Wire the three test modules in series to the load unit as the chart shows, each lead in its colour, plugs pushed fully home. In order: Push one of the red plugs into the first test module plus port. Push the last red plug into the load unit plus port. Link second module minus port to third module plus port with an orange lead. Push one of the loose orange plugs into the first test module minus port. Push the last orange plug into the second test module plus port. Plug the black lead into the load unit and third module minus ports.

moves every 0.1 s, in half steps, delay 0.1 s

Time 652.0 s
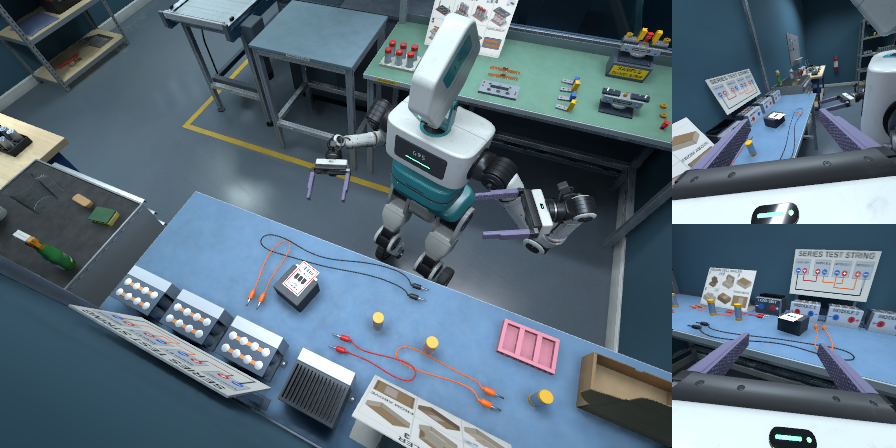C558 R473781455482515403402507519128e547798554 L591724392401514507508505600128e663787403

hold
B500500502
B499500508
B499500516
B498500524
B498500531
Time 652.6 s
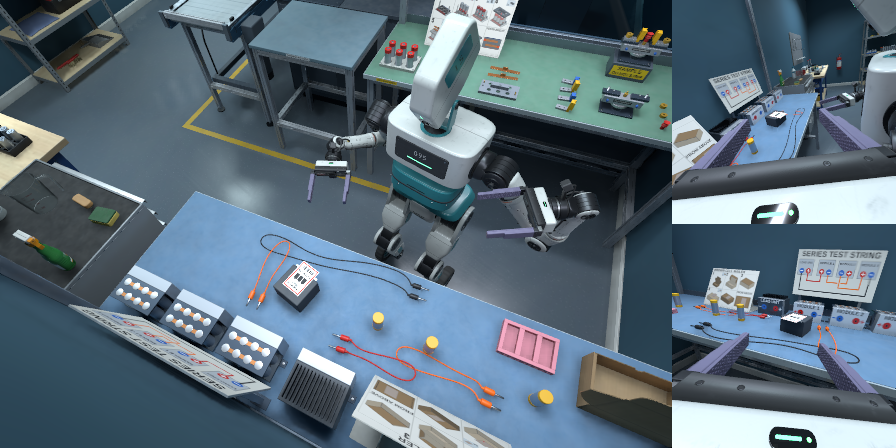C558 R475781450487515402401507515128e544798553 L596724392401514503504505600128e667787407

R500500498 L502500500 B497500538
B496500545
B496500552
B496500558
B495499563
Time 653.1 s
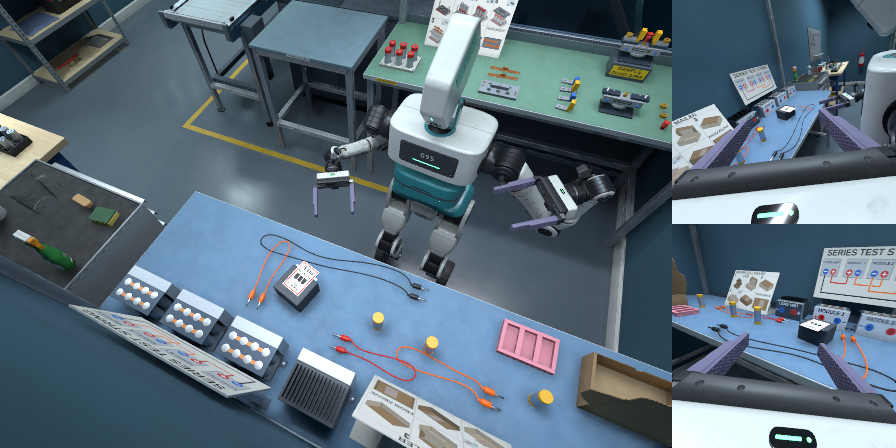C558 R484781433504515401400507497128e534798546 L613724398402514485486505599128e681787425

B494499568
B494500572
B494500575
R502500499 B494500578
B494499581
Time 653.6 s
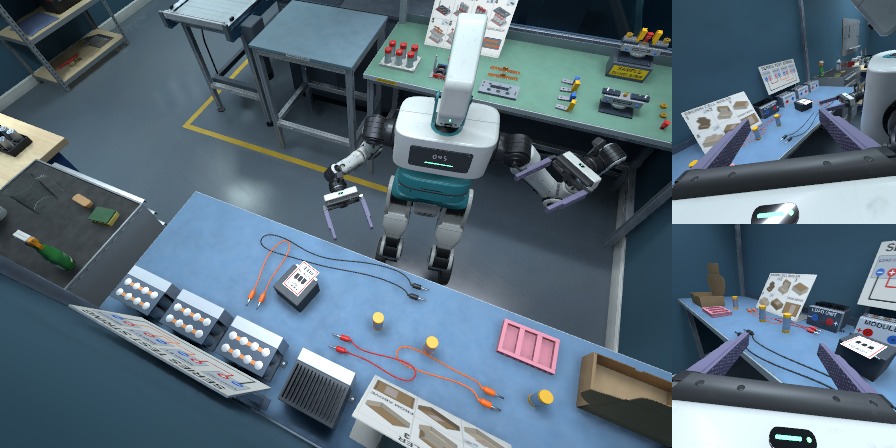C558 R504781411531515406405507469128e520798533 L638724412410514459459505591128e695787457

B494499583
L500500500 B494499583
B494500582
B493500582
B493500580
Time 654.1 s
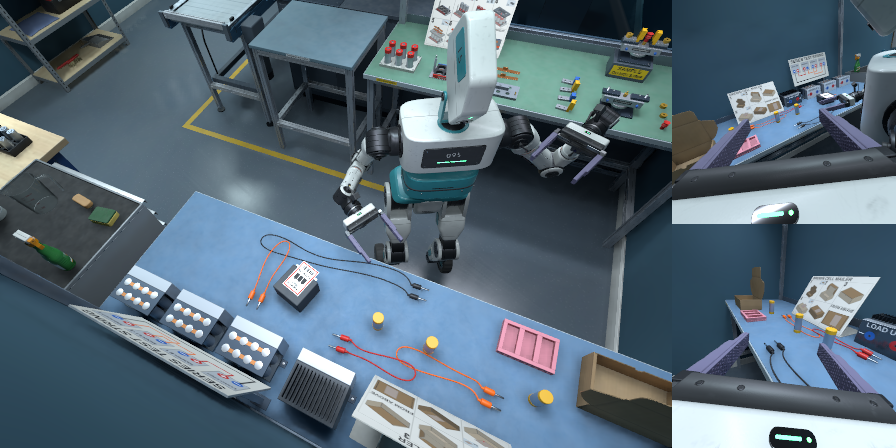C558 R530781394556515419417507444128e512798518 L658724433425514435435505576128e700787488

B494499578
B495499575
B495500571
B495500566
B495500561
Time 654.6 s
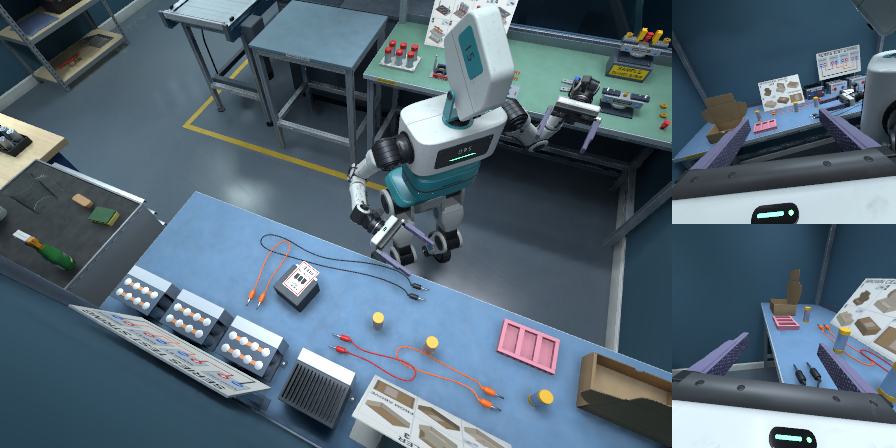C558 R562781385578515440438507421128e507798496 L672724461449514415415505552128e694787530

R498500500 B495500556
B496500550
B497500543
R498500500 B497500536
B498500529
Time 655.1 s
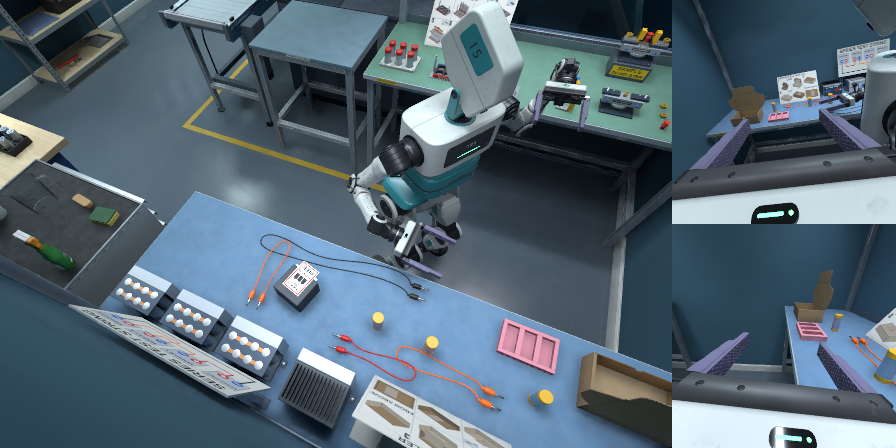C558 R580781385587515454452507412128e507798485 L676724478464514408407505537128e687787549

B498500522
L500500498 B499500514
R498500500 L499500498
B502500496
B505500487
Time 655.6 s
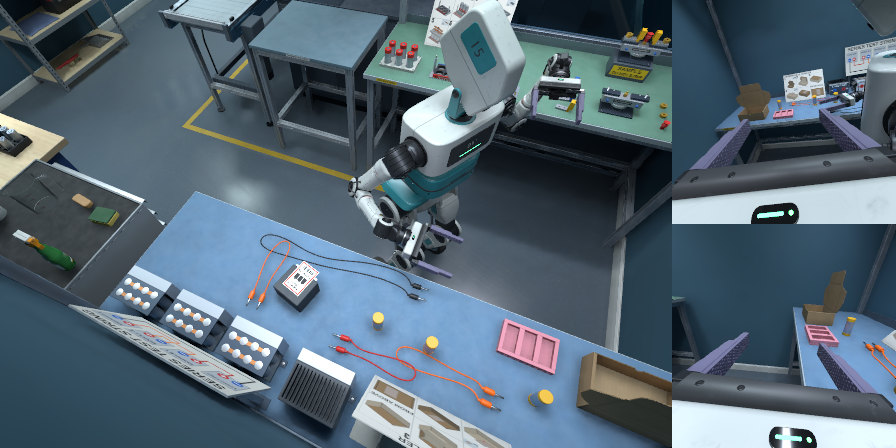C558 R586780385590515458457507410128e508798481 L676724483468514406406505532128e683787556

R500502500 B509499478
B512499470
L501500496 B516499461
R498500500 B520500452
B523499445
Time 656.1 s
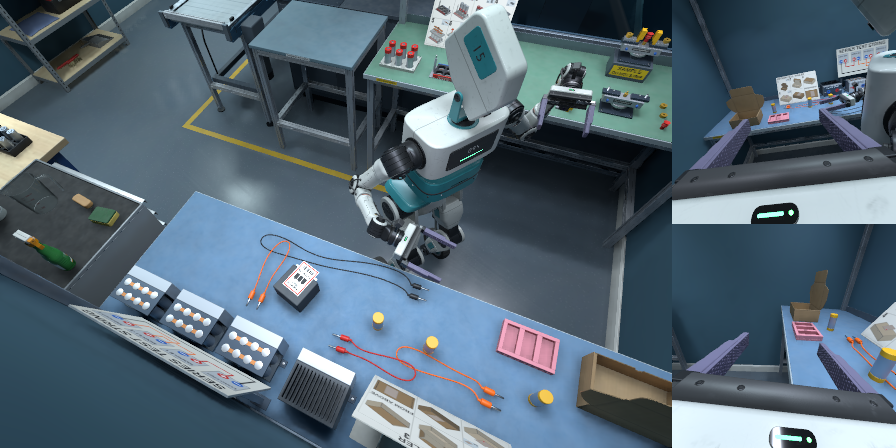C558 R575781379584515447446507416128e510797484 L677724465457514411410505544128e693787536

B525499438
B527498433
B529498428
B531498424
B532498421
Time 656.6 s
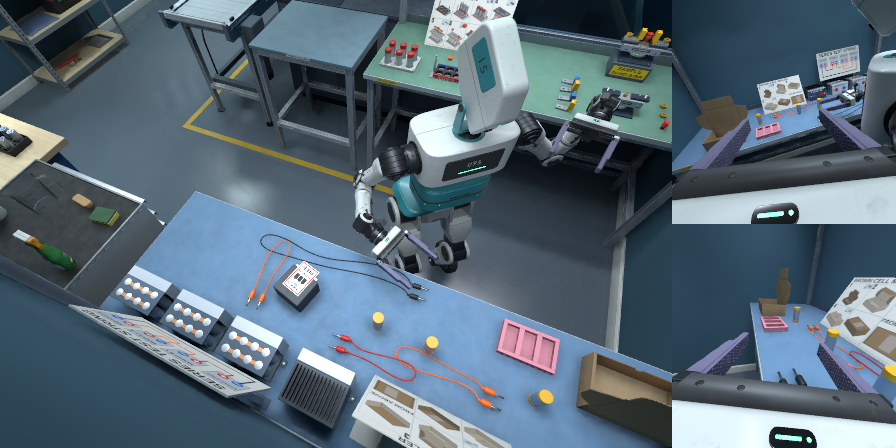C558 R551781372567515428426507433128e515797490 L672724428435514425425505566128e706787493

L498500500 B533497419
R498500500 L498500500 B533497419
B533498420
B532498422
B531498424
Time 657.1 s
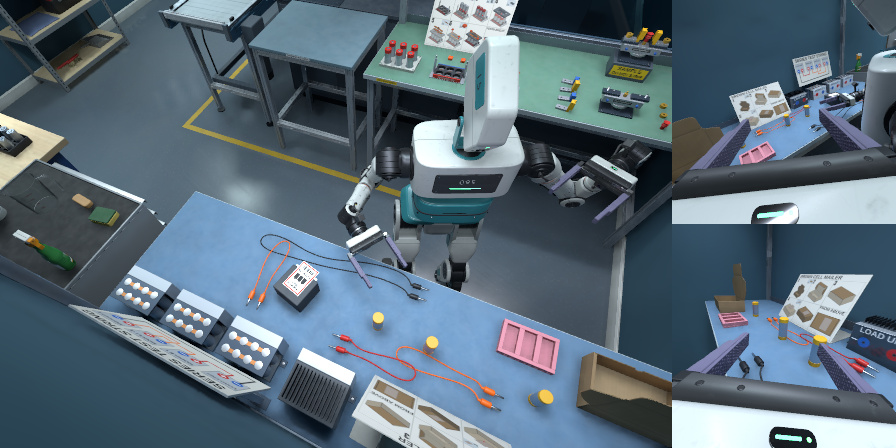C558 R524781371545515412411507456128e521797494 L656724392417514446446505584128e707787450

B529498428
R500500500 B527498433
B525498439
B522499446
B519499453
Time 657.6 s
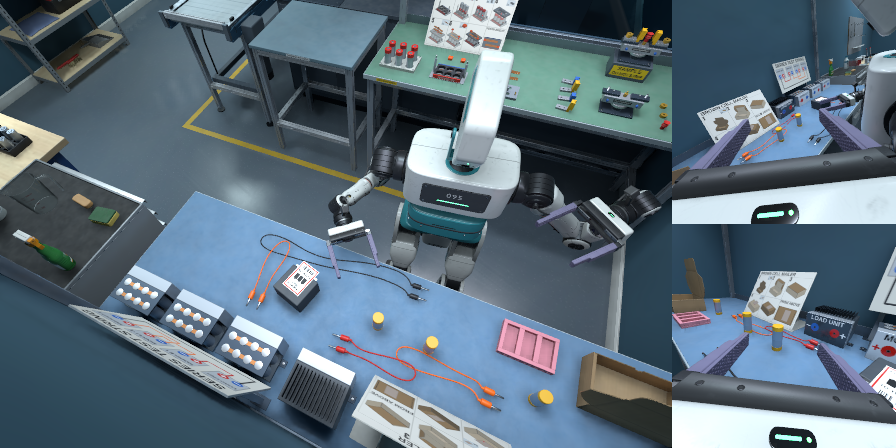C558 R499781378519515403402507482128e530797497 L631724361406514471471505596128e695787399

R502500500 B516500461
L501500502 B512500470
B508500480
R502498500 B504500489
R500498498 L502498500
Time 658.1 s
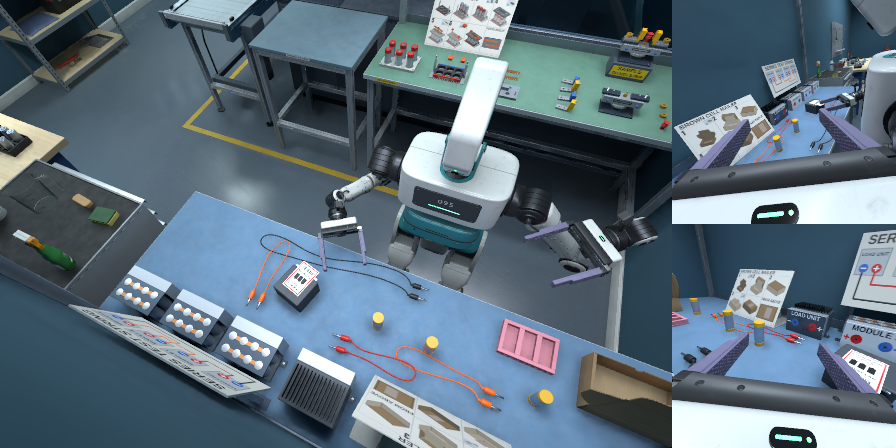C558 R490781382510515402401507491128e534797497 L621724353403514480481505598128e687787384

R500500498
L502500500
hold
R500500500
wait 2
R500500492504494501460 L495506486500498498460
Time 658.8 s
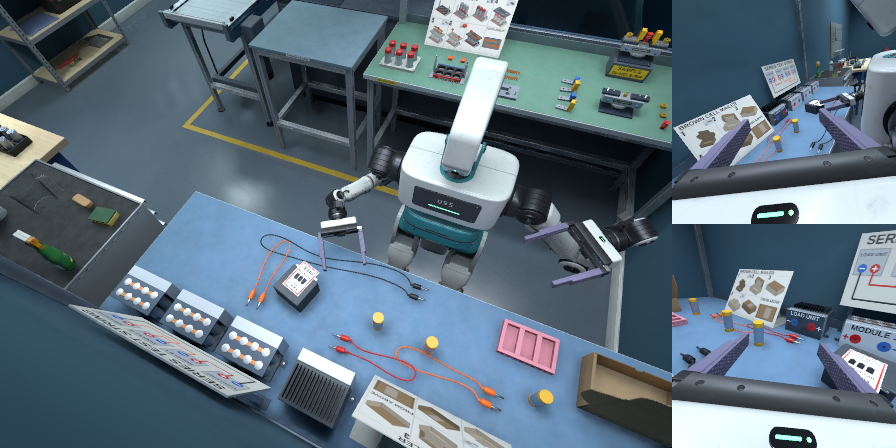C558 R490781382509515402401507492128e534798497 L621724353403514480481505598128e687787383

R499502479510486502460 L489512469500498498460
R495504462518476504460 L478522444501496496460
R494504447525468506460 L471530421501492494500
R492504439531462509460 L465536405502490492460
R488504436532458514468 L462540397504490491460
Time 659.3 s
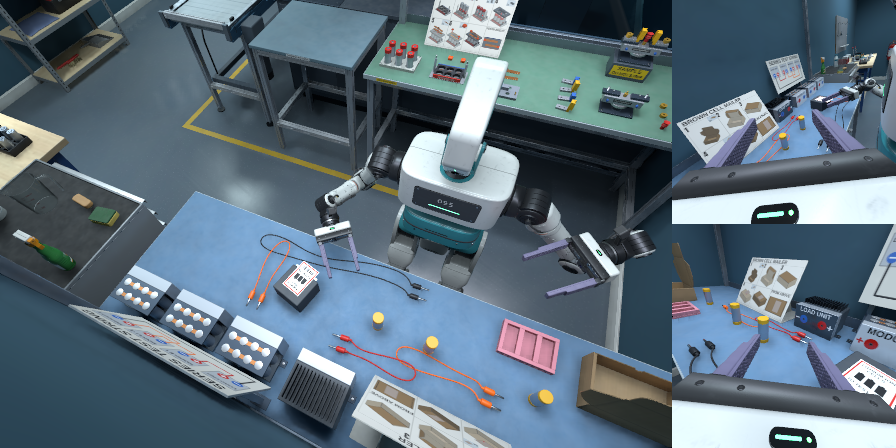C558 R489781372528530409404506472067e498796488 L616729339404518477477505597081e688786382

R487502440529460517500 L464540397504488491473
R488502444527462517500e365418411 L467538402502488492500
R488502448525464518500e393418405 L470536409502490492500
R485504449522466520500 L469536413502490492500
R488502448520464519500 L469538413502488492500
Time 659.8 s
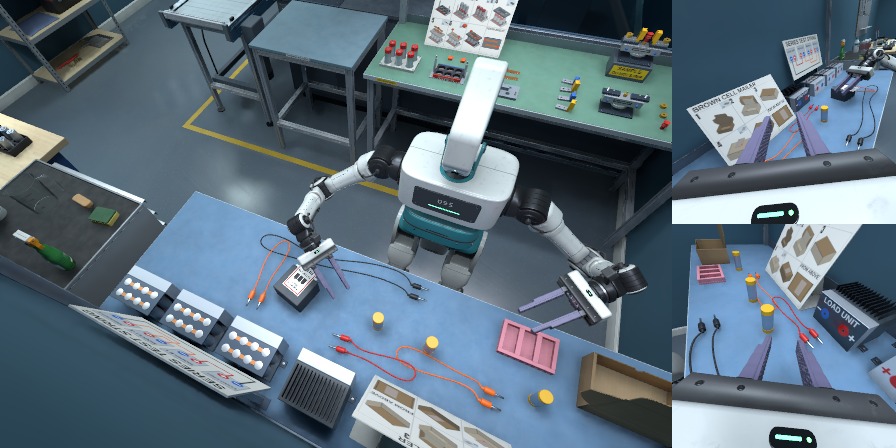C558 R486782356550558436420503441045e465777461 L606740313408526470470504595046e691779374

R486502443521462523500 L471548411505482489500
R482500438520460527500 L475560412508478483500
R480500436518460529500 L478576417514470476500
R482502438516460530500 L481588424517464471500
R484510447512466527500e517428401 L487594431519462472500e503442453
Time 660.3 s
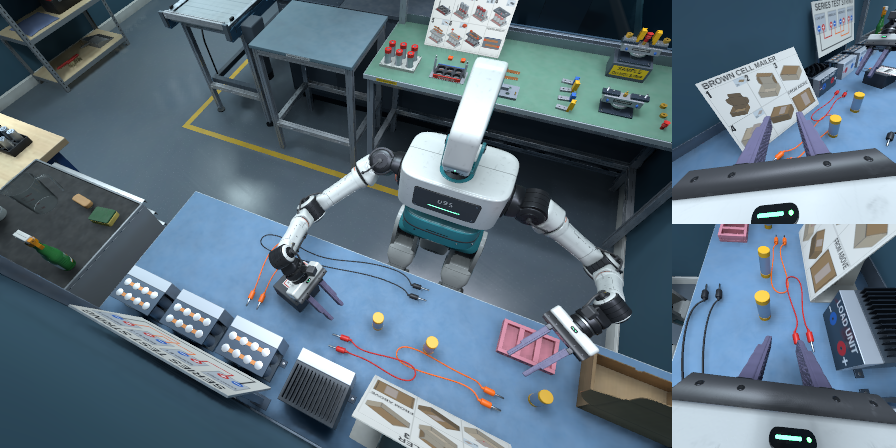C558 R481783342553577465443502418045e462764431 L599754292418541459456502590046e694769367

R490520455507474524500e521444427 L490594436521462472500e470482442
R500538465504482517500 L491588440522464474500e445512438
R509548478 L492578447521466478500
R509542488499498504500 L493558461516474485500
R508528494 L493534478511484490500
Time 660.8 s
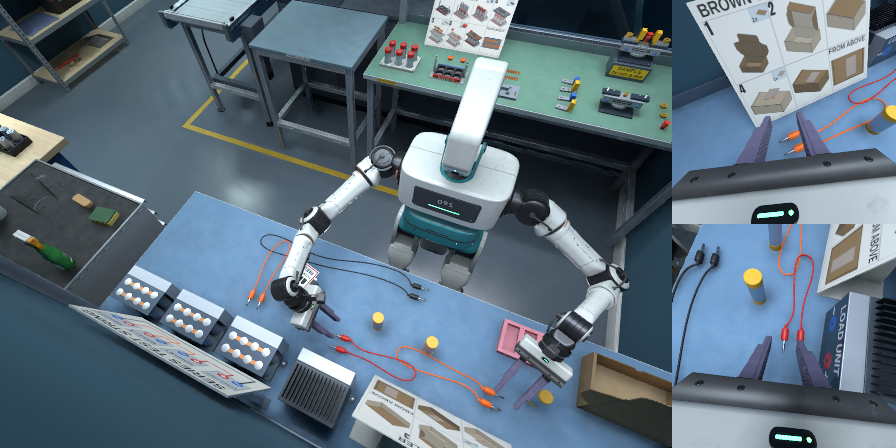C558 R480792331544588483463501407045e468755413 L596780274450569448428500570046e683765350

R505514497 L498516489505492495500
hold
R500500500
hold
hold
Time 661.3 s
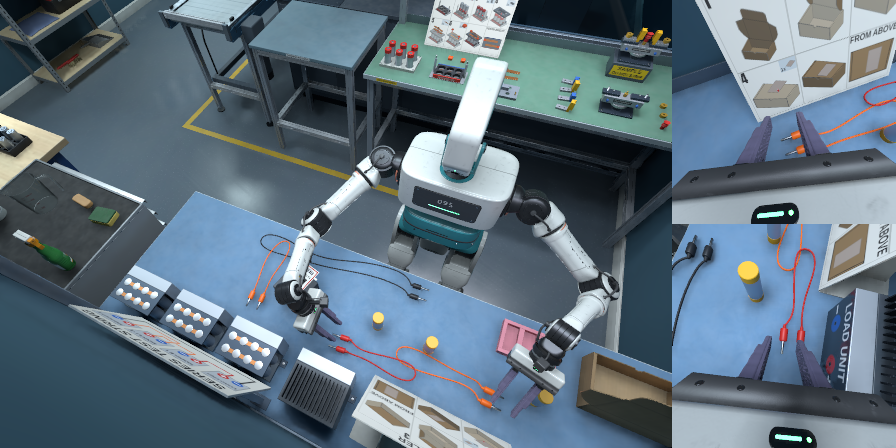C558 R481794331543588483463500407045e468756413 L595783272454572448425500566046e681766348

R502500499500506500500
R505498497500516500500
R506498493500530500500
R506496491500542500500
R509496490500550498500
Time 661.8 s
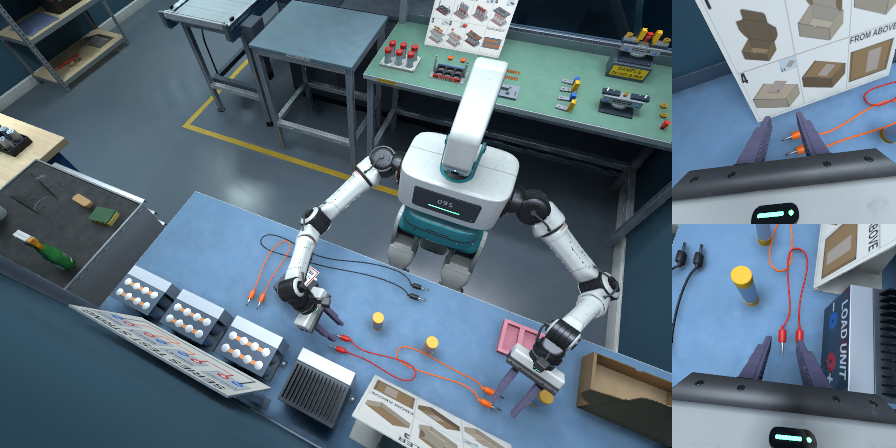C558 R482794330540589476448500414045e466759417 L595783272454572448425500566046e681766348

R509496488500556498500
R509496488500556500500
R509496490500556500500
R510496492500558500500
R508496492500558500500
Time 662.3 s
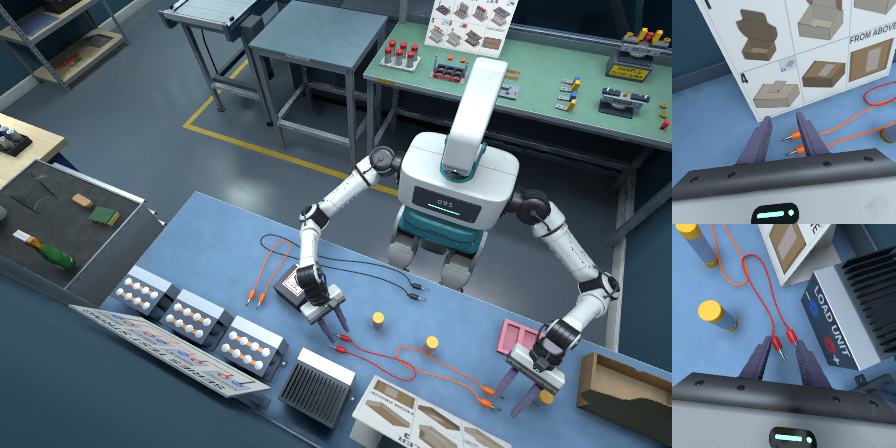C558 R484793327522589459412500452045e465764423 L595783272454572448425500566046e681766348

R508498492500556498500e512516494
R508496492500556498500e517518488
R508496494500556500500
R508496494500558500500
R507496496500558500500
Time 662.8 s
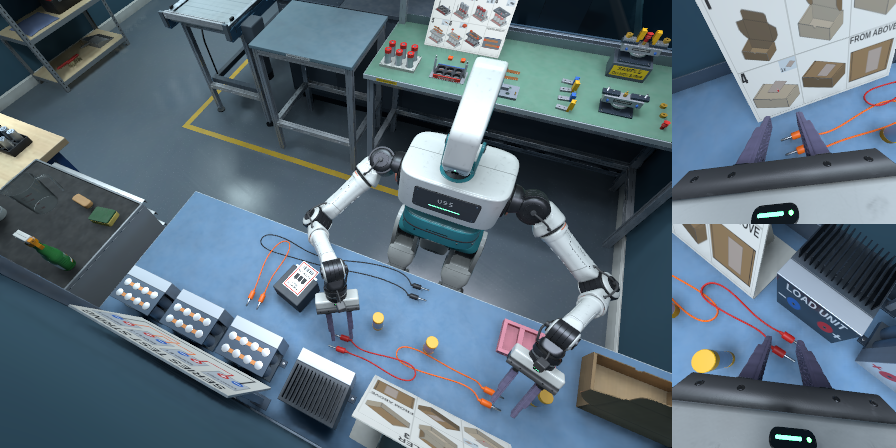C558 R486792325501588453400500498045e468767421 L595783272454572448425500566046e681766348

R507496496500556500500e518494465
R507496496500556500500e508472465
R507496497500558500500e502454464
R509496498500558500500e505448460
R508496500500556500500e510448457
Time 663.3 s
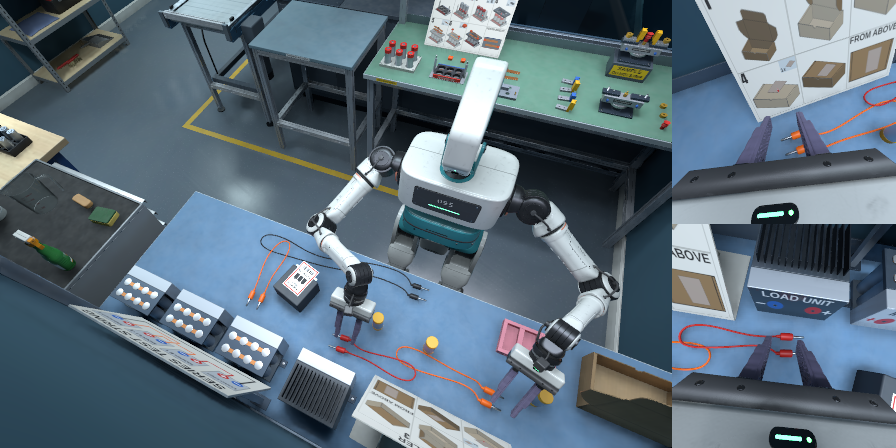C558 R488791324477588459413500550045e472762412 L595783272454572448425500566046e681766348

R510496500500556498500e517448455
R510496500500556498500e521442454
R510496500500556500500e527444455
R510496502500558500500e533446456
R512496503500558500500e536444459
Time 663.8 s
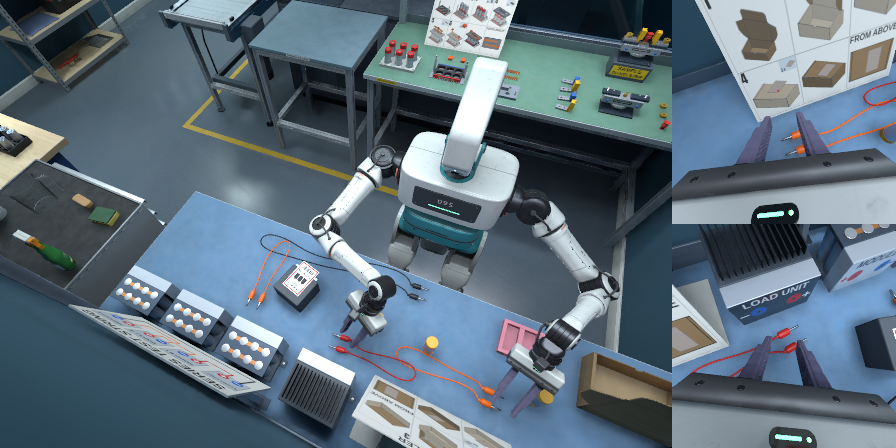C558 R491790324459588477451500587045e477747400 L595783272455572448425500566046e681766348

R514494501500556500500e543442459
R514494501500556498500e546446463
R514496503500556498500e549452464
R514500503500554500500e552462469 Le500500500
R512504503500550500500e551472475
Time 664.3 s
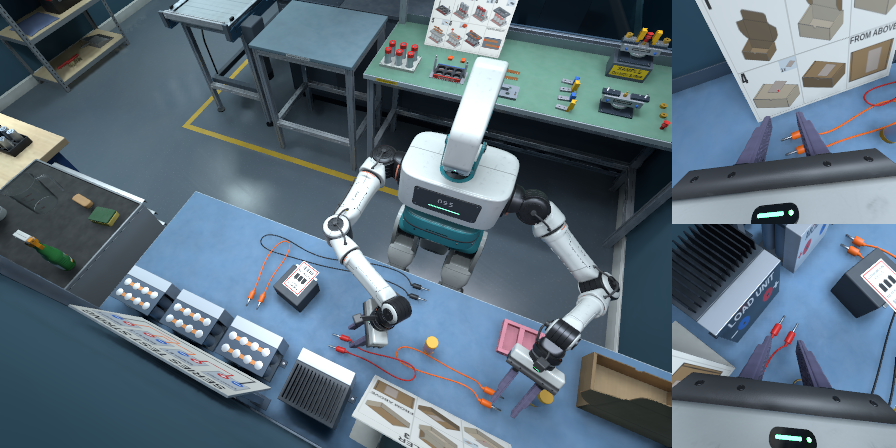C558 R494789325453588502503499600045e489733389 L595783272455572448425500566046e681766348

R503514505500538500500e535486483
R495524505498526500500e516496491
R490526506498514500500
R491522504
R494512501
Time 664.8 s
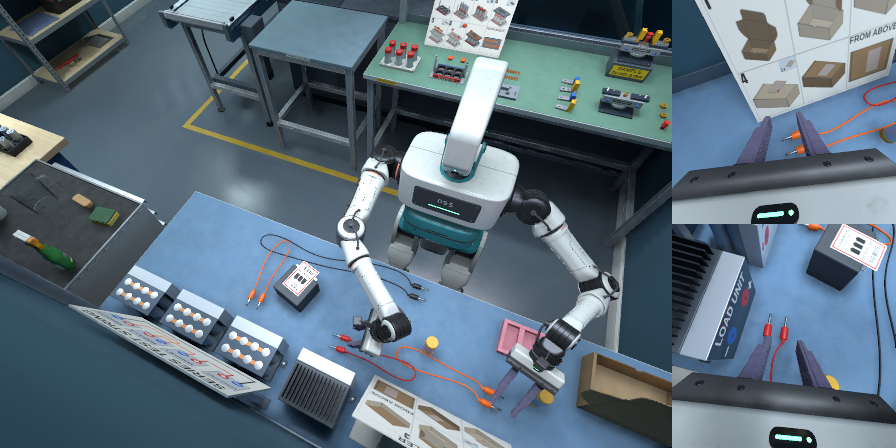C558 R494793326456588516534500594045e497729385 L595783272454572448425500566046e681766348

hold
hold
hold
R498506501500500500483
R493514504
R486524505
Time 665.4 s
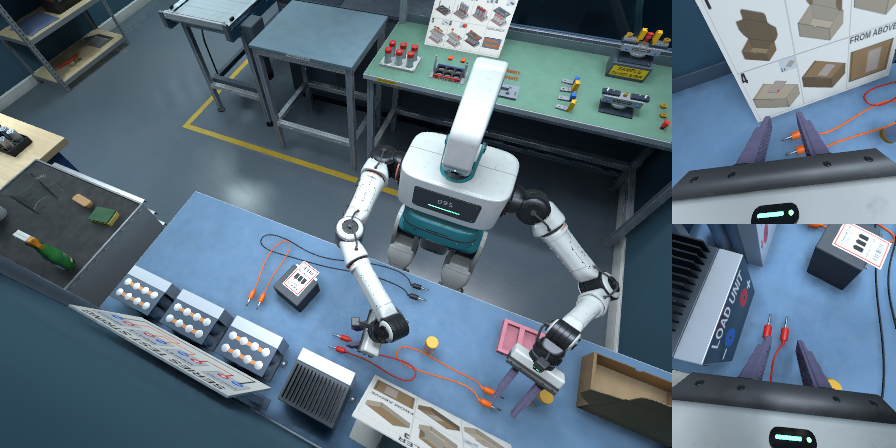C558 R493795326456588516534500594045e496730385 L595783272454572448425500566046e681766348

R482532506
R480538508
R480538508
R484532507
R488526506
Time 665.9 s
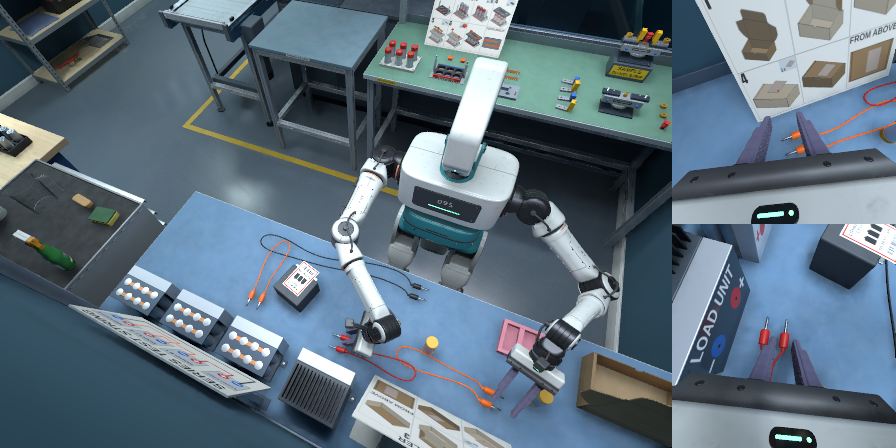C558 R488805328456588516534500594028e492735387 L595783272454572448425500566046e681766348

R491518502
R494510501
hold
R500500500500500500472
hold
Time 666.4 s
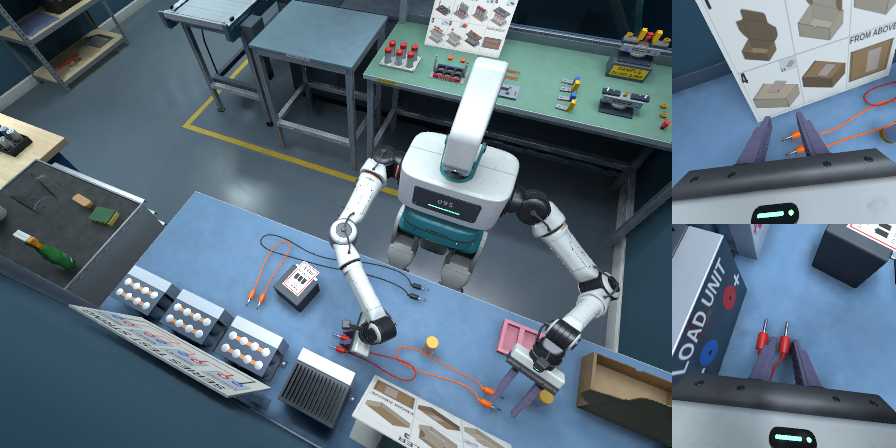C558 R487808329456588516534500594028e491737388 L595783272454572448425500566046e681766348

hold
hold
hold
hold
hold
hold
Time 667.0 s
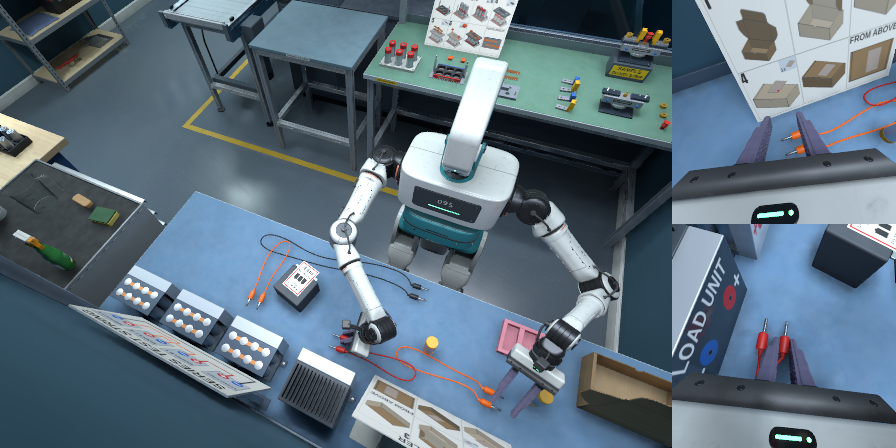C558 R487808328456588516534500594017e491737388 L595783272454572448425500566046e681766348

hold
R500492500
R502480500
R504462499
R507448497
R506440499502498500500
R503438505501494502500
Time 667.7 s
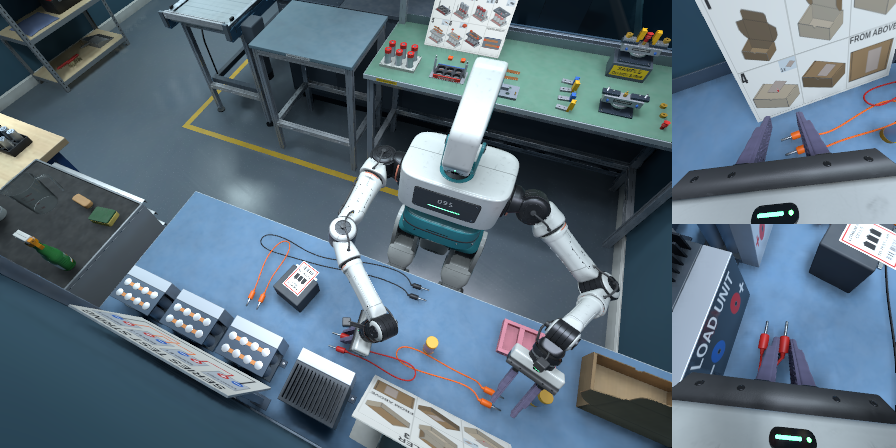C558 R488799328456588516534500594017e491731388 L595783272454572448425500566046e681766348

R496450518501484504500e474462516
R487468530501474504500e453458532
R477488546503464507500e438466547
R470500557504456509500
R469506561502452509500
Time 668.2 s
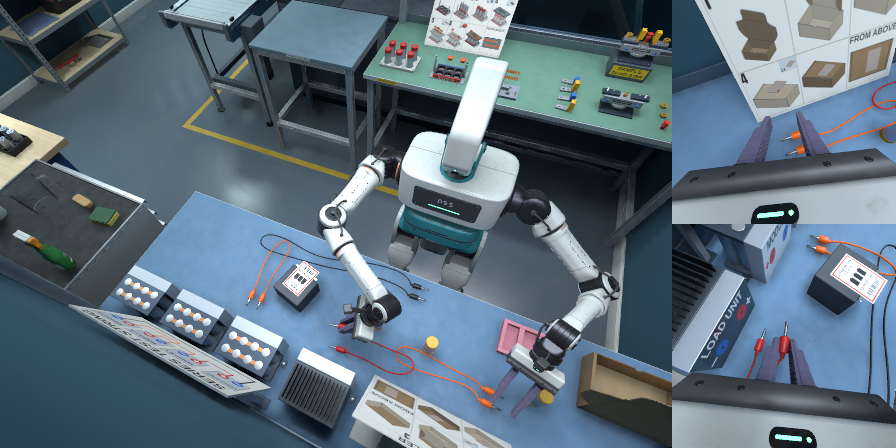C558 R485789334450586507515501599017e482723394 L595783272454572448425500566046e681766348

R469506561502450509500
R472506557500454508500
R478506548501460506500
R486506536501472504500
R491504521501484504500
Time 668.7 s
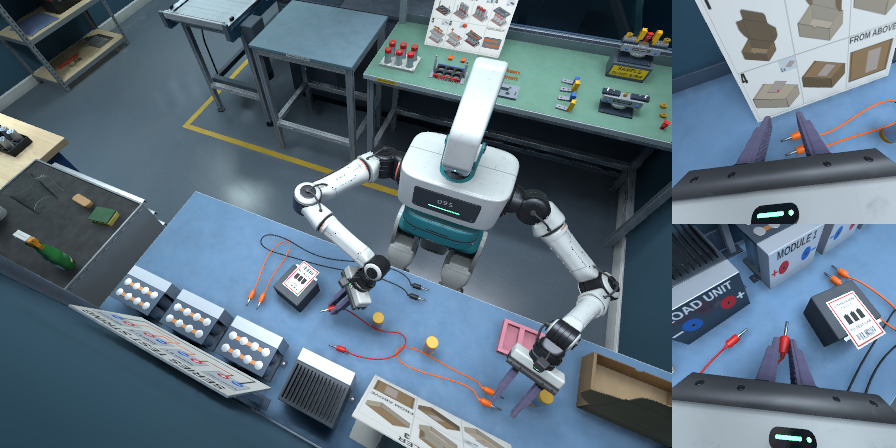C558 R477791350445582483471500596017e464720414 L595783272454572448425500566046e681766348

R496502509500492502500
hold
hold
hold
R502500499
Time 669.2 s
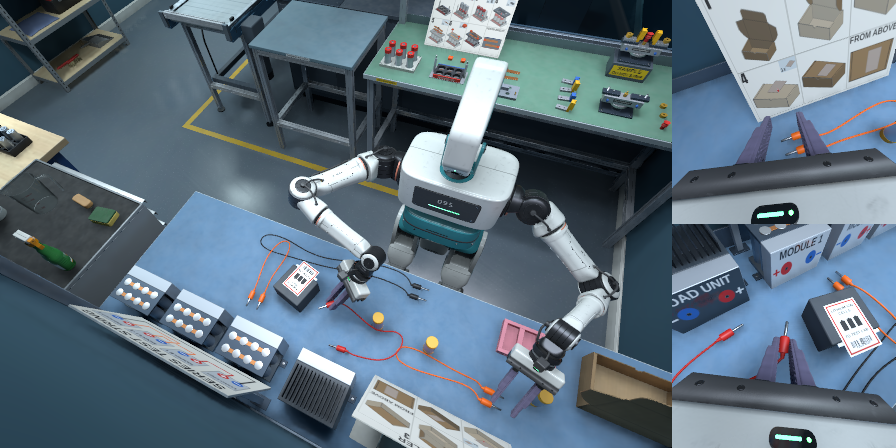C558 R476792353445581479464500593017e461721418 L595783272454572448425500566046e681766348

R503500497 L498500501 B500500497
R505500495500498500500 L492500500 B500500494
R505500495 L488500499500502500500 B500500491
R506500491500498500500 L486500499 B500500489
R509500488500496500500 L486500499500502500500 B500500487
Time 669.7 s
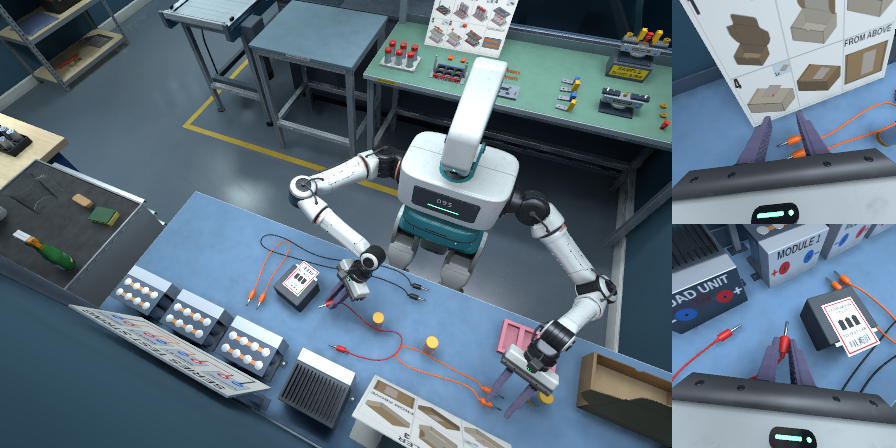C558 R475791354445581479465500594017e461721420 L589783272453572449427500568046e676766345

R514500483500494500500 L486500499500502500500 B500500484
R515500479500494500500 L487500501500502500500 B500500482
R518500477500494500500 L487500501500502500500 B500500480
R520500474500494500500 L490500500500502500500 B500500479
R523500471500492500500 L492500500500502500500 B500500478
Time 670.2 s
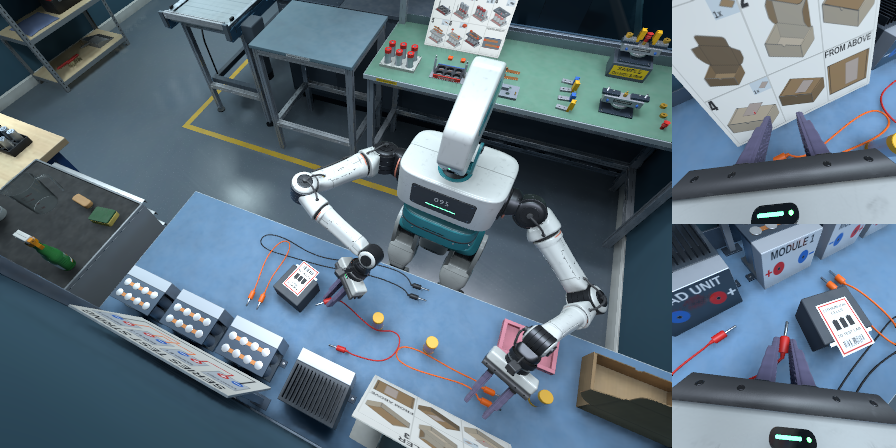C558 R474791356444581481467500594017e463721424 L574783272448572454433500575046e667767338

R524500469500492500500 L494500501 B500500477
R526500467500492500500e517494473 L496500501 B500500477
R527498465500490500500 B500500477
R527498465498490500500 B500500478
R527500465498492500500 B500500479
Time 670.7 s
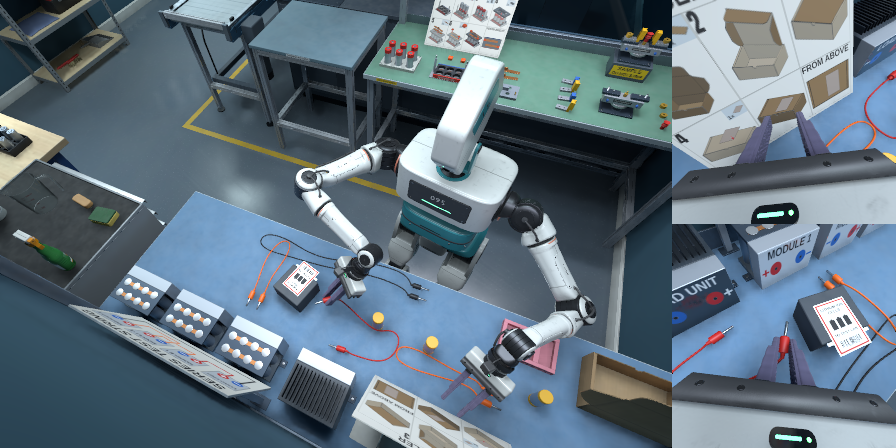C558 R473791357444581481467499594017e465720427 L560783274445572458440500580046e659767332

R524500467500492500500 L504498501 B500500481
R524500467500490500500 L506500499 B500500482
R523500471500492500500 L509500498 B500500484
R520500474500492500500 L509500498500498500500 B500500486
R520500476 L511500496 B500500489
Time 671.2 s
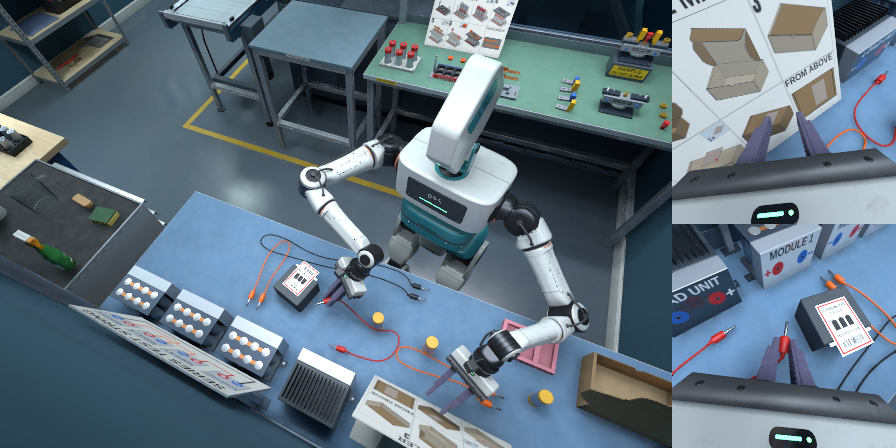C558 R474791356445581480466499594017e469721429 L549783276442572462445500584046e651767327

R515500479498494500500 L513500497500498500500 B500500492
R514500483 L515500497 B500500495
R511500486500496500500 L515500497500498500500
R509500488 L514500495500496500500
R506500491500498500500 L511500496
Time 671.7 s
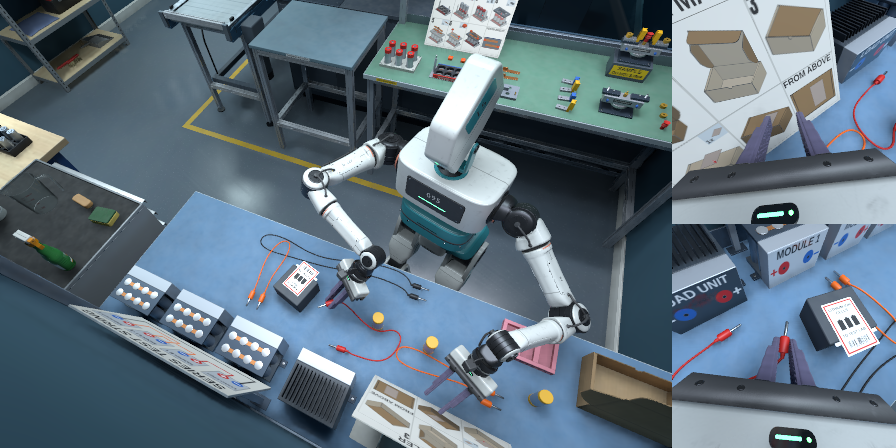C558 R476791353445581479464500593017e471721428 L550783276442572462445500584046e652766327

hold
R502500499 L504500499
L502500500
hold
hold
L486500509500506500500
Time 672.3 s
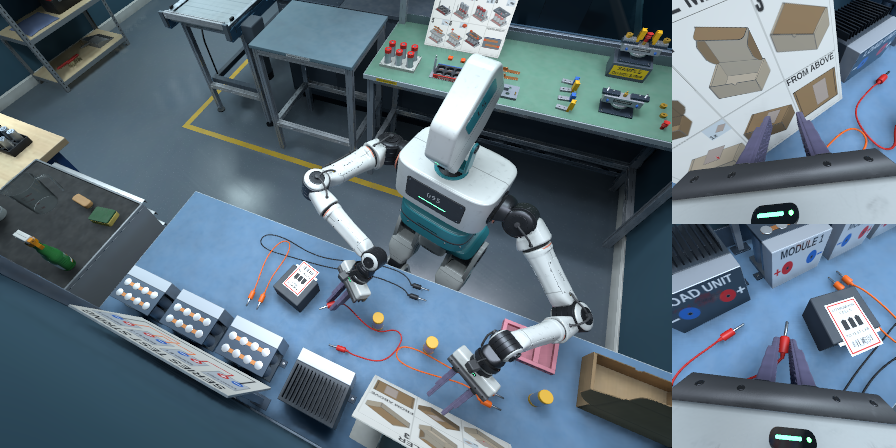C558 R477792352445581479464500593017e471722427 L551783276443572461444500583046e653766327

L468500521500514498500
L444502538503526497500
L423502556503536495500
L408502567504544493500
L399502571502548492500
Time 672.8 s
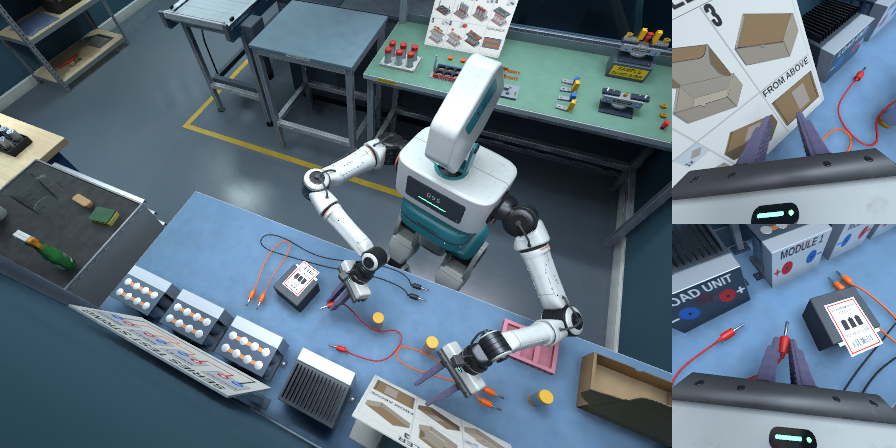C558 R477792352445581479464500593017e471722427 L537783285438575476464500593046e640767323

L397502572502550492500
L398500575502550492500
L400500575499550494500
L403502572499548494500
L411510565499542494500e398484513
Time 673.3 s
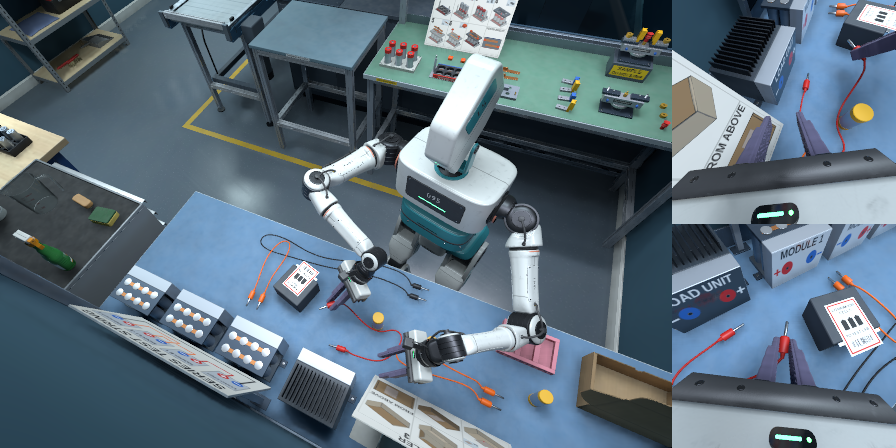C558 R477792352445581479464500593017e471722427 L509784305440580507511500599046e611763321

L421520558499536496500e409488520
L439536541499524498500
L457546525498514500500
L474542513
L486530505
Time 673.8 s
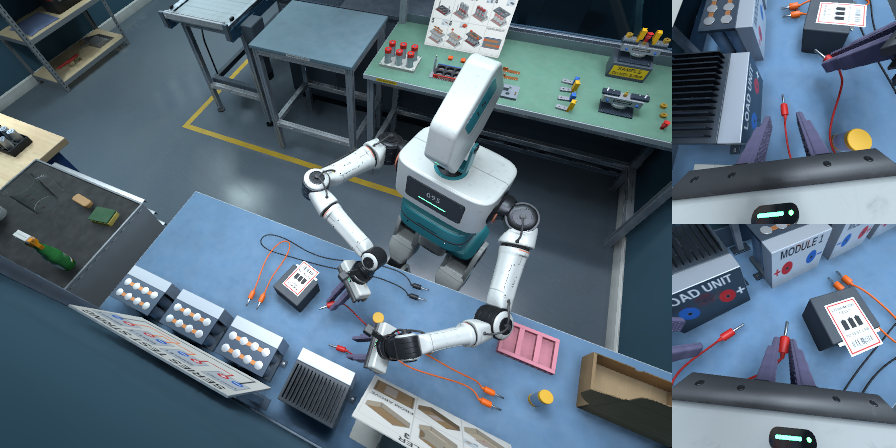C558 R477792352445581479464500593017e471721427 L493791317446582520535500594046e596762325

L496516501
hold
hold
hold
L496506501500500500482
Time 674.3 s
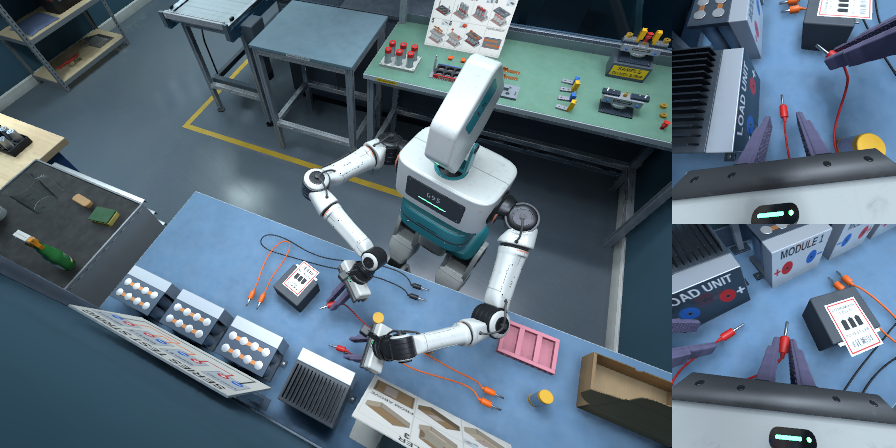C558 R477792352445581479464500593017e471722427 L491795317446582520535500594046e595764326

L491512502
L486522505
L482530506
L480536508500498500500
L478534507
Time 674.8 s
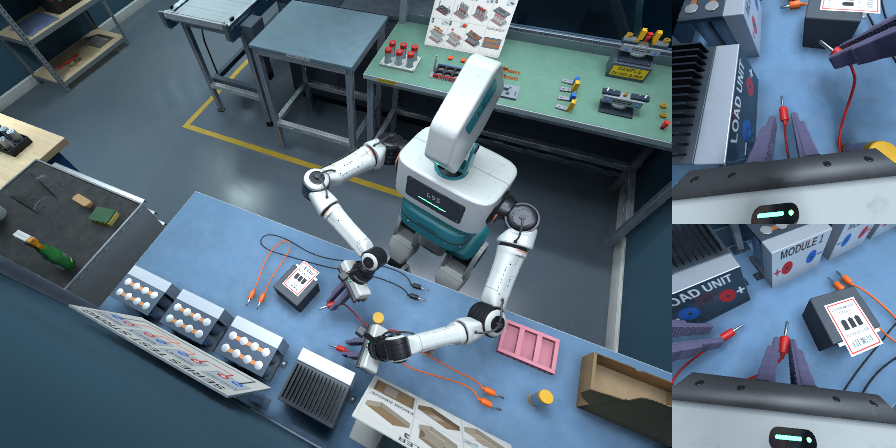C558 R477792352445581479464500593017e471722427 L487802319446582520535500594028e592766328

L480530508
L485522505
L491514504
L495508503
L498506501
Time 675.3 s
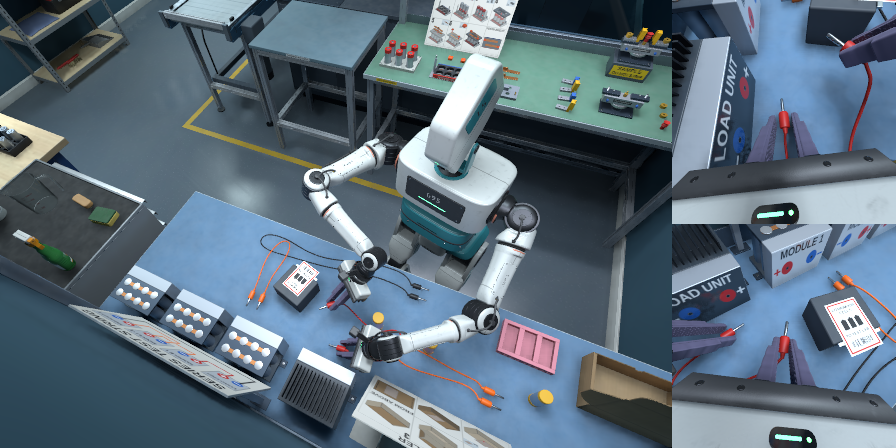C558 R477792352445581479464500593017e471722427 L483807320446582520535500594028e590767330

L498502500500500500472
hold
hold
hold
hold
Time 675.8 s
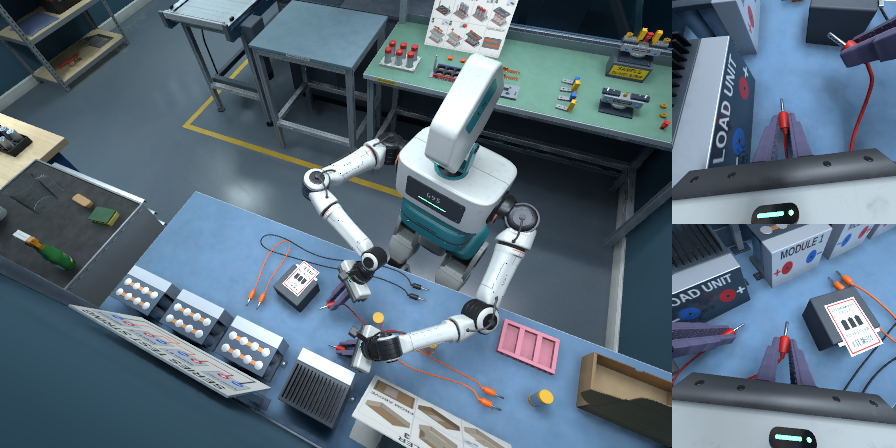C558 R477792352445581479464500593017e471722427 L483807320446582520535500594017e589767330

hold
R498500500 L500500500
R488498499504494501500 L502490499
R472494498508484500500 L504476499
R449488496514472501500 L505454497
R430484494520460503500 L507438497
R414480492523454505500 L509430498500498498500
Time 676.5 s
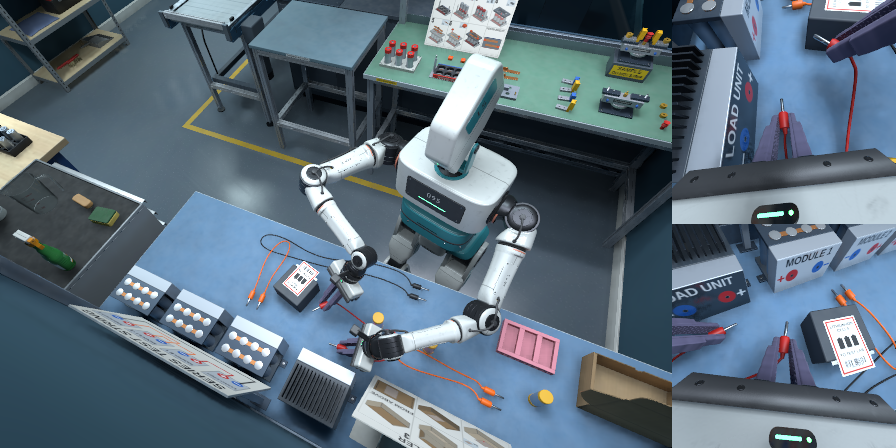C558 R469790351448582477450492586017e469720430 L484800320446582520535500594017e590765329

R405478492525450508500 L508430500502492499500
R405480492524450512500 L507444504504480499500e503492495
R408482489522452513500 L506462508504468499500
R421496486518458512500 L506480512506458499500
R436514483514468511500 L505492514508450500500
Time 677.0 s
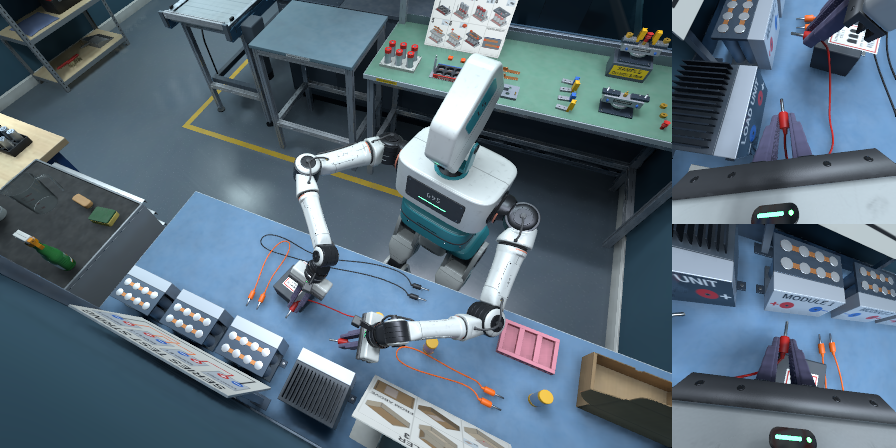C558 R444785349452583473420470552017e464718440 L486786321444582512517497599017e591761327

R456536477508482508500 L505496515508448500500
R473550473503492505500 L507498516508446502500
R487550476 L507498516508446502500
R492540482 L507498514508446502500
R494526488 L507496514507446504500e481518520
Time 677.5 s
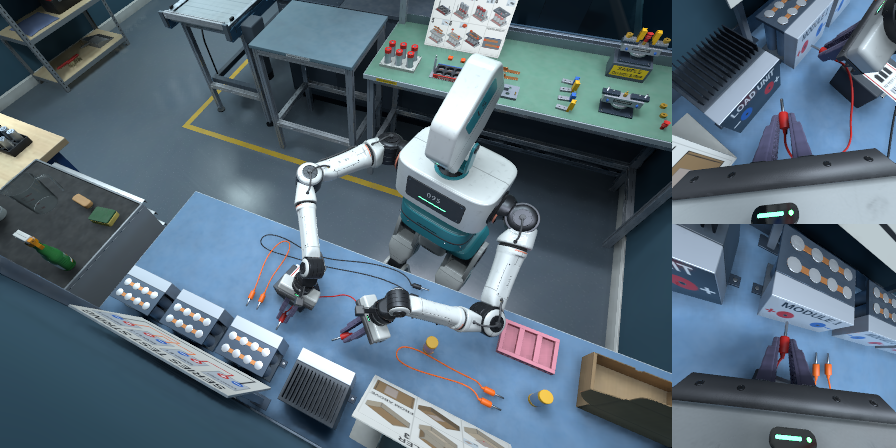C558 R435795343451583472416464540017e465724436 L488785325442581489468490594017e593766328

R497514495 L509498516507446504500
L509496514507450504500e479498511
L507496512505456505500e484480496
L504498507503466503500e489478493
L503500505501480502500
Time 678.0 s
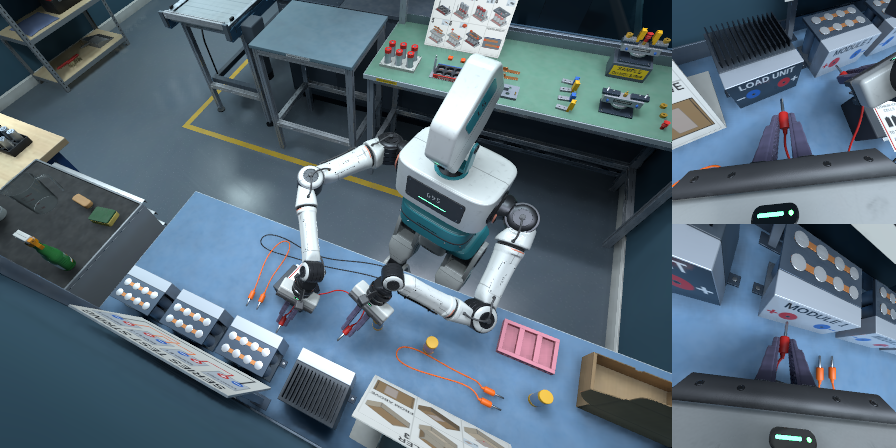C558 R435798342451583472416464540017e466726434 L490784329449580467428483568017e587766331

L501498502502490500500
L501500502
hold
hold
R499500498
R497500495
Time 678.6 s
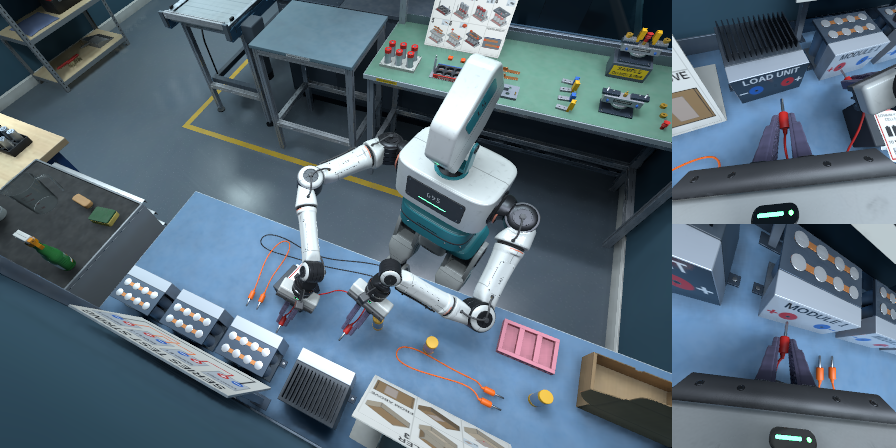C558 R434798342451583472416464540017e466726434 L490783329451580465426482564017e587765331

R496500489
R493500486
R491502484
R490502481
R489500479498500501500
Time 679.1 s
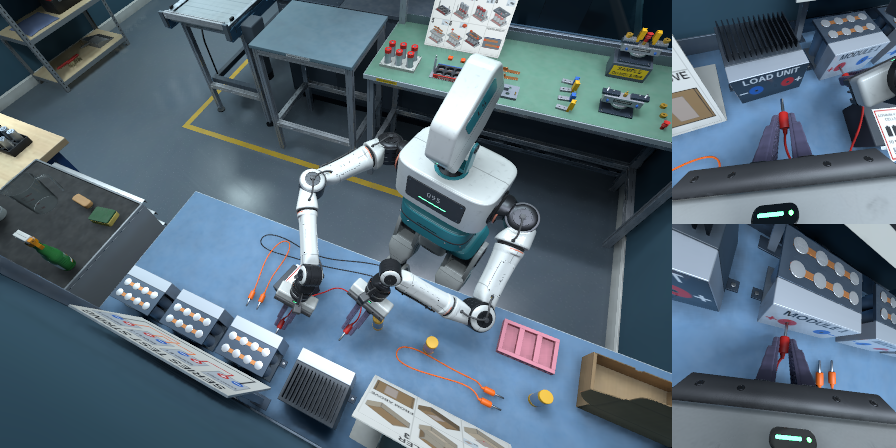C558 R433798338451583472416464540017e468727431 L491783329451580465426482564017e587765331

R489502479
R489502477
R487502474
R487502474
R484502472 L499504498500500500500
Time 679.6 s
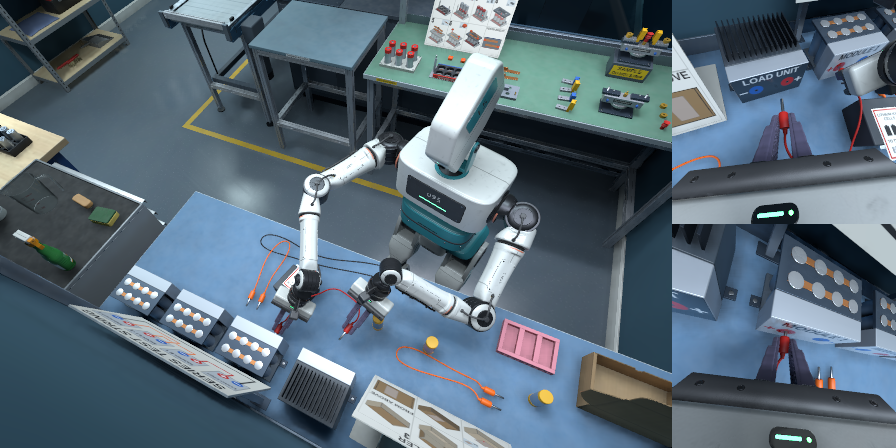C558 R431798334451583472416464541017e471729426 L491783329451580465426482564017e587765331

R487502476
R491502484
hold
hold
R491502486
R493502488
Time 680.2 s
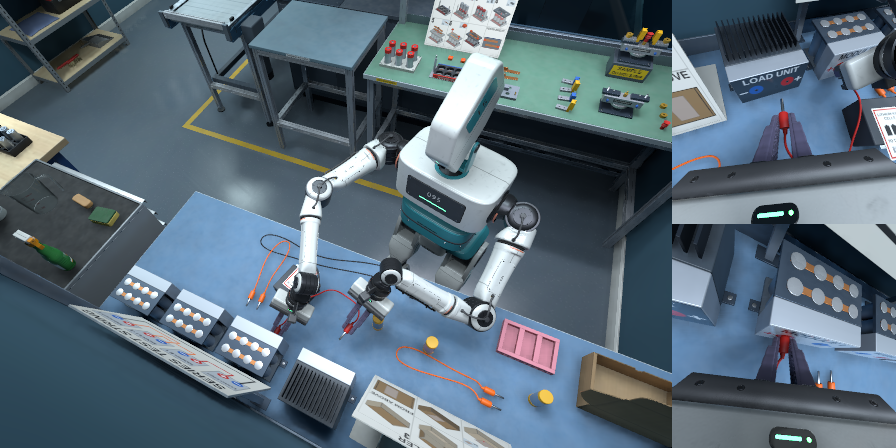C558 R430798333451583473416464541017e472729424 L491783329451580465426482564017e587765331

R496502493
R497502495
R498502500
R500502500
hold
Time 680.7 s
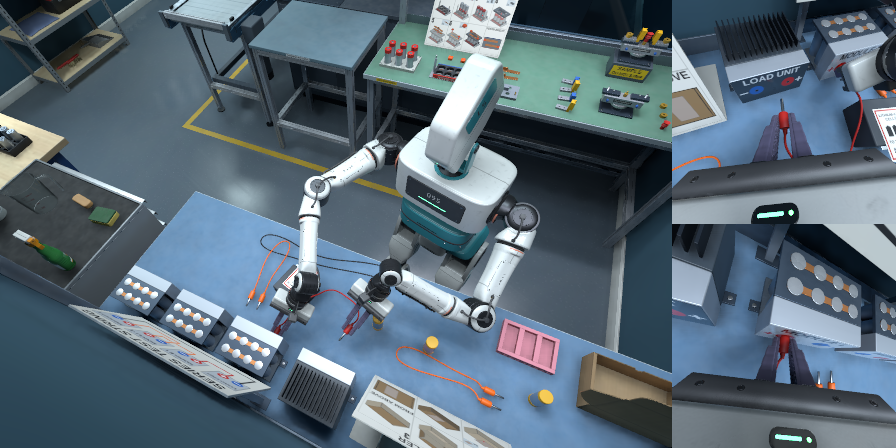C558 R430798333451582471416464541017e471729426 L491784329451580465426482564017e587765331

hold
R500500500500500500519
hold
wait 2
R500500502
hold
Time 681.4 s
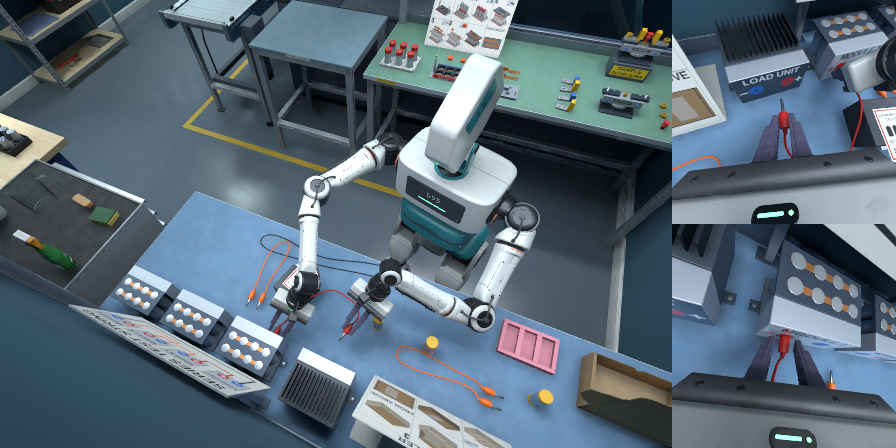C558 R430798333451582471416464541036e471729426 L491784329451580465426482564017e587765331

R500498500
R504488501
R511474505
R518454512
R524438520499498498500e487452530
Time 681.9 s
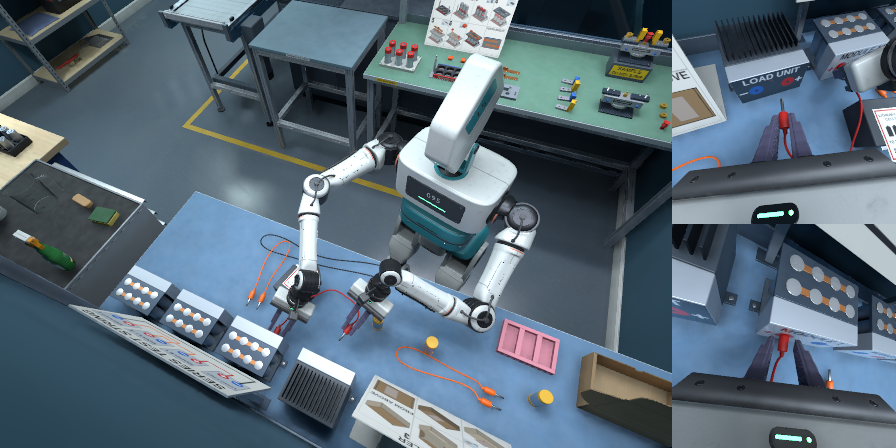C558 R432794334451582471416464541036e470725428 L491784329451580465426482564017e587765331

R531432536495498497500e476452550
R536434556491498496500e468456577
R541442577487498493500 Le501494496
R544448594484498490500 L498498501
R546452601480496489500 L487498501500494502500e490484498
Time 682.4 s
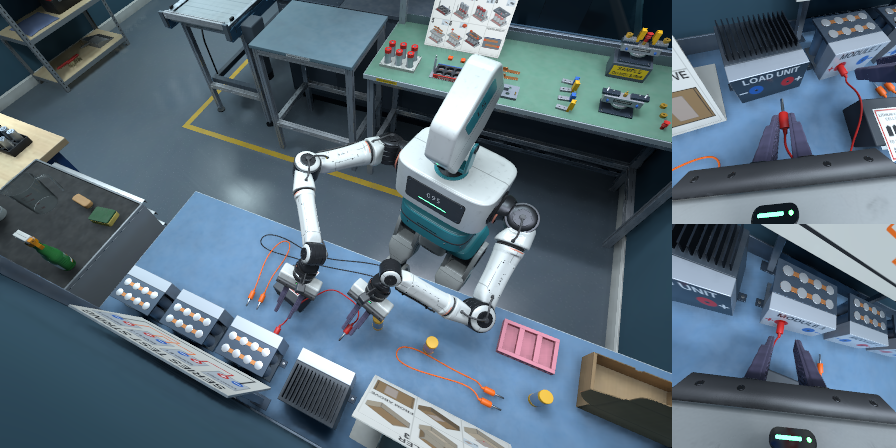C558 R440778346454581464414469542036e463715444 L491784329451580465426482564017e587765331

R546454603480496489500 L475498502501486504500e477474501
R543456598482498490500 L454498504501476506500e459460509
R541460588484498490500 L439502504501470506500e444452520
R530472566487498493500 L439514498501472506500e447456523
R517484543493500496500 L449528490501478506500e461466520
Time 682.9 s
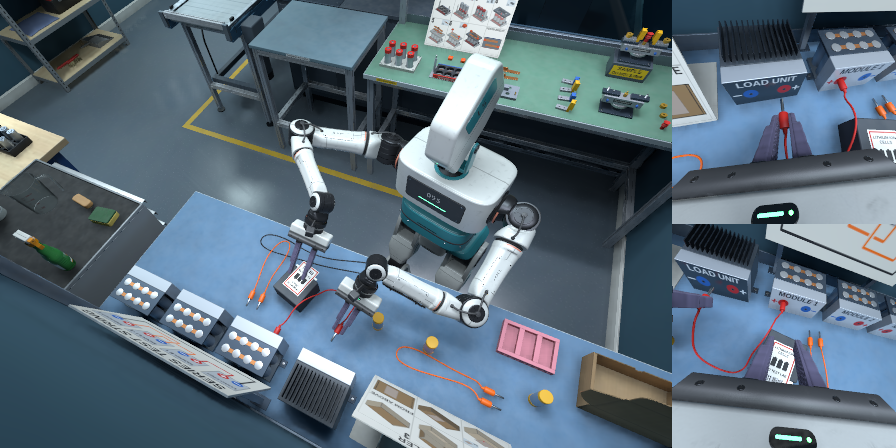C558 R453765374462576447411486543036e459716484 L480784330455578457415479549017e575754334

R508492518 L465544482501486506500e481484510
R503498503500500498500 L479552477e498492500
L489546479e503500497
R500502500 L493534484
L496522491
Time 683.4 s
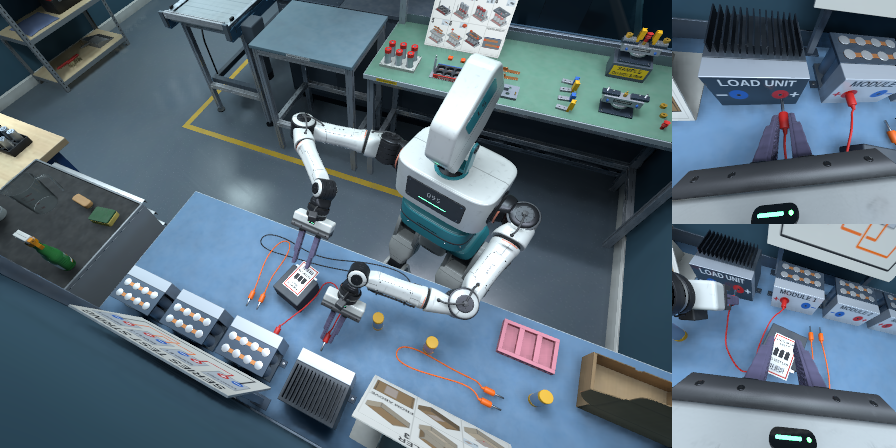C558 R454763378463575445411488544036e460716487 L472794325457577453412476541017e573752335

L497510495
hold
hold
hold
L500500498
L497502495
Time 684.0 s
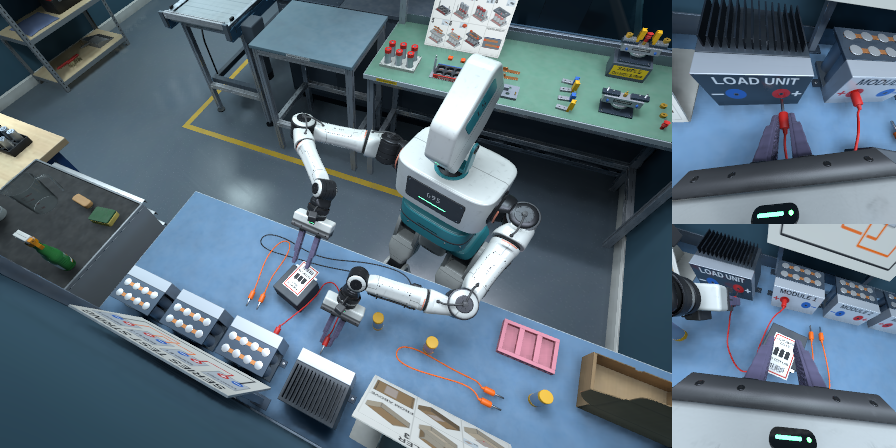C558 R455763378463575446411488544036e460716487 L472798324457577453412476541017e573753336

L494502488
L493502486502502500500
L492500482
L490500479
L489500475
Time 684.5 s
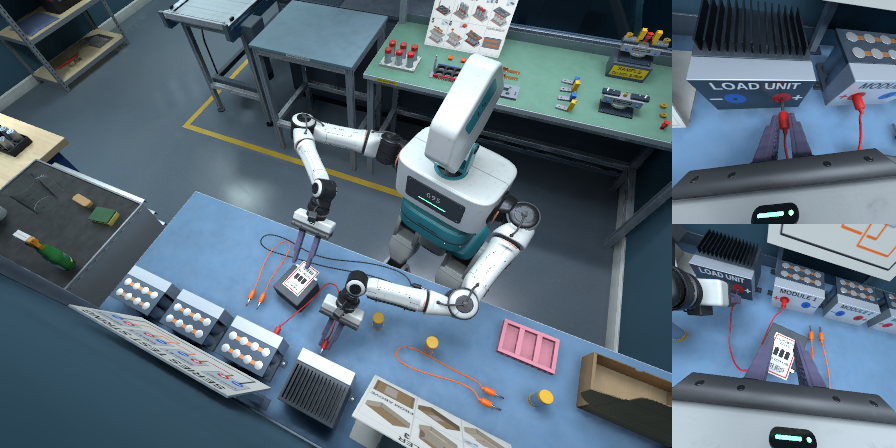C558 R455763378463575446411488544036e460716487 L471798321456578455413475542017e573752336

L485500466
L481500457
L477502447
L481508459
L487504468
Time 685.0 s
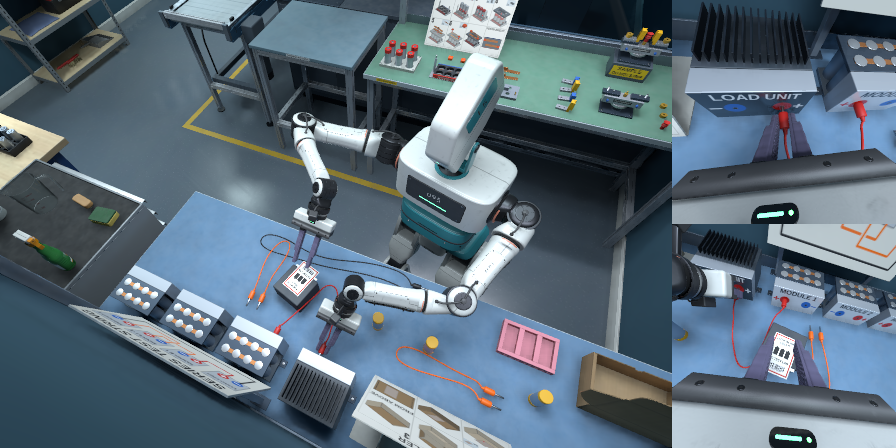C558 R455763378463575445411488544036e460716487 L468798317457578455412476542017e571751337

L485504466
L488504471
L492504482
hold
L493504484
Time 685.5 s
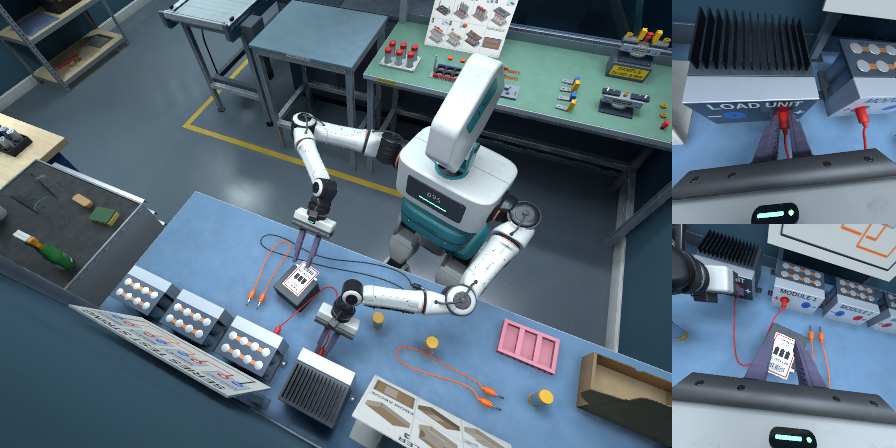C558 R455763378463575445411488544036e460716487 L467798315457578456413476542017e571751337

L495504486
L496504491
L499504494
L500504498
L502504500
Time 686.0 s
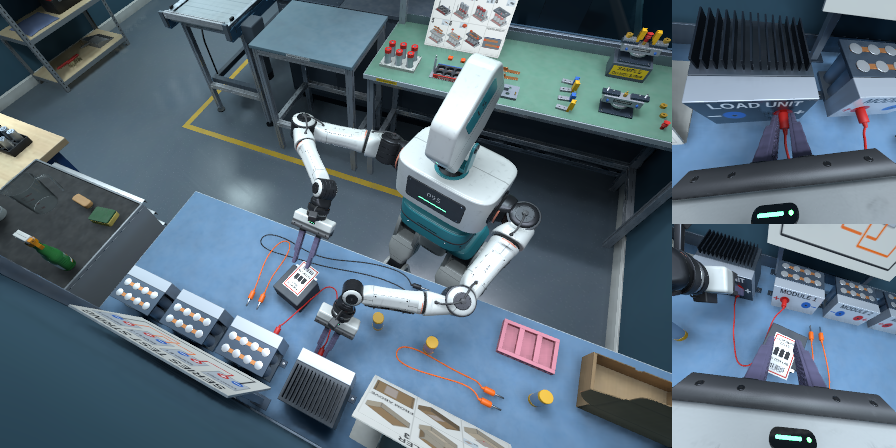C558 R455763378463575446411488544036e460716487 L467798315456578455413475542017e571751337

hold
hold
L502502500498498500519
hold
hold
hold
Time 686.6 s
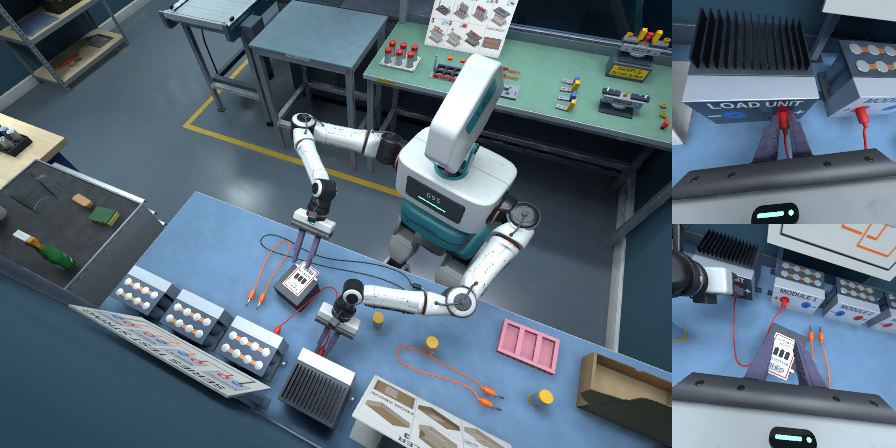C558 R454763378463575446411488544036e460716487 L467798315456577454413475542017e572751337

L500502500
hold
R500500502 L500498500
R504496511497500497500 L503490503
R508494520493502494500 L506478508
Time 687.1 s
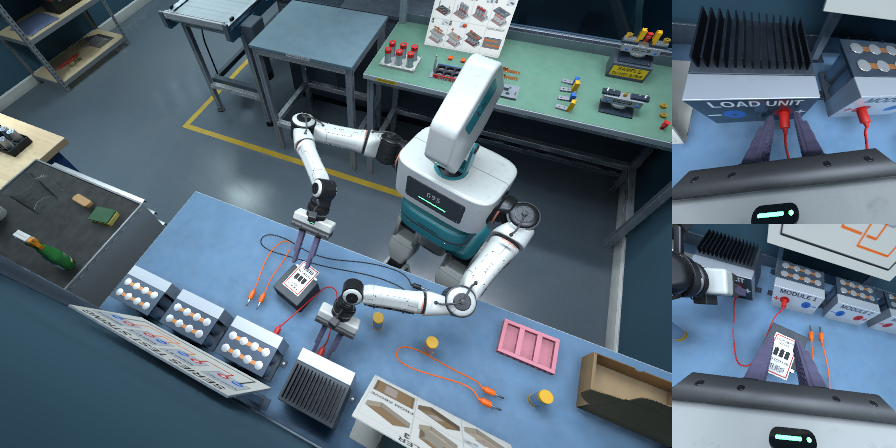C558 R455763378463575446411488544036e460716487 L467798315456577454413476542036e571751337

R513490532489502493500 L513460515
R516488539488502491500 L522446520500502498500
R515490534490502491500 L539438517499504498500
R511494525493502494500 L557440511497508497500
R506498512497502497500 L577448506495514495500
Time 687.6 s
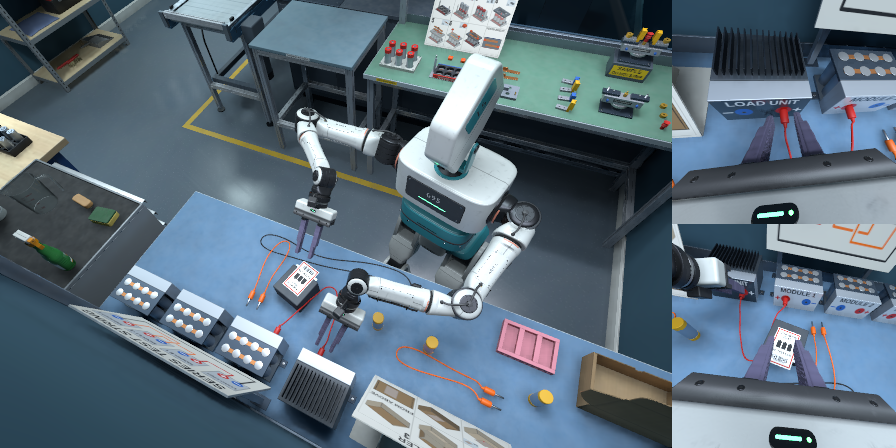C558 R458761387467572439411499546036e463722501 L474785319456577454413477544036e577747330

R501498504 L595458499492520492500
R500500500500500500500 L604462493490524491500
L609464492490524491500
L610462493488524491500
L612464493487526493500
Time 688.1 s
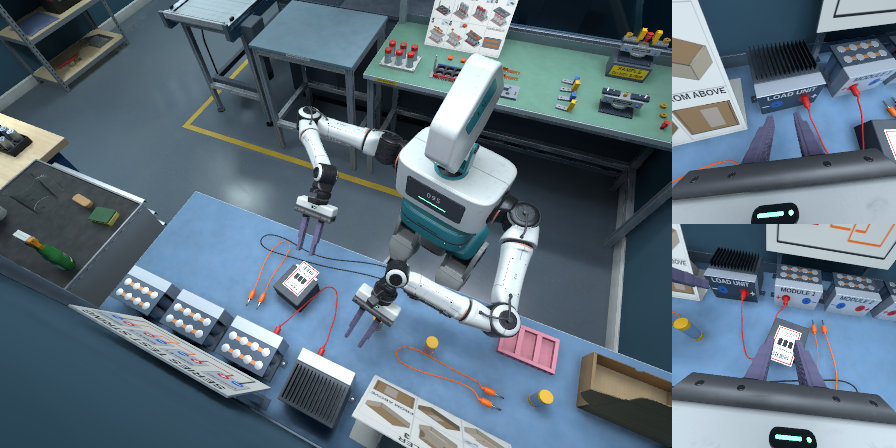C558 R458761388468572438411500547036e464722502 L501773318451575456423486562036e602744317

L610464493489526493500
L610464495489524493500
L602466495489522495500
L589470496489522495500
L564480497493516496500
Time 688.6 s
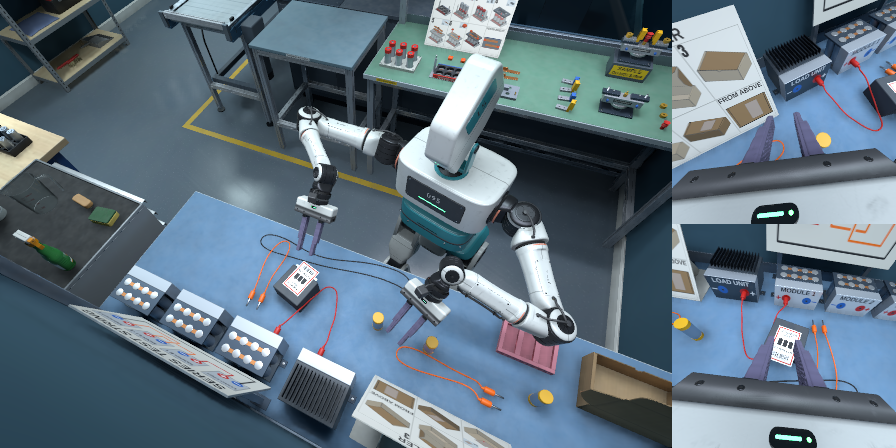C558 R458761388468572438411500547036e464722502 L527764317445573459437496578036e628740314

L540486497497510497500
L519494498
hold
hold
hold
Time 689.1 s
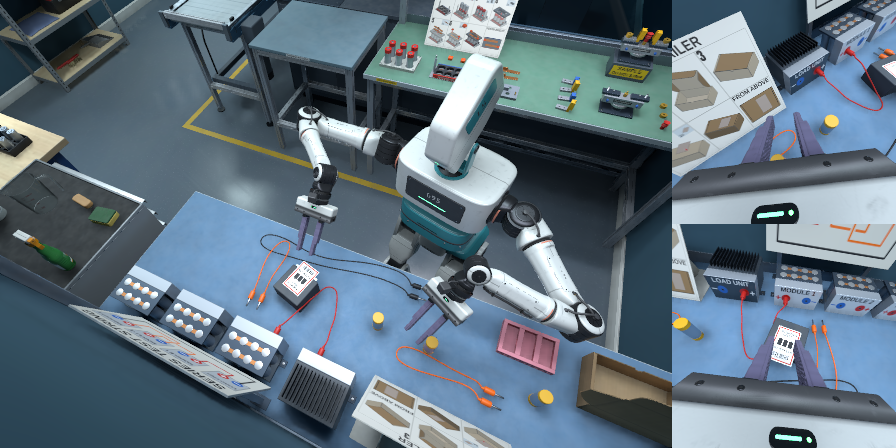C558 R458761388468572438412500547036e464722502 L538761317443572461444501583036e641738315

B500500503
B500500513
B500500526
L502500499 B500500540
R501500496 B500500551
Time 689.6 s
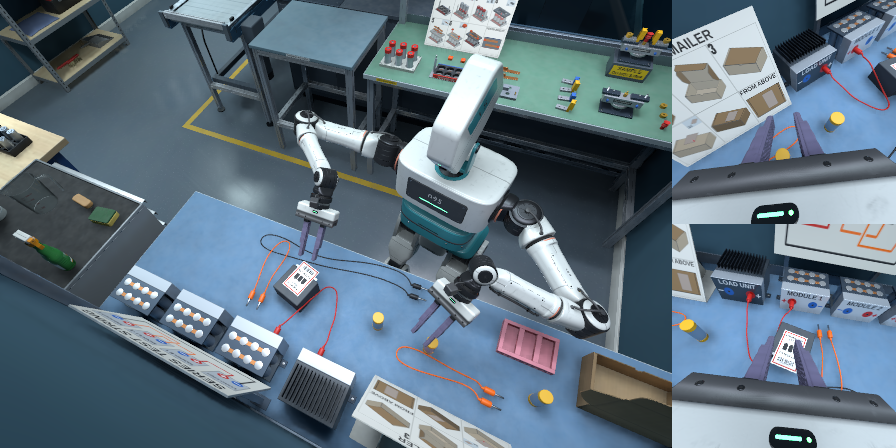C558 R461761381471572437409500542036e461722497 L544761314445572458440501580036e646738317

L502500499 B500500561
B500500568
R502500500 B500500572
L502500500 B500500574
B500500573
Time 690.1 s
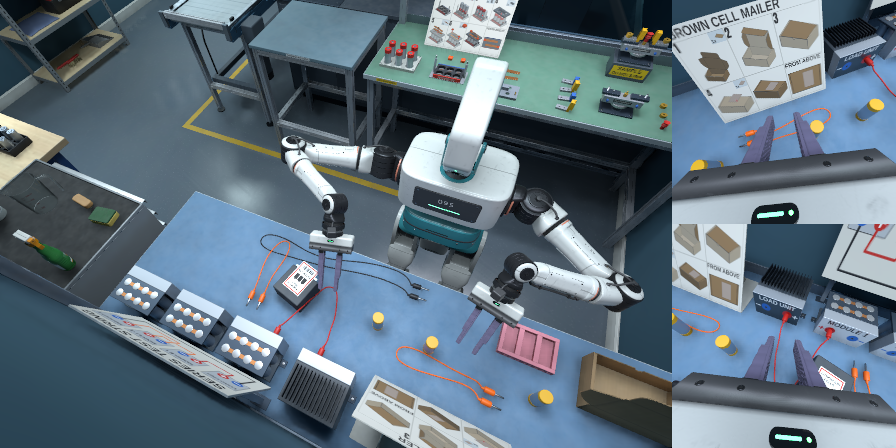C558 R482761348489572431401500515036e450722458 L581761307459572444420501560036e679738339

R500498500 B500500569
B500500562
B500500553
L498500500 B500500542
B500500529
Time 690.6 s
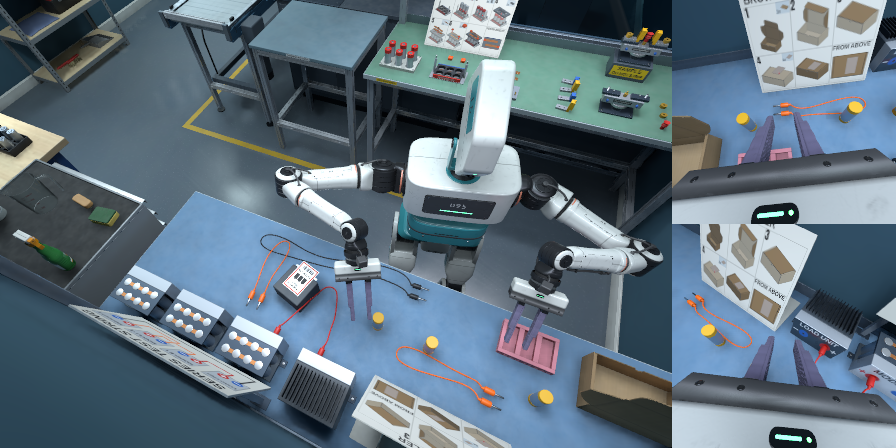C558 R505760328505572431400500493036e450722427 L610761309472572437409500541036e699738362

R498500501 L498500500 B500500515
L496500499
R498500501
hold
hold
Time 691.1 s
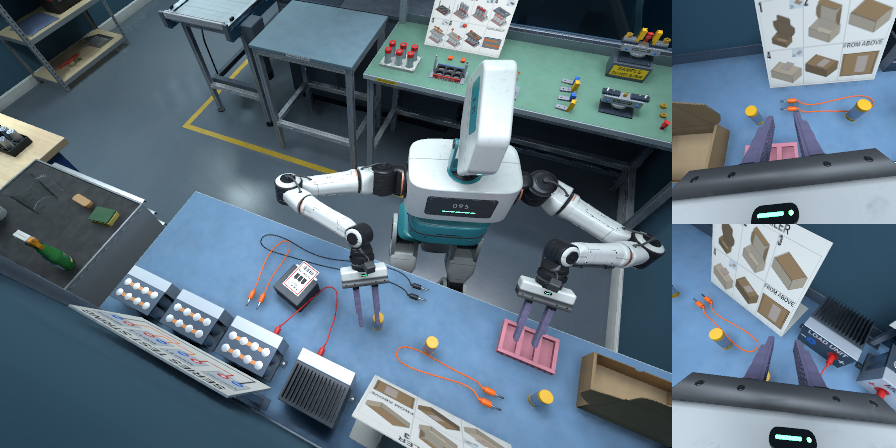C558 R508760326506572431400500491036e450722424 L613761309473572436408501539036e700738365

hold
R509506490500496500510 L497504495502494500510
R520514474500492500500 L490510489502484499500
R536528453500484500500 L482516481505470497500
R550538436502478500500 L476522478507458497500
R561544422502472500500 L473526475509450498500
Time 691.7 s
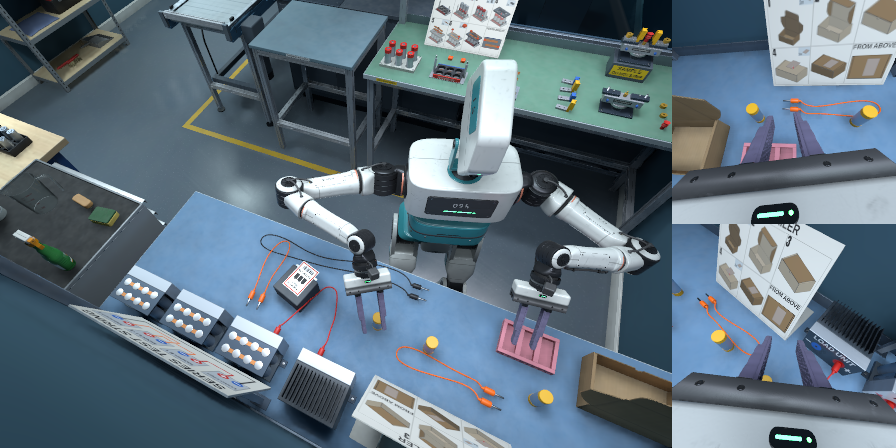C558 R512763320511572431401500484046e451721419 L611763307482574435404500527036e694739358

R569548415500470500500 L469528472510446500500e400474444
R569550415500470500500 L468530472510444500500
R567548417500470500500e544506418 L469528474510444500500e407444466
R564544420500472500500 L469530476510446502500e415432476
R558538429498474500500 L469526474507444504500e409436485
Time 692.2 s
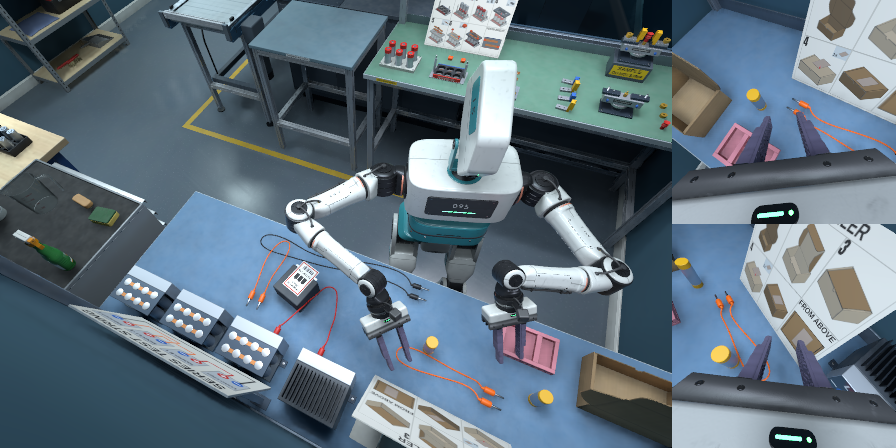C558 R532778296530574439410500456046e464722391 L602771299517580443404501472046e662728343

R543528448498480500500 L464530477509444506500e410454491
R526518467498488500500 L464528477508446508500e404460498
R512504482 L464526479506446508500e406470505
R503504497 L464528479506446510500e406498507
R500500500 L468534478504452509500e418522508
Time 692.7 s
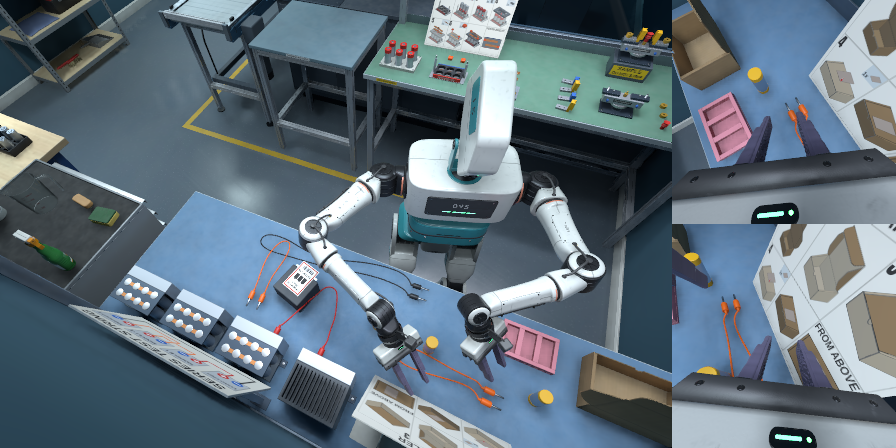C558 R540783286537573443416500445046e470725384 L593779293538586465431501427046e635720343

L480546479504462507500e436530510
L494554482503476505500e461530507
L503556486499488504500e490534500
L506544491
L508530494
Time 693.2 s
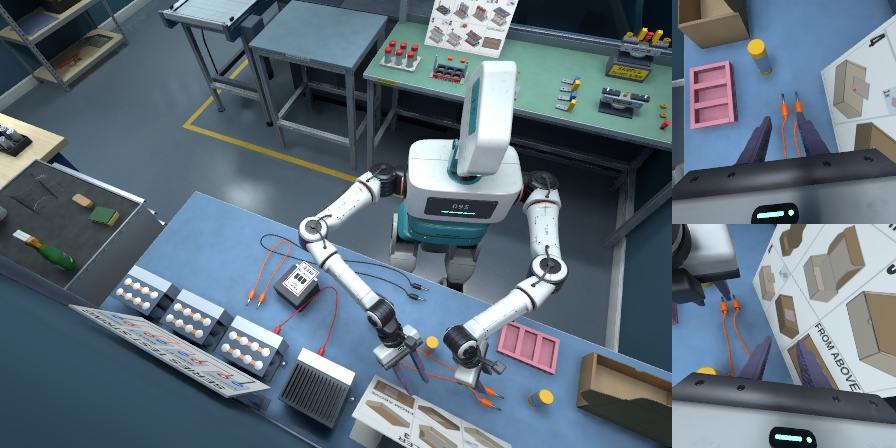C558 R540783286537573443416500445046e470726384 L590790289542588478452500412046e625727344

L505516497500500500500
hold
hold
hold
L502506499500500500482
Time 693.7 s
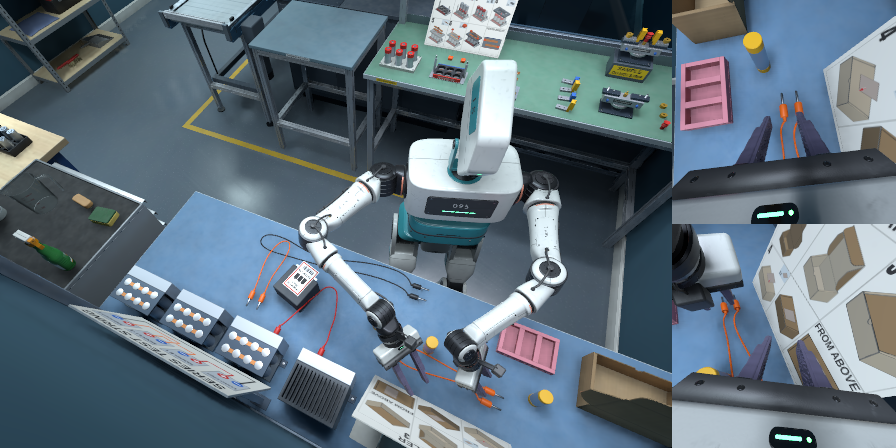C558 R540783286537573443416500445046e470725384 L590795288541588478453500412046e626729343

L507514497
L512524494
L514532493500502500500
L516538491
L517538490
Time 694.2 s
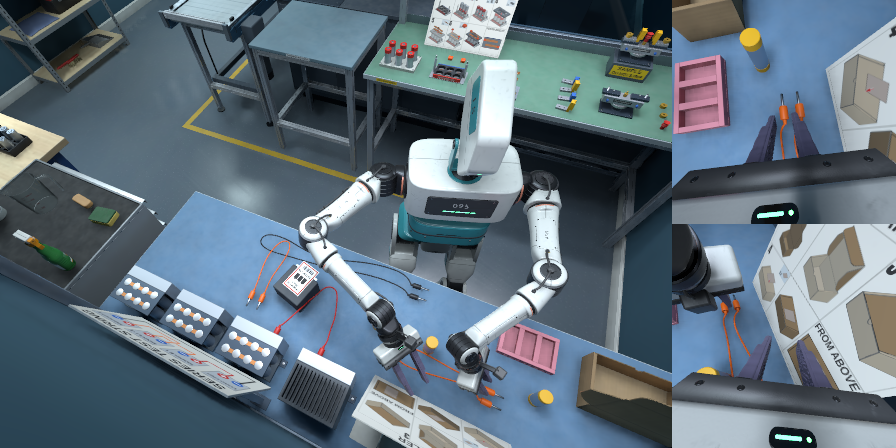C558 R540783286537573443416500445046e470725384 L593800287541588478452500412028e628732343

L516532491
L512524494
L507516496
L505510497
hold
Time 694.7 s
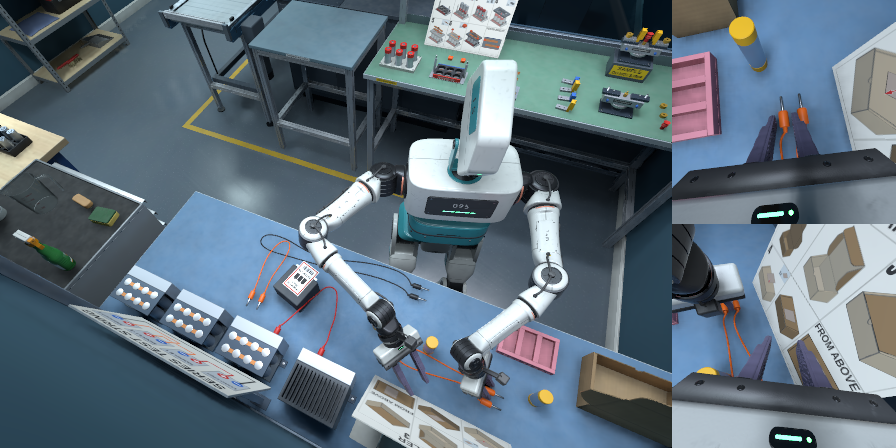C558 R540783286537573443416500445046e470725384 L596807285541588478452500412028e629735343

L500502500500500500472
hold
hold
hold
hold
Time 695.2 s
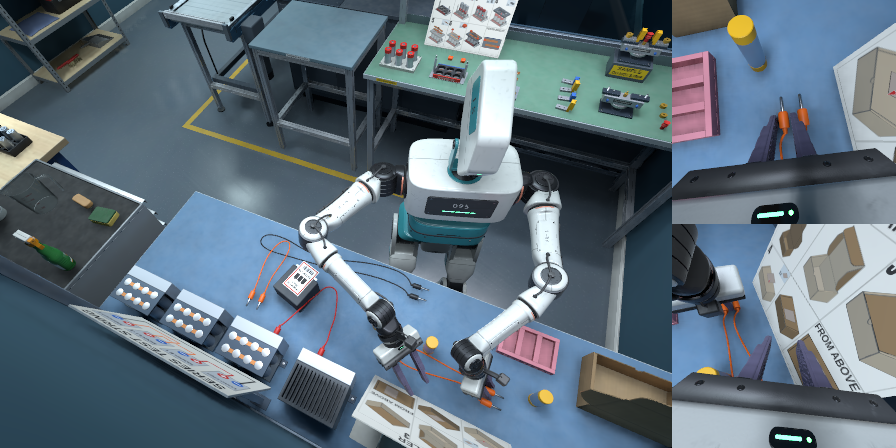C558 R540783286537573443416500445046e470725384 L596808285541588478452500412018e629736343

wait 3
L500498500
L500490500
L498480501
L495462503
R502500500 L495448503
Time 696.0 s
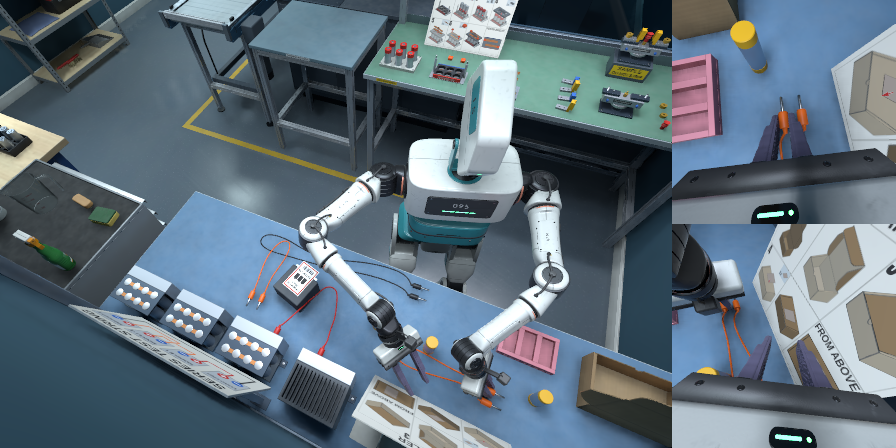C558 R540783286537573443416500445046e470725384 L596805285541588477452500412017e630735343

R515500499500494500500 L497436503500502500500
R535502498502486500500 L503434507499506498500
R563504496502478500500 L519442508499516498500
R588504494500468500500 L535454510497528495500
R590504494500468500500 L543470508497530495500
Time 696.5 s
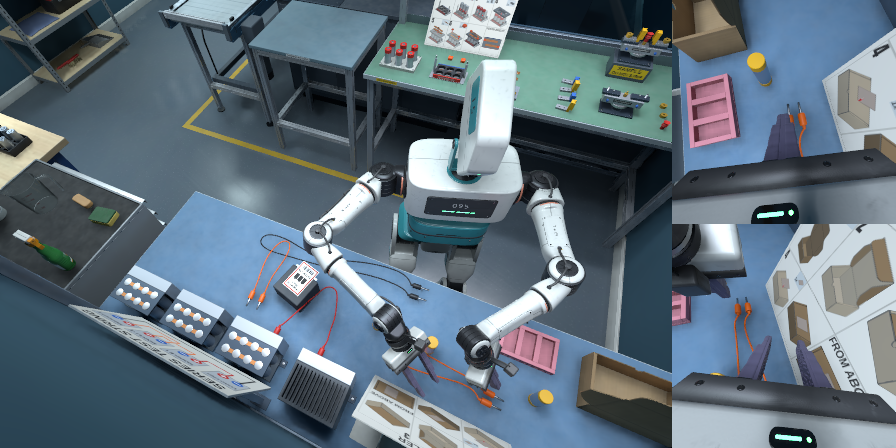C558 R550784285544574449424500435046e473727380 L598788287540587472444499417000e635726342

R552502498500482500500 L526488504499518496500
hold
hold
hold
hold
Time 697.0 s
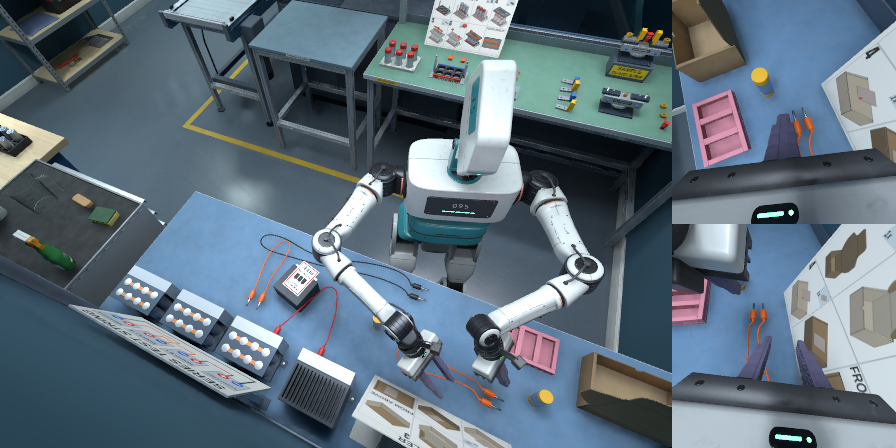C558 R559784285550574454432500426046e479729375 L602786288539586467435500424000e644722342

R491500504 L490508500500496500540
R476498507 L473518500501492502540
R456498512 L457530500503486503540
R441498517 L449536500503482505540
R434496519 L453532499501486504521
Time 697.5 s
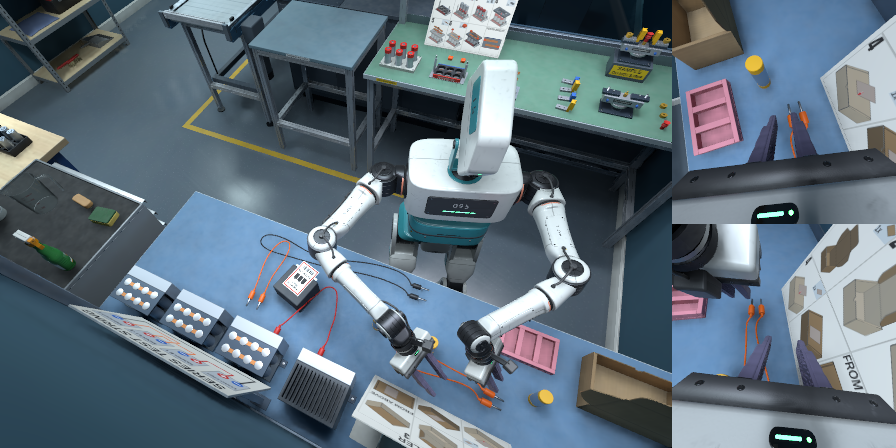C558 R553784287550574454432500427046e476729377 L596791287540587472441501419036e637725342

R438496518 L467520499501490504500
R454498514 L484510500
R471500510
R486500505
hold
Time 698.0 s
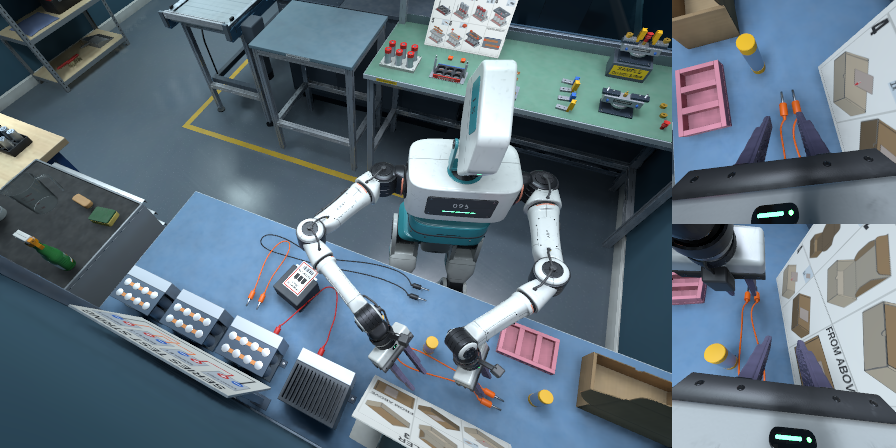C558 R540783291550573454432500426046e467731386 L590795288539589475447500415046e627729343

hold
L505506497500500500482
L509514496
L515524495
L518532494500502498500
L520538492
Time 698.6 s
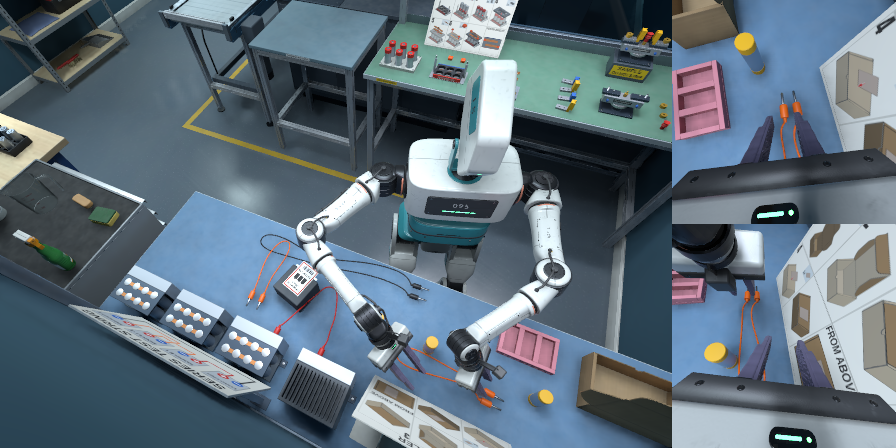C558 R540783291550574454432500426046e467731386 L592797287539589475447500415028e629730343

L521536490
L516532491
L512526493
L507518496
L505510497
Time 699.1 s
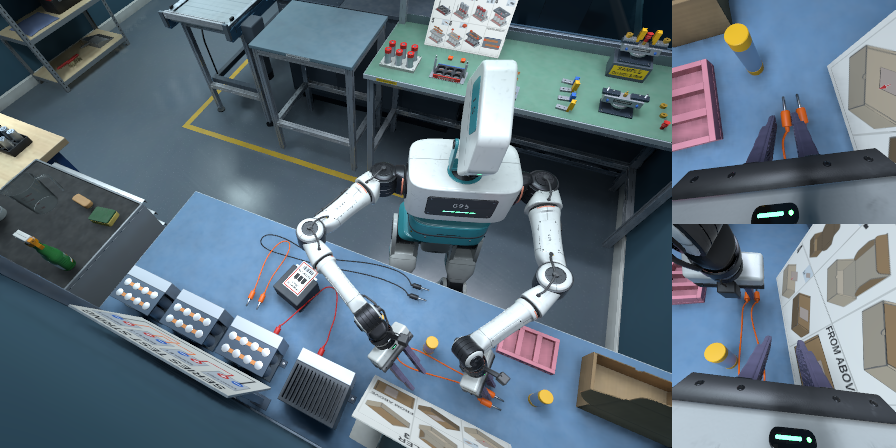C558 R540783291550574454432500426046e467731386 L596806285540588475446501416028e631735342

L502504499
L500502498498500500472
L500500500
hold
hold
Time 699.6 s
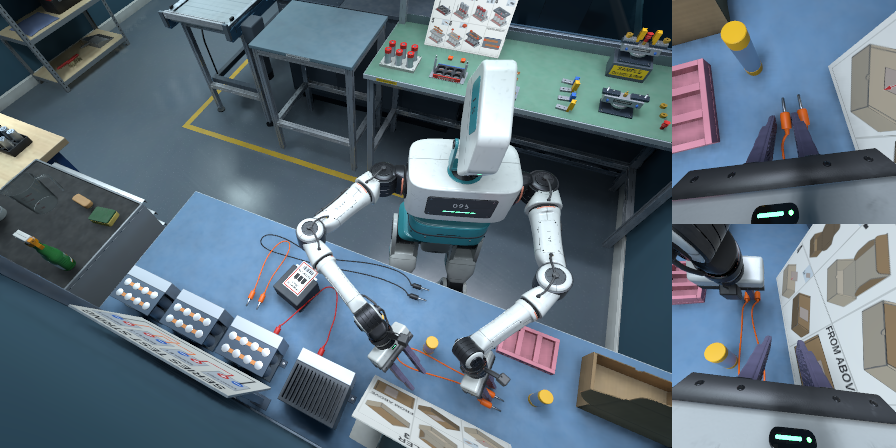C558 R540783291550574454432500426046e467731386 L597808284540588474446500416028e632735342

L500500500
hold
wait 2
L500498500
L498490501
L498476501
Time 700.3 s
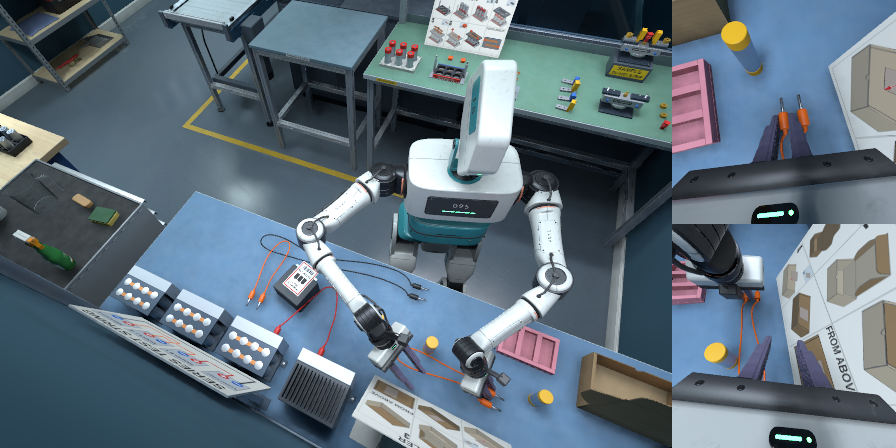C558 R540783291550574454432500426046e467731386 L597807284540588474446500416017e632735342

L495454503
R502500499 L495436505
R515500497500498500500 L499428506500506500500
R532502495500494500500 L507432506500514498500
R562504490500488500500 L524444504497526495500
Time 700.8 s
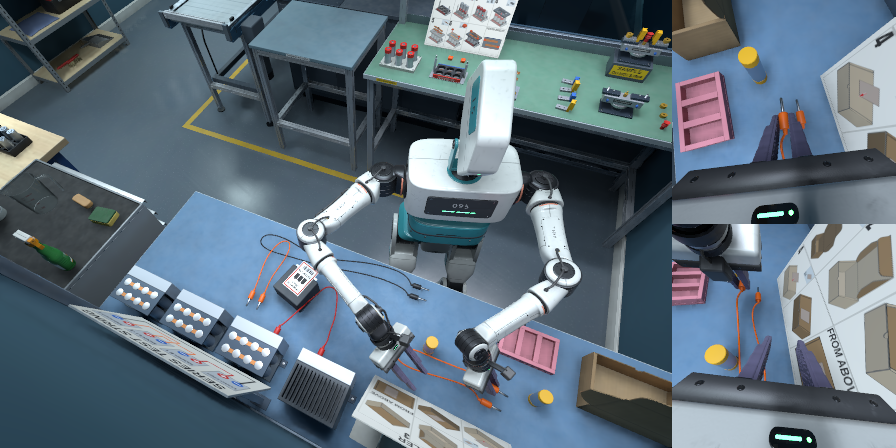C558 R542783290550574455433500426046e468731385 L596792285539588472443500418017e634728342

R590504484500484500500 L538458503496538493500
R609506480501482502500 L548468505494548492500
R614508479501480502500e580502439 L552472506494554492500
R607516480500482500500e580504447 L550474506493554494500
R595524481498486500500e576514458 L544478506495548497500e561492512
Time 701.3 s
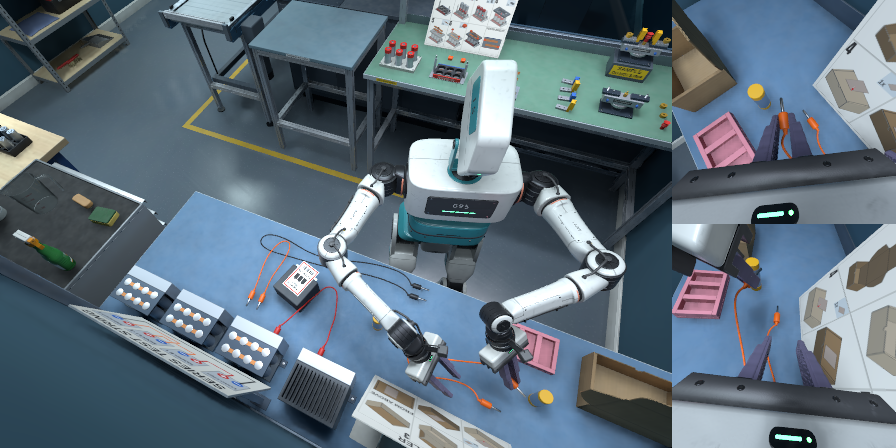C558 R568785286556575465446501416046e484732372 L608782287529583453414500448017e656720343

R572538482498490500500 L532484505495536497500e575488524
R549544483 L520488503496524499500e551492518
R529540488500500500500 L510494502498512500500e526496510
R514528493 Le504502501
R503514497
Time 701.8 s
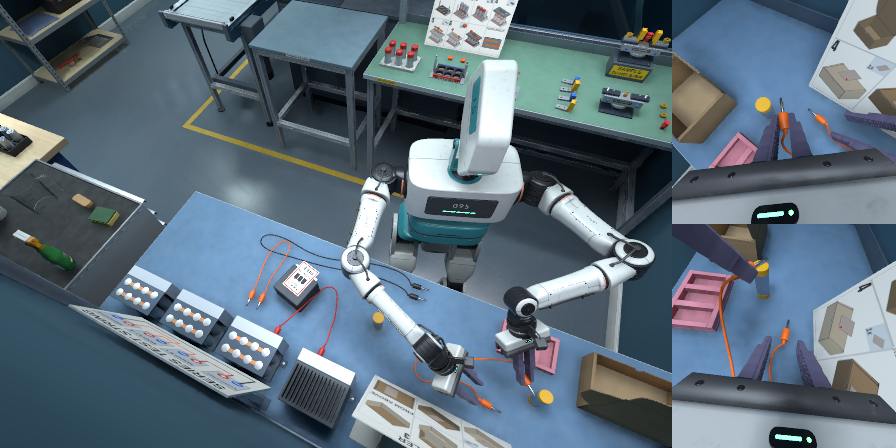C558 R584795282559575468452501412046e500737364 L614779288517581444404500471017e673717348

R500504498
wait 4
R500500500500500500482
R504504499
R510510494500504500500
R517520490500508500500
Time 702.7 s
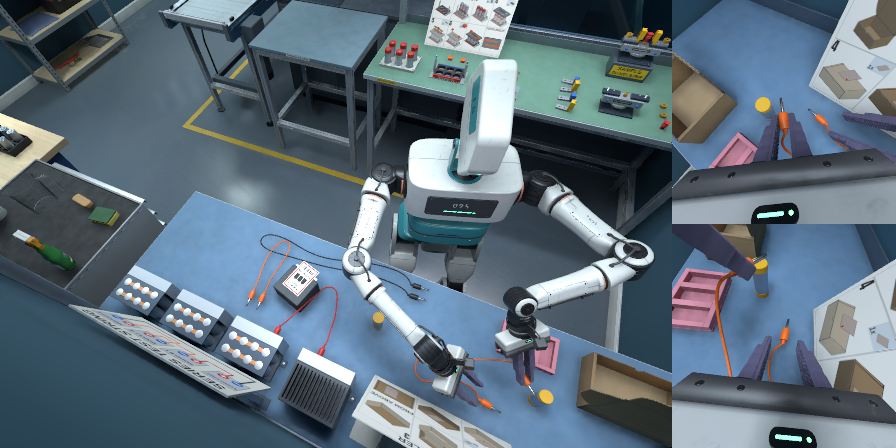C558 R585797281558574468451501413046e502739363 L614779288517581444404500471017e673718348

R522528487498512500500
R526532486498510500500
R524530483500508500500
R522526485
R517522490
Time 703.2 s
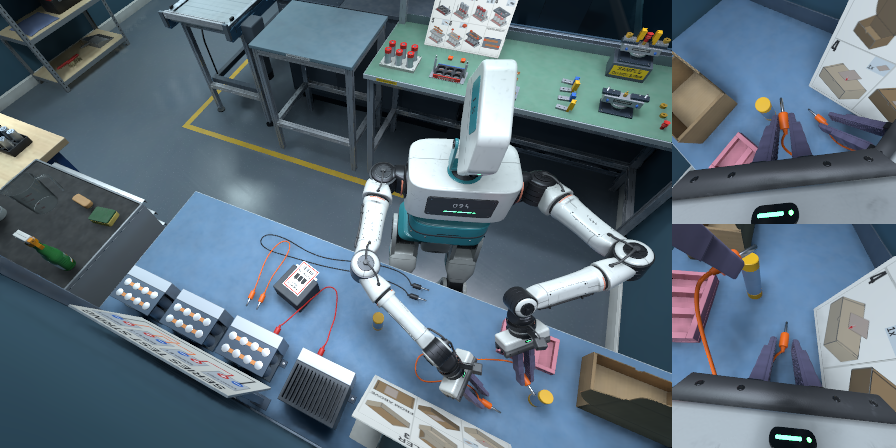C558 R590803278556574463444500417028e508741362 L614779288517581444404500471017e673718348

R510514492
R505508495
R503504497
R502502499500500500472
hold
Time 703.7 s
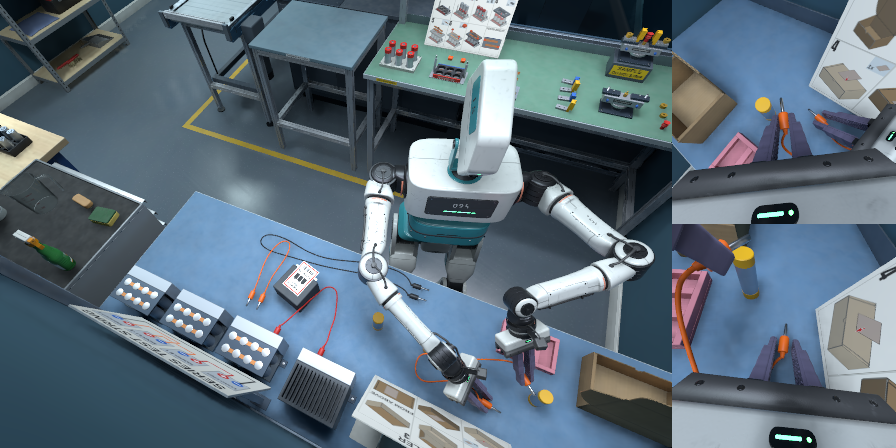C558 R593807276556574463444500417028e512744361 L614779288517581444404500471017e673718348

hold
hold
hold
hold
R500498502 L500498502
R498488501 L503486507498508500500
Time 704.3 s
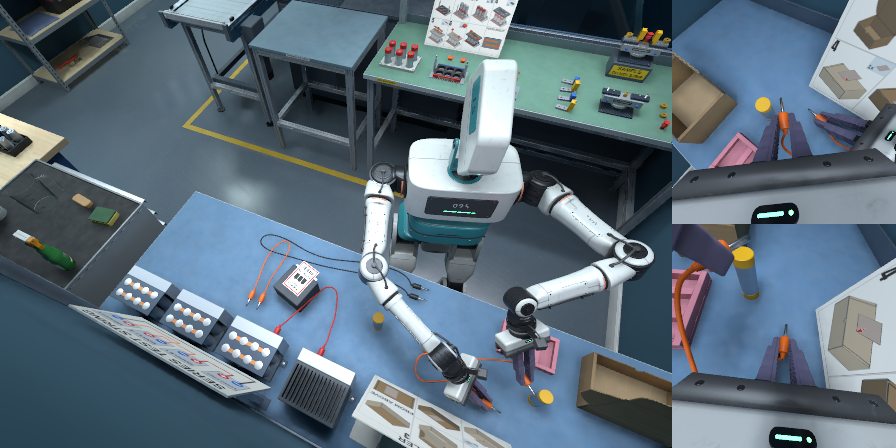C558 R593807276556574463444500417017e512744361 L614779288517581444404500471017e673717348

R495474503 L507466516498516500500
R495450505 L510436529496530499500
R490430506 L511410542492542498500
R483420512500504500500 L515396551490550500500e586474563
R473420520500508500500 L516390553491552502500e589478574
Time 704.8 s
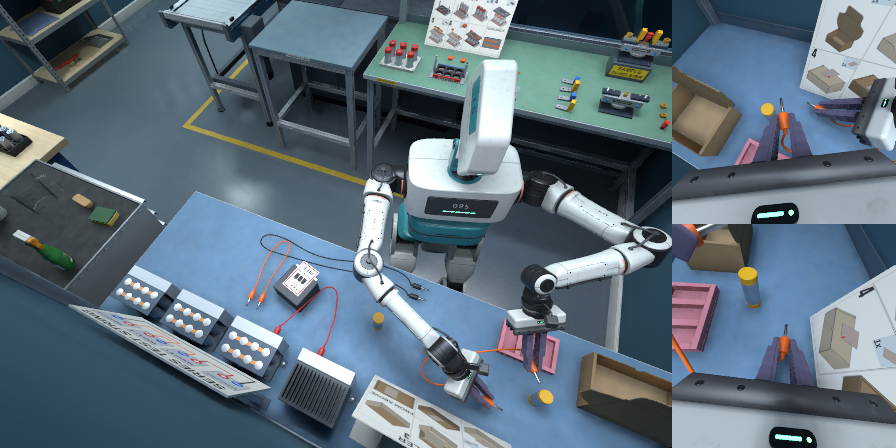C558 R591795277555574462444500417017e509738361 L616763295502577437400500497017e685713354

R454424530500514500500 L514392553491552502500
R435428540500520500500 L511402550491548502500
R420434551500526500500 L507428539494536501500
R411438557500530500500 L505454524498522501500
R408440559500532498500 L502478509500510500500
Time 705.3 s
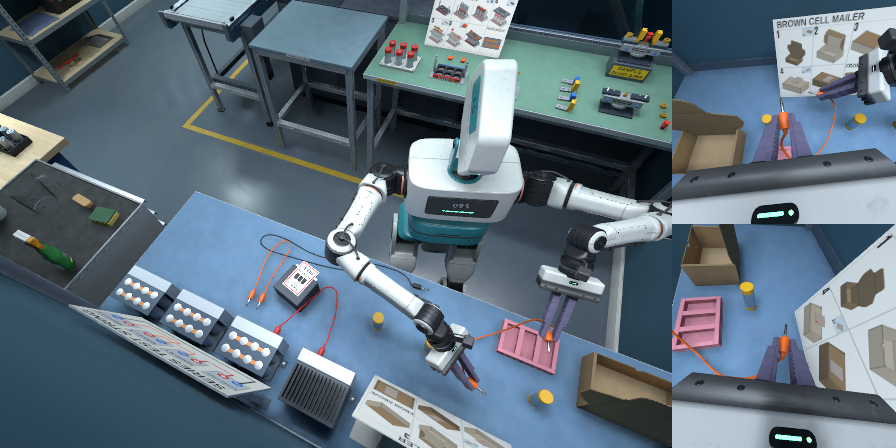C558 R575775288547573451429499430017e490721369 L619739308475572436407500537017e704712372

R408438559502532499500 L500492502
R408438559502532500500 L500498500500500500500
R406438558500532500500 L500500500
R406438558500532500500e447470578
R406438560502532500500e455472578
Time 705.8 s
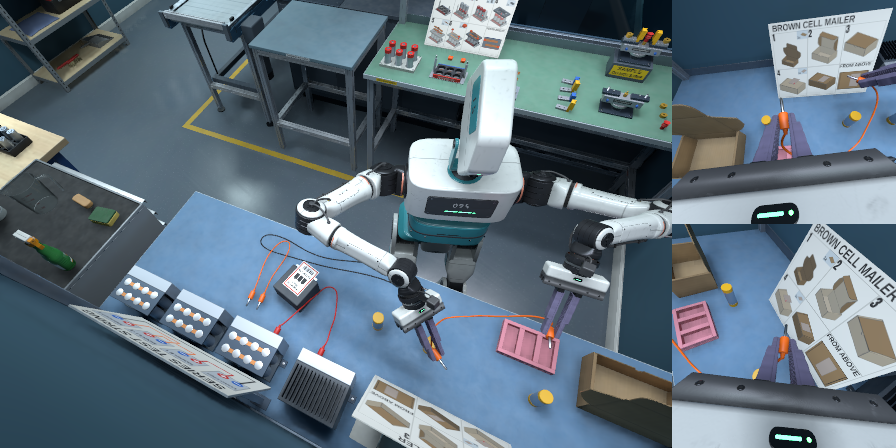C558 R550758303532572438411500454017e470709388 L619737308473572436408500539017e705712374

R406438560502532500500e459482577
R408438559500532500500e464490576
R413442556500530500500e470496569
R420448551501528502500e476498558
R439462539501522502500e486496542
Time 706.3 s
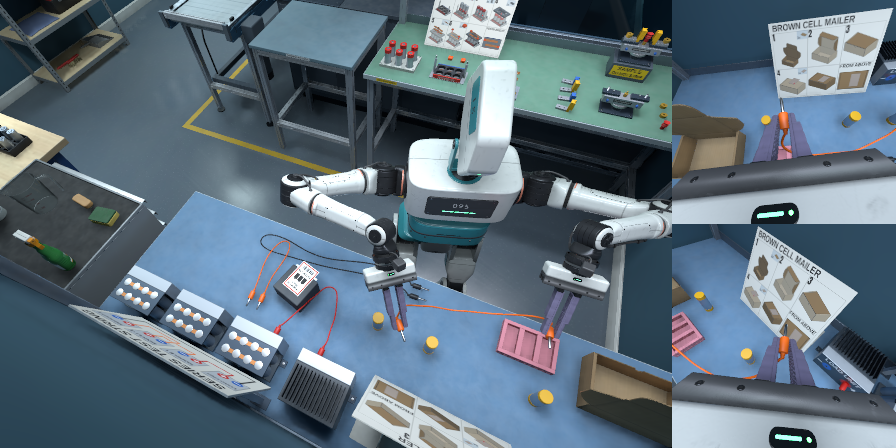C558 R525741319514571431402501481017e458705409 L619737308473572436408500539017e705712374

R462476524502514500500
R481488510
R494496501500502500500
hold
hold
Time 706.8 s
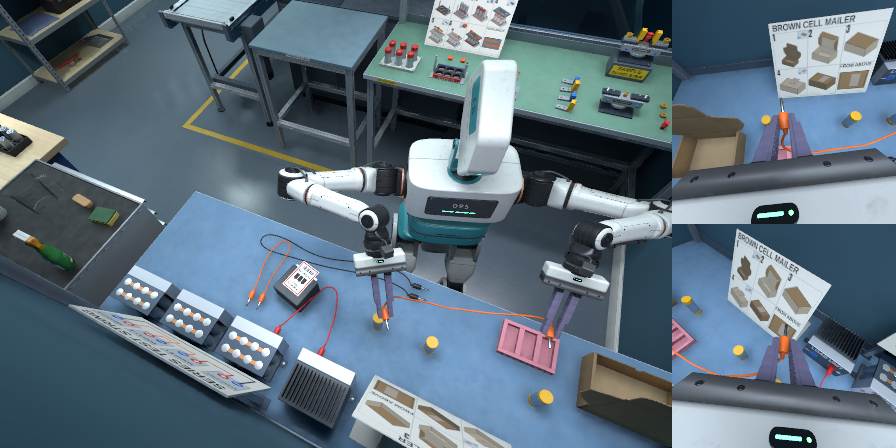C558 R518737324507572431401500490017e456705416 L619737308473572436408500539017e705712374

hold
hold
hold
hold
hold
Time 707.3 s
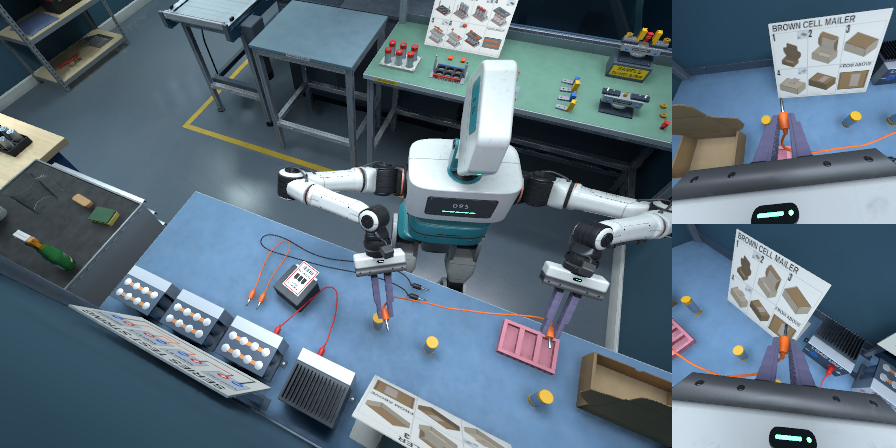C558 R518737324507572431401500490017e456705416 L619737308473572436408500539017e705712374

hold
hold
hold
hold
hold
B500500502
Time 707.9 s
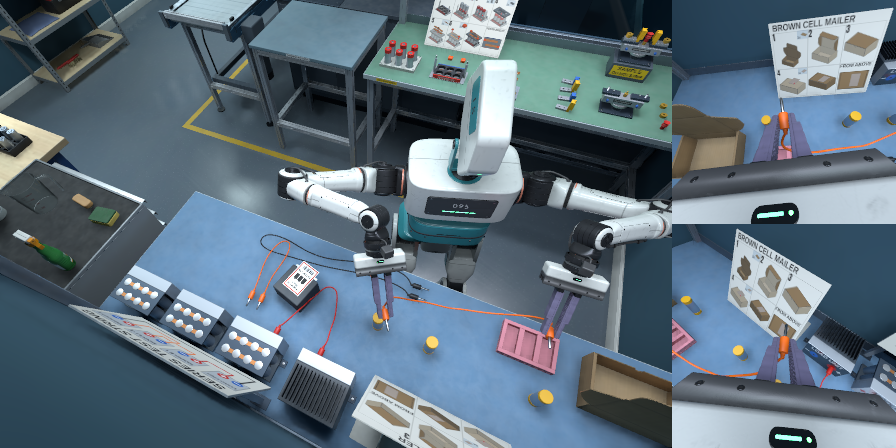C558 R518737324507572431401500490017e456705416 L619737308473572436408500539017e705712374

B500500508
B500500516
B500500524
R502500500 L502500500 B500500532
B500500540
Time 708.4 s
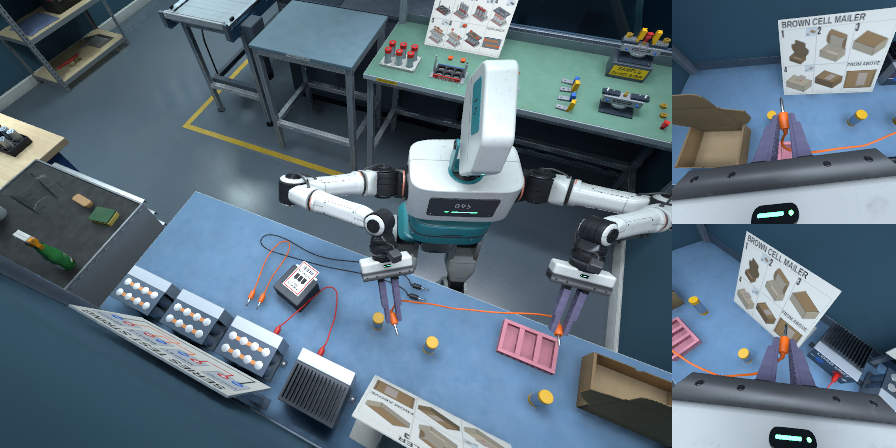C558 R525737320511572431401500484017e457705410 L627737310477572435406500534017e708712379

L502500500 B500500547
L502500500 B500500553
L502500500 B500500559
R502498500 B500500565
B500500569
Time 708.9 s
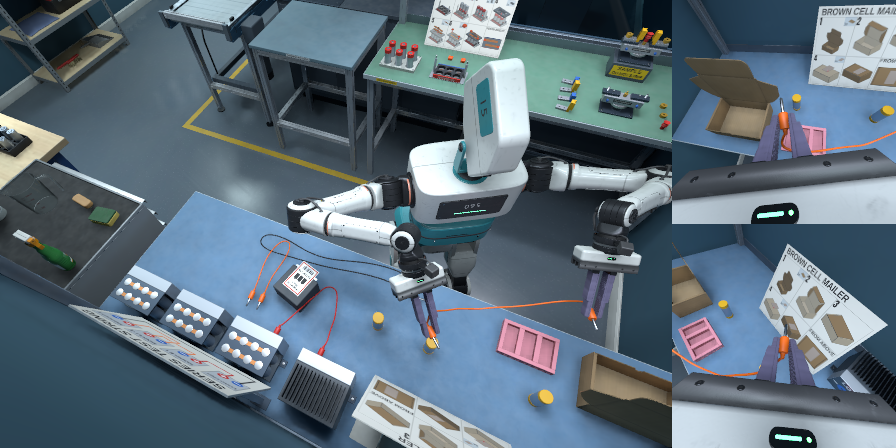C558 R553737309526572435407500463017e468705380 L655737322492572431401500512017e719712409

R502500500 B500500573
B500500577
B500500580
L502500500 B500500581
B500500582
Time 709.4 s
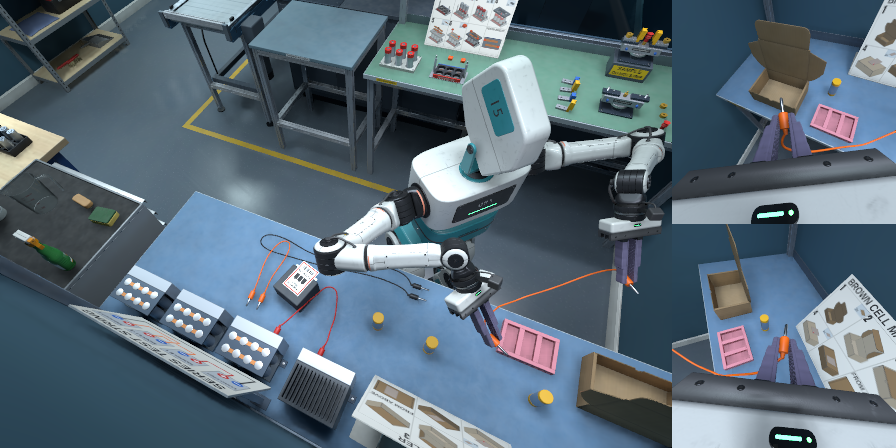C558 R593737305544572446422500437017e491705348 L686737347512572432402500483017e722712449

B500500583
B500500582
B500500581
B500500579
B500500576
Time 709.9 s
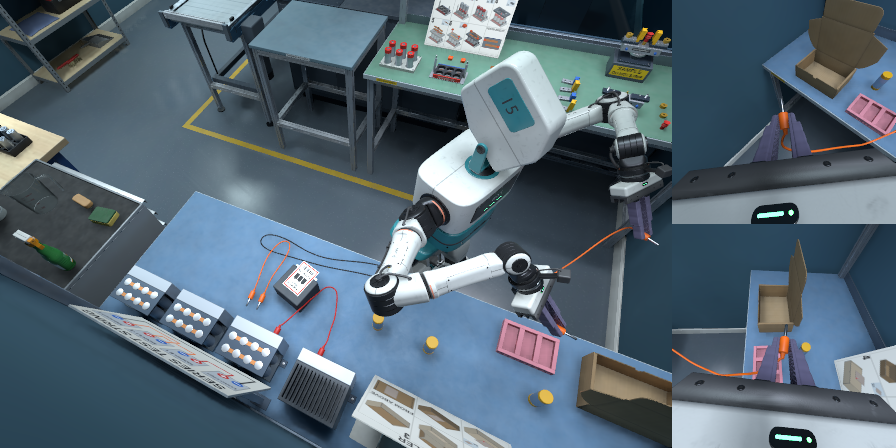C558 R634737313558572462445500417017e524705323 L710737382532572439412500453017e713712490

B500500572
B500500567
L498500500 B500500562
B500500557
B500500551
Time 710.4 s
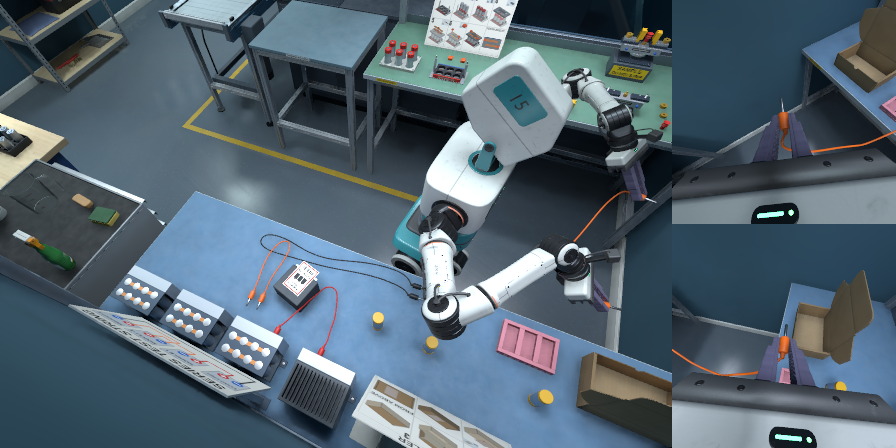C558 R662737327565572476465500406017e549705312 L720737411545572448424500435017e700712515

B500500543
R499500498 B500500536
L500500498 B500500529
B500500521
L500500498 B500500513
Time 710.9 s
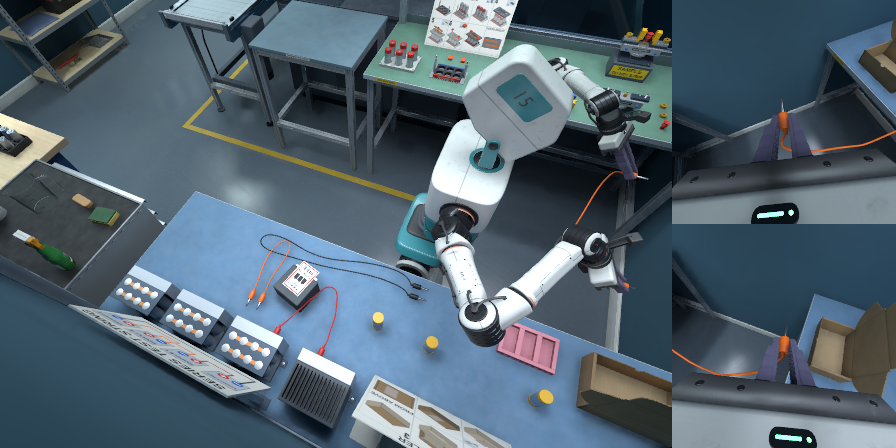C558 R677737339568572486479500402017e569705308 L723737430552572455435500424017e687712532

R498500500 L499500498
B496500501
B489500500
B481500500
B474500500
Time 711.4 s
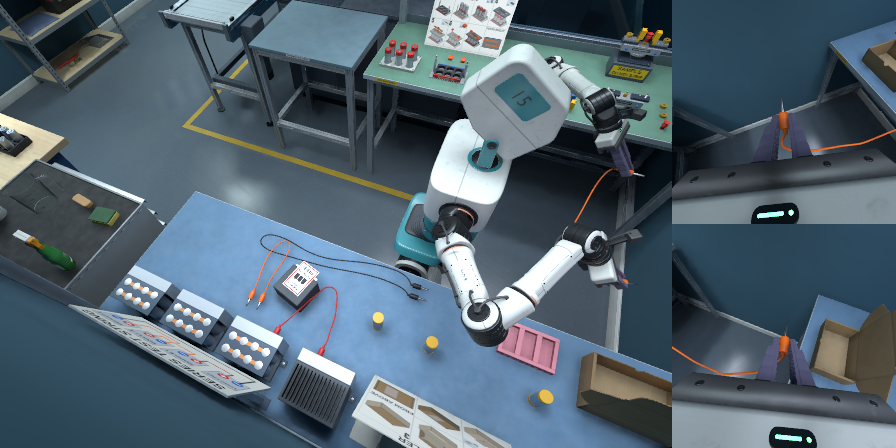C558 R675737342568572487481500402017e568705309 L719737434553572456436500423017e681712535

R498498500 B467500500
B461500500
B455500500
R498498501 B449500500
B443500499
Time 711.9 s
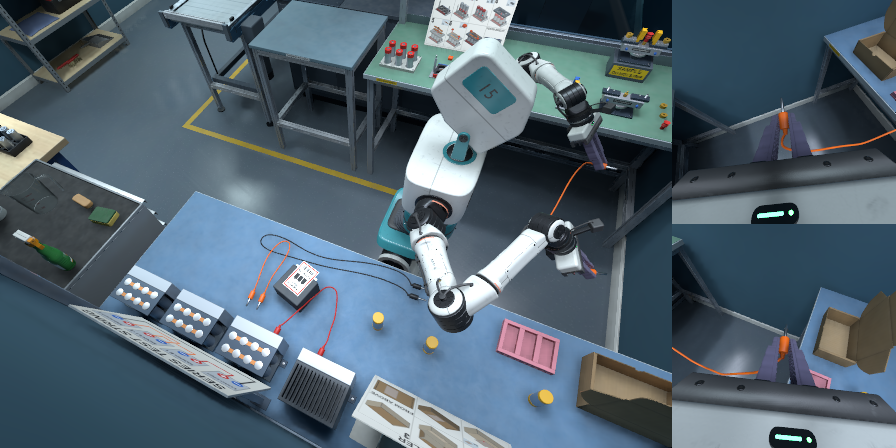C558 R657737350568572487481500402017e553706316 L702737442553572456436500423017e667712542

B439500499
B436500500
B433500500
B430500500
B429500499
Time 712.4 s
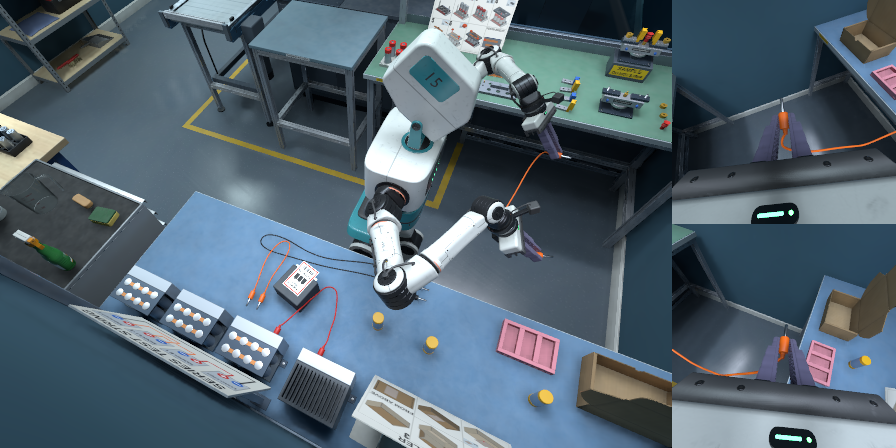C558 R626737365568572487481500402017e523705331 L670737457553572456436500423017e636712557

B429500499
B429500500
B430500500
B432500500
B434500499
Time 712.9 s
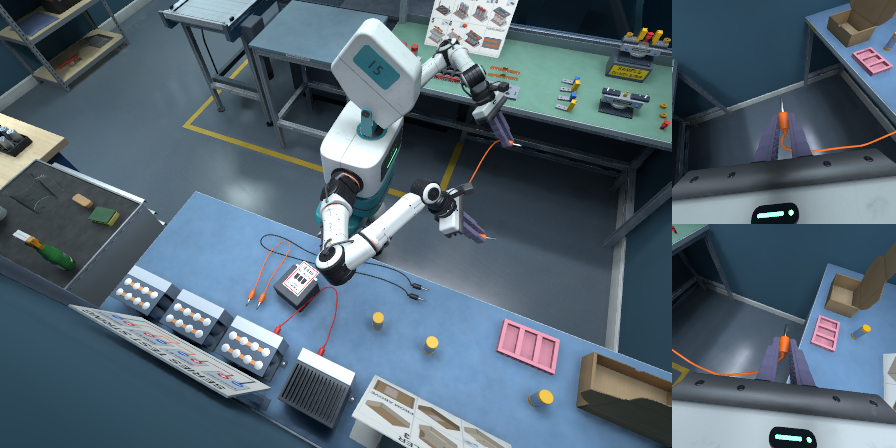C558 R591737382568572486480500402017e488705348 L635737474553572455436500424017e601712574

B438500499
B442500500
B447500500
B452500500
B458500500
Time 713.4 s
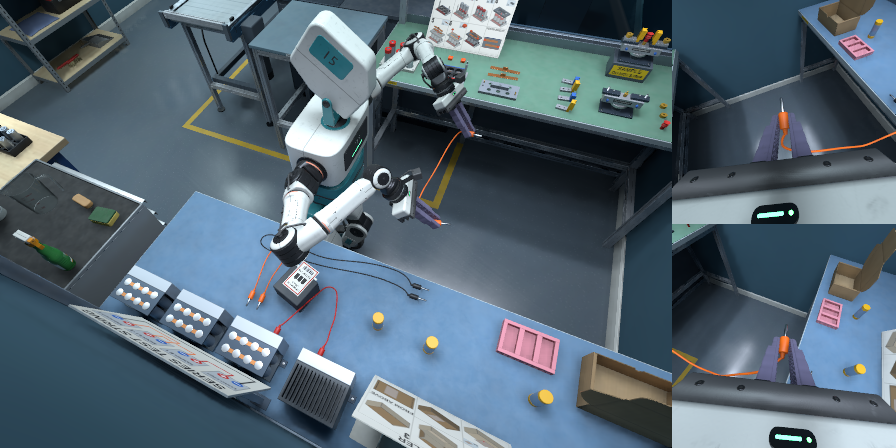C558 R561737396568572486480500402017e458705362 L606737488553572455435500424017e572712588

B465500500
B472500499
B479500500
B486500500
hold
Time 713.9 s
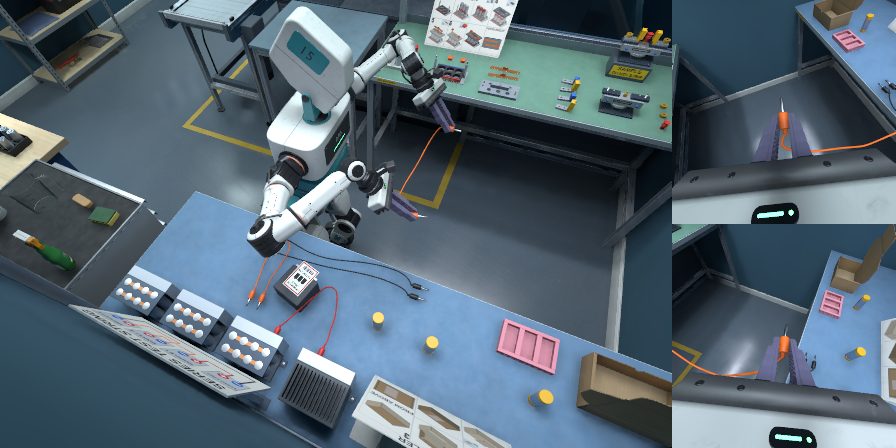C558 R547737403568572486480500402017e441705370 L592737495553572455435500424017e556712596

B499500497
B500500491
B500500484
B500500477
L500500498 B500500470
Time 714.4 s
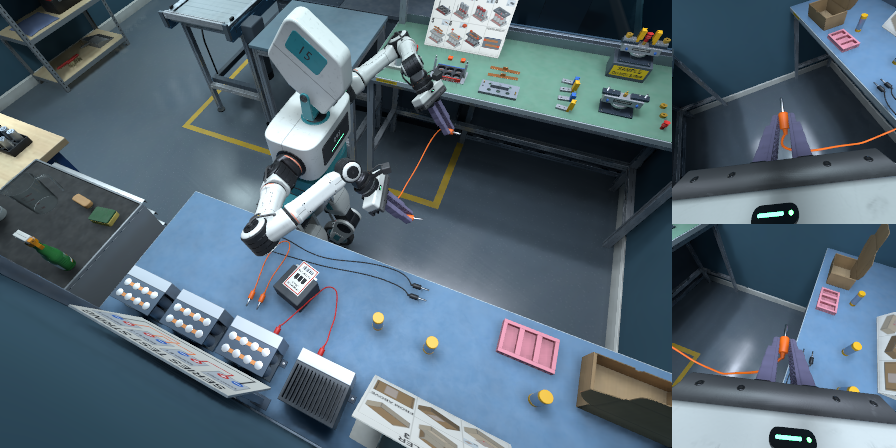C558 R543737400568572484477500403017e437705371 L591737490551572454433500426017e557712594

R499500498 B500500462
B499500456
L498498500 B499500450
L498498500 B500500444
B500500439
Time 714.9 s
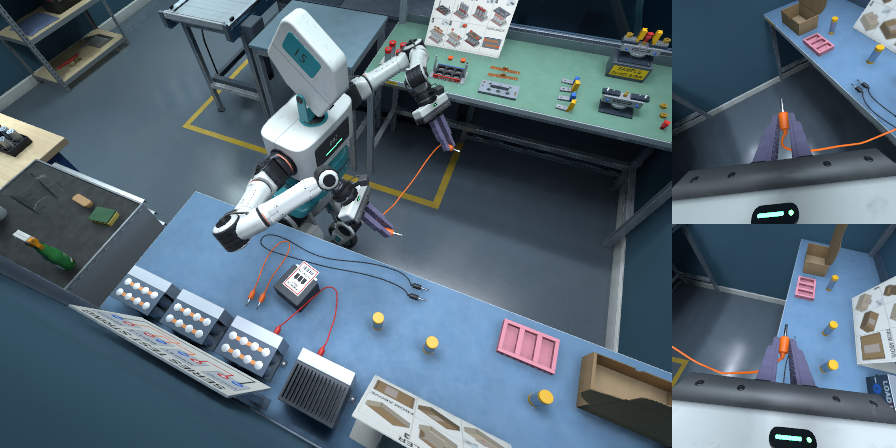C558 R524737387564572473461500408017e417706376 L587737469543572446422500438017e569712578

B500500434
R498500500 B500500430
L498500500 B500500426
B500500423
B500500421
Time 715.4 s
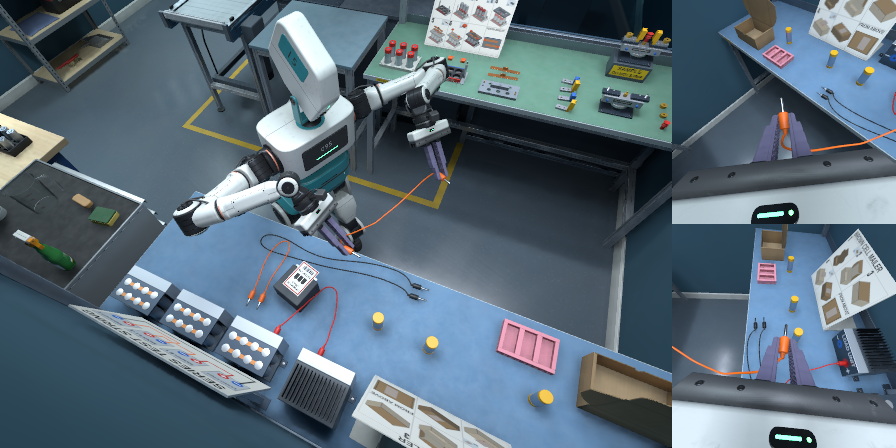C558 R492737373555572457439500421017e385706390 L573737435527572437408500460017e584712546

R500500500500502502500 B500500419
L500498500 B500500417
B500500416
B500500416
B500500417
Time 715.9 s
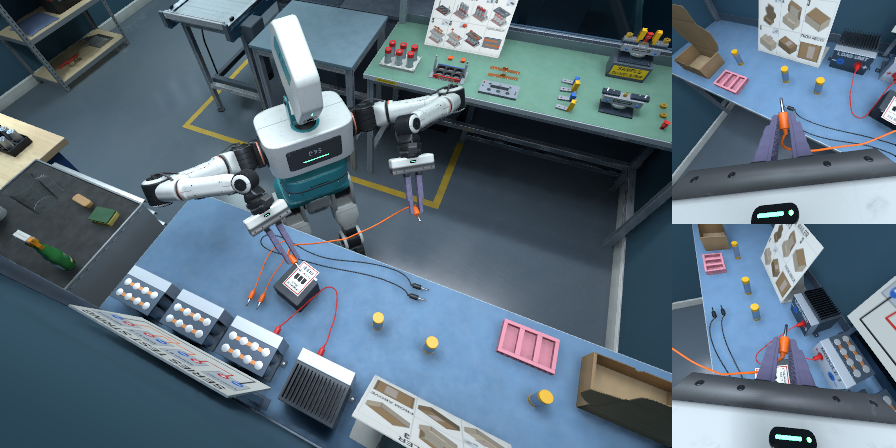C558 R445737369536572441415500447017e349705423 L543737399504572431400500494017e591712496

B500500419
B500500421
B500500423
B500500427
B500500431
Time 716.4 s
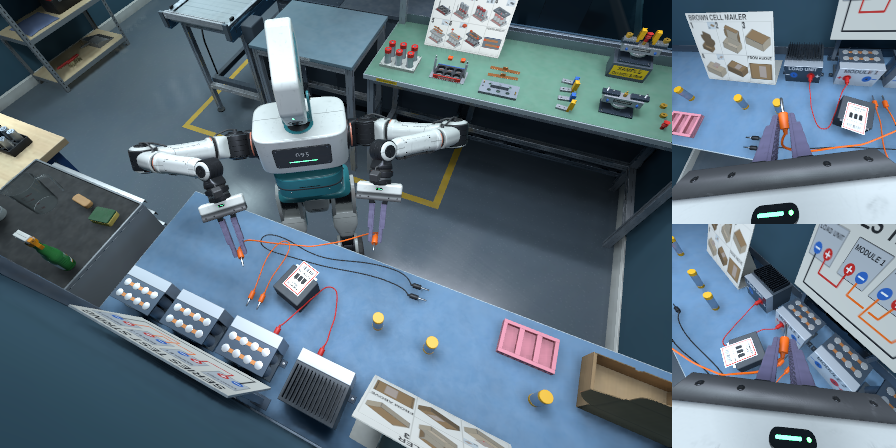C558 R409737376519572433404500472017e333705452 L511737380486572432402500521017e585712464

B500500435
B500500439
B500500444
L502500500 B500500451
B500500457
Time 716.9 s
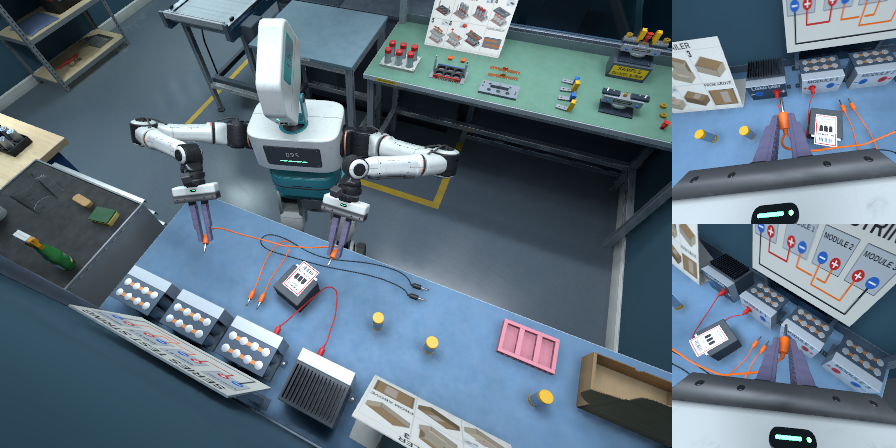C558 R381737391503572431400500495017e324705483 L481737370470572438410500543017e571712434

R502500500 B500500463
B500500470
B500500478
R502500499500498500500 L502500500 B500500485
L504500501 B500500492
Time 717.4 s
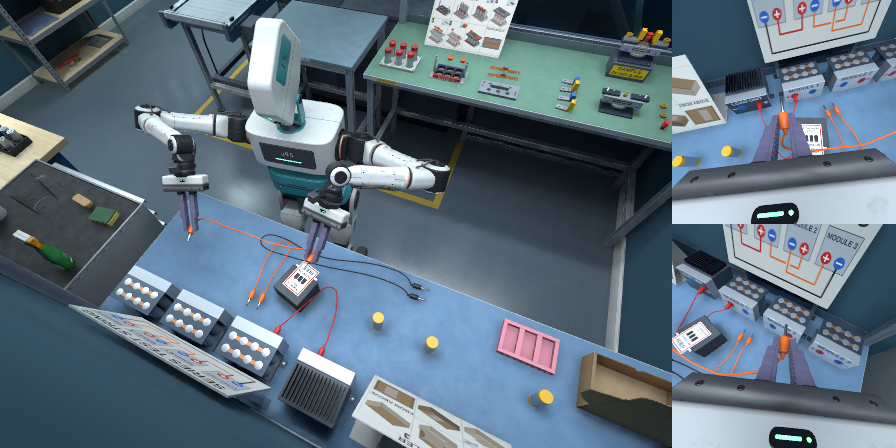C558 R368737400495572431400500506017e322705501 L465737368463572442416500554017e561712419

hold
hold
R489510502500504500500 L487508501
R477524503500508500500 L473520502
R455546506502516500500 L450536503500498500500
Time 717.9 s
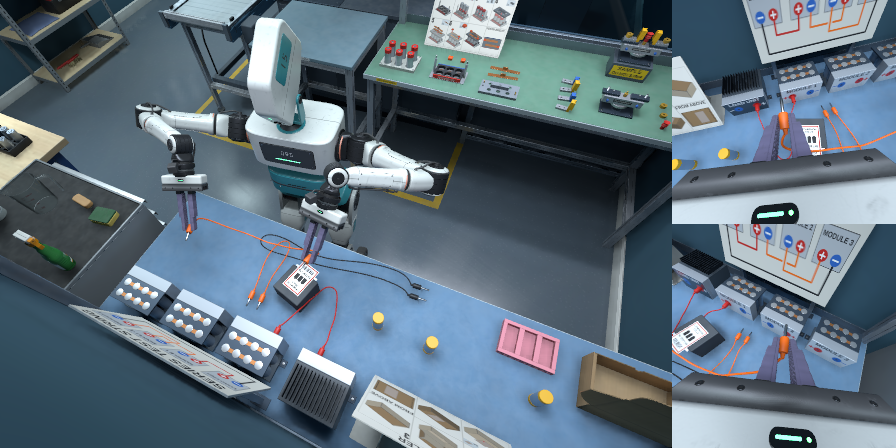C558 R366739401493572431400500510017e322707503 L462739369463572442416500554017e559712417

R439564508502522500500 L430550502500496500500
R426578509502526499500 L415560503500496498500
R421584512502530499500 L406564505500496498500
R421586512502530500500 L404568504500496500500e404494455
R426584509502526500500 L406568505500496502500e402504461
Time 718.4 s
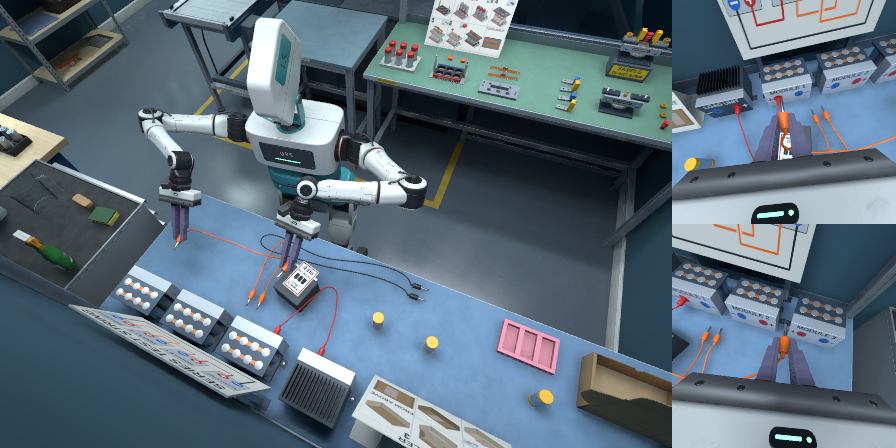C558 R348758403479573436405500531017e319715507 L442753369466573441414501551017e543711406

R440580500502520499500 L406566505502496500500e397512466
R455576492502516500500 L404568504502496500500
R469572483e497510487 L404568504500496500500
R481568477500502500500e501506480 L406566505500496500500
R486566474 L413560504500496502500
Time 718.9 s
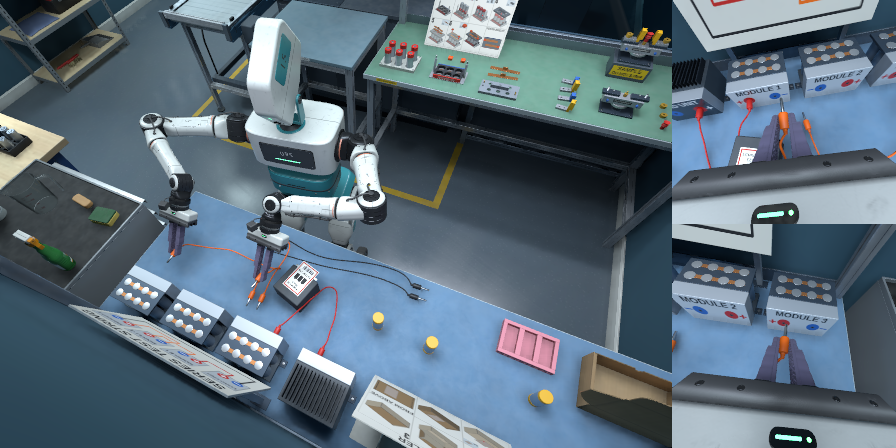C558 R335781400470574440410499545017e318721505 L414773371469574440411501546017e508716397

R487564474 L423556503500496502500
R489558477 L444540501
R492548482 L465524502
R495532486 L484510500502500500500
R496520491
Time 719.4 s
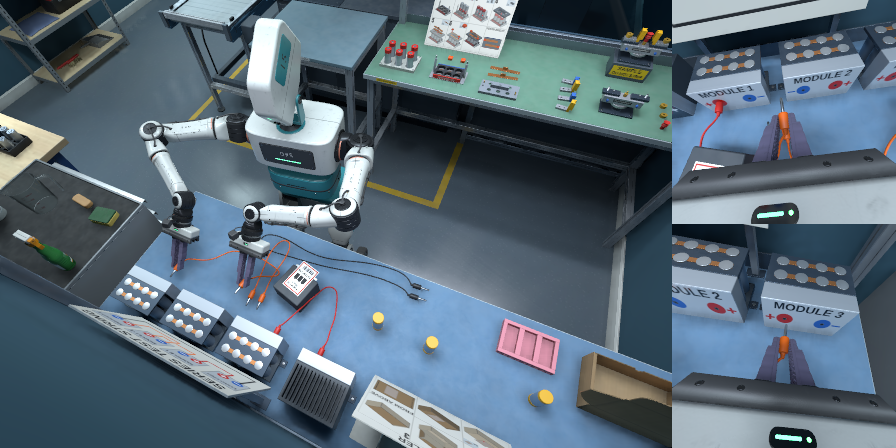C558 R332795395470575440410500544017e318724500 L400783371470574440411500545017e494722397

R497512495
R499506498
hold
hold
R500500500
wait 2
R501500496
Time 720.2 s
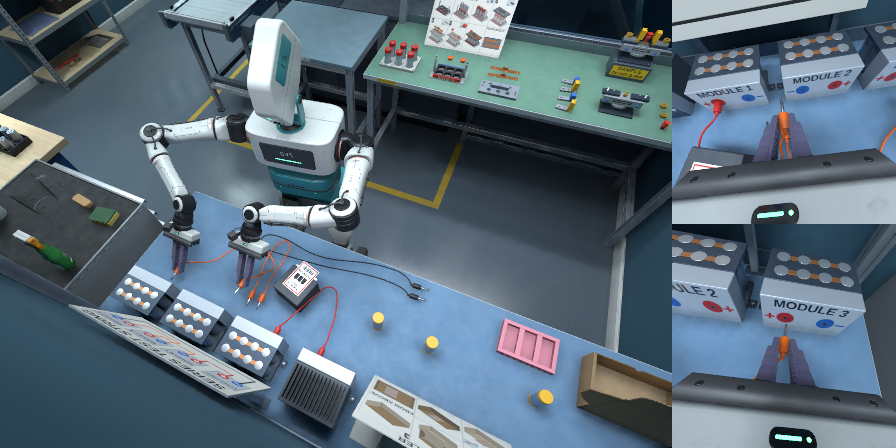C558 R331797394470574440410500544017e318725498 L400783371470574440411500545017e494722397

R500500492
R499500487
R496500483498500500500
R494500480
R490500479e504492484
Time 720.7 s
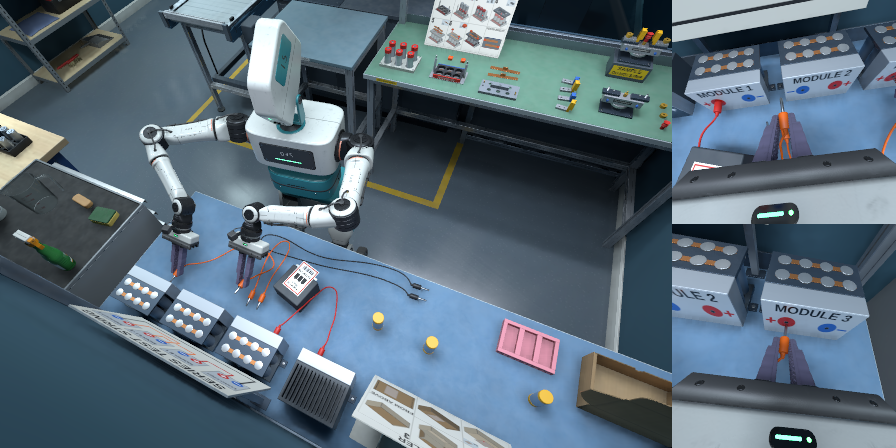C558 R331797390470574440410500545017e319725495 L400783371470574440410500545017e494722397

R490500479
R489500479
R489500477
R486500474
R487500476
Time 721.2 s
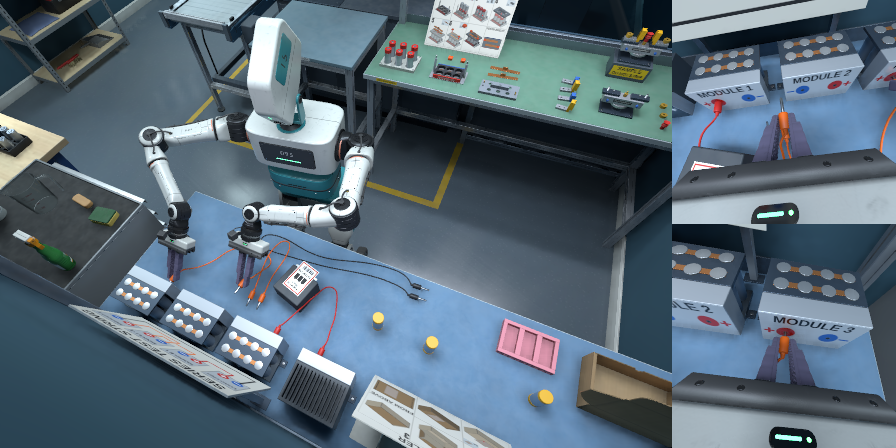C558 R329797386470575440411500545017e320724491 L400783371470574440411500545017e494722397

R484500472
R484500472
R490500481
hold
hold
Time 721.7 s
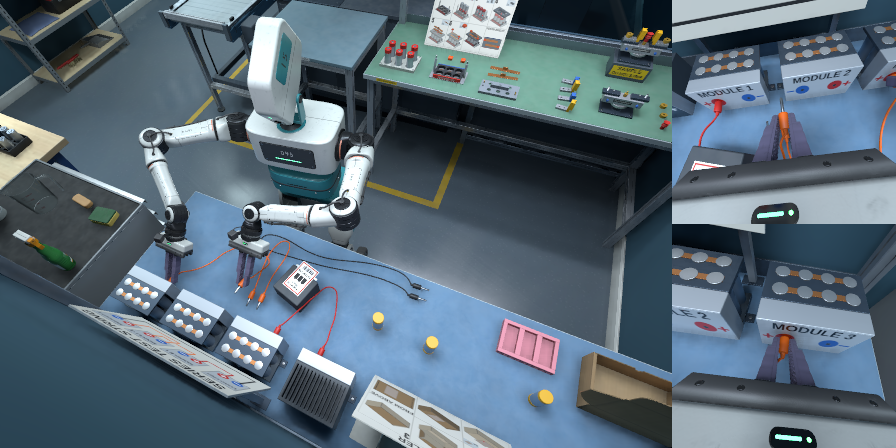C558 R327797383471575441410500544017e320724490 L400783371470574440411500545017e494722397

R493500486
R494500488
R496500493
R497500495
R499500498
R500500500
R500500502
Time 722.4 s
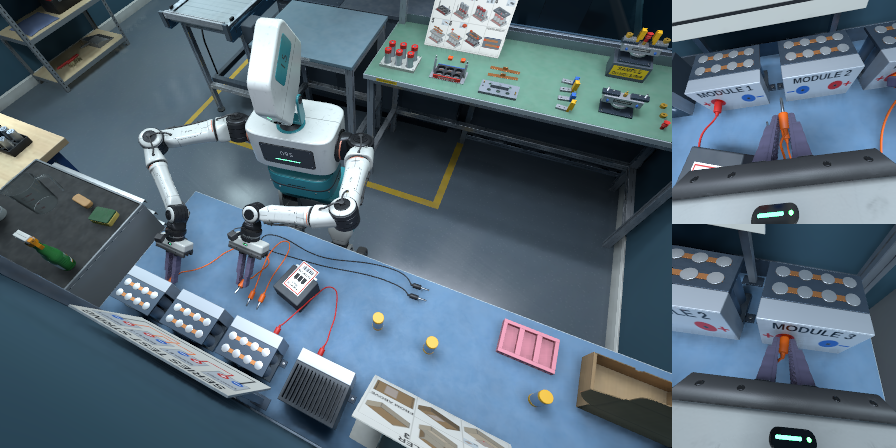C558 R327797383470574440410500544017e320724490 L400783371470574440410500545017e494722397

hold
hold
R500500502500502500519
hold
hold
hold
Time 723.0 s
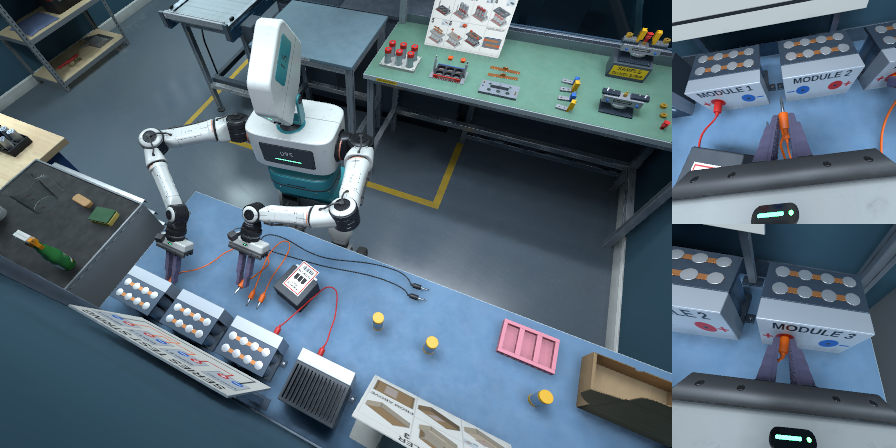C558 R327797384470574440411500545027e320725490 L400783371470574440410500545017e494722397

hold
R502500499
R504494501 L496500501501500502500
R505486505 L489500504507500506500
R507468514 L478500505516500510500
R513450524500498500500e496480528 L465500510525502516500
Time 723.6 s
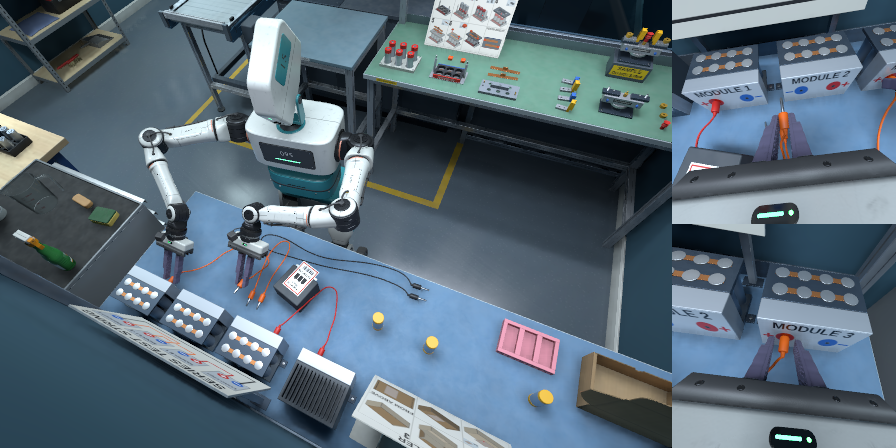C558 R328795385470574440411500545036e320724492 L399783372468576443411496544017e494723397

R524436528500494500500e496476534 L456502512532504520500
R540430530500488502500e496482536 L450504511534506522500
R559430528500480502500e496484536 L454514506530506521500
R578428524498470500500e498482534 L462528497521504515500
R587432522498466500500 L472540487512502509500
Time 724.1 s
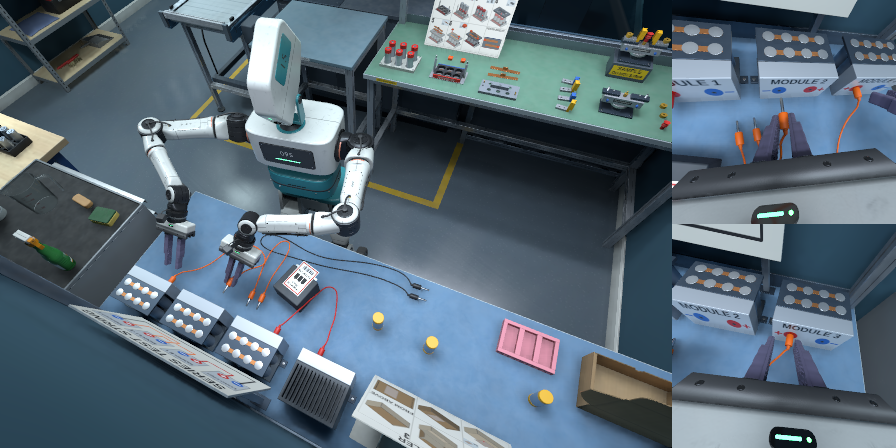C558 R337779392475573437407500537036e319719500 L388785374454582465415470543017e494729397

R588438520498466501500 L480548481
R572450517498470501500 L488546481
R551466512500478500500 L491538484
R530480505500488498500 L494524488
R512492501 L497512493
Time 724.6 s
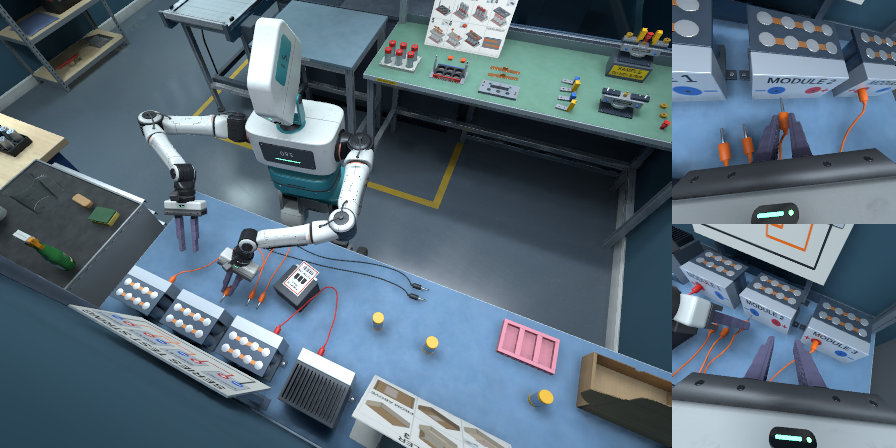C558 R357764397493572431400499510036e319717505 L383796369450582470416464542017e491737397

R502498500500498500500 L501504496
R500500500
L500500500
hold
hold
L500498498
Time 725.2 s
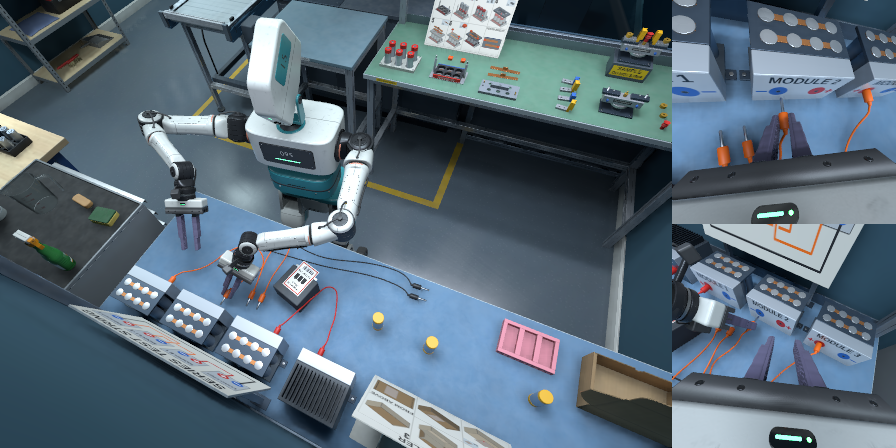C558 R358763397495572431400500508036e319716505 L382798369450581470416465542017e490738398

L501498494500500502500
L499498487
L498500483
L494500480
L490500479
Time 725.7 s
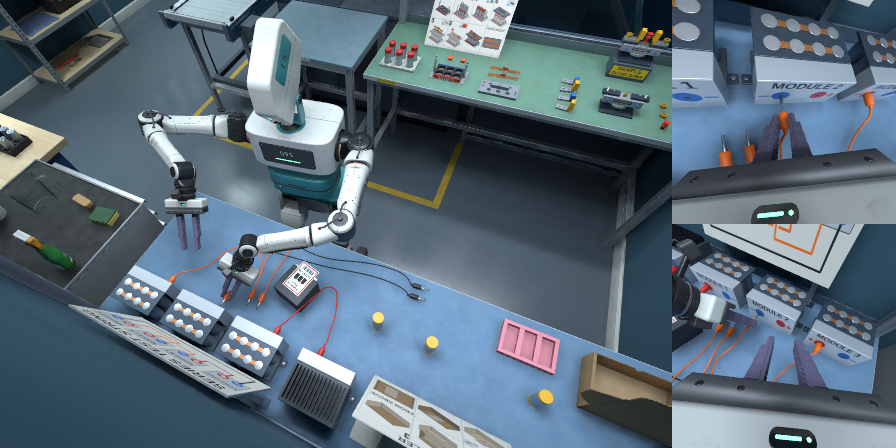C558 R358763397495572431400500508036e319716505 L382797365450581470417464542017e490738398

L488500481
L490500481
L490500479
L488500473
L487500474
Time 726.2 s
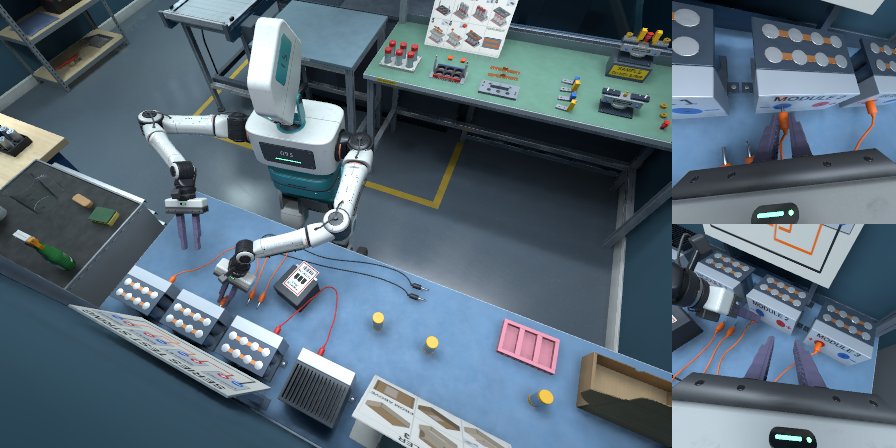C558 R358763397494572431400500508036e319716505 L380797361450582471417464542017e487739399

L486500470
R497504497 L484500472
L490500479495498503500
hold
L491500486
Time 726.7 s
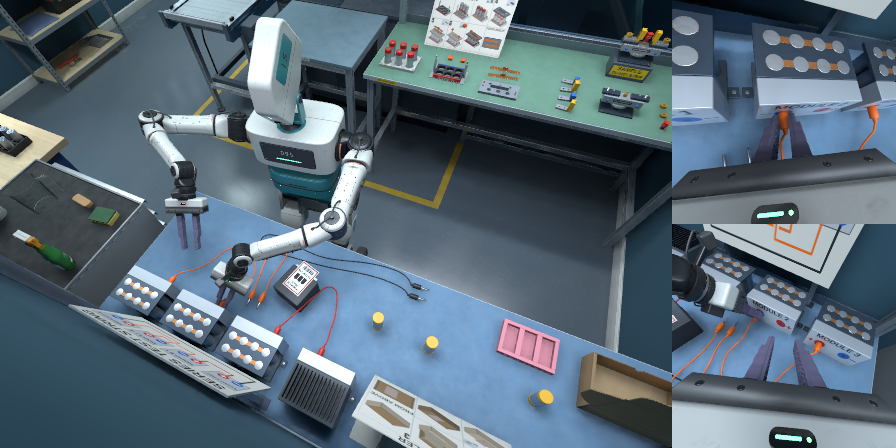C558 R359763397494572431400500508036e319716505 L379797359450582471416464542017e483739400

R497502497 L493500488
R499502498 L496500489
L497500493
L499500498
L500500500
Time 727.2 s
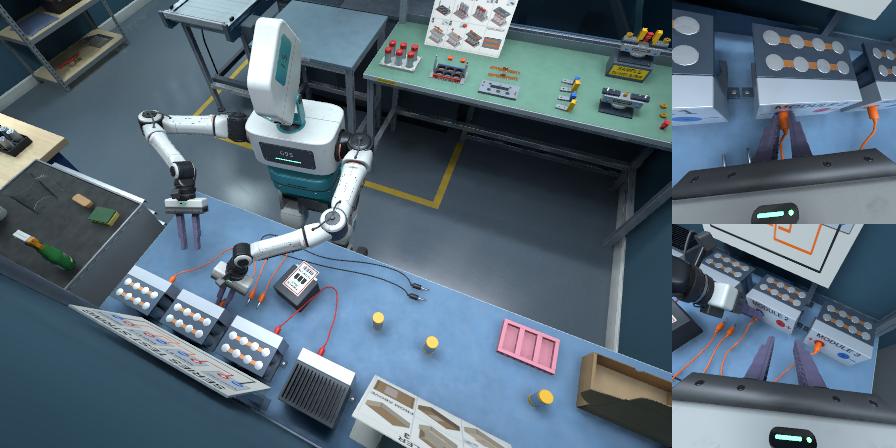C558 R358763397494572431400500508036e319716505 L379797359450581470417464542017e484739399

L501500502
hold
hold
L501500502500500500519
hold
hold
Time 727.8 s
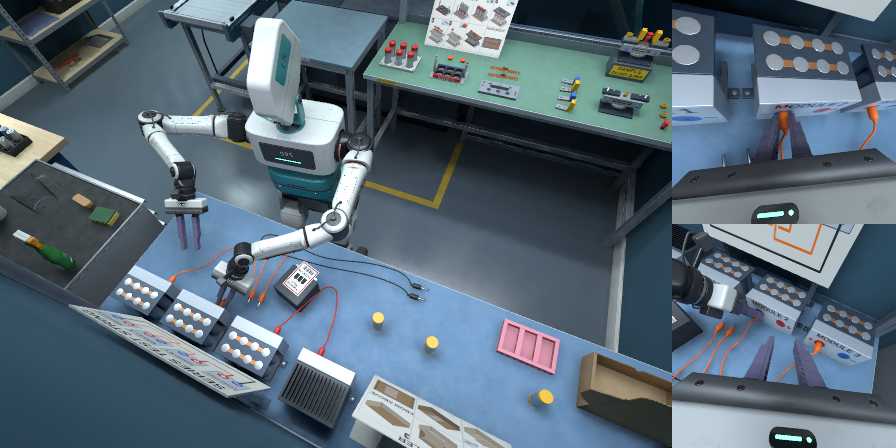C558 R358763397495572431400500508036e319716505 L379797359449581469417464542017e485739399

hold
R500502498500500500510 L502498500
R503510497 L503490503
R510522494 L509478504
R519542490 L517458508
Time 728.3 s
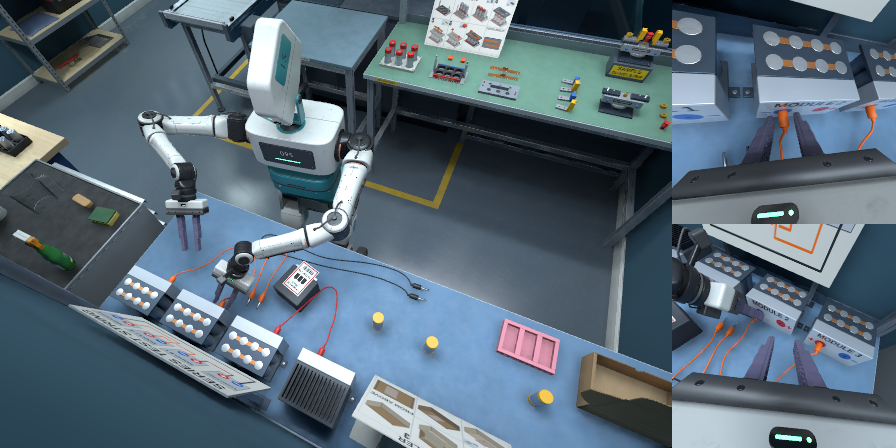C558 R359765396495572431400500508046e319717504 L380795360450581469417464542036e487738399

R524558487 L522440513e527458490
R528566486e505506462 L527430517499500498500e529452488
R526564486e505504460 L536432521497500495510
R521548489 L553450529494496490500
R514530493 L569476537488492483500
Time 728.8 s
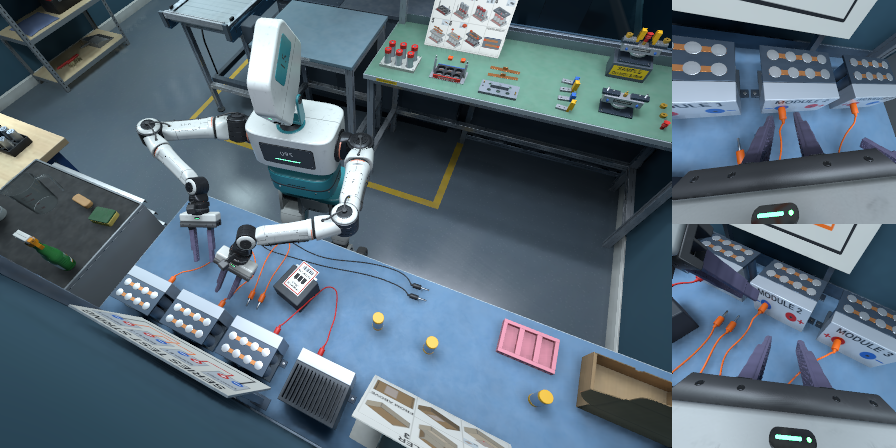C558 R366781393494572431400500508046e320719494 L389779365453581466415468542036e496726397

R507514497 L586504545483490476500
L597524549480488471500
L593538542482488471500
L577544532485490476500
L550552514490494483500
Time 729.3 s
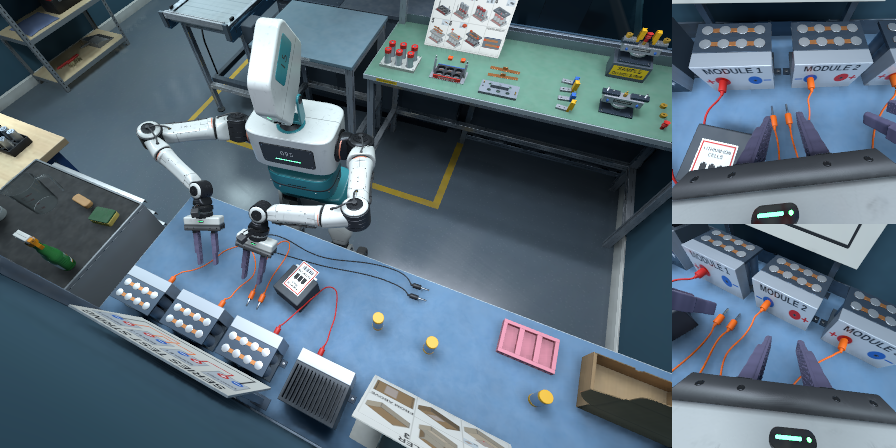C558 R367783392495572431400500508046e320719493 L410783375473582450407492537046e502721396

L525556498494496488500
L508548492
L499532494
L497516495
hold
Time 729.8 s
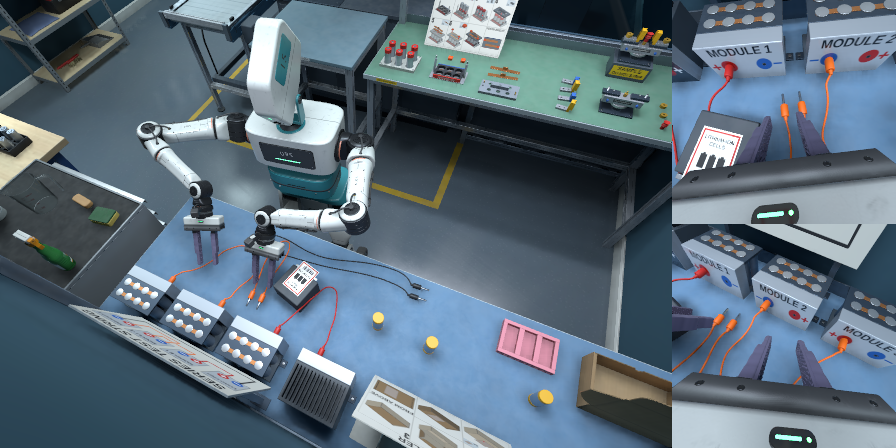C558 R367783392495572431400500508046e320719493 L415795375480582446406500535046e501725396

hold
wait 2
L499506498500500500482
L497512493
L493522486
L490530479
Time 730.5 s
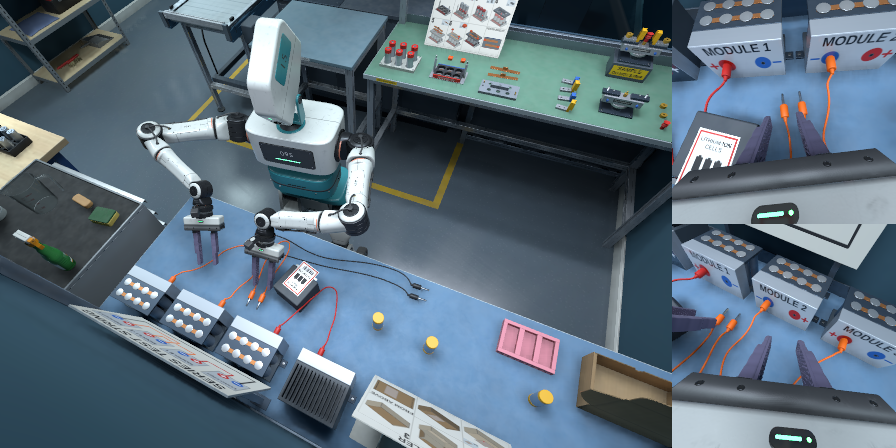C558 R367783392495572431400500508046e320719493 L415797374480582446406500535046e500726396

L491534477
L491536477e494512501
L492530480
L493522484
L496514491
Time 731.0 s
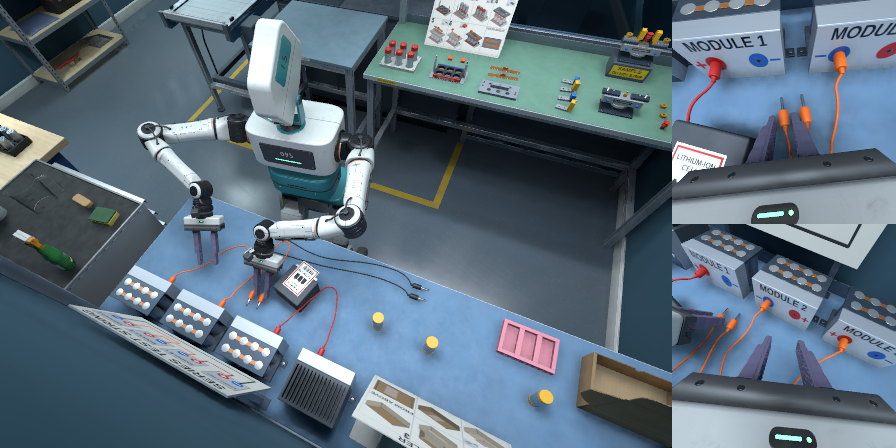C558 R367783392495572431400500508046e320720493 L412805368480582446406500535028e498730396

L499510496
hold
L499502498
L500500500498500500472
L500500500
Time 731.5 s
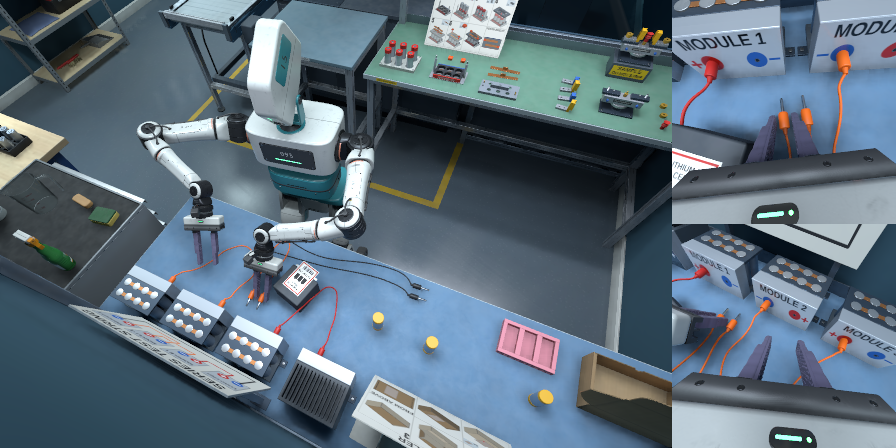C558 R367783392495572431400500508046e320720493 L412807367480582446406500535028e497732396

hold
hold
hold
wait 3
L500498500
L500490500
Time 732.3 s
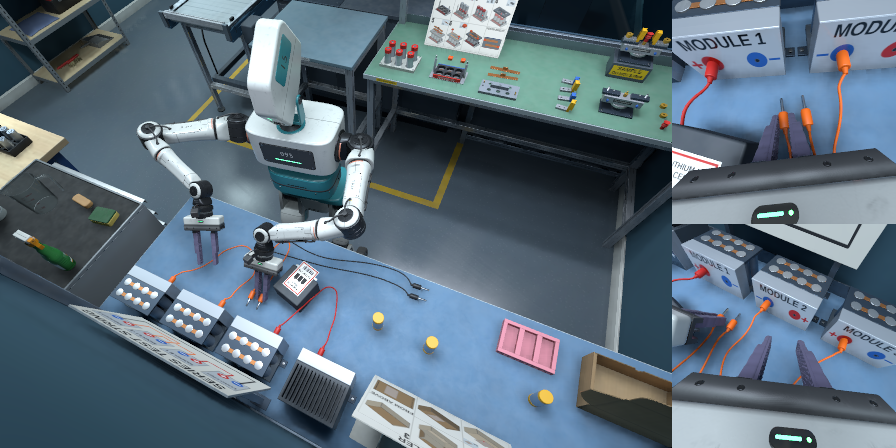C558 R367783392495572431400500508046e320720493 L412807367480582446406501535017e497732396

L500478502
L501460504
L503446503502500500500
L506438499502502500500
L510440492500504500500
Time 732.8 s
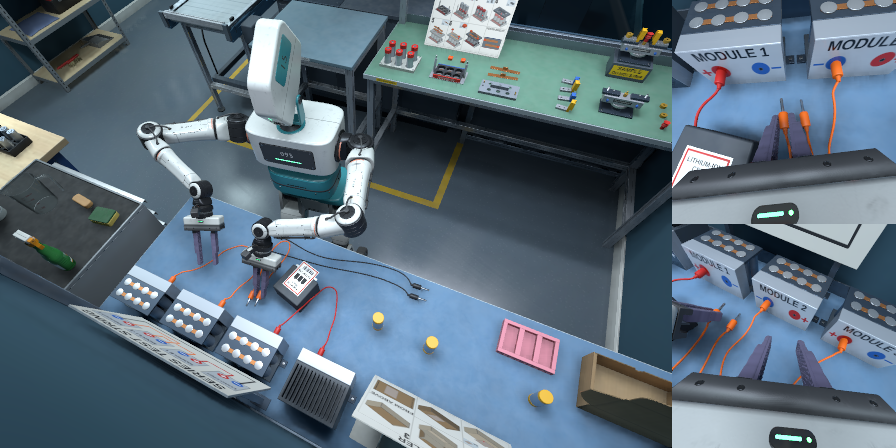C558 R367783392495572431400500508046e320720493 L412797367480582446406500535017e500726396

L518458475500508500500
L524480458500512500500
L521506447500512500500
L513526445500510500500
L502532455e502512499
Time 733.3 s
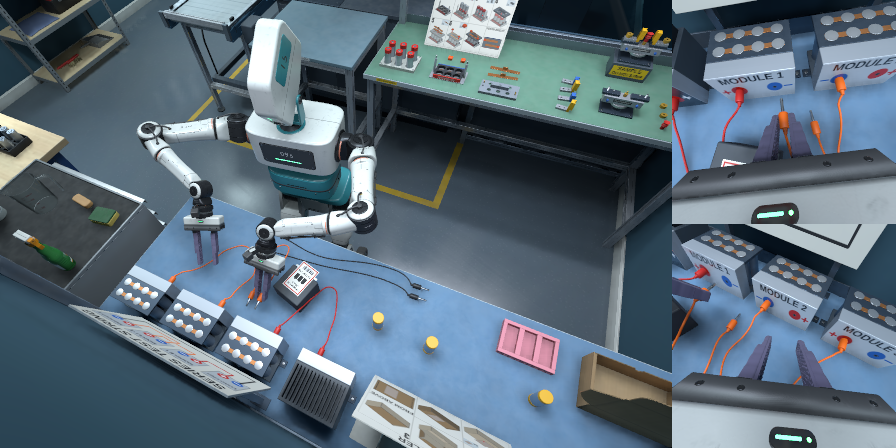C558 R367783392495572431400500508046e320720493 L417791359476582448409500542017e507724396

L493528468
L491518484
L496512491
hold
L500500500500502500500
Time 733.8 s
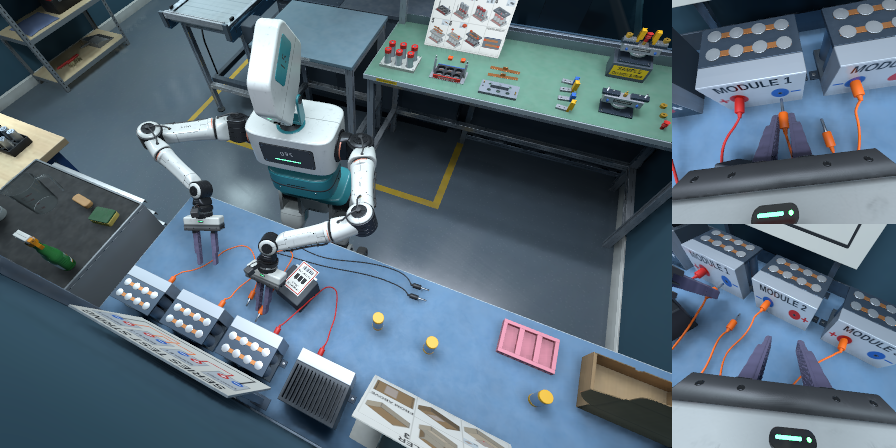C558 R367783392495572431400500508046e320719493 L416797352475582449410500544017e506727395

hold
hold
L499500498
L497500495
L494500490
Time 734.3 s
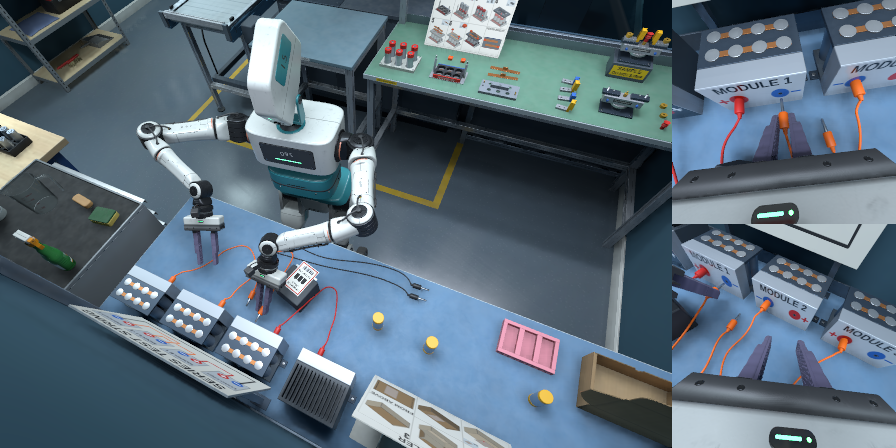C558 R367783392495572431400500508046e320719493 L416797351474582449411500545017e507727395

L493500486
L491500484500500502500
L490500481
L490500479
L488498481
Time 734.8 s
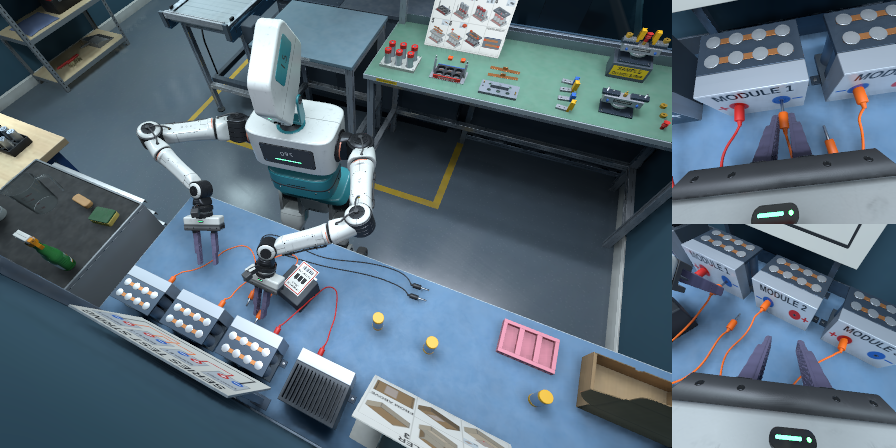C558 R367783392494572431400500508046e320719493 L414797347474582449411500545017e504729395

L487498478
L486498474
R498502500 L485498476
L484500474
R497504497500500498500 L483500476
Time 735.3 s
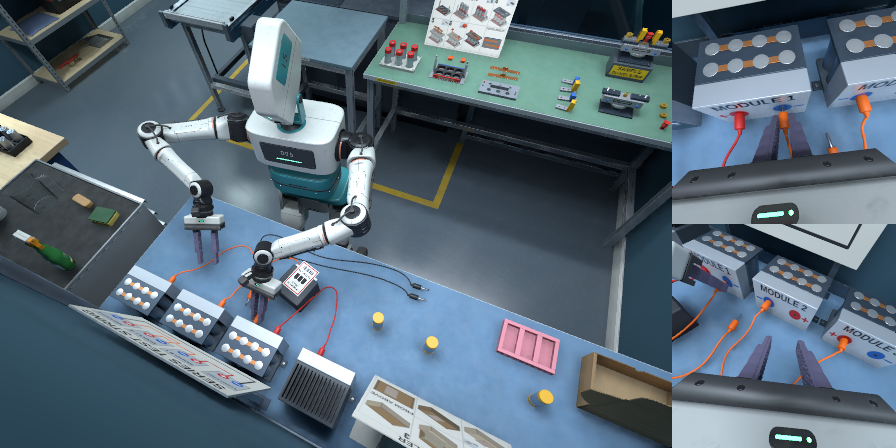C558 R367783393494572431400500508046e320719493 L412797343475583450411500545017e500729396

L487500485
L489500485
hold
L491500488
R499502498 L492500490
L493500494
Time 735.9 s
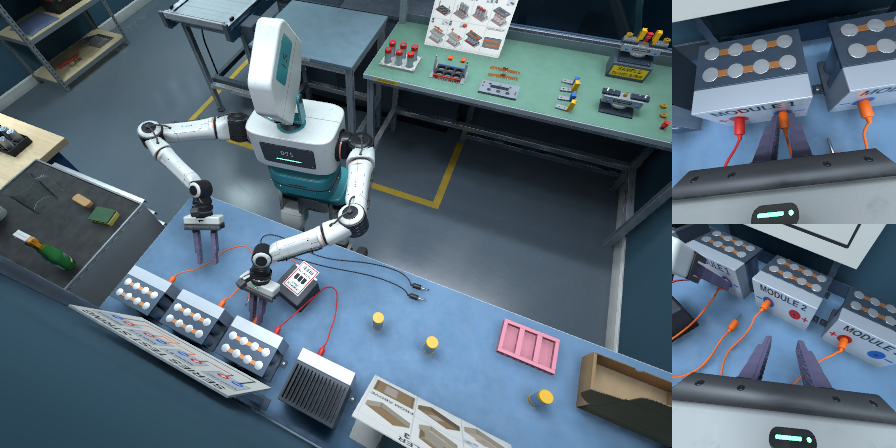C558 R367783393495572431400500508046e320720493 L411797342475583449410500545017e500730396

L497498497
R500500498 L498498501
R500500498 L499498504
hold
hold
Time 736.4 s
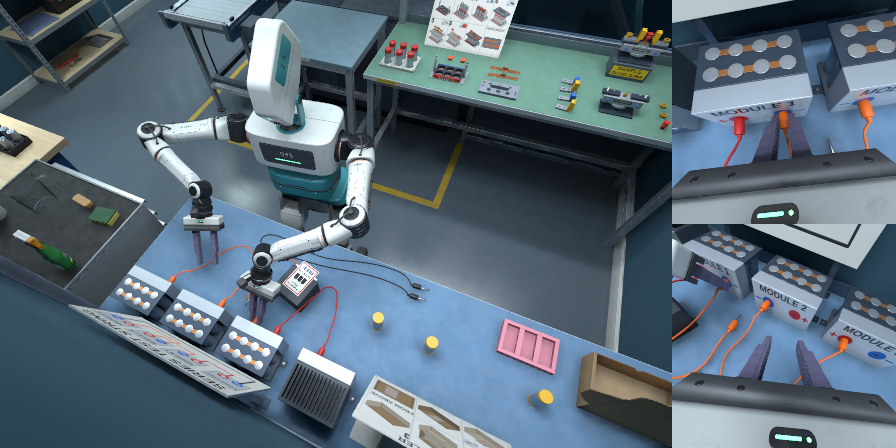C558 R366783392495572431400500508046e320719493 L412797342474582449411500545017e501730396

hold
L499498504500502500519
hold
hold
hold
hold
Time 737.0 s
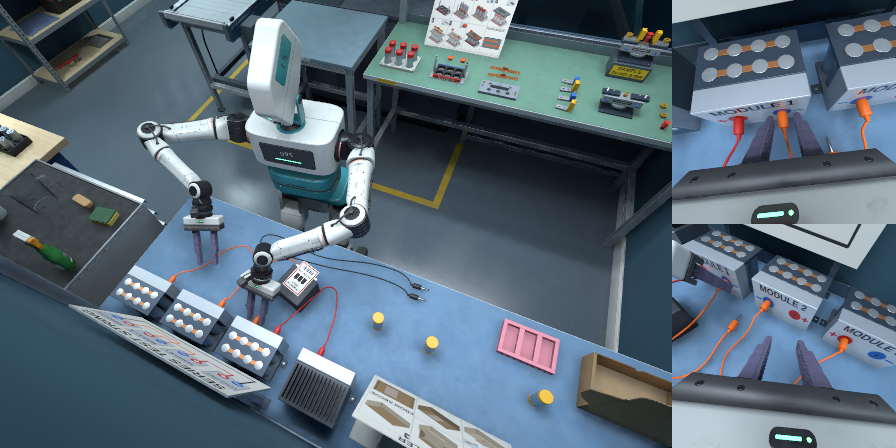C558 R367783392495572431400500508046e320719493 L411797343474582449411500546036e501729396

hold
L501496502
L503486505
R507500497 L506470510
R521502497500504500500 L510452517
R545506492502510500500 L521440525
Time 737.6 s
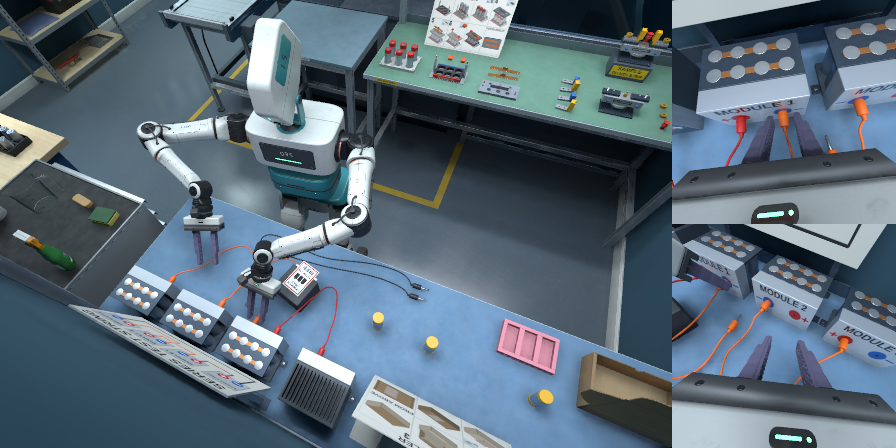C558 R367783392495572431400500508046e320719493 L412794344474582449411500546036e502728396

R573510484502514500500e537482404 L534436531500500502500
R593512479502518500500e560482376 L551440535498502501500
R606512477502520500500e580488367 L571446539495504503500
R606516477502520500500e593498374 L585452542493506504500
R600520476502518500500e600506390 L594454545493506504500
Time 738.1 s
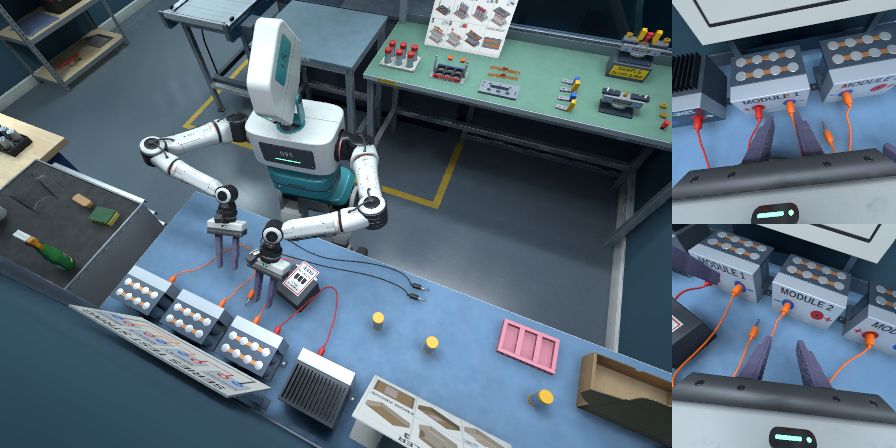C558 R387786388485573433402500521046e333716466 L423777353471580447412500547036e518719397

R578528473502514499500e585514419 L594456545493506503500
R550536473502510499500 L594458545493506503500
R522538474500506500500 L590460544493506503500e607498552
R505530481 L583462540495506503500e597496558
R498518489 L566470532497506503500e576502553
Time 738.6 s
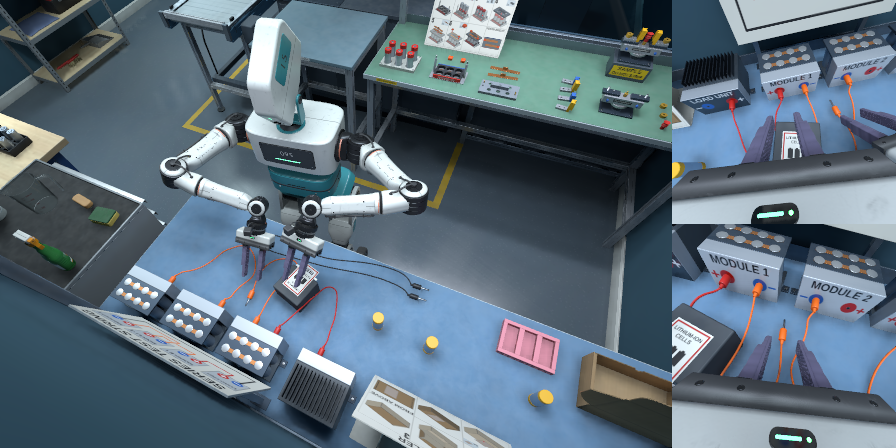C558 R405795380477574437406499534046e353721446 L451764366464573442415500553036e553716410

R497506495 L544480523498504501500e551510537
L524490512e528504521
L511496505e508500508
L502498500
hold
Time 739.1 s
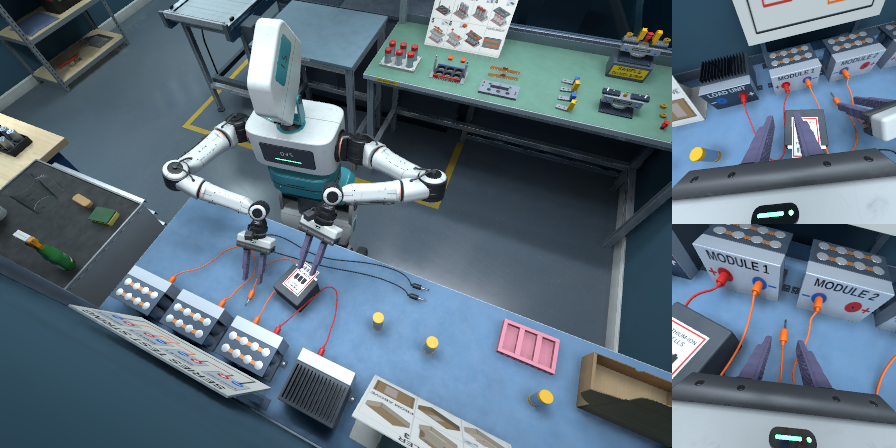C558 R405796379477574437406500533046e353722446 L459760370462572442416500555036e560717416

hold
hold
R499506496500500500482
R496512491
R493522484
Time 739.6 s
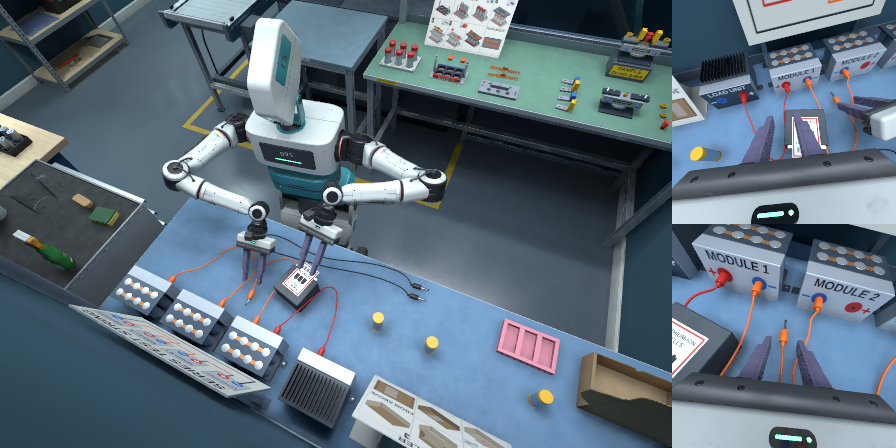C558 R404797379477574437406500533046e353723446 L459760370462572442416500555036e560717416

R493528478
R492530473500500498500
R490530473
R491526477
R494522482
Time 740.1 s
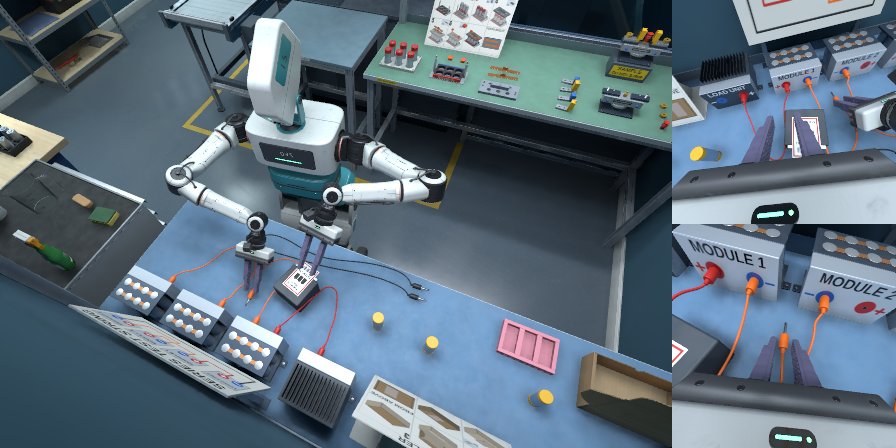C558 R402805372478575437406500534028e354728445 L459760370462572442416500555036e560717416

R496514489
R497508493
hold
R500500498500500500472
R500500500
hold
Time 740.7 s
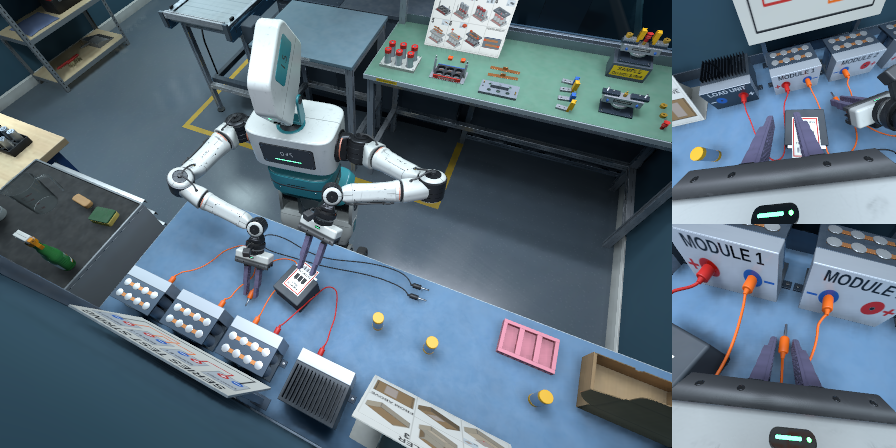C558 R402807370478575437406500533028e354729444 L459760370462572442416500555036e560717416

hold
hold
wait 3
R500498500
R500490500e500488500
R501478502e502478500
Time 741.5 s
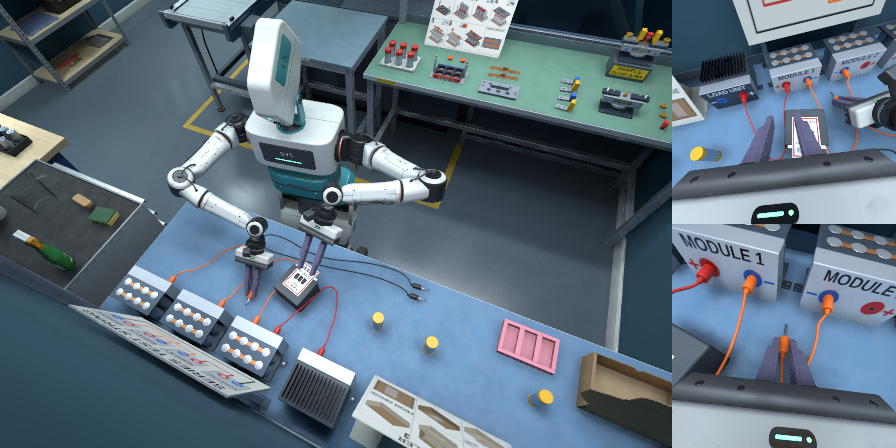C558 R401807370478575437406500534017e354729445 L459760370462572442416500555036e560717416

R501460504
R501444504
R494434507 L500498500
R482438514500502500500
R458452523500506500500
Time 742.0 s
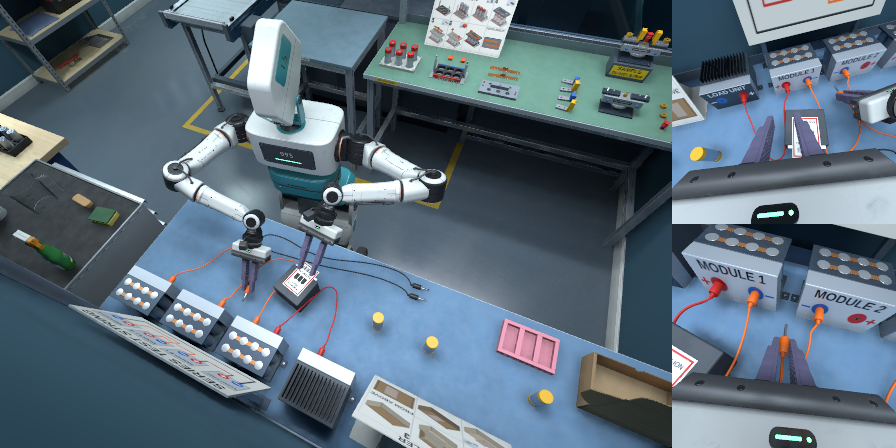C558 R401793372478574437406500534017e351720448 L460760370462572442416500555036e560718416

R434468530500508500500
R411484539500510500500e440484556
R397494544500512500500e435486567
R401504536501510502500
R414514523501508502500
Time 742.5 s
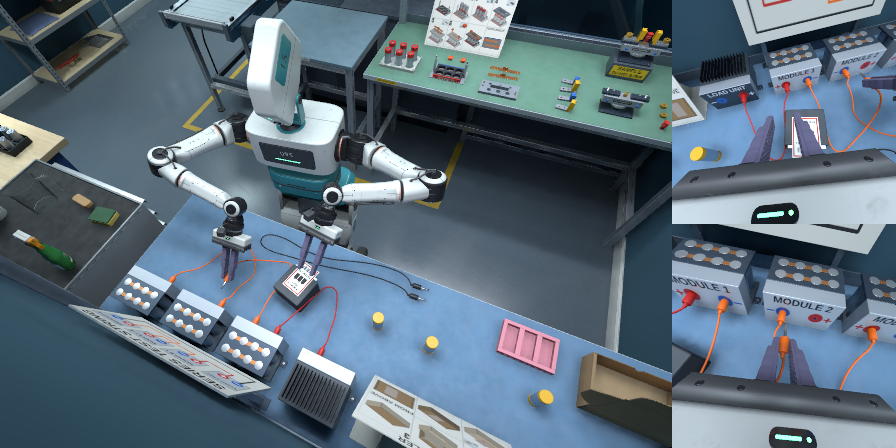C558 R379787381473574439409501541017e335717463 L459760370462572442416500555036e560717416

R436526500500506500500
R456536479500504500500
R471536473
R485530476
R493518484
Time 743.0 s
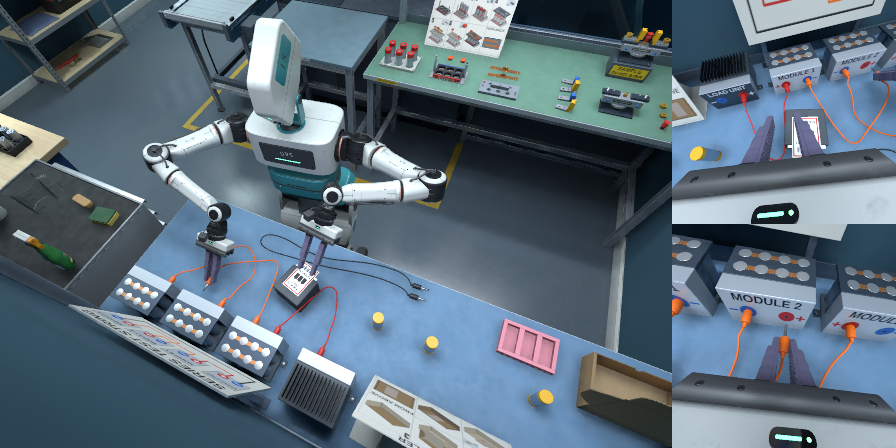C558 R366794379470575440411500545017e332721466 L460760370462572442416500555036e560717416

R496508491
hold
hold
hold
R499500498
R497502493
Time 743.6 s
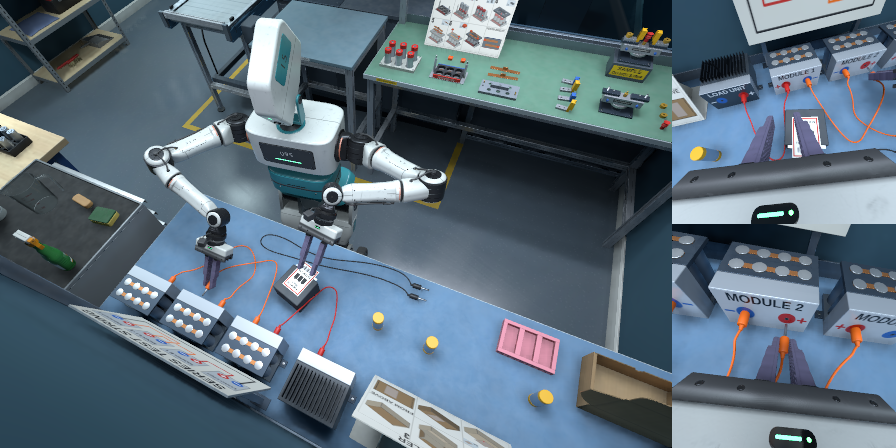C558 R365797377470574440410500545017e332723465 L459760370462572442416500555036e560717416

R494502488
R493500484
R490500479e506494493
R490500479
R489500479
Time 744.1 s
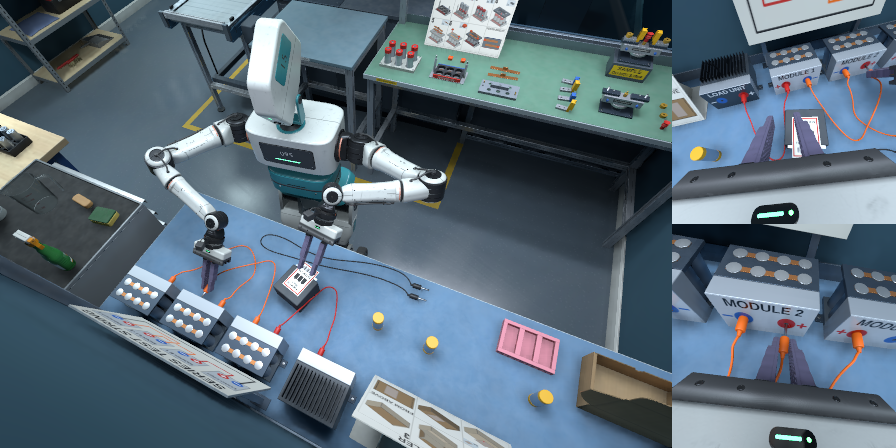C558 R363797374470575440411500545017e333723464 L459760370462572442416500555036e560717416

R489502479
R487502476
R486502474
R486502472
R483502467
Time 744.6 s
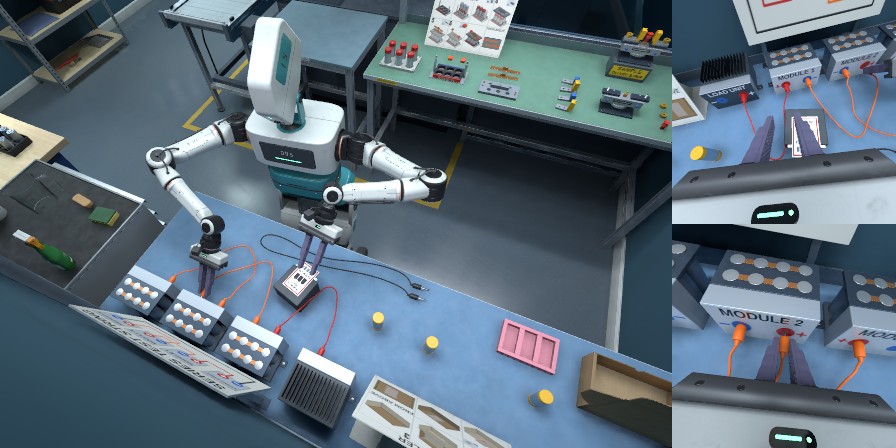C558 R361797369470575441411500545017e335723462 L460760371462572442416500555036e560717416

R486502474
R488502481
hold
hold
R490502483
R491502486
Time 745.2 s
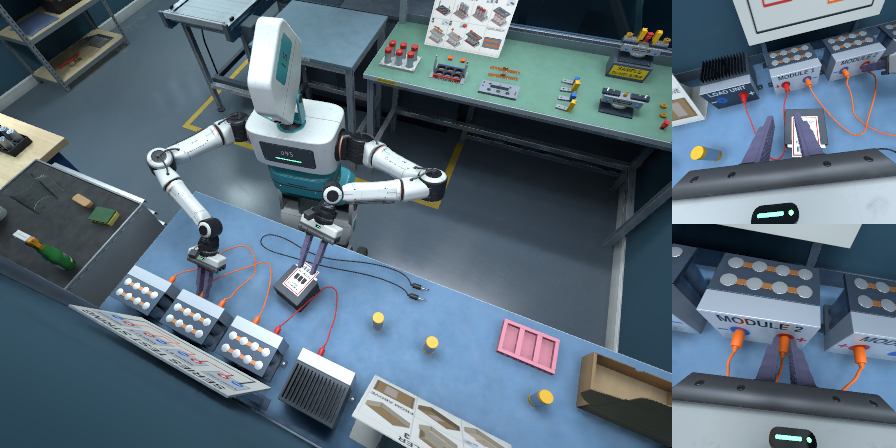C558 R360797367471576441410500545017e335723462 L460760371462572442416500555036e560717416

R494502488
R496502493
R497502495
R499502498
hold
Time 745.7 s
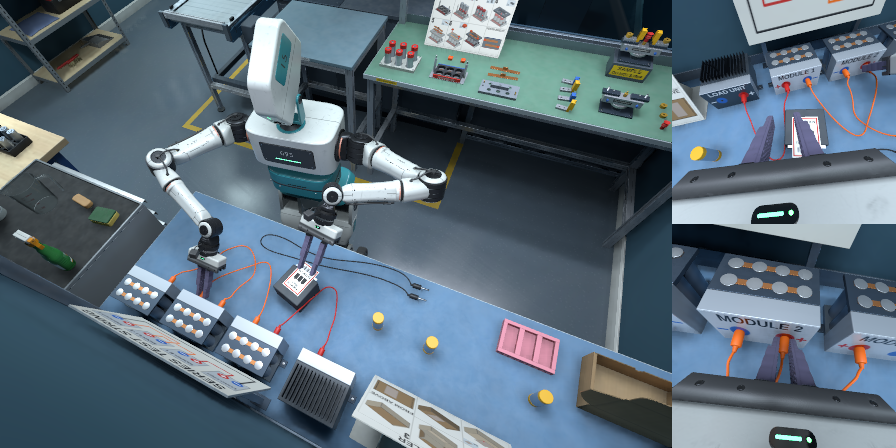C558 R360797367470575441410500545017e334723462 L460760370462572442416500555036e560717416

R498502500 L498500500
hold
hold
R498502500500502500519
hold
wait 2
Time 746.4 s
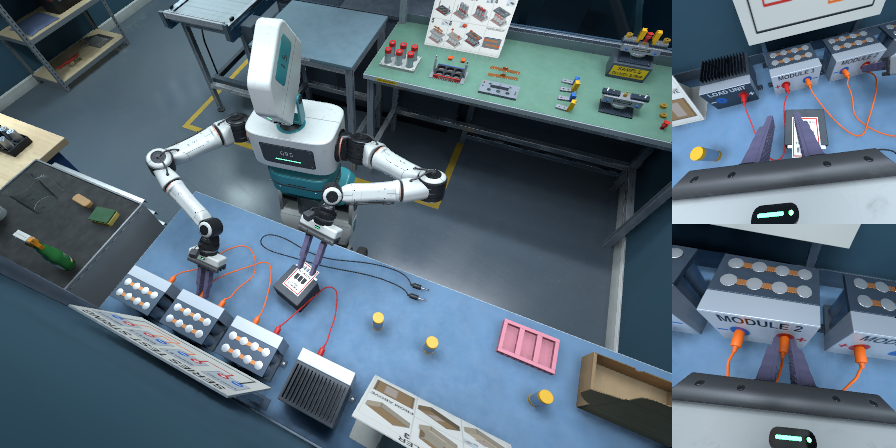C558 R360797367470575441411500545017e334724462 L459760370462572442416500555036e560717416

R499502498
hold
R502496499 L502500500
R503488505
R506478512
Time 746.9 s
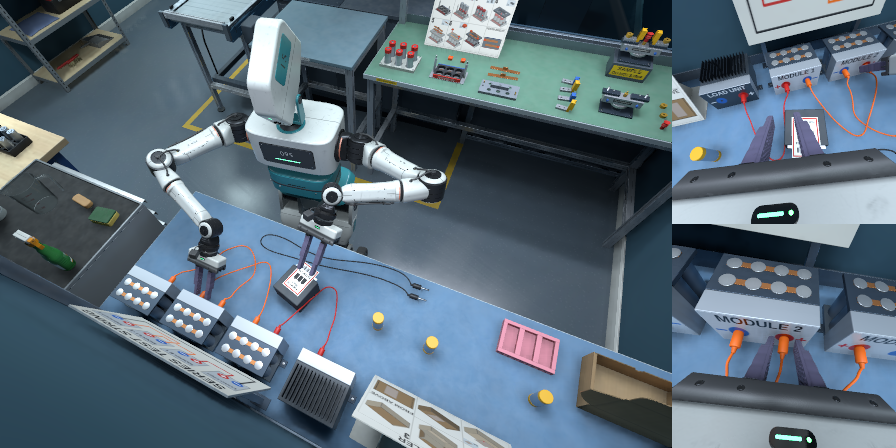C558 R360797367470575441411500545036e334723462 L459760370462572442416500555036e560717416

R510458521500498500500e495472513
R516440530
R521430544500492502500
R522426556500484502500
R525424569498474501500
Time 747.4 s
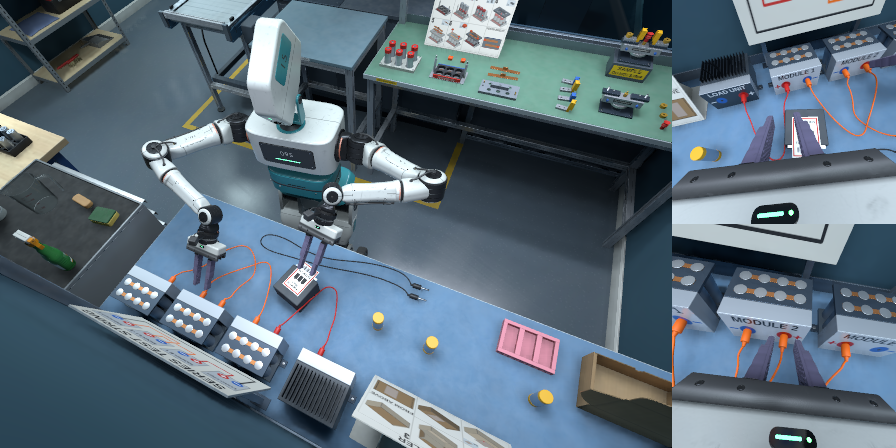C558 R364783376472574439409500541036e330715471 L460760370462572442416500555036e560717416

R528424581498466501500e460474593
R528428581498464500500e464480601 L500500500
R528436574498466500500
R522454554498474500500
R513470534500484500500
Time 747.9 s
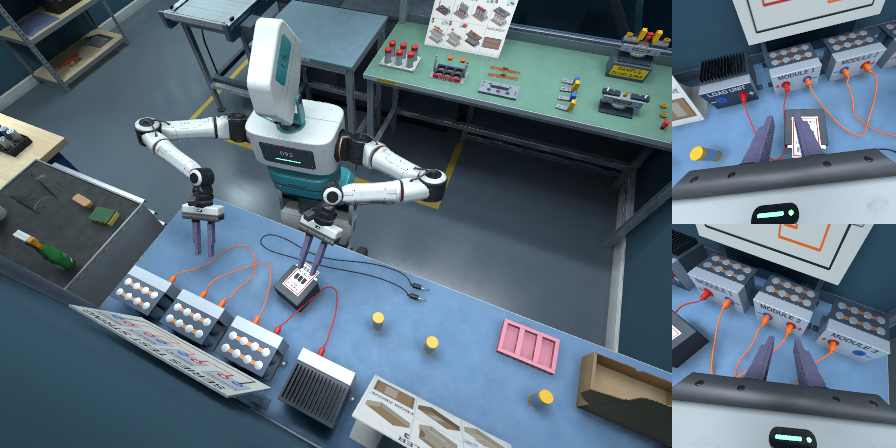C558 R370765394490572431401500515036e322712491 L460760370462572442416500555036e560717416

R507486516
R501496504500498500500
hold
hold
hold
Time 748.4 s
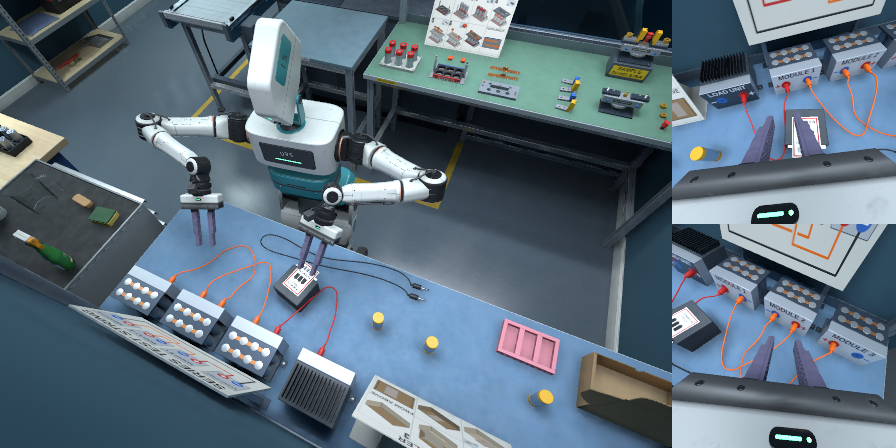C558 R372761399495572430400500507036e321712497 L460760370462572442416500555036e560717416

B500500505
B500500516
B500500528
R502500499 B500500538
L502500500 B500500548
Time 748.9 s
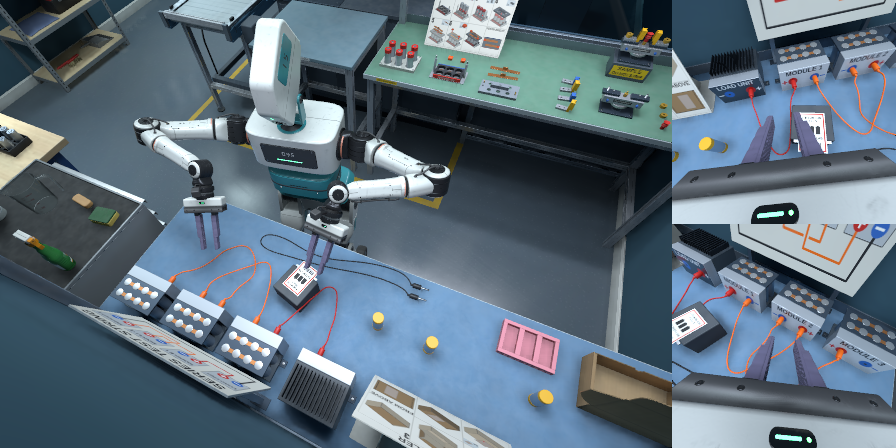C558 R380761393500572430400500500036e322712487 L470760371467572439412500548036e566717424

R502500499 L502500500 B500500557
B500500564
L502500500 B500500570
L502500500 B500500575
B500500578
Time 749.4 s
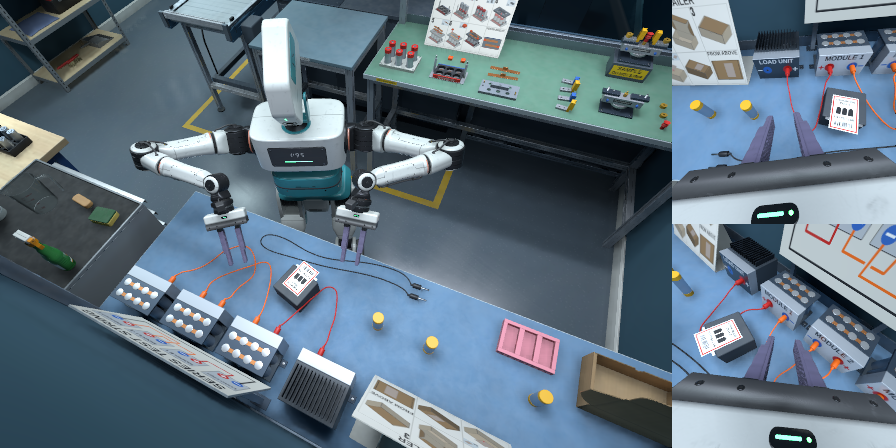C558 R407761379515572432402500478036e327712461 L498760377481572434404500528036e579717447

R502500500 B500500578
B500500577
B500500575
B500500571
B500500564
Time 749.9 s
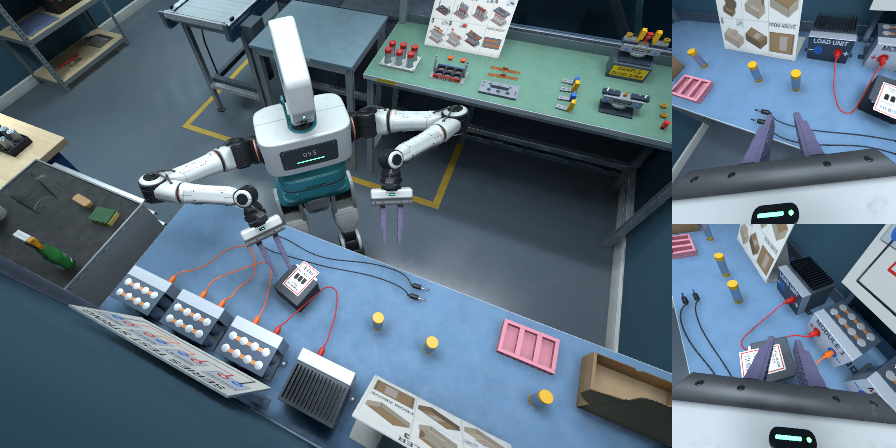C558 R445761370534572439413500451036e345712426 L533760395500572431400500499036e591718485

B500500557
R498498500 B500500549
B500500539
R498500500 L499500498 B500500529
B500500518
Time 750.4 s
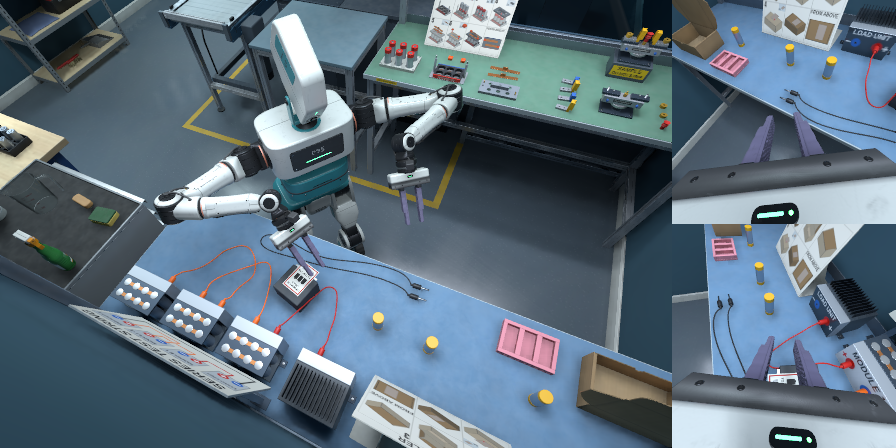C558 R471761371545572447424500435036e365712403 L553760412514572432402500480036e591718516

R496500499 L499500498
hold
L498500500
hold
hold
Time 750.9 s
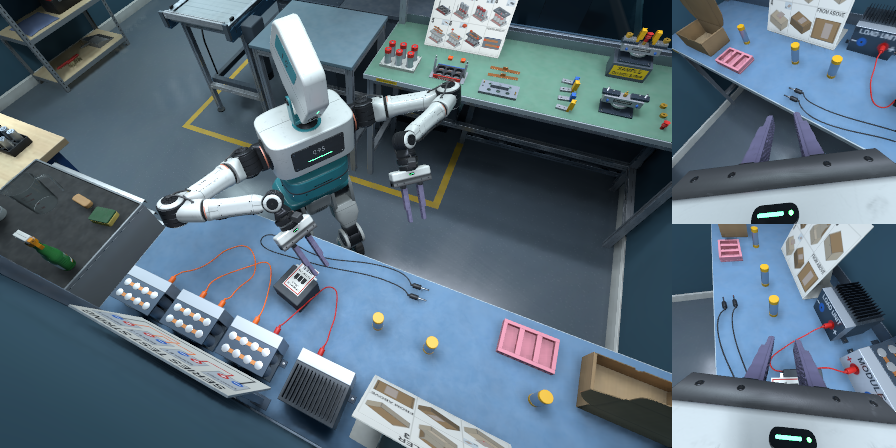C558 R472761371546572448425500434036e366712402 L554760413515572432402500478036e591717517

R504512499500496500510 L498506491500494500510
R513526497500492500500 L494514480500486500500
R523548491502486500500 L488524464502474500500
R531566489501480502500 L483532449502462500500
R536576488501478502500 L478542437502454500500
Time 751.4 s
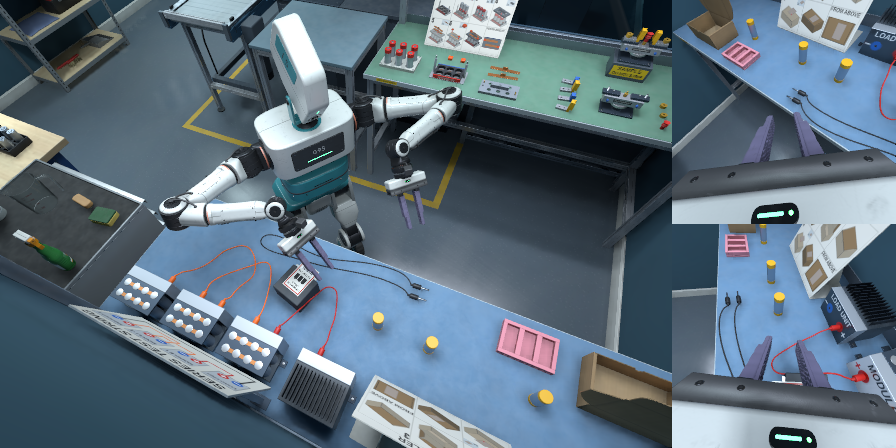C558 R477770369550573453432500427046e368716400 L552765406527573437408500460046e588715500

R536572488502478500500e520518484 L477546433500450500500
R527556492500484500500 L477548433500448500500
R515534495500490500500 L474546434500448500500e409512372
R506516499500494500500 L472546434500448500500e403522387
L474548436500450500500e398528402
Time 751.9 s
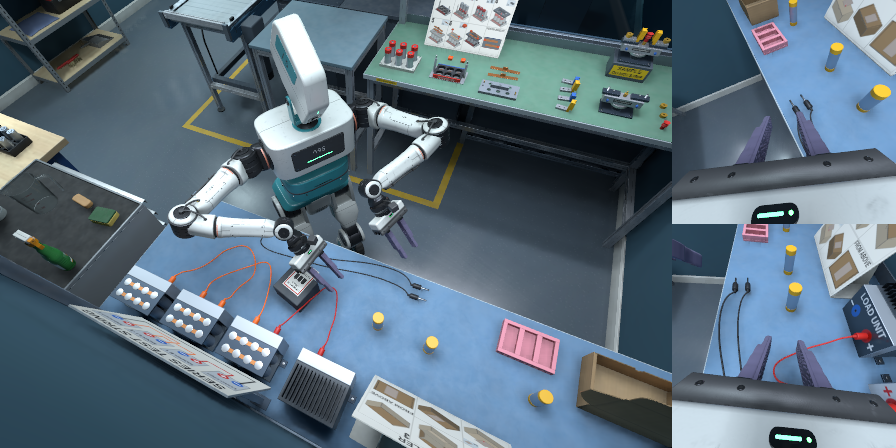C558 R483783367555573460442500419046e372720397 L546777389551574455434500425046e572716470

L480552444500458500500e409538425
L491554453500466502500e422540445
L504556466500478502500e452540468
L513554478498490500500
L517542488
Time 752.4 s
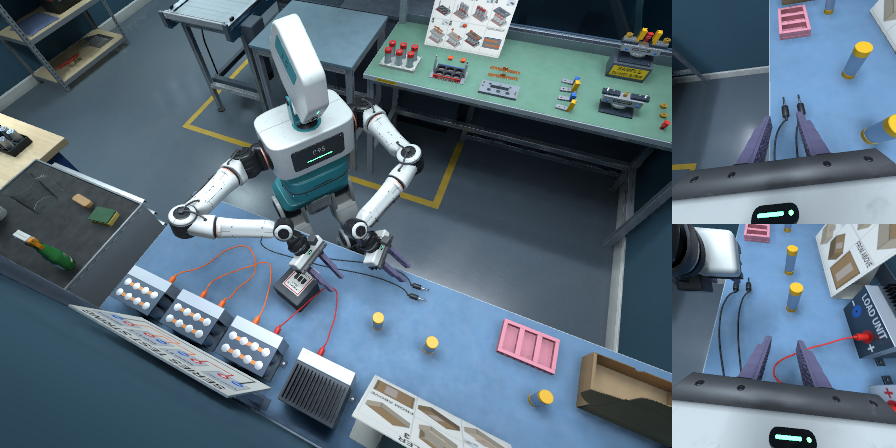C558 R483783367556573460442500418046e372720397 L543791377562574475461501408046e549726451

L512526493
L507512497500500502500
hold
hold
hold
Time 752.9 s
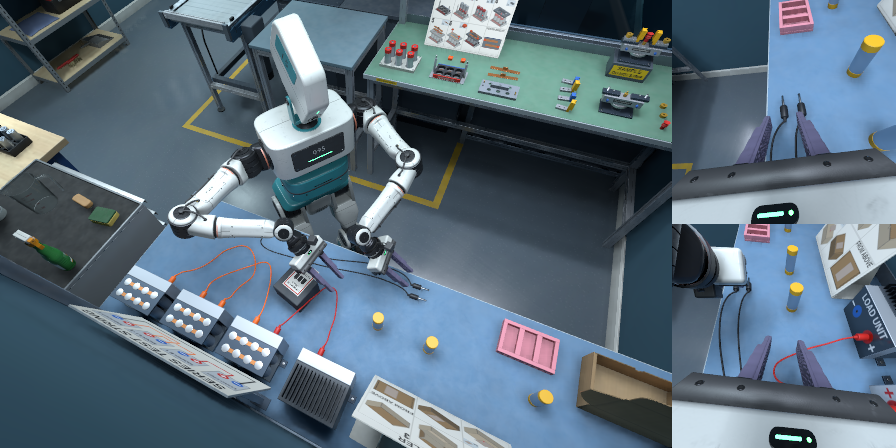C558 R483783368556573460442500418046e372720397 L545796376562574475462500408046e549730450

L505504497500500500482
L509510496
L516522493500502500500
L523528491
L527530490
L525530489
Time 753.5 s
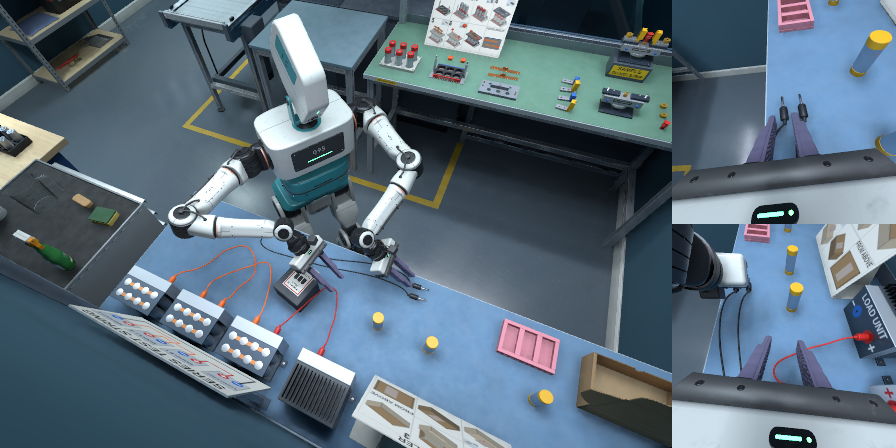C558 R483783368556573460442500418046e372720397 L548800374562574474461500408028e550732451

L522528493
L518522494
L512514494
L505508495
L502502499
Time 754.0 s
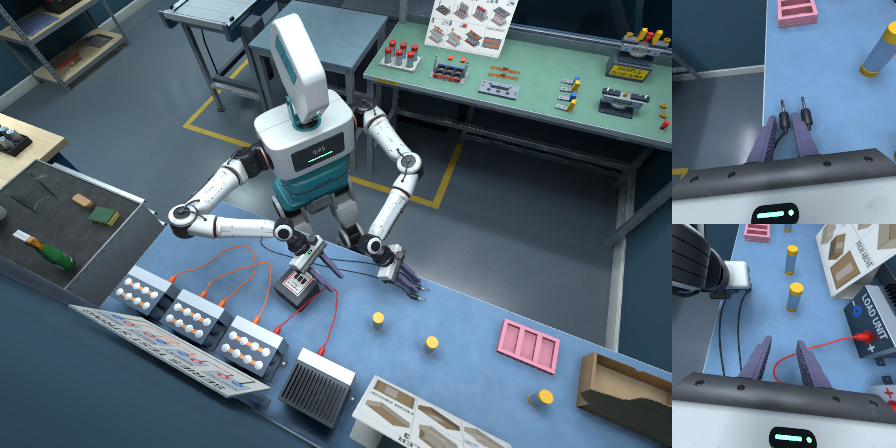C558 R483783368556573460442500418046e372720397 L554807372562574474461500408028e550736451

L502500500500500500472
L500500500
hold
hold
hold
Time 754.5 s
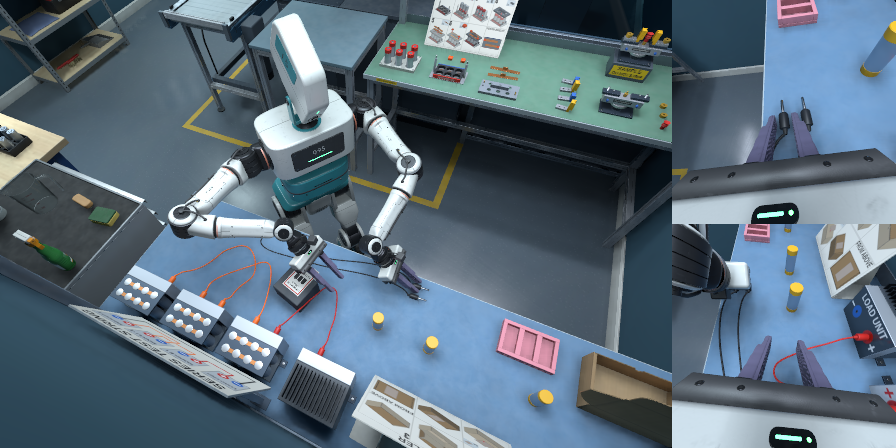C558 R483783368556573460442500418046e372720397 L554807372562574474461500408018e550736451

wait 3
L500498500
L498490501
L498476501
L493456503
R502500499 L491440504
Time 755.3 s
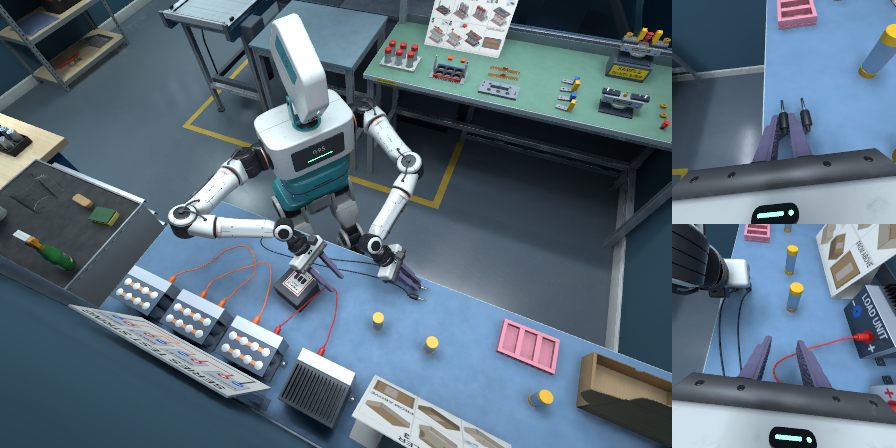C558 R483783368556573460442500418046e372720397 L554803372562574474461500408017e551733451

R515500499500498500500 L494428501500506498500
R534502502500496500500 L503428497499514496500
R564504500502494500500 L521432489497526493500
R590504501502490500500 L536436480494538490500
R609504501500486500500e601492470 L545440474492548490500
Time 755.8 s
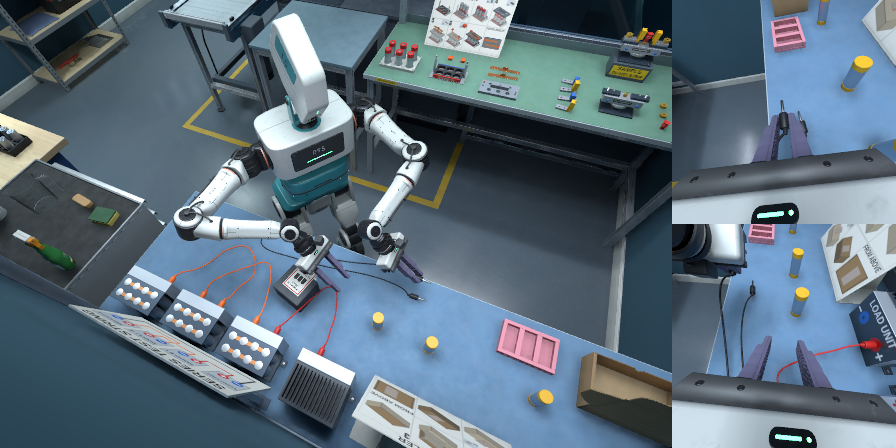C558 R491783367557573462445500417046e379719394 L554786371561572466451500413017e556725455

R616504503500486500500e608492476 L550442471490554489500
R621504501500486500500e611498483 L552440469490556491500
R619506501500486500500e611504491 L550442471488556491500
R609514499500488500500 L546446472487554493500
R597524498500490500500 L538452476489548495500
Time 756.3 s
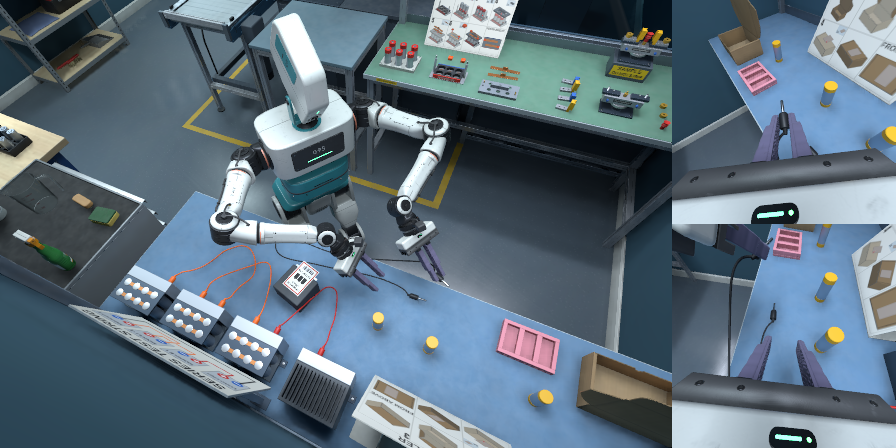C558 R522785368560574471456500410046e408718388 L567770364542563434416500446017e575718473

R573536494500492500500 L529462482491536496500e528498546
R549544491 L517474488493522496500e514496526
R529538490 L508488494496510499500e507498514
R514528493499500498500 L502496499
R505514497
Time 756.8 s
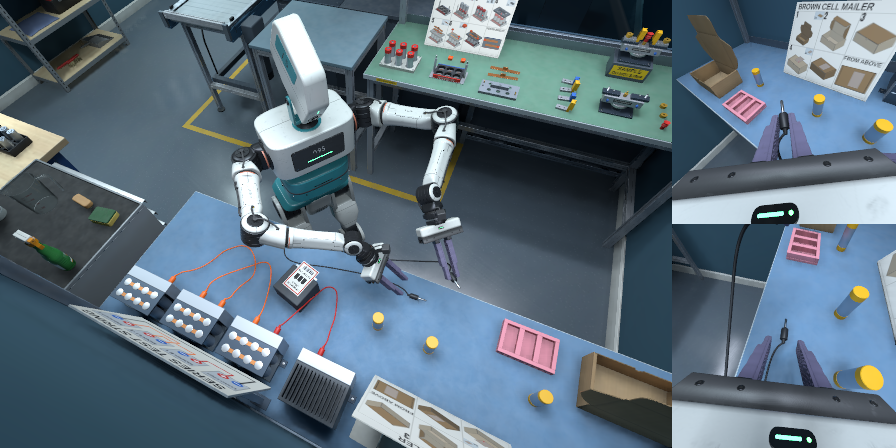C558 R540795367561575475461501408046e427726390 L574762359523556420404500473017e582717484

L500500500500500500500
hold
hold
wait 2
R505504497500500500482
R510512494
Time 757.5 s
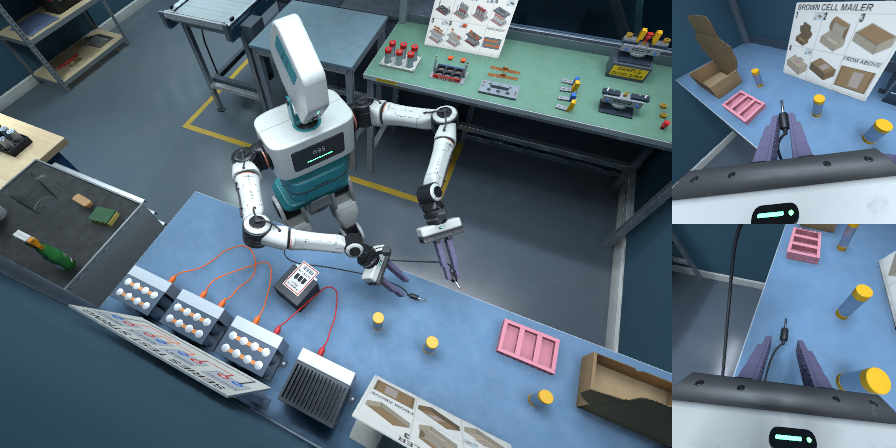C558 R541796367562574474461500408046e427727390 L574761359523556420404500473017e582717484

R518520492
R525526489
R527530488
R527532488498498500500
R523528489
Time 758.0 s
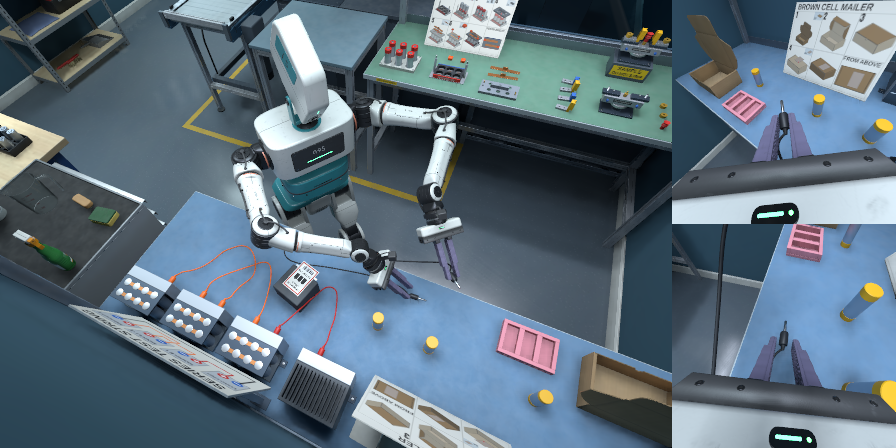C558 R547803364562574475462500408028e434733392 L574762359523556420404500473017e582717484

R518520492
R512514494
R507508496
hold
R502500500500500500472
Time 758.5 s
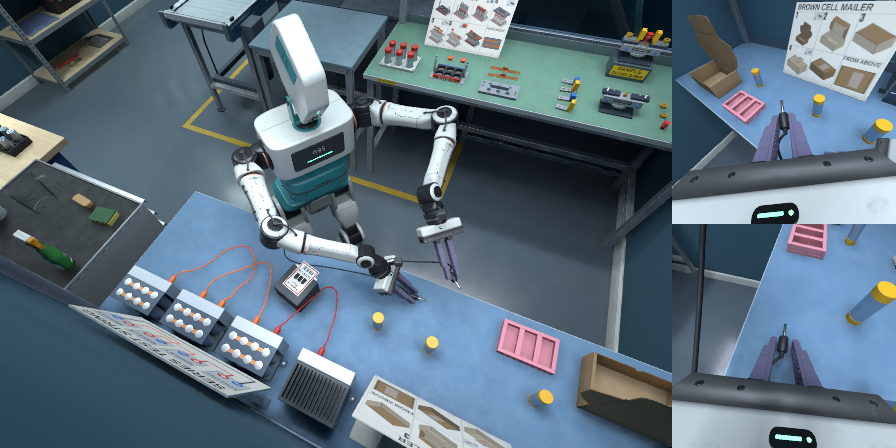C558 R550807362562574475462500407028e438736393 L574762359523556420404500473017e582717484

hold
hold
hold
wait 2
R500498500 L500498500
R498490500 L501490502
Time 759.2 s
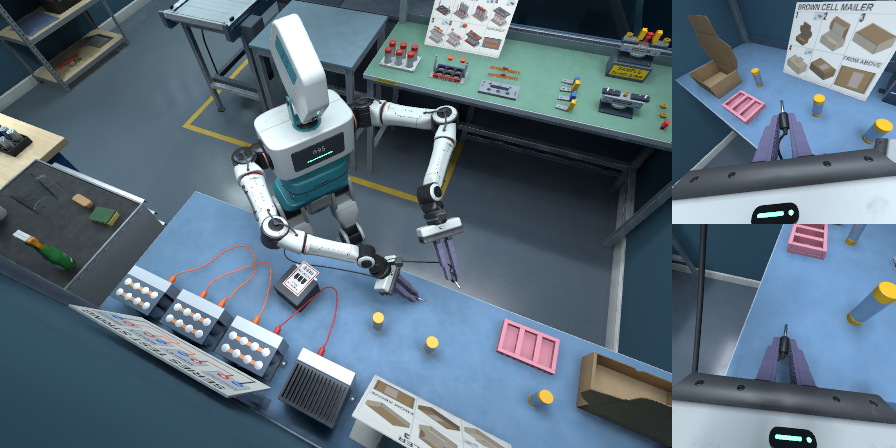C558 R550807362562574475462500407017e438736393 L574762359523556420404500473017e582717484

R496476501 L505478505
R493452504 L508462508
R490432506e485452494 L510446511498502500500
R485420505e477444495 L511432513
R479414503500502500500e473450494 L515428514
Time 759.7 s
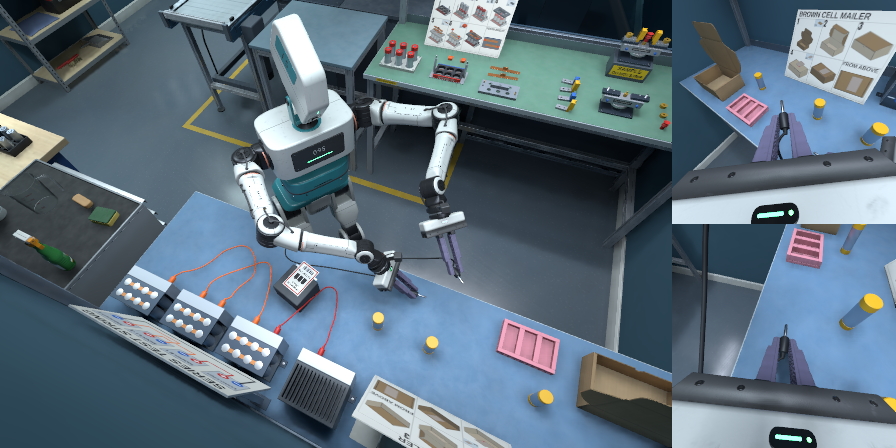C558 R549795363562574474462500407017e434727392 L576752361522555420404500473017e583713488

R469406503500506498500e461450493 L516426512498502500500
R457400500499508496500e448444494 L513426513
R447396500497508495500e437442498 L515426514
R441394499497510493500e432446501 L515426514
R439394496497510493500e433448505 L515428514499500498500
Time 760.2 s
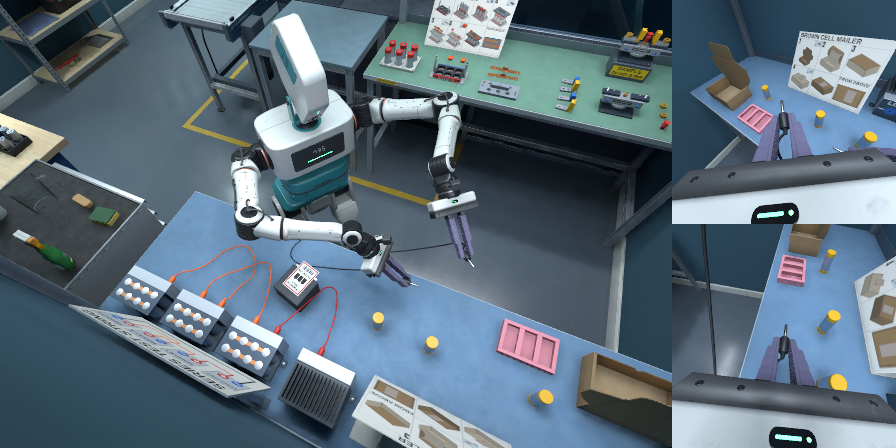C558 R537768363563571469456499410017e418712391 L580732365521554419403500474017e583706492

R439394496497510495500e436452510 L515426514
R439394498497512495500e439454515 L515428514498502500500
R439392498497512493500e441458517 L513426513
R439392496497512493500e444462520 L515426514498500500500
R439394496495510495500e447464523 L515428514498500500500
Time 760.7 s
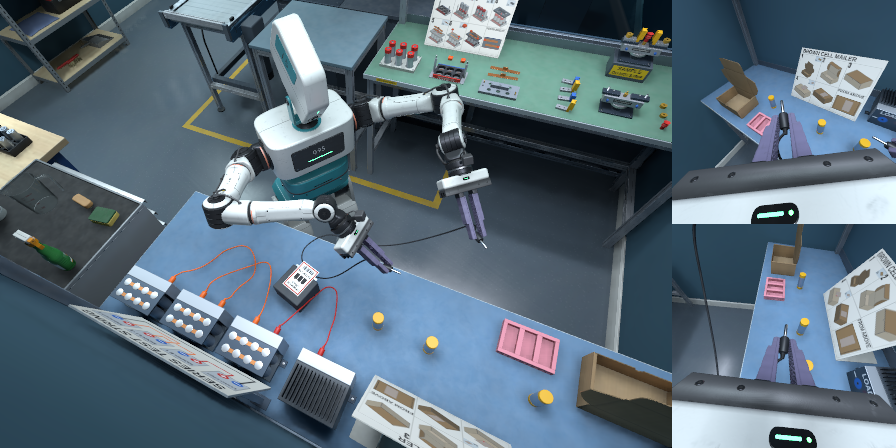C558 R522742362564566461448500415017e404702393 L584714369521553418403500475017e582702494

R439394496495510495500 L516434520498500500500
R439394498497512495500 L515438532
R433400497497512495500 L518452554498500500500
R427408495495510495500 L518464572
R415426495495508495500 L519474587
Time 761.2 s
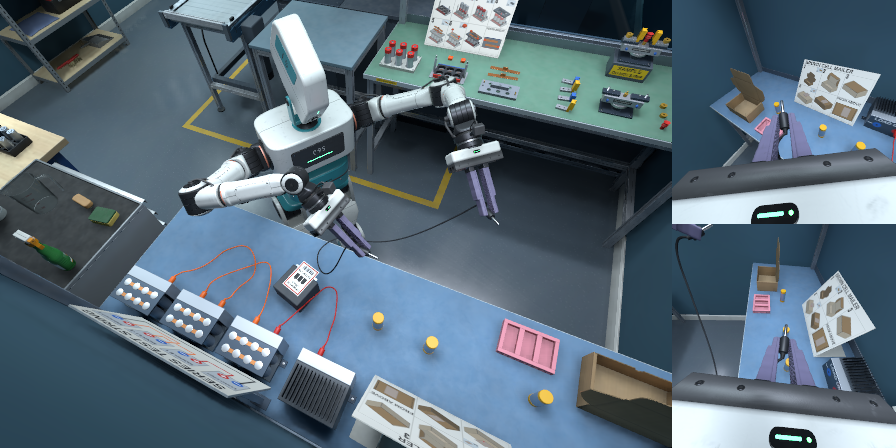C558 R505714361563561452439500421017e391694400 L588697377521552417403500475017e581697499

R401442491497508497500e428502526 L517482594500502500500
R391458491497508497500e421514529 L516484598
R385466492499506498500e421526529 L518484599
R383470489499506498500e426534528 L518484599
R383470489499506498500e432534529 L519482597
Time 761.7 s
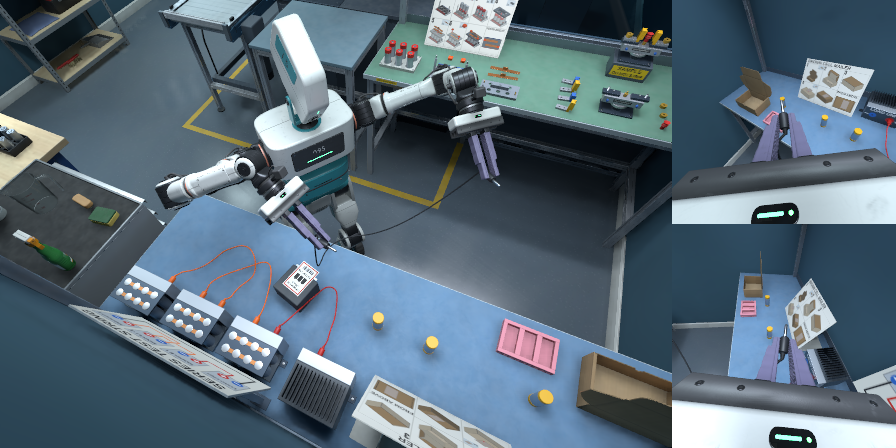C558 R478698359562557445434500425017e371697407 L593691402521551416403500476017e586702519

R383472489499506498500 L519484597
R381470489498506500500 L518484599500500500500
R381470489498506500500 L518484599
R383470489497508497500 L518484599
R383470489497508497500 L518484599502502500500
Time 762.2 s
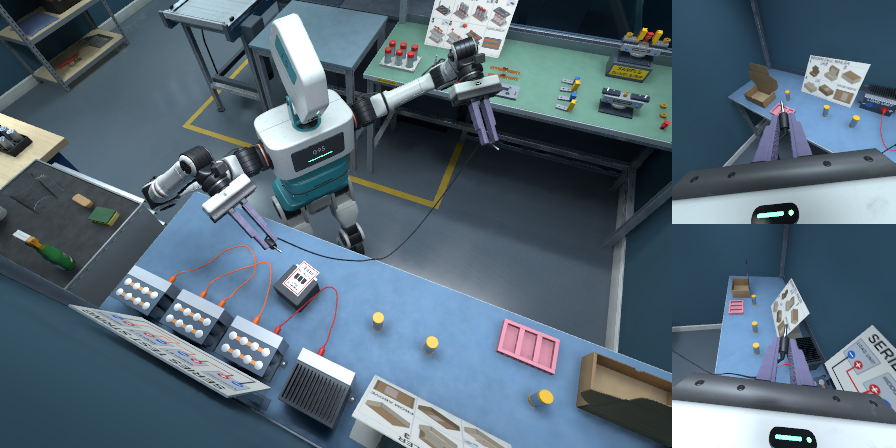C558 R445690356560554441430500428017e355707414 L598686429521550416403500476017e588709535

R383470489499506498500 L517482596500502500500
R389472491498506500500 L518484590
R401476491498506500500 L516486580
R428482491498506500500 L513490558
R456488494 L508494537
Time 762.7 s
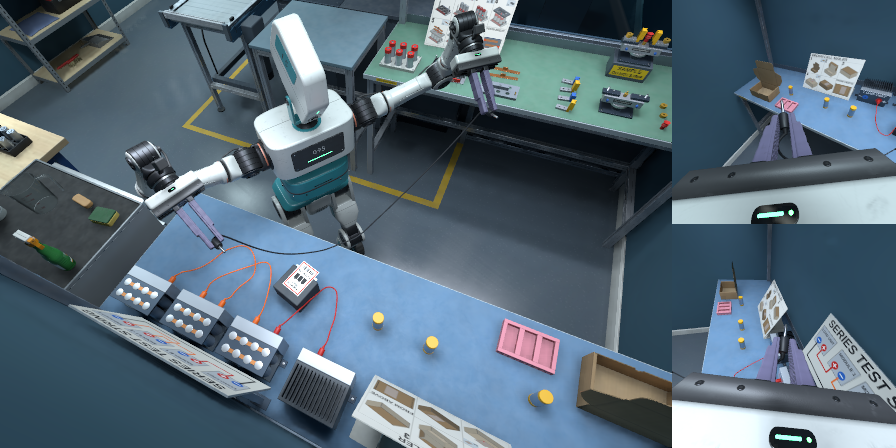C558 R415683354558551437426500432017e347714420 L602682454520550415403500477017e587716545

R481494495 L504498517
R494498499
hold
hold
hold
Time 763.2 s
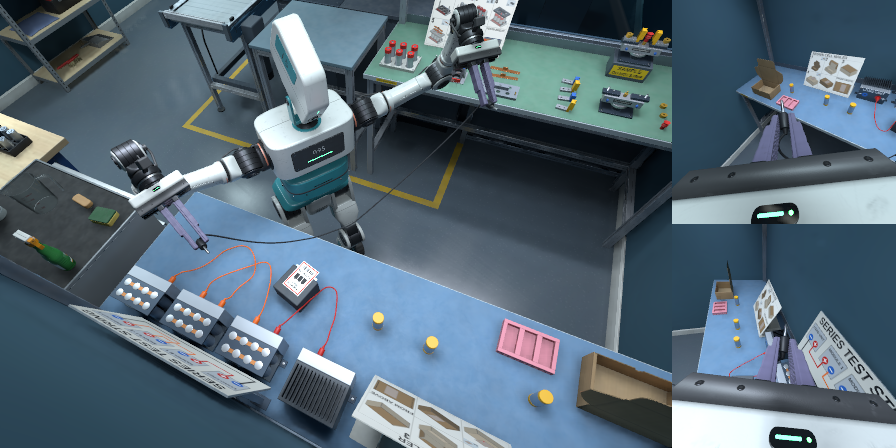C558 R409681353557551435425500433017e347714420 L603681460520550416403500477017e586716546

hold
hold
hold
hold
hold
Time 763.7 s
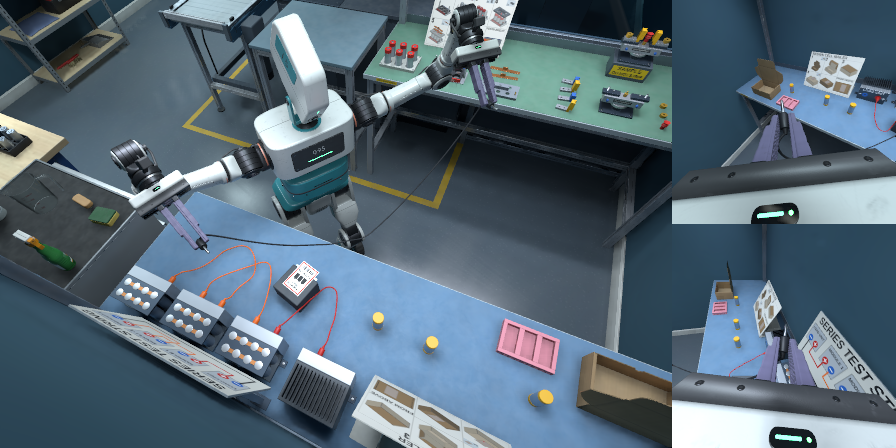C558 R409681353557550435425500433017e347714420 L603681459520550416403500477017e586716546

hold
hold
hold
hold
hold
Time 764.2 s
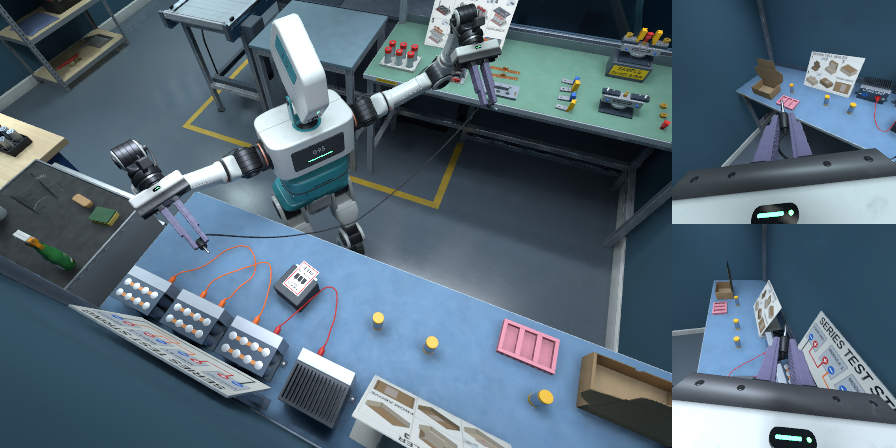C558 R409681353557551436425500433017e347714420 L603681459520550416403500477017e586716546

hold
hold
hold
hold
hold
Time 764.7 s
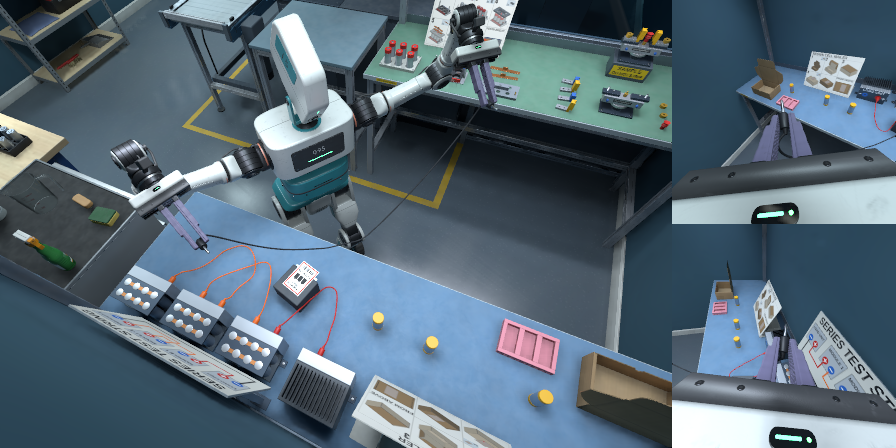C558 R409681353557551435425500433017e347714420 L603681459520550416403500477017e586716546

hold
hold
hold
hold
hold
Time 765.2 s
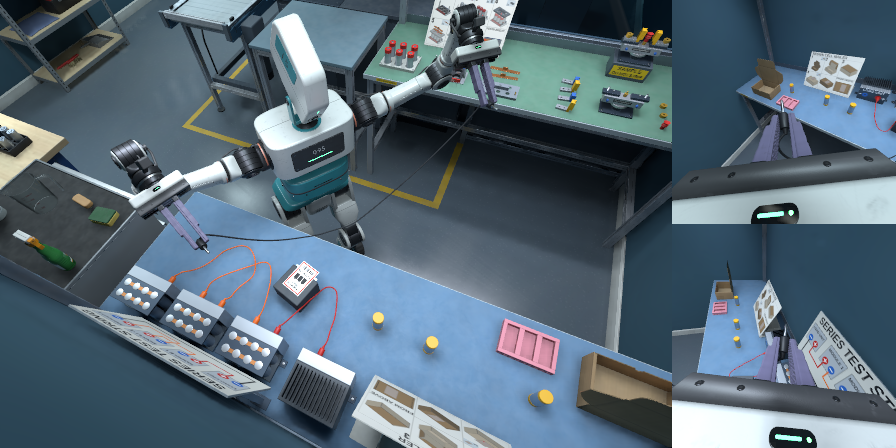C558 R409681353557551436425500433017e347714420 L603681459520550416403500477017e586716546

hold
hold
hold
hold
hold
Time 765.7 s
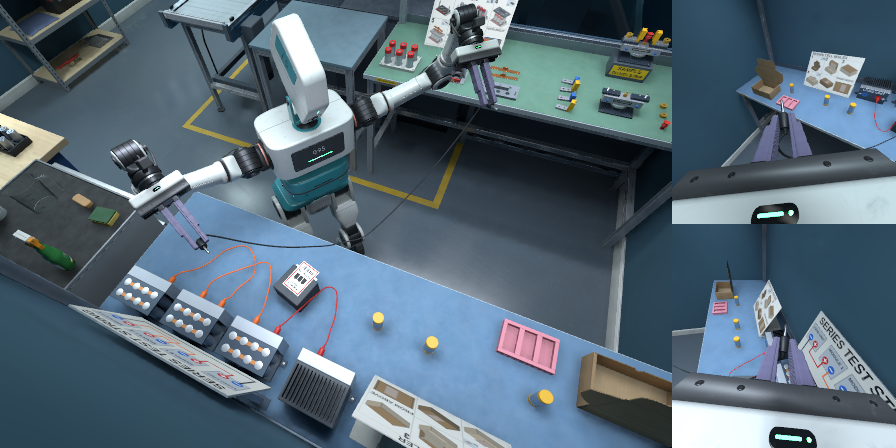C558 R409681353557551435425500433017e347714420 L603681459520550416403500477017e586716546

hold
hold
hold
hold
hold
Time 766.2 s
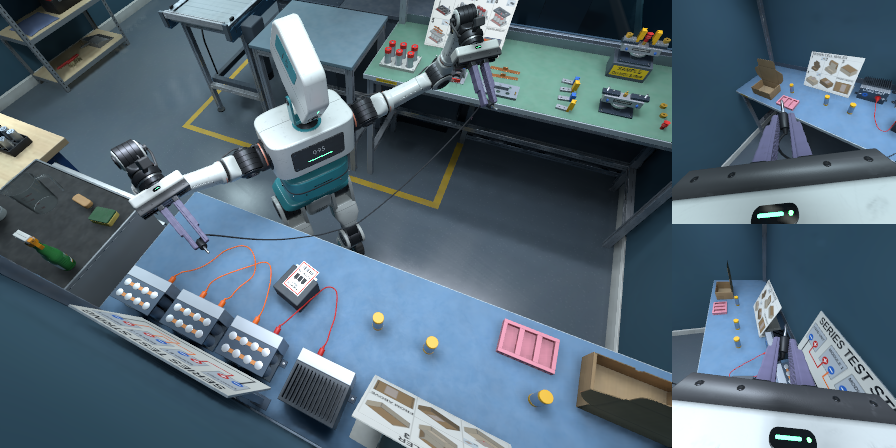C558 R409681353557551436425500433017e347714420 L603681459520550416403500477017e586716546

hold
hold
hold
hold
hold
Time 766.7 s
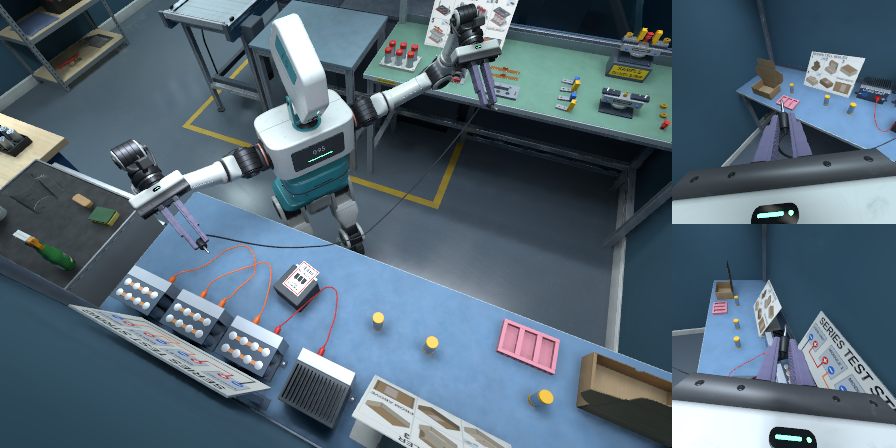C558 R409681353557551435425500433017e347714420 L603681459520550416403500477017e586716546

hold
hold
hold
hold
hold
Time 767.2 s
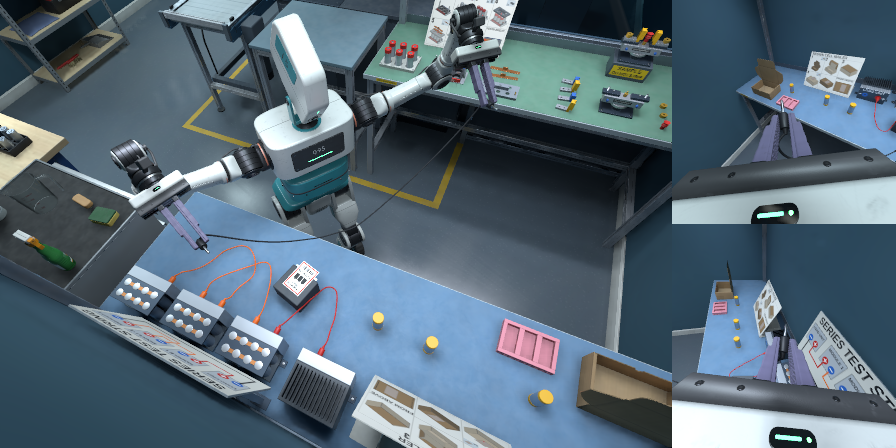C558 R409681353557551436425500433017e347714420 L603681459520550416403500477017e586716546

B500500495
B500500484
B500500471
R496500499 L499500498 B500500458
B500500447
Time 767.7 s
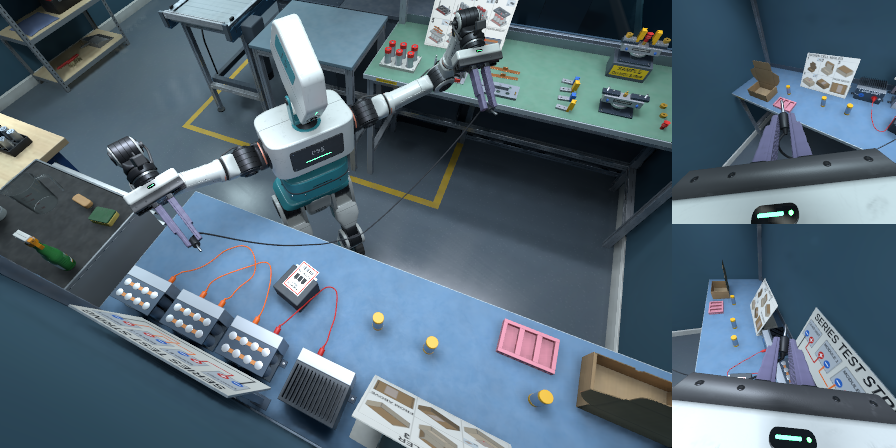C558 R403681355554551433422500437017e343714425 L601681453516550415402500482017e588716540

R498500501 L499500498500502500500 B500500439
B500500432
L498500500 B500500427
R498500501 B500500425
B500500426
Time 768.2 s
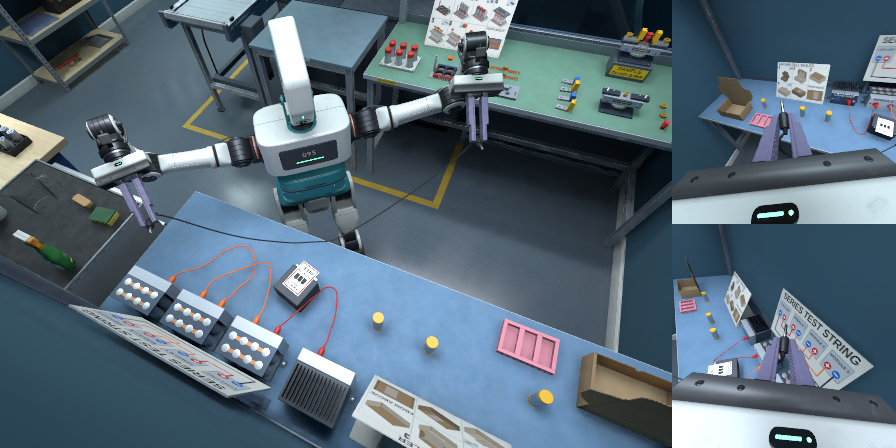C558 R369681372537550422410500457017e328714454 L585681420495550414400500506017e593716508

L500498500 B500500429
B500500433
B500500440
R500500498 L502500500 B500500450
R502500499 B500500462
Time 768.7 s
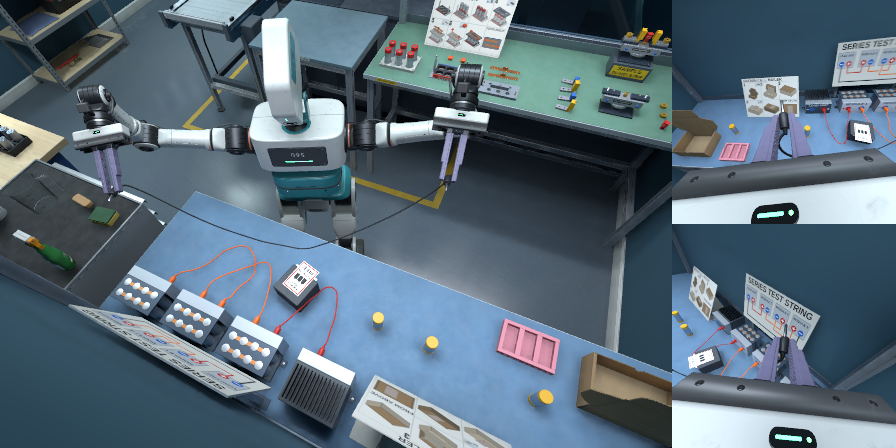C558 R337681400516550415402500482017e319714489 L558681389473550418405500532017e589716472

L503500503 B500500474
R502498499 B500500486
R503498497e501498504 L503500503
Re500498508
hold
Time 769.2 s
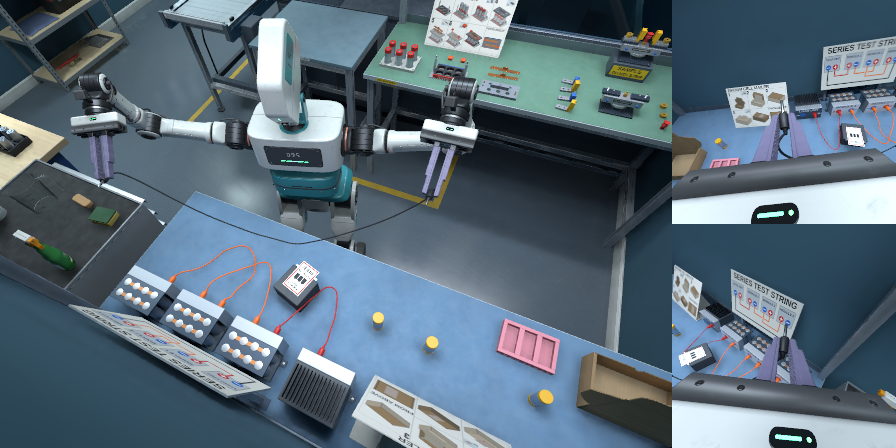C558 R329681410508550414400500490017e319714501 L548681381466550421408500540017e586716461

L500500500500498500500
hold
hold
R500500500498500500500
hold
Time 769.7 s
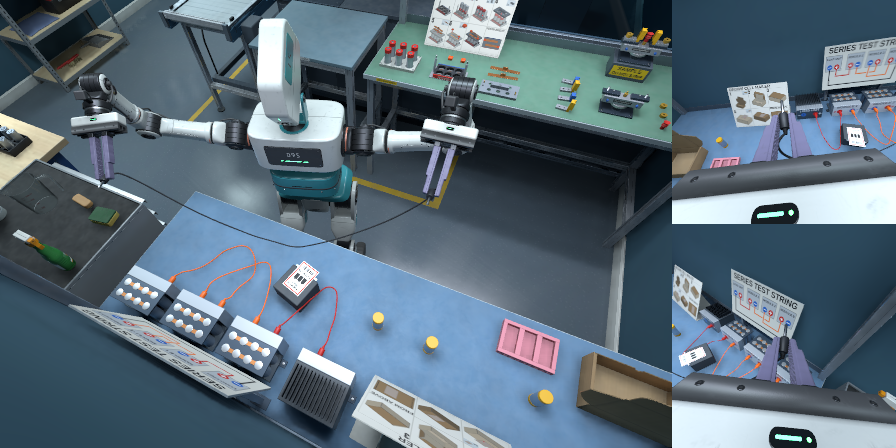C558 R329681409508551414400500490017e319714501 L548681381466550420408500539017e586716461

hold
hold
hold
hold
hold
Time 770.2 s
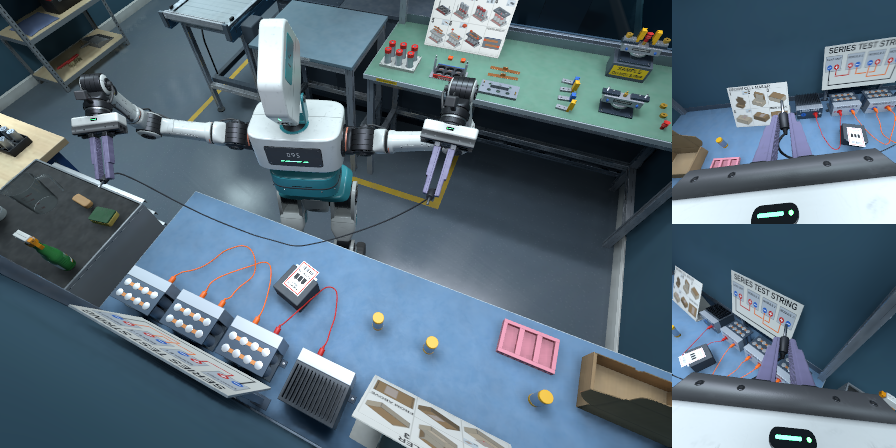C558 R329681409508550414400500490017e319714502 L548681381466550420408500539017e586716461

hold
R500512500500502500500 L492514498
R498526501502504500500 L484532496502500499500
R494548501504508501500 L473560494504500499500
R493566503506510499500 L459582490507502497500
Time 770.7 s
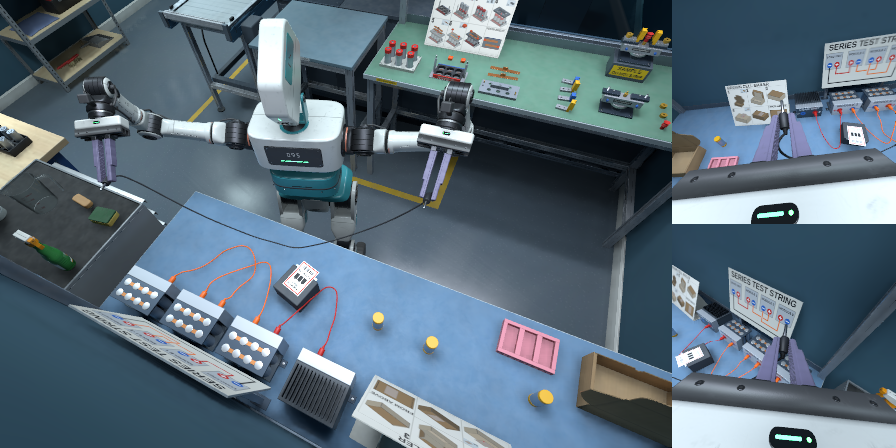C558 R329685410506550414400500493017e318716503 L546686380467551421408501539017e587718461

R491580502508512500500 L451600489507502497500
R491588502508512500500 L447606488509502498500
R491592504510514500500 L445610487509504498500
R491592504511514498500 L445610487509504496500
R491592504509514498500 L447610488507502496500
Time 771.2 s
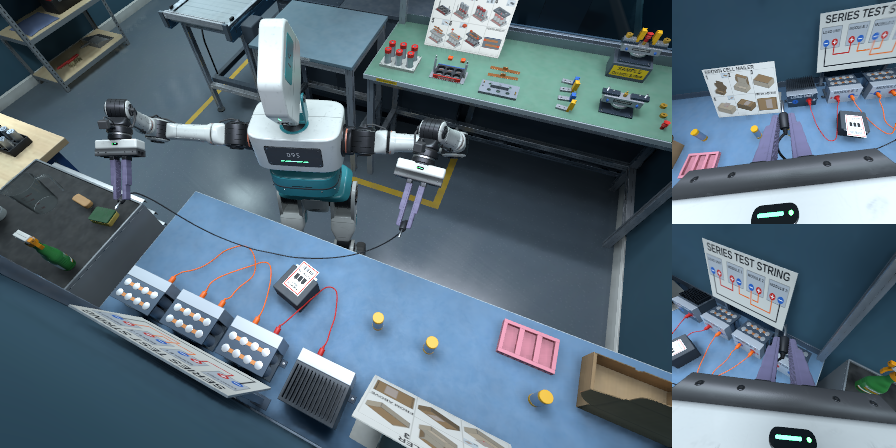C558 R326710410494558418400500507017e317730511 L531717376467558426409500541017e590729468

R489592504508514500500 L446608485507502497500
R489592504508514500500 L448602476509502498500
R491592502509514498500e508534527 L449596462509502496500
R491590502509514498500e507534522 L450588443507502496500
R491590504509514498500 L451580429507502497500
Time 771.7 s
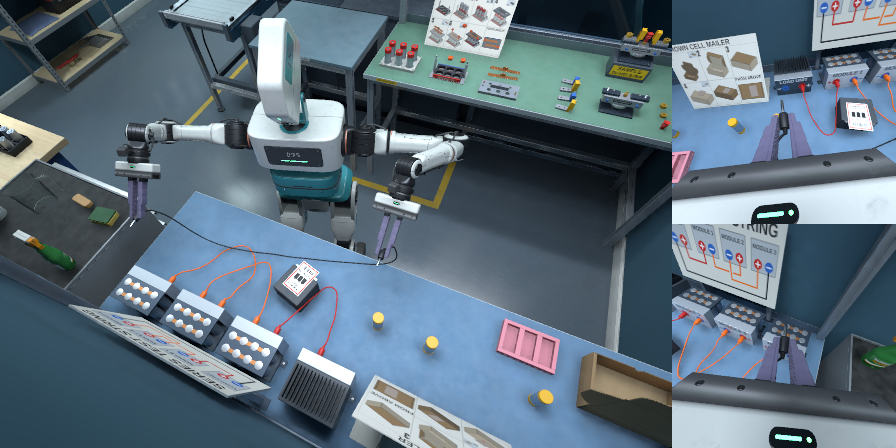C558 R323735411484563424402500520017e319739519 L517744367468565431409500542017e589728463

R493592504509514498500 L451576419507502497500e472468426
R493592504509514498500 L452574415507502496500
R491592504509514498500 L454570413505500495500
R491590504507514496500 L453572413505500497500
R491590504507514496500e507510516 L454570413505500497500
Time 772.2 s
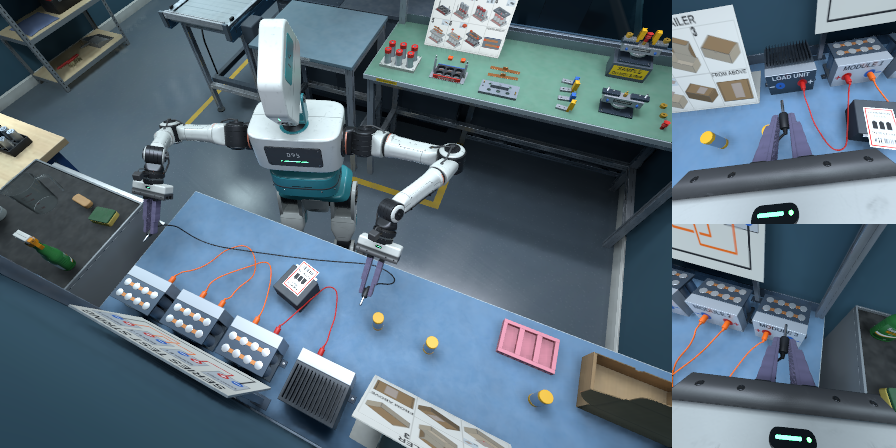C558 R321761412476569432406500533017e321743525 L503765345469570436410500544017e578721441

R493590504507514497500e504506507 L456570414505500495500
R492588500507514497500e500498502 L461568419505502497500
R489584495507510497500e497492493 L469566429502500499500
R485572484504506499500e493486484 L482560438
R484564474502504499500e489482475 L488556444498500500500
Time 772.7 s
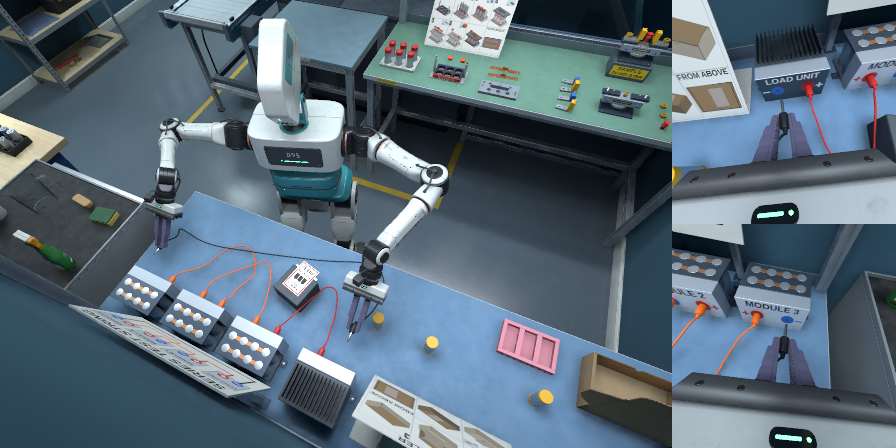C558 R318784411471574439410500543017e321742524 L494784325470574440410500545017e563724423

R483558467 L491552449
R483550465 L492546455
R486538472 L494536466
R489526479 L495526476
R494514488 L497514485
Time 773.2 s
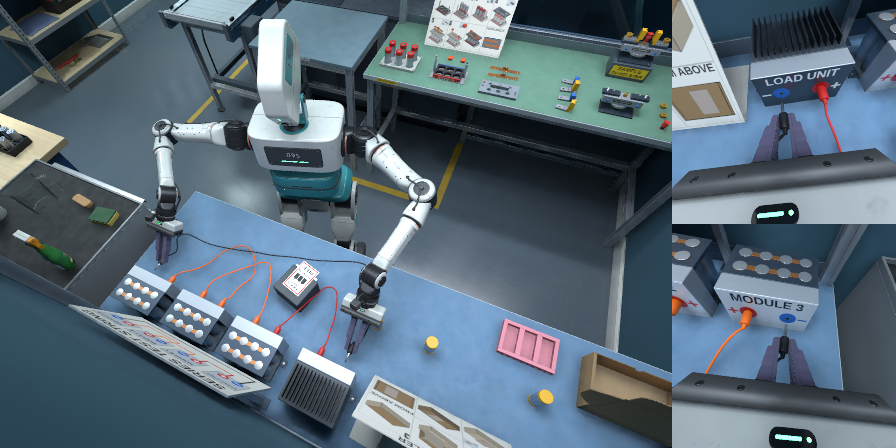C558 R314796403471574440410500544017e319738518 L492796316470574440411500545017e555729417

R497506495 L499506494
L499500498
R500500500
L500500500
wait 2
L499498498
L495498495502500499500
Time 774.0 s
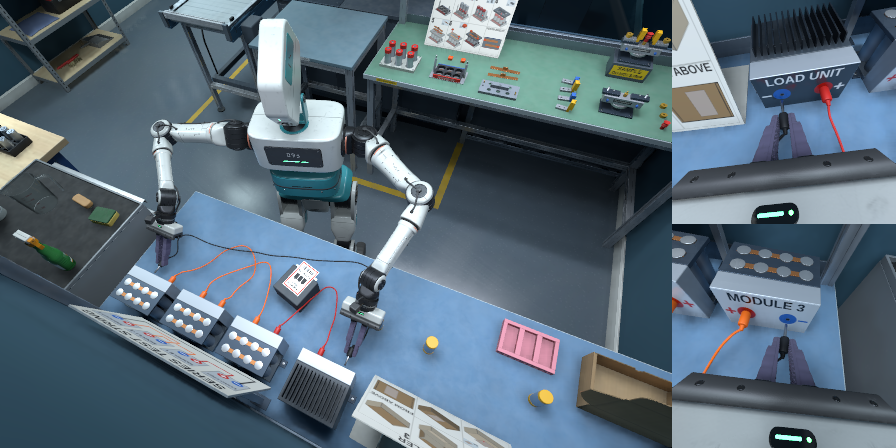C558 R314797402471574440410500544017e318737516 L491797314470574440411500545017e553731415

L492500490
L489500485
L490500483
L488498481500498500500
L490500479
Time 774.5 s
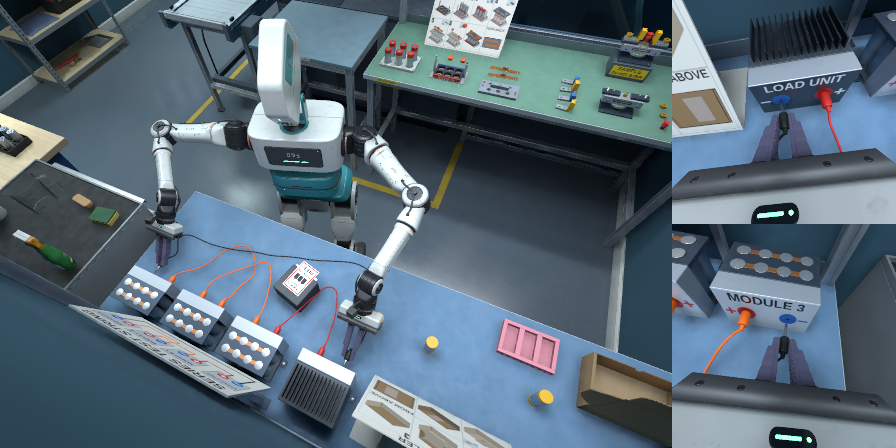C558 R314797402471574440410500544017e318737516 L489797311470575440411500545017e548731413

L489502479
L489500479
L487502474
L489502475
L486502472
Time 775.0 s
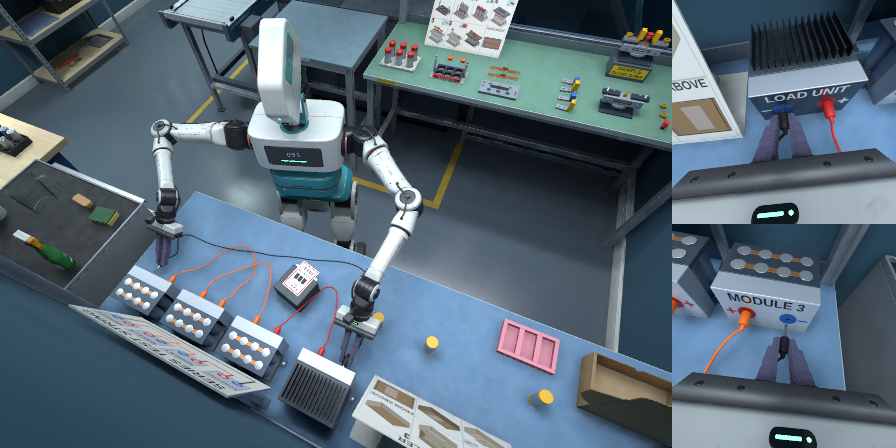C558 R314797402471574440410500544017e318737516 L487797307471575441410500544017e544732411

L487502474
L491502484
hold
hold
L493500486
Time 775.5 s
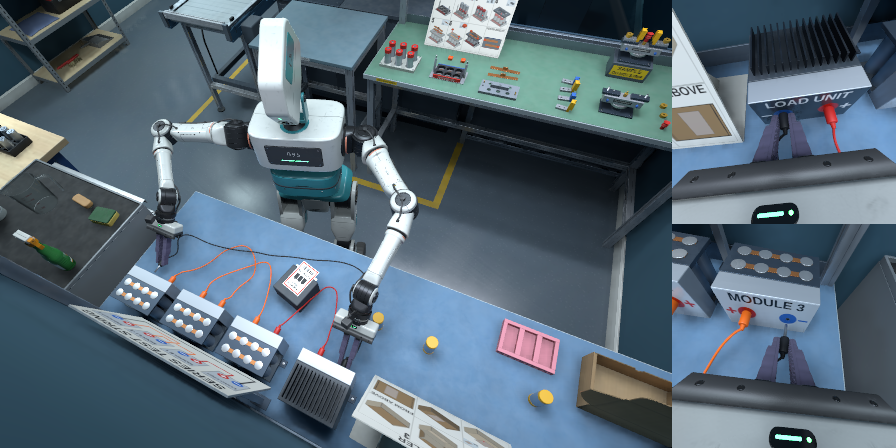C558 R314797402471574440410500544017e318737516 L486797305471576441410500544017e540733409

L494500488
L496500491
L499500496
L499500498
L500500500
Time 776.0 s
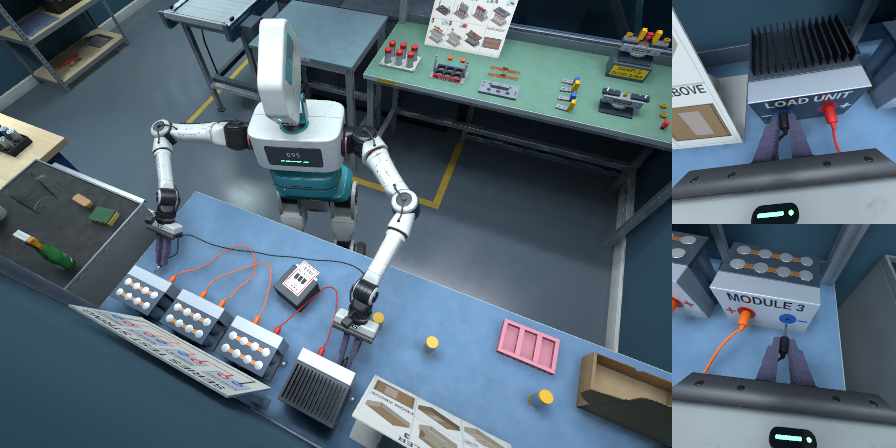C558 R314797402471574440410500544017e318737516 L486797305471575441410500544017e541733409

hold
hold
R499500498500502500500
R495500495
R492502490
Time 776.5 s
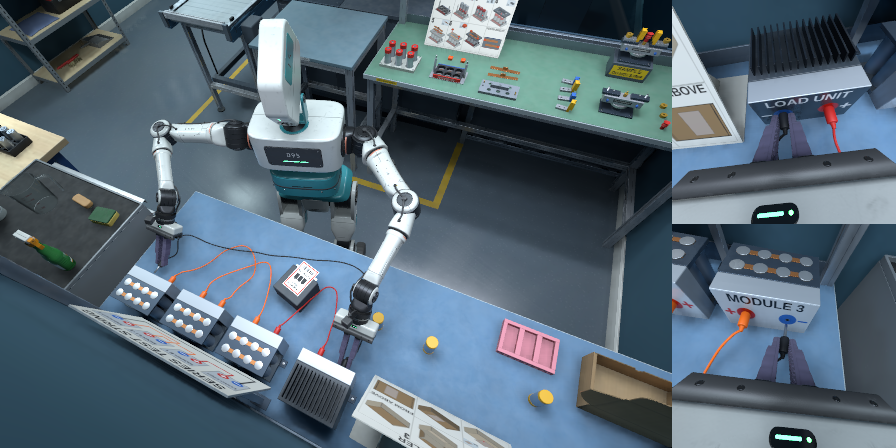C558 R313797402470574440410500545017e318737515 L486797305471575440410500544017e542733410

R491502486
R492500482
R490498481
R488500481
R490500479
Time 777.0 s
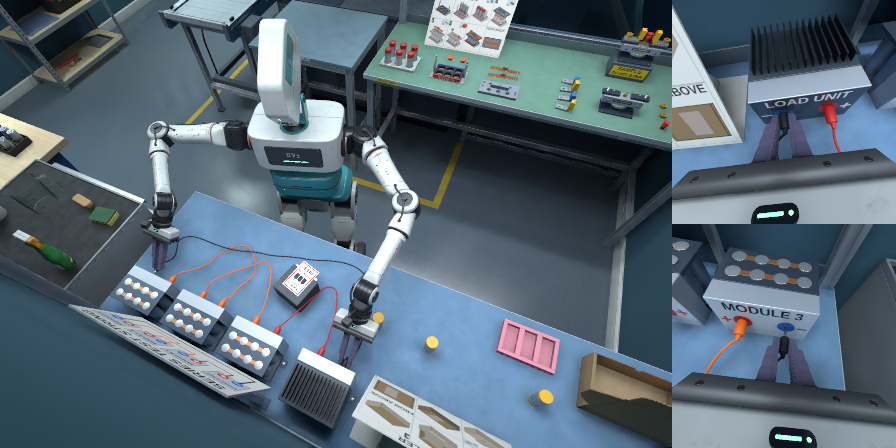C558 R311797397470574440410500545017e317735511 L486797305471575440410500544017e542733410

R489500479
R487500476
R487500476
R484500472 L500500502
R487500476
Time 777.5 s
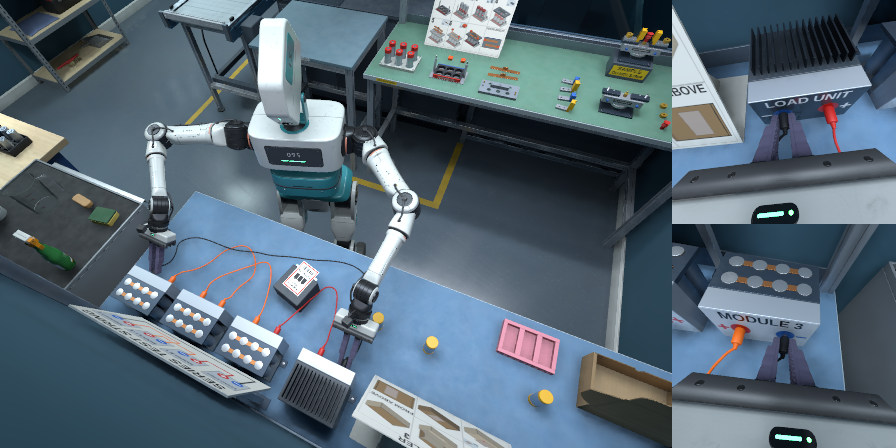C558 R309797393470575441411500545017e317733507 L486797305471575440410500544017e542733410

R491500484
R490500483
hold
R491500486
R493500488
R496500493
R497500495
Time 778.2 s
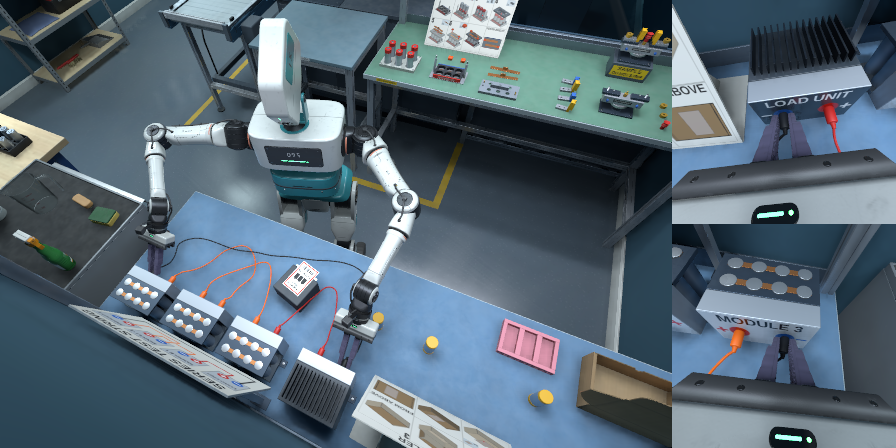C558 R309797393470575441411500545017e317732505 L486797305471574440410500544017e542733410

R499500498
R500500500
hold
hold
R500500500498500500519 L502500500500500500519
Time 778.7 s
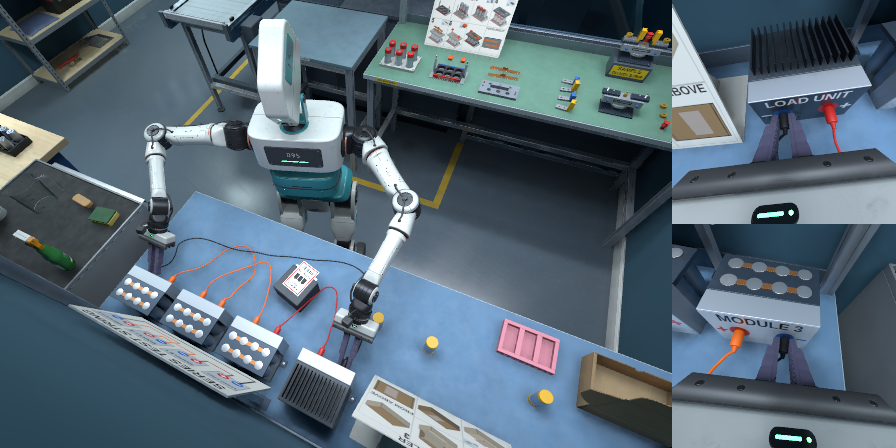C558 R309797393470574440411500545017e317733506 L486797305471574440410500544017e542733410

hold
hold
hold
hold
hold
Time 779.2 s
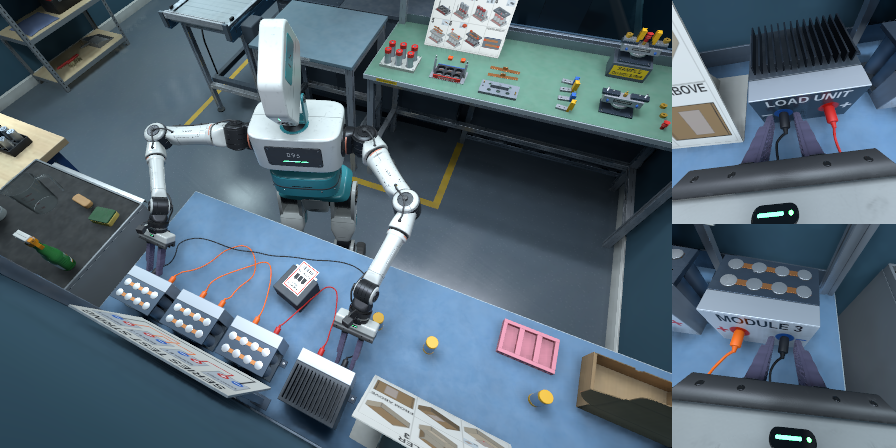C558 R309797393470574440411500545036e317733506 L486797305471574440410500544036e542733410

R501496502 L500494502
R504488507 L503486507
R507472514 L507472514
R512454519 L511456521
R522444521500498500540 L513442534500500500540
R536440521500494500540 L515438549500500500540e550456530
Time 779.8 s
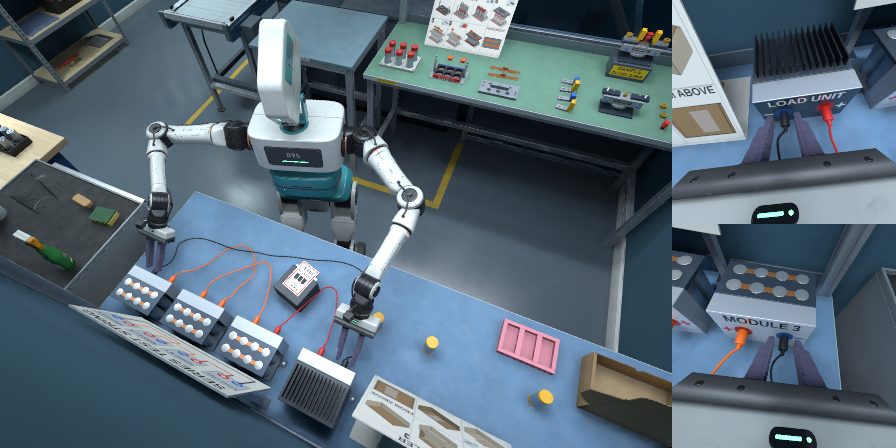C558 R311790396470574440410501545036e317735512 L488789309471574440410500544036e549728413

R555440511500488502540 L518440566500500500540
R578446500500482502540 L518446580500498500540
R594452491500476500523 L517452592500498502522
R602454487500474500500 L518456601
R604454485498474500500 L517456603500498500500
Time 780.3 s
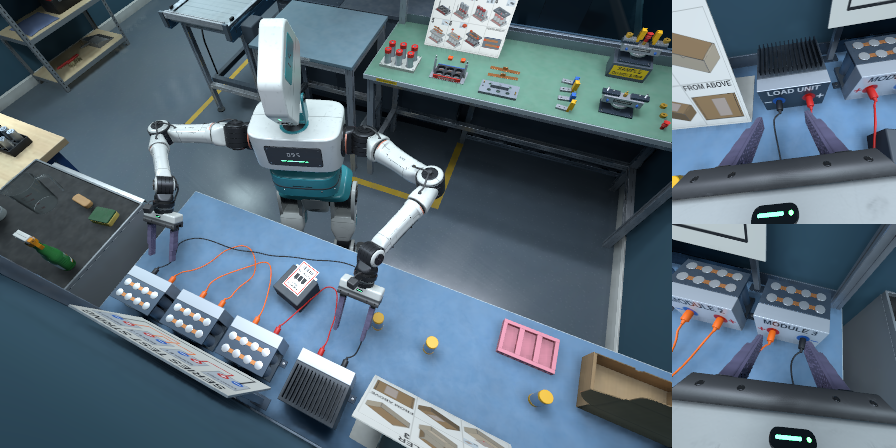C558 R330775397480573435405500530080e317733510 L493774329471573438410500543076e566720427

R606454484498472500500 L517454603e552488559
R606454484498472500500 L517454603502498500500e551492563
R606454486498472500500 L517456605501498502500e545500562
R602456487498472500500 L516458598e540506559
R595460487498474500500 L514460590500498500500e533504553
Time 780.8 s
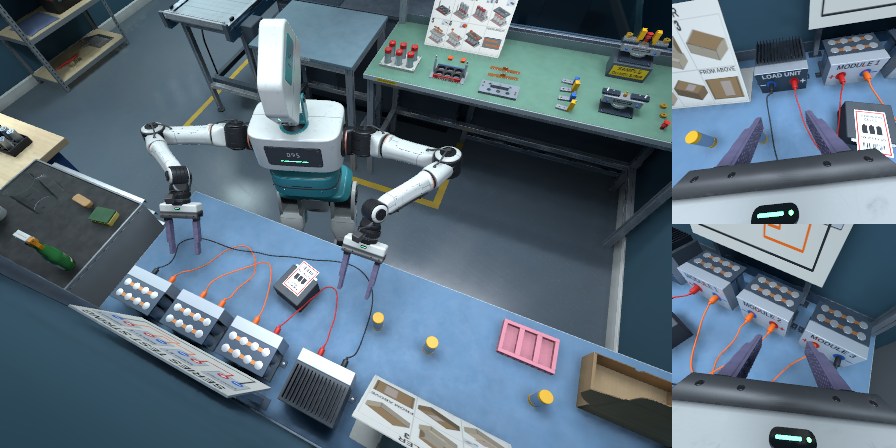C558 R359762394497572431400500505080e317725498 L497762358472572437409500541079e580719444

R574468491500480500500 L512470573e523508540
R549478493500488500500 L507480549e514506526
R528488496498492500500 L504490528
R511496498
hold
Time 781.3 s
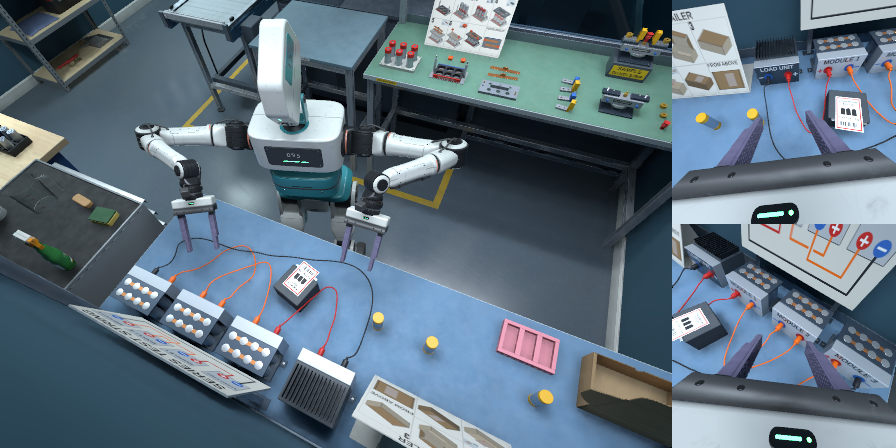C558 R374756392506571430400499491080e318720492 L500755372472572436408500540079e583720450

hold
hold
L500500500
hold
hold
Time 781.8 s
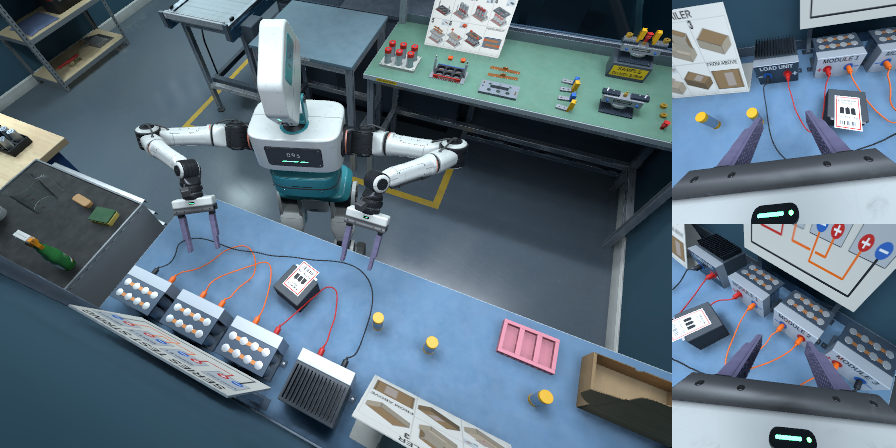C558 R374756392506571430400499491080e318720492 L500755372472572437408500540079e583720450

hold
hold
hold
hold
hold
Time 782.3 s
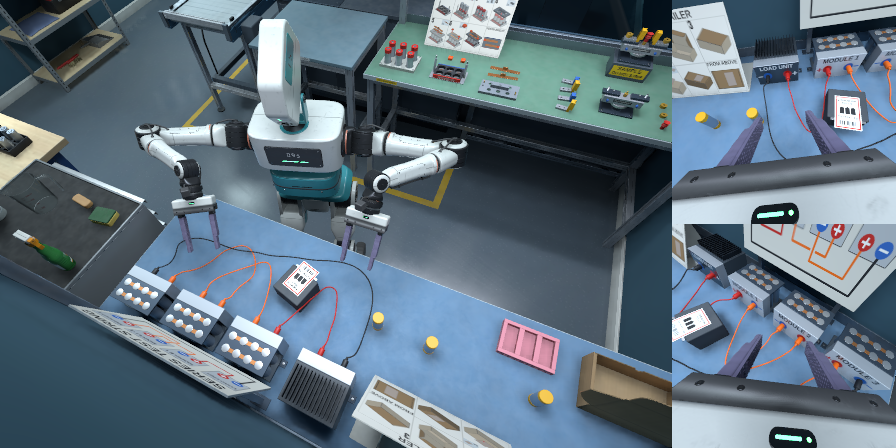C558 R374756392506571430400500491080e318720492 L500755372472572437408500540079e583720450

done
